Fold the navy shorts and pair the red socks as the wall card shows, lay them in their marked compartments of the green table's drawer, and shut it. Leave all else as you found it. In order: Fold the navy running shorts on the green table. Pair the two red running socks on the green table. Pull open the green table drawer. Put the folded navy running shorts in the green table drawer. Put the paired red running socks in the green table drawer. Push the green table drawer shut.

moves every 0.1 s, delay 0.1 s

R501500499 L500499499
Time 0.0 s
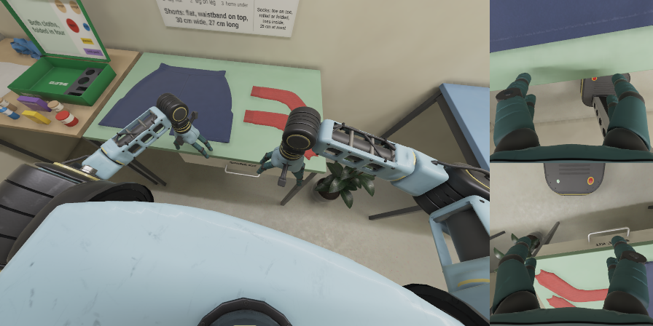C564 R528622302500600500405500532112t519434631i519566631m481566631r481434631e597573269 L447644339500600500595500468112t519566631i519434631m481434631r481566631e399593280 E518564

E500490
E500465
R500499499 E500434
E500410
E499406
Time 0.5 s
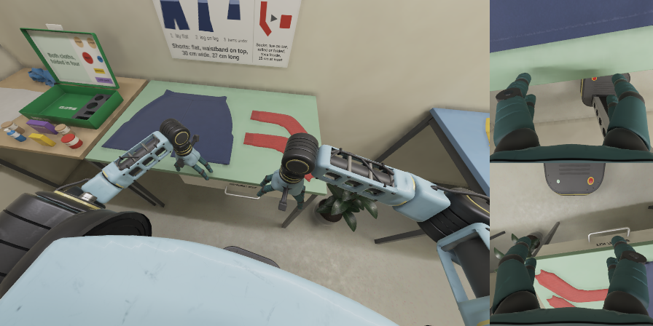C554 R528624300500600500405500532112t519434631i519566631m481566631r481434631e597576266 L447647337500600500595500468112t519566631i519434631m481434631r481566631e399596277 E518554

E499423
hold
hold
hold
hold
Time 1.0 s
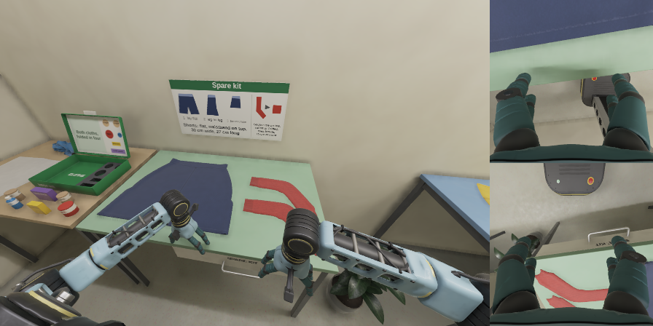C536 R528631296500600500405500532112t519434631i519566631m481566631r481434631e597582263 L446653333500600500595500468112t519566631i519434631m481434631r481566631e399602273 E518536

hold
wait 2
R509500508502501499500t500502500i500499500m500499500r500501500 L503486498500506500500t500498501i500502501m500502501r500498501
R517500517504502498500t500509503i500487504m500487504r500513504 L504474498500512500500t500491503i500514504m500514504r500486504
R523499523505503498500t500504500i500496500m500496500r500504500 L506468497500516500500t500496500i500505500m500505500r500495500
R523499522505503497500t500503499i500497499m500497499r500503499 L506472497500517500500t500492499i500508499m500508499r500492499
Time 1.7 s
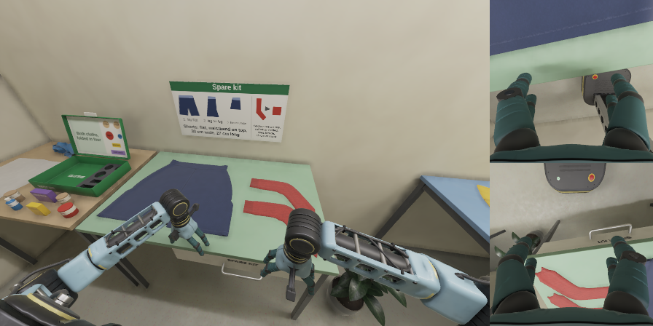C536 R531631299501600502405501532111t519437632i519564632m481564632r481437632e598582263 L447650332500600500593500463111t519564632i519437632m481437632r481563632e398601274 E518536

R521499519505503498500t500501498i500501498m500501498r500499498 L506479497500518500500t500496501i500508502m500508502r500492502
R519500516504503498500t500503499i500498499m500498499r500502499 L507485496500520500500t500499499i500500499m500500499r500500499
R518500514504502498500t500505500i500496500m500496500r500504500 L508489495500522500500t500498499i500501499m500501499r500499499
R518500513504502498500t500505500i500496500m500496500r500504500 L509491495500522500500t500500499i500498498m500498498r500502498
R517499513504502498500t500505500i500496500m500496500r500504500 L509491495500522500500t500497499i500501498m500501498r500499498
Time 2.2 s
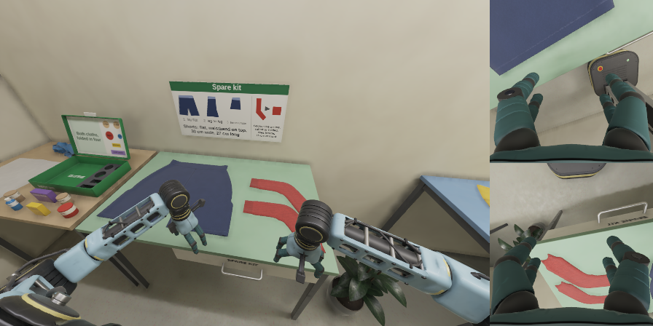C536 R540631308505600508407501537099t519443631i519558631m481558631r481442631e601580261 L450641331500600500578500437096t519557632i519444633m481444633r481556633e397597277 E518536

R517499512503502498500t500505500i500496500m500496500r500504500 L510492495500522500500t500496499i500503499m500502499r500497499e499491510
R516499511503502498500t500503500i500496499m500496499r500504499 L510492494500522500500t500496500m500504500e499491510
R515499510503502498500t500503500i500496499m500496499r500504499 L510493494500522500500t500496501i500506501m500507501r500494501e500493509
R515499509503502499500i500496500m500496500r500504500 L511493493500522500500t500484501i500524501m500525501r500476501
R515500508503502499500t500509500i500490501m500490501r500510501 L511494494500522500500t500496500i500504500m500504500r500496500
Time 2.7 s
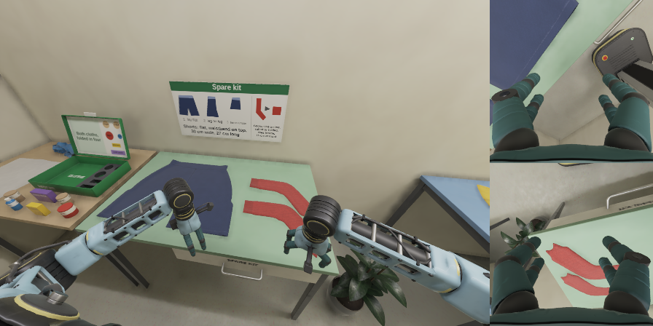C536 R547631314508599512408502540087t519449631i519552631m481552631r481448631e603578259 L454637329500600500551500414088t519552631i519448631m481448631r481552631e396594281 E518536

R515500508504502498500t500502500i500497500m500497500r500503500 L512494493500522500500t500495500i500509500m500508500r500491500
R514500508t500508500i500488500m500488500r500512500 L512495493500522500500t500493499i500510498m500510498r500490498
R513499508503502498500t500499500i500500499m500500499r500500499 L512495493500522500500t500494499i500508499m500508499r500492499e503495509
R513499508503502498500t500501500i500500499m500500499r500500499 L512495493500522500500t500499499i500500499m500500499r500500499e501492510
R513499508504502498500i500502500m500502500r500498500 L512496492499522500500t500505500i500491500m500491500r500509500e502493510
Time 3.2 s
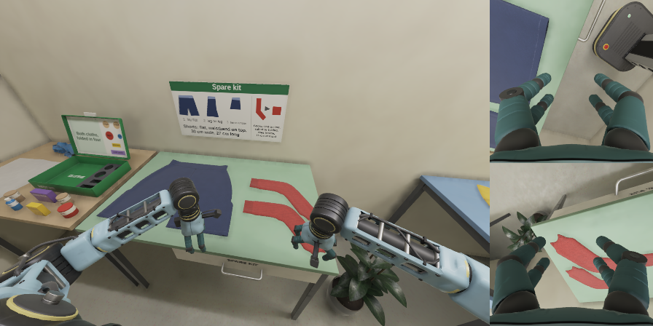C536 R554631318510598517409503542070t519456631i519542631m481542631r481458631e605577258 L459635327499600501519501402058t519539631i519465631m481465631r481535631e397593284 E518536

R513499508504502498500t500501500i500499500m500499500r500501500 L513496492499522500500t500503500i500493500m500492500r500507500
R512499508t500504500i500492500m500492500r500508500 L513497492500522500500t500502500i500495500r500505500
R512499509503502499500t500503500i500497500m500497500r500503500 L513497493500522499500t500499500i500499500m500499500r500501500
R512500510503502499500t500508500i500489500m500489500r500511500 L512498493500522499500
R512500510504502498500t500502500i500499500m500499500r500501500 L512498493500522500500
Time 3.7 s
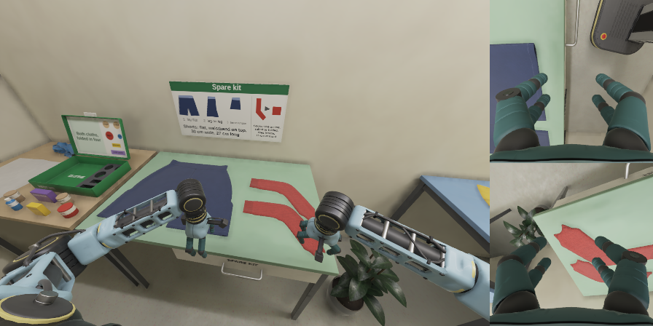C536 R559631323513597521411503545066t519458631i519540631m481540631r481460631e606577257 L465633324499600500484500401069t519543631i519458631m481458631r481542631e399592287 E518536

R511499510504502498500 L512499492500522500500t500495500i500509500m500508500r500491500
R511499511504502498500t500499500 L513498493500522500500t500497500i500503500m500503500r500497500
R511499512503502498500 L512499493500522500500t500493499i500511499m500511499r500489499
R511499512503502498500t500501500 L512499493500521500500t500499500i500499500m500499500r500501500
R511499512504502498500 L512500493500521500500t500501500
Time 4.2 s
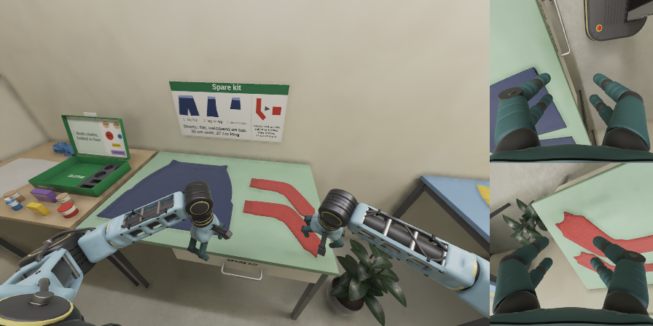C536 R564631328517595525412503548062t519460631i519539631m481539631r481461631e606576257 L470633321500600500451500413059t519538631i519463631m481463631r481537631e402593290 E518536

R510499512504502498500i500499500m500499500r500501500 L512500493500521500500t500502500i500497500m500497500r500503500e507499508
R510500512504502498500t500504500i500493500m500493500r500507500 L512499493500521500500e506497509
R510500513504502498500t500501500i500499500m500499500r500501500 L512499493500521500500t500499500
R511500513t500505500i500493500m500493500r500507500 L512499493500521500500
R510499513503502499500t500501500i500501500m500501500r500499500 L512500493500521500500i500501500m500501500r500499500
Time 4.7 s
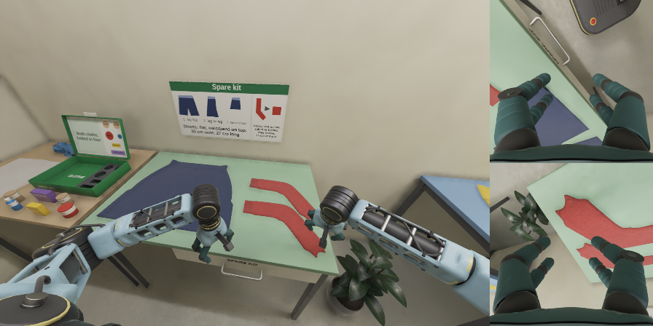C536 R569631334521593530414503551056t519463631i519536631m481536631r481464631e605576258 L476633318499600501425500433060t519538631i519463631m481462631r481537631e405593293 E518536

R510499513504502498500 L512499493500521500500t500499500
R510499513504502498500i500502500m500502500r500498500 L512499493499521500500e508499508
R510499513504502498500 L512499492499522500500t500496500i500507500m500507500r500493500e508498508
R510499514504502498500i500499500m500499500r500501500 L512500492500522500500t500499500i500501500m500501500r500499500
R509499514504502498500 L513500493500521499500t500495499i500507499m500507499r500493499
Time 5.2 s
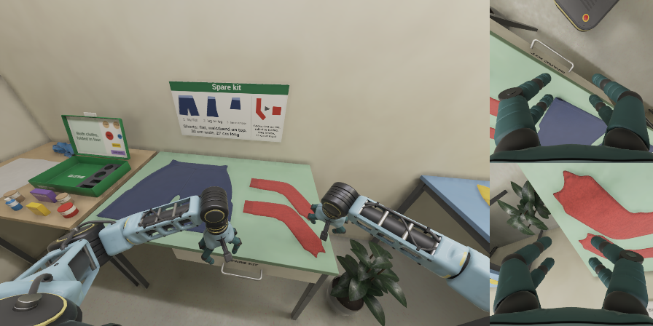C536 R574631341524591533416502554055t519464631i519536631m481536631r481464631e604576259 L481633315499600500408499462056t519536631i519464631m481464631r481536631e409593296 E518536

R508500513504502498500 L512500493500520499500t500501500i500499500m500499500r500501500
R506500509 L508499495500514500500t500501500
hold
Li500498500r500502500
hold
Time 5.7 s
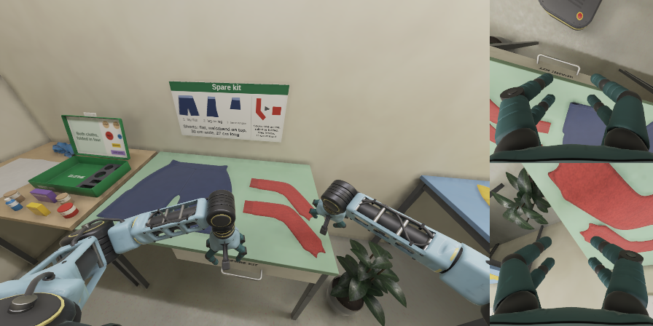C536 R577631346527589537417502556055t519464631i519535631m481535631r481465631e602576260 L485633313499600500401500487053t519535631i519466631m481466631r481534631e412593298 E518536

hold
L500500499
R500499498
L500500498
hold
R500499498
hold
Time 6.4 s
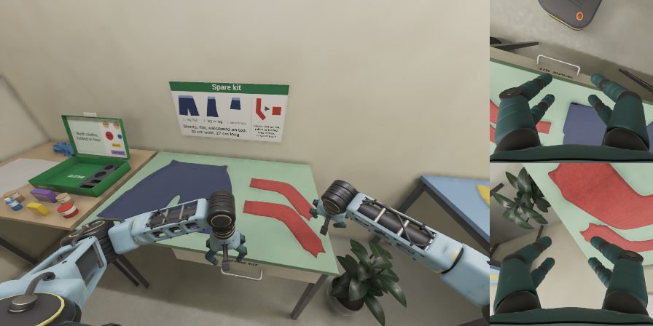C536 R577631346527589537417502556055t519464631i519535631m481535631r481465631e603576260 L485633313499600500401500487054t519535631i519465631m481465631r481535631e412594298 E518536

hold
hold
R503499504501501499500t500501500 L505499497500507500500t500499500
R506499510502501499500i500499500m500499500r500501500 L509499494500515500500i500501500m500501500r500499500e507497507
R508499514503502499500t500504499i500493499m500493499r500507499 L512500493500520500500t500496500i500507499m500507499r500493499e509496509
R509499515504502498500t500501500i500499500m500499500r500501500 L513500493500521500500t500500501i500501500m500501500r500499500
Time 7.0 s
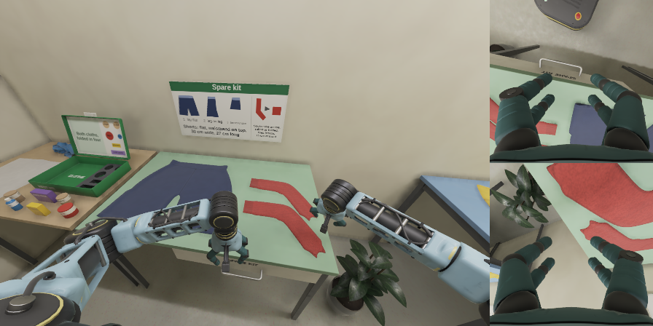C536 R579631348528588538418502557054t519465631i519535631m481535631r481465631e602576261 L487633312499600500400499498054t519535631i519465631m481465631r481535631e413593299 E518536

R508499515504502498500t500505499i500493499m500493499r500507499e493497508 L513499493500521500500t500495500i500507499m500507499r500493499
R508499515504502498500t500501500i500501500m500501500r500499500 L513499492500522500500t500499500i500499500m500499500r500501500
R508499516504502498500 L512499492500522500500
R508499515504502498500i500502501m500502501r500498501 L513499492500521499500i500498501r500502501
R507499516504502498500 L513500492500521499500
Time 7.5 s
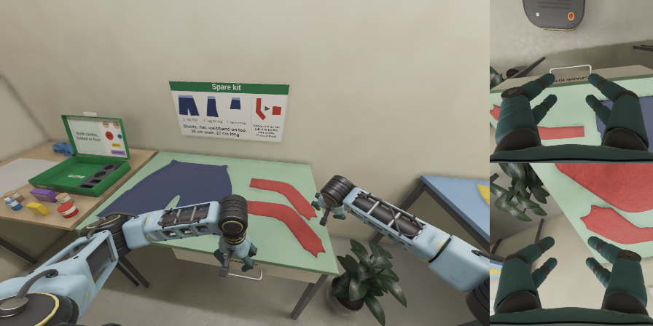C536 R583630356532585541420501559047t519468631i519532631m481532631r481468631e599575264 L493633309499600501405499531047t519532631i519468630m481469631r481532630e418593302 E518536

R507499516504502498500t500501500i500499500m500499500r500501500 L513500492500521500500t500499500i500501500m500501500r500499500e512496508
R506499516504502498500t500504500i500493499m500493499r500507499 L513500492500521500500i500501500m500501500r500499500e513495508
R506499515503502498500t500501501i500499500m500499500r500501500 L513499493500520500500e512496507
R504499510 L509499494500514500500
Rt500498500
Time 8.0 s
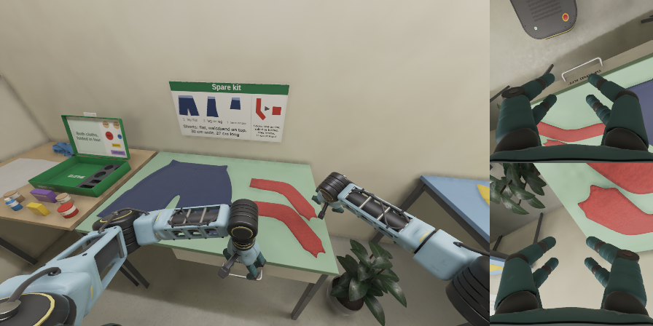C536 R586630363535582544422500562043t519470631i519529631m481529631r481471631e594575267 L499633306500600501420499560047t519531631i519468631m481469631r481532631e424592305 E518536

R501499499501500500500
R500499498
hold
hold
B502503502
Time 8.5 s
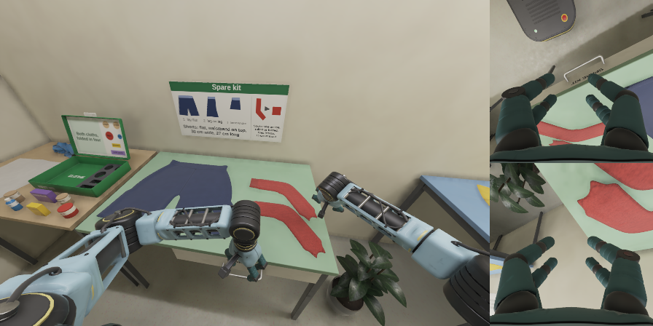C536 R586630364536582545422500562046t519468631i519531631m481531631r481469631e594575268 L500633305500600501422499562047t519531631i519469631m481469631r481531631e425592306 E518536

B505509505
B509516509
B512523513
B516530517
B519536520
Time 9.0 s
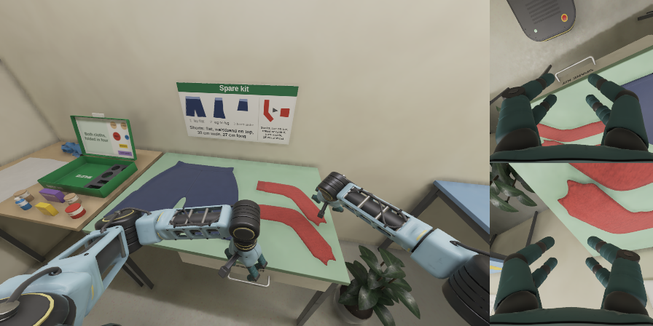C535 R586631364535582545422499562046t519468631i519531631m481531631r481469631e594575267 L499633306499600501422499562047t519531631i519469631m481469631r481531631e426592305 E518536

B521541523
B523545526
B526550528
B528554531
B530558533
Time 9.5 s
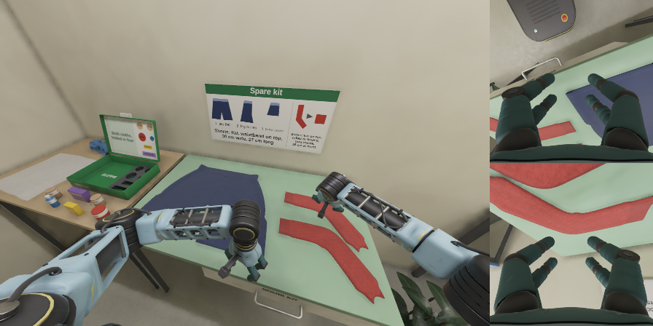C535 R586631364535582545422499562046t519468631i519531631m481531631r481469631e596575265 L499633305499600501422499562047t519531631i519469631m481469631r481531631e427592304 E518536

R498499500 B531561534
B532563535
B532564536
B533564537
B533564536
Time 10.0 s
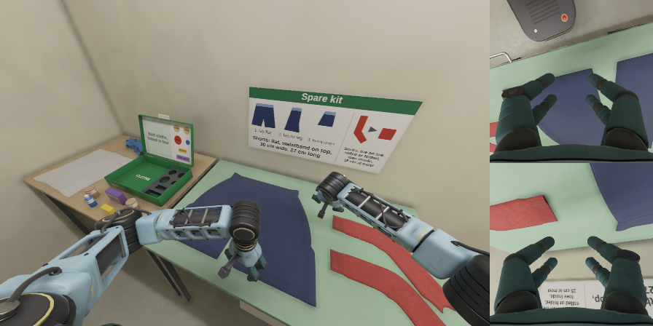C536 R586631364536582545422500562046t519468631i519531631m481531631r481469631e597575263 L499633305500600501422499562047t519531631i519469631m481469631r481531631e428592303 E518536

B532563536
B531562535
B530560534
B529556531
B527552529
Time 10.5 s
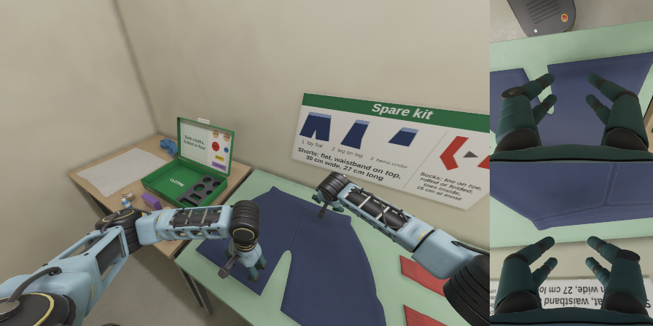C536 R586630364536582545422500562046t519468631i519531631m481531631r481469631e597575264 L500633305500600500422500562046t519531631i519469631m481469631r481531631e428592303 E518536

B525548527
L501499498500500500500 B523543525
B520538522
B517532518
B514526515
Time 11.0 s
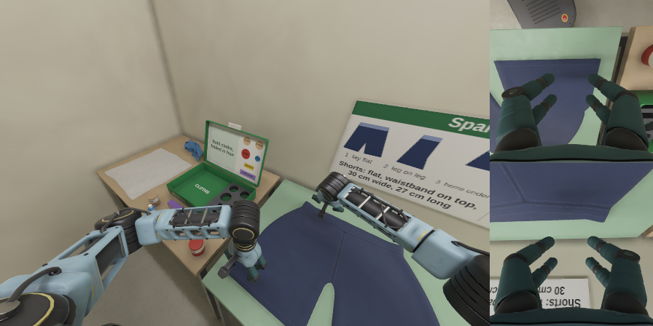C536 R586630363536582545422500562046t519468631i519531631m481531631r481469631e596575265 L500633305500600500422500562046t519531631i519469631m481469631r481531631e427592304 E518536

B510520511
B507513507
B503506503
hold
hold
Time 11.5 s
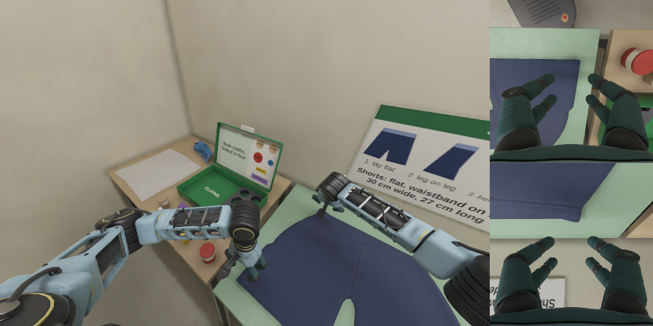C536 R586630363536582545422500562046t519468631i519531631m481531631r481469631e595575267 L500633305500600500422500562046t519531631i519469631m481469631r481531631e425592305 E518536

hold
hold
hold
hold
hold
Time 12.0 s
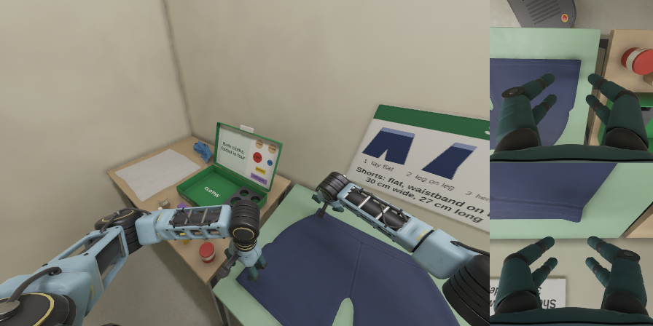C536 R586631364536582545422500562046t519468631i519531631m481531631r481469631e594575268 L500633305500600500422500562046t519531631i519469631m481469631r481531631e425592305 E518536

hold
E496502
E476514
E445534
E413554
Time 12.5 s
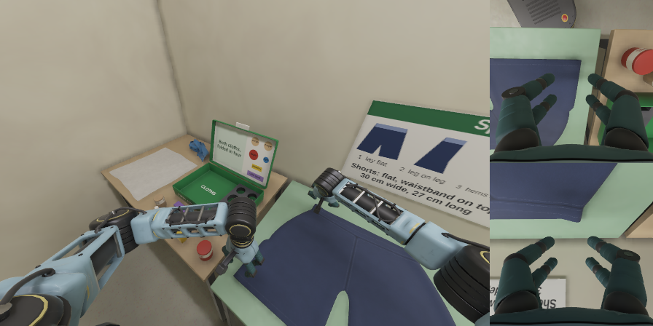C537 R579630368533582547419500558046t519468631i519531631m481531631r481469631e592575273 L496633305500600500419500558046t519531631i519469631m481469631r481531631e421591302 E515537

E393566
E392566
E412554
E445534
hold
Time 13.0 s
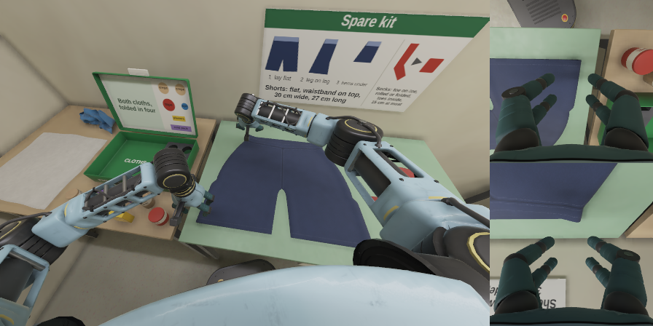C555 R501624393506582557401500511046t519468631i519531631m481531631r481469631e558568316 L458626298500600500401500511046t519531631i519469631m481469631r481531631e395585258 E486555

hold
hold
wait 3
R500500499 L500500499
R500505499e498506500 L500505499e500506500
R500513499e498515500 L500514499e500514501
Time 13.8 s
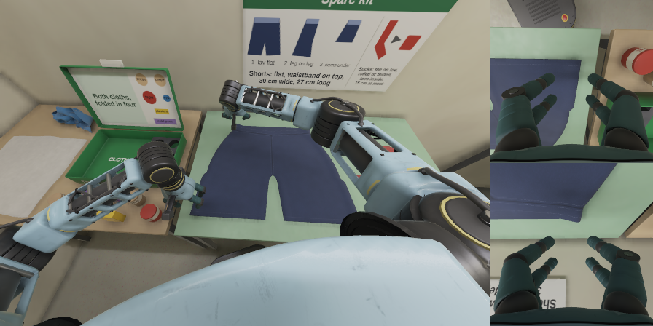C557 R491623394503582557400500505046t519468631i519531631m481531631r481469631e553568320 L455626296500600500400500505046t519531631i519469631m481469631r481531631e393584253 E483557

R501522499e498523500 L501523499e500523501
R501528499e498527500 L501528500e501527500
R501529499e498528499 L501529500e501527499
R501526499e498526499 L500526499e500525499
R500519499e499522500 L500519499e500522501
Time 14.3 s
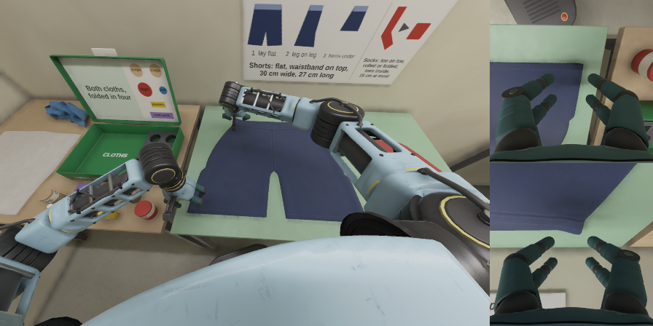C557 R491624394503582557400500505046t519468631i519531631m481531631r481469631e553567320 L455627296500600500400500505046t519531631i519469631m481469631r481531631e393584252 E483557

Re499514501 L500510499e500514502
hold
hold
hold
hold
R501501499i500501500m500501500r500499500 L501501499t500501500m500499500
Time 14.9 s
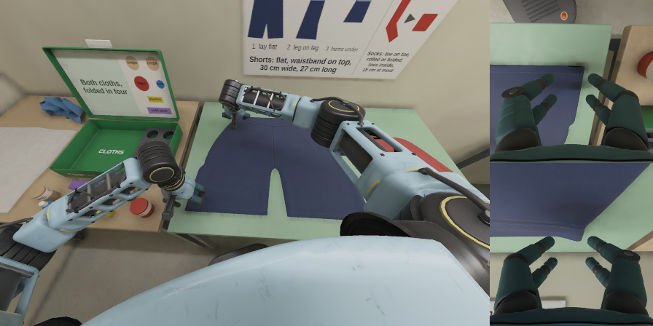C557 R491623394503582557400500505046t519468631i519531631m481531631r481469631e553568320 L455625296500600500400500505046t519531631i519469631m481469631r481531631e393584253 E483557

R502503504 L503504500
R503506509t500499500i500502500m500502500r500498500 L505508501i500499500r500501500
R504508513i500501500m500501500 L506511502
R504509514i500502500m500502500 L507512503t500501500m500499500
R504509514t500499500i500501500m500501500 L507512503i500499500r500501500
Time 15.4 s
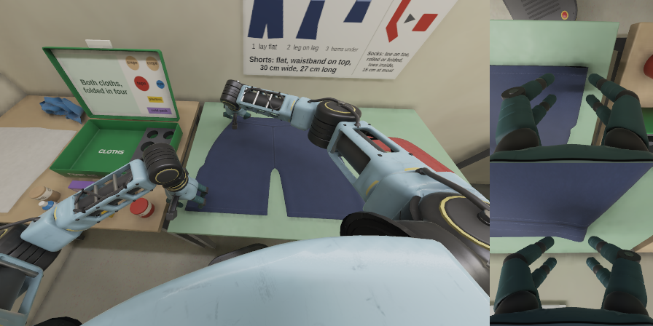C557 R492625398503582557400500505048t519468631i519532631m481532631r481468631e551568320 L456628297500600500400500505048t519532631i519468631m481468631r481532631e394585253 E483557

R504509513500501500500 L507511503500501500500
R503506508 L504508502
hold
hold
hold
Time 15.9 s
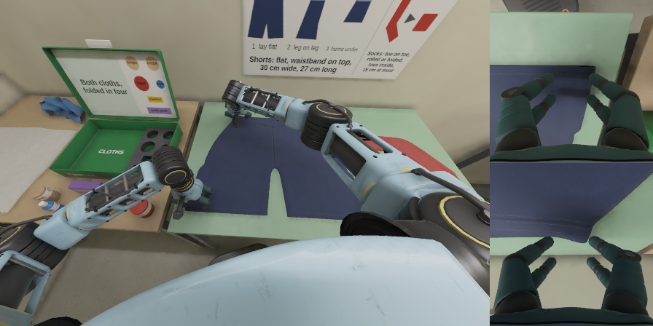C557 R493628402503582557400500506049t519467631i519533631m481533631r481468631e547569319 L458632298500600500400500506049t519533631i519468631m481468631r481532631e397587254 E483557

R500503499 L500502499
R500507500 L500505499
R500509500 L500507500
R500508500 L500506500
R500507500 L501505500
R500506499 L501504499
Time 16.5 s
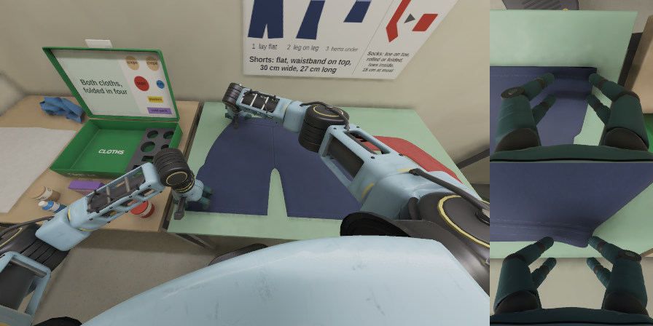C557 R493631402504582557400500506049t519467631i519533631m481533631r481468631e545570318 L458634298500600500400500506049t519533631i519468631m481468631r481532631e397587254 E483557

R500505499 L501504499
R501504499 L500504499
R501503499 L500503499
R501503498 L500503499
hold
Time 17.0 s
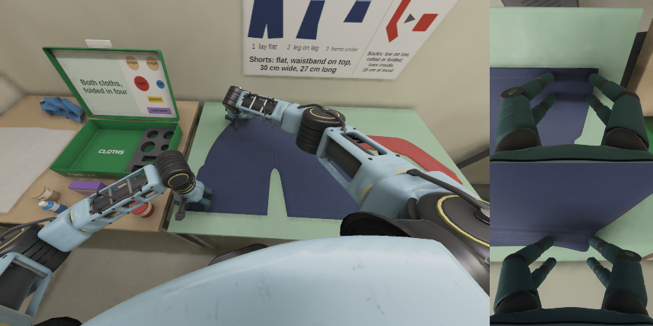C557 R493634403503582557400500506049t519467631i519533631m481533631r481468631e544571318 L458636298500600500400500506049t519533631i519468631m481468631r481532631e397588254 E483557

R500501498
L500501499
hold
R501500499 Li500499500
hold
Rt500500501 L501501499500500500500m500499500
Li500499501m500499501
R500501499
Rt500501500i500499500m500499500r500501500 L500502499i500500501m500500501r500499500
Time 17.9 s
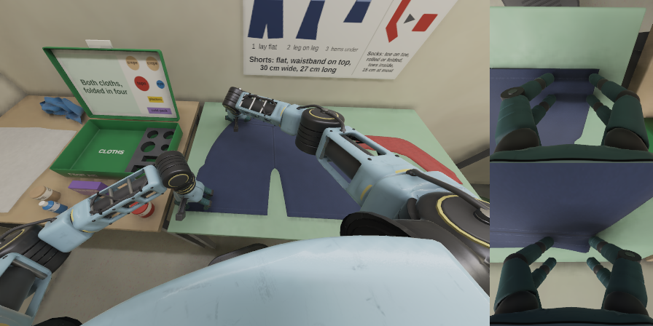C557 R493634403504582557400500506049t518467631i519533631m481533631r481468631e544571318 L458637298500600500400500506049t519533631i519467631m481467631r481532631e397588254 E483557

R501502499t500506499i500491499m500491499r500509499 L501502499t500494500i500510499m500510499r500490499
R502502499t500513497i500482496m500482496r500518496 L502502499t500486497i500520495m500520495r500480495
R503501499t501522494i500469490m500469490r500531490 Lt500477493i500534488m500534488r500467488
Rt501524492i500467486m500467486r500533486 L502502500t500476491i500535484m500535484r500466485
R502500500t500516495i500479492m500480492r500520492 L502501500t500486496i500519493m500519493r500481493
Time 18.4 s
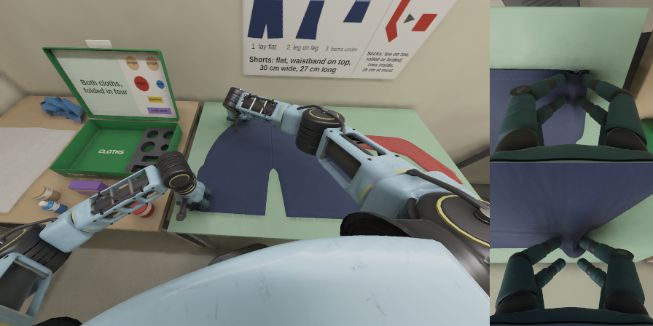C557 R493635402504582557400500506014t518482628i519512626m481512626r481489626e544572318 L459637298500600500400500506009t519515627i519490625m481490626r481510625e397588254 E483557

R503499499t500506499i500493499m500494499r500506499 L503499499t500495501i500505500m500508499r500492499
R504499499t500502501i500500502m500500502r500500502 L503499499t500500502i500499503m500503501r500498501
R504499499t500496503i500509505m500509505r500491505 L503499499t500506503i500490505m500494503r500507504
R503500499t500491503i500515505m500515505r500485505 L503500499t500510503i500484505m500487504r500513504
R503500499t500493504i500513505m500513505r500487505 Lt500508503i500486505m500488504r500512504
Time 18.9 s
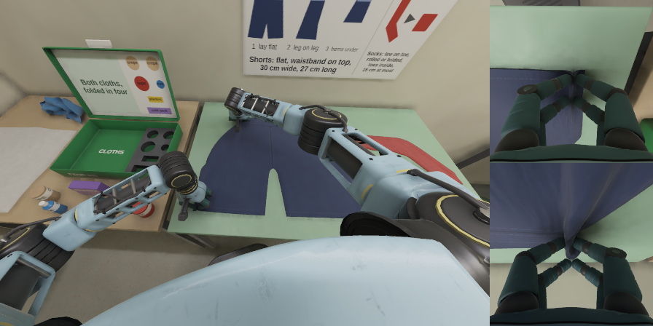C557 R495635402504582557400500506009t519486628i519510628m481510627r481490627e545572318 L460637298500600500400500506008t519514629i519491627m481490628r481511628e398589254 E483557

R503500499t500493503i500511504 L502500499t500506502i500490503m500491503r500510503
R503501499t500497502i500504502m500502501r500498501 L503501499i500495502m500496502r500504502
R504502500t500505498i500490497m500490497r500510497 Lt500494499i500508498m500509498r500490498
R504502500t500512495i500479492m500480492r500520492 L503502500t500485494i500521491m500522491r500477490
Rt500519491i500468484m500470485r500530485 L503502500t500475488i500535480m500535480r500463479
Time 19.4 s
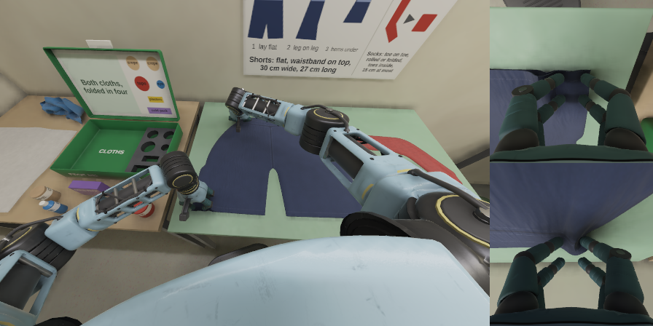C557 R496635403504582557400500506019t518483630i519517631m481516630r481485630e546572319 L461637298500600500400500506018t519519630i519484630m481485630r481516630e398589255 E483557

R503500499t500522489i500466479m500468480r500532480 L503501500t500473485i500537474m500537473r500462473
R503499498t501520491 L503500499t500479489i500529480m500532477r500467477
R503499498t501521489i500469479m500472480r500528480 L503500498t500479489i500530479m500533476r500466476
R503500499t501523487i500467475m500469477r500531477 L503500498t500478488i500531477m500534474r500465474
R503500499t500524486i500466474m500468476r500531476 L503500499t500477487i500532476m500535473r500464473
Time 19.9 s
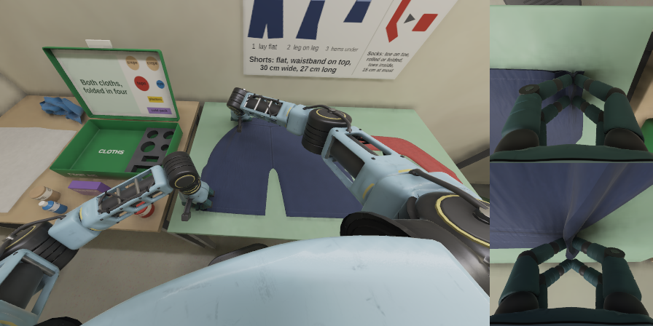C557 R497635402504582557400500506002t518490628i519507627m481505626r481495626e548572318 L462637298500600500400500506000t519510627i519495626m481492628r481508628e399589255 E483557

R503500499m500468475r500532475 L503500499t500476486i500532475r500464472
R503500499
R503500499i500465473 L503500499m500536472
R503500499r500532474
R503500499
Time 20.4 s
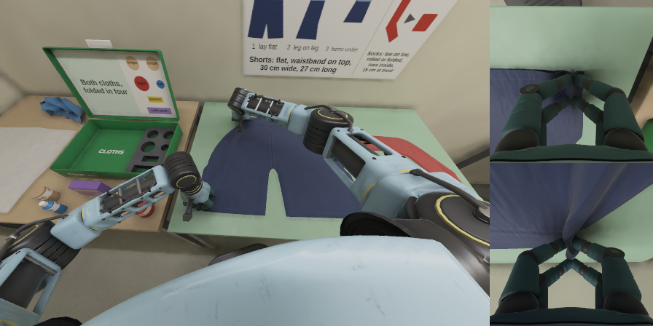C557 R498635402503582557400500506001t518490628i519507627m481505627r481495627e549572318 L463637298500600500400500506000t519510628i519495627m481492628r481508628e400590256 E483557

hold
L501500499
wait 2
R501497500 L501495500
R502495500500501500500 L502491500500501500500
R502492500 L503487500500502500500
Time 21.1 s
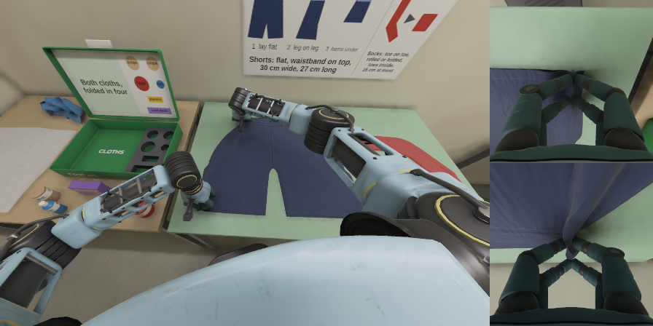C557 R498635402504582557400500506001t518490628i519507627m481505627r481495627e550572318 L463636298500600500400500506000t519510628i519495627m481492628r481508628e400590256 E483557

R503491499501502500500 L503485499
R503490499501502500500m500468474 L504484499500502500500
R503491499500502500500 L505484499500502500500
R504491500500502500500 L505483500500502500500e501490510
R504491500500503500500 L506483500500503500500e499484513
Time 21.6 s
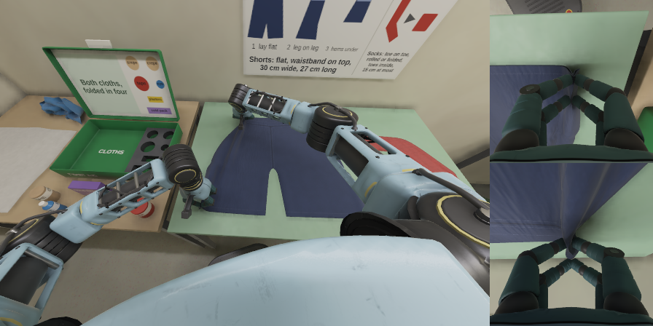C557 R499631402505582557400500509001t518490628i519507627m481505627r481495627e551571319 L465630298500600500400500509000t519510628i519495627m481492628r481508628e401588258 E483557

R504490499500503500500 L507482500500503500500e498479516
R505490499500504500500 L508482499500503500500e499479516
R505490499500503500500 L510481499500503500500e501478517
R506489499500503500500 L511480499499504500500e502479516
R506489499500503500500 L512480499499504500500e506482516
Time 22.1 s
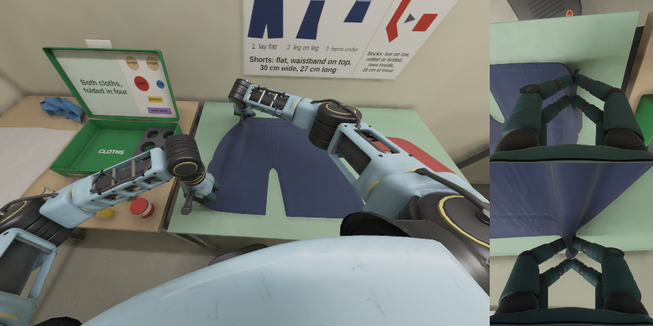C557 R501627402508582557401500514001t518490628i519507627m481505627r481495627e552569319 L469622298500600500401500514000t519510628i519495627m481492628r481508628e401580265 E483557

R507489500500504500500 L513479499500503500500e506482515
R507489500500504500500 L514479499500503500500e507479516
R507489500500503500500 L515478499500503500500e508475517
R508488499500503500500 L516477500500503499500e509474516
R508488499501503500500 L517477499500504499500e511478515
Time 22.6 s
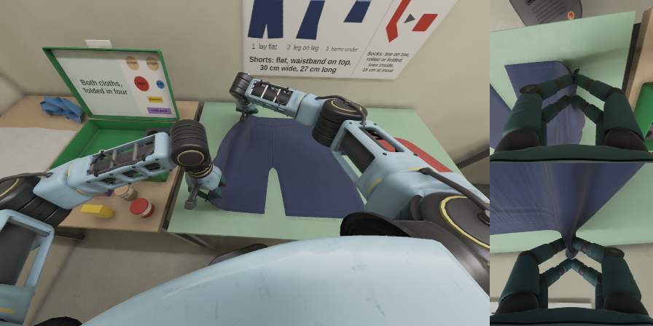C557 R504622403511582556402500519001t518490628i519507627m481505627r481495627e554567320 L475612298500600500402500519000t519510628i519495627m481492628r481508628e403570272 E483557

R509487499501504500500 L518476499500504500500e513478515
R509488499 L517477499500503500500e514477514
R506491499500502500500 L512484499500502500500e509482509
R503496499
L501498499
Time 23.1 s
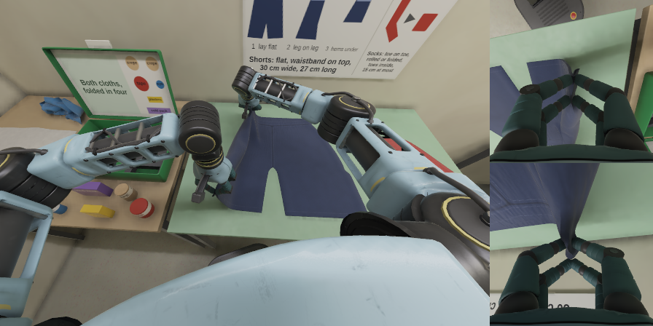C557 R507618403513582556403500523001t518490628i519507627m481505627r481495627e557566320 L481603298500600500403500524000t519510628i519495627m481492628r481508628e408560278 E483557

hold
hold
hold
hold
hold
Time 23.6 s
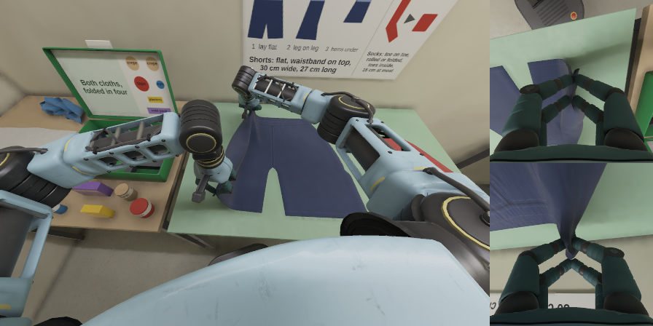C557 R507618403513582556403500524001t518490628i519507627m481505627r481495627e557565320 L482603298500600500403500524000t519510628i519495627m481492628r481508628e409560279 E483557

B499498501
B496492504
B493484508
B490475511
B486467514
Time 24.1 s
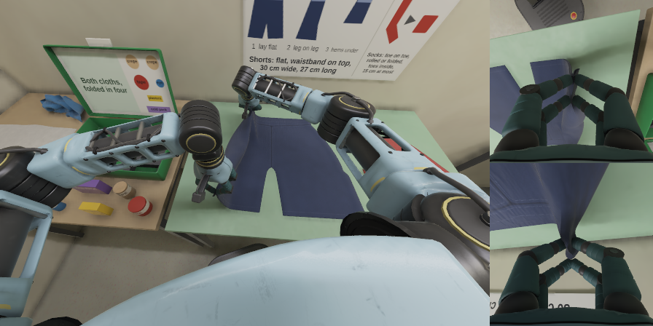C557 R508618403514582556403500524001t518490628i519507627m481505627r481495627e557565320 L482603298500600500403500524000t519510628i519495627m481492628r481508628e409560279 E483557

B483460518
B481455521
B479449524
B477444526
B475440528
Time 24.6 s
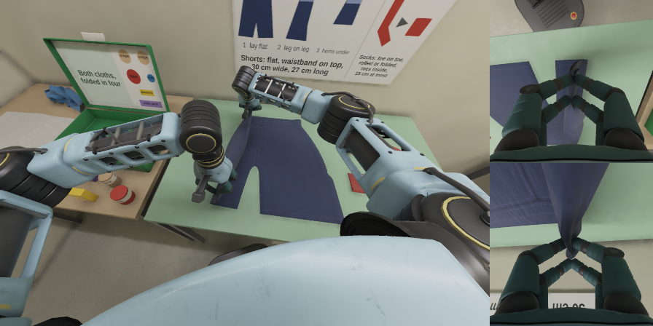C557 R508618403514582556403500524001t518490628i519507627m481505627r481495627e555565320 L482603298500600500403500524000t519510628i519495627m481492628r481508628e407560280 E483557

B474437529
B474435529
B474435530
B474436530
B474437529
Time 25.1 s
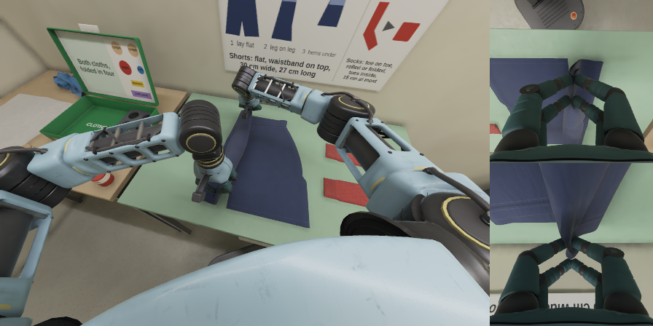C557 R507618403513582556403500524001t518490628i519507627m481505627r481495627e554565320 L481603298500600500403500524000t519510628i519495627m481492628r481508628e405560280 E483557

B475439528
B476442526
B478447524
B480453522
B483459519
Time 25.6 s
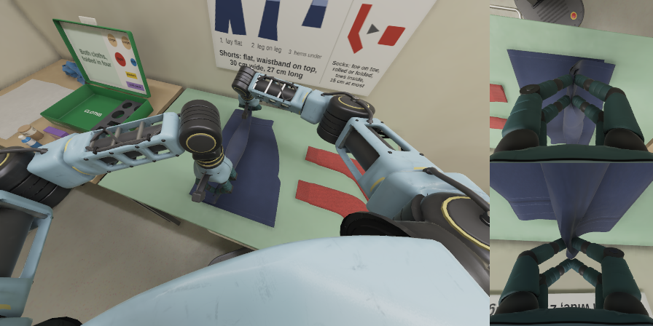C557 R507618403513582556403499524001t518490628i519507627m481505627r481495627e554566320 L481603298500600500403500524000t519510628i519495627m481492628r481508628e406560280 E483557

B486466516
B489473513
B492481509
B495489505
hold
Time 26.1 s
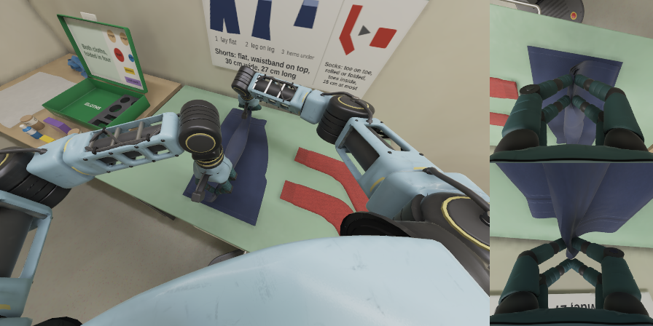C557 R507618403513582556403500524001t518490628i519507627m481505627r481495627e555566320 L481603298500600500403500524000t518510628i519495627m481492628r481508628e407560279 E483557

hold
hold
hold
hold
hold
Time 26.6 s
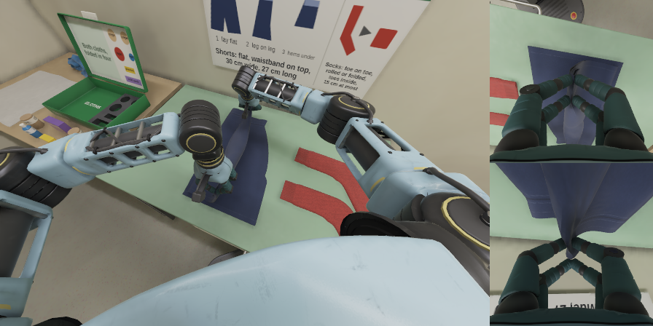C557 R508618403513582556403500524001t518490628i519507627m481505627r481495627e557565320 L482603298500600500403500524000t518510628i519495627m481492628r481508628e409560278 E483557

hold
hold
R501502497500501500500 L504505497500501500500
R502505496500502500500 L508511494500502500500
R503507495500503500500 L511516492500503500500
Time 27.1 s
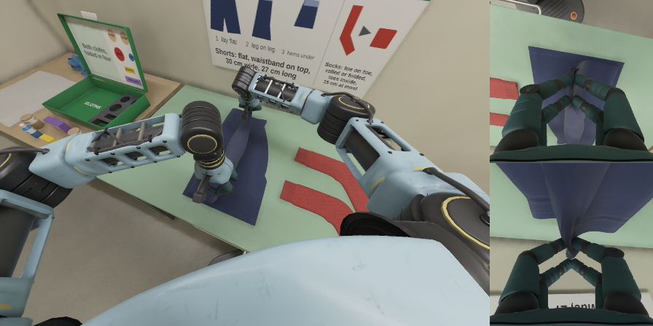C557 R508619402514582556403500524001t518490628i519507627m481505627r481495627e557566320 L482604298500600500403500525000t518510628i519495627m481492628r481508628e409560279 E483557

R503508496500503500500 L512516492500503500500
R503508496500503500500 L511516493500503500500
R503507496500503500500 L510516493500503500500
R502507495500504500500 L510516493501503499500
R502506495500504500500 L509515493501503499500
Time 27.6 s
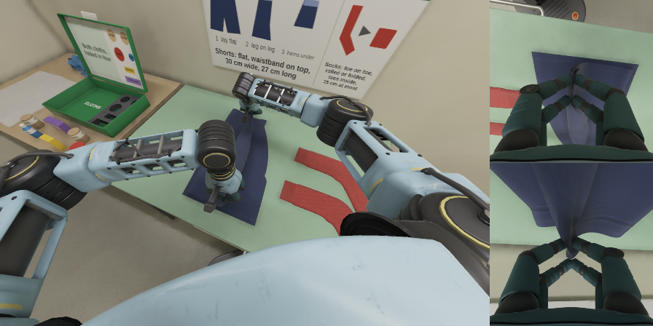C557 R509622401516582555404500529001t518490628i519507627m481505627r481495627e557567320 L487612295500600499404500529000t518510628i519495627m481492628r481508628e413564280 E483557

R502506496500503499500 L509515494500503500500
R502506496500503500500 L508515494500503500500
R502506496500503500500 L508515494500503500500
R502506496 L507515494
R502505496500502500500 L507515494500502500500
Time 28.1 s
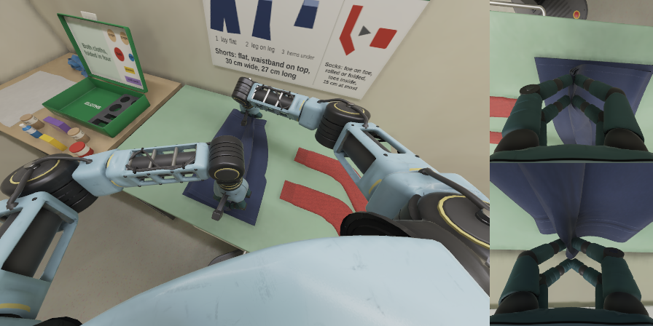C557 R510626400519582554406500534001t518490628i519507627m481505627r481495627e556569319 L491619293500600500406500534000t519510628i519495627m481492628r481508628e416567280 E483557

R502505497500502500500 L507515494
R502505497 L507515495500502500500
R501505497500502500500 L506514495501502500500
R501505496 L506514495500502499500
R501505496501502500500 L506514495500502499500
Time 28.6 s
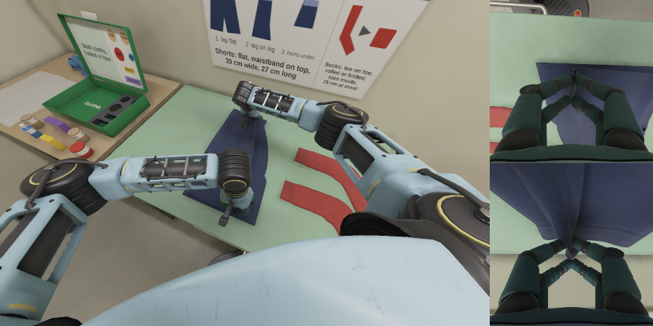C557 R511628399521582553407500537001t518490628i519507627m481505627r481495627e556570319 L494626291499600500407500537000t519510628i519495627m481492628r481508628e419570280 E483557

R501505497501502500500 L505515495
R501504497500502500500 L504515496501502500500
R501504497500502500500 L504514496501502500500
R501503497 L504513496500502500500
R501502498500501500500 L503508497
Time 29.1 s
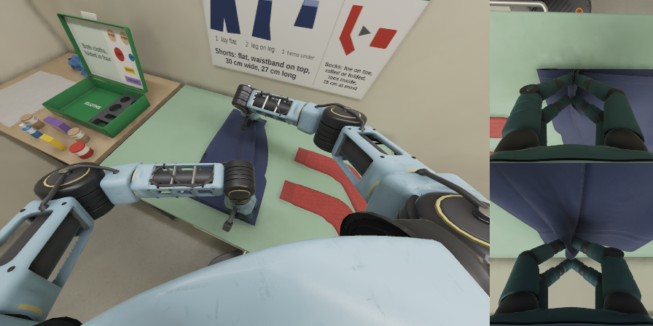C557 R511631398522582553408500539001t518490628i519507627m481505627r481495627e556571319 L497633289500600500408500539000t519510628i519495627m481492628r481508628e421573280 E483557

L501504498
hold
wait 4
R499499498 L499500499
hold
hold
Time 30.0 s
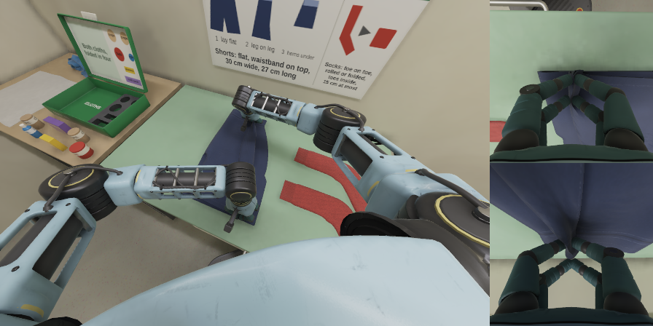C557 R512632398523582553408500540001t518490628i519507627m481505627r481495627e555572319 L497635289500600500408500540000t519510628i519495627m481492628r481508628e422574280 E483557

hold
R501499499
R501499498t501523487i500468476m500470477r500530477 L500500498t500478488i500530478m500533475r500466475
R502499498t501519490i500473482m500475483r500525483 L501500498t500481490i500526482m500530480r500470480
R503499497t500517492i500475485m500478486r500522486 L502500497t500483491i500524484m500528482r500472482
R503499497t500512496i500482491m500484492r500515492 L503500497t500488495i500517491m500520489r500479489
R503499497t500500501i500499499m500501500r500499500 L503500497t500500501i500499500m500503498r500496498
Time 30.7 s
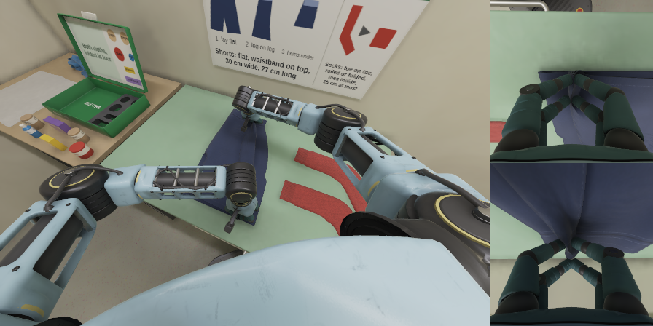C557 R512632397523582553408500540001t518489628i519507628m481505627r481495627e556572318 L497635289500600500408500540000t519510628i519495627m481492628r481509628e422575280 E483557

R504499497t500492503i500511503m500513504r500487504 L504500497t500508503i500487504m500490502r500509502
R504500497t501490502i500514503m500515504r500485504 L504500497t500511503i500483504m500486503r500513503
R505500497t501487502i500517503m500515503r500485503 L504500497t500513502i500481504m500483503r500516503
R504499497t500493500i500510501 L505500497t500507501i500490502m500490502r500510502
R504499497t500497500i500504500 L505500497t500502500i500496500m500496500r500504500
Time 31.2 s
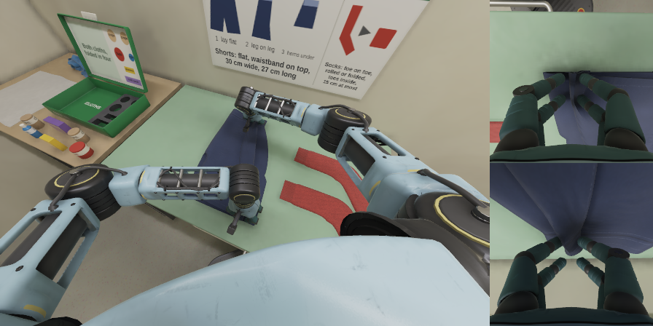C557 R514632397523582553408500540023t519480631i519519631m481518631r481482631e559572318 L499635288500600500408500540024t519520631i519481631m481481631r481519631e424575280 E483557

R505499497t500501500 L505500497i500501500
R506499496i500499500 L506499496m500501500
R506499496 L507499496i500501500r500499500
R507499496 L508500495
R507499496 L508500495
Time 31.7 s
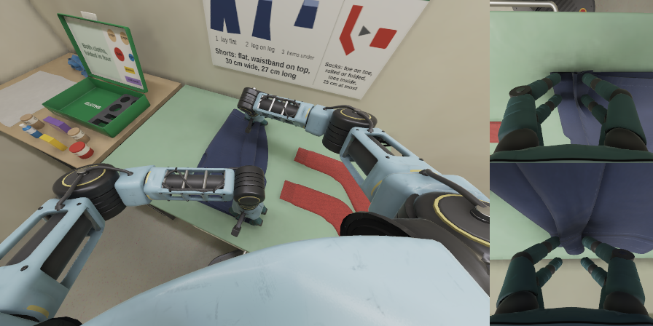C557 R516632395523582553408500540030t519478631i519523631m481523631r481477631e562572318 L502635287500600500408500540029t519523631i519477631m481477631r481523631e426575281 E483557

R508499495 L508500495
R508500495 L509499495
R509500495 L510500495
R508500495 L510500495
R506499496 L507500496
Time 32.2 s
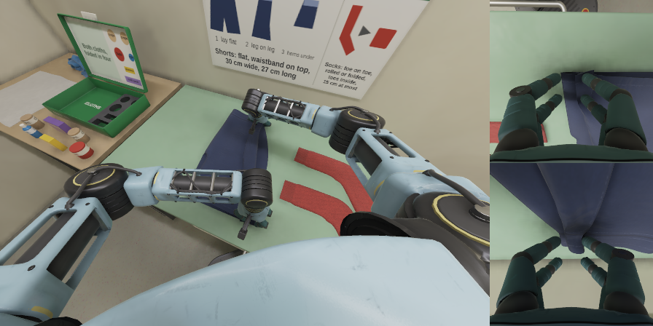C557 R520632394523582553408500540029t519478631i519523631m481523631r481477631e566572317 L506635285500600500408500540029t519523631i519477631m481478631r481523631e430576281 E483557

hold
Ri500499500
hold
hold
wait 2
R503499498 L503500497
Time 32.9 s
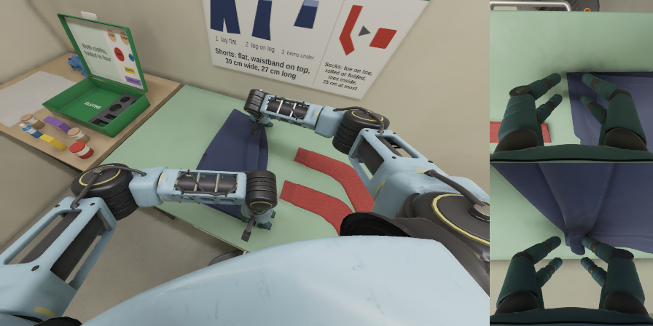C557 R521632393523582553408500540029t519478631i519523631m481523631r481477631e568572317 L508635284500600500408500540029t519523631i519477631m481478631r481523631e432576281 E483557

R506499496 L507500495
R509500495 L510500494
R509500495 L510500494
R509499495 L510500495
R508499495 L509500495
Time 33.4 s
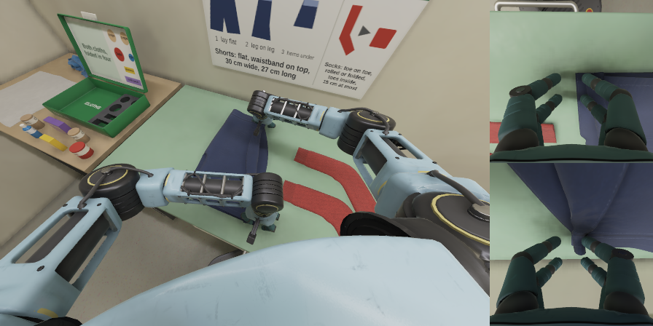C557 R525632392523582553408500540029t519478631i519522631m481523631r481477631e570572316 L511635283500600500408500540029t519523631i519477631m481478631r481523631e435577282 E483557

R508499495 L509500495
R508499495 L508500495
R508499495 L508500495
R507500495 L508499495
R507500496 L508499495
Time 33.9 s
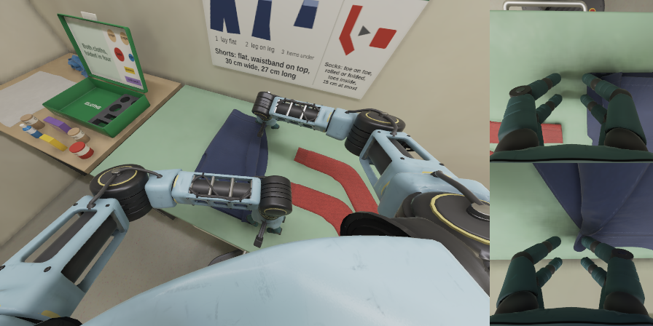C557 R528632390523582553408500540029t519478631i519522631m481523631r481477631e575572315 L516635281500600500408500540029t519523631i519477631m481478631r481523631e439578282 E483557

R507499496 L508499495
R507497496e506495500 L508498495
R507495496 L507496496
R506491496 L507492496
R507488496 L506489496
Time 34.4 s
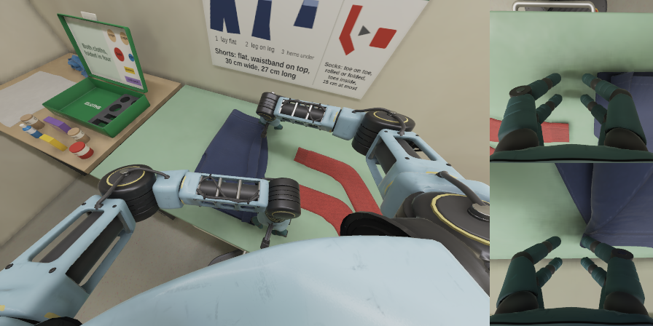C557 R532631389523582553408500540028t519478631i519522631m481523631r481477631e578571314 L519634279500600500408500540029t519523631i519477631m481478631r481523631e443578282 E483557

R506485496 L506487496
R506484496 L506487496
L504490497
R502494498
hold
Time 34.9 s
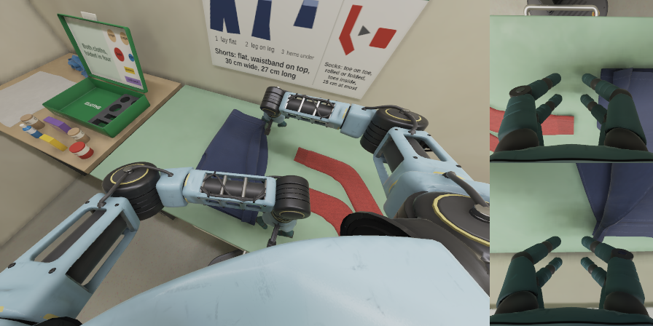C557 R534626388523582553408500540028t519478631i519522631m481523631r481477631e582568314 L522629278500600500408500540029t519523631i519477631m481478631r481523631e446576282 E483557

hold
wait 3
R492494491496500500500t500498500i500502500m500502500r500498500 L494496503500500498500t500502500i500498500m500498500r500502500
R486490483492501500500t500495500i500505500m500504500r500496500 L489492507499500497500t500504500i500496500m500496500r500504500
R481488477488501500500t500496500 L484489510499500496500m500496500
R480489476487501501500t500495500i500505500m500505500r500495500 L483490511498500496500t500505500i500495500m500495500r500505500
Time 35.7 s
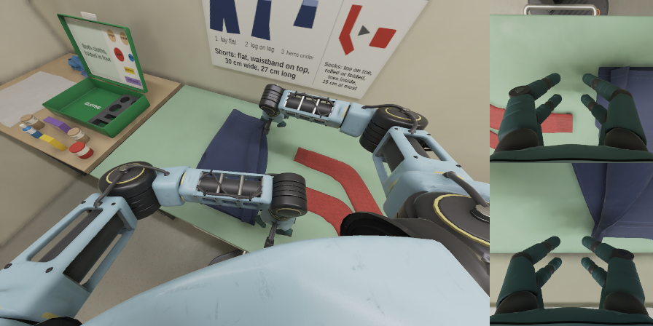C557 R532624385523584549408501540032t519476631i519524631m481524631r481476631e581568314 L520628279502600499408502540032t519524631i519476631m481476631r481524631e443576282 E483557

R480491476487501501500 L484492511498500497500
R480493477487501501500t500496500i500505500m500505500r500495500 L485494511498500497500t500504500i500495500m500495500r500505500
R479495477487500501500 L486495510499500497500t500503500
R479497476487500501500t500496500i500504500m500504500r500496500 L485497510499500496500t500504500i500496500m500496500r500504500
R477499475488501501500i500503500 L485499511499500496500m500497500
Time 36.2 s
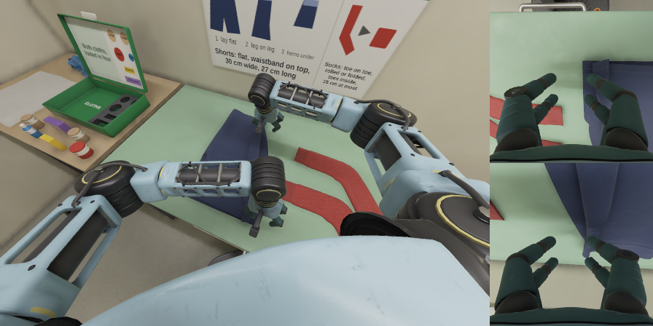C557 R523621375522592531409508540044t519470631i519530631m481530631r481470631e576567316 L514625285507600497409508540044t519530631i519470631m481470631r481530631e434575282 E483557

R476502473487502501500t500496500i500504500m500504500r500496500 L484501512498500496500t500504500i500496500m500496500r500504500
R474505472487502501500 L483503512498500496500
R473507471487502501500t500497500i500504500m500504500r500496500 L483504512499500496500t500503500i500496500m500496500r500504500e479499495
R473509472487502501500 L484505511499500497500t500502500
R475511474487502501500t500496500i500504500m500504500r500496500 L485505510499500497500t500503500i500496500m500496500r500504500
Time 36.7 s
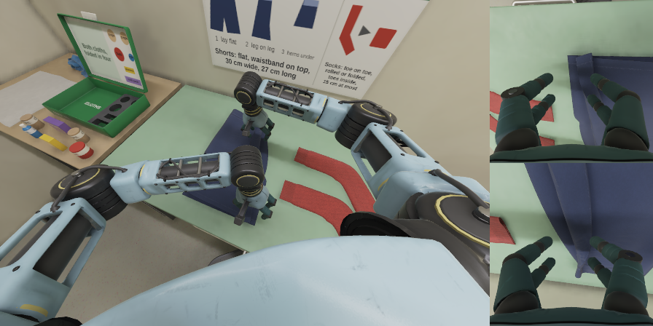C557 R513622363521597512409514540053t519465631i519535631m481534631r481466631e568569318 L507625290514599494409515539053t519535631i519466631m481466631r481534631e424576280 E483557

R481512480487502501500t500497500 L488506508498500496500
R486511486488502501500 L492507506499500496500t500502500
R492510492491501501500e488501500 L495507503
R497510496 L498508500500500499500
R500510498 L500508499
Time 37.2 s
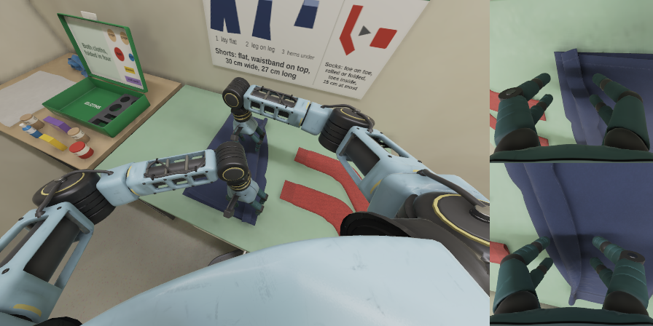C557 R504628354519598493410521539060t519462631i519538631m481538631r481462631e559572318 L503628294519598492410521539059t519538631i519462631m481462631r481538631e419577278 E483557

R501510499 L500509499
R500510499 L500510499
R500510499 L500510499
R499507499 L500507499
R500503499
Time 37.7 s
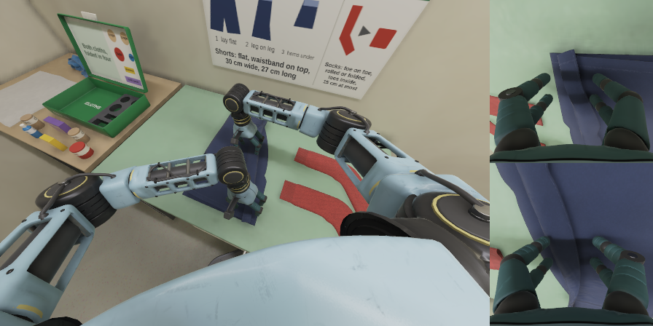C557 R504633354519598491410521539060t519462631i519538631m481538631r481462631e558573318 L502633294519598492410521539060t519538631i519462631m481462631r481538631e419579277 E483557

hold
hold
hold
R502499498 L501500498
R504500497 L503500497
R506500496 L505500497
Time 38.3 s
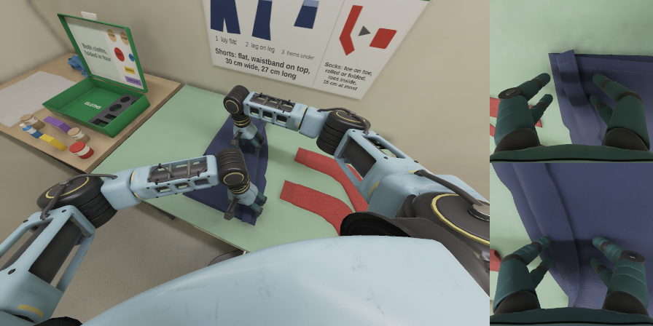C557 R505634354519598492410521539060t519462631i519538631m481538631r481462631e559574318 L503634294519598492410521539060t519538631i519462631m481462631r481538631e419579277 E483557

R506500496 L505500497
R507500496 L505500497
R507500496 L505500496
R508499495 L506500496
R508499495 L506500496
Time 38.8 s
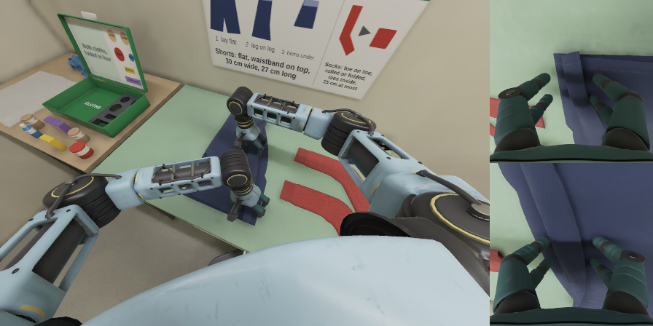C557 R507634353519598492410521539060t519462631i519538631m481538631r481462631e562574317 L505634293519598492410521539060t519538631i519462631m481462631r481538631e421579277 E483557

R508499495 L506500497
R509500495 L506500496
R509500495 L506499496
R509499495 L506499496
R509499495 L506500496
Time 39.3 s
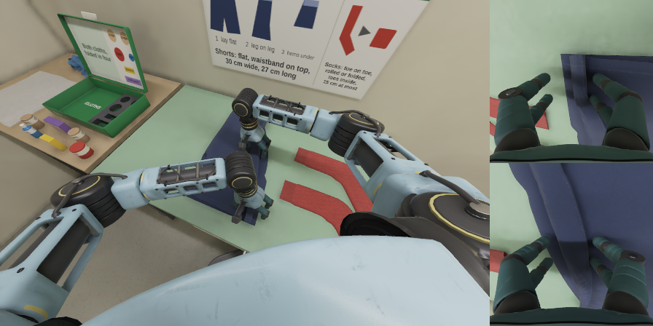C557 R511634351519598492410521539060t519462631i519538631m481538631r481462631e567574316 L508634292519598492410521539060t519538631i519462631m481462631r481539631e423580278 E483557

R509499495 L507500496
R510500495 L507500496
R510500495 L507499496
R510500494 L507500496
R510499494 L507500496
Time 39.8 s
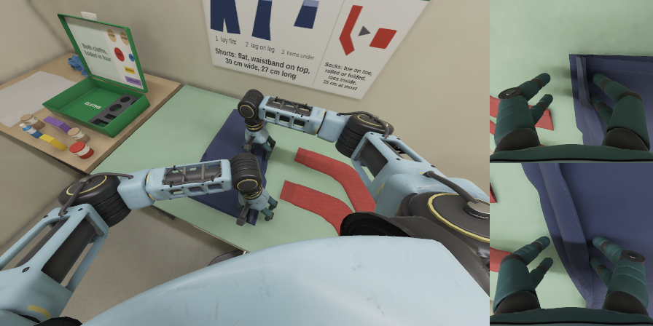C557 R516634349519598492410521539060t519462631i519538631m481538631r481462631e571575315 L511634290519598492410521539060t519538631i519462631m481462631r481539631e426580278 E483557

R511499494 L507500495
R511499494 L507499495
R512499494 L508499495
R512499494 L508499495
R512499493 L508500495
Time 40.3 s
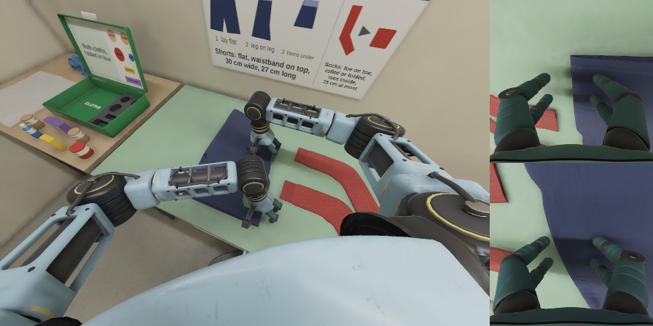C557 R521634347519598492410521539061t519462631i519538631m481538631r481462631e576574314 L514634289519598492410521539060t519538631i519462631m481462631r481539631e429581279 E483557

R511499493 L507500496
R507499495 L505499497
hold
hold
R500500499
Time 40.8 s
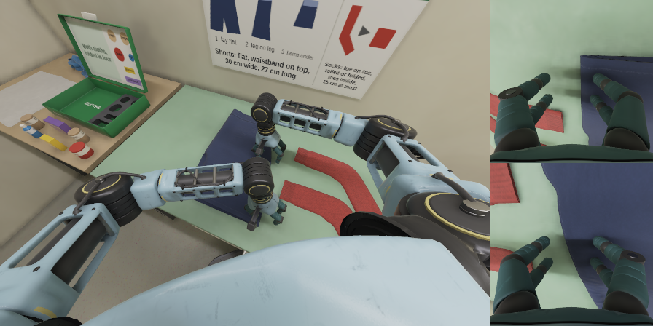C557 R525634345519598492410521539061t519462631i519538631m481538631r481462631e581574312 L517634288519598492410521539060t519538631i519462631m481462631r481539631e431581279 E483557

hold
hold
hold
R499488499 L499489499
R499478499 L499479500
R500473499 L499474500
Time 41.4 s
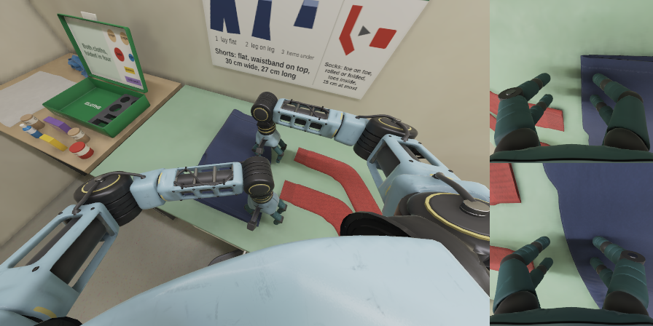C557 R525632345519598492410521539061t519462631i519538631m481538631r481462631e581574312 L517632288519598492410521539060t519538631i519462631m481462631r481539631e431581279 E483557

R500476499t500501500i500498500m500498500r500502500 L498476500r500499500
R500481499500501500500i500499500m500499500r500501500 L497482501500496501500
R499486499501501501500i500498500m500498500r500502500 L496487502500493502500t500499500i500501500m500501500
R499490498501502502500i500499500m500499500r500499500 L494490503500491502500
R498491498501502502500t500501500i500498500m500498500r500502500 L492491504500490503500
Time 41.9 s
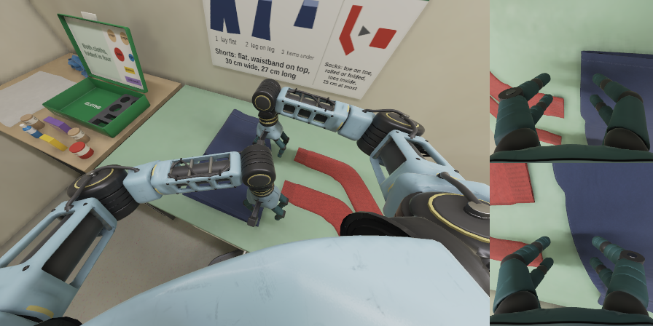C557 R525623345518598492410520540059t519463631i519537631m481537631r481463631e582571313 L516623289518598493408520534059t519538631i519462631m481462631r481538631e431577281 E483557

R498491497501502502500i500499500m500500499r500500499 L490491507500489503500r500499500
R498491497501501502500i500498500m500498500r500502500 L488491509500489503500i500501500m500501500
R498492497501501502500i500501500m500501500r500499500 L485492510500490503500t500499500
R497492497502501502500i500499500m500500501r500500501 L483493511500490503500
R496493497502502502500i500501500 L480493513500490502500t500496499i500506499m500506499r500493499
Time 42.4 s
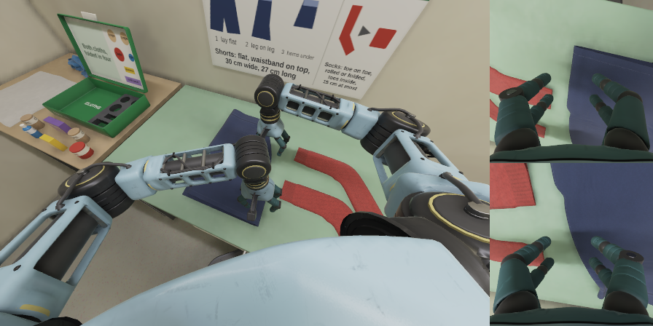C557 R524619344514599493411516542057t519463631i519536631m481536631r481464631e583570312 L511619293515599495403515519058t519537631i519463631m481463631r481537631e428575281 E483557

R496493496501502503500t500501500i500498500m500498500r500502500 L479493515500490502500t500499500i500501500m500501500r500499500
R496493496501502503500i500499500m500499500r500501500e503496500 L476494516500490503500r500499500
R496494495i500498500m500499500r500501500 L474494518500490503500
R496494495501501502500i500499500 L472494520500489503500
R495494495501501502500t500501500i500498500m500498500r500502500 L470495521500489503500t500499500i500500499m500501500
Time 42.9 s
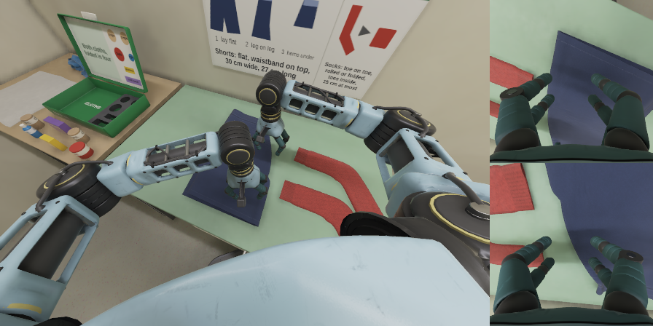C557 R522617343511599495411512545055t519464631i519535631m481536631r481464631e585568312 L500617301512599497401512503055t519536631i519465631m481465631r481535631e422573281 E483557

R494494495501502502500i500501500m500499500r500501500 L468495522500490503500i500501500m500501500
R494495494501502502500i500498500m500498500r500502500 L466496524500490503500i500502500m500502500r500498500e481490496
R494496494501502503500i500501500m500500499r500500499 L464496525501490503500i500501500m500501500r500499500
R494496494t500501500i500498500m500498500r500502500 L462496527501489503500t500499500i500502500m500502500r500498500
R493496494501501502500i500500499m500500499r500500499 L460496528500489503500i500500499m500500499r500499500
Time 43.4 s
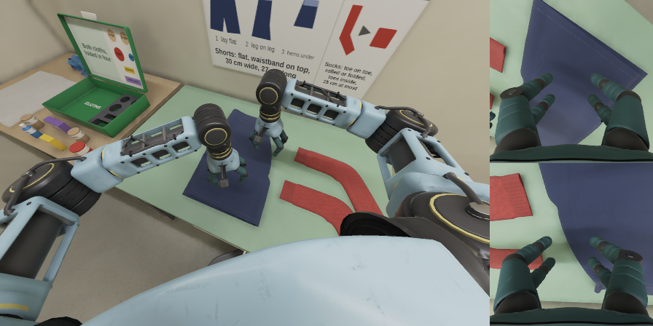C557 R520615341507600497412508547054t519465631i519534631m481534631r481466631e586568312 L486615312508600499401508487053t519535631i519466631m481466631r481534631e414570279 E483557

R493496493502501502500i500498500m500498500r500502500 L458496530500490503500i500502500m500502500r500498500
R492497493502502503500t500501500i500500501m500501500r500499500 L456497531500490503500i500499500m500499500r500500499
R493498493i500499500m500499500r500501500 L455498532501490503500t500499500i500501500m500501500r500498500
R492498493501502502500i500501500m500501500r500500501 L453498534501489503500i500500501m500499500r500501500
R492498493501501502500t500501500i500498500m500498500r500502500 L451498535501490503500i500501500m500502500r500499500
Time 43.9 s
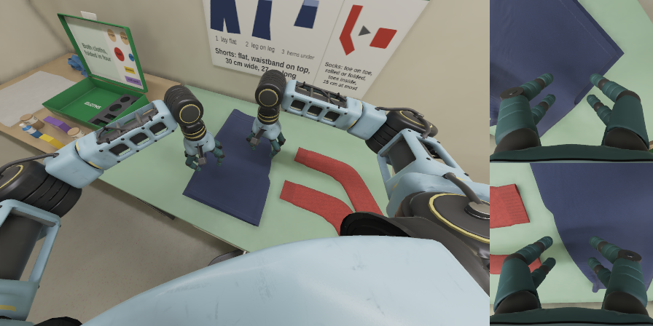C557 R517613339503600499413504550051t519466631i519533631m481533631r481467631e586569312 L466613326504600499404504471051t519534631i519467631m481467631r481533631e408567276 E483557

R492499492501501503500i500499500m500499500r500501500 L449498537500490503500m500501500r500501500
R492499492501501503500i500499500r500500499 L450499535500490503500r500500501
Rr500499500 L465499524r500501500
R497499497i500501500 Lr500499500
L496500502501499501500r500499500
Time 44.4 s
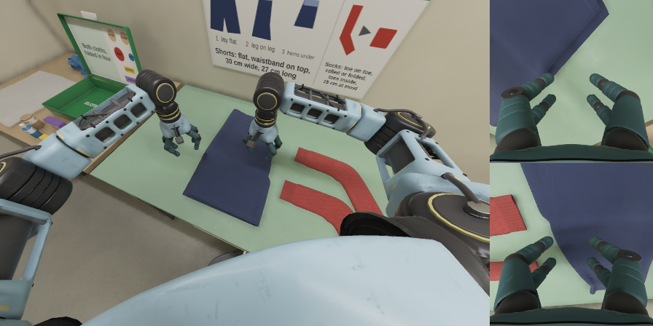C557 R514613336500600500414500551050t519467631i519532631m481533631r481467631e586569311 L447613341501600499409500458050t519534631i519468631m481467631r481533631e406564276 E483557

L500500499
hold
hold
hold
B500500498
Lr500501500 B500500490
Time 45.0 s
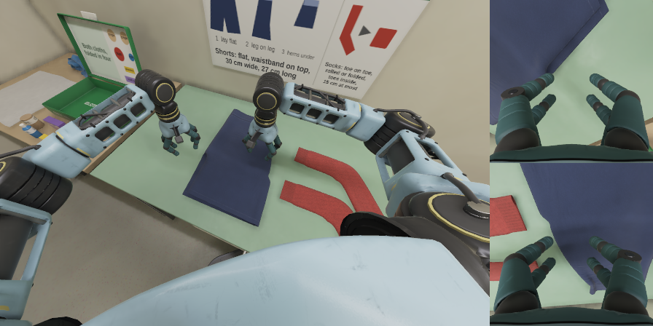C557 R514613336500600500414500551050t519467631i519533631m481533631r481467631e585569312 L446613341500600500410500457050t519534631i519468631m481467631r481532631e406563276 E483557

B499500480
Li500499500 B499500469
B498500459
B498500450
B498500442
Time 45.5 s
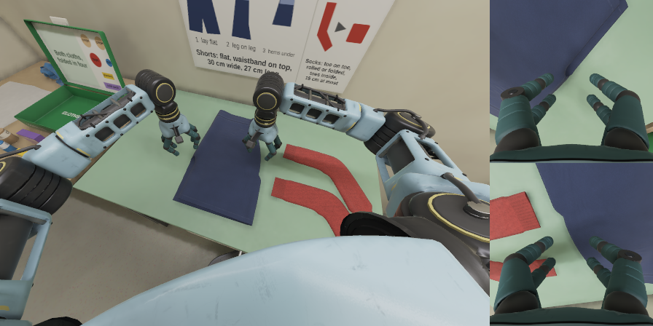C557 R514613336500600500414500551050t519467631i519533631m481533631r481467631e584569313 L446613341500600500410500457050t519534631i519467631m481467631r481533631e405563274 E483557

B498500435
B497500429
B497499424
B497499421
B497500420
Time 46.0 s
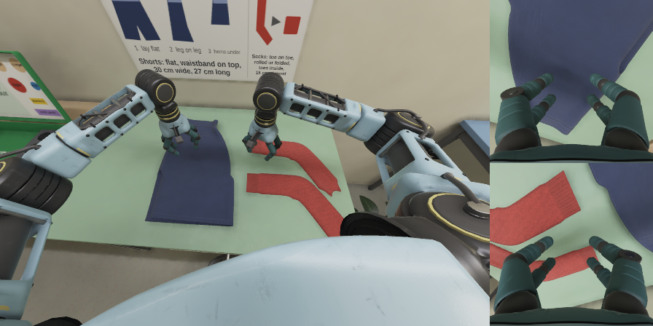C557 R514613336500600500414500551050t519467631i519533631m481533631r481467631e583569314 L446613341500600500410500457050t519534631i519467631m481467631r481533631e404563273 E483557

B496500420
B496500422
B497500424
B498500428
B498500434
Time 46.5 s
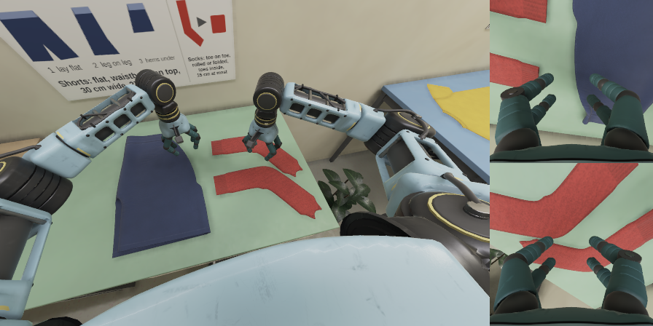C557 R514613336500600500414500551050t519467631i519533631m481533631r481467631e583569314 L446613341500600500410500457051t519534631i519467631m481467631r481533631e404563274 E483557

B497500442
B498500449
B498499458
B499500468
B499500478
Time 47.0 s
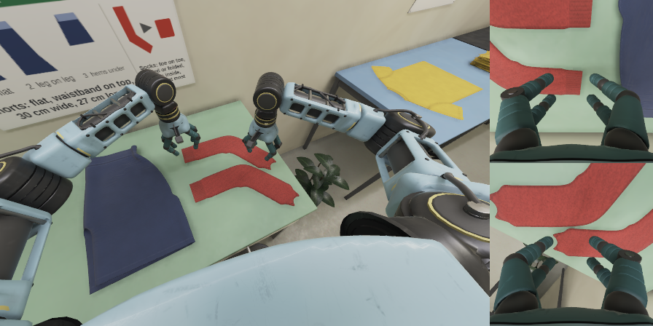C557 R514613336500600500414500551050t519467631i519533631m481533631r481467631e584569313 L446613341500600500410500457051t519534631i519467631m481467631r481533631e405563275 E483557

B500500489
hold
hold
R498512506 L495512508 B500500500
R497525512500501500500 L490525516
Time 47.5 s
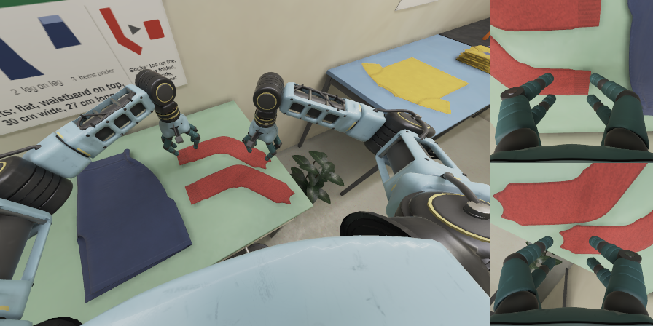C557 R514613336500600500414500551050t519467631i519533631m481533631r481467631e585569312 L446613341500600500410500457051t519534631i519467631m481467631r481533631e406563276 E483557

R497533516 L488533521
R497532516 L488532520
R498528511501501500500 L491528515
R498524507 L494523509
R499519503 L497519504
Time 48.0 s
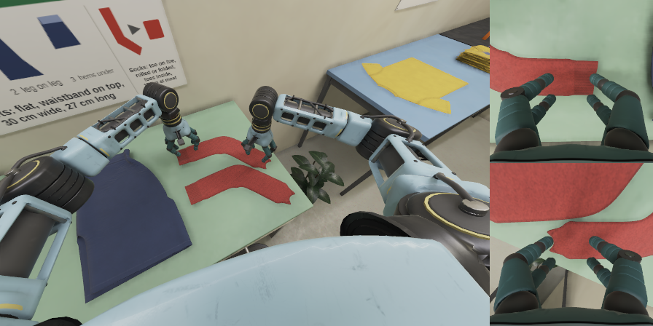C557 R512627343500600500415500552050t519467631i519533631m481533631r481467631e582573311 L442627349500600499410500457051t519534631i519467631m481467631r481533631e412567278 E483557

R499516501 L498516501
R500513499 L499514500
R500512499 L500512499501500500500
R500510499 L500510499
R500508499 L500508499
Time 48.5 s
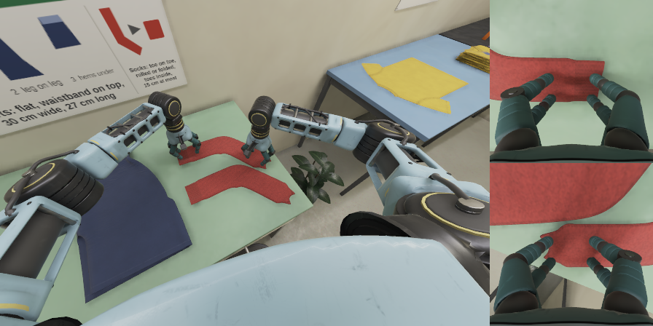C557 R512634343500600500415500552050t519467631i519533631m481533631r481467631e581576311 L441634351500600500410500457051t519534631i519467631m481467631r481533631e415570279 E483557

R500506499 L500506499
R500505499 L500505499
R500505499 L500504498
L500503498
R500502499
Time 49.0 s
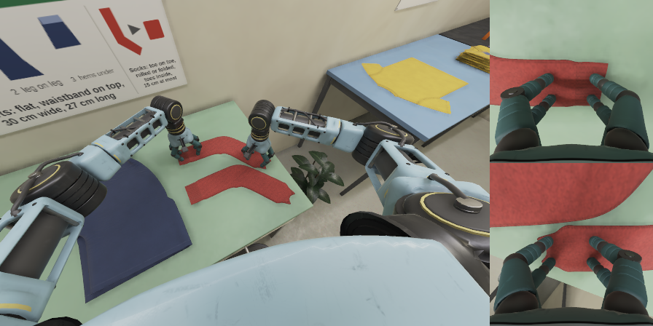C557 R512637344500600500415500552050t519467631i519533631m481533631r481467631e581577310 L441637351500600500410500457050t519534631i519467631m481467631r481533631e416571279 E483557

hold
Rm500501500 Lt500499500m500499500
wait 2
R499501499t500501500i500498500m500499500r500502500 L500501499t500499500i500501500m500501500r500498500
R498501500t500509498i500486498m500486498r500514498 L501501500t500491499i500514498m500514498r500486498
Rt500521495i500469491m500469491r500531491 L502501500t500479495i500531491m500531491r500469491
R498501500t500532488i500455479m500455479r500545479 L502501500t500469488i500545479m500545478r500455478
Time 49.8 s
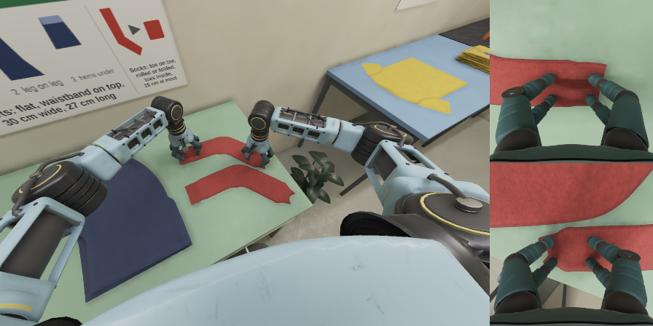C557 R512637344500600500415500553040t519471630i519527631m481527630r481473631e581578311 L441637351500600500410500457040t519529631i519472630m481473630r481527631e416571279 E483557

R498500500t500528488i500461479m500461479r500538479 L502501500t500472488i500539479m500539479r500461479
R497499500t500516493i500478487m500478487r500522487 L502499500t500484493i500522488m500522487r500478487
Rt500508498i500490495m500486494r500514494 Lt500492498i500510496m500514494r500486494
R498499500t500497503i500505504m500502503r500499502 L502499500t500502503i500495504m500499502r500501502
R498499500t500489505i500517507m500514506r500487505 Lt500510505i500483507m500487506r500513506
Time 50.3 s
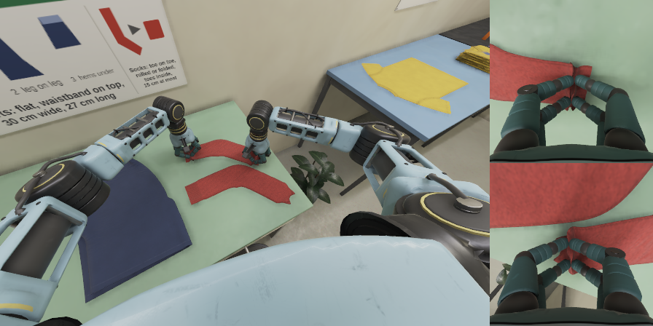C557 R511637344500600500415500552000t519489626i519505624m481507625r481492626e580578311 L442637351500600500410500457000t519512626i519495624m481492625r481508626e417571279 E483557

R498499501t500490505i500517507m500514506r500487505 L502500500i500483507r500513505
R498500501m500513504r500488504 L502500500t500509504i500485505m500486505r500514505
R498500500i500504502m500503502r500496502 Lt500504502i500495502m500495502r500505502
R498501500t500504499i500492498m500492498r500508498 L501501500t500496499i500507498m500507498r500493498
R498501501t500512496i500481493m500481493r500519493 L501502500t500488495i500519493m500519493r500481493
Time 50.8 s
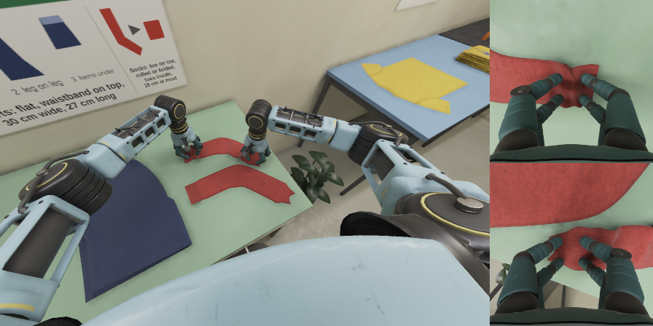C557 R510637345500600500415500553023t519480631i519519631m481519631r481480631e579578311 L443637352500600500410500457025t519521631i519480631m481480631r481520631e418571280 E483557

R497501501t500521490i500469484m500469483r500531484 L502502500t500479491i500531485m500531485r500469485
Rt500526486i500464476m500464475r500536476 Lt500474486i500537475m500537475r500463475
R498499500t500520490i500473482m500470480r500530481 L502499499i500529480m500532478
R498499500t500521488i500471479m500468477r500531478 L502499499t500478488i500530478m500533476r500466476
R498499500t500523487i500469476m500466474r500534475 L503499500t500477487i500532476m500534474r500465474
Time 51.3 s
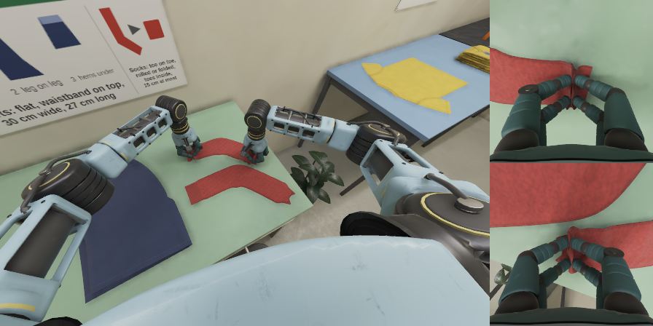C557 R509637345500600500415500552000t519490628i519506626m481507627r481492627e578578311 L444637352500600500410500457001t518511627i519494626m481492627r481509628e419571280 E483557

R498499500t500524486i500467475m500465473r500535473 Lm500535473r500464472
R498499500 L502499500t500476486i500532475
R498500500m500465472
R498500500i500467474m500464472 L502500500
R498500500
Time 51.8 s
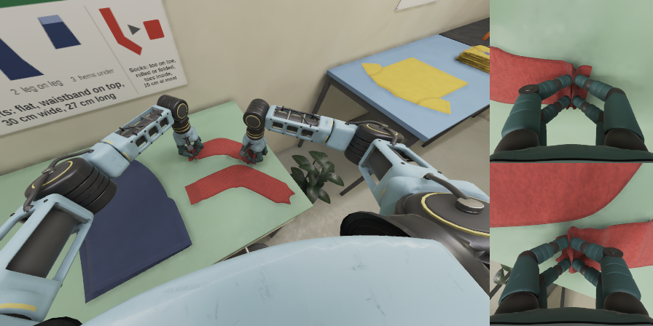C557 R508637346500600500415500553000t519490628i519505627m481507628r481492628e577578312 L445637353500600500410500457000t518511628i519494627m481492628r481509628e420571281 E483557

R498499500
L501499499
Rt500525485r500536472
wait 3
Rm500464471
R500497499 L500497498
R500492498 L500492497
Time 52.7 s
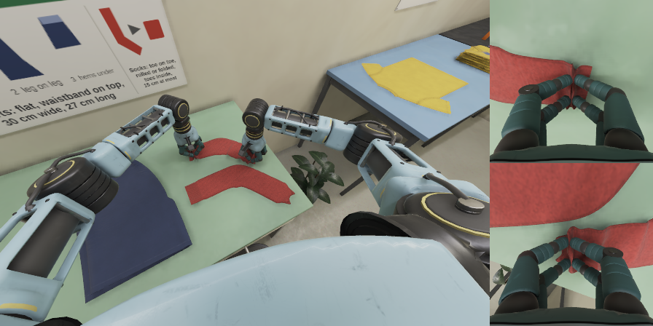C557 R508637346500600500415500552000t519490628i519505627m481507628r481492628e576578312 L446637353500600500410500457000t518511628i519494627m481492628r481509628e421571281 E483557

R500487498 L500487497
R500485497 L500485496
R501485496 L501485496
R502485495 L501485495
R502484495 L502484494
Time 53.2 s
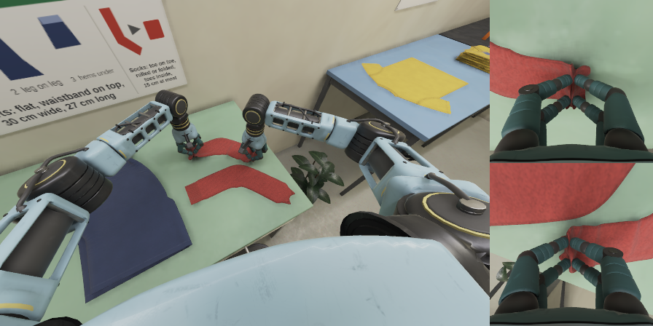C557 R508632345500600500415500552000t519490628i519505627m481507628r481492628e577577312 L446632352500600500410500457000t518511628i519494627m481492628r481509628e419570281 E483557

R503483493 L503483492e492492499
R504482491 L504482489500499500500
R506481488 L506481486
R508481486500499500500 L506481484
R508482484 L507482482
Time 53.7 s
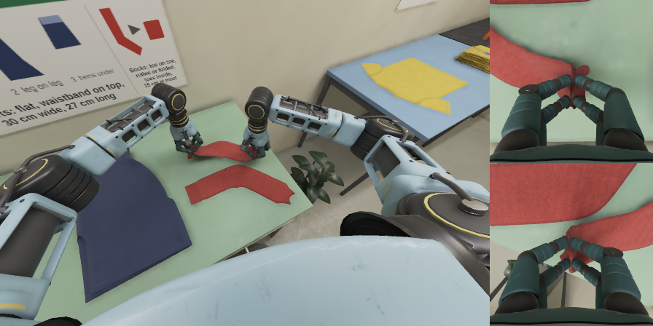C557 R510625342500600501415500552000t519490628i519505627m481507628r481492628e580574312 L447625349500600501410500457000t518511628i519494627m481492628r481509628e414567279 E483557

R509485483 L507485481
R509489483e512493497 L508489480499499500500
R509494482499499500500 L508493480
R508498482 L508497480
R508501481 L509501479
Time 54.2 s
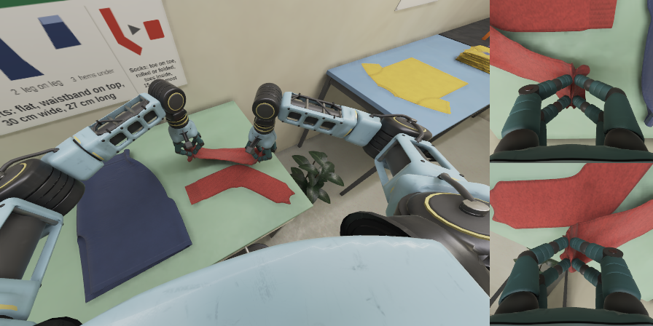C557 R514619335500600501414499551000t519490628i519505627m481507628r481492628e586571310 L451619341500600500410500456000t518511628i519494627m481492628r481509628e408567277 E483557

R509503481 L509504478500499500500
R510505480 L509506477
R510506480500499499500 L509506477
R510508480 L509507478
R509508481 L509508479499499500500
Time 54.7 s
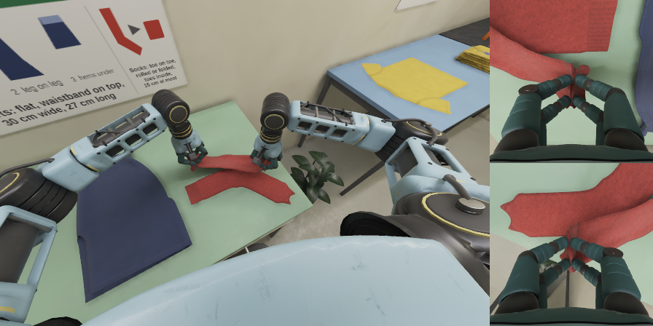C557 R518621327500600500414499550000t519490628i519505627m481507628r481492628e592571307 L455621332500600501411500455000t518511628i519494627m481492628r481509628e405569274 E483557

R508508483 L508508481
R507508484499499500500 L507508482
R507509485 L507509483500500499500
R507510486 L506510484e496503496
R507510487 L506510485
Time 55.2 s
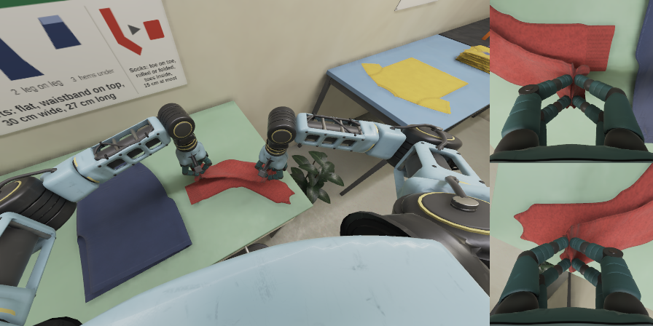C557 R522625320500600500413500549000t519490628i519505627m481507628r481492628e596572303 L459625323500600500411500454000t518511628i519494627m481492628r481509628e403572271 E483557

R507511487 L506511486
R506512487500499500500 L506512486
R506512488 L505513487
R505513489 L504513487
R505513490 L504513489
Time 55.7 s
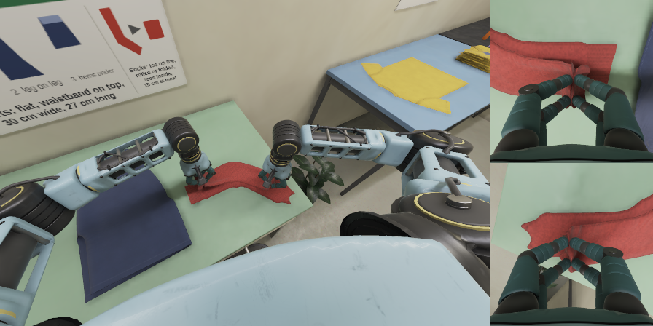C557 R525630314500600500413500549000t519490628i519505627m481507628r481492628e600572300 L461630317500600500411500454000t518511628i519494627m481492628r481509628e402574269 E483557

R504511491 L503511491
R502506495
hold
R500500499
L500500499
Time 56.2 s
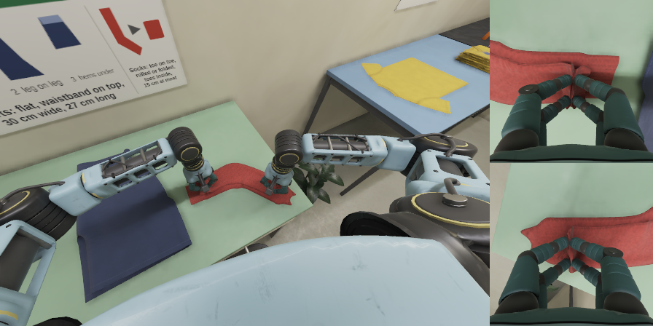C557 R526634312500600500413500549000t519490628i519505627m481507628r481492628e601573298 L463634314500600500411500454000t518511628i519494627m481492628r481509628e401577268 E483557

hold
L500500499
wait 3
R500500496 L501500496
R501501494 L503501493
R501502493 L503502492
R501502494 L502502493
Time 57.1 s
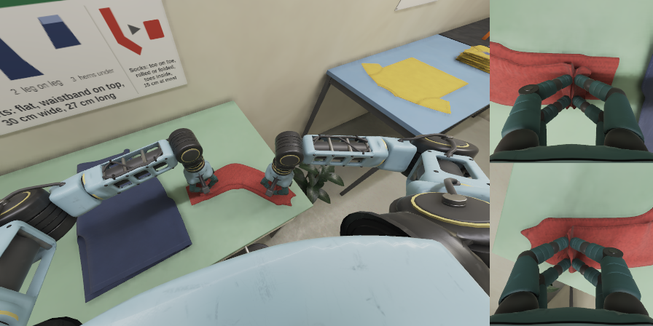C557 R526634310500600500413500548000t519490628i519505627m481507628r481492628e601573298 L463634313500600500411500454000t518511628i519494627m481492628r481509628e401577268 E483557

R501502495 L501502495
R501502497 L501502497
R501502498 L501502498
R500502498 L501503498
R500502499 L500502499
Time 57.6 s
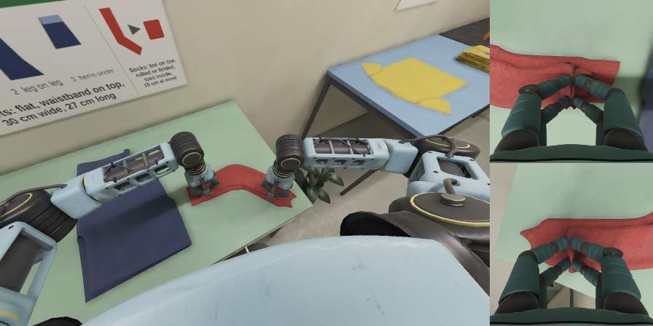C557 R527635309500600500413500549000t519490628i519505627m481507628r481492628e602573297 L464635312500600500411500454000t518511628i519494627m481492628r481509628e401578267 E483557

hold
hold
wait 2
R501499498 L499500498
Rt500523487i500469477m500466474r500534475 L497500498t500478487i500531477m500533475r500465474
R502499497t500518491i500475484m500472481r500528482 L497500497t500480489i500528480m500531478r500468478
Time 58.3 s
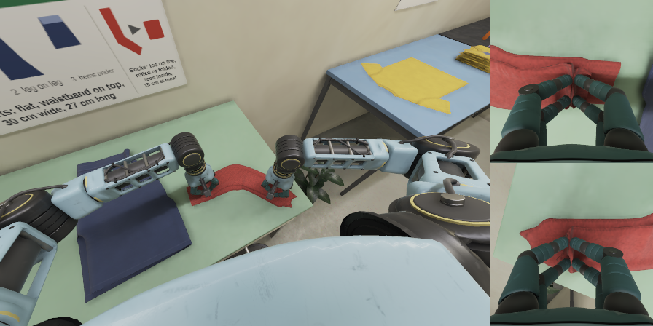C557 R527636309500600500413500549000t519490628i519505627m481507628r481492628e602573297 L464636312500600500411500454000t518511628i519494627m481492628r481509628e401578267 E483557

R503500497t500517492i500477486m500474484r500526484 L497499497t500481490i500527482m500529480r500470479
R503500497t500512495i500484492m500481490r500519490 L497499497t500486494i500519489m500522487r500477487
R503500497t499500500i500501500m500498499r500502499 L496500498t500499500i500501500m500504498r500496498
R503499497t500492502i500513503m500511502r500490502 L496500498t500508503i500488504m500490503r500509503
R503499498t500489503i500516504m500514503r500487503 L496500498t500512503i500483504m500485503r500514503
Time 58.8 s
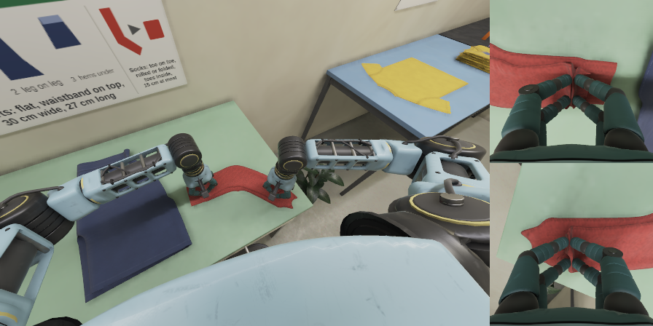C557 R528636308500600500413500549001t519489629i519506628m481508629r481492628e603572296 L462636311500600500411500454002t518511628i519493627m481491628r481509628e400578266 E483557

R503499498t500487503i500518504m500517503r500484503 L497499497t500514503i500481504m500483503r500517503
R503500498t500493501i500510501m500510501r500490501 L497500497t500507501i500489502m500489502r500510501
R503500497t500495500i500507500m500507500r500493500 L497500497t500505500i500494500m500493500r500507500
R502500497t500496500i500505500m500505500r500495500 L497500497t500505500i500495500m500494500r500506500
R502499497t500495500i500505500m500505500r500495500 L497500497m500496500
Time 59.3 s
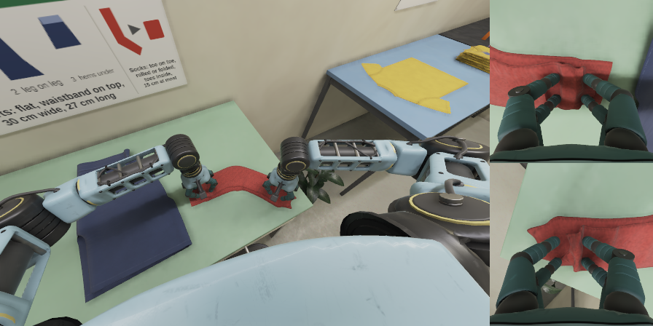C557 R530636308500600500413500549032t519476631i519524631m481524631r481476631e604571295 L461636310500600500411500454033t518525631i519475631m481475631r481524631e399578265 E483557

R503499498t500495500i500505500m500505500r500495500 L496500498t500505500i500494500m500495500r500506500
R503499498t500495500i500505500m500505500r500495500 L496500498t500504500m500496500
R503500498t500495500i500506500m500505500r500495500 L496499498t500505500i500494500m500494500r500505500
R502500497t500495500i500506500m500505500r500495500 L497499497t500506500i500495500m500495500r500504500
R503500497t500495500i500506500m500506500r500494500 L497500497t500506500i500494500m500494500r500506500
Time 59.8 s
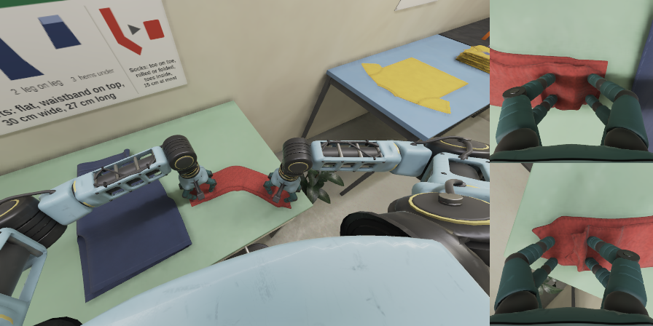C557 R531636307500600500413500549047t519468631i519531631m481531631r481469631e606570294 L460636310500600500411500454047t518532631i519469631m481469631r481531631e398577264 E483557

R503500497t500496500i500505500m500506500r500494500 L497500497t500505500i500495500m500495500r500505500
Rt500497500i500504500 L497500497
R502499498
Rr500499500
hold
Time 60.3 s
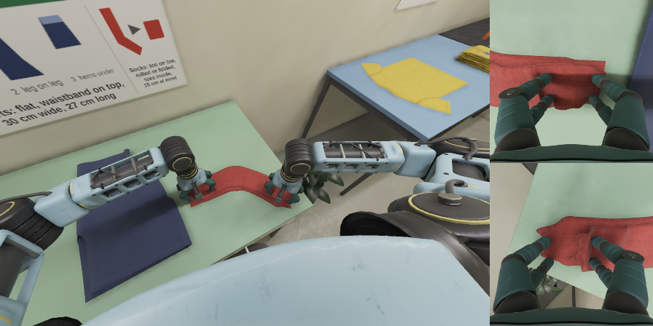C557 R532636306500600500413500549057t519463631i519536631m481536631r481463631e607569294 L459636309500600500411500454057t518537631i519464631m481464631r481536631e397577263 E483557

hold
R499496499 L499496499
R499492499 L499493499
R500489499 L499489499
R500488499 L499487499
R500487499 L499485499
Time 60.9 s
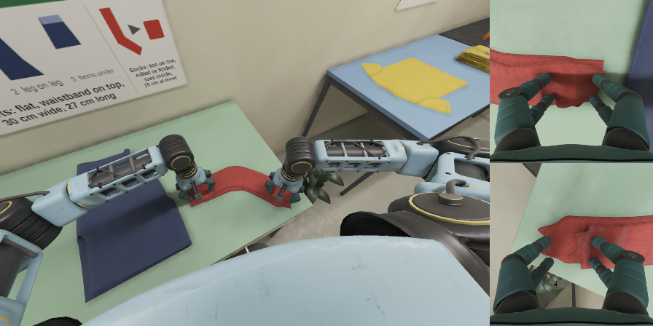C557 R532634306500600500413500548058t519463631i519537631m481537631r481463631e607569293 L458634309500600500411500454058t518537631i519463631m481463631r481537631e396577263 E483557

R500486499 L498483499
R501485498 L498480498
R501484498 L497478498
R501483499 L497475497
R501484499 L497475497
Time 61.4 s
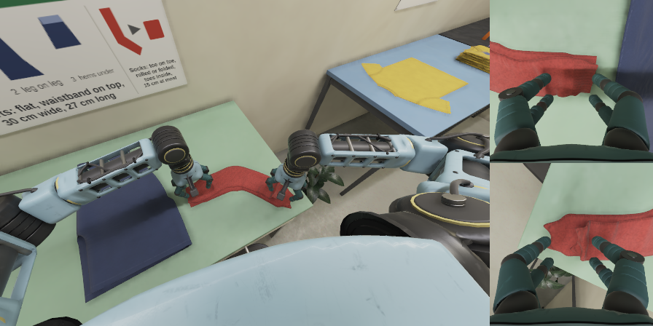C557 R533627306500600500413500549058t519463631i519537631m481537631r481463631e608566293 L458626308500600500411500454058t518537631i519463631m481463631r481537631e395574264 E483557

R501488499 L498482498
L499491499
hold
hold
R494504501500501500500i500499500m500499500r500501500
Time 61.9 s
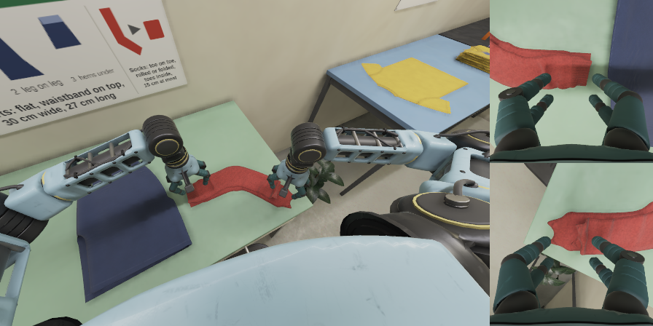C557 R533623306500600500413500549058t519463631i519537631m481537631r481463631e608565293 L457619308500600500411500454058t518537631i519463631m481463631r481537631e394571264 E483557

R489507504500502500500t500507499i500490499m500490499r500510499
R486509505500503500500t500505500i500495500m500495500r500505500
R486509505500504500500t500505500i500495500m500495500r500505500
R488509505501505500500t500505500i500496500m500496500r500504500
R489509504501505500500t500506499i500492499m500492499r500508499
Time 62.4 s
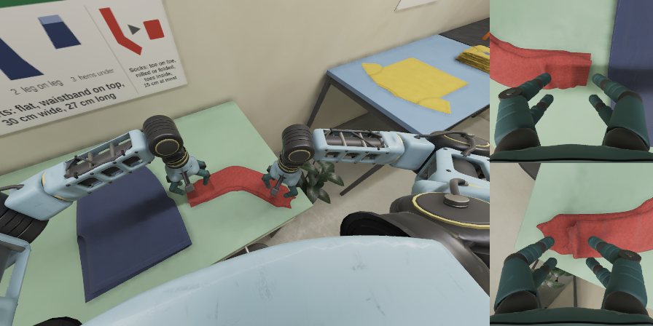C557 R528626308500600499415500552046t519469631i519531631m481531631r481469631e604569297 L457619308500600500411500454058t518537631i519463631m481463631r481537631e394571264 E483557

R491509503501504500500t500516495i500476493m500476493r500524493
R493509502500504500500t500505500i500496500m500496500r500504500e493504505
R495509502t500507499i500490498m500490498r500510498
R496508501t500496502i500507503m500507503r500493503
R497509501
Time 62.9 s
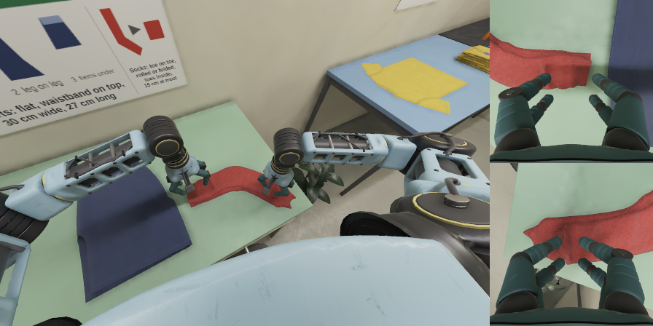C557 R525631310500600500418501557021t519480630i519517629m481517629r481483629e601572299 L457620308500600500411500454058t518537631i519463631m481463631r481537631e394571264 E483557

R497508500
R498508500t500498501
R498507500
R499506500
R500505499
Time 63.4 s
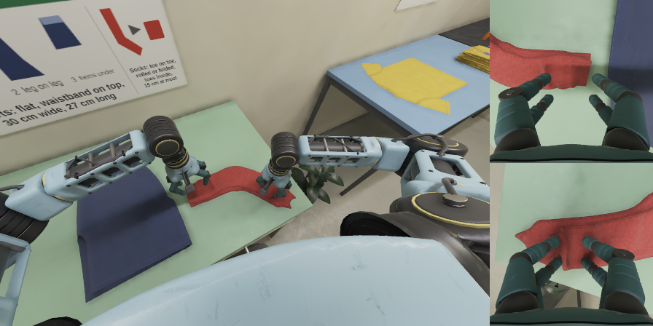C557 R524635310500600500418500557031t519476631i519523631m481523631r481477631e599574299 L457620308500600500411500454058t518537631i519463631m481463631r481537631e394571264 E483557

R500504499m500501500
R500503499
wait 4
Ri500501500
hold
R500501500i500501501
hold
hold
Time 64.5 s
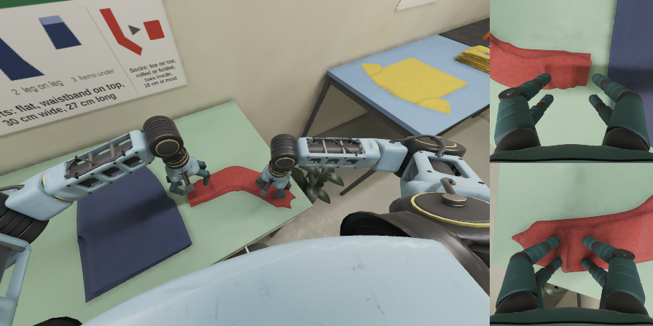C557 R524636310500600500418500557032t519476631i519524631m481523631r481477631e599575299 L457620308500600500411500454058t518537631i519463631m481463631r481537631e394571264 E483557

R500500499r500499500
Ri500501500
Rt500498500i500504500m500503500r500496500
R501500499
R502500498t500495500i500507500m500506501r500494501
R503500497i500507500m500506501r500494501
R503500497t500493500i500508500m500508500r500495500
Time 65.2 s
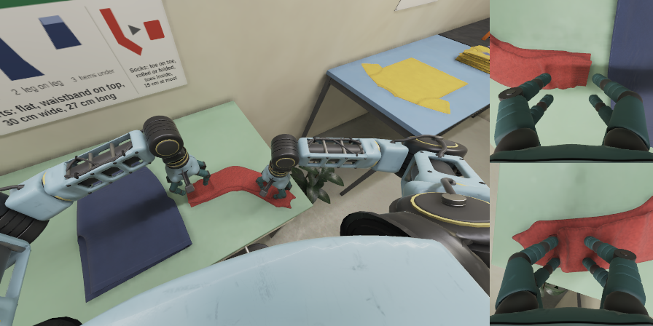C557 R524637310500600500418500557038t519473631i519527631m481527631r481473631e599575299 L457620308500600500411500454058t518537631i519463631m481463631r481537631e394571264 E483557

R502500497i500507500m500507500r500496500
R502500498t500496500i500508500m500508500r500494500
R502500497m500507500
R503500497t500497500i500508500m500508500r500492500
Rt500498500
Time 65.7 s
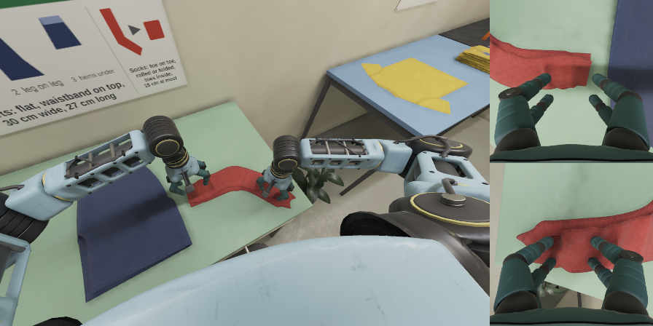C557 R526637309500600500418500557053t519467631i519536631m481535631r481467631e601574298 L457620308500600500411500454058t518537631i519463631m481463631r481537631e394571264 E483557

R502500498t500496500i500507499m500507499r500494499
R502500498r500498500
R503500497t500495500i500505499m500506499r500498500
R503500497t500497500i500503500m500501500
R502500497t500496500r500497500
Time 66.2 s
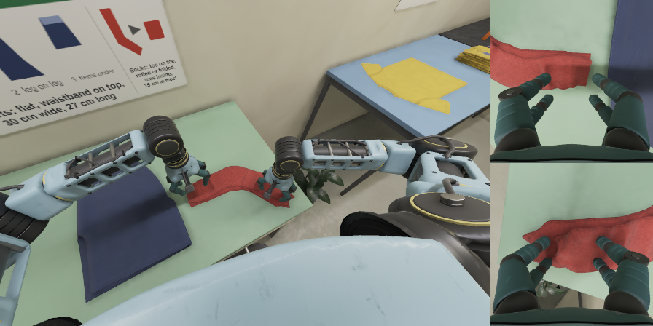C557 R527637309500600500418500557066t519462631i519543630m481543630r481461631e602573297 L457620308500600500411500454058t518537631i519463631m481463631r481537631e394571264 E483557

R502499497t500497500i500499501
R502499497t500495500i500500501m500501501r500496500
R503500497
R503500497t500495500i500502500m500503500r500495500
R503500497t500497500i500502500m500502500
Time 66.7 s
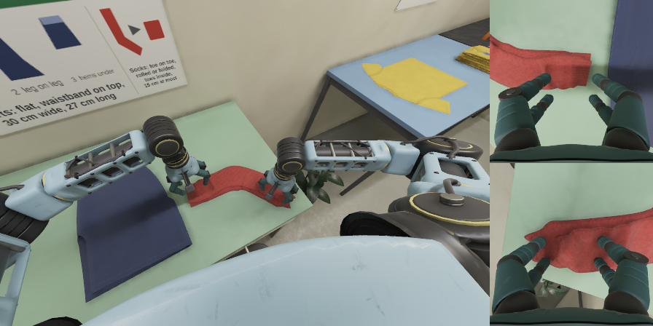C557 R528637308500600500418500557073t519456631i519545631m481544631r481457631e603573297 L457620308500600500411500454058t518537631i519463631m481463631r481537631e394571264 E483557

Rt500496500i500504500m500505500r500495500
R502500498i500504500m500504500
R503500497t500496500i500506500m500505500r500495500
Ri500506500m500505500
R503499497t500495500i500508500m500506500r500495500
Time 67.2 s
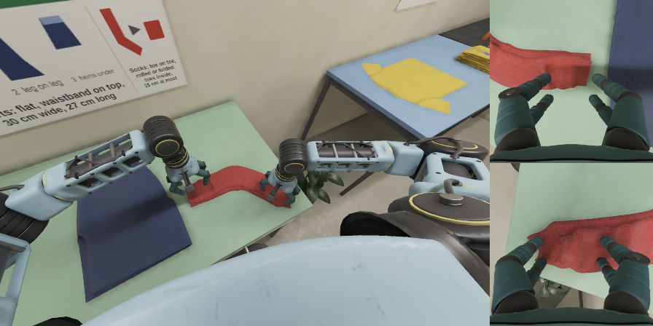C557 R529637307500600500418500557083t519451631i519550631m481550631r481451631e604572296 L457620308500600500411500454058t518537631i519463631m481463631r481537631e394571264 E483557

Rm500506500
R502500498i500505500
R501500498m500501500
Rm500499500
Ri500500499m500498500
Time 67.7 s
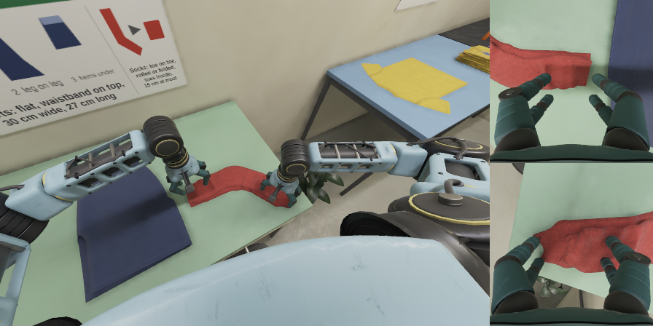C557 R530637306500600500418500557094t519447631i519557631m481555631r481447631e605571295 L457620308500600500411500454058t518537631i519463631m481463631r481537631e394571264 E483557

Ri500499500m500498500
Ri500498500m500498500
Ri500497500
Ri500497500
Ri500497500m500499500
hold
R500499499t500501500i500497500m500498500r500501500 L502500500t500499500i500502500m500502500r500498500
R500495499t500505500i500492501m500492501r500508501 L510502505500503500500t500495499i500508499m500508499r500492499
R500492499t500501500i500498500m500499500r500501500 L520504509500507500500t500496500i500503500m500503500r500497500
R500490500t500508501i500487501m500487501r500512501 L526506512500509500500t500490499i500514498m500514498r500486498
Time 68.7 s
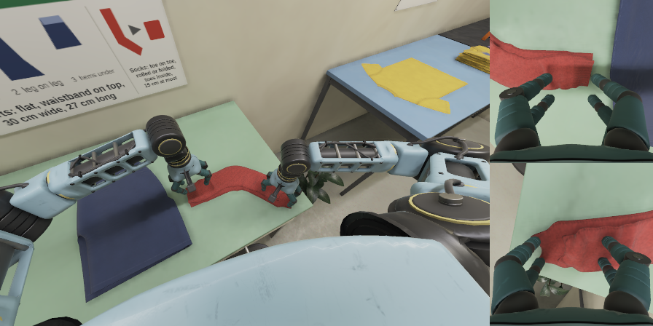C557 R530636306500600500418500557085t519449631i519550631m481550631r481450632e605571295 L459620309500600500410500456052t518535631i519467631m481467631r481533631e395572265 E483557

R500491500t500501500i500500499m500501500r500499500 L526506512501509500500t500500501i500501500m500500501r500500501
R499492500t500506500i500492500m500492500r500507500 L523506511501509500500t500494499i500509499m500509499r500491499
R498494500i500499499m500500499r500501499 L520506510501509500500t500500501i500497501m500497501r500503501
R498497500500501500500t500507500i500487500m500488500r500511500 L518506509500508500500
R498499501t500517498i500472496m500473496r500526496 L517507508500506500500i500497501m500497501r500503501
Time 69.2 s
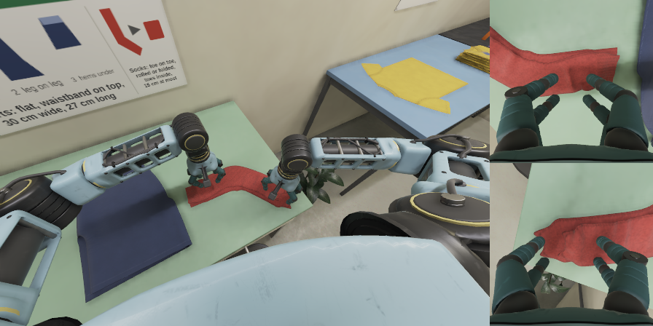C557 R530632307500600500418500557072t519455631i519543631m481543631r481456632e605570295 L470623315500600500405500469040t518529631i519473630m481473631r481527631e405573272 E483557

R498499501500502500500t500504500i500498500m500497500r500503500 L516507507501504500500
R497499501501502500500t500511499i500486498m500487498r500513498 L515507506501504500500t500498500i500502500m500502500r500498500
R497499500501503500500t500499500i500508501m500508500r500494500 L515506506501504499500i500501500m500501500r500499500
R496500500t500501500i500500501m500499500r500501500 L514506506500504499500i500502500m500502500r500498500
R496500501500503500500t500501501i500503501m500502501 L513507506500504500500t500495499i500507499m500507499r500492499
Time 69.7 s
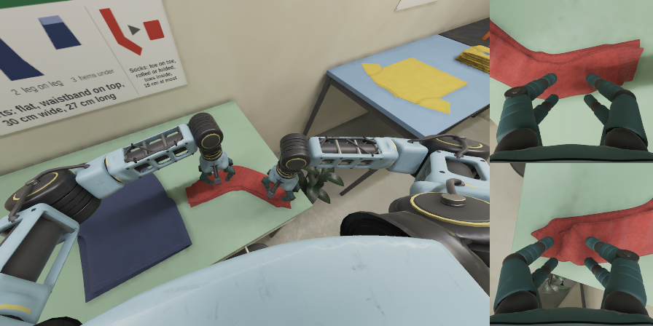C557 R529632307500600500420500560046t519467631i519529631m481530631r481469631e604571296 L477626318500600500403500476040t518528631i519472631m481472631r481528631e412574276 E483557

R497500501t500505500i500496500m500496500r500504500 L512507505501504500500t500498500i500502500m500502500r500498500
R497500502500503500500t500505500m500496500r500505500 L511507504501504500500t500495499i500507499m500507499r500493499
R497500501t500505500i500495500m500495500r500505500 L509507504501504500500t500499500i500501500m500502500r500499500
R497500501500502500500t500505500i500495500m500495500r500505500 L508507503500504500500t501500500i500499500m500499500r500501500
R497501500500502500500t500511500i500495500m500490500r500510500 L506507502500504500500t500501500i500499500m500499500r500502500
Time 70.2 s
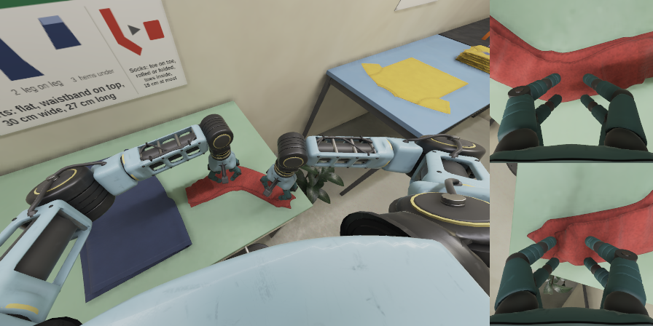C557 R527633308500600500422500563039t519472631i519527631m481527631r481473631e603572297 L482630321500600500402500482031t518524631i519477631m481477631r481523631e418575279 E483557

R498501500500503500500t500505500i500495500m500495500r500505500 L505507501500504499500
Rt500505500i500495500m500495500r500505500 L503507500
R499501499t500503500i500495500m500497500r500503500 L501507500501502499500
R499503499t500504499i500495499m500495499r500505499 L500507499e501499501
R499506499t500512496i500484494m500483494r500517494 L499507499
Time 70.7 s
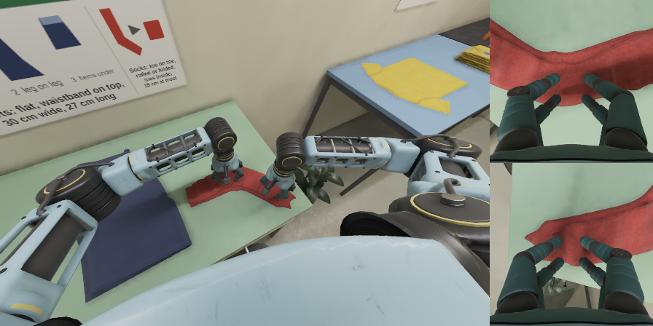C557 R527633309500600500424500565023t519481631i519520631m481519631r481481631e602572297 L484633322500600500401500487033t518525631i519476631m481476631r481525631e420576279 E483557

R500507499t500505499i500493498m500493498r500507498 L499507499500500500500
R500508498t500509497i500486495m500486495r500514495 L499507499
R500508498t500494502i500507503m500508503r500492503 L500506499
L500504499
R499502499
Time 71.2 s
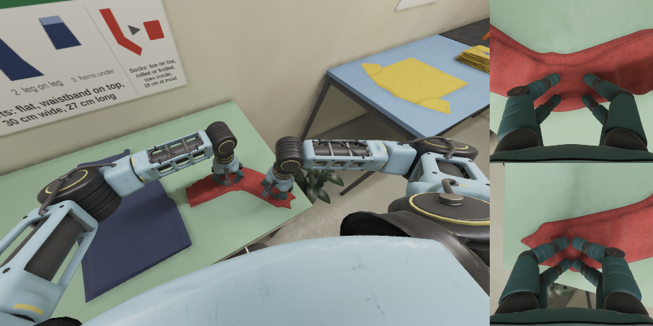C557 R527637309500600500424500565007t519487629i519510628m481510628r481490628e602574297 L484637322500600500401500487033t518525631i519476631m481476631r481525631e421576279 E483557

Ri500506502m500506502r500493502 Lt500499500i500501500m500501500r500499500
Rt500497502i500505502m500506502 Lt500496499i500506499m500506499r500493499
Ri500505502r500495502 Lt500493498i500511497m500511497r500488497
R500501499t500497501i500506501m500505501r500495501 Lt500493498i500511497m500511497
Rt500496501i500506501m500505501r500495502 Lt500496500i500506499m500506499r500494499
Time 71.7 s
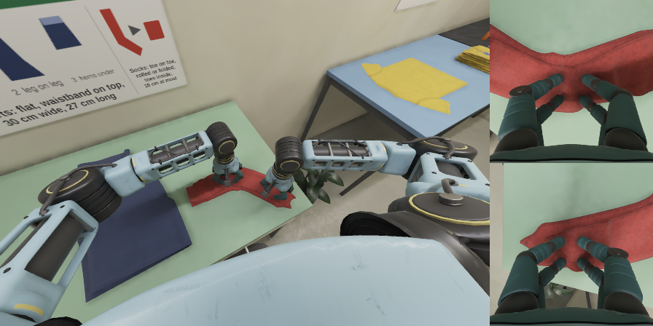C557 R527637309500600500424500565016t519484631i519516631m481516631r481484631e602574297 L484637322500600500401500487022t518520629i519482629m481482629r481518629e421576279 E483557

Li500501501m500501501r500499501
Rr500495502 Lt500500501r500501501
Rm500504501 Li500499501m500499501
R501501498 Lr500501501
R502501497t500496501i500503501r500495501 Lt500500501i500499501m500499501r500502501
R504502495 Lm500498501
R505502495i500502501r500495501 Li500499501
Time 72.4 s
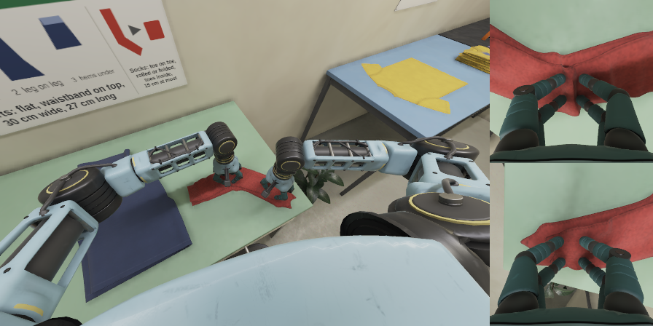C557 R527637309500600500424500565022t519482631i519519631m481519631r481482631e602574297 L484637322500600500401500487018t518518630i519484630m481485630r481516630e421576279 E483557

R505502494500499500500r500495501
R505502495t500498500m500501501
R505502495i500500501
R505502494
R505502494500499500500t500499500i500499500m500499500
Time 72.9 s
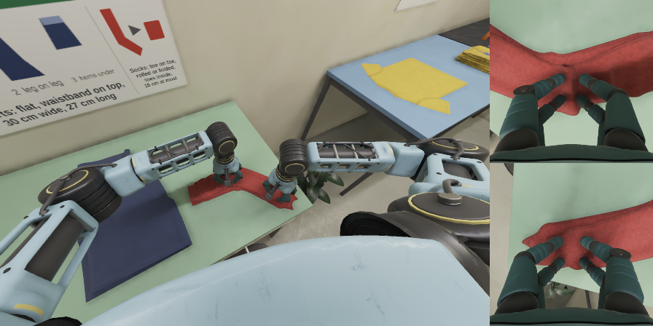C557 R529637307500600500423499564024t519481631i519521632m481520632r481482631e604572295 L484637322500600500401500487019t518518631i519483631m481483630r481516630e421576279 E483557

R506502494i500498500r500496501
R506502495i500497499
R506502495499499499500i500496499m500498499r500498500
R505502494t500500501m500497499
R505502494i500495499m500496499r500501500
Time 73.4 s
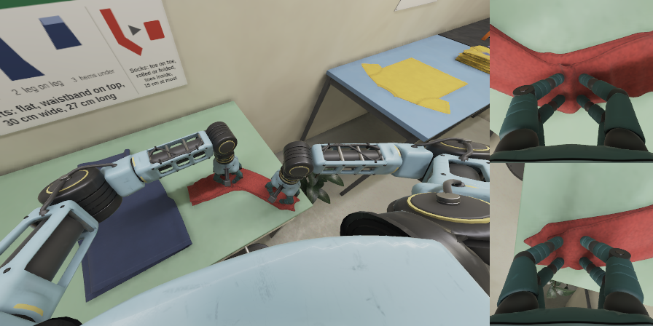C557 R531637305499600500423499563023t519481631i519520632m481520632r481481631e606571294 L484637322500600500401500487020t518518631i519482631m481482631r481516630e421576279 E483557

R505502495500499499500t500504499i500491497m500491497r500507498
Rt500507497i500486495m500486495r500513496 Li500501500
Rt500505498i500489496m500489497r500510497
Rt500502500i500495499m500495499r500504499
Rt500499501i500500501m500499500r500499501
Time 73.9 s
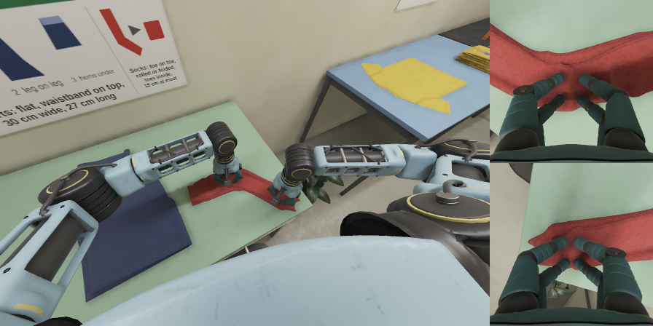C557 R532637304500600500422500562005t519488629i519509628m481511629r481491628e607570293 L484637322500600500401500487020t518518631i519482631m481482631r481516630e421576279 E483557

Rt500498501i500503502m500500501r500497502
hold
Rt500498501r500497501
Rm500500501
R500500499i500502501r500498501 L499500499r500501501
R499496499t500497501i500504501m500502500r500496501 L498496499500499500500t500502500i500499500m500499500r500503501
R499493500500498500500t500494501i500508501m500506500r500493501 L497491499500498500500t500504500i500496500m500496500r500506501
R498490500t500492501i500511501m500509500r500490501 L497487498500497500500t500507500i500493500m500493500r500508500
R497488500500497500500i500508501 L496486497500496500500
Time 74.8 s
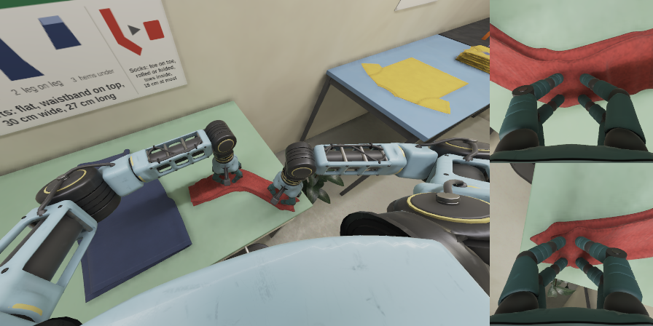C557 R532636304500600500421500561015t519483631i519515630m481515631r481485630e607570293 L484635322500600500401500486024t518520631i519480631m481480631r481520631e420576279 E483557

R496488500500496500500t500493500i500508500m500508500r500492500 L493487495500492500500t500505500i500494500m500494500r500506500
R495488501500495500500t500495500i500506500m500506500r500494500 L489489493500488500500t500505500i500495500m500494500r500505500
R495488501500495500500t500494500i500507500m500506500r500494500 L483490490500485500500
R494488501500495500500t500495500i500506500m500506500r500494500 L477490487500484500500t500504500i500496500m500496500r500504500
R494489501500494500500t500495500i500505500m500505500r500495500 L471491484500483500500
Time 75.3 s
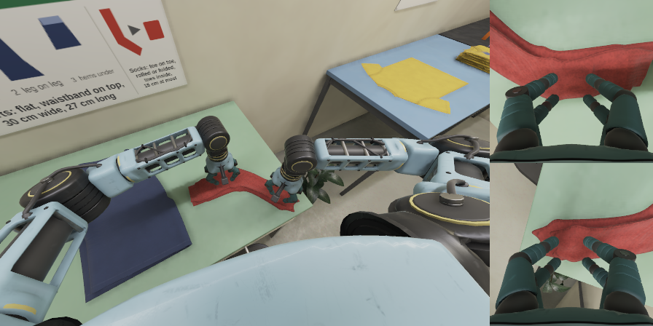C557 R531630305500600500417500556036t519474631i519526631m481526631r481474631e606569294 L479630319501600500405501470040t518528631i519472631m481472631r481527631e416575278 E483557

R493490501500494500500 L469492482500484501500
R495493501 L477495487500489501500
hold
R500499500 L497499497499499500500
hold
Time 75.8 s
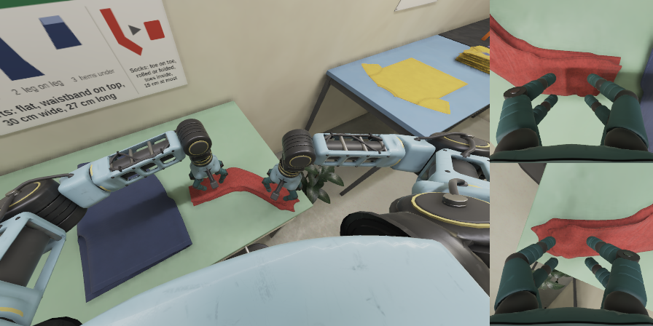C557 R529627305500600500414500551043t519470631i519529631m481530631r481470631e605569296 L470627314500600501411500454044t518530631i519470631m481470631r481529631e406575272 E483557

L500500499
R500500498 L498500499
R502504495 L492498497
R506509492i500501500m500501500r500499500 L485496494
R508511490500499500500 L480495492
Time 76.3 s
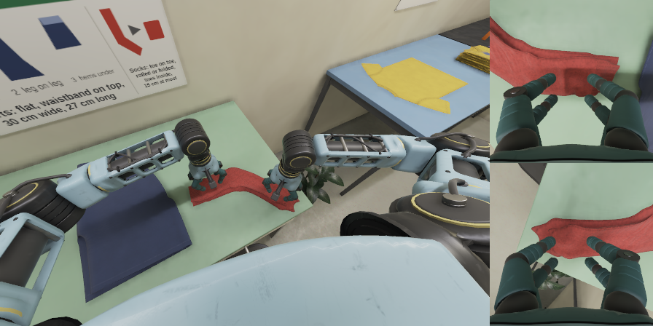C557 R529628305500600500414500551043t519470631i519529631m481530631r481470631e605569296 L468627314500600500411500454044t518530631i519470631m481470631r481529631e405575272 E483557

R507511490 L480495492
R506510491 L481495493
R505509494500499500500 L483496494
R503507496 L486496495
R502505498 L487497495
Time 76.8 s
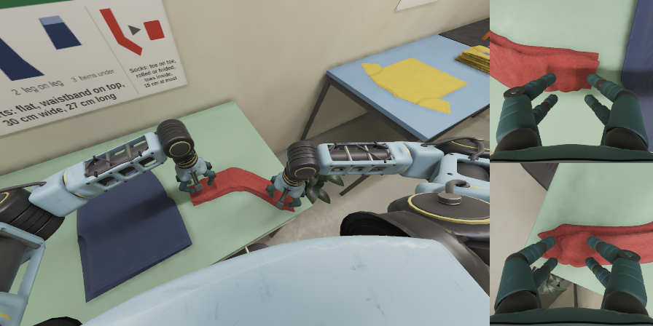C557 R532633302499600500413500550044t519470631i519530631m481530631r481470631e608568293 L460625311500600500411500454044t518530631i519470631m481470631r481529631e398574267 E483557

R501504498 L488497495
R501504498 L489498495
R501504498 L490498496
R501503499 L492498496
R501503499 L494498497
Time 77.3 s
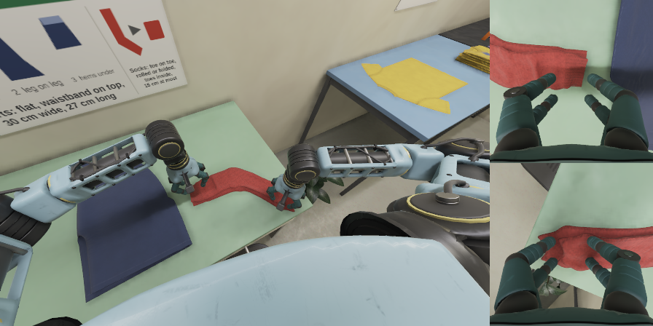C557 R533635301499600500413500550044t519470631i519530631m481530631r481470631e608568292 L455624309500600500411500454044t518530631i519470631m481470631r481529631e394573263 E483557

R500503499 L496499498
R500504499
R499504499
R500503499 L499499499
R500503499
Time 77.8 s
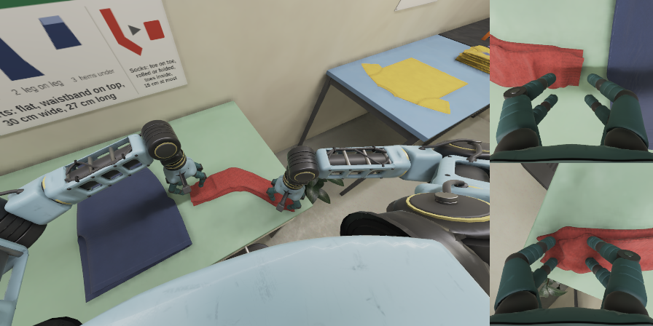C557 R533637301500600500413500550044t519470631i519530631m481530631r481470631e608569292 L454623309500600500411500454044t518530631i519470631m481470631r481529631e393573262 E483557

hold
L500500499
Ri500501501
R500502499500500499500m500501501
hold
hold
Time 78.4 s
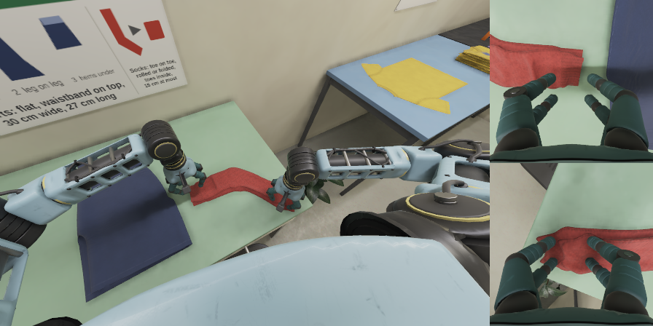C557 R533637301499600500413499550044t519470631i519530631m481530631r481470631e608569292 L454623309500600500411500454044t518530631i519470631m481470631r481529631e393573262 E483557

hold
R499502500t500503500i500495500m500496500r500504500
Rt500510498i500486497m500486497r500514497
R498502500t500519495i500472491m500472491r500528491
R499502500t500527489i500460481m500460481r500539481
R499501500t500522491i500469485m500469485r500530485
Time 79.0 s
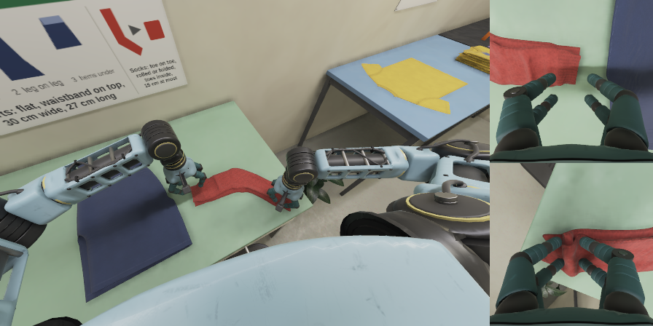C557 R533637301500600500413500550014t519483628i519513627m481513627r481487627e608570292 L454623309500600500411500454044t518530631i519470631m481470631r481529631e393573262 E483557

R498500500t500511496i500485493m500483492r500517493
Rt500506499i500492498m500490497r500510497
R498500500t500498502i500504503m500502502r500498502
R498500500t500492504i500513506m500511505r500489505
R498500501t500494504r500490505
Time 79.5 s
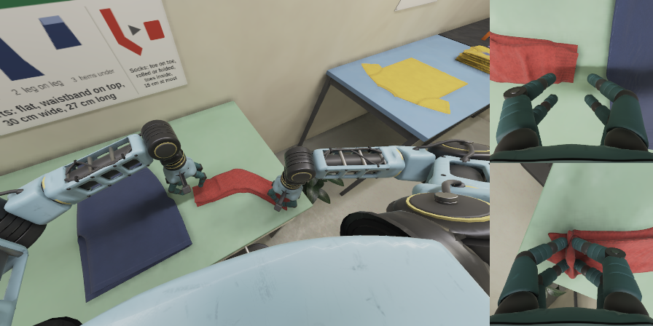C557 R532638302500600500413500550005t519487628i519508626m481509627r481490627e607571293 L454623309500600500411500454044t518530631i519470631m481470631r481529631e393573262 E483557

R498500501t500495503i500512505m500511505r500491504
R498501501i500506503m500506503r500497502
R498502500t500507498i500491498m500492498r500510497
R498502500t500515494i500479491m500480491r500523490
R498502500t500523489i500468482m500469482r500534481
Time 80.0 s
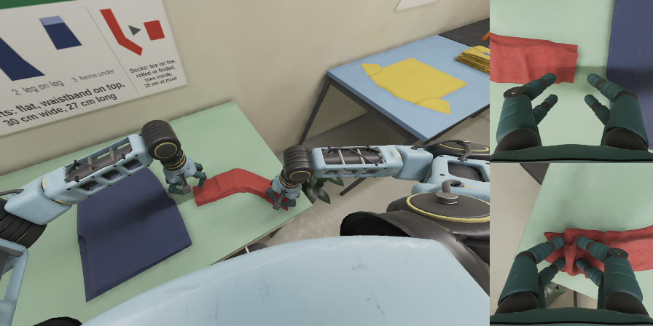C557 R531637303500600500413500550012t519485630i519513630m481513629r481486630e606571293 L454623309500600500411500454044t518530631i519470631m481470631r481529631e393573263 E483557

R498501500t500522487i500468478m500468479r500532478
R498500500t500520489i500471481m500470481r500530480
R498500500t500523487i500468477m500467477r500534476
R498500500t500525485i500466473m500465473r500536472
R498500500m500465472r500537471
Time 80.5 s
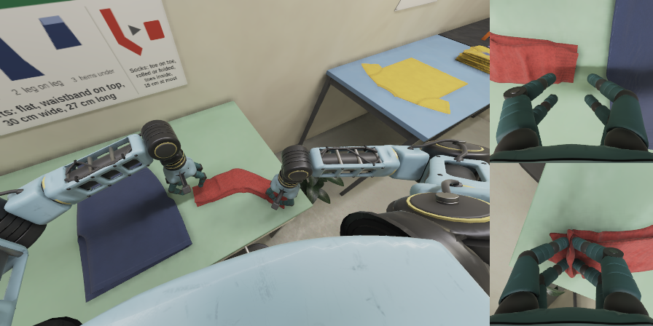C557 R530637303500600500413500550001t518489628i519507628m481507628r481491629e605572294 L454623309500600500411500454044t518530631i519470631m481470631r481529631e393573262 E483557

R498500501i500465472
R498501501
hold
R499500499
hold
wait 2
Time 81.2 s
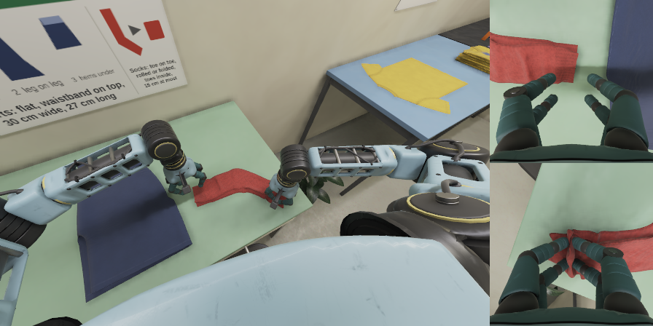C557 R530637303500600500413500550001t518490628i519507628m481507628r481491629e605572294 L454623309500600500411500454044t518530631i519470631m481470631r481529631e393573262 E483557

R499496499
R499491500
R498488501
R497487501
R496488501
R495488501e496497507
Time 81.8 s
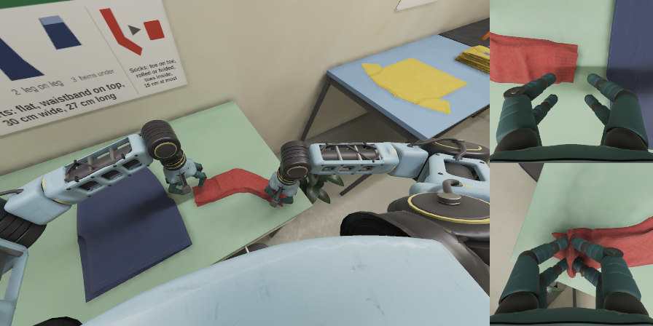C557 R529634304500600500413500550001t518490628i519507628m481507628r481491629e605572295 L454623309500600500411500454044t518530631i519470631m481470631r481529631e393573262 E483557

R494489502
R493489502
R492489503
R491489504
R490490505
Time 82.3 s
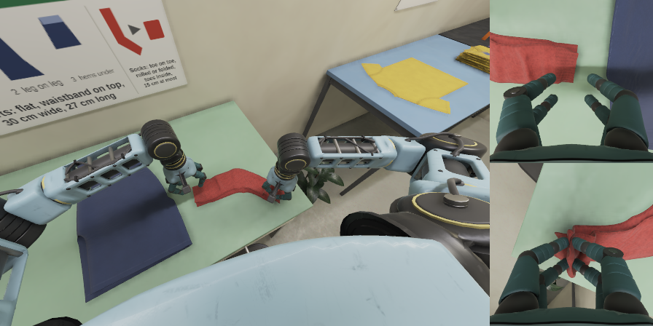C557 R526629305500600500413500550001t518490628i519507628m481507628r481491629e602571298 L454623309500600500411500454044t518530631i519470631m481470631r481529631e393573262 E483557

R489491506
R488492506
R488492506
R488494506
R488496506
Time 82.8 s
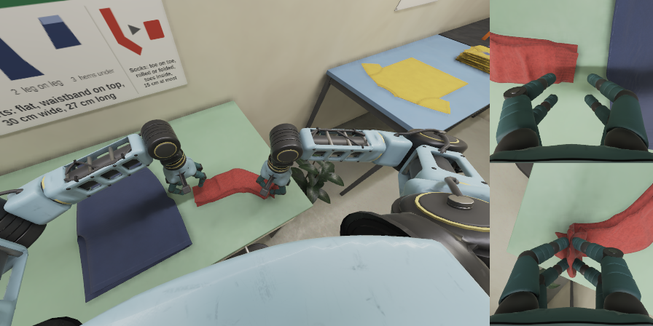C557 R522625308500600500413500550001t518490628i519507628m481507628r481491629e597573302 L454623309500600500411500454044t518530631i519470631m481470631r481529631e393573262 E483557

R487498506
R487500506
R487502506
R487503506
R487504506
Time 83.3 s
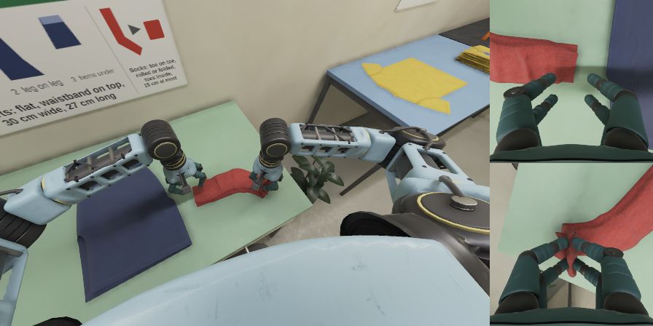C557 R516624311500600500413500550001t518490628i519507628m481507628r481491629e592575306 L454623309500600500411500454044t518530631i519470631m481470631r481529631e393573262 E483557

R487504506
R489505506
R490505505
R491506504
R492506504
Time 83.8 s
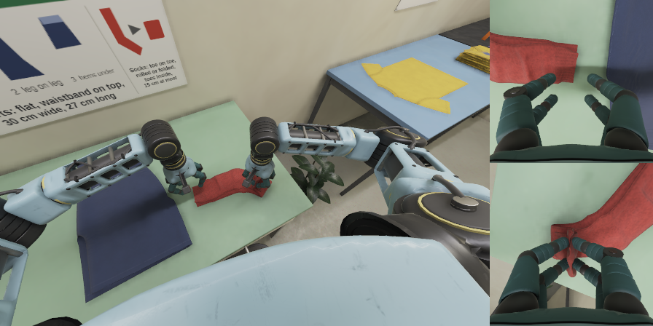C557 R510626314500600500413500550001t518490628i519507628m481507628r481491629e586577308 L454623309500600500411500454044t518530631i519470631m481470631r481529631e393573262 E483557

R493507503
R494507503
R495508502
R495509502
R495510501
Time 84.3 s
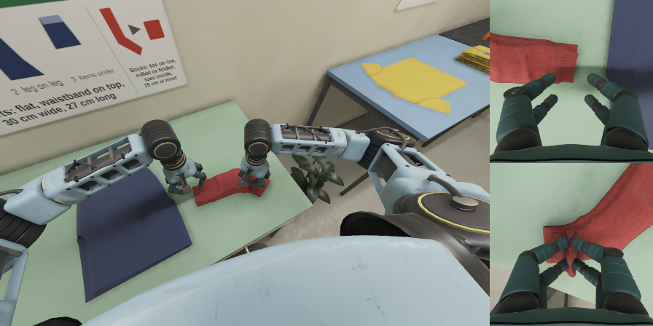C557 R507630316500600500413500550001t518490628i519507628m481507628r481491629e583579309 L454623309500600500411500454044t518530631i519470631m481470631r481529631e393573262 E483557

R496510501
R498507500
hold
hold
hold
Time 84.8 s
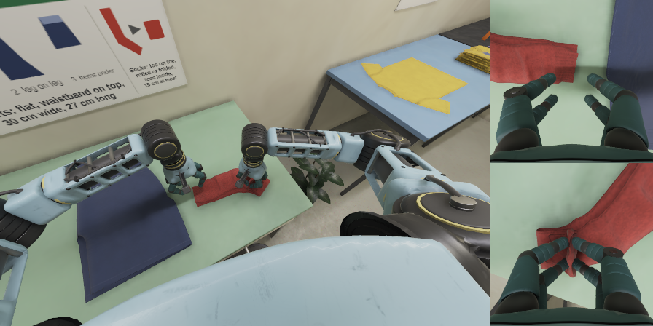C557 R506634317500600500413500550001t518490628i519507628m481507628r481491629e582581309 L454623309500600500411500454044t518530631i519470631m481470631r481529631e393573262 E483557

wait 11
R499501500
R497502502
R495503502
R495502502i500466473
R496501502m500466473r500536472
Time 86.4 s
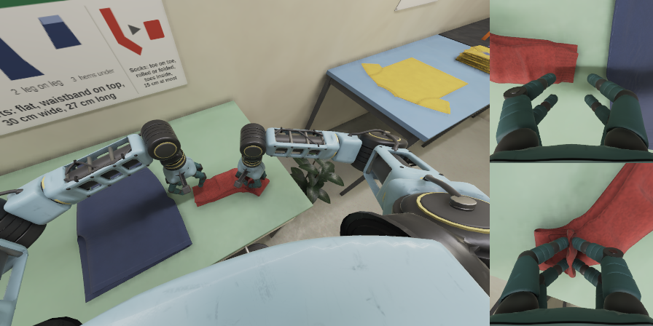C557 R505634317500600500413500550001t518490628i519507628m481507628r481491629e581581309 L454623309500600500411500454044t518530631i519470631m481470631r481529631e393573262 E483557

R496500501t500522487i500469477m500468477r500534476
R497500501t500517491i500475484m500475484r500527483
R497500501t500514494i500479488m500479488r500523487
R497500501t500510496i500486493m500485493r500516492
R496500501t500498500i500502500m500501500r500501499
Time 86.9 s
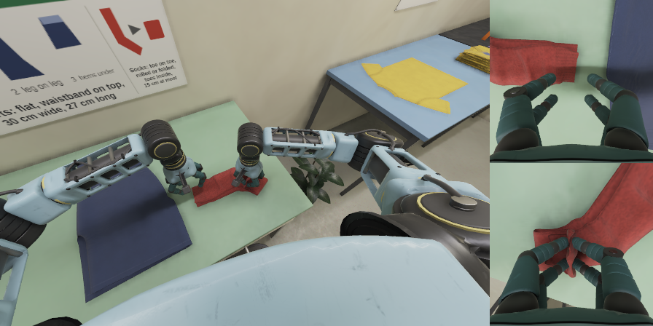C557 R503635318500600500413500550002t518489629i519507628m481507628r481491629e579581309 L454623309500600500411500454044t518530631i519470631m481470631r481529631e393573262 E483557

R496500501t500491502i500512503m500512503r500490502
R496499502t500490502i500515503m500514503r500488502
R495499502t500490503i500514503m500514503r500487503
R494500503t500495501i500507501m500507501r500489502
R493500503i500502500m500502500r500492501
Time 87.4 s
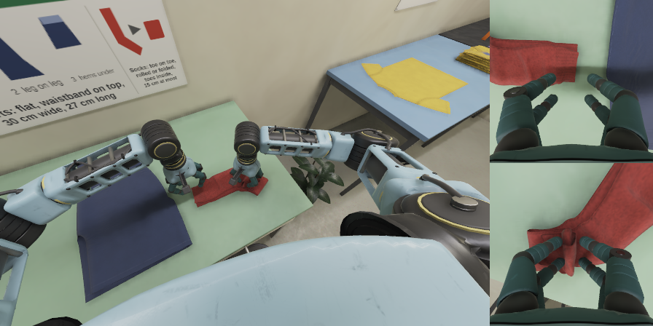C557 R501634319500600500413500550026t518479631i519521631m481521631r481480631e577582310 L454623309500600500411500454044t518530631i519470631m481470631r481529631e393573262 E483557

R493500504
R492500504i500499500
R492500504t500503499i500495499m500495499r500505499
R493500503t500508497i500488496m500488496r500515496
R494500502t500513496i500482493m500481493r500522493
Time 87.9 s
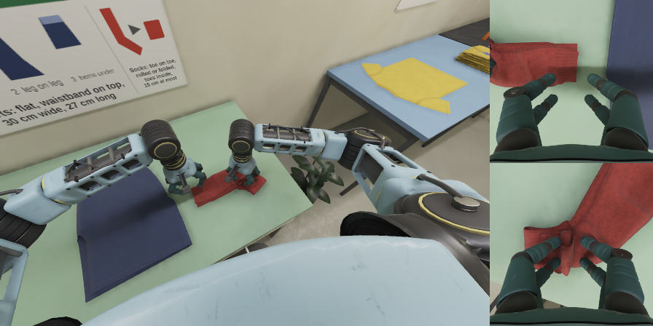C557 R498635322500600500413501550025t518479631i519519631m481519631r481476631e573582311 L454623309500600500411500454044t518530631i519470631m481470631r481529631e393573262 E483557

R496498501t500512497i500484494m500484494r500519494
R497496501t500506499i500493498m500493498r500509498
R498492501t500501501i500500502m500499501r500502501
R498489501t500500501i500502502m500501501r500500501
R499486500t500499501i500502502m500501502r500499501
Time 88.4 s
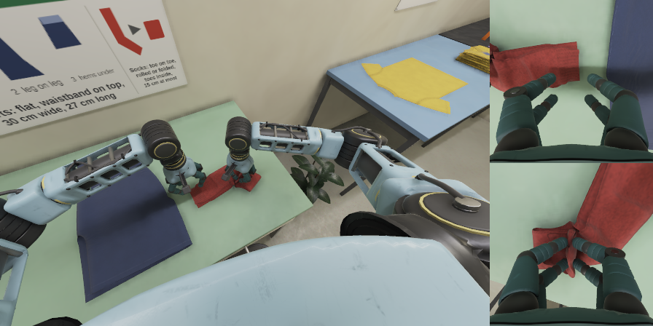C557 R496633322500600500413500550005t518488629i519508628m481509628r481490628e571582312 L454623309500600500411500454044t518530631i519470631m481470631r481529631e393573262 E483557

R500486500i500502502m500501502r500498501
R505486499500499500500t500497501i500504502m500504502r500496502
R512486499500498500500t500494501i500508501m500508501r500493501
R523486500500497500500t500489501i500513501m500514501r500488501
R532485500500496500500t500494501i500509501m500509501r500492501e530486496
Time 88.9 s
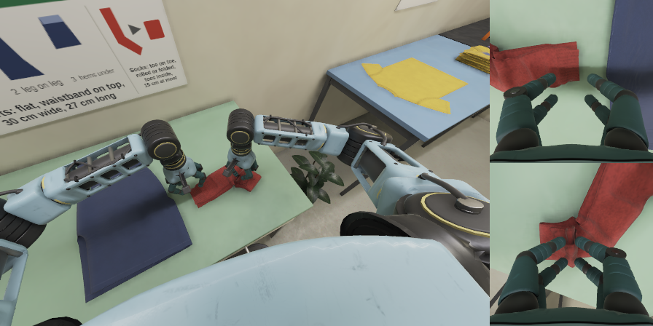C557 R498627323500600500412500548015t518483630i519514630m481514630r481485630e573580313 L454623309500600500411500454044t518530631i519470631m481470631r481529631e393573262 E483557

R541486500500496500500t500492501i500510501m500510501r500490501 Le499496501
R545486501500496500500t500495500i500507500m500507500
R547488502500497499500t500494500i500507500m500507500r500493500
R546489502500497499500t500496500i500505500m500505500r500495500
R544491503500496499500t500497500i500504500m500504500r500496500
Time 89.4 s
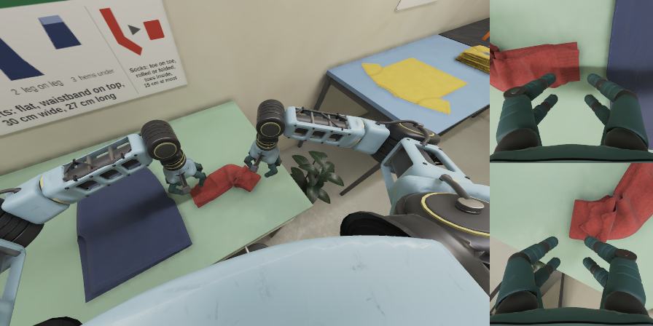C557 R516621323500600501410499543038t518473631i519527631m481527631r481473631e589573308 L454623309500600500411500454044t518530631i519470631m481470631r481529631e393572262 E483557

R543493504499494499500t500496500i500504500m500504500r500496500
R542494505499494500500
R543494505500493500500t500496500i500504500m500504500r500496500
R544495507500494499500t500498500
R542496506500494499500i500502500m500502500
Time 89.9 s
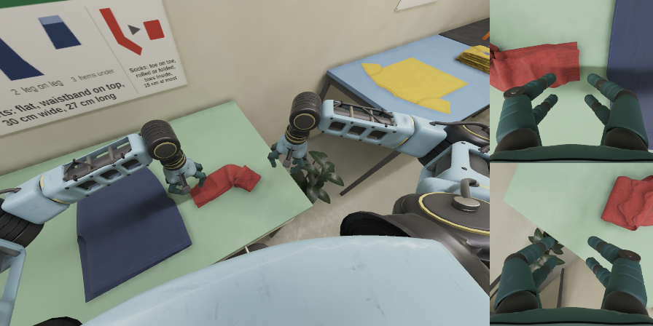C557 R536618326499600500406499535048t518468631i519532631m481532631r481468631e606564297 L454623309500600500411500454044t518530631i519470631m481470631r481529631e393572262 E483557

R528498504
R514498502
R503499500
hold
hold
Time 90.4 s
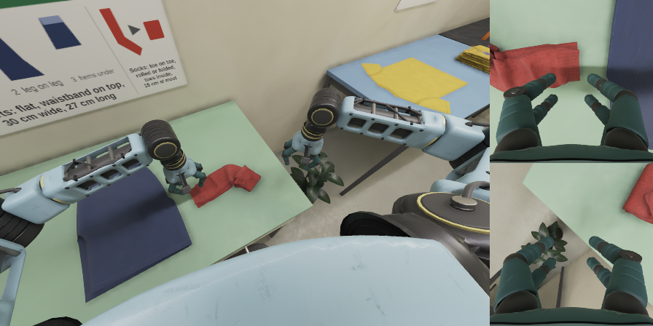C557 R545617328500600500405500531049t518467631i519533631m481533631r481467631e612558290 L454623309500600500411500454044t518530631i519470631m481470631r481529631e393572262 E483557

hold
hold
L508506500500497500500
L517513502500494500500i500499500m500499500r500501500
L522517503500492500500
R500500499500499500500 L521516503501492500500
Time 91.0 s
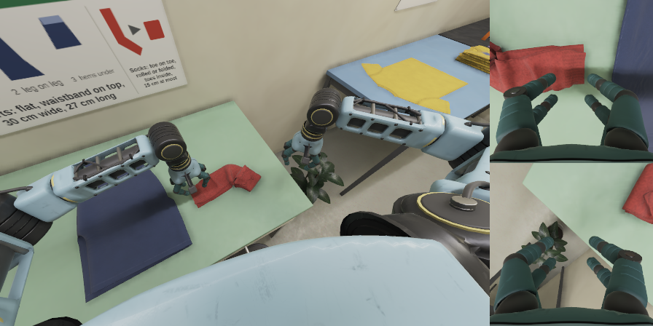C557 R545617328500600500405500531049t518467631i519533631m481533631r481467631e612558290 L457626310500600499413500450044t518530631i519470631m481470631r481530631e395573264 E483557

L517514502501492500500
L513513501501492500500
L509512500500494499500
L505512500
L503510500
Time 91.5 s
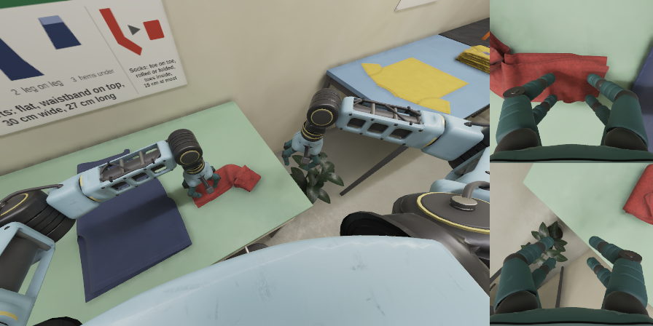C557 R545617327500600500405500530049t518467631i519533631m481533631r481467631e612558290 L464633311500600500419500441045t518530631i519470631m481470631r481530631e401577267 E483557

L502508499501499500500
L501507499
L500506499
L499505499
L499504499
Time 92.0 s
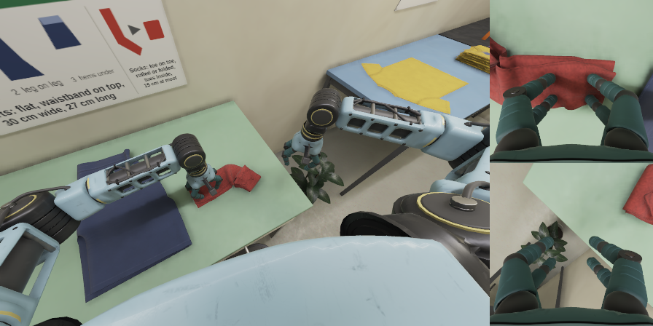C557 R545617327500600500405500530049t518467631i519533631m481533631r481467631e612558290 L465636311500600500420500440045t518530631i519470631m481470631r481530631e402579267 E483557

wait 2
Lm500500501
Lt500498500i500505499m500504500r500496500
Lt500491498i500514497m500513497r500487497
L500502500t500482495i500527492m500526492r500474492
L501502500t500474490i500537483m500538483r500462483
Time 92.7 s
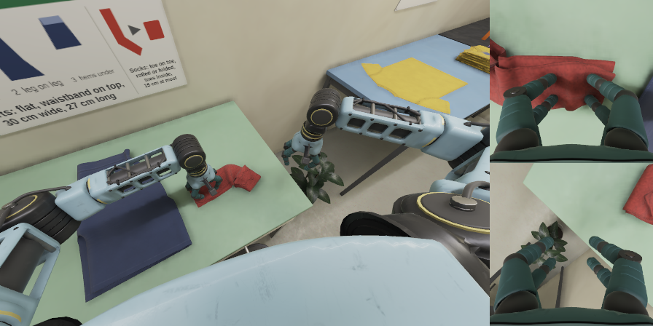C557 R545617328500600500405500530049t518467631i519533631m481533631r481467631e612558290 L465637311500600500420500440038t518528630i519473630m481473631r481528630e402579267 E483557

Lt500479492i500530486m500530486r500470486
L501500500t500490498i500513495m500515494r500484494
L501500500t500493500i500509498m500513496r500487496
L501500500t500499502i500500502m500504500r500495500
L501500500t500506503i500491504m500494503r500505503
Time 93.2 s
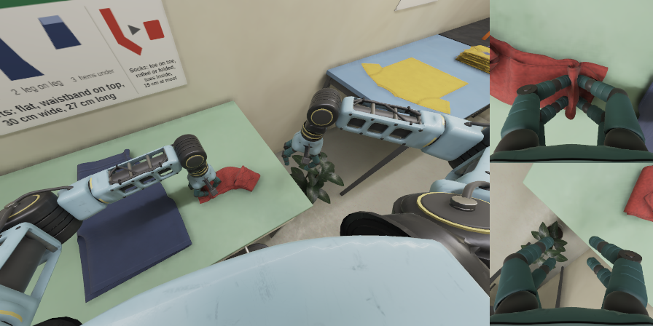C557 R545617327500600500405500530049t518467631i519533631m481533631r481467631e612558290 L465637311500600500420500440002t518512627i519493626m481490627r481511627e403579267 E483557

L501500500t500508503i500487505m500490504r500509504
L501501500t500506503m500492504r500508504
L501501500t500505502i500490503m500493503r500507503
L501502500t500500501i500501500m500502500r500499500
Lt500491497i500516495m500515495r500486495
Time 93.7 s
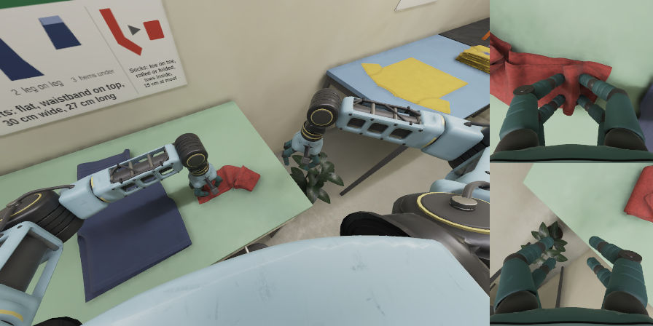C557 R545617328500600500405500530049t518467631i519533631m481533631r481467631e612558290 L466637312500600500420500440019t518518631i519483631m481482631r481517631e403579268 E483557

L500503500t500481492i500530486m500529486r500472486
L501502500t500473485i500539474m500538474r500462475
L501501500t500476486i500533475m500536473r500464474
L501501500t500478488i500530478m500533477r500466477
Lt500476485i500533474m500536472r500463472
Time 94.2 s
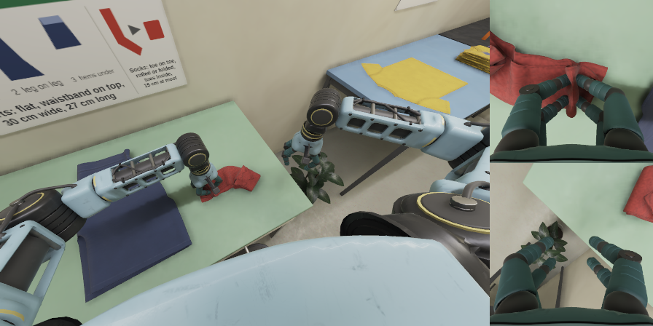C557 R545617328500600500405500530049t518467631i519533631m481533631r481467631e612558290 L467637313500600500420500440001t518511628i519493628m481490629r481510628e404579268 E483557

L501501500t500475485i500534473m500537471r500463471
L501501500
L501501500
L501501500
hold
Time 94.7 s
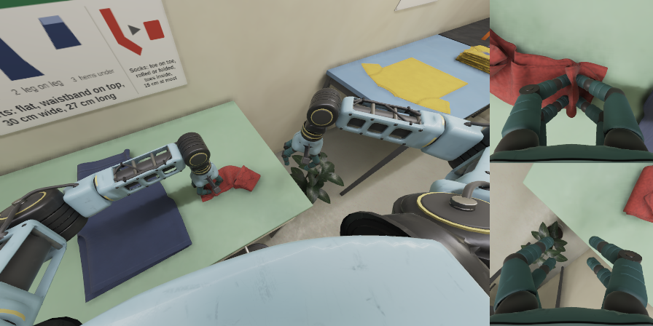C557 R545617328500600500405500530049t518467631i519533631m481533631r481467631e612558290 L467637313500600500420500440001t518511628i519493628m481490629r481510628e404579269 E483557

hold
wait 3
L500498499500501500500
L500494499
L501492500500502500500
L502490501
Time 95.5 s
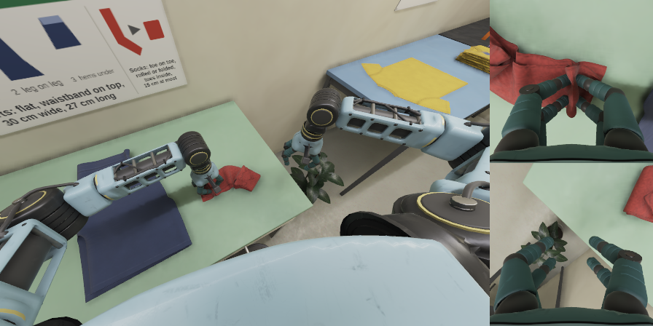C557 R545617327500600500405500530049t518467631i519533631m481533631r481467631e612558290 L468636313500600500420500441001t518511628i519493628m481490629r481510628e405579269 E483557

L503490501500502500500
L503489502500502500500
L503489502
L503489502500502500500
L504489502500504500500
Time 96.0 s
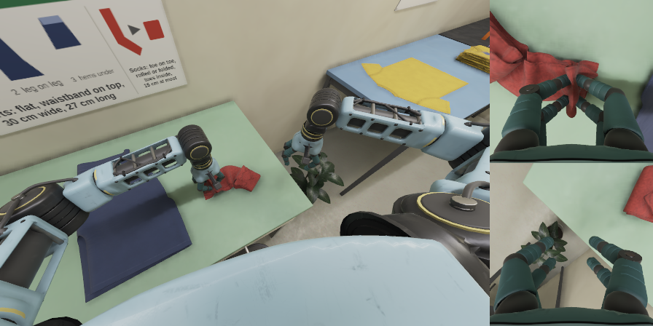C557 R545617327500600500405500530049t518467631i519533631m481533631r481467631e612558290 L469631314500600500418500443001t518511628i519494628m481490629r481510628e406578271 E483557

L505488503500507500500
L506487505500508500500
L508486505500508500500
L509486506500508500500
L510486507500508500500
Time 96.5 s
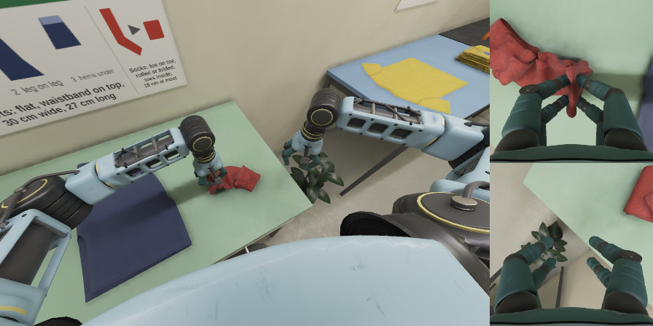C557 R545617327500600500405500530049t518467631i519533631m481533631r481467631e612558290 L472626316500600500412500452001t518511628i519494628m481490629r481510628e408575274 E483557

L511486507500509500500
L512487507500509499500
L512488507501509499500
L512490506501509500500
L513491505500511500500
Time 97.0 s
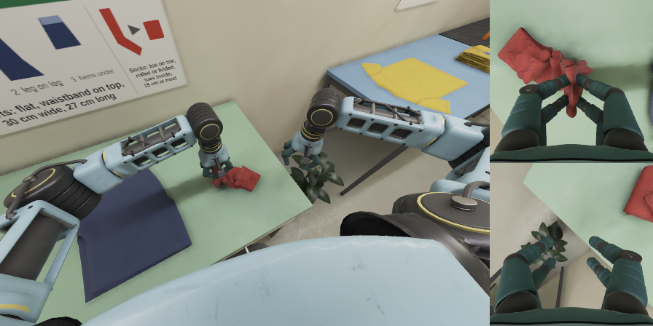C557 R545617327500600500405500530049t518467631i519533631m481533631r481467631e612558290 L477620320500600500407500464001t519511628i519494628m481490629r481510628e413572278 E483557

L514492505500513500500r500463471
L515493505500515500500
L516494504501515500500
L516494503501515500500
L517494503501515500500i500535472m500537471
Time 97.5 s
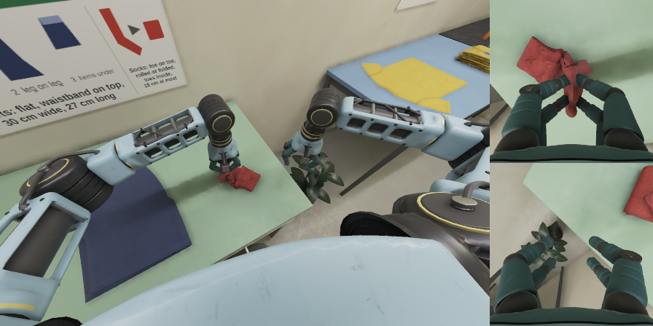C557 R545617327500600500405500530049t518467631i519533631m481533631r481467631e612558290 L484617323500600500401500484001t519510628i519494628m481491629r481510628e419569281 E483557

L517495502500516500500
L516497501500516499500
L515499499500514499500
L515502497500513499500
L515504495501513500500
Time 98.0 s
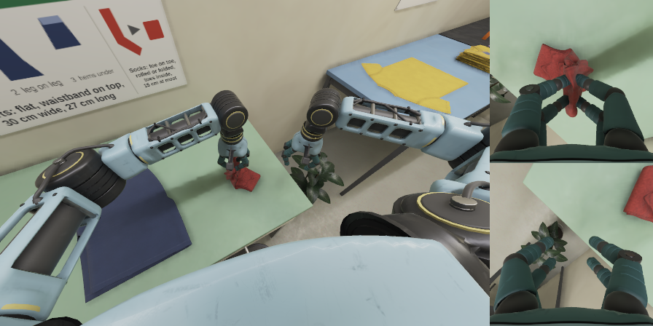C557 R545617327500600500405500530049t518467631i519533631m481533631r481467631e612558290 L492616324500600500400500507001t519510628i519494628m481491629r481510628e426568284 E483557

L516506494501513500500
L515508493500513500500
L515509492500512500500e511500502
L513510492500512500500
L512510492500512500500
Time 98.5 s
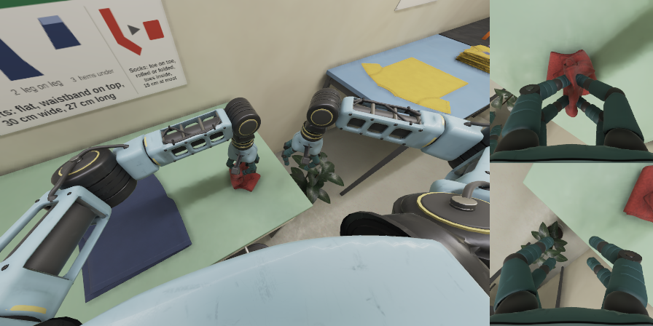C557 R545617327500600500405500530049t518467631i519533631m481533631r481467631e612558290 L499619321500600500404500527000t519510628i519494628m481491628r481510628e431568284 E483557

L510510493500511500500
L510509494500509500500
L509509494500507499500
L508510494500506499500
L507510494500506500500
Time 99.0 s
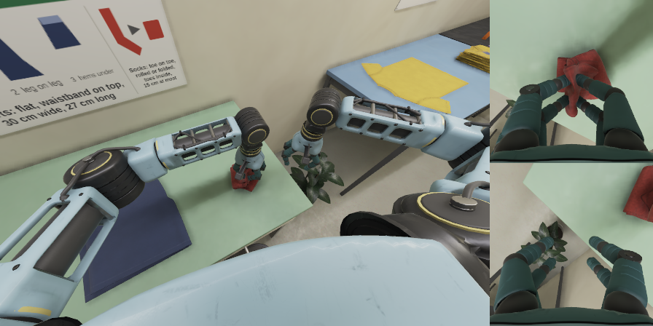C557 R545617327500600500405500530049t518467631i519533631m481533631r481467631e612558290 L504624319500600500408500540000t519510628i519494628m481491628r481510628e435569285 E483557

L506510495501507500500
L506510495501507500500
L504510495500506500500
L502507496500504500500
hold
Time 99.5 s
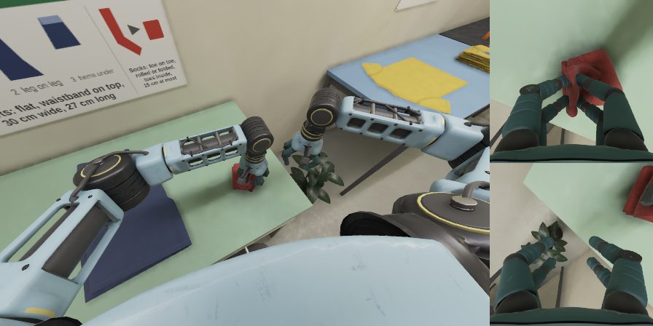C557 R545617327500600500405500530049t518467631i519533631m481533631r481467631e612558290 L506629317500600500413500549000t519510628i519494628m481491628r481510628e437571284 E483557

hold
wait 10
L501502498
L502505498
L502505498
L501504498i500534473
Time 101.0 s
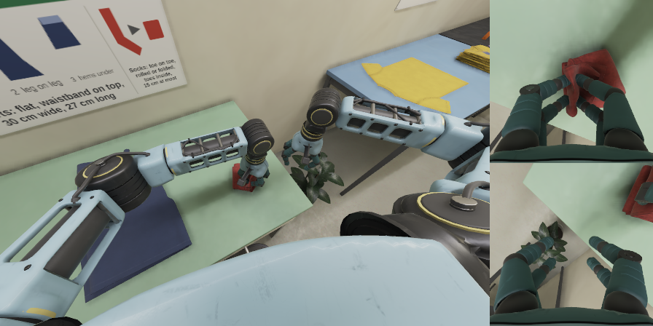C557 R545617327500600500405500530049t518467631i519533631m481533631r481467631e612558290 L507630317500600500413500549000t519510628i519494628m481491628r481510628e438572284 E483557

L501502498i500533474m500536473r500464473
L501501497t499477487i500533475m500535474
Lt499482492i500525484m500528483r500472483
L501499498t500497499i500505497m500508496r500491496
L501499498t500507502i500490503m500492502r500507502
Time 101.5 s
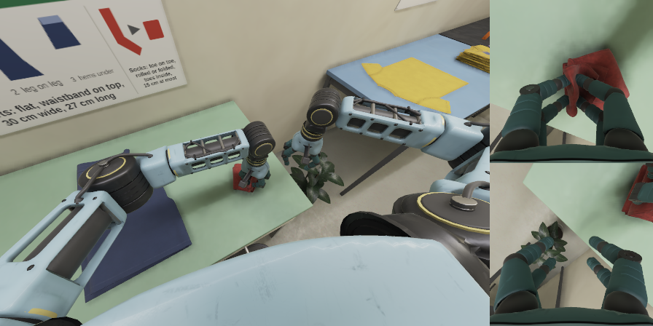C557 R545617327500600500405500530049t518467631i519533631m481533631r481467631e612558290 L508631316500600500413500549001t519510628i519494628m481491629r481510629e438572284 E483557

L501499498t500511502i500485503m500488502r500512502
L501499498t499514502i500482503m500485502r500514502
Lt499512502i500489502m500489502r500512502
L500499499t499512501i500493501m500493501r500508501
Lt500509501i500497500m500497500r500504500
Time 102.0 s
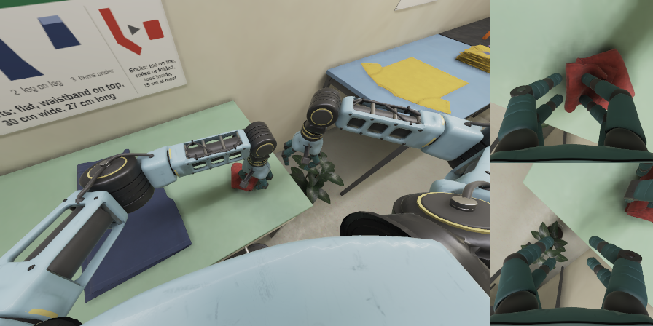C557 R545617327500600500405500530049t518467631i519533631m481533631r481467631e612558290 L508631316500600500413500550030t518523631i519478631m481478631r481522631e439572284 E483557

Lt500506500r500502500
L499498499t500504500i500498500m500498500r500502500
L499496499500499500500t500501500r500501500
L499492499t500503500i500502500m500502500r500498500
L499487499500498500500t500500499i500502500m500502500r500499500
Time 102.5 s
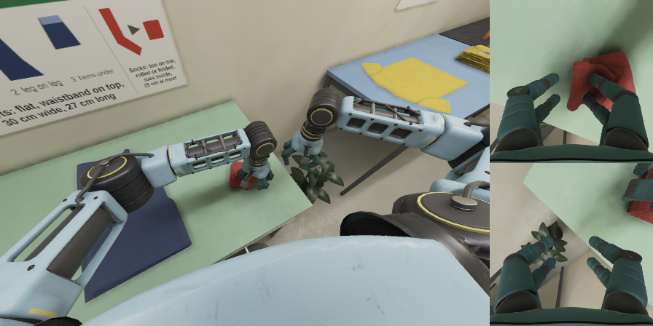C557 R545617327500600500405500530049t518467631i519533631m481533631r481467631e612558290 L508630316500600500413500549042t518532631i519474631m481474631r481526631e439572284 E483557

L498482499t500498500i500499500m500499500r500501500
L498480498500498500500t500496500i500496500m500496500r500504500
L497480498500497500500i500494500m500495500r500505500
L494481497500494500500t500499500
L488483495500490500500t500501500m500497500r500503500
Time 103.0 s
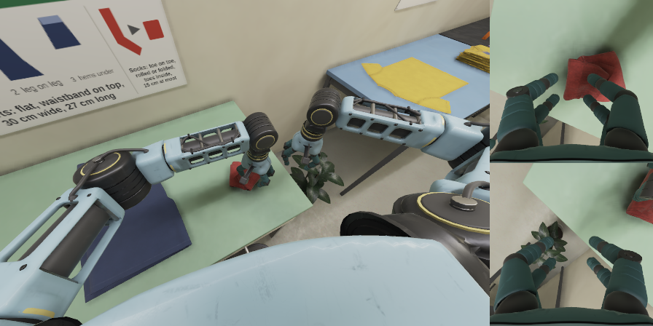C557 R545617327500600500405500530049t518467631i519533631m481533631r481467631e612558290 L508623316500600500412500547041t518530631i519473631m481472631r481528631e438570285 E483557

L481484492500488500500i500498500
L473484489500486500500t500502500i500498500m500497500r500502500
L466484486500486500500e466496495
L459484484500486500500t500502500i500497500m500497500r500503500
L454485482499486500500i500498500r500502500
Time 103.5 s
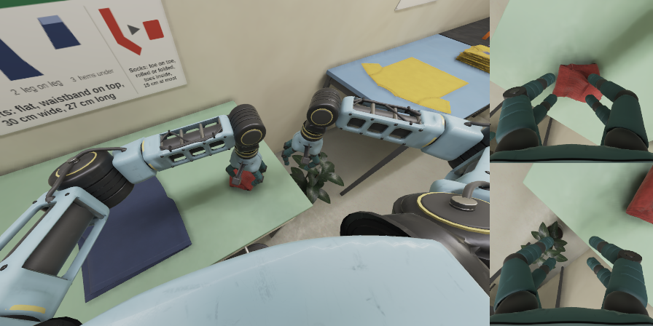C557 R545617327500600500405500530049t518467631i519533631m481533631r481467631e612558290 L499616312500600501405500530046t518532631i519469631m481469631r481531631e428568284 E483557

L453486482499487500500
L467490486499491501500
L483495492
hold
hold
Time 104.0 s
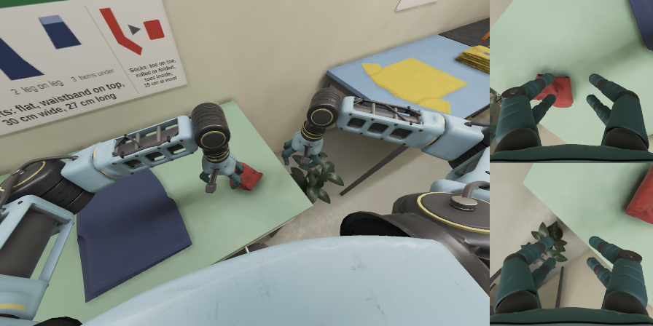C557 R545617327500600500405500530049t518467631i519533631m481533631r481467631e612558290 L483611307500600501401500514049t518533631i519467631m481467631r481533631e413568279 E483557

hold
hold
B496502500
B490504502
B483507503
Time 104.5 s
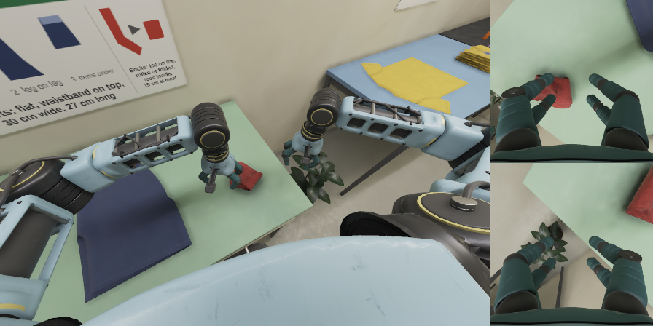C557 R545617327500600500405500530049t518467631i519533631m481533631r481467631e612558289 L483611306500600500401500514049t518533631i519467631m481467631r481533631e412568278 E483557

B476510505
B469513506
B462515507
B457518508
B452520509
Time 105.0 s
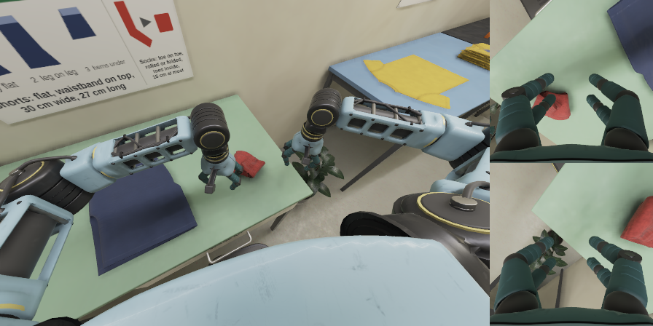C557 R545617327500600500405500530049t518467631i519533631m481533631r481467631e612558289 L483611306500600500401500514049t518533631i519467631m481467631r481533631e413568278 E483557

B447522510
B442523511
B439525511
B437526512
B435526512
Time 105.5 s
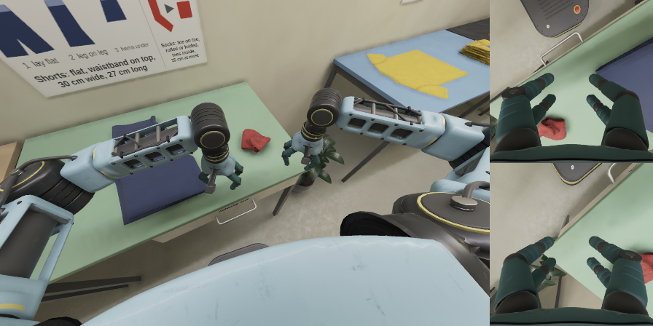C557 R545617327500600500405500530049t518467631i519533631m481533631r481467631e612558290 L483611306500600500401500514049t518533631i519467631m481467631r481533631e413568279 E483557

B434527512
B433527512
B433527513
B435526513
B437526512
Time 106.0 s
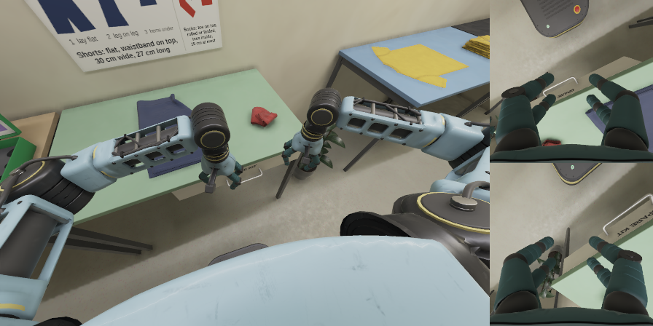C557 R545617327500600500405500530049t518467631i519533631m481533631r481467631e612558290 L483611306500600500401500514049t518533631i519467631m481467631r481533631e413568279 E483557

B440525511
B443523510
B447521510
B452520509
B458518508
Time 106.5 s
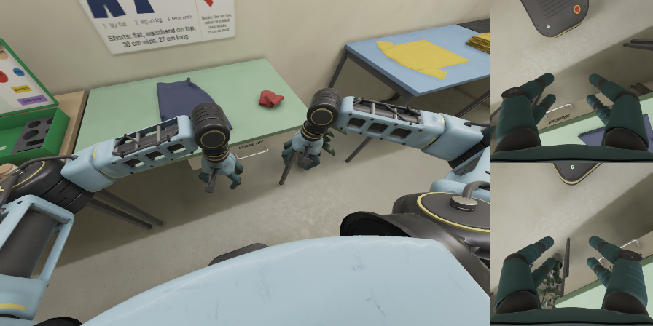C557 R545617328500600500405500530049t518467631i519533631m481533631r481467631e612558291 L483611307500600500401500514049t518533631i519467631m481467631r481533631e413568279 E483557

B464515507
B470512506
B476510504
B483507503
B490504502
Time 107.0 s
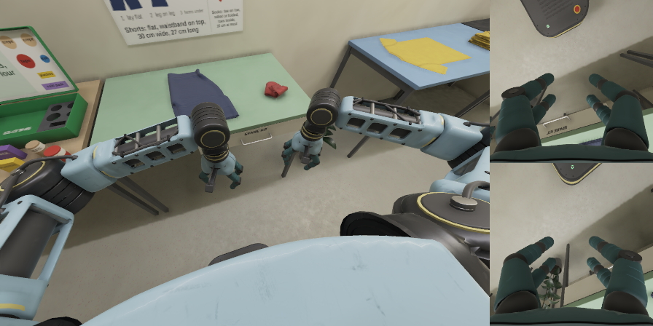C557 R545617328500600500405500530049t518467631i519533631m481533631r481467631e612558291 L483611307500600500401500514049t518533631i519467631m481467631r481533631e413568280 E483557

hold
hold
L500500500
hold
hold
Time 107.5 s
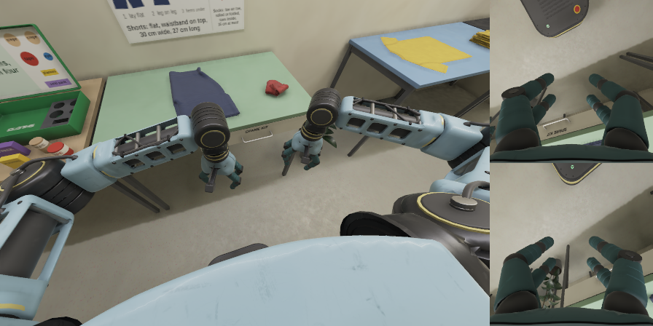C557 R545617328500600500405500530049t518467631i519533631m481533631r481467631e612558290 L483611306500600500401500514049t518533631i519467631m481467631r481533631e413568279 E483557

hold
hold
hold
R496506505504505503500 L492498496500493500500
R492513511509511506500 L484497492500485500500e484496493
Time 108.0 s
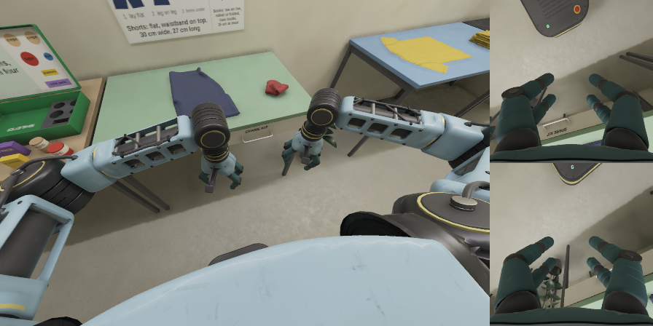C557 R545617327500600500405500530049t518467631i519533631m481533631r481467631e612558290 L483611306500600500401500514049t518533631i519467631m481467631r481533631e413568279 E483557

R490519515512515508500 L479496490500480500500e480490492
R489519516513516509500 L478496490500479500500e478490490
R489520517513516509500 L479496490500479500500
R489520518513516509500 L479496490500479500500
R489519518513516509500 L480496491500480500500
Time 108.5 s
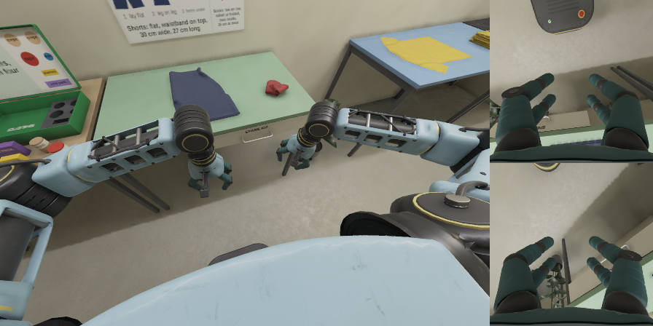C557 R541625335491598517414484548050t518467631i519533631m481533631r481467631e613559289 L475609303500600500401500486049t518533631i519467631m481467631r481533631e405565275 E483557

R489519518513516509500 L480496491500480500500
R489518518513516509500 L481497491500479500500
R489518518514516509500 L481497491500479500500
R489518518514516509500 L482497492500479500500
R489518518513515509500 L483497492499480500500
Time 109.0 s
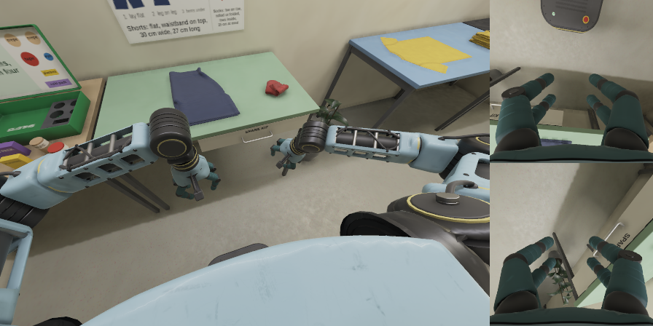C557 R537634344485591538431463562050t518467631i519533631m481533631r481467631e611564289 L466608299500600501411500455049t518533631i519467631m481467631r481533631e397566269 E483557

R489518518512512509500 L484497493499480500500
R489517519511509509500 L484497493500480500500
R490517519510507509500 L484497493500480500500
R490517519509506509500 L485497493500480500500
R490516519509505509500 L486497493500480500500
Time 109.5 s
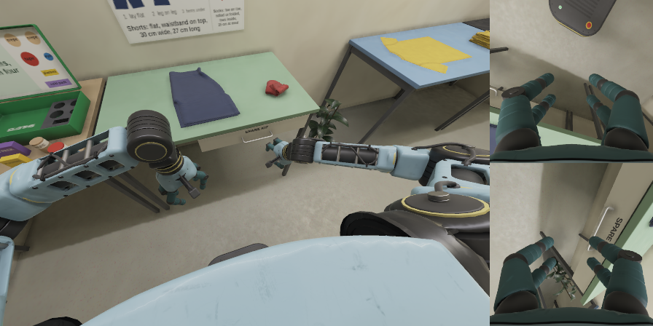C557 R532642353482581556449444565050t518467631i519533631m481533631r481467631e607573291 L459607297500600500429500429049t518533631i519467631m481467631r481533631e391566263 E483557

R490516520510505509500 L486498493500480500500
R490516520510505509500 L486498494500481500500
R490516520510506509500 L486498494500481500500
R490516520509506509500 L487498494500481500500
R490516520509506509500 L487498494500480500500
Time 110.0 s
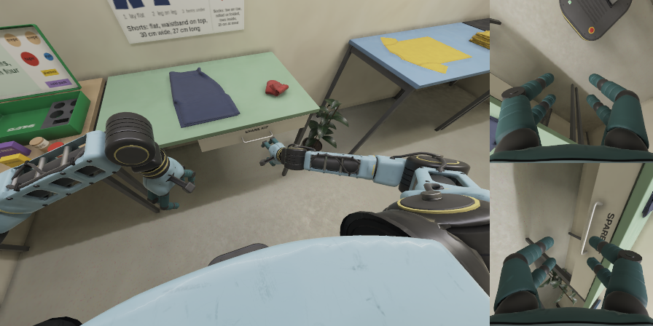C557 R527649363476569568463429560050t518467631i519533631m481533631r481467631e602582291 L453606294500600501454501411049t518533631i519467631m481467631r481533631e387566258 E483557

R490516521509506509500e481523499 L488498494500480500500
R490515521510506509500 L488498495499480500500
R490515521510505509500 L489498495499480500500e493495491
R491514519509505508500 L490498495500482500500
R494510513506504506500 L494499496500488501500
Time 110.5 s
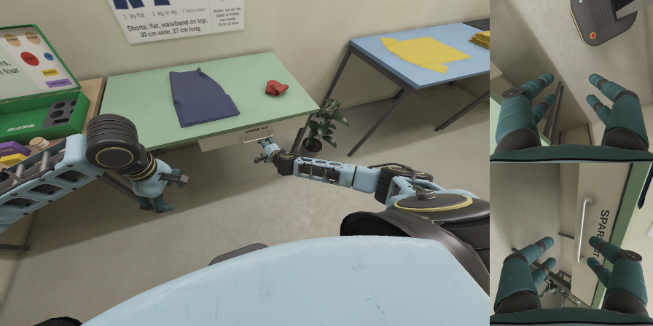C557 R523656373474556579479417552050t518467631i519533631m481533631r481467631e594592290 L447605292501600500484500401049t518533631i519467631m481467631r481533631e383565253 E483557

L497499497500494501500
hold
hold
hold
R498501508504500501500t500503500i500495500m500495500r500505500
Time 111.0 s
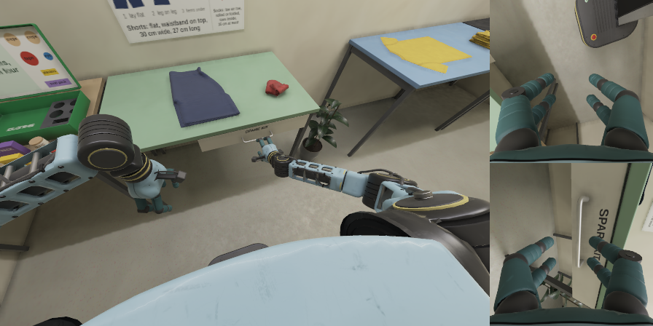C557 R522659376474550583485413548050t518467631i519533631m481533631r481467631e590597289 L446604291500600500495500400049t518533631i519467631m481467631r481533631e382564251 E483557

R497503517508500502500t500512497i500482496m500482496r500518496
R496505521510500503500t500505500i500495500m500495500r500505500
R496505520510500503500t500504500i500496500m500496500r500504500
R496505517507500502500t500506500i500491499m500491499r500509499
R496505514t500516495i500476492m500476492r500524492
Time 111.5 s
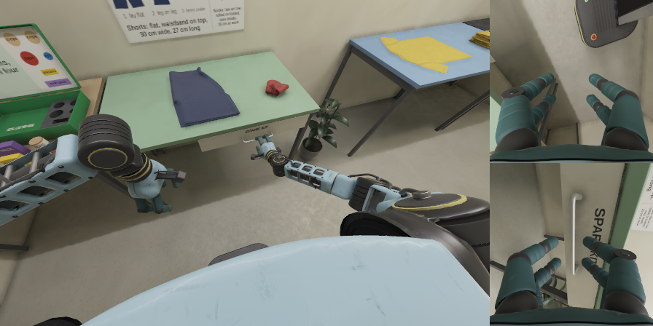C557 R520660384473539588488408537034t518474631i519524630m481524630r481476630e583601288 L446604291500600500495500400049t518533631i519467631m481467631r481533631e382564251 E483557

R496504513t500504499i500494499m500494499r500506499
R496504513t500495501i500508502m500508502r500492502
R496504512t500491503
R497504510
R498503509
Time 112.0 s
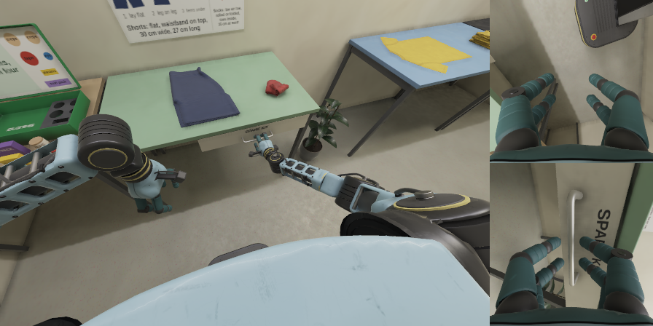C557 R518663390472538588489407536028t518477630i519521630m481521630r481479630e576604290 L446604291500600500495500400049t518533631i519467631m481467631r481533631e382564251 E483557

R498503507
R499503504
hold
hold
R500499499
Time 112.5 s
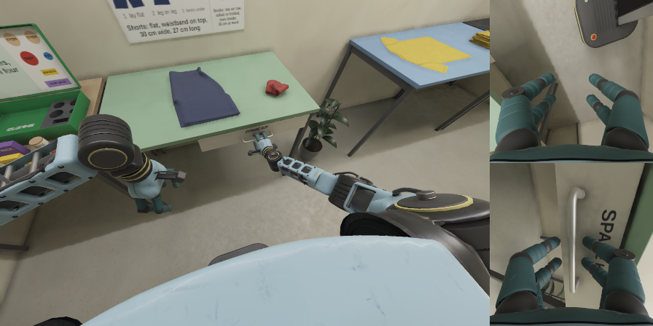C557 R517664393473538589489407536031t518476631i519524631m481524631r481476631e572604291 L446604291500600500495500400049t518533631i519467631m481467631r481533631e382564251 E483557

hold
hold
hold
R500498500
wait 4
Rt500506499i500490498m500490498r500510498
Rt500503500i500497500m500497500r500503500
Rt500509498i500486496m500486496r500514496
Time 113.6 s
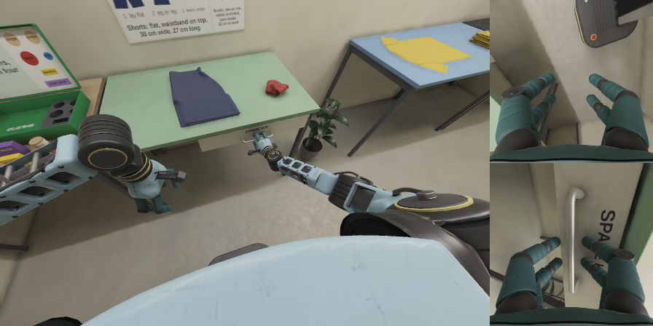C557 R517664393473538589489407536025t518479630i519520630m481520630r481480630e572604291 L446604291500600500495500400049t518533631i519467631m481467631r481533631e382564251 E483557

Rt500503501i500499501m500499501r500501501
Rt500507498i500490497m500490497r500510497
Rt500498501i500503502m500503502r500497502
Rt500498501i500503502m500503502
Rt500498501i500504502m500504502
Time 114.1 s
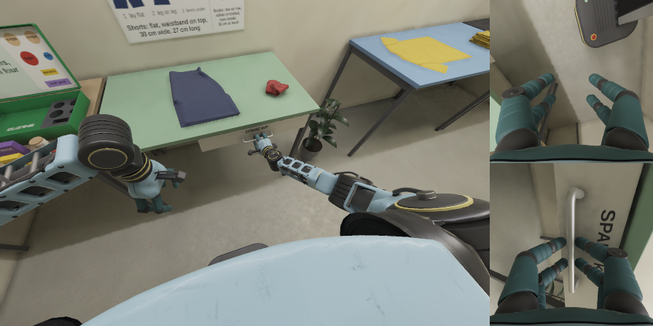C557 R517664393473538589489407536013t518484630i519513629m481513629r481487629e572604291 L446604291500600500495500400049t518533631i519467631m481467631r481533631e382564251 E483557

Rt500505499i500493498m500493498r500507498
Rt500503500i500498500m500498500r500502500
Rt500508498i500488496m500488496r500512496
Rt500502501i500499501m500499501r500501501
Rt500504499i500493498m500493498r500507498
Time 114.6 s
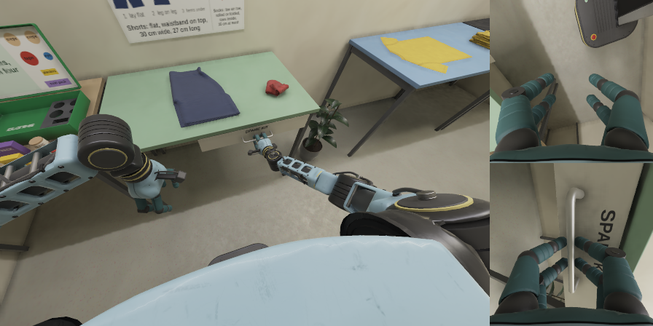C557 R517664393473538589489407536005t518488630i519509629m481509629r481490629e572604291 L446604291500600500495500400049t518533631i519467631m481467631r481533631e382564251 E483557

Rt500512494i500482491m500482491r500518491
Rt500520489i500471482m500471482r500529482
Rt500513494i500479488m500479488r500522488
Rt500519488i500471477m500470477r500531476
Rt500520487i500471474m500470474r500533472 L501499498
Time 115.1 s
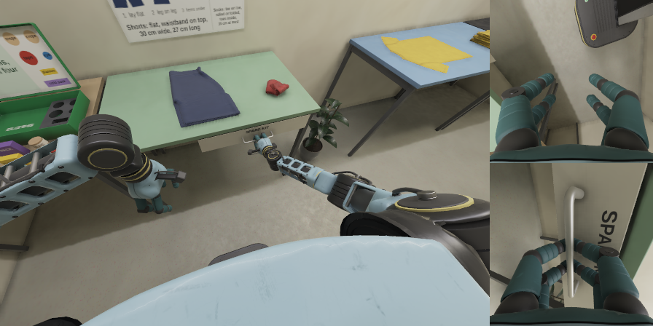C557 R517664393473538588489407536000t518496627i519500626m481502627r481495629e572604291 L446604291500600500495500400049t518533631i519467631m481467631r481533631e383563250 E483557

Rt500522485i500469473m500468472r500537468
Rt500497502i500504503m500503502r500501500
Rt500508496i500487493m500486493r500519489
Rt500519488i500473480m500472480r500534475
R501499498t500501502i500507503m500507503r500502501
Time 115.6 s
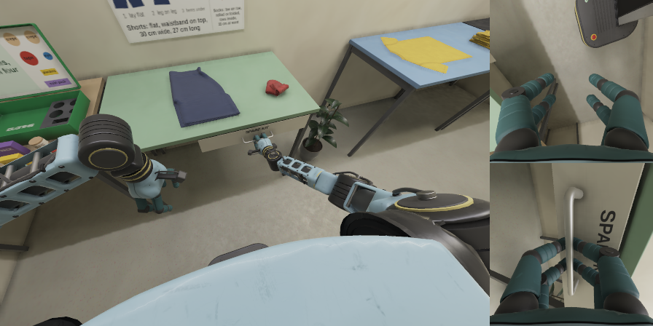C557 R517664393473538589489407536000t518493629i519502628m481503628r481494630e572604291 L446604291500600500495500400049t518533631i519467631m481467631r481533631e383564251 E483557

Rt500501500i500496498m500495498r500509496
Rt501514492i500479486m500479486r500526483
Rt501503501i500500502m500500502r500502500
Rt500501500i500499500m500498500r500506498
Rt500512494i500482489m500482489r500523486
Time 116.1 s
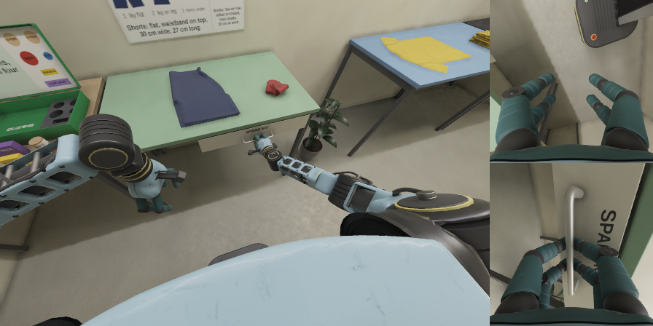C557 R517664393473538588489407536000t519493630i519504630m481504629r481493631e572604291 L446604291500600500495500400049t518533631i519467631m481467631r481533631e383564251 E483557

R501498497t500526482i500464470m500464471r500540468
R501499495t500529480i500461465m500461466r500542462
R502498491i500464467e507498499
R503498488t500525482m500464468
R504498487r500540463
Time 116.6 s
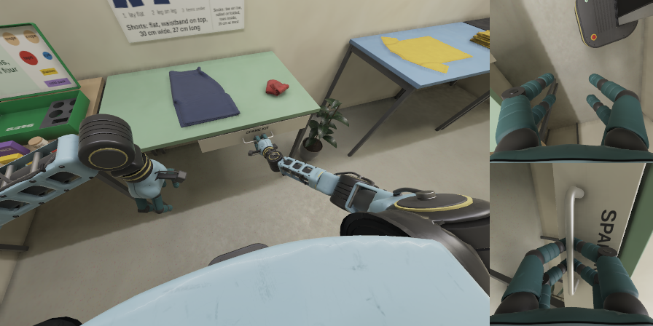C557 R518664391473538589489407536000t519496628i519501628m481502628r481496630e573604290 L446604291500600500495500400049t518533631i519467631m481467631r481533631e383564251 E483557

R504498487
R504498487
R504498486
R504498485
R505498484
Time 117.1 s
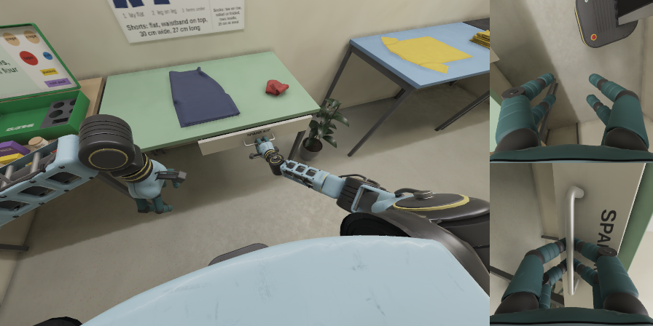C557 R519664387473538589489407536000t519496628i519501628m481502628r481496630e577604288 L446604291500600500495500400049t518533631i519467631m481467631r481533631e383564251 E483557

R505498483
R505498482
R505498481
R505498482
R504498486
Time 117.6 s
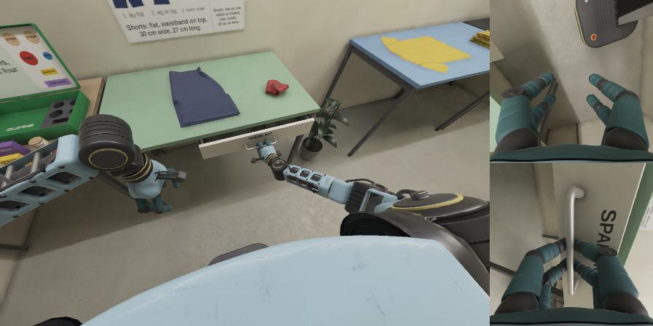C557 R521664381473538589488407536000t519496629i519501628m481502628r481495631e581604285 L446604291500600500495500400049t518533631i519467631m481467631r481533631e383564251 E483557

hold
Ri500465468
Rr500542461
hold
R501499495
R503499488
R506499480
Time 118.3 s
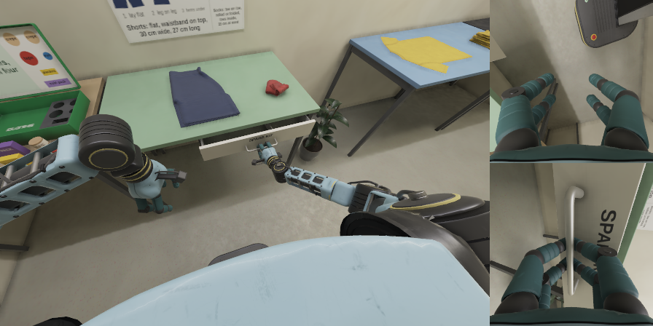C557 R522664379473538589488407536000t519496628i519501628m481502628r481494632e583604283 L446604291500600500495500400049t518533631i519467631m481467631r481533631e383564251 E483557

R508498474
R508499473e516495490
R508499473
R508499473
R508499473
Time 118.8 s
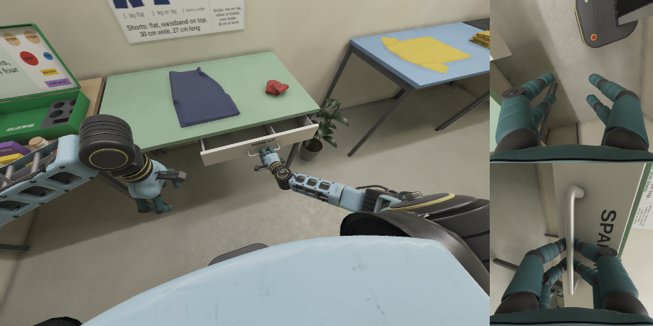C557 R524664371473538589488407536000t519496629i519501628m481502628r481494632e589603279 L446605291500600500495500400049t518533631i519467631m481467631r481533631e383564251 E483557

R508499473
R508499473
R508499472
R508499472
R508499473
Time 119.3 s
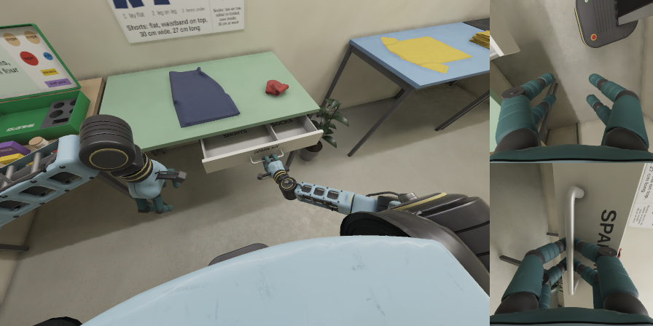C557 R528664360473538589488407536000t519496629i519501628m481502628r481494632e594601274 L446605291500600500495500400049t518533631i519467631m481467631r481533631e383564251 E483557

R508499473
R508499473
R508499472
R508499472e512492493
R508499473
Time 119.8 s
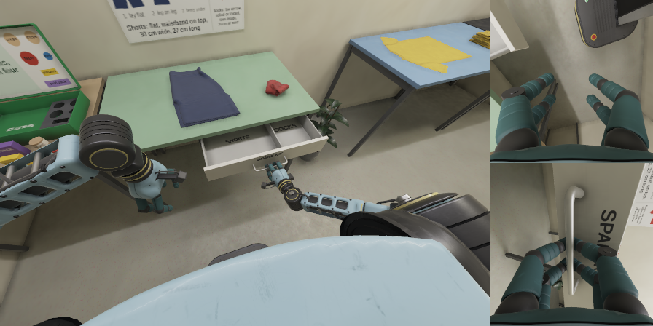C557 R531664350473538589488407536000t519496629i519501628m481502628r481494632e599599269 L446605291500600500495500400049t518533631i519467631m481467631r481533631e383564251 E483557

R508499473
R508499473
R508499473
R506499480
hold
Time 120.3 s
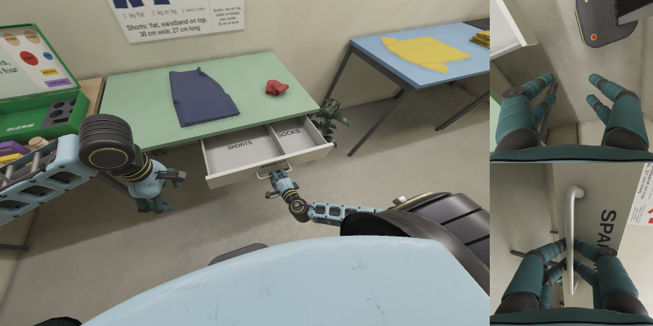C557 R534664340473538589488407536000t519496629i519501628m481502628r481494632e604595266 L446604291500600500495500400049t518533631i519467631m481467631r481533631e383564251 E483557

hold
hold
R503499490
R505499484
R506499478
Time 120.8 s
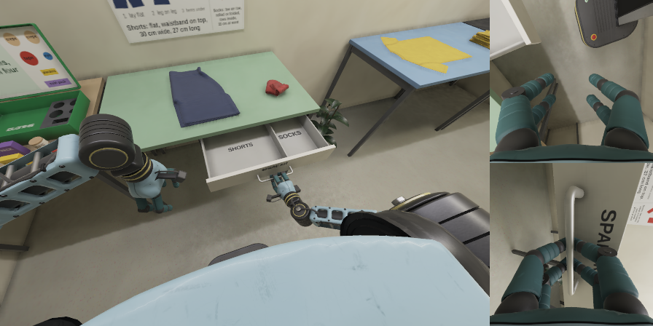C557 R535664337473538589488407536000t519496628i519501628m481502628r481494632e604595265 L446604291500600500495500400049t518533631i519467631m481467631r481533631e383564251 E483557

R507499477
R507499477
R507499478
R506499478
R506499479
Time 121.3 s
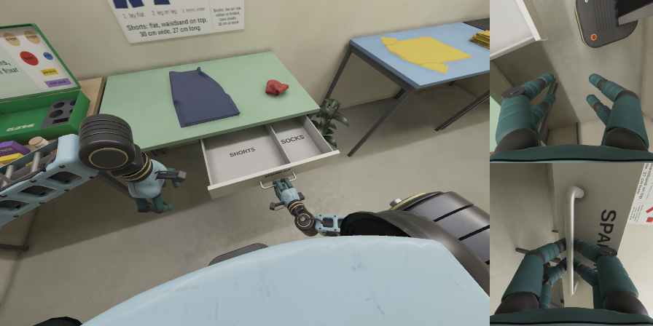C557 R538664329473538589488407536000t519496629i519501628m481502628r481494632e607593263 L446604291500600500495500400049t518533631i519467631m481467631r481533631e383564251 E483557

R505499483
R503499489
hold
hold
R502499493
R503499490
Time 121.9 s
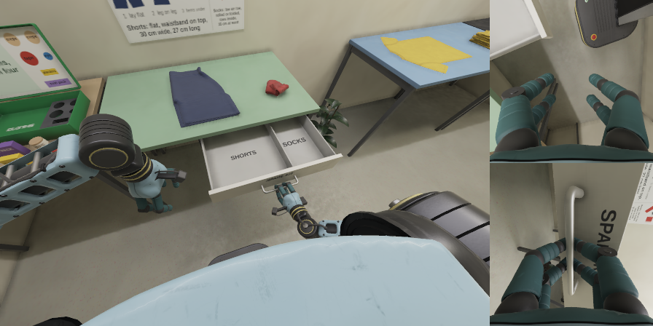C557 R539664325473538589488407536000t519496629i519501628m481502628r481494632e608591261 L446604291500600500495500400049t518533631i519467631m481467631r481533631e383564251 E483557

R503499488
R503499487
R504499487
R504499487
R503499490
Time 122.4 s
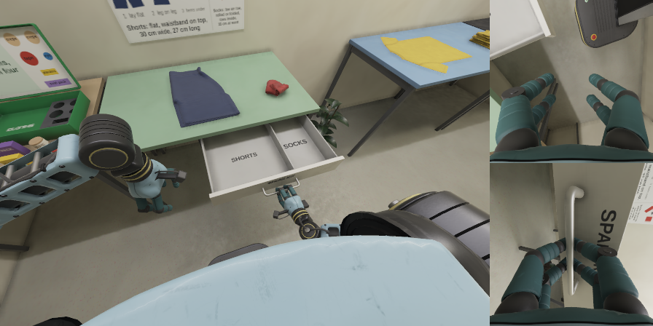C557 R540664321473538589488407536000t519496629i519501628m481502628r481494632e609591260 L446604291500600500495500400049t518533631i519467631m481467631r481533631e382564251 E483557

hold
R501499495
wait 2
R502499492
R503499488
R505499484
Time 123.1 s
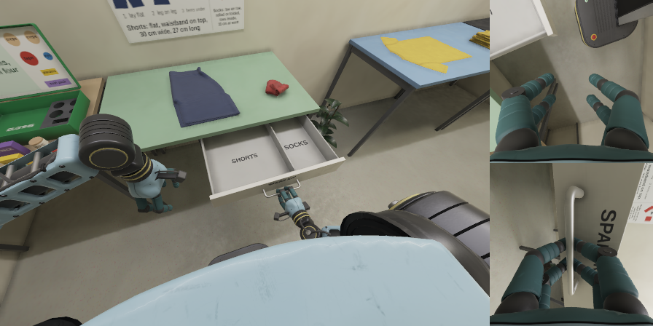C557 R540664319473537589488407536000t519496629i519501628m481502628r481494632e609590260 L446604291500600500495500400049t518533631i519467631m481467631r481533631e383564251 E483557

R505499484
R503499487
R502499492
hold
hold
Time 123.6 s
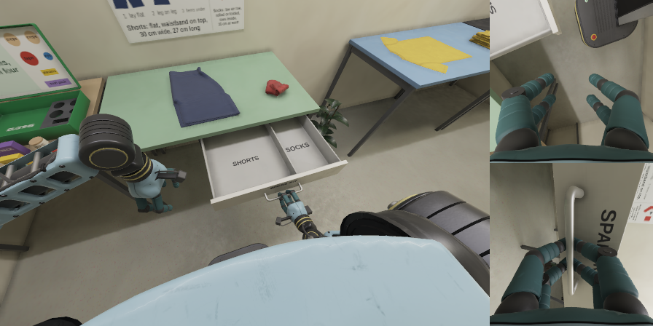C557 R541664316473537589488407536000t519496629i519501628m481502628r481494632e610589259 L446604291500600500495500400049t518533631i519467631m481467631r481533631e382564251 E483557

R502499492
R503499488
R504499484
R504499484
R503499488
hold
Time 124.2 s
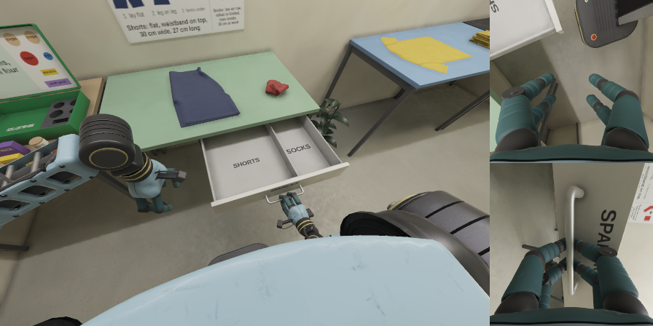C557 R542664313473538589488407536000t519496629i519501628m481502628r481494632e610589258 L446604291500600500495500400049t518533631i519467631m481467631r481533631e383564251 E483557

R501499495
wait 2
R502499493
R503499490
R503499487
R503499487
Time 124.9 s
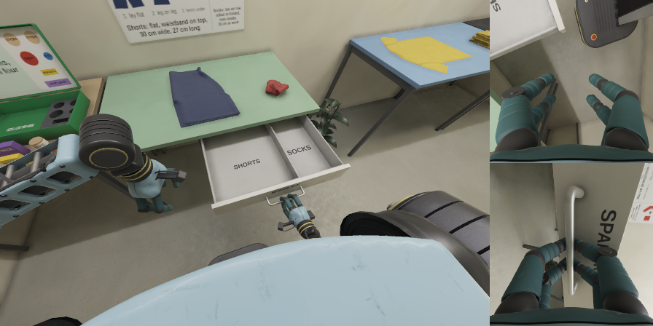C557 R543664311473538589488407536000t519496629i519501628m481502628r481494632e611588257 L446604291500600500495500400049t518533631i519467631m481467631r481533631e383564251 E483557

R503499490
hold
R501499495
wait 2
R502499493
R503499490
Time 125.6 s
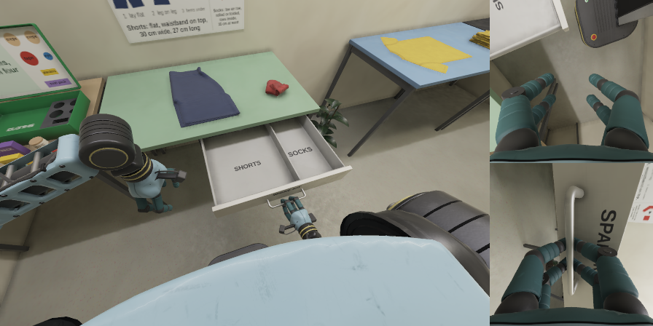C557 R544664309473537589488407536000t519496629i519501628m481502628r481494632e611588257 L446604291500600500495500400049t518533631i519467631m481467631r481533631e383564251 E483557

R504499487
R504499487
R503499489
hold
R501499495
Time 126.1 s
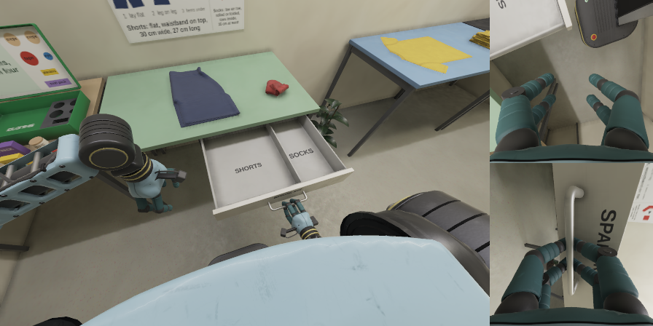C557 R545664306473538589488407536000t519496629i519501628m481502628r481494632e611587256 L446604291500600500495500400049t518533631i519467631m481467631r481533631e383564251 E483557

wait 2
R500499498t500512494i500482489m500481489r500523485
R500499499t500496502i500505502m500504502r500498500
Rt500490502i500513502m500512502r500491499
Ri500512502
Rm500509501r500494499
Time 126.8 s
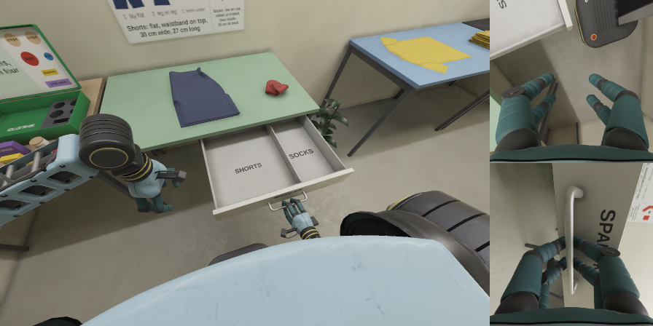C557 R545664306473538589489407536002t519490631i519508630m481508630r481489631e611587256 L446604292500600500495500400049t518533631i519467631m481467631r481533631e382564252 E483557

hold
Rt500499500
Rt500495500i500505500m500505500r500496500
hold
hold
hold
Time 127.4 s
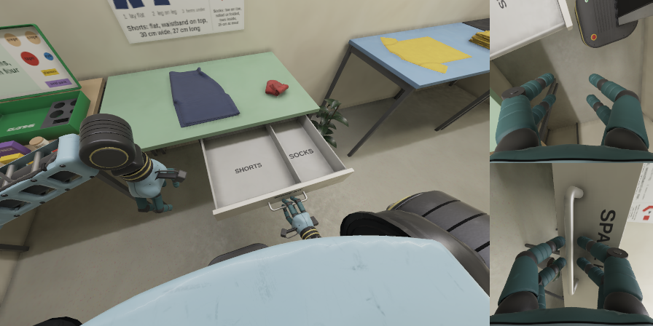C557 R545664306473538589489407536018t519483631i519517631m481517631r481483631e611587256 L446604292500600500495500400049t518533631i519467631m481467631r481533631e382564252 E483557

Rt500496500i500504500m500504500r500496500
hold
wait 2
Rt500497500i500504500m500504500r500496500
hold
hold
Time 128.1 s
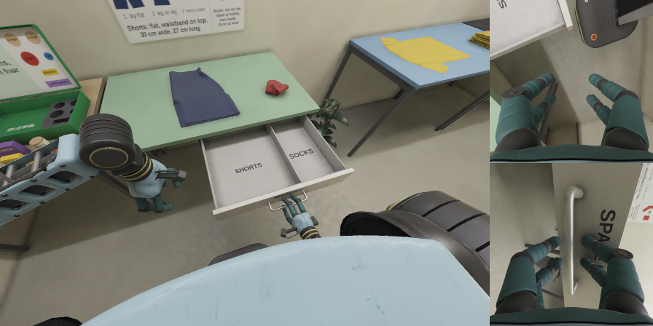C557 R545664306473538589489407536029t519477631i519522631m481522631r481478631e611587256 L446604292500600500495500400049t518533631i519467631m481467631r481533631e382564252 E483557

hold
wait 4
R502499493t500499500
R504498486i500501500m500501500r500499500 L500500499500499500500
R505497481 L500500500
R505496482 L500499501500498500500
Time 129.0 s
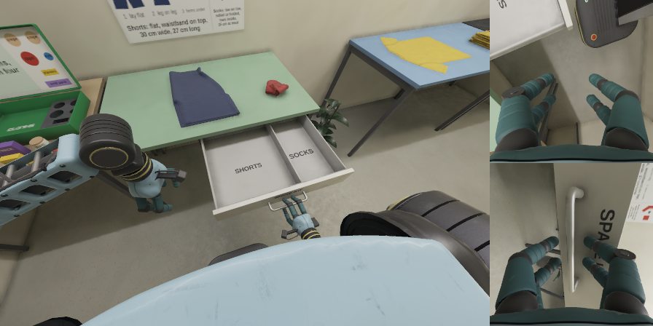C557 R545664304473538588489407536035t519474631i519525631m481526631r481475631e612587256 L446604292500600500495500400049t518533631i519467631m481467631r481533631e382564252 E483557

R505494484 L499499502
R504493487t500499500r500499500 L499499502t500501500i500499500r500501500
R503492490 L499500503500499500500
R502491493t500499500i500501500m500501500r500499500 L499500503500498500500m500499500
R501484496503500501500r500499500 L499500504r500501500
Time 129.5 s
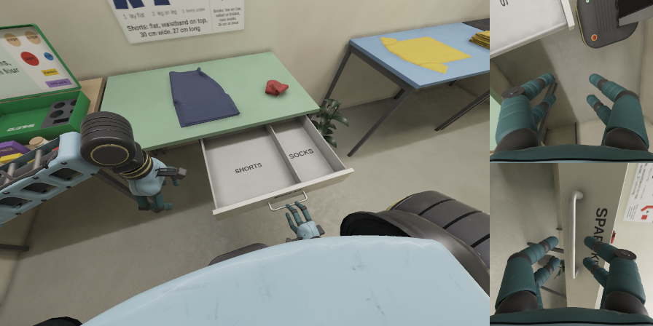C557 R547661297473538588489407536036t519473631i519526631m481526631r481474631e613584255 L445604293500600500497500400050t518533631i519467631m481467631r481533631e383564252 E483557

R500476499505500502500t500498500i500502500m500502500r500498500 L499500505501497500500i500499500
R499464501507500502500 L499501507501497500500
R499455502507500502500i500502500m500502500r500498500 L498502509500497500500t500501500i500499500m500499500r500501500
R499449504507500502500i500502500 L498503511500497500500
R498449505507500502500t500498500i500502500m500502500r500498500 L498503511i500499500r500501500
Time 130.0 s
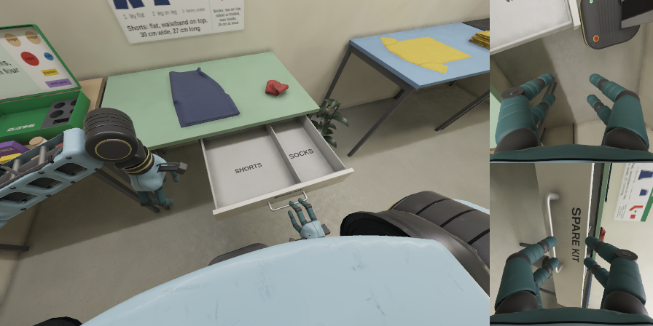C557 R547649297472532591491405530040t519472631i519528631m481528631r481472631e616578257 L445605296500600500502500400051t518534631i519466631m481466631r481534631e383564254 E483557

R498455506508500503500 L498502512501497500500
R497464507508500502500i500502500m500502500r500498500 L498502511
R495475512505500501500 L498502511500497500500
R491484519501500500500t500499500i500502500m500502500r500498500 L498502511500497500500
R486491529498500499500 L498501511500497500500
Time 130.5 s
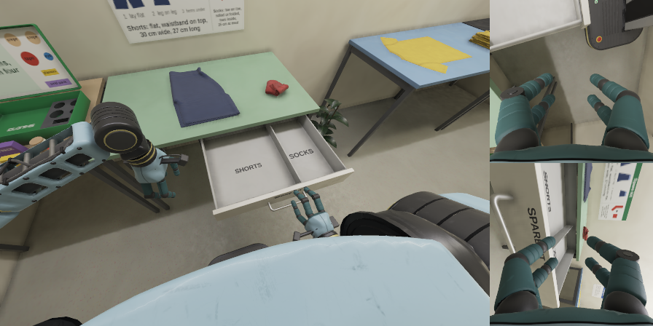C557 R546630300471522593493403521044t519470631i519530631m481530631r481470631e619569263 L444606302500600500506500400052t518534631i519466631m481466631r481534631e385565256 E483557

R482493539496500498500t500498500i500502500m500502500 L498501511501497500500t500501500i500499500m500499500r500501500
R478494546496500498500r500499500 L499502511501497500500
R475494551496500498500t500498500i500502500m500502500r500498500e494512511 L499502511
R472494552496499498500e490519510 L499502512500497500500
R472494552496499498500r500498500e488523510 L498501512
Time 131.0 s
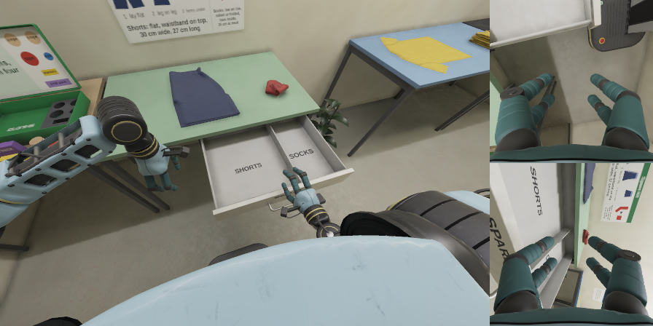C557 R538628318472528592491404526048t519468631i519532631m481532631r481468631e618571267 L443607307500600500510500401054t518535631i519465631m481465631r481535631e387565258 E483557

R473494547496499499500t500499500i500501500e486525509 L498502512500497500500
R475495541495500498500i500501500m500501500e485525510 L498502512501497500500
R477494534491500497500 L498502512501497500500
R478494528488499496500t500499500i500501500m500501500r500499500 L498502512501497500500
R479493524486499495500 L498502512
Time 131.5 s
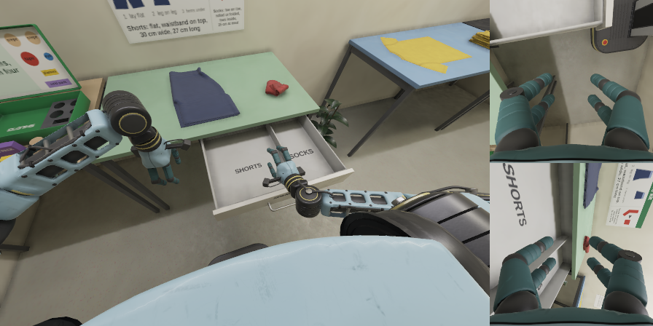C557 R527626339473536590488407533050t519467631i519533631m481533631r481467631e612583271 L443608313500600500515500401054t518535631i519465631m481465631r481535631e389565260 E483557

R478493521485499495500i500501500m500501500 L498503513500498500500
R478493519484499495500 L497503513500497500500
R477493517484499495500t500499500i500501500r500499500 L498503513500497500500i500499500m500499500r500501500
R477493516484499494500 L497502513501497500500
R477493515484499494500i500501500m500501500 L498503514501497500500
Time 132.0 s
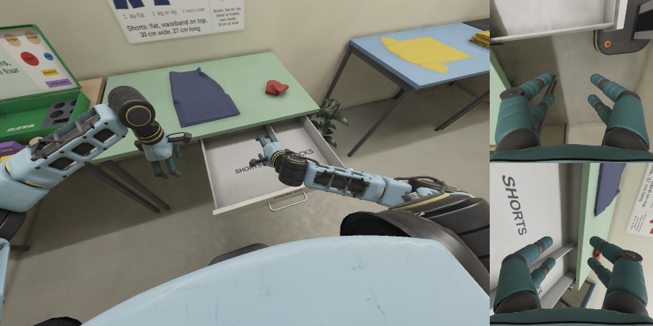C557 R517624349476557579480418554052t519466631i519534631m481534631r481466631e603590281 L442610319500600499519499402054t518535631i519465631m481465631r481535631e391566263 E483557

R478493514485499494500 L498503514501497500500
R478494513485499495500 L498503514500497500500
R479494513485499495500 L498503515
R479494513485499495500i500501500m500501500r500499500 L497503516501497500500
R480494513485499495500 L497503516501497500500
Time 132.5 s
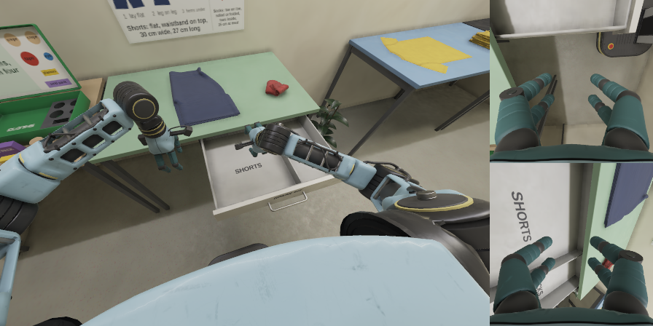C557 R507622356481576562473435571053t519465631i519534631m481534631r481466631e587595293 L441611326500600499523499403054t518535631i519464631m481465631r481535631e394566266 E483557

R480494513485499495500 L497503516501497500500
R481494513484500495500 L498504517500497500500
R481494513485500495500 L498504518500497500500
R481494512485500495500 L498504518501497500500
R481495511485499495500t500499500 L498503518501497500500
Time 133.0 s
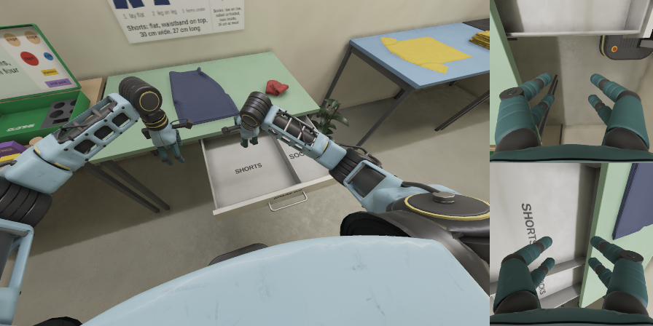C557 R499620362487590541468457584054t519465631i519535631m481535631r481465631e570593305 L440613334500600499528499404054t518535631i519464631m481465631r481535631e399566270 E483557

R482495511485500495500 L498503519501497500500
R482495511485500496500 L497504520501497500500
R482495510485500496500 L497504521501497500500
R482495509485499495500 L498504521501497500500
R483495509486499495500 L498504521501497500500
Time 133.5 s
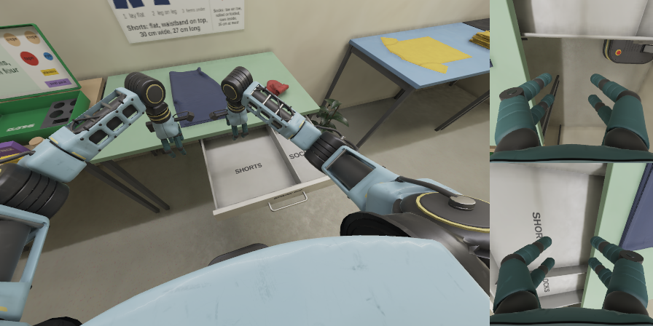C557 R490618366494598518465481592054t519465631i519535631m481535631r481465631e552585312 L439615343500600500532500405054t518535631i519464631m481465631r481535631e405565275 E483557

R485496508487500495500 L498504520500497500500
R490497504491500497500 L498502513
L499500506501499501500
L500499500
hold
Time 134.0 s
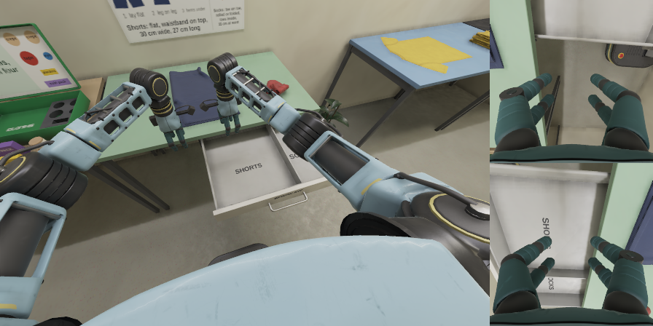C557 R484617369500600500464500593054t519465631i519535631m481535631r481465631e538574315 L438617351500600499536499407054t518535631i519464631m481465631r481535631e412564279 E483557

hold
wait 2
R501500499
hold
hold
B502500500
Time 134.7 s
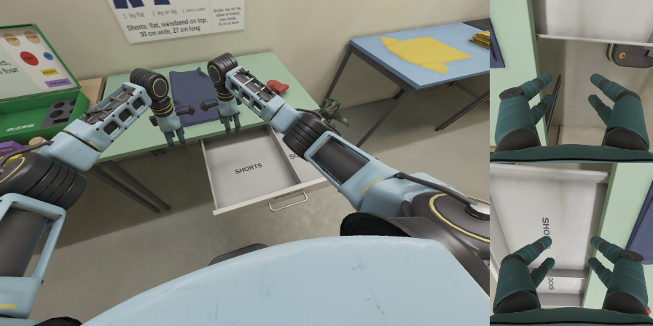C557 R484617369500600500464500593054t519465631i519535631m481535631r481465631e538574315 L438617351500600500536500407054t518535631i519464631m481465631r481535631e411564279 E483557

B507500500
B514499500
B521499500
B528499500
B534498500
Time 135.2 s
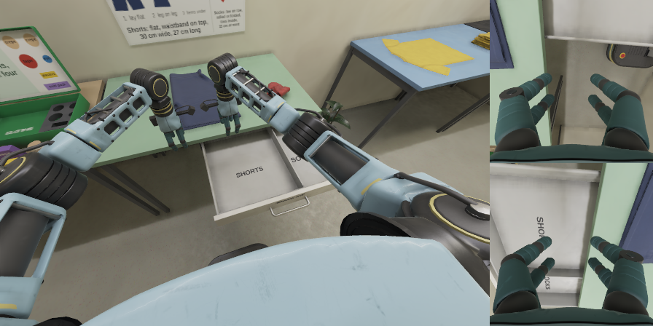C557 R484617370500600500464500593054t519465631i519535631m481535631r481465631e538574314 L437617352500600500536500407054t518535631i519464631m481465631r481535631e412564278 E483557

B540498500
B544498500
B548498500
B551498501
B553498501
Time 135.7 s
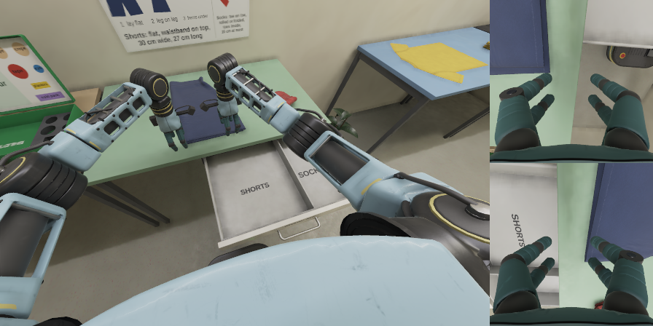C557 R484617369500600500464500593054t519465631i519535631m481535631r481465631e538574313 L438617351500600500536500407054t518535631i519464631m481465631r481535631e412564276 E483557

B553497500
B553497500
B551498500
B549498500
B546498500
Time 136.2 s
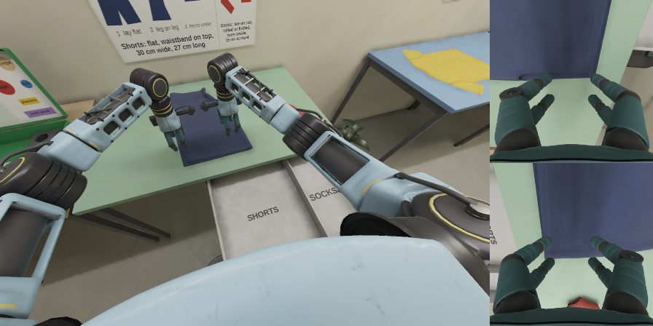C557 R484617369500600500464500593054t519465631i519535631m481535631r481465631e539574312 L438617351500600500536500407054t518535631i519464631m481465631r481535631e412564276 E483557

B542498501
B536499501
B530499500
B524499500
B517499500
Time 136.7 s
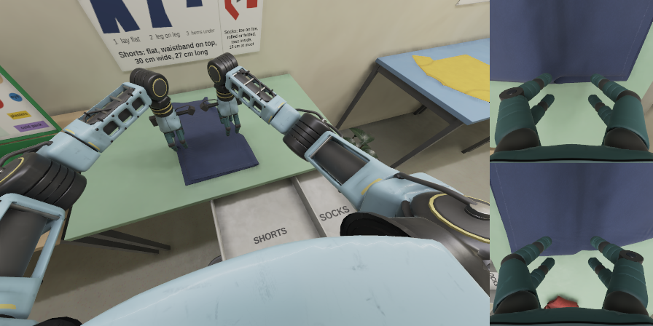C558 R485617369500600500464500593054t519465631i519535631m481535631r481465631e539574313 L438617351500600500536500407054t518535631i519464631m481465631r481535631e412564277 E483557

B510499500
hold
hold
hold
hold
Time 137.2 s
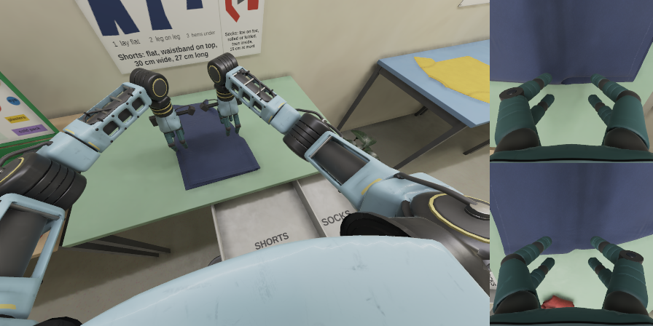C557 R485617369500600500464500593054t519465631i519535631m481535631r481465631e538575315 L438617351500600500536500407054t518535631i519464631m481465631r481535631e411564279 E483557

hold
hold
hold
hold
R501501498 L500501498
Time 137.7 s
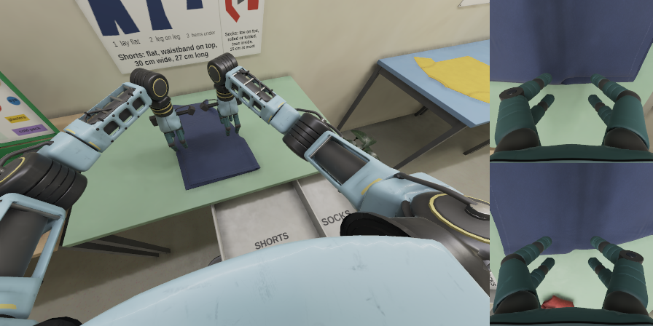C557 R484617369500600500464500593054t519465631i519535631m481535631r481465631e538574315 L438617351500600500536500407054t518535631i519464631m481465631r481535631e411564279 E483557

R501507499e498506500 L500507499e502507501
R501515499e498514500 L500515499e502516501
R500523499e498521500 L501523499e503523501
R500525499e498523500 L501525499e503525501
R500522499e498522500 L501522499e502524501
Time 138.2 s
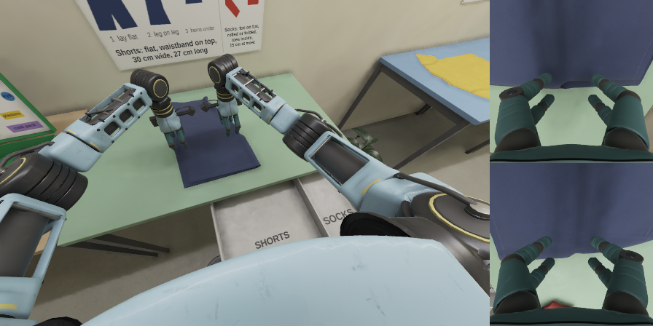C557 R485618369500600500464500593054t519465631i519535631m481535631r481465631e538573315 L438618351500600500536500407054t518535631i519464631m481465631r481535631e411563279 E483557

R501515499e498516500 L500515499e502517501
hold
hold
R500499498
hold
hold
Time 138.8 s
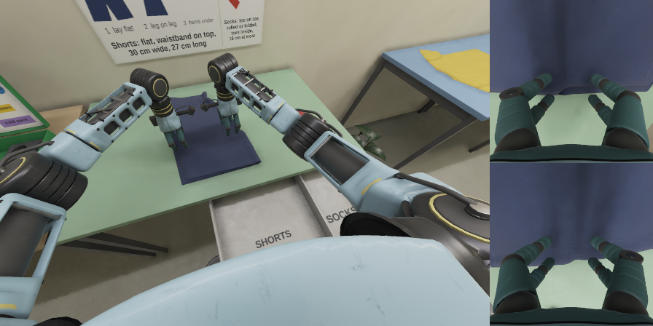C557 R484617369500600500464500593054t519465631i519535631m481535631r481465631e538575315 L438617351500600500536500407054t518535631i519464631m481465631r481535631e411564279 E483557

hold
R499503504 L499503504
R498507509 L498507509
R496510512 L497509513
R497510512 L497509513
R497509510 L498508511
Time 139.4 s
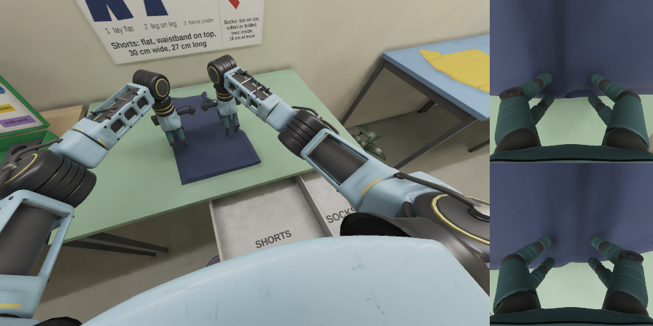C557 R483620373500600500464500593054t519465631i519535631m481535631r481465631e535572315 L437620355500600500536500407054t518535631i519464631m481465631r481535631e415564280 E483557

R498508508 L498508508
R499507505501501500500 L498508505
R499507502 L499507503
R500506500 L500506501500501500500
R500506499 L500506499
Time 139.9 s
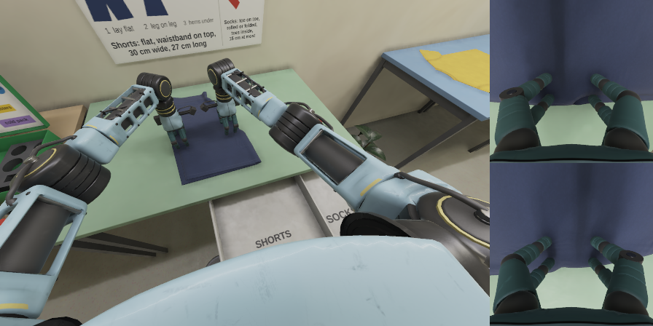C557 R482624376500600500465500594054t519465631i519535631m481535631r481465631e529567314 L436624359500600500536500407054t518535631i519464631m481465631r481535631e421564283 E483557

R501505498 L500505498
R501504498 L500504498
L500503498
Ri500501500r500499500 Lt500501500
hold
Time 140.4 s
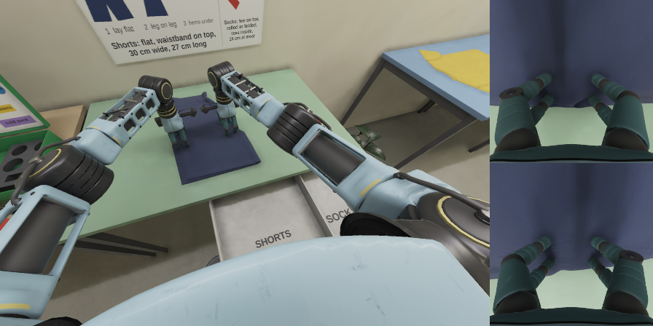C557 R482626377500600500465500594055t519464631i519535631m481535631r481465631e527567314 L436625359500600500535500406055t518535631i519464631m481465631r481535631e422565283 E483557

Lt501501500
Rt499500500 Lm500499500
R501501498i500499500m500499500r500501500 Lt501500500i500501500m500501500r500499500
Rt500506499i500491499m500491499r500509499 Lt500494499i500509499m500509499r500491499
Rt500511498i500483497m500483497r500517497 Lt500489498i500517497m500517497r500483497
Rt500514498i500478496m500479496r500522496 Lt500486498i500521496m500521496r500479496
Rt500511499i500484497r500516497 Lt500489498i500516497m500516497r500485497
Ri500492499m500493499r500508499 Lt500493499i500508499m500508499r500493499
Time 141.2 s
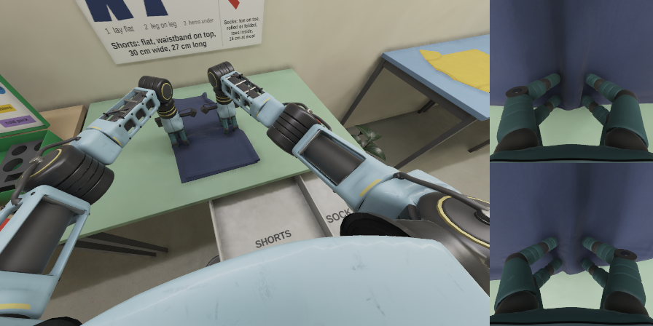C557 R482626377500600500465500594028t519475629i519520629m481519628r481480628e527567314 L436626359500600500535500406029t519525629i519479629m481479629r481520628e422565283 E483557

Rm500498501r500502501 Lt500496501i500502501m500503501r500499501
Rt500500501i500503502m500504502r500497502 Lt500500501i500497501m500498501r500503501
Rt500495502i500509503m500510503r500491503 Lt500505501i500492502m500492502r500508502
Rt500492502i500513503m500513503r500487502 Lt500508501i500488502m500488502r500512502
R501501499t500492501i500513502m500512502r500487502 Lt500509501i500488502m500488502r500511502
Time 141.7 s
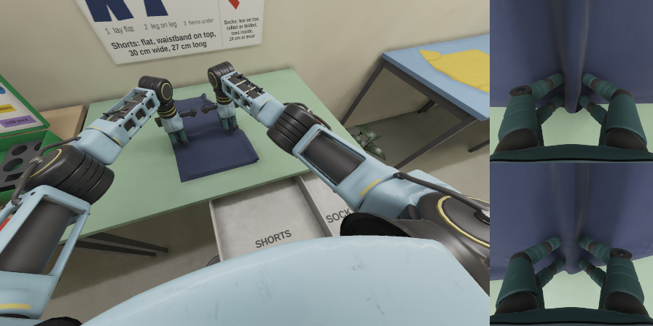C557 R482626377500600500465500594026t519477630i519519630m481520630r481481630e527567314 L436626359500600500535500406027t519523630i519480629m481480629r481520629e422565283 E483557

Rt500493501i500511501r500489501 Lt500507502i500490502m500490502
Rt500494501i500509501r500491501 Lt499505501i500492501m500492501r500506501
Ri500508501m500504501 Lt499504501i500494501m500493501
Rm500503500 Lr500504501
Rt500503499i500495499m500495499r500505499 Lt500496499i500506499m500506499r500494499
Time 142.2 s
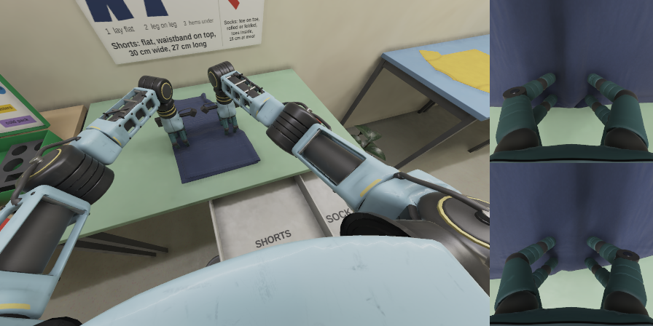C557 R482626377500600500465500594044t519470631i519530631m481529631r481470631e527566314 L436626359500600500535500406045t518531631i519469631m481469631r481530631e422565284 E483557

Rt500511497i500483496m500483496r500517496 L500502499t500486497i500521495m500521495r500480495
Rt500519495i500472491m500472491r500528491 Lt500477493i500534488m500534488r500467488
R501501498t500519494i500471489m500472489r500529489 Lt500477492i500534486m500534486r500467486
Rt500511497i500484495m500485495r500515495 Lt500486496i500518493m500518493r500482493
Rt500503501i500497501m500496501r500504501 Lt500495500i500506499m500507499r500493499
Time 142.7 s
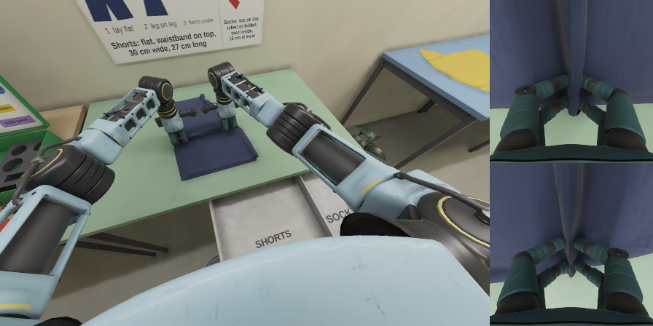C557 R482626377500600500465500594005t519487627i519507625m481509626r481491625e527567314 L436626359500600500535500406006t518514627i519492625m481491626r481510626e423565283 E483557

Rt500500502i500502503m500500502r500500502 Lt500498501i500501501m500502501r500498501
Rt500499502i500503503m500502502r500498502 Lt500500502i500500502m500500502r500500502
Rt500498501i500504502m500502501r500497502 Lt500501501i500499501m500499501r500501501
Rt500495502i500508503m500507502r500493503 Lt500505502i500494502m500494502r500506502
Rt500491502i500513503m500512503r500488503 Lt500510502i500488503m500488503r500512503
Rt500490502i500513503m500513503r500487503 Lt500511502i500486503m500486503r500513503
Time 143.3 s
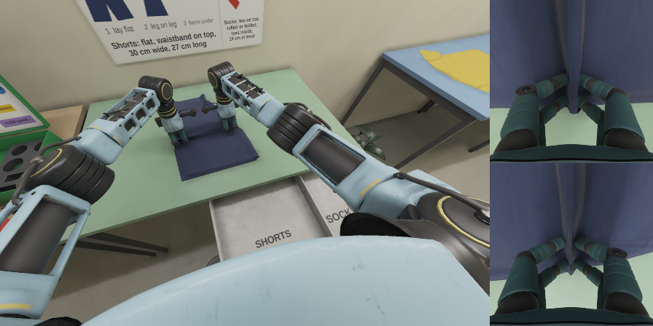C557 R482626377500600500465500594011t519485629i519512629m481512629r481488629e527567314 L436626359500600500535500406010t518515629i519488628m481489628r481512629e422565283 E483557

Rt500491501i500512502m500512502r500488502 Lt500510501i500487502m500486502r500511501
Rt500493501i500510501m500509501r500490501 Lt501507501i500489501m500489502r500509501
Rt500494501m500507501r500492501 Lt501505501i500492501m500491501
Ri500506500m500505500 Li500494501m500493501r500505500
Rt500503499i500495499m500494499r500505499 Lt500497499i500505499m500505499r500494498
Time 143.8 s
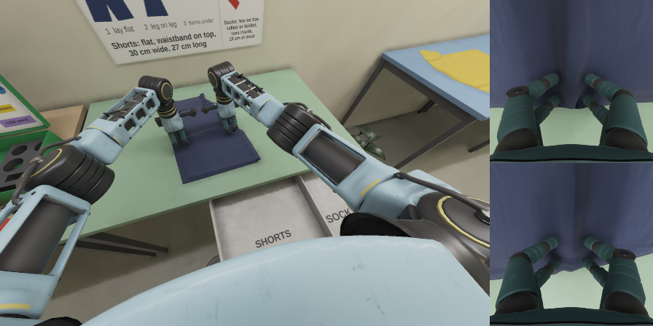C557 R482626377500600500465500594035t519475631i519526631m481526631r481475631e527567314 L436626359500600500535500406036t519526631i519474631m481475631r481526631e422565284 E483557

Rt500512497i500481495m500481495r500519495 Lt500486496i500521494m500521494r500478493
Rt500521492i500468487m500468487r500531487 Lt500477491i500535485m500535485r500464485
Rt500523491i500466483m500466483r500533483 Lt500475489i500536481m500536481r500464481
Rt500515494i500478489m500478489r500522489 Lt500484494i500523488m500523488r500477489
Rt500507499i500490497m500489496r500512496 Lt500492499i500513495m500515494r500486495
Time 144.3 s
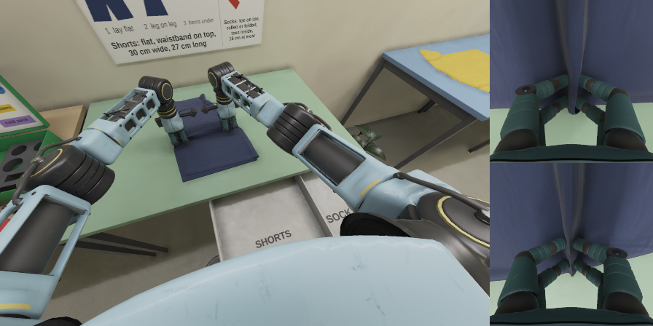C557 R482626377500600500465500594003t519488627i519507625m481509626r481491626e527567314 L436626359500600500535500406004t519512626i519492626m481490626r481509626e423565283 E483557

Rt500503501i500496500m500494499r500507499 Lt500496501i500507499m500509498r500493499
Rt500502501i500497501m500496500r500505500 Lt500498500i500505499m500507498r500495499
Rt500500501i500500501m500499500r500501500 Lt500500501i500502500m500504500r500498500
Rt500495502i500509504m500507503r500492503 Lt500505503i500492503m500493503r500508504
Rt500495503i500510505m500509504r500491504 Lt500506504i500491504m500492504r500510505
Rt500496502i500507503m500507503r500493503 Lt500504502i500494503m500494503r500507503
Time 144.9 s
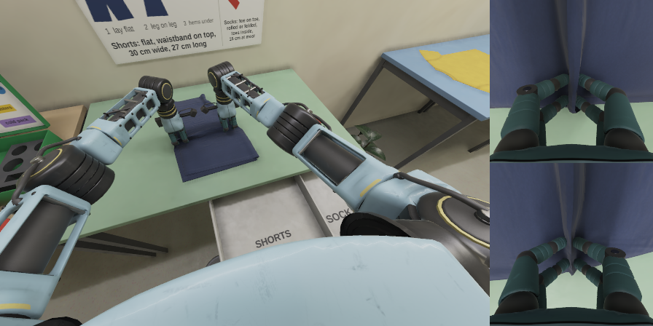C557 R482626377500600501465500594008t519486630i519510628m481511628r481490628e527567314 L436626359500600500535500406008t519513629i519489629m481489629r481511628e422565283 E483557

Rt500505499i500493498m500493498r500507498 Lt500496498i500508498m500507498r500491497
Rt500513494i500480491m500479491r500519491 Lt500488495i500520492m500519492r500479491
Rt500516493i500476488m500475488r500524489 Lt500486494i500522490m500521490r500477489
Rt500515493i500478488m500478488r500521489 Lt500487495i500520490m500520490r500480490
Rt500516492i500476486m500476486r500524486 Lt500484493i500524486m500524486r500476486
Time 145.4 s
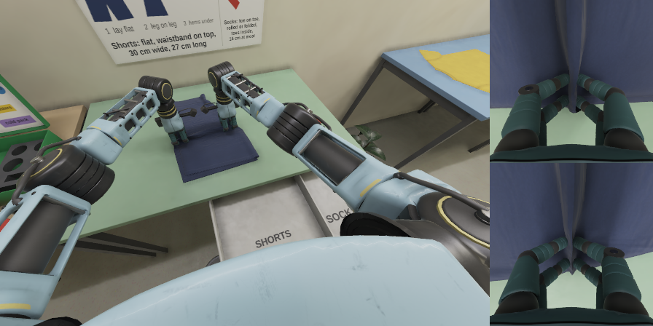C557 R482626377500600500465500594003t519489629i519508628m481509629r481491629e527567314 L436626359500600500535500406004t519511629i519491629m481491629r481509629e423565283 E483557

Rt500520490i500472482m500471482r500529482 Lt500481491i500528482m500529482r500471482
Rt500525485i500465473m500464473r500536473 Lt500475485i500537472m500537472r500463472
Rt500526484i500464472m500463471r500537471 Lt499474484i500538470m500538470r500462470
Ri500463471m500463470r500537470 Li500538469r500462469
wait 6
R501498498 L500498498
R501495498 L501495498
R501493498 L501493498
R501490498 L501491498
R501489497 L500489498
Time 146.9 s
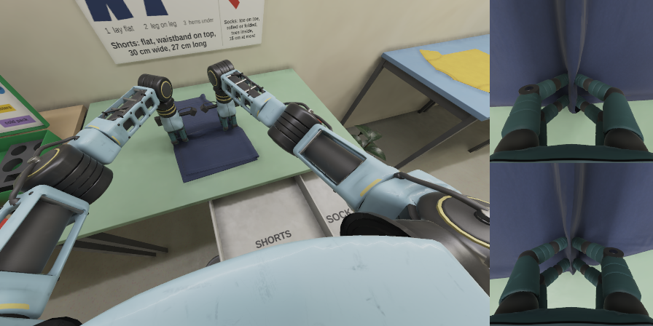C557 R482624376500600500465500594002t519489629i519508628m481508629r481491629e528567314 L436624359500600500535500406003t519510629i519491629m481491629r481509629e422564283 E483557

R501488497 L500488497
R501488497 L500487497501500500500
R501487497501500501500 L501487497502500501500
R502486496502500501500 L501486497
R502485496502500501500 L501485496502500501500
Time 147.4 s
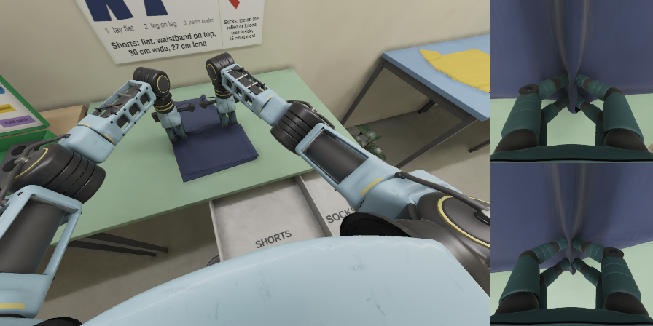C557 R482619376500600501465499594002t519489629i519508628m481508629r481491629e530567315 L436619358499600502535502406003t519510629i519491629m481491629r481509629e420563282 E483557

R502484495502500501500 L501484496502500500500
R502483495502500501500 L501483496502500500500
R502482495502500501500 L501482496502500500500
R502482495502500501500 L502481495502500501500
R502481495502500500500 L502481495502500501500
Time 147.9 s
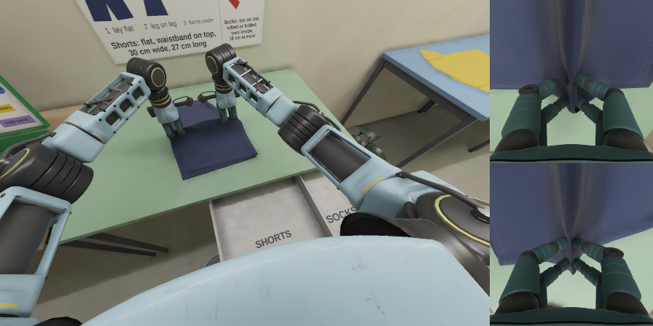C557 R483612375498600505465495594002t519489629i519508628m481508629r481491629e534569316 L436612357499600505535505407003t519510629i519491629m481491629r481509629e415561281 E483557

R502480495502500500500 L501480495502500501500
R502479495503500501500 L501479495502500500500e493490498
R502479495 L501479494502500500500
R501486496 L501485496
R501492497 L501493497
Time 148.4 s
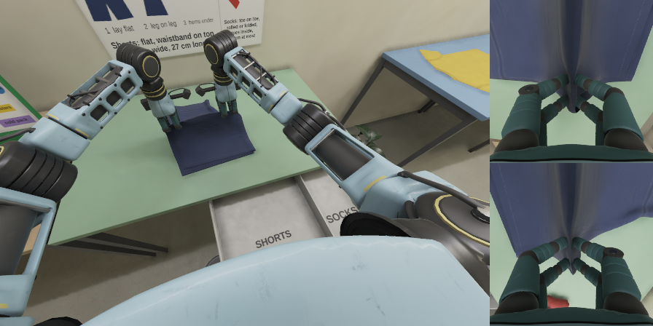C557 R483603373497600508465491593002t519489629i519508628m481508629r481491629e537569317 L437603355498600508535508407003t519510629i519491629m481491629r481509629e411558280 E483557

hold
hold
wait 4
L501498498
R500499498
hold
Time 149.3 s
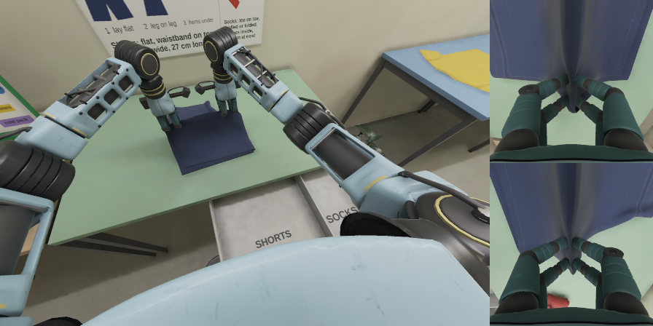C557 R483602373497600508465492593002t519489629i519508628m481508629r481491629e537569317 L437602355498600508535508407003t519510629i519491629m481491629r481509629e411557280 E483557

hold
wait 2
R501498498501500500500
R501492497502500500500 L501492497502500501500
R502485496503500501500 L501485496503500501500
R502480496503500501500 L501480495504500501500
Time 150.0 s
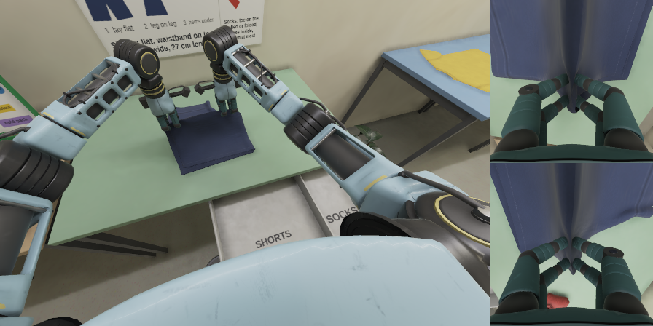C557 R483601372497600509465490593002t519489629i519508628m481508629r481491629e538569317 L437601355497600509535510407003t519510629i519491629m481491629r481509629e410557279 E483557

R502479495503500501500 L502479495504500501500
R502479495504500501500 L502479495503500501500
R502479494504500501500 L502479495503500501500
R502480494504500501500 L502479494503501501500
R502480494503500501500e505493503 L502480494504501501500t500475484
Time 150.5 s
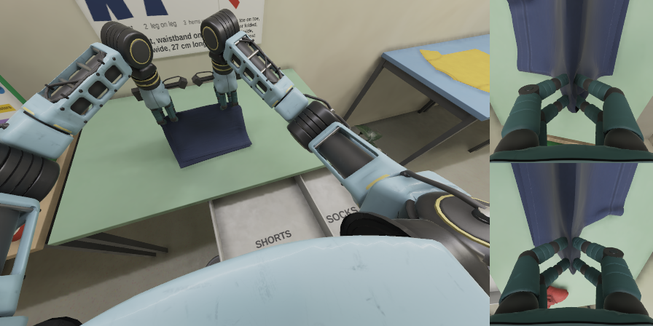C557 R484592371496599515465484592002t519489629i519508628m481508629r481491628e540569318 L438592353495599515535515408003t519510628i519491629m481491629r481509629e408555278 E483557

R502480495503500501500e508490504 L502480494504500501500m500538469
R502480495503500501500e510487505 L502480494503500501500
R502480494503500501500e510486505 L502480494503500501500
R502480494504500502500e511487505 L502481494503500501500
R502481493e510487504 L502481494503500501500
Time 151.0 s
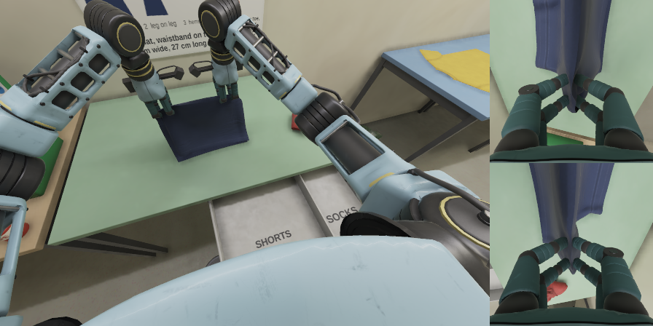C557 R484583369494598520465479592002t519489629i519508629m481508629r481492628e544565319 L438583351494598520535521408003t519510628i519491629m481491629r481509629e405552277 E483557

R502481493503500501500t500526484e510485504 L502481493503500501500
R503481493503500501500e510484504 L502481493503500501500
R503481493503499501500i500463470e510482504 L502481493503500501500
R503481493503500501500e510483503 L502481493503500501500
R502482493503500501500e509484502 L502482493503500501500
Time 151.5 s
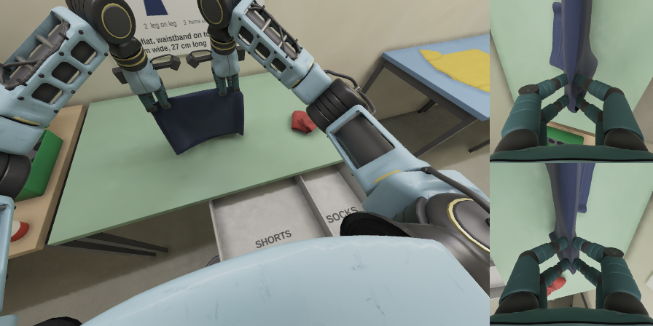C557 R485575367493597525465474590002t519490629i519508629m481508629r481492628e549558321 L439575349492597525534526410003t519510628i519491629m481491629r481509629e403549276 E483557

R502482492503500501500e509482502 L502482492504500501500
R502482492503500501500e511482501 L502482492504500501500
R503482492503500501500e510482501 L503482492503500501500e497489497
R503482492503500502500e510483500 L503482492503500501500e497484497
R503483492e510482500 L503483492503500501500e496485495
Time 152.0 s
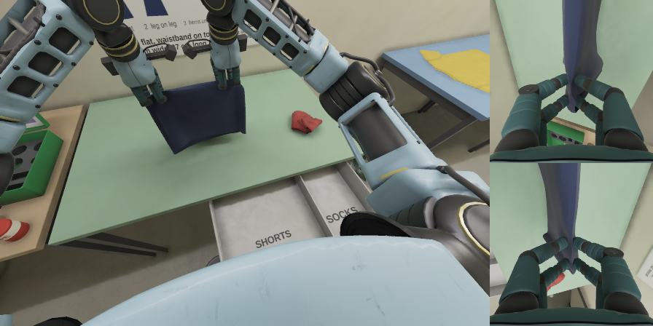C557 R486567364491595530466469589002t519490629i519508629m481508629r481492628e554550322 L440567346491595530534531411003t519509628i519491629m481491629r481509629e402546275 E483557

R503484492502500501500e509483499 L502484492503500501500
R502489494e506487499 L502489493
R501494496e501493500 L501494496
R501498498501500500500e500499500
R501499499 L500499499
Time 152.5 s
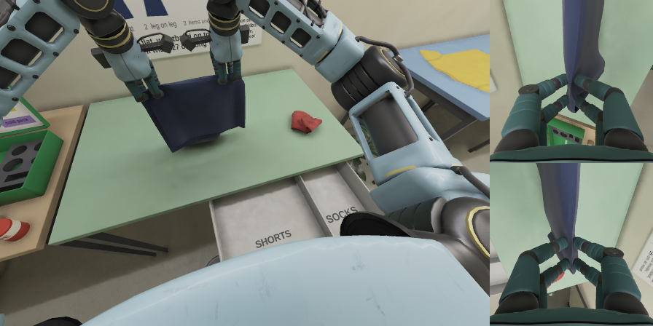C557 R487563362490594532467466588002t519490629i519508629m481509629r481492628e557544322 L441562344490594533534534412003t519509628i519491629m481491629r481509629e400541273 E483557

hold
hold
hold
hold
hold
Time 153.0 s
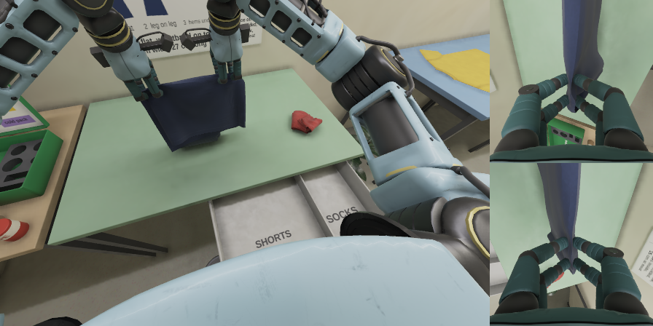C557 R487562362490594533467466588002t519490629i519508629m481509629r481492628e557544322 L440562344490594532534534412003t519509628i519491629m481491629r481509629e400541273 E483557

hold
hold
hold
hold
hold
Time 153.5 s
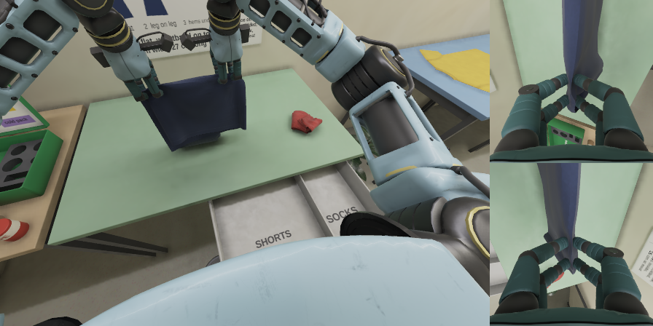C557 R487562362490594533467466588002t519490629i519508629m481509629r481492628e557544322 L440562344490594532534534412003t519509628i519491629m481491629r481509629e400541273 E483557

hold
hold
hold
hold
hold
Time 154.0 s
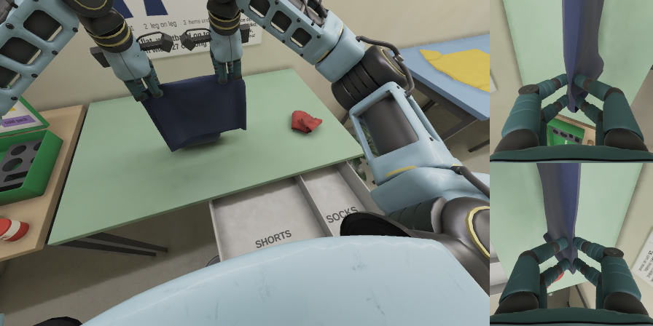C557 R487562362490594533467466588002t519490629i519508629m481509629r481492628e557544322 L440562344490594532534534412003t519509628i519491629m481491629r481509629e400541273 E483557

hold
hold
hold
B499500500
B494497500
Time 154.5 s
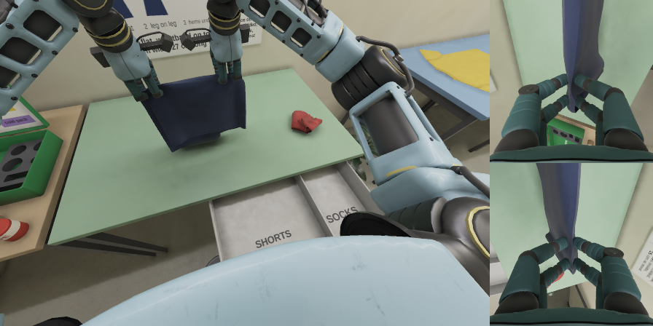C557 R487562362490594533467466588002t519490629i519508629m481509629r481492628e557544322 L440562344490594532534534412003t519509628i519491629m481491629r481509629e400541273 E483557

B485491500
B474485500
B464479500
B455474500
B449471500
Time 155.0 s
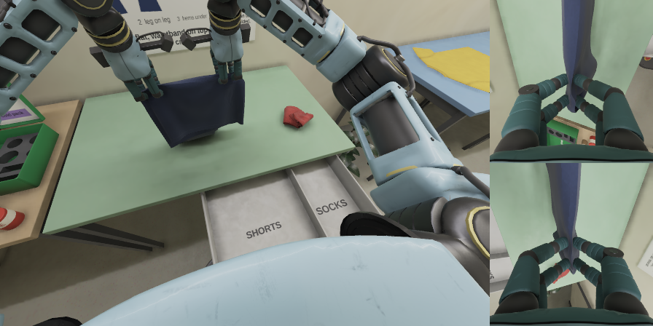C558 R487562361490594533467466588002t519490629i519508629m481509629r481492628e556544323 L441562343490594532534534412003t519509628i519491629m481491629r481509629e399541274 E483557

B446469500
B445468501
B445468501
B448471500
B454474500
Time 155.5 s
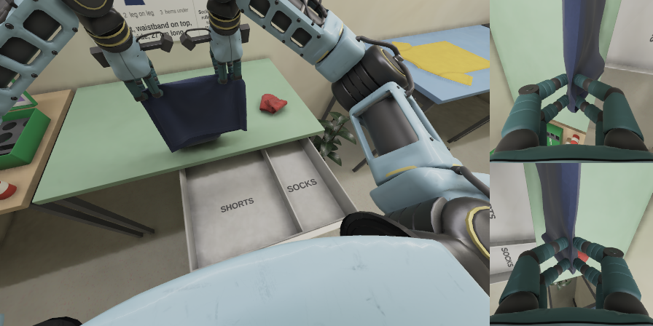C557 R487562362490594533467466588002t519490629i519508629m481509629r481492628e555544324 L440562344490594532534534412003t519509628i519491629m481491629r481509629e398541276 E483557

B462478500
B471483500
B481489500
B491495500
hold
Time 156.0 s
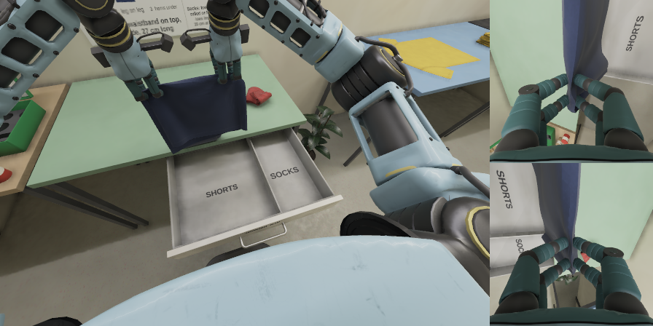C557 R486562362490594533467466588002t519490629i519508629m481509629r481492628e556544323 L440562345490594532533534412003t519509628i519491629m481491629r481509629e399541275 E483557

hold
hold
hold
hold
hold
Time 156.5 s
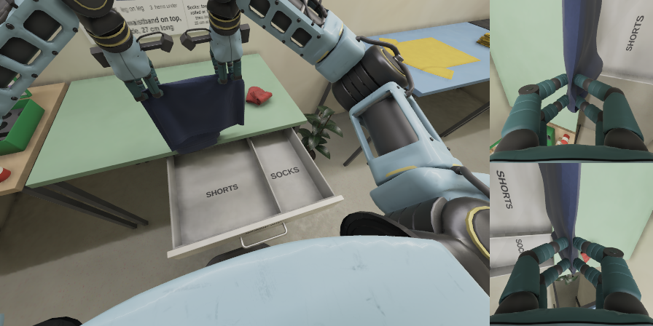C557 R487562362490594533467466588002t519490629i519508629m481509629r481492628e557544322 L440562344490594532534534412003t519509628i519491629m481491629r481509629e400541273 E483557

hold
hold
hold
hold
R502502494499500500500 L501502494499500500500
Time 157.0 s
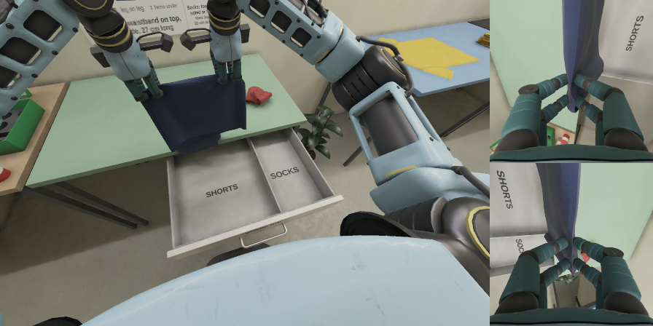C557 R487562362490594533467466588002t519490629i519508629m481509629r481492628e557544322 L440562344490594532534534412003t519509628i519491629m481491629r481509629e400541273 E483557

R502506490e504500500 L501506490e495500496
R502509488498500499500e506499500 L501509489498500499500e494500495
R502510489497500499500e504498500 L501510489498500499500e494499495
R502511491497500499500e503501500 L501511491497500499500e496502497
R501513494497500499500 L501513493497500499500e497504498
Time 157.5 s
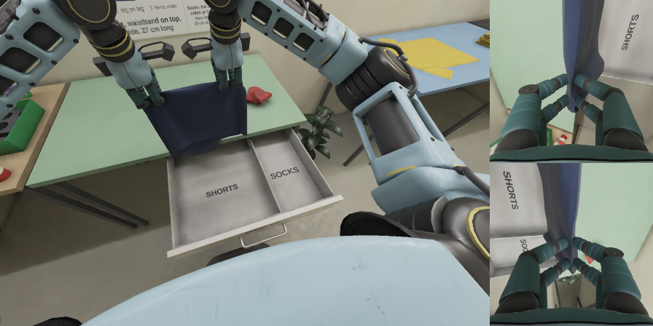C557 R487566358491595530466469589002t519490629i519508629m481508629r481492628e559544322 L441566341491595530534531411003t519509628i519491629m481491629r481509629e398541272 E483557

R501514496497500499500 L501514497497500499500e499506500
R500515498497500499500 L500515499497500499500e500506501
R500516499497500500500 L500517499497500499500
R500518500497500499500 L500518499497500499500
R501519500497500499500 L500519499497500499500
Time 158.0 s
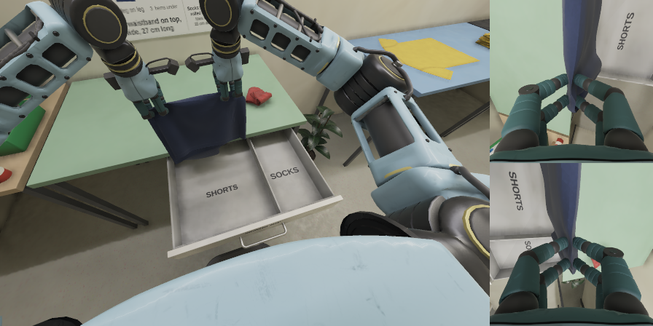C557 R487573357492596525466474590002t519490629i519508629m481508629r481492628e560547322 L441573340492596525534527410003t519509628i519491629m481491629r481509629e397544271 E483557

R500519500497500499500 L500519500497500499500
R500519500497500499500 L500518500497500499500
R500518500497500499500 L500518500497500499500
R500517500497500499500 L500517500497500499500
R500517501497500500500r500537470 L500517501497500499500
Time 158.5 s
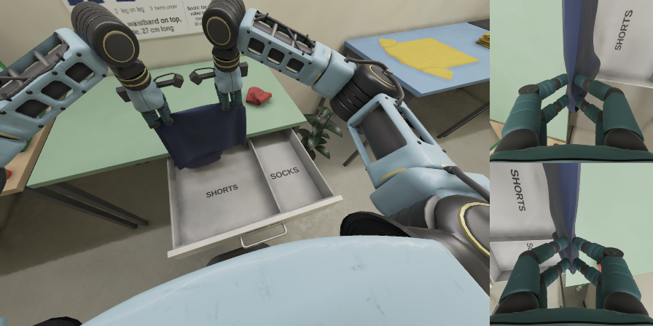C557 R487582358494598520466479591002t519490629i519508628m481508629r481492628e560551322 L441582340494598521535521409003t519509628i519491629m481491629r481509629e397548272 E483557

R500517502497500500500 L500517502497500499500
R500517502 L499517503
R499516502498499499500 L499517503498500499500
R499515502498500499500 L498516502498500499500
R500515502497500499500 L499514502497500499500
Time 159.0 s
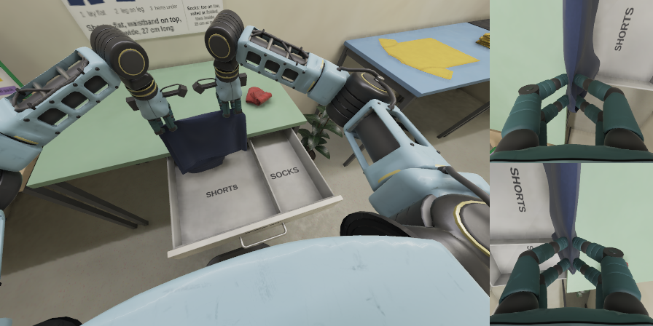C557 R487590359495599516465483592002t519490629i519508628m481508629r481492629e559554322 L440590342495599516535517408003t519509628i519491629m481491629r481509629e398552272 E483557

R500513501 L500513501
R500511500498500500500 L501511499498500499500
R501509498 L501510497
R501509496499500499500 L501508496499500500500
R502508494499500499500 L501508494498500500500
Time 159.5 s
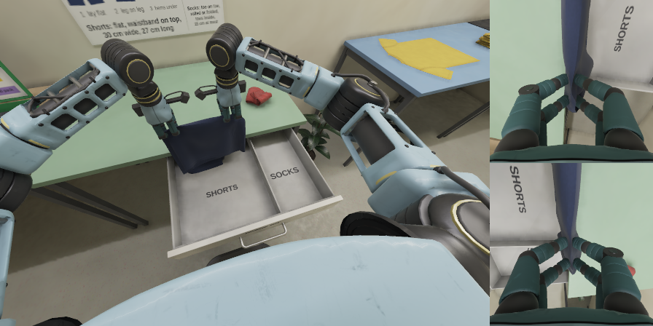C557 R487596359496599513465486593002t519489629i519508628m481508629r481492629e558557322 L440596342496599513535514407003t519510628i519491629m481491629r481509629e399554273 E483557

R502507493498500499500 L502507493
R503507492 L502507492
R503507492 L502507492499500499500
R503507492499500500500 L502507492
R503508492 L503508492498500499500
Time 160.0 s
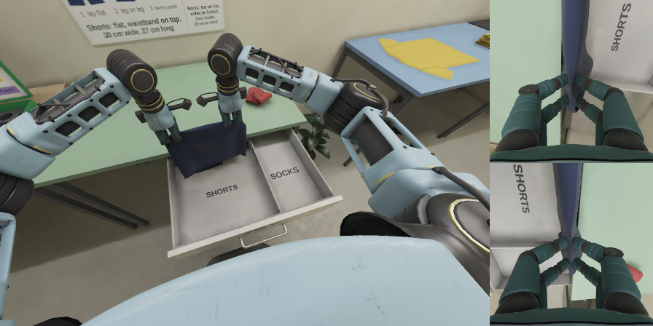C557 R488600357497599511465488593002t519489629i519507628m481508629r481491629e559559321 L441600339497599511535512407003t519510628i519491629m481491629r481509629e398556272 E483557

R503508492498500500500 L503508491e498500499
R503508491e503502500 L503509491e498501499
R503508491 L502508491499500500500
R503508490499500500500 L503508491
R503509490 L503509490
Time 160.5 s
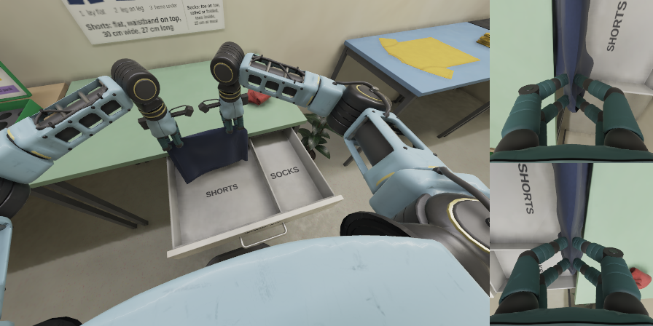C557 R489603353497600509465490593002t519489629i519507628m481508629r481491629e561560321 L442603336497600509535510407003t519510628i519491629m481491629r481509629e397557271 E483557

R503510490499500499500 L503510489499500499500
R503510489 L503510489
R503509489499500499500 L503509489499501499500
R504509488499500500500 L503509489499500500500
R504510488 L504509488498500500500
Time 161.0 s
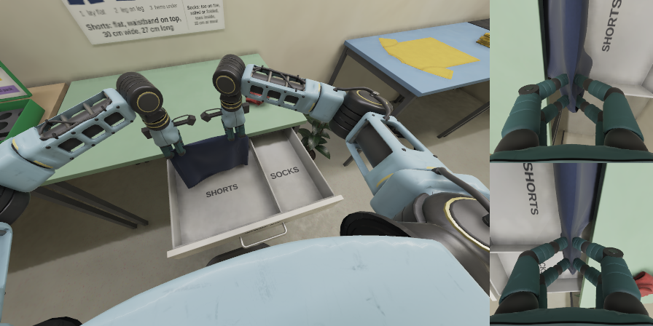C557 R490608349498600508465492593002t519489629i519507628m481508629r481491629e563562321 L444608331498600508535508407003t519509628i519491629m481491629r481509629e395559269 E483557

R504509489499500500500 L504509488
R503506492 L503506491
hold
R500500498499500500500
R500499499
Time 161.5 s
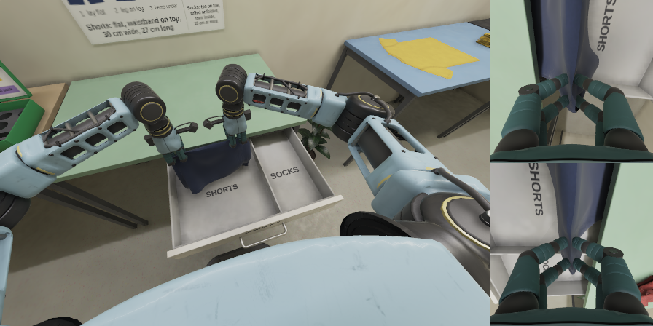C557 R491611345498600507465493593002t519489629i519507628m481508629r481491629e565564320 L445611328498600507535507407003t519509628i519491629m481491629r481509629e394561268 E483557

hold
hold
hold
L500499500
hold
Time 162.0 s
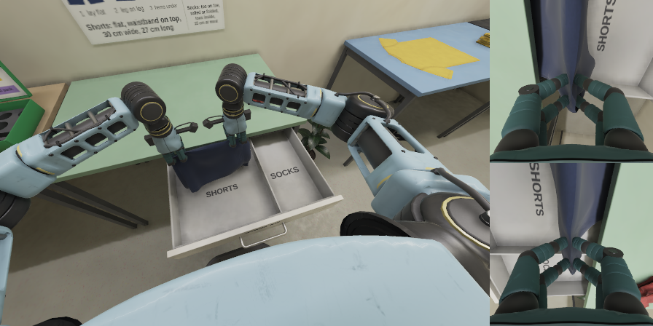C557 R491611345498600506465493593002t519489629i519507628m481508629r481491629e565564320 L445611328498600507535507407003t519509628i519491629m481491629r481509629e395561268 E483557

hold
hold
hold
hold
R502500496 L501500495
R503501492 L502501492
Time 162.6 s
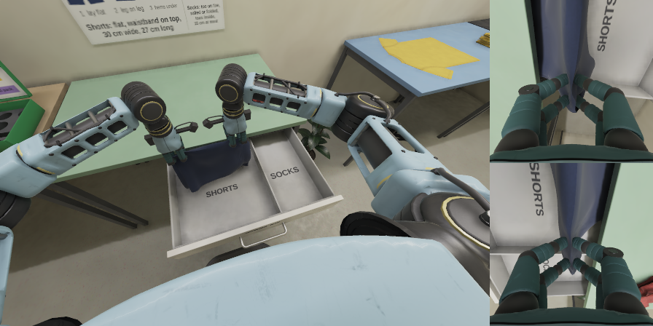C557 R491611345498600506465493593002t519489629i519507628m481508629r481491629e565564320 L445611328498600507535507407003t519509628i519491629m481491629r481509629e395561268 E483557

R504502489 L503502489
R504502489499500500500 L504503489499500500500
R503503489 L504503489
R503503489 L503503489
R503504489 L503504489499500499500
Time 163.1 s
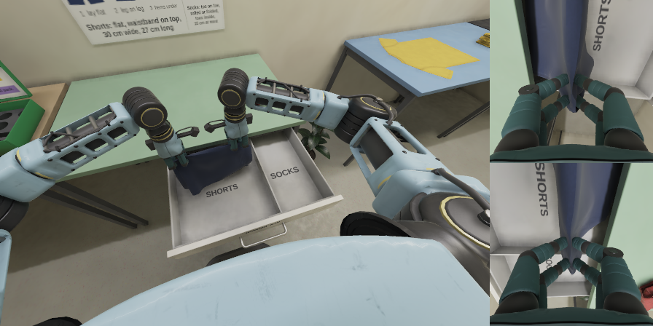C557 R492612342498600506465494593002t519489629i519507628m481508629r481491629e567565319 L446612325498600506535506407003t519509628i519491629m481491629r481509629e394562267 E483557

R504504489499500499500 L503504489
R504505489 L504505489
R503505489 L503505489499500500500
R503506489 L503506489
R503506489499500500500 L503506489
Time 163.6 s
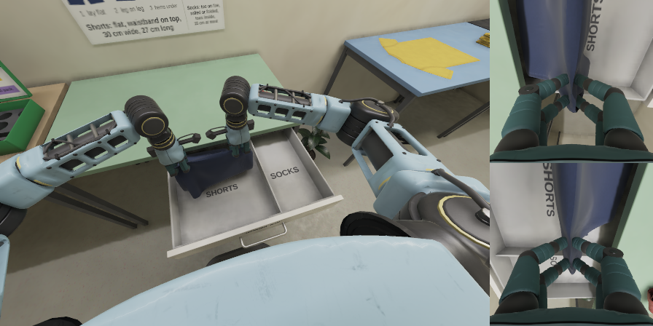C557 R494615337499600505465495593002t519489629i519507628m481508629r481491629e569567319 L447615320499600505535505407003t519509628i519491629m481491629r481509629e392563265 E483557

R504507489 L503507489
R504508489 L503507489
R504508490 L504508489
R503509490 L504509490499500500500
R503509490499500500500 L503510490
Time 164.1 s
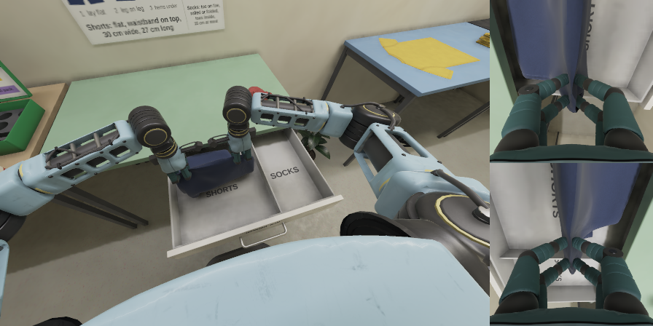C557 R495618333499600504465496594002t519489629i519507628m481508629r481491629e571569318 L448618315498600505535505407003t519509628i519491629m481492629r481509629e391565263 E483557

R503510489 L503510490499500499500
R503510489 L503510489
R503510490 L503510490
R502507493 L502507493
hold
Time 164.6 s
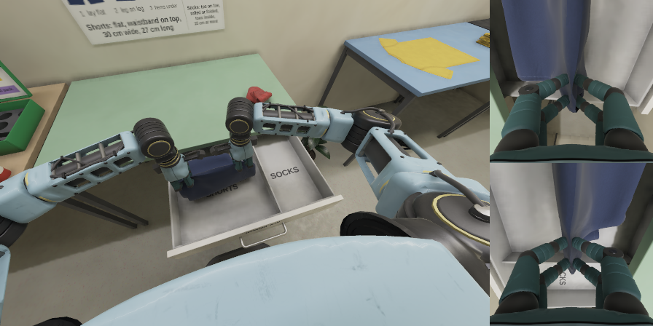C557 R496623328499600504465496594002t519489629i519507628m481508629r481491629e573571316 L450623311499600504535504407003t519509628i519491629m481492629r481509629e391567261 E483557

hold
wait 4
R500499500
hold
hold
hold
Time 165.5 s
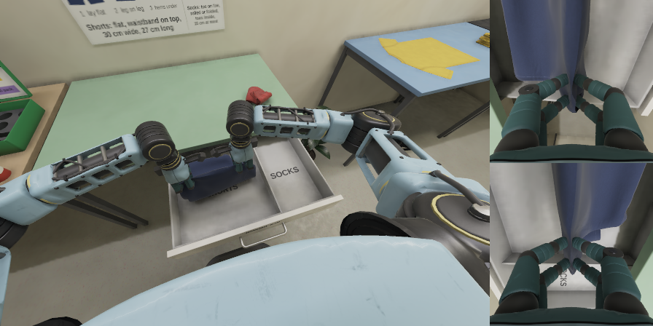C557 R496624328499600503465496594002t519489629i519507628m481508629r481491629e573572316 L450624311499600504535504407003t519509628i519491629m481492629r481509629e391568261 E483557

hold
R501496499e499493501 L500496499e500493502
R501490499e499487501 L500490499e500487502
R500481499e499480501 L500481499e500480501
R500474499e499476501 L501474498e500476501
R500470499e499474501 L500469498e500474501
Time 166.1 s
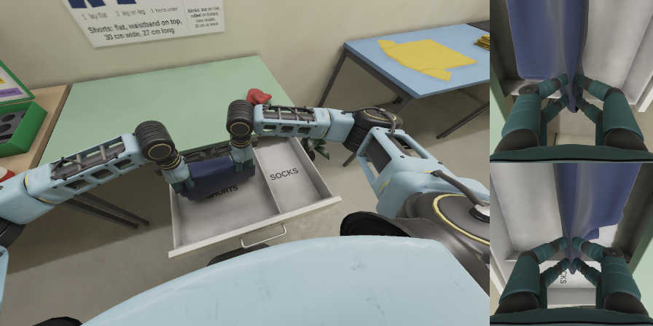C557 R496624328499600503465496594002t519489629i519507628m481508629r481491629e573572316 L450624311499600504535504407003t519509628i519491629m481492629r481509629e390568261 E483557

R501471499e499475501 L500471499e501475501
R501474499e499476500 L500474499e501476501
R500475499e499476500 L500476499e501476501
R500475499e499476500 L500476499e501476501
R500475499e499476500 L500475499e501476501
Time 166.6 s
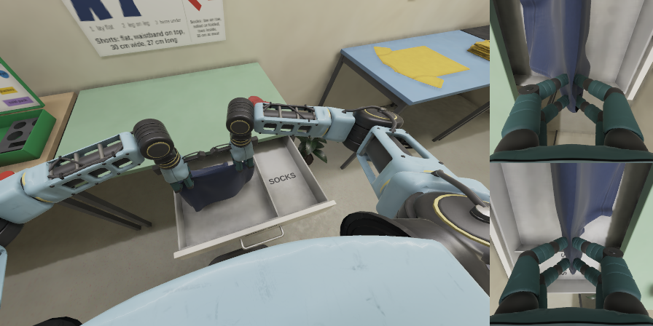C557 R496622328499600503465496594002t519489629i519507628m481508629r481491629e573571317 L450622310499600503535504407003t519509628i519491629m481492629r481509629e390567261 E483557

R500476499e499476500 L500475499e501476501
R501476499e499476500 L501475499e501476501
R501476499e499476500 L501476499e501476501
R501475499e499476500 L500475499e501476501
R500476499e499476500 L500476499e501476501
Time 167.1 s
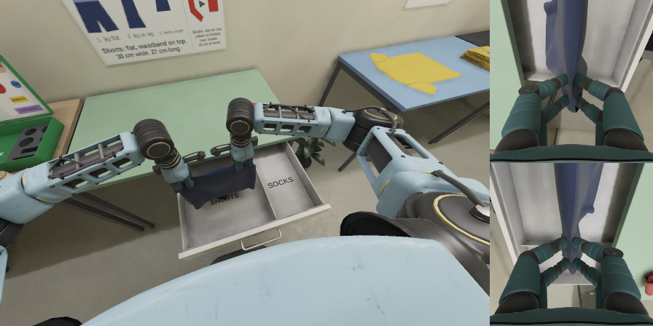C557 R496622328499600503465496594002t519489629i519507628m481508629r481491629e573571316 L450622310499600504535504407003t519509628i519491629m481492629r481509629e390567261 E483557

R500480499e499477500 L500480499e501478500
R500487499e499484500 L500487499e501484500
hold
hold
hold
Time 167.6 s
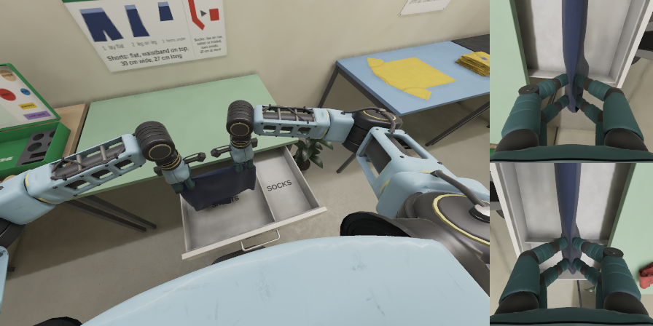C557 R496624328499600503465496594002t519489629i519507628m481508629r481491629e573571316 L450624311499600504535504407003t519509628i519491629m481492629r481509629e390567261 E483557

hold
hold
hold
R498496508498500499500 L498497508498500500500
R495494517495500498500 L495495517495500499500
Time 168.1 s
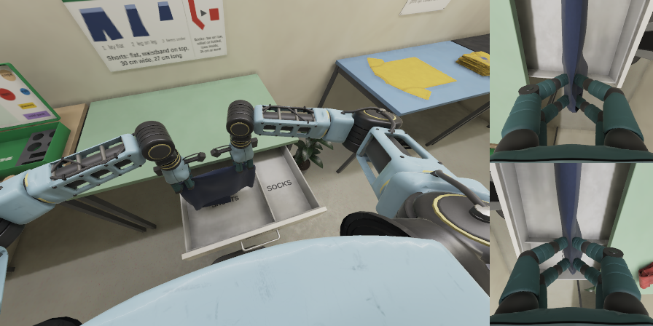C557 R496624328499600503465497594002t519489629i519507628m481508629r481491629e573571316 L450624311499600503535503407003t519509628i519491629m481492629r481509629e390567261 E483557

R493493523494500498500 L493493524493501498500
R492493524493500498500 L493493525493501498500
R493494523494500498500 L493494523494500498500
R494494522494500498500i500464471 L494495521494500498500
R494495521494500498500 L493496520494500498500
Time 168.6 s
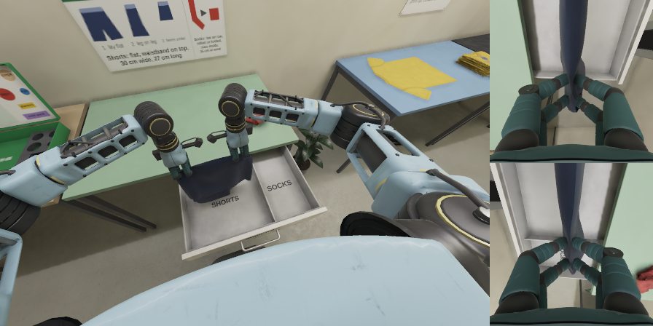C557 R493622338503600493465507593002t519489629i519507628m481508629r481491629e566569318 L447622321502600493535493407002t519509628i519491629m481492629r481509629e395566266 E483557

R493496520494500498500 L494497520494500499500
R494498519494500498500 L494498520494500499500
R494498519495500499500 L494498519495500499500
R495499518495500499500 L495499518495500498500
R495499517496500499500 L495499517495500498500
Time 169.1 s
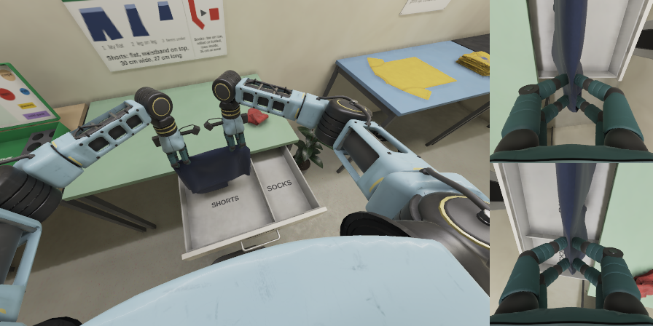C557 R491621347505598483465518592002t519489629i519507628m481508629r481491629e556567320 L444621330505598483535483408002t519509628i519491629m481492629r481509629e402565272 E483557

R495499517496500498500 L495499517495500499500
R494499517496500498500r500538470 L495499517496500499500
R495500516495500498500t500527483 L495500516496500499500
R495500515495499499500 L495500515496500499500
R495500515496500499500 L496500514495500499500
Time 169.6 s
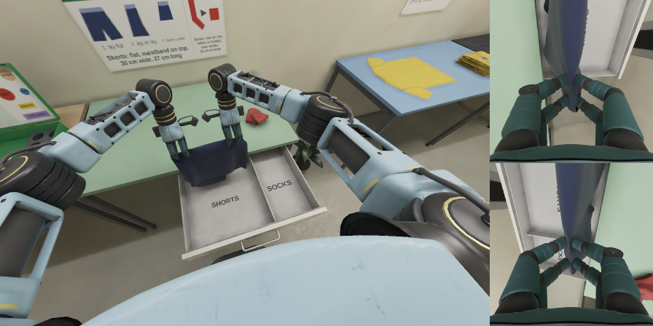C557 R488621355508596475466526590002t519489629i519507628m481508629r481491629e544565319 L442621338507597475534474410002t519509628i519491629m481492629r481509629e411564278 E483557

R496500512496500499500 L496500512495500499500
R499500507 L498500507
hold
hold
R501498497
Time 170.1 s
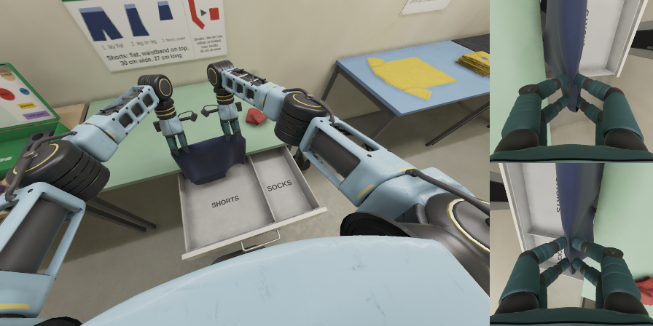C557 R487622360509595470466531589002t519489629i519507628m481508629r481491629e530561316 L441622342509595470534469411002t519509628i519491629m481492629r481509629e422562283 E483557

hold
L500499498
hold
R502498496
hold
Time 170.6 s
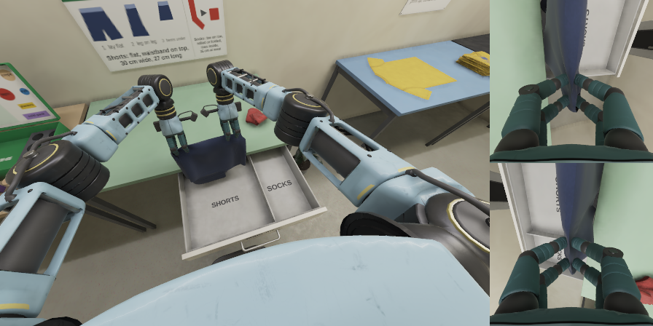C557 R486622360509595471466531589002t519489629i519507628m481508629r481491629e530561316 L440622343508595470534469411002t519509628i519491629m481492629r481509629e422562283 E483557

hold
hold
hold
hold
hold
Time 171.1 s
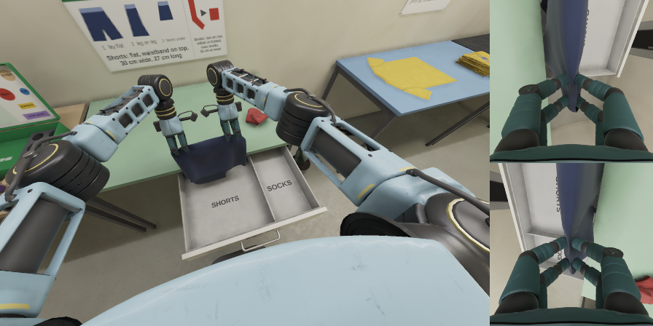C557 R487621360509595471466530589002t519489629i519507628m481508629r481491629e531561316 L440622343508595470534469411002t519509628i519491629m481492629r481509629e422562283 E483557

hold
hold
hold
hold
hold
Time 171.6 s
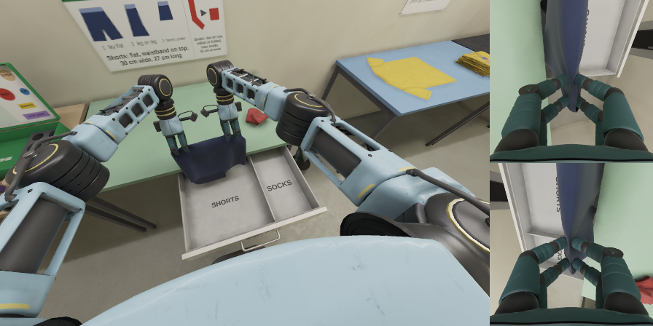C557 R487621360509595471466531589002t519489629i519507628m481508629r481491629e531561316 L440622343508595470534469411002t519509628i519491629m481492629r481509629e422562283 E483557

hold
hold
R502503495 L501503496
R503507494 L501507495
R503510493 L501510494
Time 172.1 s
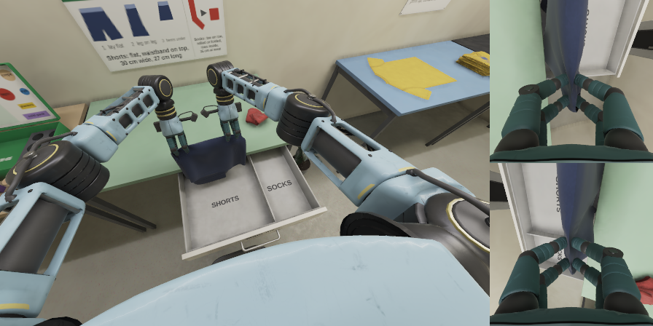C557 R487622359509595471466530589002t519489629i519507628m481508629r481491629e531562317 L441622342508595470534469411002t519509628i519491629m481492629r481509629e422562283 E483557

R503510493 L502510493
R503508492 L502508492
R503507491 L503507491
R504506490 L503506490
R504504489 L503504489
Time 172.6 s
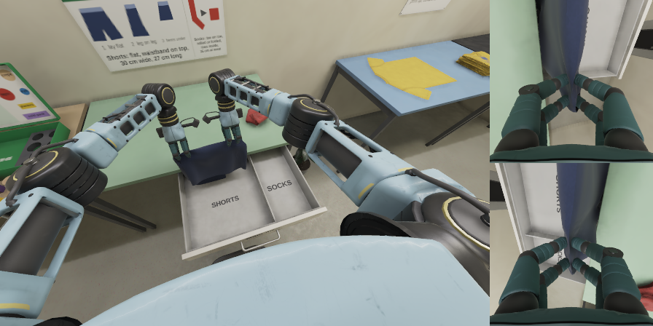C557 R487627357509595471466530589002t519489629i519507628m481508629r481491629e535565317 L441627340508595470534469411002t519509628i519491629m481492629r481509629e419565282 E483557

R505503488 L503503488e491501496
R505503487 L503503487
R505502486 L504503486
R505502485e512502502 L504502485
R505502485 L504502485
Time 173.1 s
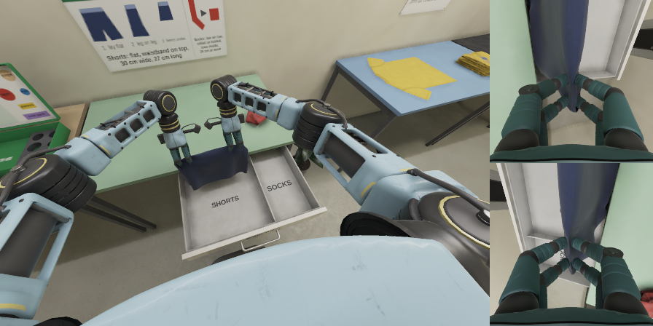C557 R489629352509595471466530589002t519489629i519507628m481508629r481491629e542569318 L443629335508595471534470411002t519509628i519491629m481492629r481509629e414566279 E483557

R505502485499500500500 L504502485
R505502485 L504502485
R505502485 L505502485
R505503485 L504503485
R505503486 L504503485
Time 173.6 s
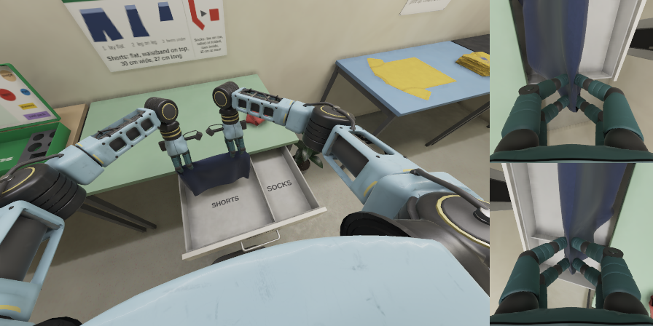C557 R491631346509595471466531589002t519489629i519507628m481508629r481491629e549571318 L445631329508595471534470411002t519509628i519491629m481492629r481509629e409569276 E483557

R504503486 L504503486
R504503486 L504503486
R504504486 L504504487
R504503487 L504504486
R505504487 L504504487
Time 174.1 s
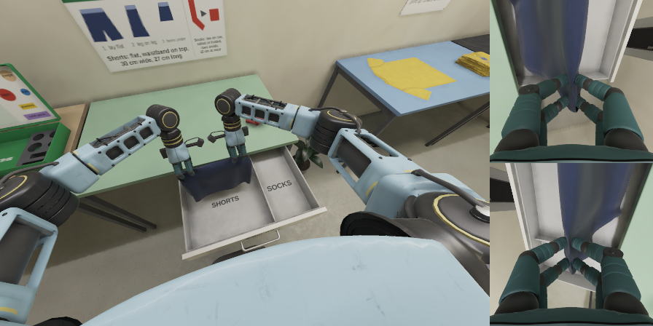C557 R493633340509595471466531589002t519489629i519507628m481508629r481491629e554573318 L446633323508595471534470411002t519509628i519491629m481492629r481509629e405571273 E483557

R505504486 L504504486
R505504486 L504504486
R504503487 L504504487
R503502491 L502502491
hold
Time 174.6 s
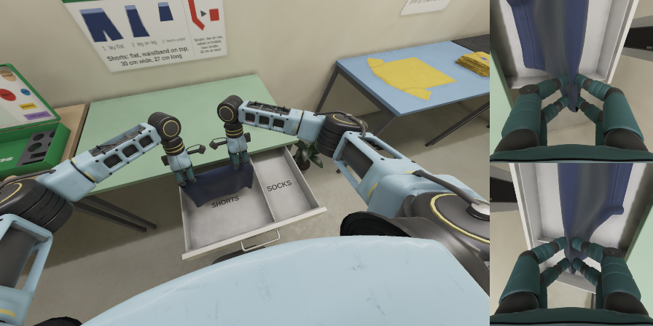C557 R494635335509595471466531589002t519489629i519507628m481508629r481491629e558575317 L448635318508595471534470411002t519509628i519491629m481492629r481509629e402572270 E483557

hold
hold
R500499499
hold
R500499500
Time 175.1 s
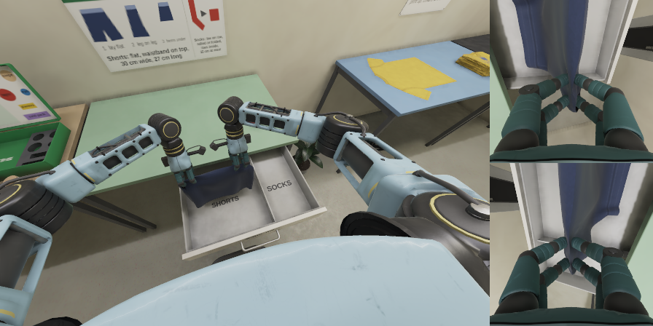C557 R495635334509595470466531589002t519489629i519507628m481508629r481491629e559575317 L448635317508595470534469411002t519509628i519491629m481492629r481509629e402573270 E483557

hold
R499499500
hold
hold
R501499499
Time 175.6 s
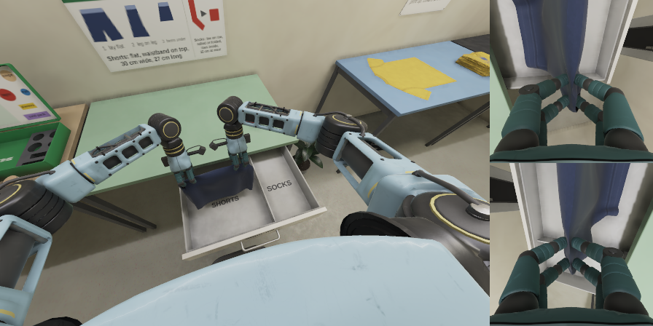C557 R494635334509595470466531589002t519489629i519507628m481508629r481491629e558575317 L448635317508595470534469411002t519509628i519491629m481492629r481509629e402573270 E483557

hold
hold
hold
hold
hold
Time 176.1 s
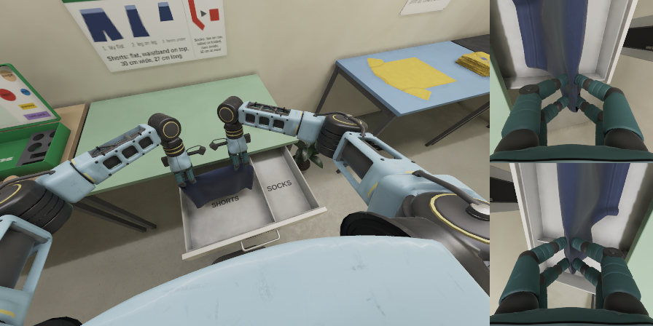C557 R494635334509595470466531589002t519489629i519507628m481508629r481491629e558575317 L448635317508595470534469411002t519509628i519491629m481492629r481509629e402573270 E483557

hold
R500502501 L500502501
R499505503501500500500 L499505503
R499507504 L499507504501500500500
R498506505 L499506504
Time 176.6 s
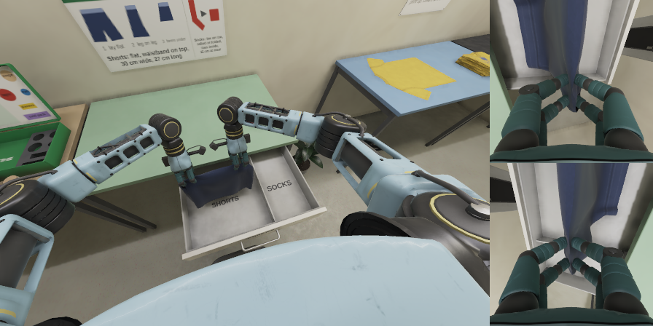C557 R494636335509595471466531589002t519489629i519507628m481508629r481491629e557576317 L448636318508595470534469411002t519509628i519491629m481492629r481509629e402573270 E483557

R498505505501500500500 L498506505
R498505505 L498505505501501500500
R499505506501500501500 L498505506
R499504506501500501500 L498504506502500501500
R498504507502500501500 L498504507
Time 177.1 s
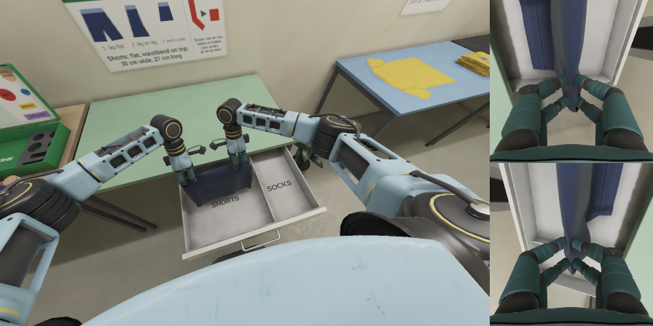C557 R493639338509596472466529589002t519489629i519507628m481508629r481491629e555576317 L447639321508596472533471410002t519509628i519491629m481492629r481509629e404574271 E483557

R498503507 L498504507502500501500
R498503507502500500500 L498503507
R498503507 L498503507502500500500
R498503508502500500500 L497503508
R497502508 L498502507
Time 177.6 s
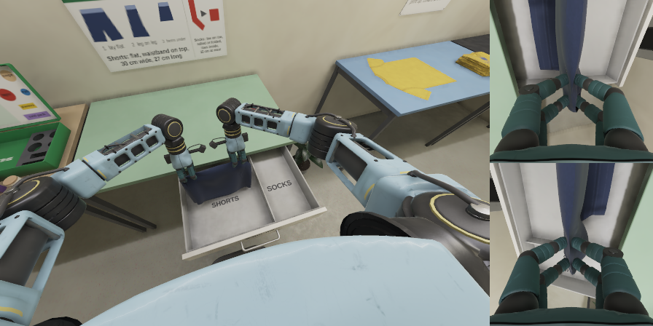C557 R492641342509596474466527590002t519489629i519507628m481508629r481491629e553576317 L446641325507596474534473410002t519509628i519491629m481492629r481509629e406574272 E483557

L498501505501500500500
hold
hold
hold
hold
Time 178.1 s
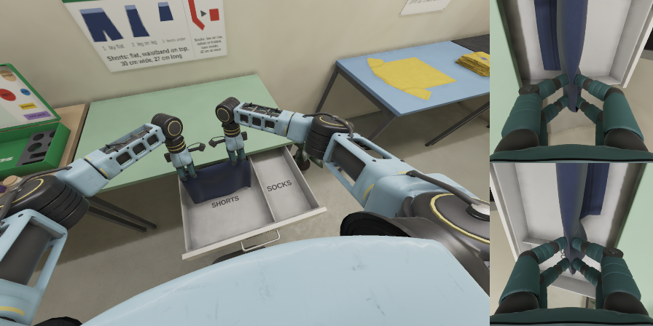C557 R491642344508596475466526590002t519489629i519507628m481508629r481491629e551576317 L445642327507597475534474410002t519509628i519491629m481492629r481509629e407574273 E483557

hold
hold
hold
hold
hold
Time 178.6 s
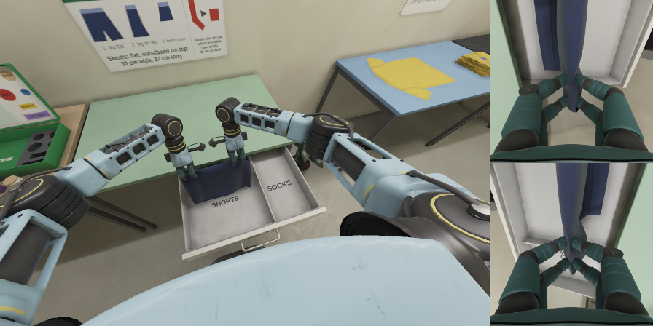C557 R491642344508596475466526590002t519489629i519507628m481508629r481491629e551576317 L445642327507597475534474410002t519509628i519491629m481492629r481509629e407574273 E483557

R501501498 L501501498
R501504498 L501504497
R502505496 L501505496
R502505495 L501505495
R502505494 L502505494
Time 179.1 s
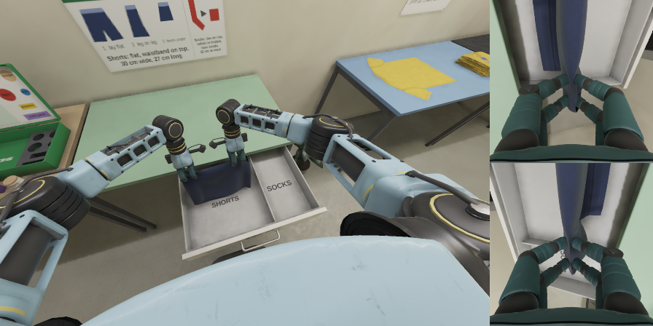C557 R492643343508596475466526590002t519489629i519507628m481508629r481491629e551577316 L445643326507597475534474410002t519509628i519491629m481492629r481509629e407575272 E483557

R502504493 L502505493
R503504492 L503504491
R504504490499500500500 L503503490499500500500
R504503488 L504503488
R504502486498500500500e507501500 L504503486498500500500e496500497
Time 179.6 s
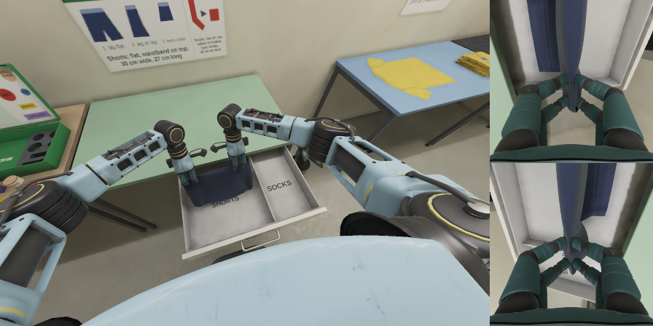C557 R493646340508596475466527590002t519489629i519507628m481508629r481491629e553578316 L446646323507596475534474410002t519509628i519491629m481492629r481509629e406576271 E483557

R505502484 L505502484
R506502483 L505502482498500499500
R506502481498500500500 L506502481
R506502481 L505502480
R506503480498500499500 L505502481499500500500
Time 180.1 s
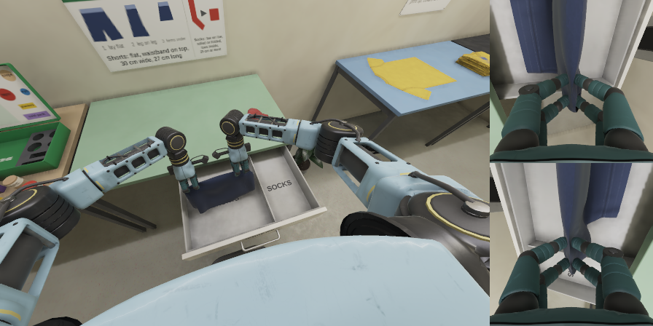C557 R495647333508596473466528590002t519489629i519507628m481508629r481491629e558579315 L448647316508596473534472410002t519509628i519491629m481492629r481509629e403577269 E483557

R506503481 L505503481498500500500
R505503483498500499500 L505504483
R505504484 L505504484498500499500
R505505486498500500500 L505505486
R505506486 L504506486
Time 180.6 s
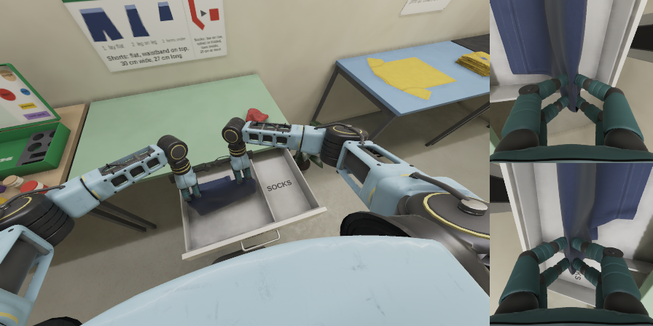C557 R497649325509595471466531589002t519489629i519507628m481508629r481491629e562581314 L451649308508595471534470411002t519509628i519491629m481492629r481509629e400578265 E483557

R504507487 L504507487498500500500
R504508487499500499500 L503508488
R504509488498500499500 L503509488
R504510489 L503510488499500499500
R504511489 L503511488
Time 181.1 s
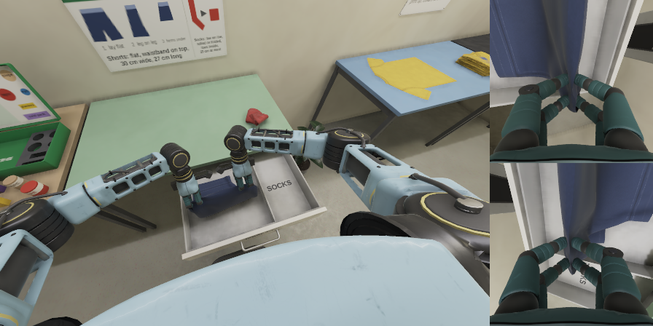C557 R499652320510595469467532588002t519489629i519507628m481508629r481491629e564583312 L452653303509595469534468411002t519509628i519491629m481492629r481509629e400580263 E483557

R503512489 L503512489
R503513490499500500500 L503513490499500500500
R503514490 L503514490
R503515491499500500500 L503515491499500500500
R503514492499500500500 L503514491
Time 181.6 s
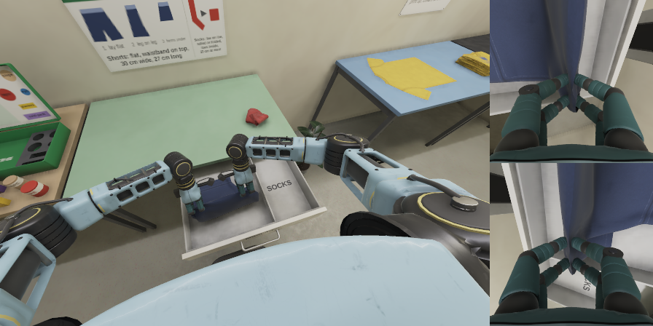C557 R500658316510594468467534588002t519489629i519507628m481508629r481491629e565586311 L453659298509594468533467412002t519509628i519491629m481492629r481509629e400583262 E483557

R502509494 L502509494
hold
hold
L500500499
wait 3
R502503496501500500500e501498501 L501503496501500500500
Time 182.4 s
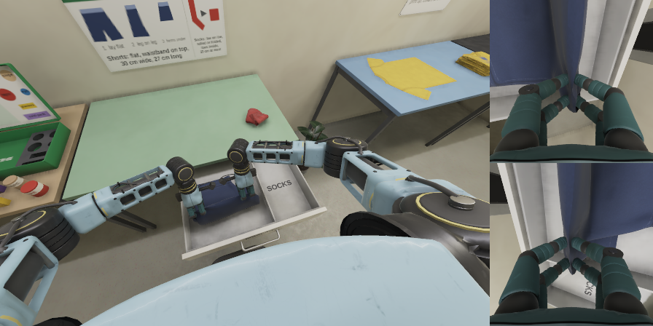C557 R501662314510594467467534588002t519489629i519507628m481508629r481491629e565588310 L454662297509594467533466412002t519509628i519491629m481492629r481509629e401585261 E483557

R503507492502500501500 L502507492502500500500
R504509489503500501500 L503509489503500500500e498501497
R504510489503500501500 L503510489503500501500
R503510490503500501500 L503510490503500501500
R503511491503500501500 L503510490503500501500
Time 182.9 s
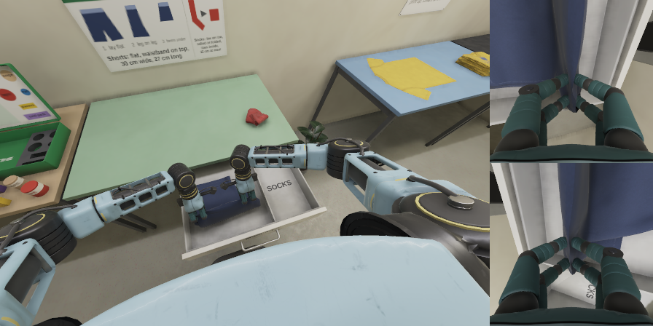C557 R502665311509595471466531589002t519489629i519507628m481508629r481491629e567588309 L455666294508595471534470411002t519509628i519491629m481492629r481509629e400586259 E483557

R503511491503500501500 L503510491503500501500
R503510491503500501500 L502510491503500501500
R503510492504500501500 L502511492503500501500
R503510492504500501500 L502511492503500501500
R502511493504500501500 L502511492504500501500
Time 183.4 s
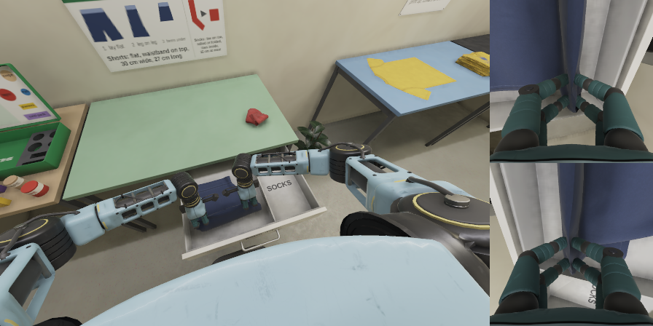C557 R503670308508597476466526590002t519489629i519507628m481508629r481491629e569590307 L456671290507597475534474410002t519509628i519491629m481492629r481509629e399587257 E483557

R502511493503500501500 L502510493504500501500
R502511494504500502500 L502510493504500501500
R502510494504500502500 L502510494504500501500
R502510494504500502500 L502511494504500501500
R502510494504500501500 L501511495504500501500
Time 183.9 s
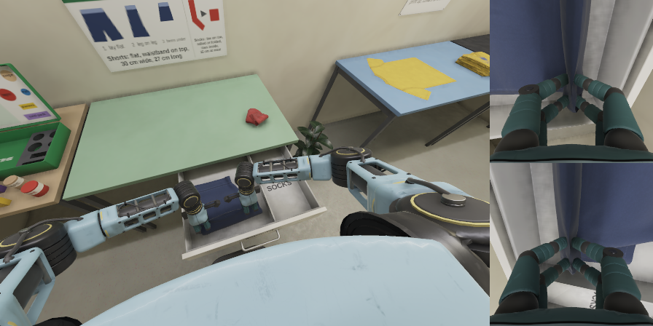C557 R503676305506598481465520592002t519489629i519507628m481508629r481491629e570592305 L457676288505598481534480408002t519509628i519491629m481492629r481509629e399589255 E483557

R502511494504500501500 L501511495504500501500
R502511495504500501500 L501510495504500501500
L501507496
hold
hold
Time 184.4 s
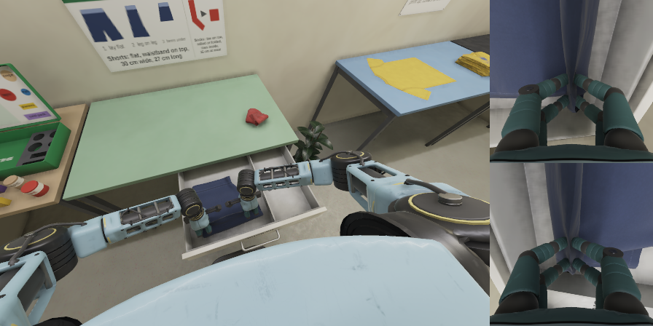C557 R504680304505599486465514593002t519489629i519507628m481508629r481491629e571594304 L457680286504599486535486407002t519509628i519491629m481492629r481509629e400591254 E483557

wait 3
R501501500
L499500500
hold
hold
L500500499
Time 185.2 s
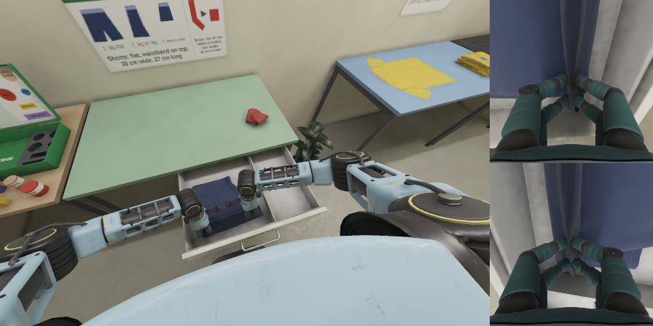C557 R504680304504599486465514593002t519489629i519507628m481508629r481491629e571594304 L457680286504599486535486407002t519509628i519491629m481492629r481509629e400592254 E483557

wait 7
R500500500t500526484i500465472m500464471r500537471 L500500500t500476486i500538470m500537471r500463471
R500500501t500523486i500468476m500467475r500534475 L499500501t500479488i500535474m500534475r500466475
R500500502t500518491i500475484m500473483r500527483 Lt500484492i500529482m500528482r500472482
Rt500515493i500479488m500478487r500523487 L499500501t500487494i500525485m500524486r500476486
R500500501t500511496i500485493m500484492r500517492 L500500501t500491497i500518491m500517491r500483491
R500499501t500500499i500500499m500499499r500501499 L500500501t500502501i500502498m500501499r500498499
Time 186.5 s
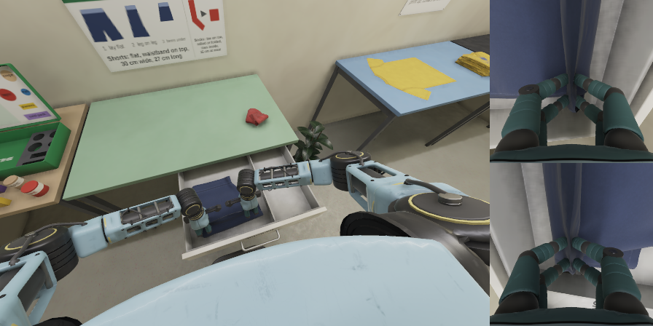C557 R504680304504599486465514593002t519489629i519507628m481508629r481491629e570594304 L457680287504599486535486407003t519509628i519491629m481492629r481509629e400592254 E483557

R500499501t500493502i500511503m500510502r500491502 L499499501t500509503i500491501m500490502r500509502
Rt500491502i500513503m500512502r500489502 Lt500510503i500489502m500488502r500511502
Rt500491502i500513502m500512502r500488502 Lt499510502i500489502m500488502r500512502
R500500500t500496500i500506501m500506501r500494501 Lt500504501i500494501m500494501r500507501
Ri500502500m500502500r500498500 Lt500501500i500498500m500499500r500502500
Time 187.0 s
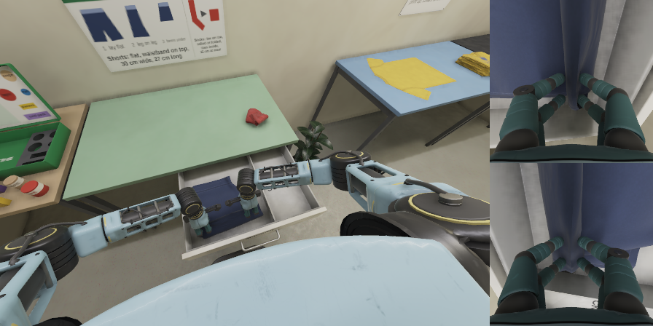C557 R504680305505599486465514593022t519481631i519518631m481518631r481482631e570594304 L457680287504599486535486407022t519519631i519482631m481482631r481518631e400591254 E483557

Rt500501500i500499500 Lt500499500
R500497499 L501497500i500501500r500499500
R500494499t500502499i500496499m500496499r500504499 L501494500
R500489500t500506498i500490497m500491497r500510497 L500489500
R500484500t500507498i500489497m500489497r500511497 L500485499
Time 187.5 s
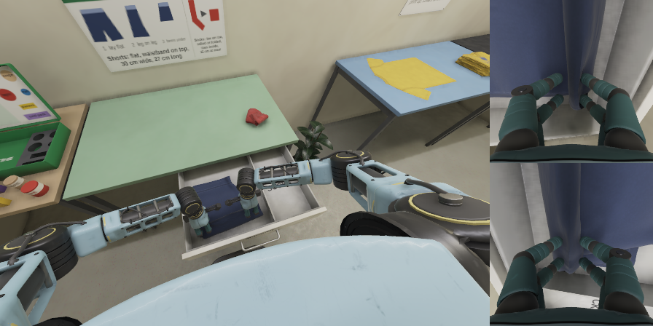C557 R504679305504599486465514593022t519481631i519519631m481519630r481482631e571593304 L457679287504599486535486407024t519520631i519480631m481480631r481520631e400591254 E483557

R500480500t500504499i500493498m500493498r500507498 L500481500
R500478499i500498500m500498500r500502500 L501478500e493490503
R500477499t500500501i500501501m500501501r500499501 L500476500
R500476499t500492502i500511503m500511503r500489503e505490507 L500476499500500501500t500502500i500498500m500498500r500502500
R500475501502500500500i500511502r500489502 L500476500502500501500
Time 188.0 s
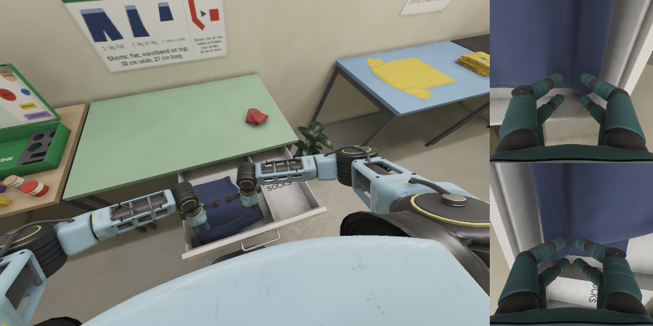C557 R504670305504599487465514593010t519486630i519511629m481512629r481489629e573591305 L457670287504599486535486407024t519520631i519480631m481480631r481520631e397588254 E483557

R500475502503500501500t500493501m500510502r500490502 L499475502503500501500t500504500i500496500m500496500r500504500
R499474504504500501500t500496500i500507500m500506500r500493500 L499474505504500501500
R498473507504500501500t500495500i500506500m500506500r500494500 L498473507504500501500t500504500i500495500m500496500r500505500
R497471510504500501500 L497471510504500501500m500497500
R496470511504500501500t500495500i500505500m500505500r500495500 L497470511503500502500t500504500i500495500m500495500r500505500
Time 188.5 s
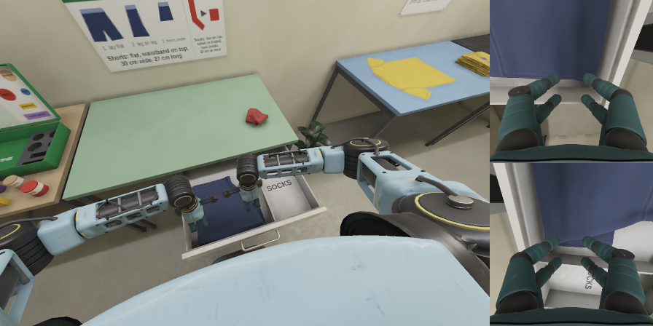C557 R503658307503600492465509593033t519475631i519524631m481524631r481476631e576586308 L456658290503600492535491407034t519525631i519475631m481476631r481525631e393583254 E483557

R495468512504500501500 L497468513503500502500i500497500r500503500
R496469512503500501500 L496469512503500501500e496485507
R498478509 L497478509503500501500m500499500
R499489504501500500500
hold
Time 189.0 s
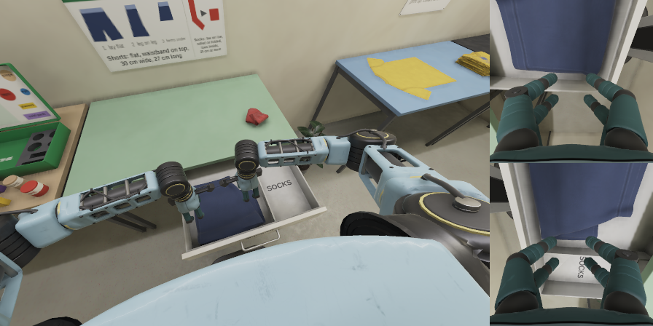C557 R501646312501600496465504594041t519472631i519528631m481528631r481472631e577581310 L454646295501600497535497406040t519528631i519472631m481472631r481528631e391577256 E483557

hold
hold
R505498513500507500500t500496500i500504500m500505500r500495500 L490496495500502500500
R510496528501514500500t500494500i500506500m500506500r500494500 L480492490500504500500
R513495538501520500500t500493500i500508500m500508500r500492500e509490501 L473489487501505500500
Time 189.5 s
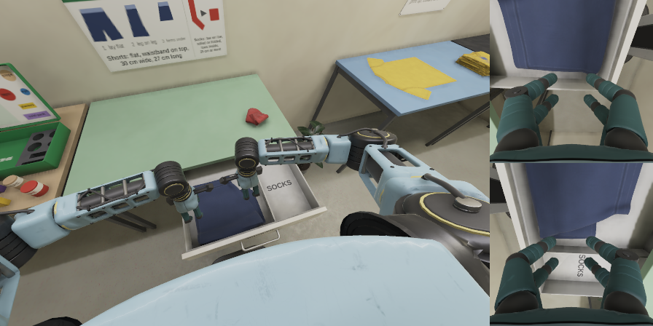C557 R502645315501600497469504595044t519470631i519530631m481530631r481470631e577581311 L453645294500600497534497406040t519528631i519472631m481472631r481528631e390577256 E483557

R514495539501521500500 L472489487501505500500
R514494540501521500500t500493500i500508500m500508500r500492500 L472490487500504500500
R514494540501521500500 L472490487500504500500
R514494540502521500500t500492500i500509500m500509500r500491500 L472489487500504501500
R515494540502521500500t500495500i500505500m500505500r500495500 L472489487500505501500
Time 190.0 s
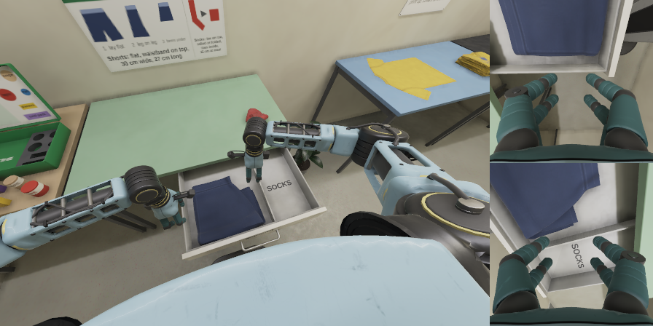C557 R508643334500600497501503600063t519460631i519539631m481539631r481461631e580578311 L440641289501600498527498404040t519528631i519472631m481472631r481528631e382571244 E483557

R515494540502521499500t500492500i500509500m500509500r500491500 L473489487500505501500
R514494539501521500500t500495500i500505500m500506500r500495500 L472490487500505500500
R514495539501521500500t500491500i500509500m500509500r500491500 L472489487501505500500
R514494540502520500500t500495500i500506500m500506500r500494500 L472489487501504500500
R514494540502521499500t500491500i500509500m500509500r500491500 L473489487501504501500
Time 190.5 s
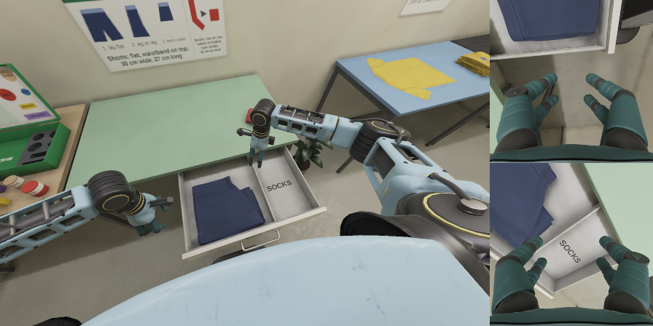C557 R515641352500600498534502594084t519450631i519549631m481550631r481451631e579576312 L427636283500600499519499402040t519528631i519472631m481472631r481528631e376564231 E483557

R514494540502521499500t500495500i500506500m500506500r500494500 L473490487500504501500
R514494539501521500500t500491500i500509500m500509500r500491500 L472490488500505501500
R513494537501519500500 L474490488500505500500
R509496525501513500500 L482493491
R505498511t500499500
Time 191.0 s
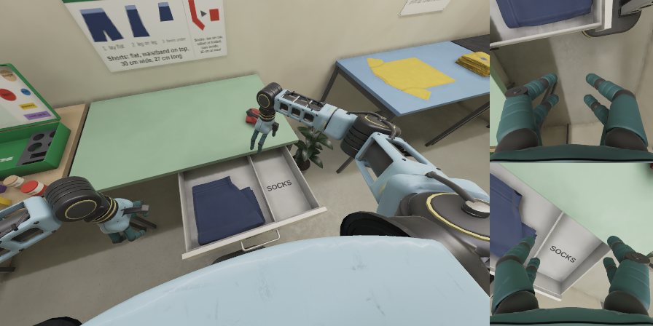C557 R521638370500600499562501579106t519439631i519560631m481561631r481440631e574574315 L415631278500600500512500401040t519528631i519472631m481472631r481528631e374558218 E483557

hold
hold
R501500499501500500500
hold
R500499499
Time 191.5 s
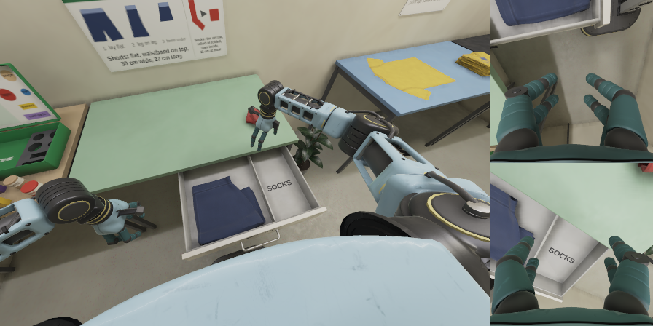C557 R522638372500600500564500577107t519438631i519561631m481562631r481439631e573574315 L414631278500600500512500401040t519528631i519472631m481472631r481528631e374556215 E483557

hold
hold
hold
R500499499e499496502
hold
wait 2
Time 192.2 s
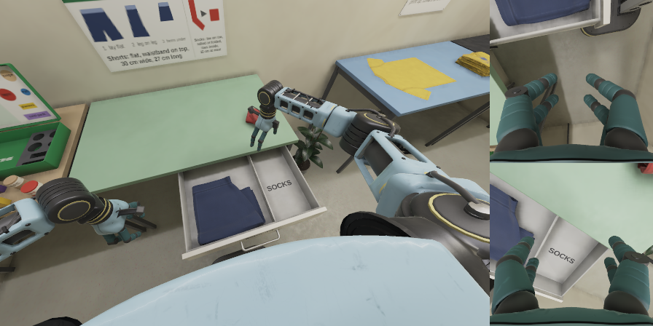C557 R521638372500600500564500577107t519438631i519561631m481562631r481439631e573573316 L414631278500600500512500401040t519528631i519472631m481472631r481528631e374556215 E483557

hold
B503499500
B510498500
B521495500
B532492500
B540489500
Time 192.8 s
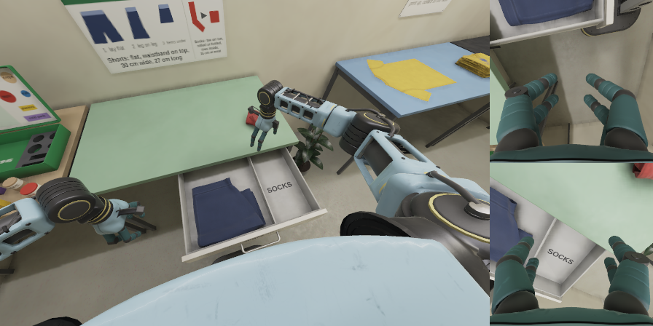C557 R521637373500600501564499577107t519438631i519561631m481562631r481439631e573573318 L413631279500600500512500401040t519528631i519472631m481472631r481528631e373557218 E483557

B547488500
B551487500
B552487499
B550487499
B546488500
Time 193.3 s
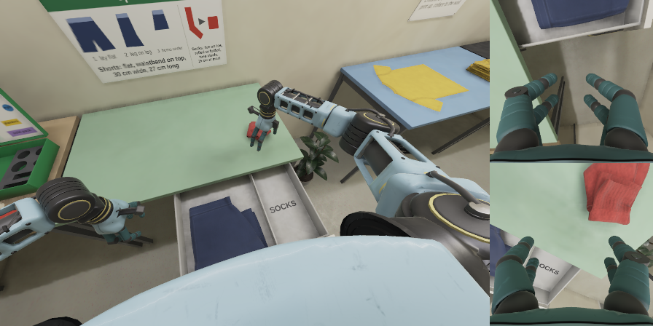C557 R521638372500600500564500577107t519438631i519561631m481562631r481439631e573573315 L414631278500600500512500401040t519528631i519472631m481472631r481528631e374556215 E483557

B540490500
B531492500
B521495500
B510497500
hold
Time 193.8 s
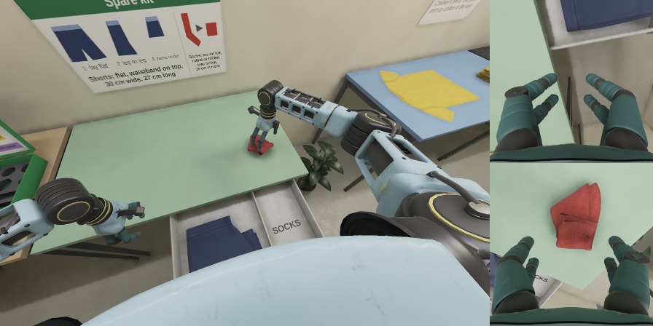C558 R521638371500600500564500577107t519438631i519561631m481562631r481439631e574573314 L414631277500600500512500401040t519528631i519472631m481472631r481528631e374556213 E483557

hold
hold
hold
L500500502
hold
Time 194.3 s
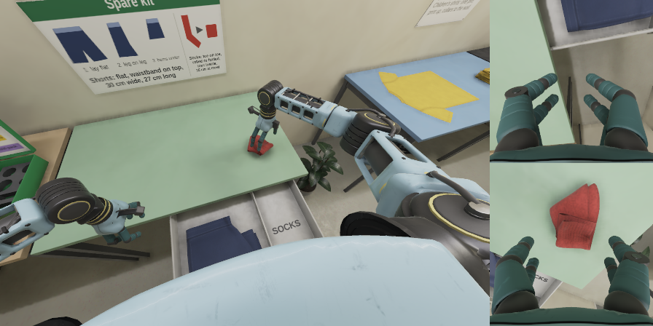C557 R521638372500600500564500577107t519438631i519561631m481562631r481439631e573573316 L414631278500600500512500401040t519528631i519472631m481472631r481528631e373556216 E483557

hold
hold
hold
hold
R499508502500502500500t500499500i500502500m500501500r500498500
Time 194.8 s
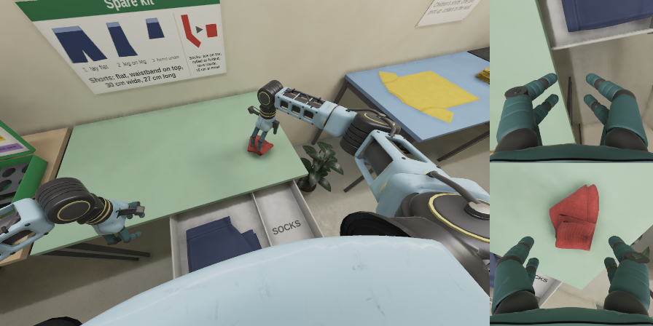C557 R521638372500600500564500577107t519438631i519561631m481562631r481439631e573573316 L414631278500600500512500401040t519528631i519472631m481472631r481528631e374556216 E483557

R497516505500503500500t500497500i500503500m500503500r500497500
R496521506500504500500
R496521506500505500500t500497500i500503500m500503500r500497500
R497520505501505500500m500502500
R498519503501505500500
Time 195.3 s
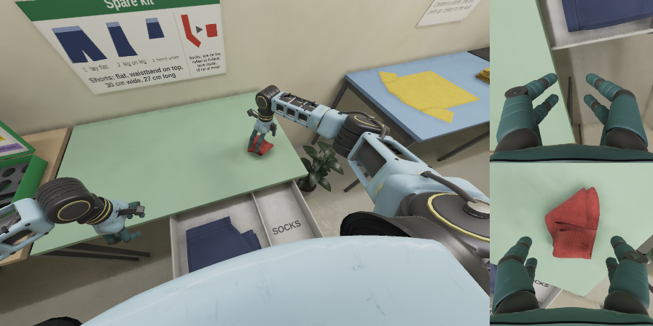C557 R520645374500600500567500574112t519435631i519565631m481565631r481435631e568575316 L414631278500600500512500401040t519528631i519472631m481472631r481528631e374556215 E483557

R499519502
R499519501
R500518501
R500517500
R500514499
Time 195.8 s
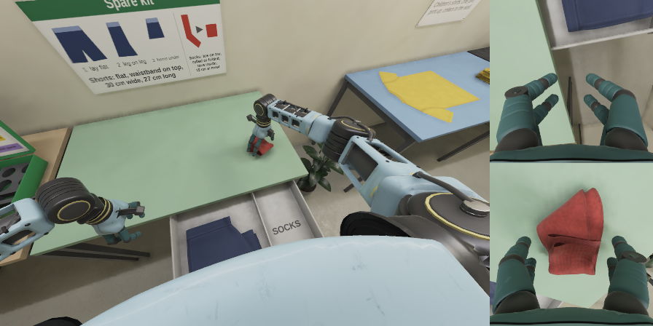C557 R519653375500600500571500571112t519434631i519566631m481566631r481434631e563579315 L414631278500600500512500401040t519528631i519472631m481472631r481528631e374556215 E483557

R500512499
R501510499
R501508499
R501505499
R500503499
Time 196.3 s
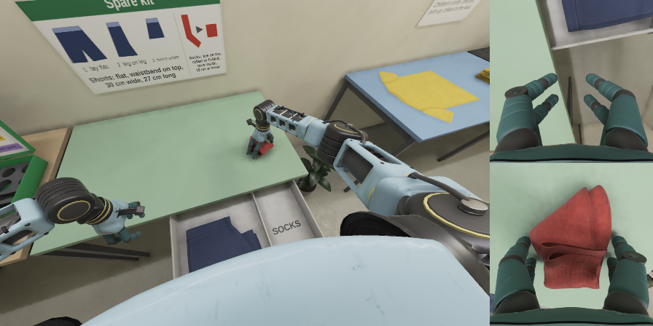C557 R519659375500600500571500571112t519434631i519566631m481566631r481434631e560581315 L414631278500600500512500401040t519528631i519472631m481472631r481528631e374556215 E483557

hold
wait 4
R502500499
hold
hold
hold
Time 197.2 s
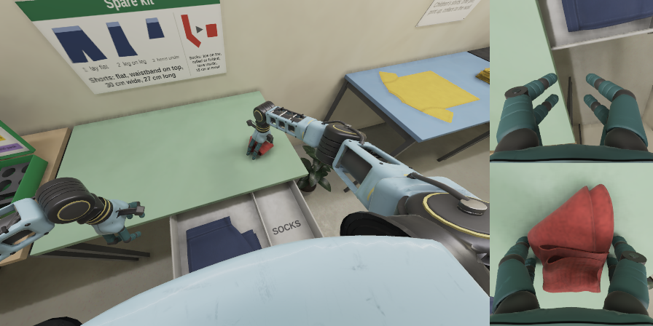C557 R519660375500600500571500571112t519434631i519566631m481566631r481434631e560581315 L414631278500600500512500401040t519528631i519472631m481472631r481528631e374556215 E483557

Rt500503501i500496502m500496502r500504502
Rt500507502i500489503m500488503r500511503
Rt500512504i500482505m500482505r500519505
Rt500511503i500482504m500482504r500519504
Rt500509502i500485503m500486503r500515503
Rm500490501
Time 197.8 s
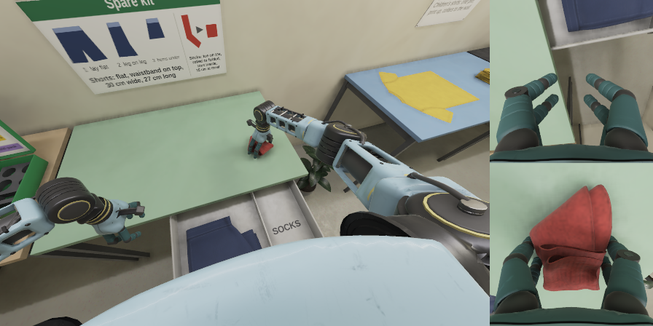C557 R519660376500600500571500571092t519444634i519552635m481552635r481446635e560581315 L414631278500600500512500401040t519528631i519472631m481472631r481528631e374556216 E483557

Rt500504500i500492500m500492500r500509501
Rt500503500i500493500m500493500r500509501
Rt500503500i500493500m500494500
Rt500503500i500494500m500494500r500509500
Ri500494500r500509500
Rt500503499i500494499m500495499r500509499
Ri500494499m500495499r500508499
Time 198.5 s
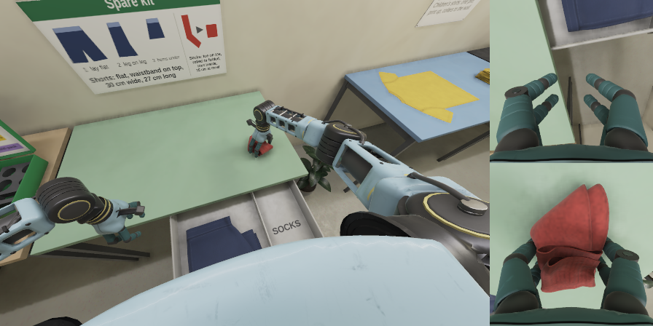C557 R519659376500600500571499571077t519451634i519544635m481544635r481454635e560581315 L414631278500600500512500401040t519528631i519472631m481472631r481528631e374556216 E483557

Rt500503499i500494499m500494499r500508499
Rt500505499i500493499m500493499r500509499
Rt500506499i500492499m500492499r500510499
Rt500506499i500491498m500492498r500510499
Rt500508498i500490497m500490497r500512498
Rt500510498i500487497m500488497r500514497
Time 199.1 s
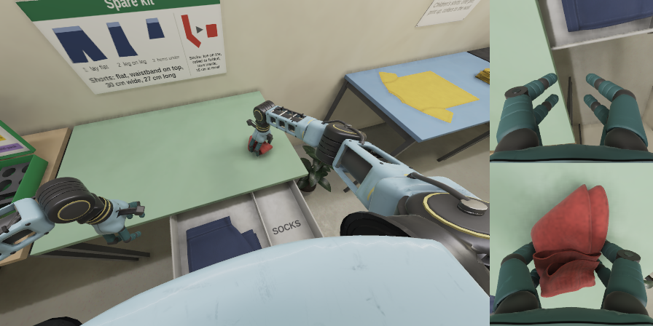C557 R519660376500600500571500571061t519459633i519536633m481536633r481461633e560581315 L414631278500600500512500401040t519528631i519472631m481472631r481528631e374556216 E483557

Rt500511498i500489497m500489497r500514497
Rt500510499i500492498r500511498
hold
Rt500502500i500501500m500501500r500499500
R501501499500500500500t500494500i500509501m500510501r500491501
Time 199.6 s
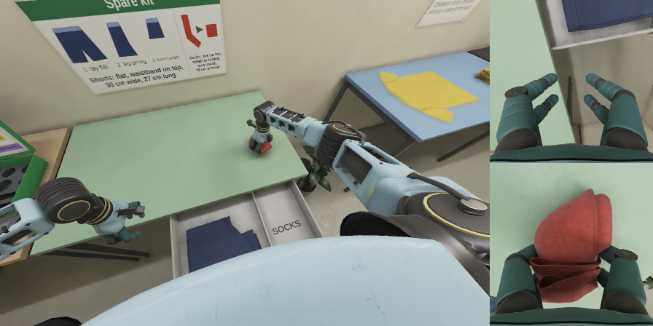C557 R519660375500600500571500571038t519471631i519525630m481525630r481475630e560581315 L414631278500600500512500401040t519528631i519472631m481472631r481528631e374556216 E483557

Rt500489500i500514501m500515501r500485501
Rt500488501i500513501m500513501r500486501
Rt500491501i500511501m500509501r500488501
Rt500496500i500508500m500505500r500490500
Ri500506500m500502500r500493500
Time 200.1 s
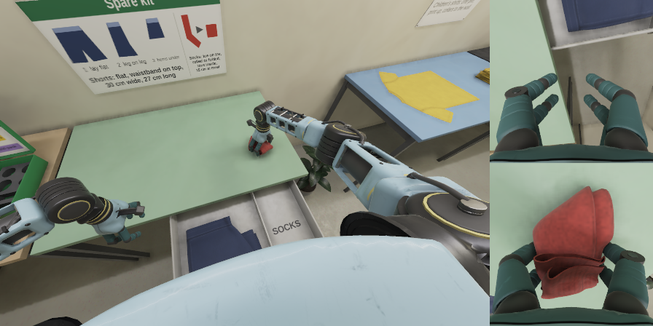C557 R519660376500600500571500571063t519459631i519539631m481539631r481460631e560581315 L414631278500600500512500401040t519528631i519472631m481472631r481528631e374556216 E483557

Ri500501500m500499500r500498500
Rt500505500i500492500m500492500r500509500
Rt500509500i500484499m500485499r500517499
Rt500512499i500480498m500481498r500521498
Rt500513498i500481497m500482497r500520497
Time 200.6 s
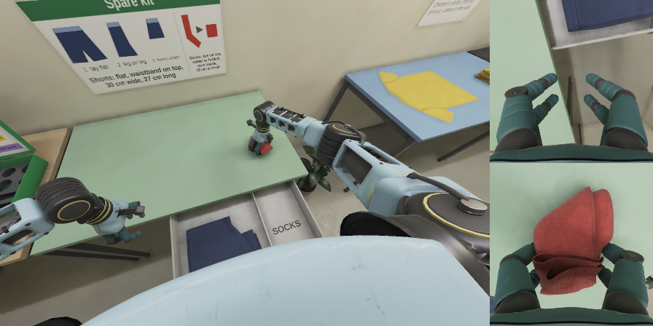C557 R519660376500600500571500571052t519464631i519532631m481532631r481465631e560581315 L414631278500600500512500401040t519528631i519472631m481472631r481528631e374556216 E483557

Rt500511499r500514498
R501500499i500493499r500508499
Rt500502500i500500501m500500501r500501500
Rt500496501i500508502m500508502r500492502
Rt500493501i500513502m500513502r500488502
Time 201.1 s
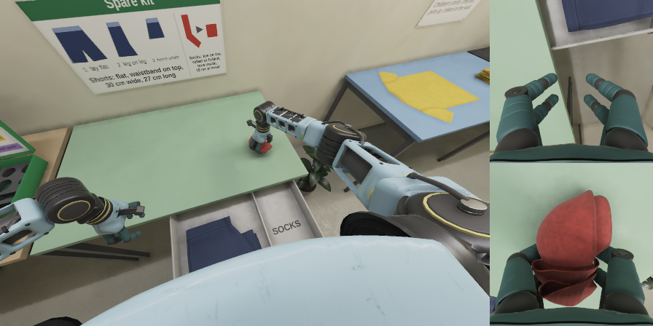C557 R519660375500600500571500571028t519475630i519519629m481520629r481480629e560581315 L414631278500600500512500401040t519528631i519472631m481472631r481528631e374556216 E483557

Rt500493502i500513502m500512502r500488502
Rt500494501i500511501m500510501r500490501
Rt500496501i500508501m500507501r500492501
Rt500496500i500506500m500505500
Rt500499500i500502500m500502500r500498500
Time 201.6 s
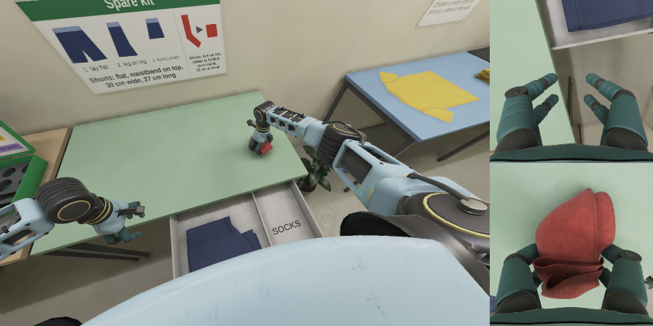C557 R519660376500600500571500571050t519467631i519534631m481534631r481466631e560581315 L414631278500600500512500401040t519528631i519472631m481472631r481528631e374556216 E483557

Rt500505499i500492499m500492499r500508499
Rt500511498i500484497m500484497r500515497
Rt500513497i500480496m500480496r500519496
Rt500511498i500483496m500483496r500517496
Rt500509499i500488498m500488498r500512498
hold
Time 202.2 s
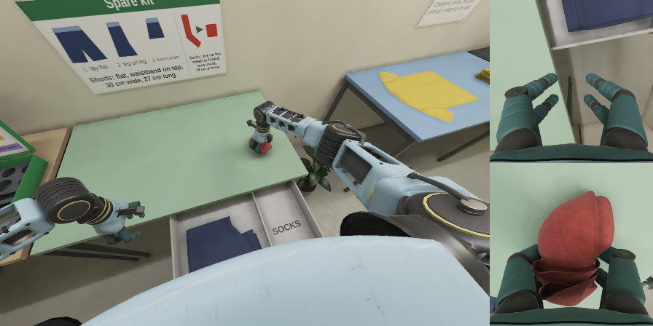C557 R519660375500600500571500571024t519478629i519518628m481519628r481481628e560581314 L414631278500600500512500401040t519528631i519472631m481472631r481528631e374556215 E483557

Ri500497501m500497501r500503501
Rt500502501i500499501m500499501r500501501
Rt500501501i500501501m500500501r500500501
Rt500500501i500502501m500501501r500499501
hold
Ri500501501r500499501
Ri500501501m500501501
Rt500499501r500499501
hold
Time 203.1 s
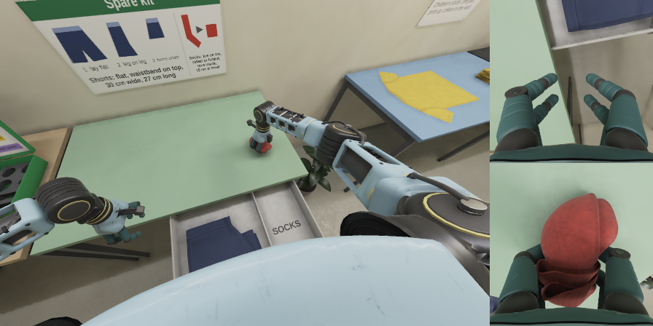C557 R519660375500600500571500571019t519482630i519517630m481517630r481483630e560581315 L414631278500600500512500401040t519528631i519472631m481472631r481528631e374556216 E483557

Rm500501500
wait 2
R501498499
R501495499
R501493499
R501491499t500501500
R501490498
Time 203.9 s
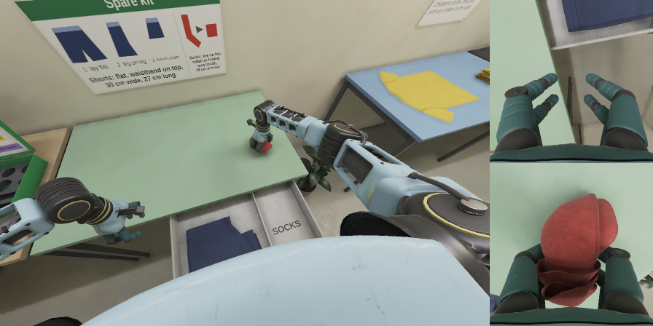C557 R519659375500600500571500571021t519481631i519518631m481519631r481482631e561581315 L414631278500600500512500401040t519528631i519472631m481472631r481528631e374556215 E483557

R501489498
R501488497
R501487497500501500500
R502487495500502500500
R503487493
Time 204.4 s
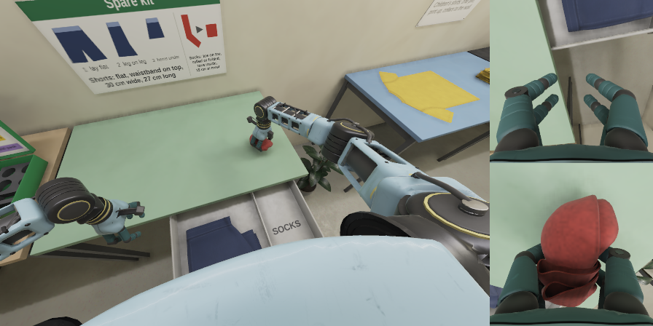C557 R519654375500600500571500571020t519482631i519518631m481519631r481482631e564579315 L414631278500600500512500401040t519528631i519472631m481472631r481528631e374556215 E483557

R503486491500502500500e513494500
R504485489e515493500
R504484488499502500500
R504484487
R504483486500502501500
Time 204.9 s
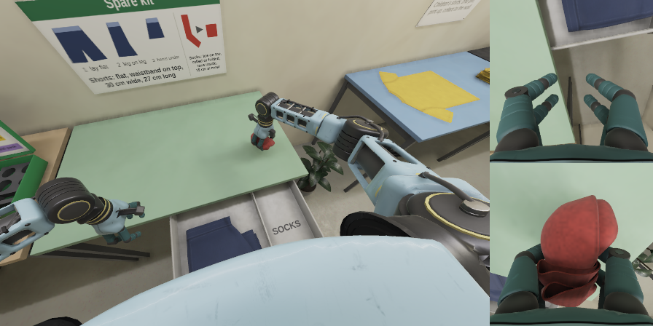C557 R521648371500600500573499569020t519482631i519518631m481519631r481482631e570577315 L414631278500600500512500401040t519528631i519472631m481472631r481528631e374556215 E483557

R505484486
R504489489500501500500
hold
hold
R500499500
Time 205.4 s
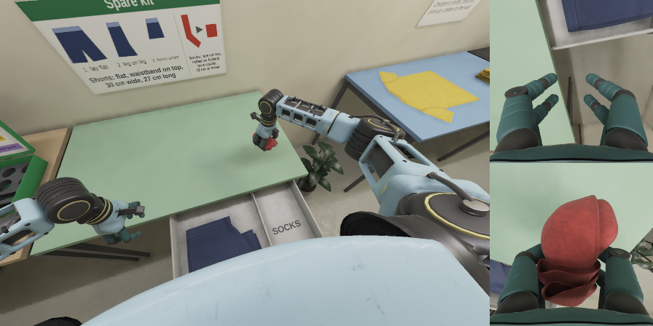C557 R522642366500600501574500567020t519482631i519518631m481519631r481482631e577576314 L414631278500600500512500401040t519528631i519472631m481472631r481528631e373556216 E483557

hold
hold
hold
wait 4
R505500484500503500500
R510500468500505500500
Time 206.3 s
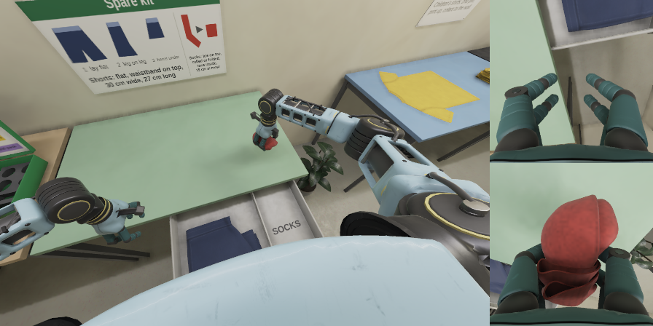C557 R522642366500600500574500567020t519482631i519518631m481519631r481482631e576575313 L414631278500600500512500401040t519528631i519472631m481472631r481528631e374556215 E483557

R514500458500507500500
R514500456500507500500
R513501457499507500500
R513502458499507500500
R513503459499507500500e525494485
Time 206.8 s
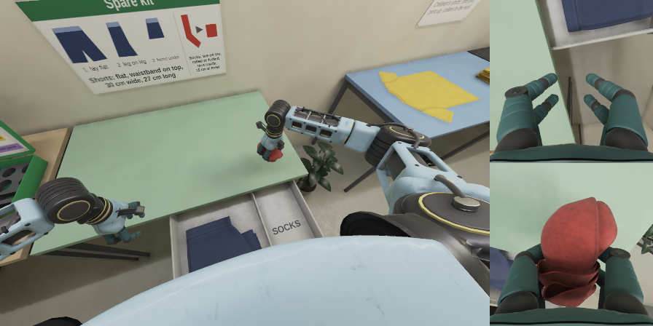C557 R526642351500600501580499560020t519482631i519518631m481519631r481482631e589576307 L414631278500600500512500401040t519528631i519472631m481472631r481528631e373556216 E483557

R513503460499507500500
R513503460499507500500
R513503461499507500500
R512503462499507500500
R512503462499507500500
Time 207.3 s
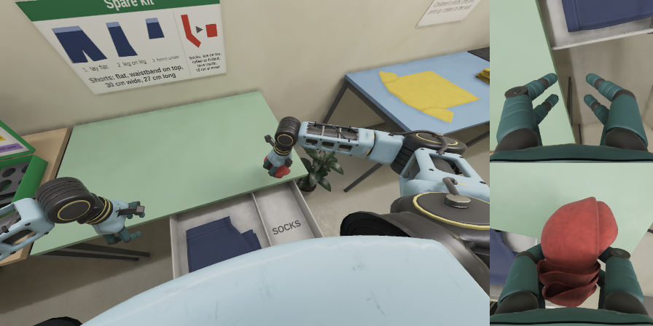C557 R532644333500600501586500551020t519482631i519518631m481519631r481482631e600573300 L414631278500600500512500401040t519528631i519472631m481472631r481528631e373556216 E483557

R512505462499507500500
R512506463500506500500
R512508462499506500500
R512510462499505500500
R511512464499505500500
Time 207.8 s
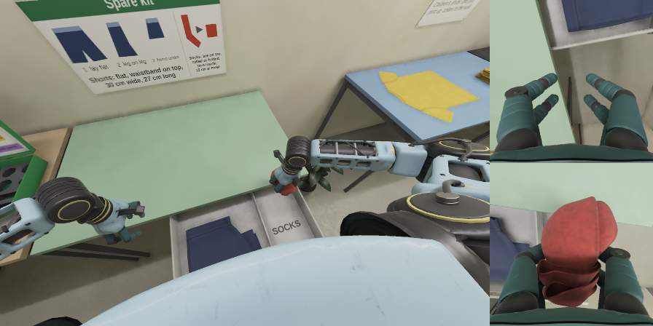C557 R537646316500600501591500542020t519482631i519518631m481519631r481482631e607571293 L414631278500600500512500401040t519528631i519472631m481472631r481528631e373556216 E483557

R510514466500505500500
R509515470500506500500
R508516474500506500500
R507519478499504500500
R506521482
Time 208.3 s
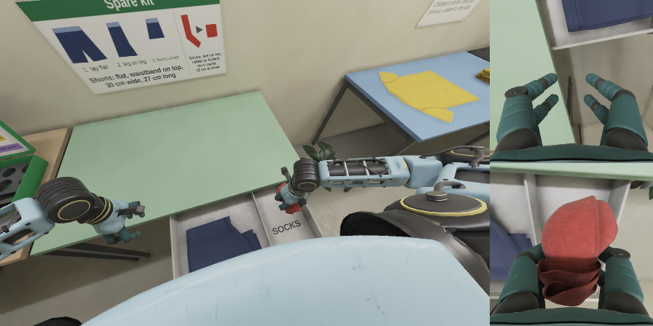C557 R541653302500600500594500534020t519482631i519518631m481519631r481482631e611570287 L413631278500600500512500401040t519528631i519472631m481472631r481528631e373556216 E483557

R505524484500502500500
R505527485
R504529486500502500500
R504529489e495511500
R502527491e494511501
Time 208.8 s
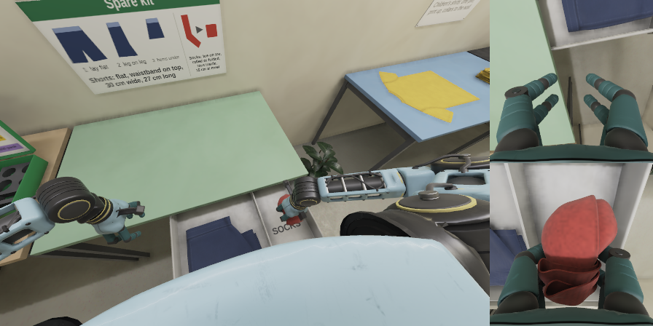C557 R544664295500600500595500531020t519482631i519518631m481519631r481482631e611574285 L413631278500600500512500401040t519528631i519472631m481472631r481528631e373557216 E483557

R502525494500501500500e494511501
R501523495
R501522496
R501520497
R501519498
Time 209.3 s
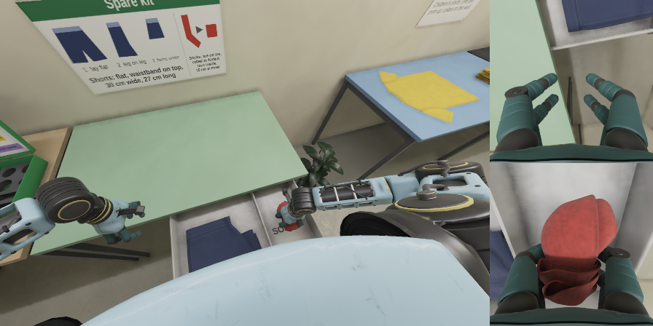C557 R544676292500600499596500530020t519482631i519518631m481519631r481482631e608579286 L413631278500600500512500401040t519528631i519472631m481472631r481528631e373557216 E483557

R501518498
R501517498
R501514498
R501512499
R500510499
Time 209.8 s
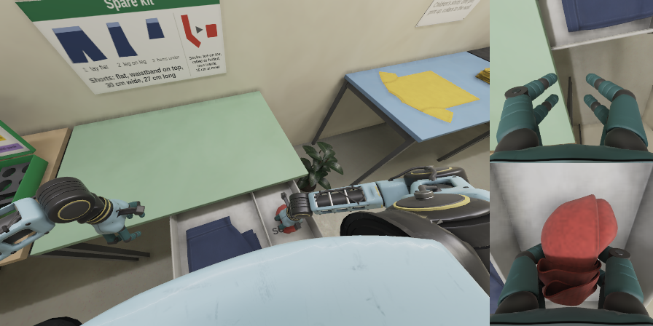C557 R545684291500600499595500530020t519482631i519518631m481519631r481482631e605583285 L413631278500600500512500401040t519528631i519472631m481472631r481528631e373557216 E483557

R500509499
R501507499
R500506499
R500505499
R500504499
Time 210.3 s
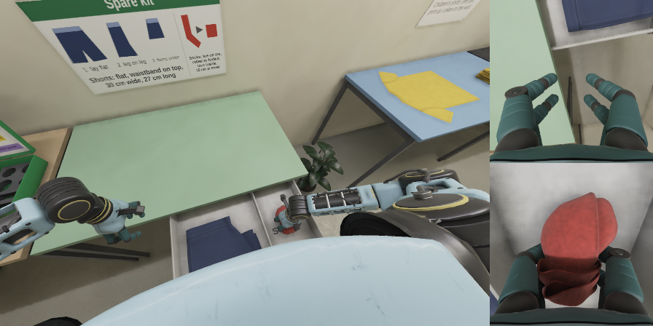C557 R545688291500600499595500530020t519482631i519518631m481519631r481482631e604586285 L413631278500600500512500401040t519528631i519472631m481472631r481528631e373557216 E483557

hold
hold
R501503500500500501500
Rm500499500
R501502500t500498500i500502500m500501500r500498500
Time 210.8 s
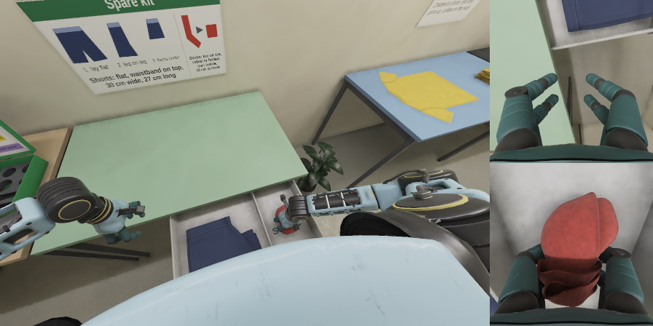C557 R545689292500600500596500530020t519482631i519518630m481519631r481482631e604586285 L414631278500600500512500401040t519528631i519472631m481472631r481528631e374557216 E483557

R500501500500500500500t500494500i500505501m500505500r500494500
Rt500490500i500510501m500509500r500490500
Rt500491500i500510501m500509500r500490500
R501501499t500493500i500511501m500508500r500492500
Ri500509501m500503500r500495500
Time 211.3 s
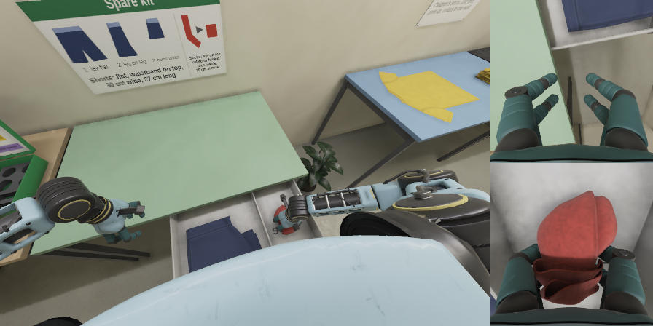C557 R545689292500600500596500530035t519473631i519524630m481526631r481473631e604586285 L414631278500600500512500401040t519528631i519472631m481472631r481528631e374557216 E483557

Rt500499500i500508501r500498500
Rt500498500i500510501m500502500r500498500
Ri500510501
Rt500496500i500512500m500505500r500496500
Ri500511500
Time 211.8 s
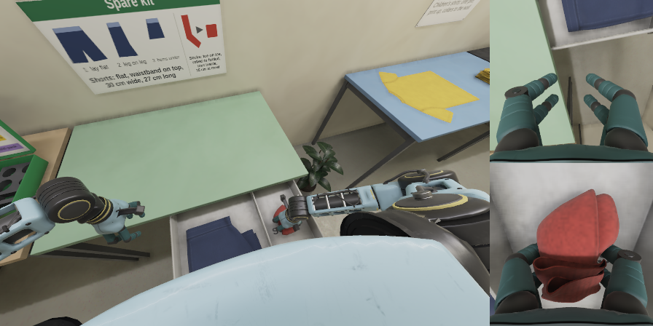C557 R545689291500600500596500530047t519469631i519532631m481530631r481470631e604586285 L414631278500600500512500401040t519528631i519472631m481472631r481528631e374557216 E483557

hold
hold
Rt500495500i500505500m500504500r500495500
Ri500504501r500494501
Rt500495500i500503501
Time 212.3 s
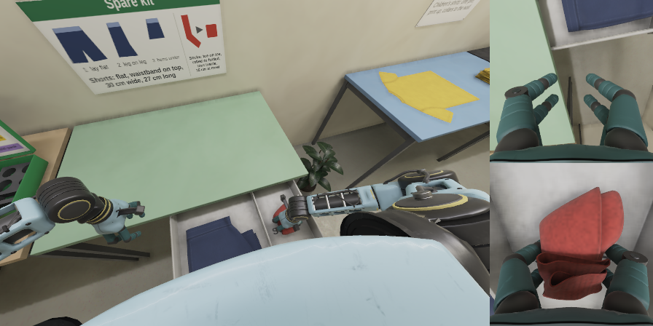C557 R545689291500600500596500530060t519465631i519541630m481535631r481466631e604586285 L414631278500600500512500401040t519528631i519472631m481472631r481528631e373557216 E483557

Ri500501501r500495500
Rt500497500i500502501m500504500r500493500
Rr500493500
Rt500496500i500505500m500506500
Rr500499500
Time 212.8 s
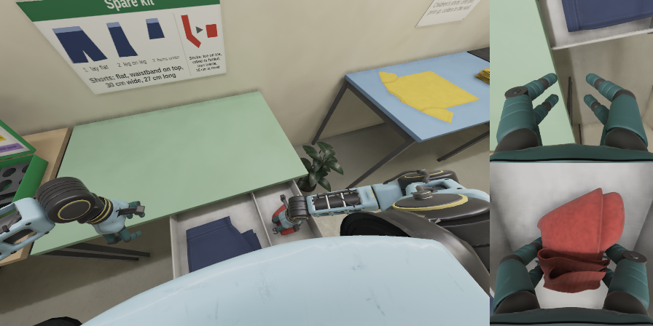C557 R545689291500600500596500530066t519460631i519542631m481539631r481458631e604586285 L414631278500600500512500401040t519528631i519472631m481472631r481528631e374557216 E483557

hold
hold
Rt500497500i500505500m500503500r500497500
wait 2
Rr500497499
Rt500496500i500505500m500504500r500496500
Rr500497500
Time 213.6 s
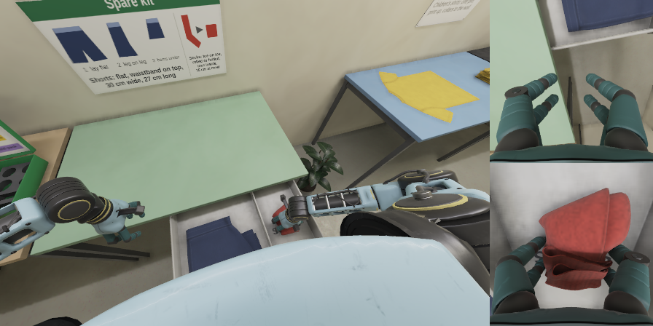C557 R545689291500600500596500530077t519455631i519548631m481545631r481454631e604586285 L414631278500600500512500401040t519528631i519472631m481472631r481528631e373557216 E483557

Rt500497500
hold
Rt500497500i500505500m500504500r500497500
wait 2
Rm500501500
Rt500497500i500504500m500503500r500496500
Ri500504500
Rr500497500
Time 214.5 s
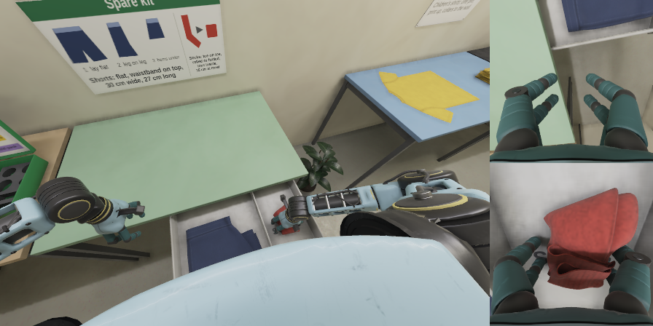C557 R545689291500600500596500530090t519448631i519555631m481552631r481449631e604586285 L414631278500600500512500401040t519528631i519472631m481472631r481528631e373557216 E483557

hold
Rt500496500i500504499m500504500r500497500
Rr500497500
hold
Ri500502500
Rt500497500i500504500m500503500r500496500
Rm500503500
hold
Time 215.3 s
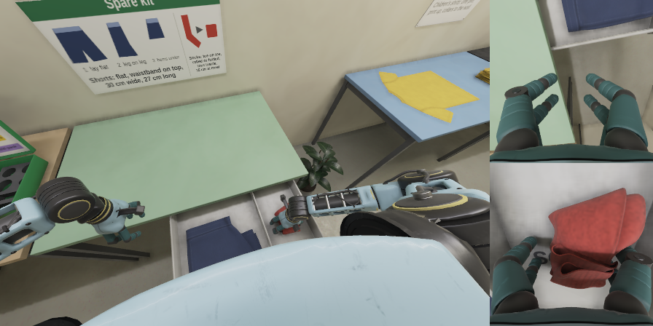C557 R545689291500600500596500530103t519442631i519561630m481558631r481443631e604586285 L414631278500600500512500401040t519528631i519472631m481472631r481528631e373557216 E483557

Ri500501501
Rt500497500i500503500m500503500r500497500
hold
Ri500502500
Ri500501501
Rt500497500i500503500m500503500r500497500
Ri500502500
Ri500502500
hold
Ri500500501
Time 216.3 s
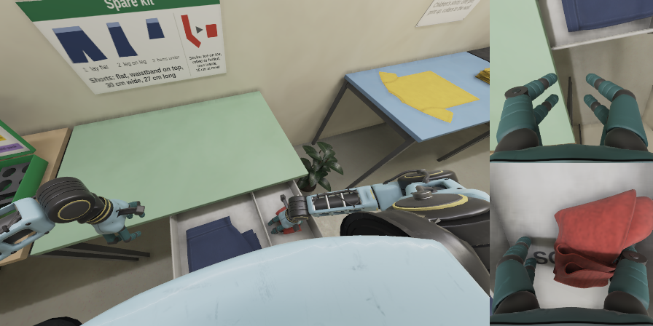C557 R545689291500600500596500530112t519434631i519569630m481566631r481434631e604586285 L414631278500600500512500401040t519528631i519472631m481472631r481528631e373557216 E483557

Ri500499501
Ri500498501
Ri500497501
hold
Ri500496500
Ri500496501
Ri500496501
Ri500496501
R500498499
R500494499
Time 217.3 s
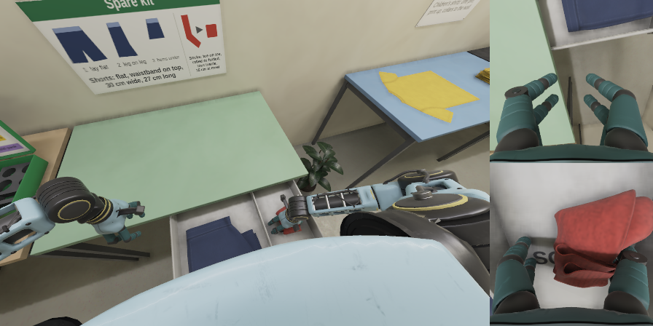C557 R545689291500600500596500529112t519434631i519567631m481566631r481434631e604586285 L413631278500600500512500401040t519528631i519472631m481472631r481528631e373557216 E483557

R500490500i500497501
R500487500i500500501
R500485500i500502500
R501484500
R500483499
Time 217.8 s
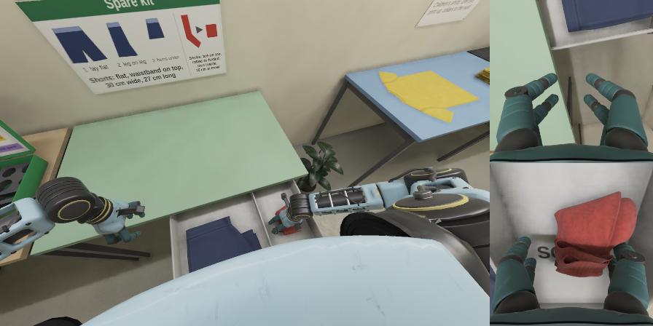C557 R545684291500600500596500530112t519434631i519565632m481566631r481434631e606583285 L413631278500600500512500401040t519528631i519472631m481472631r481528631e373557216 E483557

R501481499
R501479498500499500500
R501478498500497500500
R501476498500495500500e506486502
R501474497500495500500e506484503
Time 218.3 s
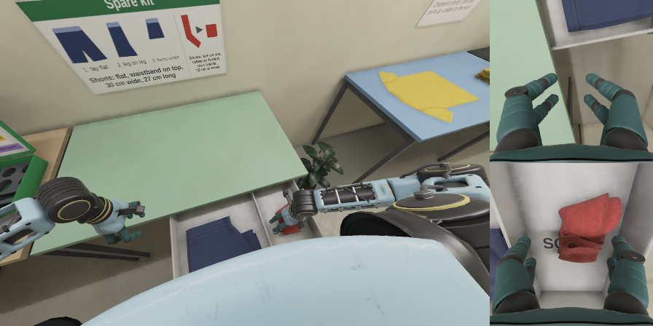C557 R545675291500600500595500532112t519434631i519566631m481566631r481434631e609579284 L413631278500600500512500401040t519528631i519472631m481472631r481528631e373557216 E483557

R501471496500495500500
R502468494500494500500
R502466494500494500500
R502465493500495499500
R502472494499496499500
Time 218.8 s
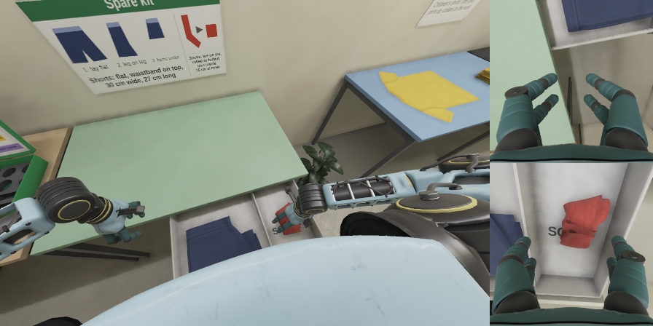C557 R545660289499600501592500540112t519434631i519566631m481566631r481434631e612570284 L413631278500600500512500401040t519528631i519472631m481472631r481528631e373557216 E483557

R501484497
R501494499500499500500
hold
hold
hold
hold
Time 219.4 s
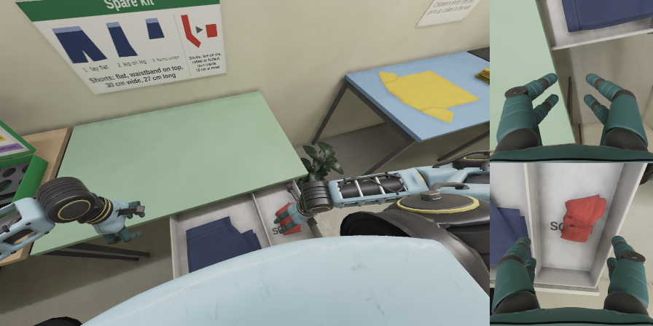C557 R546655288500600500591500542112t519434631i519566631m481566631r481434631e614566283 L413631278500600500512500401040t519528631i519472631m481472631r481528631e373557216 E483557

hold
R499501499
hold
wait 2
R503500504499492500500t500502501i500498500m500497501r500502501
R505501508497485500500t500505502i500493502m500491503r500507503
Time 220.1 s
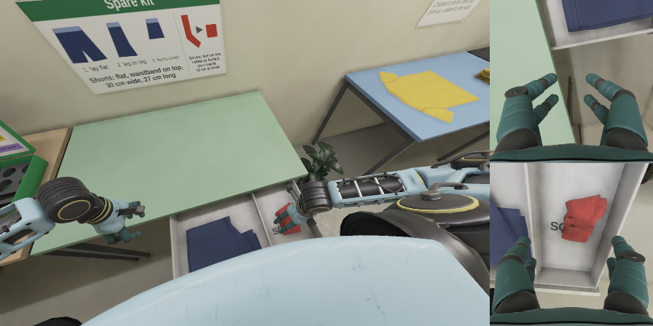C557 R545655288500600500591500542112t519434631i519566631m481566631r481434631e614567284 L413631278500600500512500401040t519528631i519472631m481472631r481528631e373557216 E483557

R506503511497480501500t500503500i500497500m500497500r500503500
R506504510497479501500t500503501i500496502m500495502r500505502
R506504510497478501500t500502499i500499499m500500499r500501499
R506505509497478500500t500501500i500498500m500497500r500501500
R506506508497478500500t500505501i500492501m500492501r500507501
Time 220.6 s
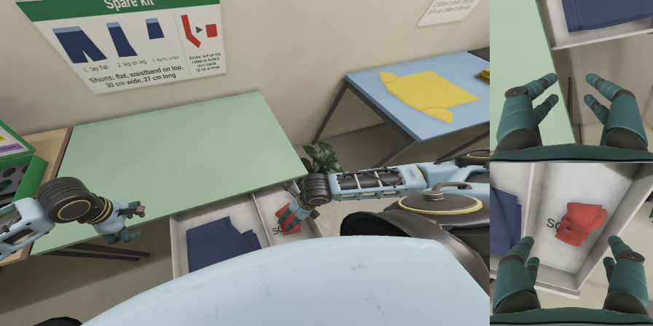C557 R548656293500600496575503566106t519439632i519561633m481560632r481439633e614565284 L413631278500600500512500401040t519528631i519472631m481472631r481528631e373557216 E483557

R506506508497478500500t500503499i500498499m500498499r500501499
R505506507497478500500
R505507507497479500500t500502499i500500498m500500499r500500498
R505507506497479500500i500498499r500502499
R506507505497479501500t500503500i500497499m500497499r500503499
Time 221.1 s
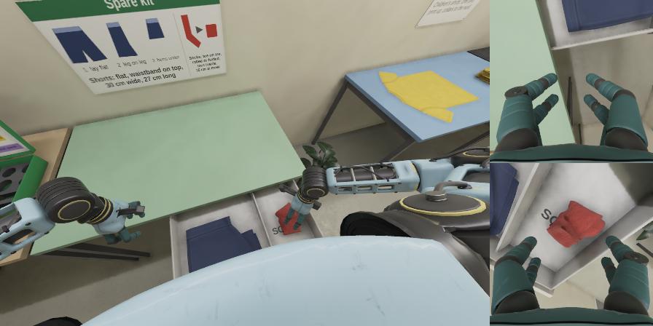C557 R550659296502600491548507587099t519443631i519558632m481557632r481442632e613566285 L413631278500600500512500401040t519528631i519472631m481472631r481528631e373557216 E483557

R506508504496479501500t500501500i500499500m500499500r500500499
R506509503496480502500t500505501i500494501m500494501r500506501
R505511503495481502500t500502500i500498500m500498500r500503500
R506512503495481502500t500503500i500494501m500494501r500506501
R505513503495481502500i500499499m500499499r500502499
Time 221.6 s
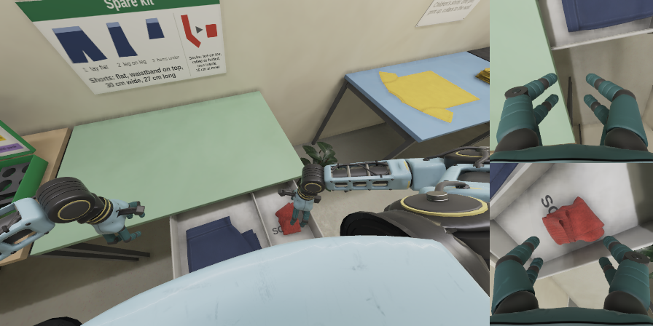C557 R553663298504599486518514597089t519447632i519553632m481552632r481446632e612568286 L413631278500600500512500401040t519528631i519472631m481472631r481528631e373556216 E483557

R505513503495481502500t500502500i500496500m500496500r500504500
R505513503495481502500t500502499i500499499m500499499r500502499
R504514502495481503500t500504500i500495500m500495500r500505500
R503514502496481503500t500503500i500499500m500499500r500502500
R502514501496482502500t500504500i500493500m500494500r500507500e491508508
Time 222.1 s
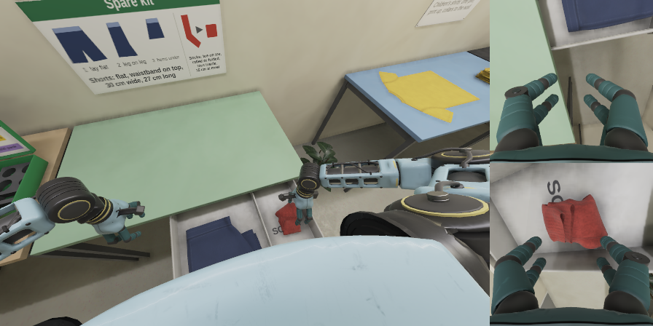C557 R555670300506598479488522597082t519450631i519549631m481548631r481451631e610572288 L413631278500600500512500401040t519528631i519472631m481472631r481528631e373556216 E483557

R501514500497488501500t500501500i500501500m500501500r500499500
R501515500i500501500r500499500
R501516499t500499500
R500516499t500499500
R500514499
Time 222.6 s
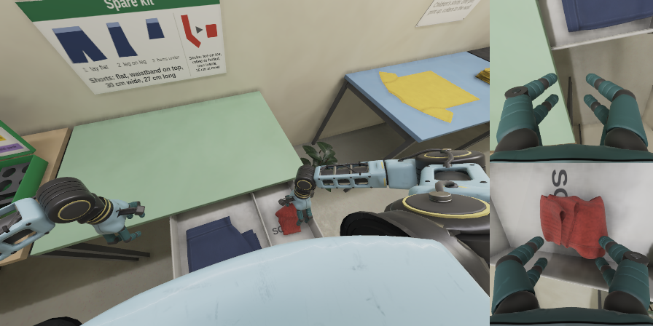C557 R556677300507597475472526592079t519453631i519547631m481547631r481453631e606575291 L413631278500600500512500401040t519528631i519472631m481472631r481528631e373557216 E483557

R500512499
R501510499
R500508499
R500506500
R500504500
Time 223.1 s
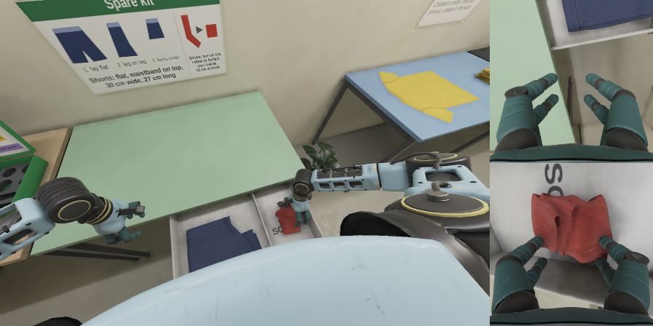C557 R555682300507597475472526592079t519452631i519548631m481548631r481452631e604579291 L413631278500600500512500401040t519528631i519472631m481472631r481528631e373557216 E483557

hold
R500501499
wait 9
Ri500501499
hold
hold
R501501499t500501500i500499500r500501500
Rt500503500i500494501m500496500r500505500
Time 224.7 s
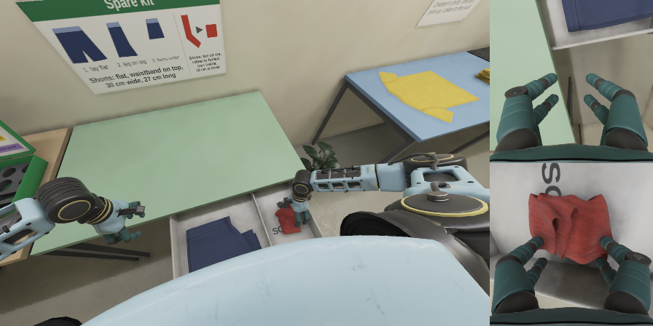C557 R555683300507597476472525593080t519452631i519548630m481548631r481452631e604579291 L413631278500600500512500401040t519528631i519472631m481472631r481528631e373557216 E483557

R501501498499499500500t500508500i500487501m500489500r500512500
R501500497t500512500i500480500m500482500r500518500
R501500497498500499500t500513500i500480499m500481499r500518499
R501500497498500499500t500512499i500484498m500485498r500515498
R501500497498500499500t500510499i500490498m500490498
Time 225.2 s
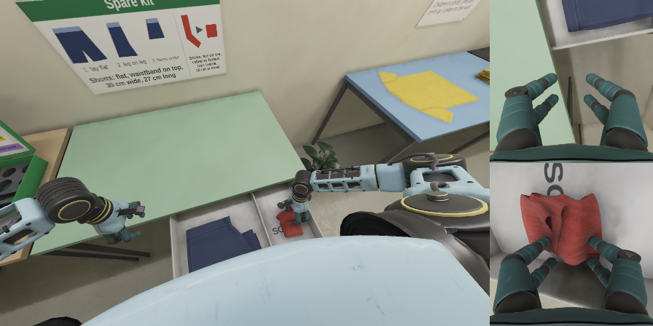C557 R556684299508596474472527592048t519465631i519530631m481531631r481470631e604579291 L413631278500600500512500401040t519528631i519472631m481472631r481528631e373557216 E483557

R500500497498500500500t500505499i500496499m500497499r500503499
R500500497498500500500t500501500i500501500m500501500r500499500
R501500497498500499500t500492500i500512501m500511501r500488501
R501500497497500499500t500494501i500509502m500509502r500491502
R501500497497500499500t500494501i500511501m500509501r500491501
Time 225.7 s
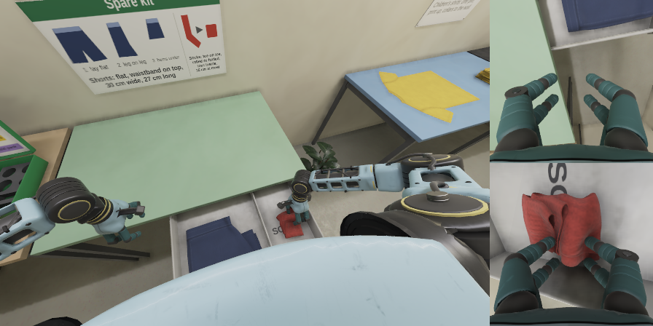C557 R556684298509595471472530591045t519468631i519529630m481530630r481470630e603580292 L413631278500600500512500401040t519528631i519472631m481472631r481528631e373557216 E483557

R501500497497500499500t500500501m500503500r500498500
R501500497497500499500t500501500m500501500r500499500
R501500498497500499500i500502500m500499500r500501500
R501500498497500499500t500503500i500496500m500495500r500505500
R501500497497500499500t500507499i500488499m500488499r500512499
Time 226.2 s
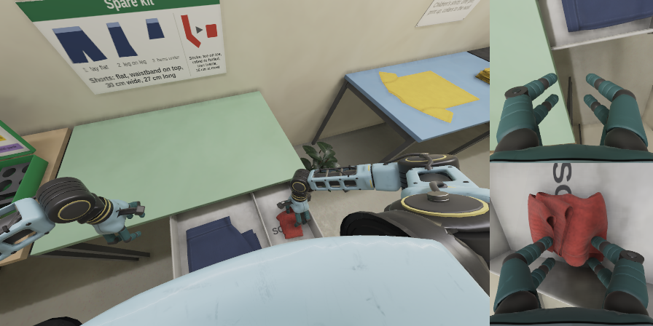C557 R556684297510594466472535589054t519466631i519536631m481534631r481466631e602581292 L413631278500600500512500401040t519528631i519472631m481472631r481528631e373557216 E483557

R501500497497500499500t500511498i500481497m500482497r500518497
Rt500511498i500482497m500484497r500516497
R500500499t500506499i500493499m500494499r500506499
Rt500499502i500503502m500505502r500495502
Rt500499501i500505502m500506502r500494502
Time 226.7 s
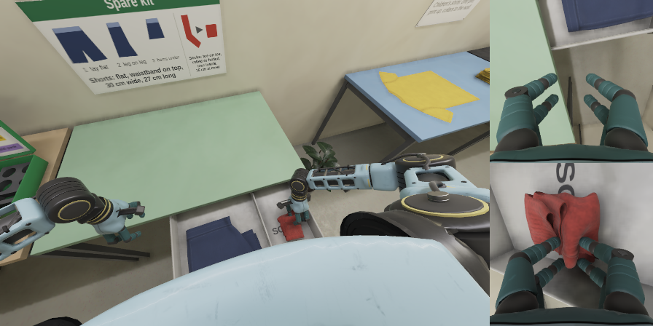C557 R556684297511592463473538588025t519478630i519519629m481518629r481483629e601581292 L414631278500600500512500401040t519528631i519472631m481472631r481528631e373557216 E483557

hold
Rt500501500
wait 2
R501497499
R501495499
R500492500
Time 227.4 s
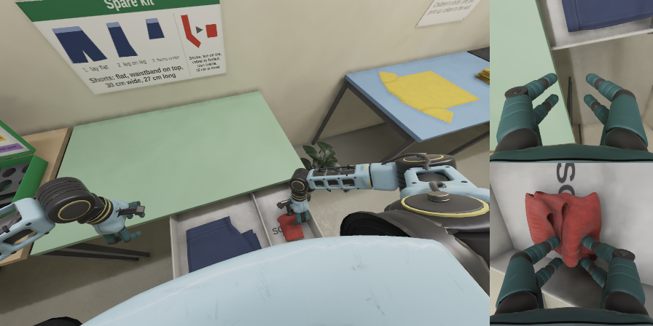C557 R557683296511592463473538588031t519476631i519523631m481523631r481477631e602581292 L413631278500600500512500401040t519528631i519472631m481472631r481528631e373557216 E483557

R500490500
R500488499
R501487499
R500485499
R500484499501500500500t500494500i500506500m500507500r500493500
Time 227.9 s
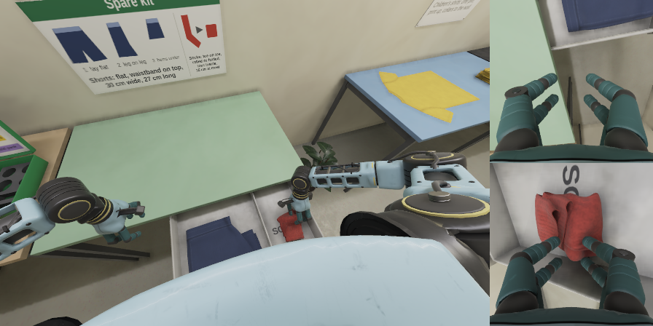C557 R557678296511592463473538588031t519477631i519524631m481523631r481477631e603579292 L413631278500600500512500401040t519528631i519472631m481472631r481528631e373557216 E483557

R499482498504500501500t500492500i500508500m500508500r500492500
R499481496508500503500t500494500i500506500m500506500r500494500
R497478494510500503500r500497500
R495476491511500504500t500501500i500500501
R493473489511500504500t500501500i500499500
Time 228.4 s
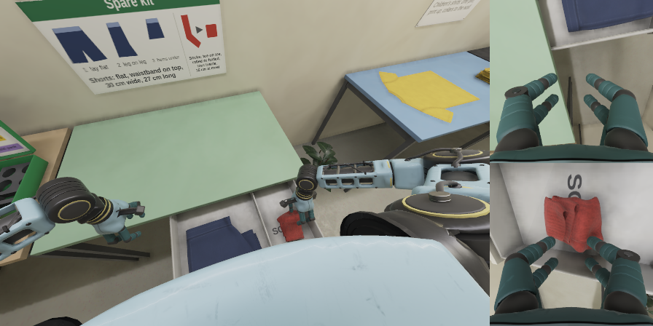C557 R556670296509596473472529592044t519470631i519530631m481530631r481471631e608573289 L413631278500600500512500401040t519528631i519472631m481472631r481528631e373557216 E483557

R492471488512500504500m500499500r500501500
R491468487511500504500t500504499i500494499m500494499r500506499
R491469486511500503500t499500500i500499500m500500501r500500501
R493478490507500502500t500504499i500493499m500494499r500506499
Rt500499501i500502501m500501501r500498501
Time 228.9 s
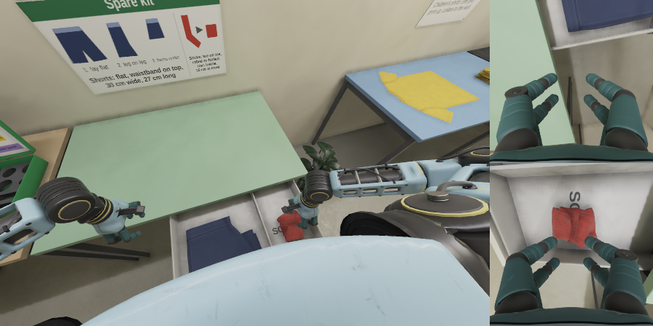C557 R552657291503599490471510595039t518472631i519527631m481527631r481473631e615564284 L413631278500600500512500401040t519528631i519472631m481472631r481528631e373557216 E483557

R499497498m500501500r500499500
hold
Ri500502500
hold
B495504500
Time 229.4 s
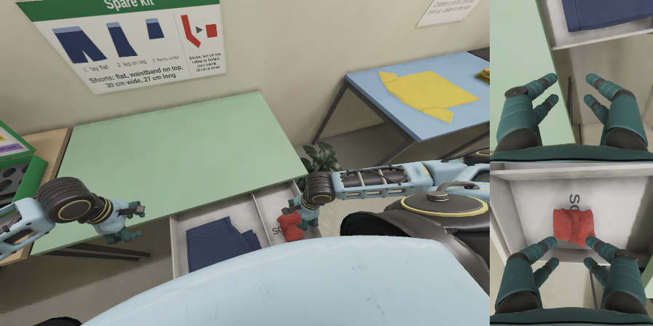C557 R551655290503600492471509595041t519471631i519528631m481528631r481472631e615563283 L413631278500600500512500401040t519528631i519472631m481472631r481528631e373557216 E483557

B487512500
B478521501
B470528501
B462534501
B457539501
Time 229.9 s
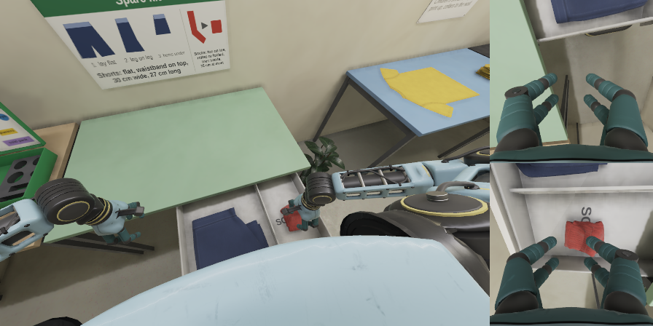C557 R551655289503600491471509595041t519471631i519529631m481528631r481472631e616563285 L413631277500600500512500401040t519528631i519472631m481472631r481528631e374556217 E483557

B454543501
B453544501
B453543501
R500500500 B455541501
B459537501
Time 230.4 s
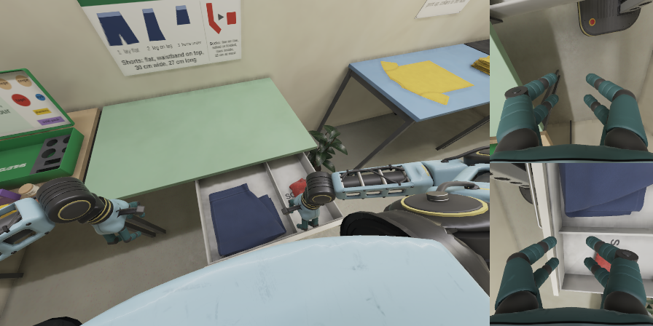C557 R551655290503600492471509595041t519471631i519529631m481528631r481472631e617563287 L414631278500600500512500401040t519528631i519472631m481472631r481528631e375557219 E483557

B466532501
B473525500
B481517500
B490509500
hold
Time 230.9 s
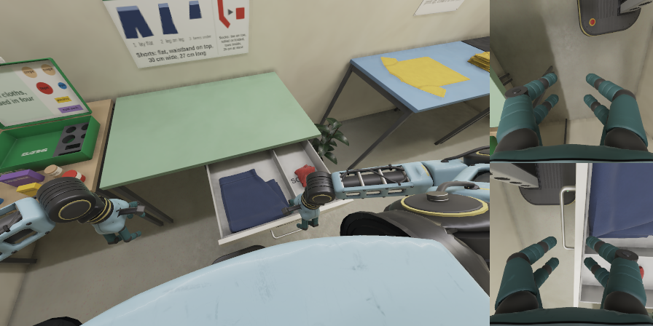C557 R552655291503600492471509595041t519471631i519529631m481528631r481472631e616563285 L414631279500600500512500401040t519528631i519472631m481472631r481528631e374557218 E483557

hold
hold
hold
hold
hold
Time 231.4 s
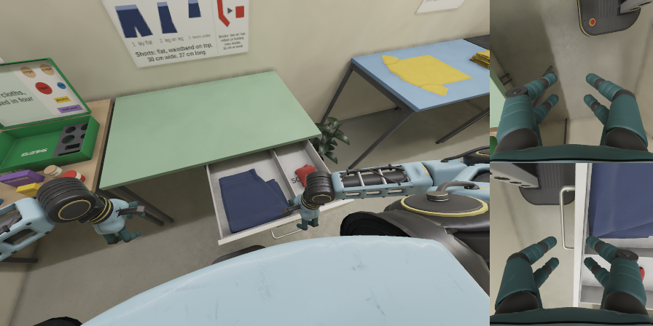C557 R551655290503600491471509595041t519471631i519529631m481528631r481472631e615563283 L413631278500600500512500401040t519528631i519472631m481472631r481528631e373557216 E483557

hold
hold
hold
hold
R501501497t500502500i500499500m500499500r500501500
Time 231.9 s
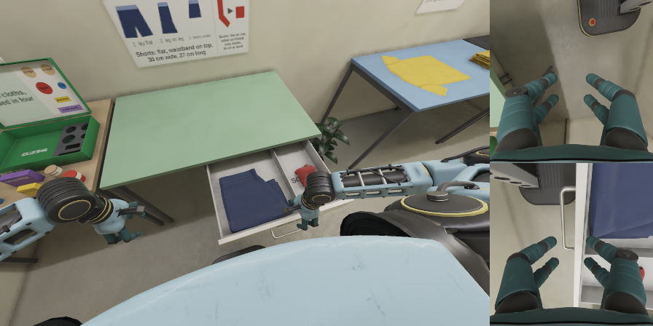C557 R551655290503600491471509595041t519471631i519529631m481528631r481472631e615563283 L413631278500600500512500401040t519528631i519472631m481472631r481528631e373557216 E483557

R503507490502500500500t500504499i500495499m500496499r500504499
R505514481503501501500t500507498i500490498m500491498r500509498
R506518475504501501500t500502500i500497500m500497500r500502500
R506520473505501502500t500505499i500493499m500493499r500507499
R506522471510500503500t500498501i500503501m500503501r500497501
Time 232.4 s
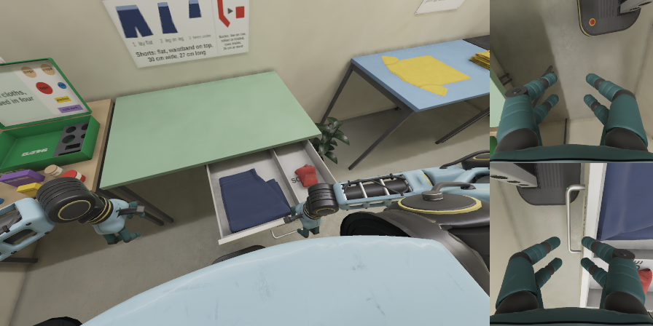C557 R553660284502600495471505596030t519476630i519523630m481523630r481477630e616564282 L413631278500600500512500401040t519528631i519472631m481472631r481528631e373557216 E483557

R506523471516500505500
R504522472520500506500
R502521475521500507500
R501519482521500507500
R500516487521499507500
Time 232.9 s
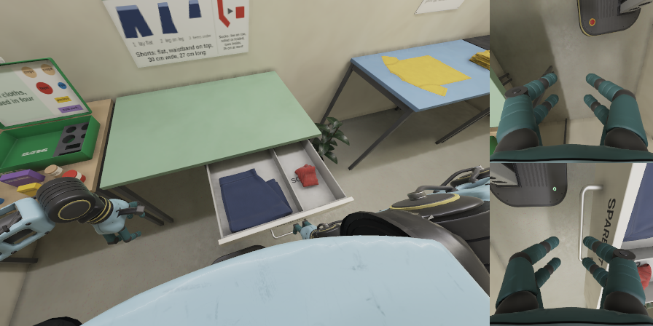C557 R555671273495598521472479594034t519475631i519525631m481525631r481475631e616569278 L413631278500600500512500401040t519528631i519472631m481472631r481528631e373557216 E483557

R499514491521499507500
R498513492521500507500
R499513493521500507500
R499512494521500507500
R499511496521500506500
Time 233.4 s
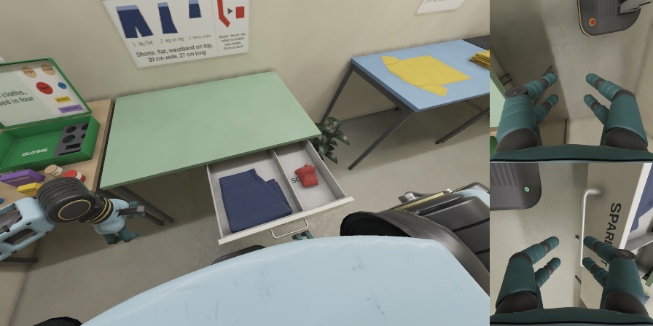C557 R554677270485585551476447581034t519475631i519525631m481525631r481475631e613580272 L413631278500600500512500401040t519528631i519472631m481472631r481528631e373557216 E483557

R498510496521500506500e485528487
R498509497521500506500e483528488
R498508499521500506500
R498508501520500506500
R498508502520500506500
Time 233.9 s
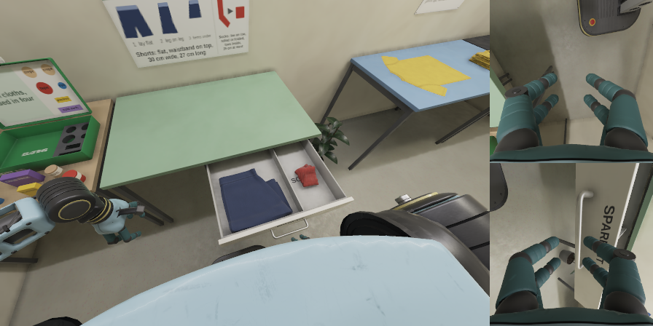C557 R553681270478562575482422560034t519475631i519525631m481525631r481475631e606592266 L413631278500600500512500401040t519528631i519472631m481472631r481528631e373557216 E483557

R498508503520500506500
R498507505520500506500
R498506506519500506500
R497506507518500505500
R498504504512500503500
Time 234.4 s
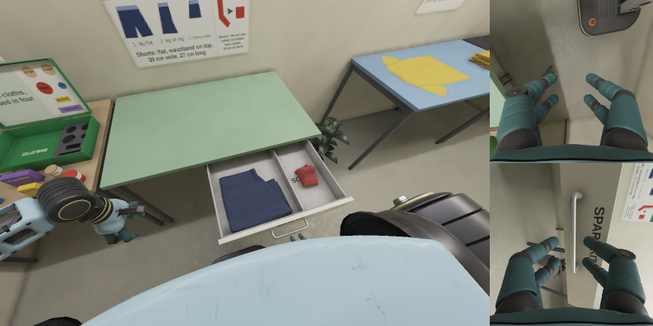C557 R552684272473534590491406532034t519475631i519525631m481525631r481475631e597603259 L413631278500600500512500401040t519528631i519472631m481472631r481528631e373557216 E483557

hold
hold
hold
R499501505
R497502510
R496503514
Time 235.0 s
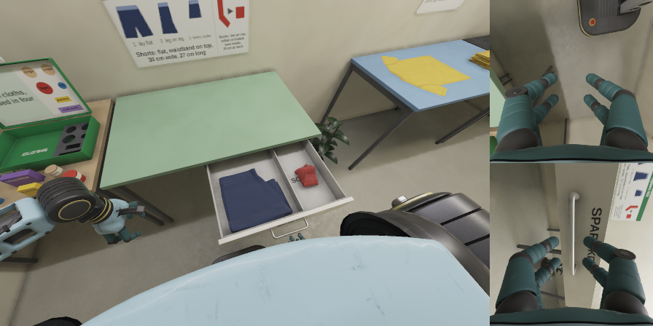C557 R552684273472526592492403525034t519475631i519525631m481525631r481475631e592606256 L413631278500600500512500401040t519528631i519472631m481472631r481528631e373557216 E483557

R496504514
R497504513
R497503513
R496502513
R496502512
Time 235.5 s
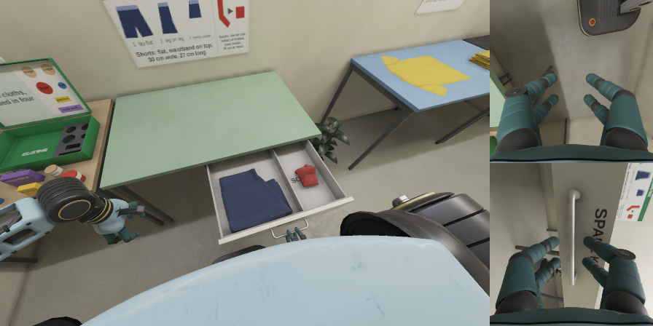C557 R550686280472526592492403525034t519475631i519525631m481525631r481475631e592607259 L413631278500600500512500401040t519528631i519472631m481472631r481528631e373557216 E483557

R497501512
R497501512
R497500511
R497500510
R496500512
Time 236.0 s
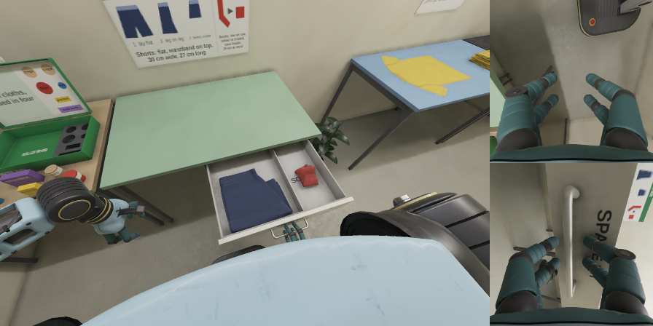C557 R548686285472526592492404525033t519475631i519524631m481525631r481475631e592606261 L413631278500600500512500401040t519528631i519472631m481472631r481528631e373557217 E483557

R496500514i500502501
R495501515m500502501
R495501516500500500500i500503501
R495501518
R494500519i500504501
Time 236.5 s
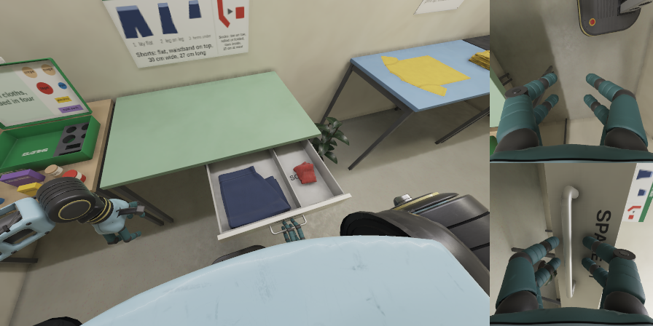C557 R547686289472526593492403524033t519475631i519524631m481524630r481475631e592606263 L413631278500600500512500401040t519528631i519472631m481472631r481528631e373557217 E483557

R494500521m500503502e498499512
R493500523
R493500525
R492500527i500505501
R492500528m500504501
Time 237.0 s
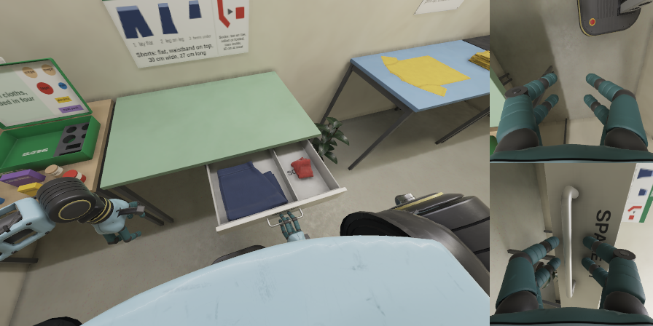C557 R544686298472525593492403524033t519475631i519524631m481524631r481475631e591606267 L413631278500600500512500401040t519528631i519472631m481472631r481528631e373557217 E483557

R491500529
R491500530i500505501m500505501
R491500531
R490500533
R490500534
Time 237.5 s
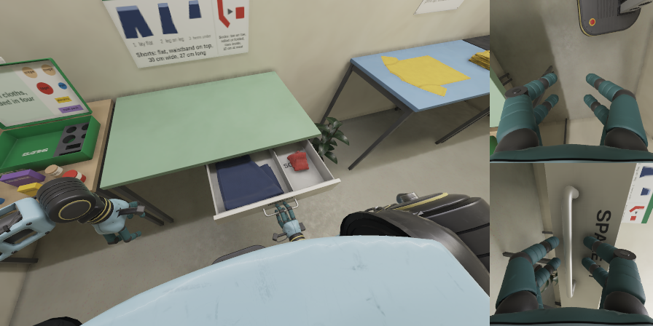C557 R541686309472525593492403524034t519475631i519525631m481525631r481475631e590605271 L413631278500600500512500401040t519528631i519472631m481472631r481528631e373557217 E483557

R490500534
R490499534m500505501
R490499534i500504502
R490499535
R490500535e491499515
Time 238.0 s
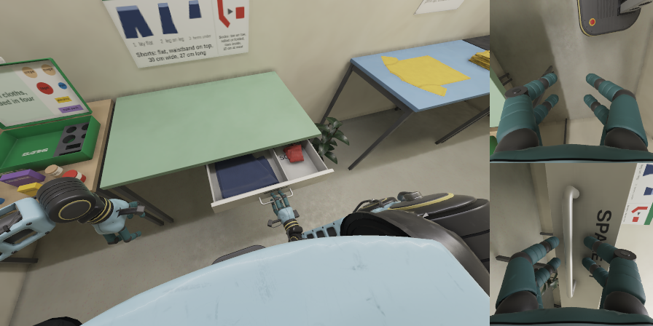C557 R537686322472525593492403524034t519475631i519525631m481525631r481475631e588605276 L413631278500600500512500401040t519528631i519472631m481472631r481528631e373557217 E483557

R490499536
R490499535i500505501
R490500535
R490500534
R490499534m500504501
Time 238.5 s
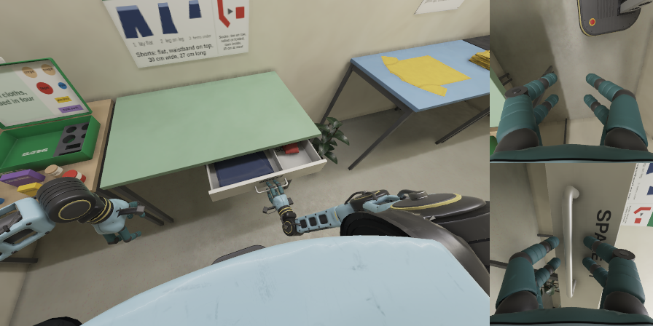C557 R533686337472525593492403524034t519475631i519525632m481526631r481475631e584605281 L413631278500600500512500401040t519528631i519472631m481472631r481528631e373557217 E483557

R491499533
R491499532
R491499531
R492499529
R492499528m500503501
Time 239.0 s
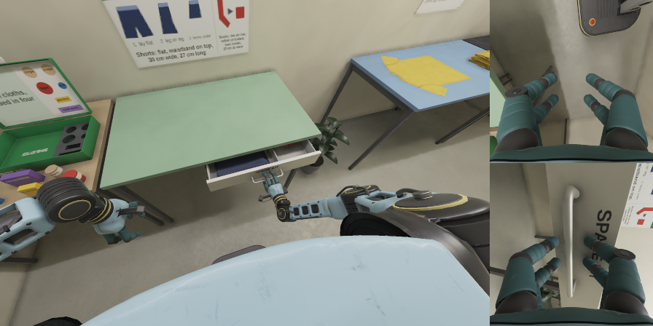C557 R529686350472525593492403524034t519475631i519526631m481526631r481475631e579606285 L413631278500600500512500401040t519528631i519472631m481472631r481528631e373557217 E483557

R493499526i500505500
R493499525
R493499524
R494499522
R495499520i500503501
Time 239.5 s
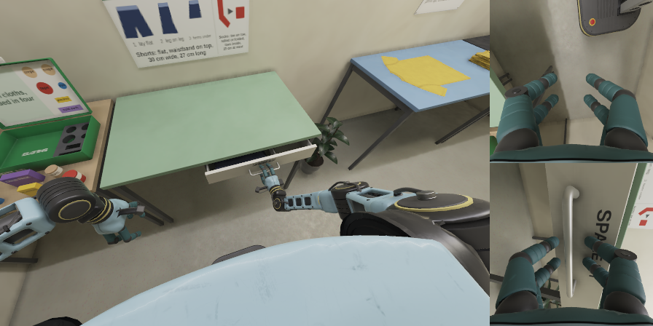C557 R526686360472525593492403524035t519475631i519527631m481526631r481475631e573606288 L413631278500600500512500401040t519528631i519472631m481472631r481528631e373557217 E483557

R495499518
R496499517
R496499515
R497500514i500503501
R497500513
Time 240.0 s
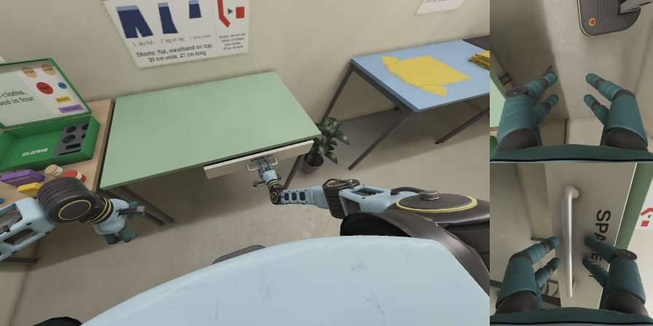C557 R524686367472525593492403524035t519475631i519526631m481525631r481475631e568607290 L413631278500600500512500401040t519528631i519472631m481472631r481528631e373557216 E483557

R497500512i500502501
hold
R499499505
Ri500501501
hold
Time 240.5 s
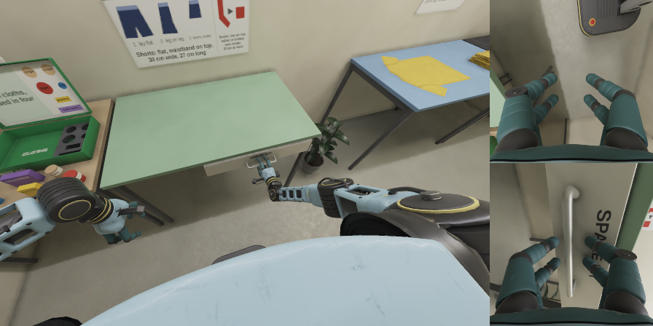C557 R523686370472525593492403524036t519475631i519527631m481526631r481475631e564607291 L413631278500600500512500401040t519528631i519472631m481472631r481528631e373557216 E483557

hold
R499500504
R499500506
R498500508i500501500m500503500
R498500508
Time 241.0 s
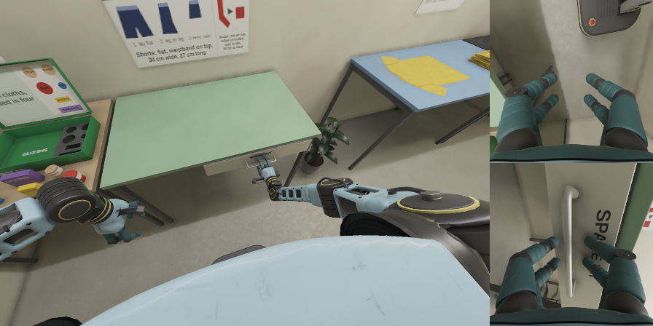C557 R522686371472525593492403524035t519475631i519526631m481526631r481475631e564607291 L413631278500600500512500401040t519528631i519472631m481472631r481528631e373557217 E483557

R498500508
R499500507
R499500507i500500501
R499500507
R499499506m500503501
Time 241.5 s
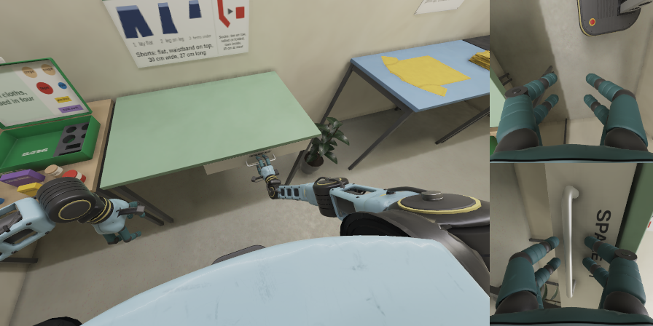C557 R522686373472525593492403524035t519475631i519526631m481526631r481475631e561607291 L413631278500600500512500401040t519528631i519472631m481472631r481528631e373557217 E483557

R499499505i500500501
hold
hold
R503499492t500497500i500504501m500507501r500497500
R507498480t500494500i500508501m500511501r500494500e528496500
R510496468m500509500
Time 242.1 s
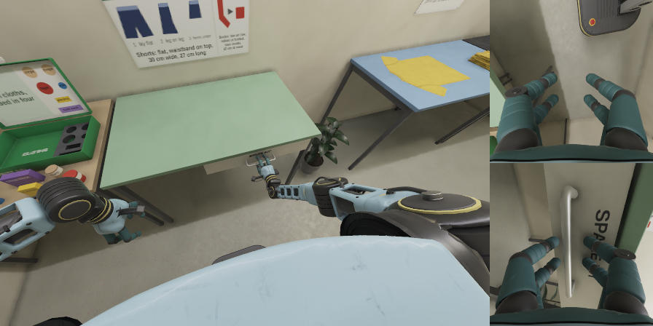C557 R522686373472525593493403524035t519474631i519526631m481526631r481474631e562607291 L414631278500600500512500401040t519528631i519472631m481472631r481528631e374557217 E483557

R512493463t500495500i500505500m500504500r500495501 Lt500505500i500494500m500495500r500506500
R512490462t500493500i500506499m500504499r500493500
R512489463r500494500 Lm500495500
R512488463t500491500i500509500m500507500r500490500 Lt500507500i500493500m500492500r500507500
R512486463t500495500i500505500m500504500r500494500 Lt500505500i500495500m500494500r500505500
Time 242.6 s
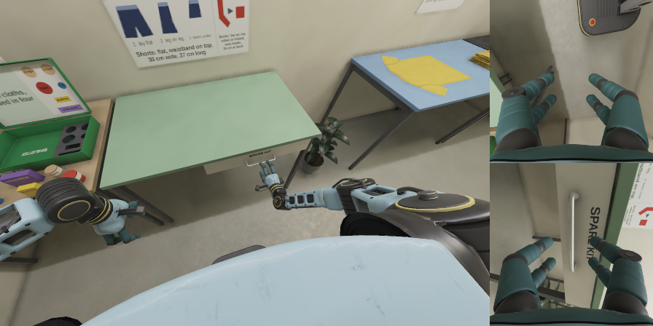C557 R526683358473526592492404525054t519465631i519535631m481536631r481466631e578604288 L414631278500600500512500401049t519533631i519467631m481468631r481533631e373556216 E483557

R511483463t500490500i500510500m500510500r500489500 Lt500510500i500490500m500490500r500510500
R511480463t500495500i500506500m500505500r500494500 Lt500505500i500495500m500495500r500505500
R511478463t500489500i500512500m500512500r500489500e525486493 Lt500511500i500489500m500489500r500511500
R512476464t500495500i500506500m500506500r500495500e524485494 Lt500505500i500494500m500494500r500506500
R512474464t500488500i500512500m500512500r500488500 Lt500511500i500488500m500488500r500512500
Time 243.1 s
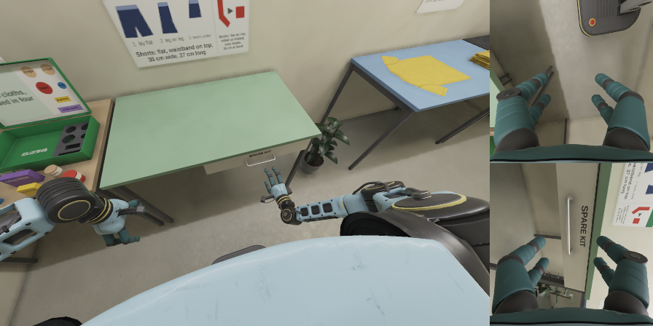C557 R531675342472527592492404525075t519454631i519545631m481545631r481454631e591599284 L413631278500600500512500401069t519543632i519458631m481458631r481542631e373557216 E483557

R511474466t500492500 Lr500509500
R507481476
R504491487
R501497496
hold
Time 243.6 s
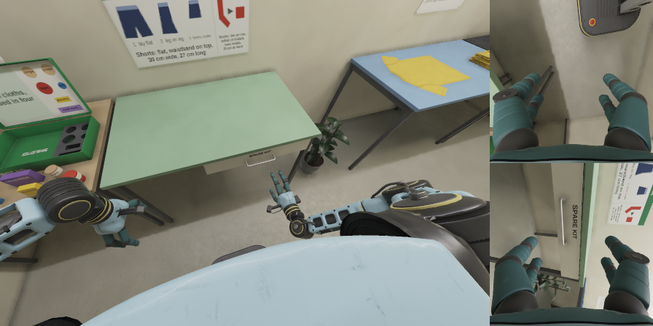C557 R535666330472526592492404525098t519443631i519557632m481556631r481443631e599593282 L413631278500600500512500401091t519554632i519447631m481447631r481554631e373557216 E483557

hold
hold
hold
hold
L501499499
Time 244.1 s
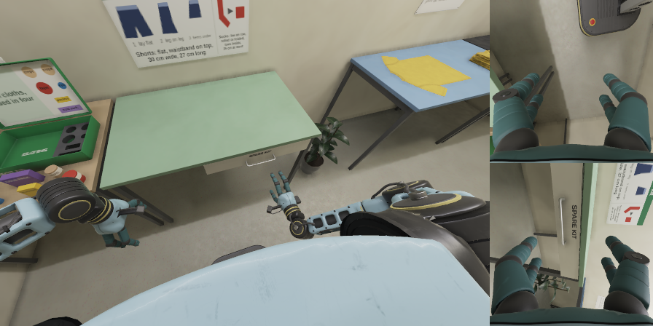C557 R535666329472526593492403525098t519443631i519557632m481557631r481443631e599594281 L413631278500600500512500401091t519554632i519446631m481446631r481554631e373557216 E483557

hold
hold
hold
hold
hold
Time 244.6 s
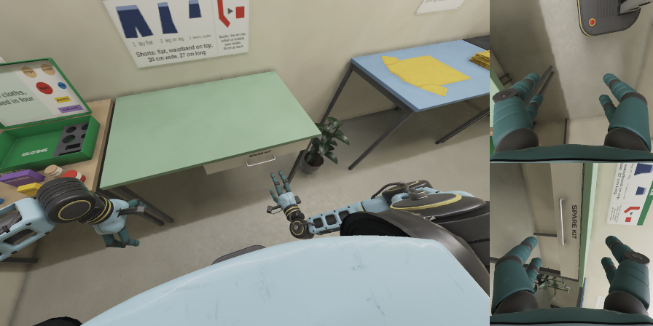C557 R535666329472526593492403525098t519443631i519557632m481557631r481443631e599594281 L414631278500600500512500401091t519554632i519446631m481446631r481554631e373557216 E483557

done
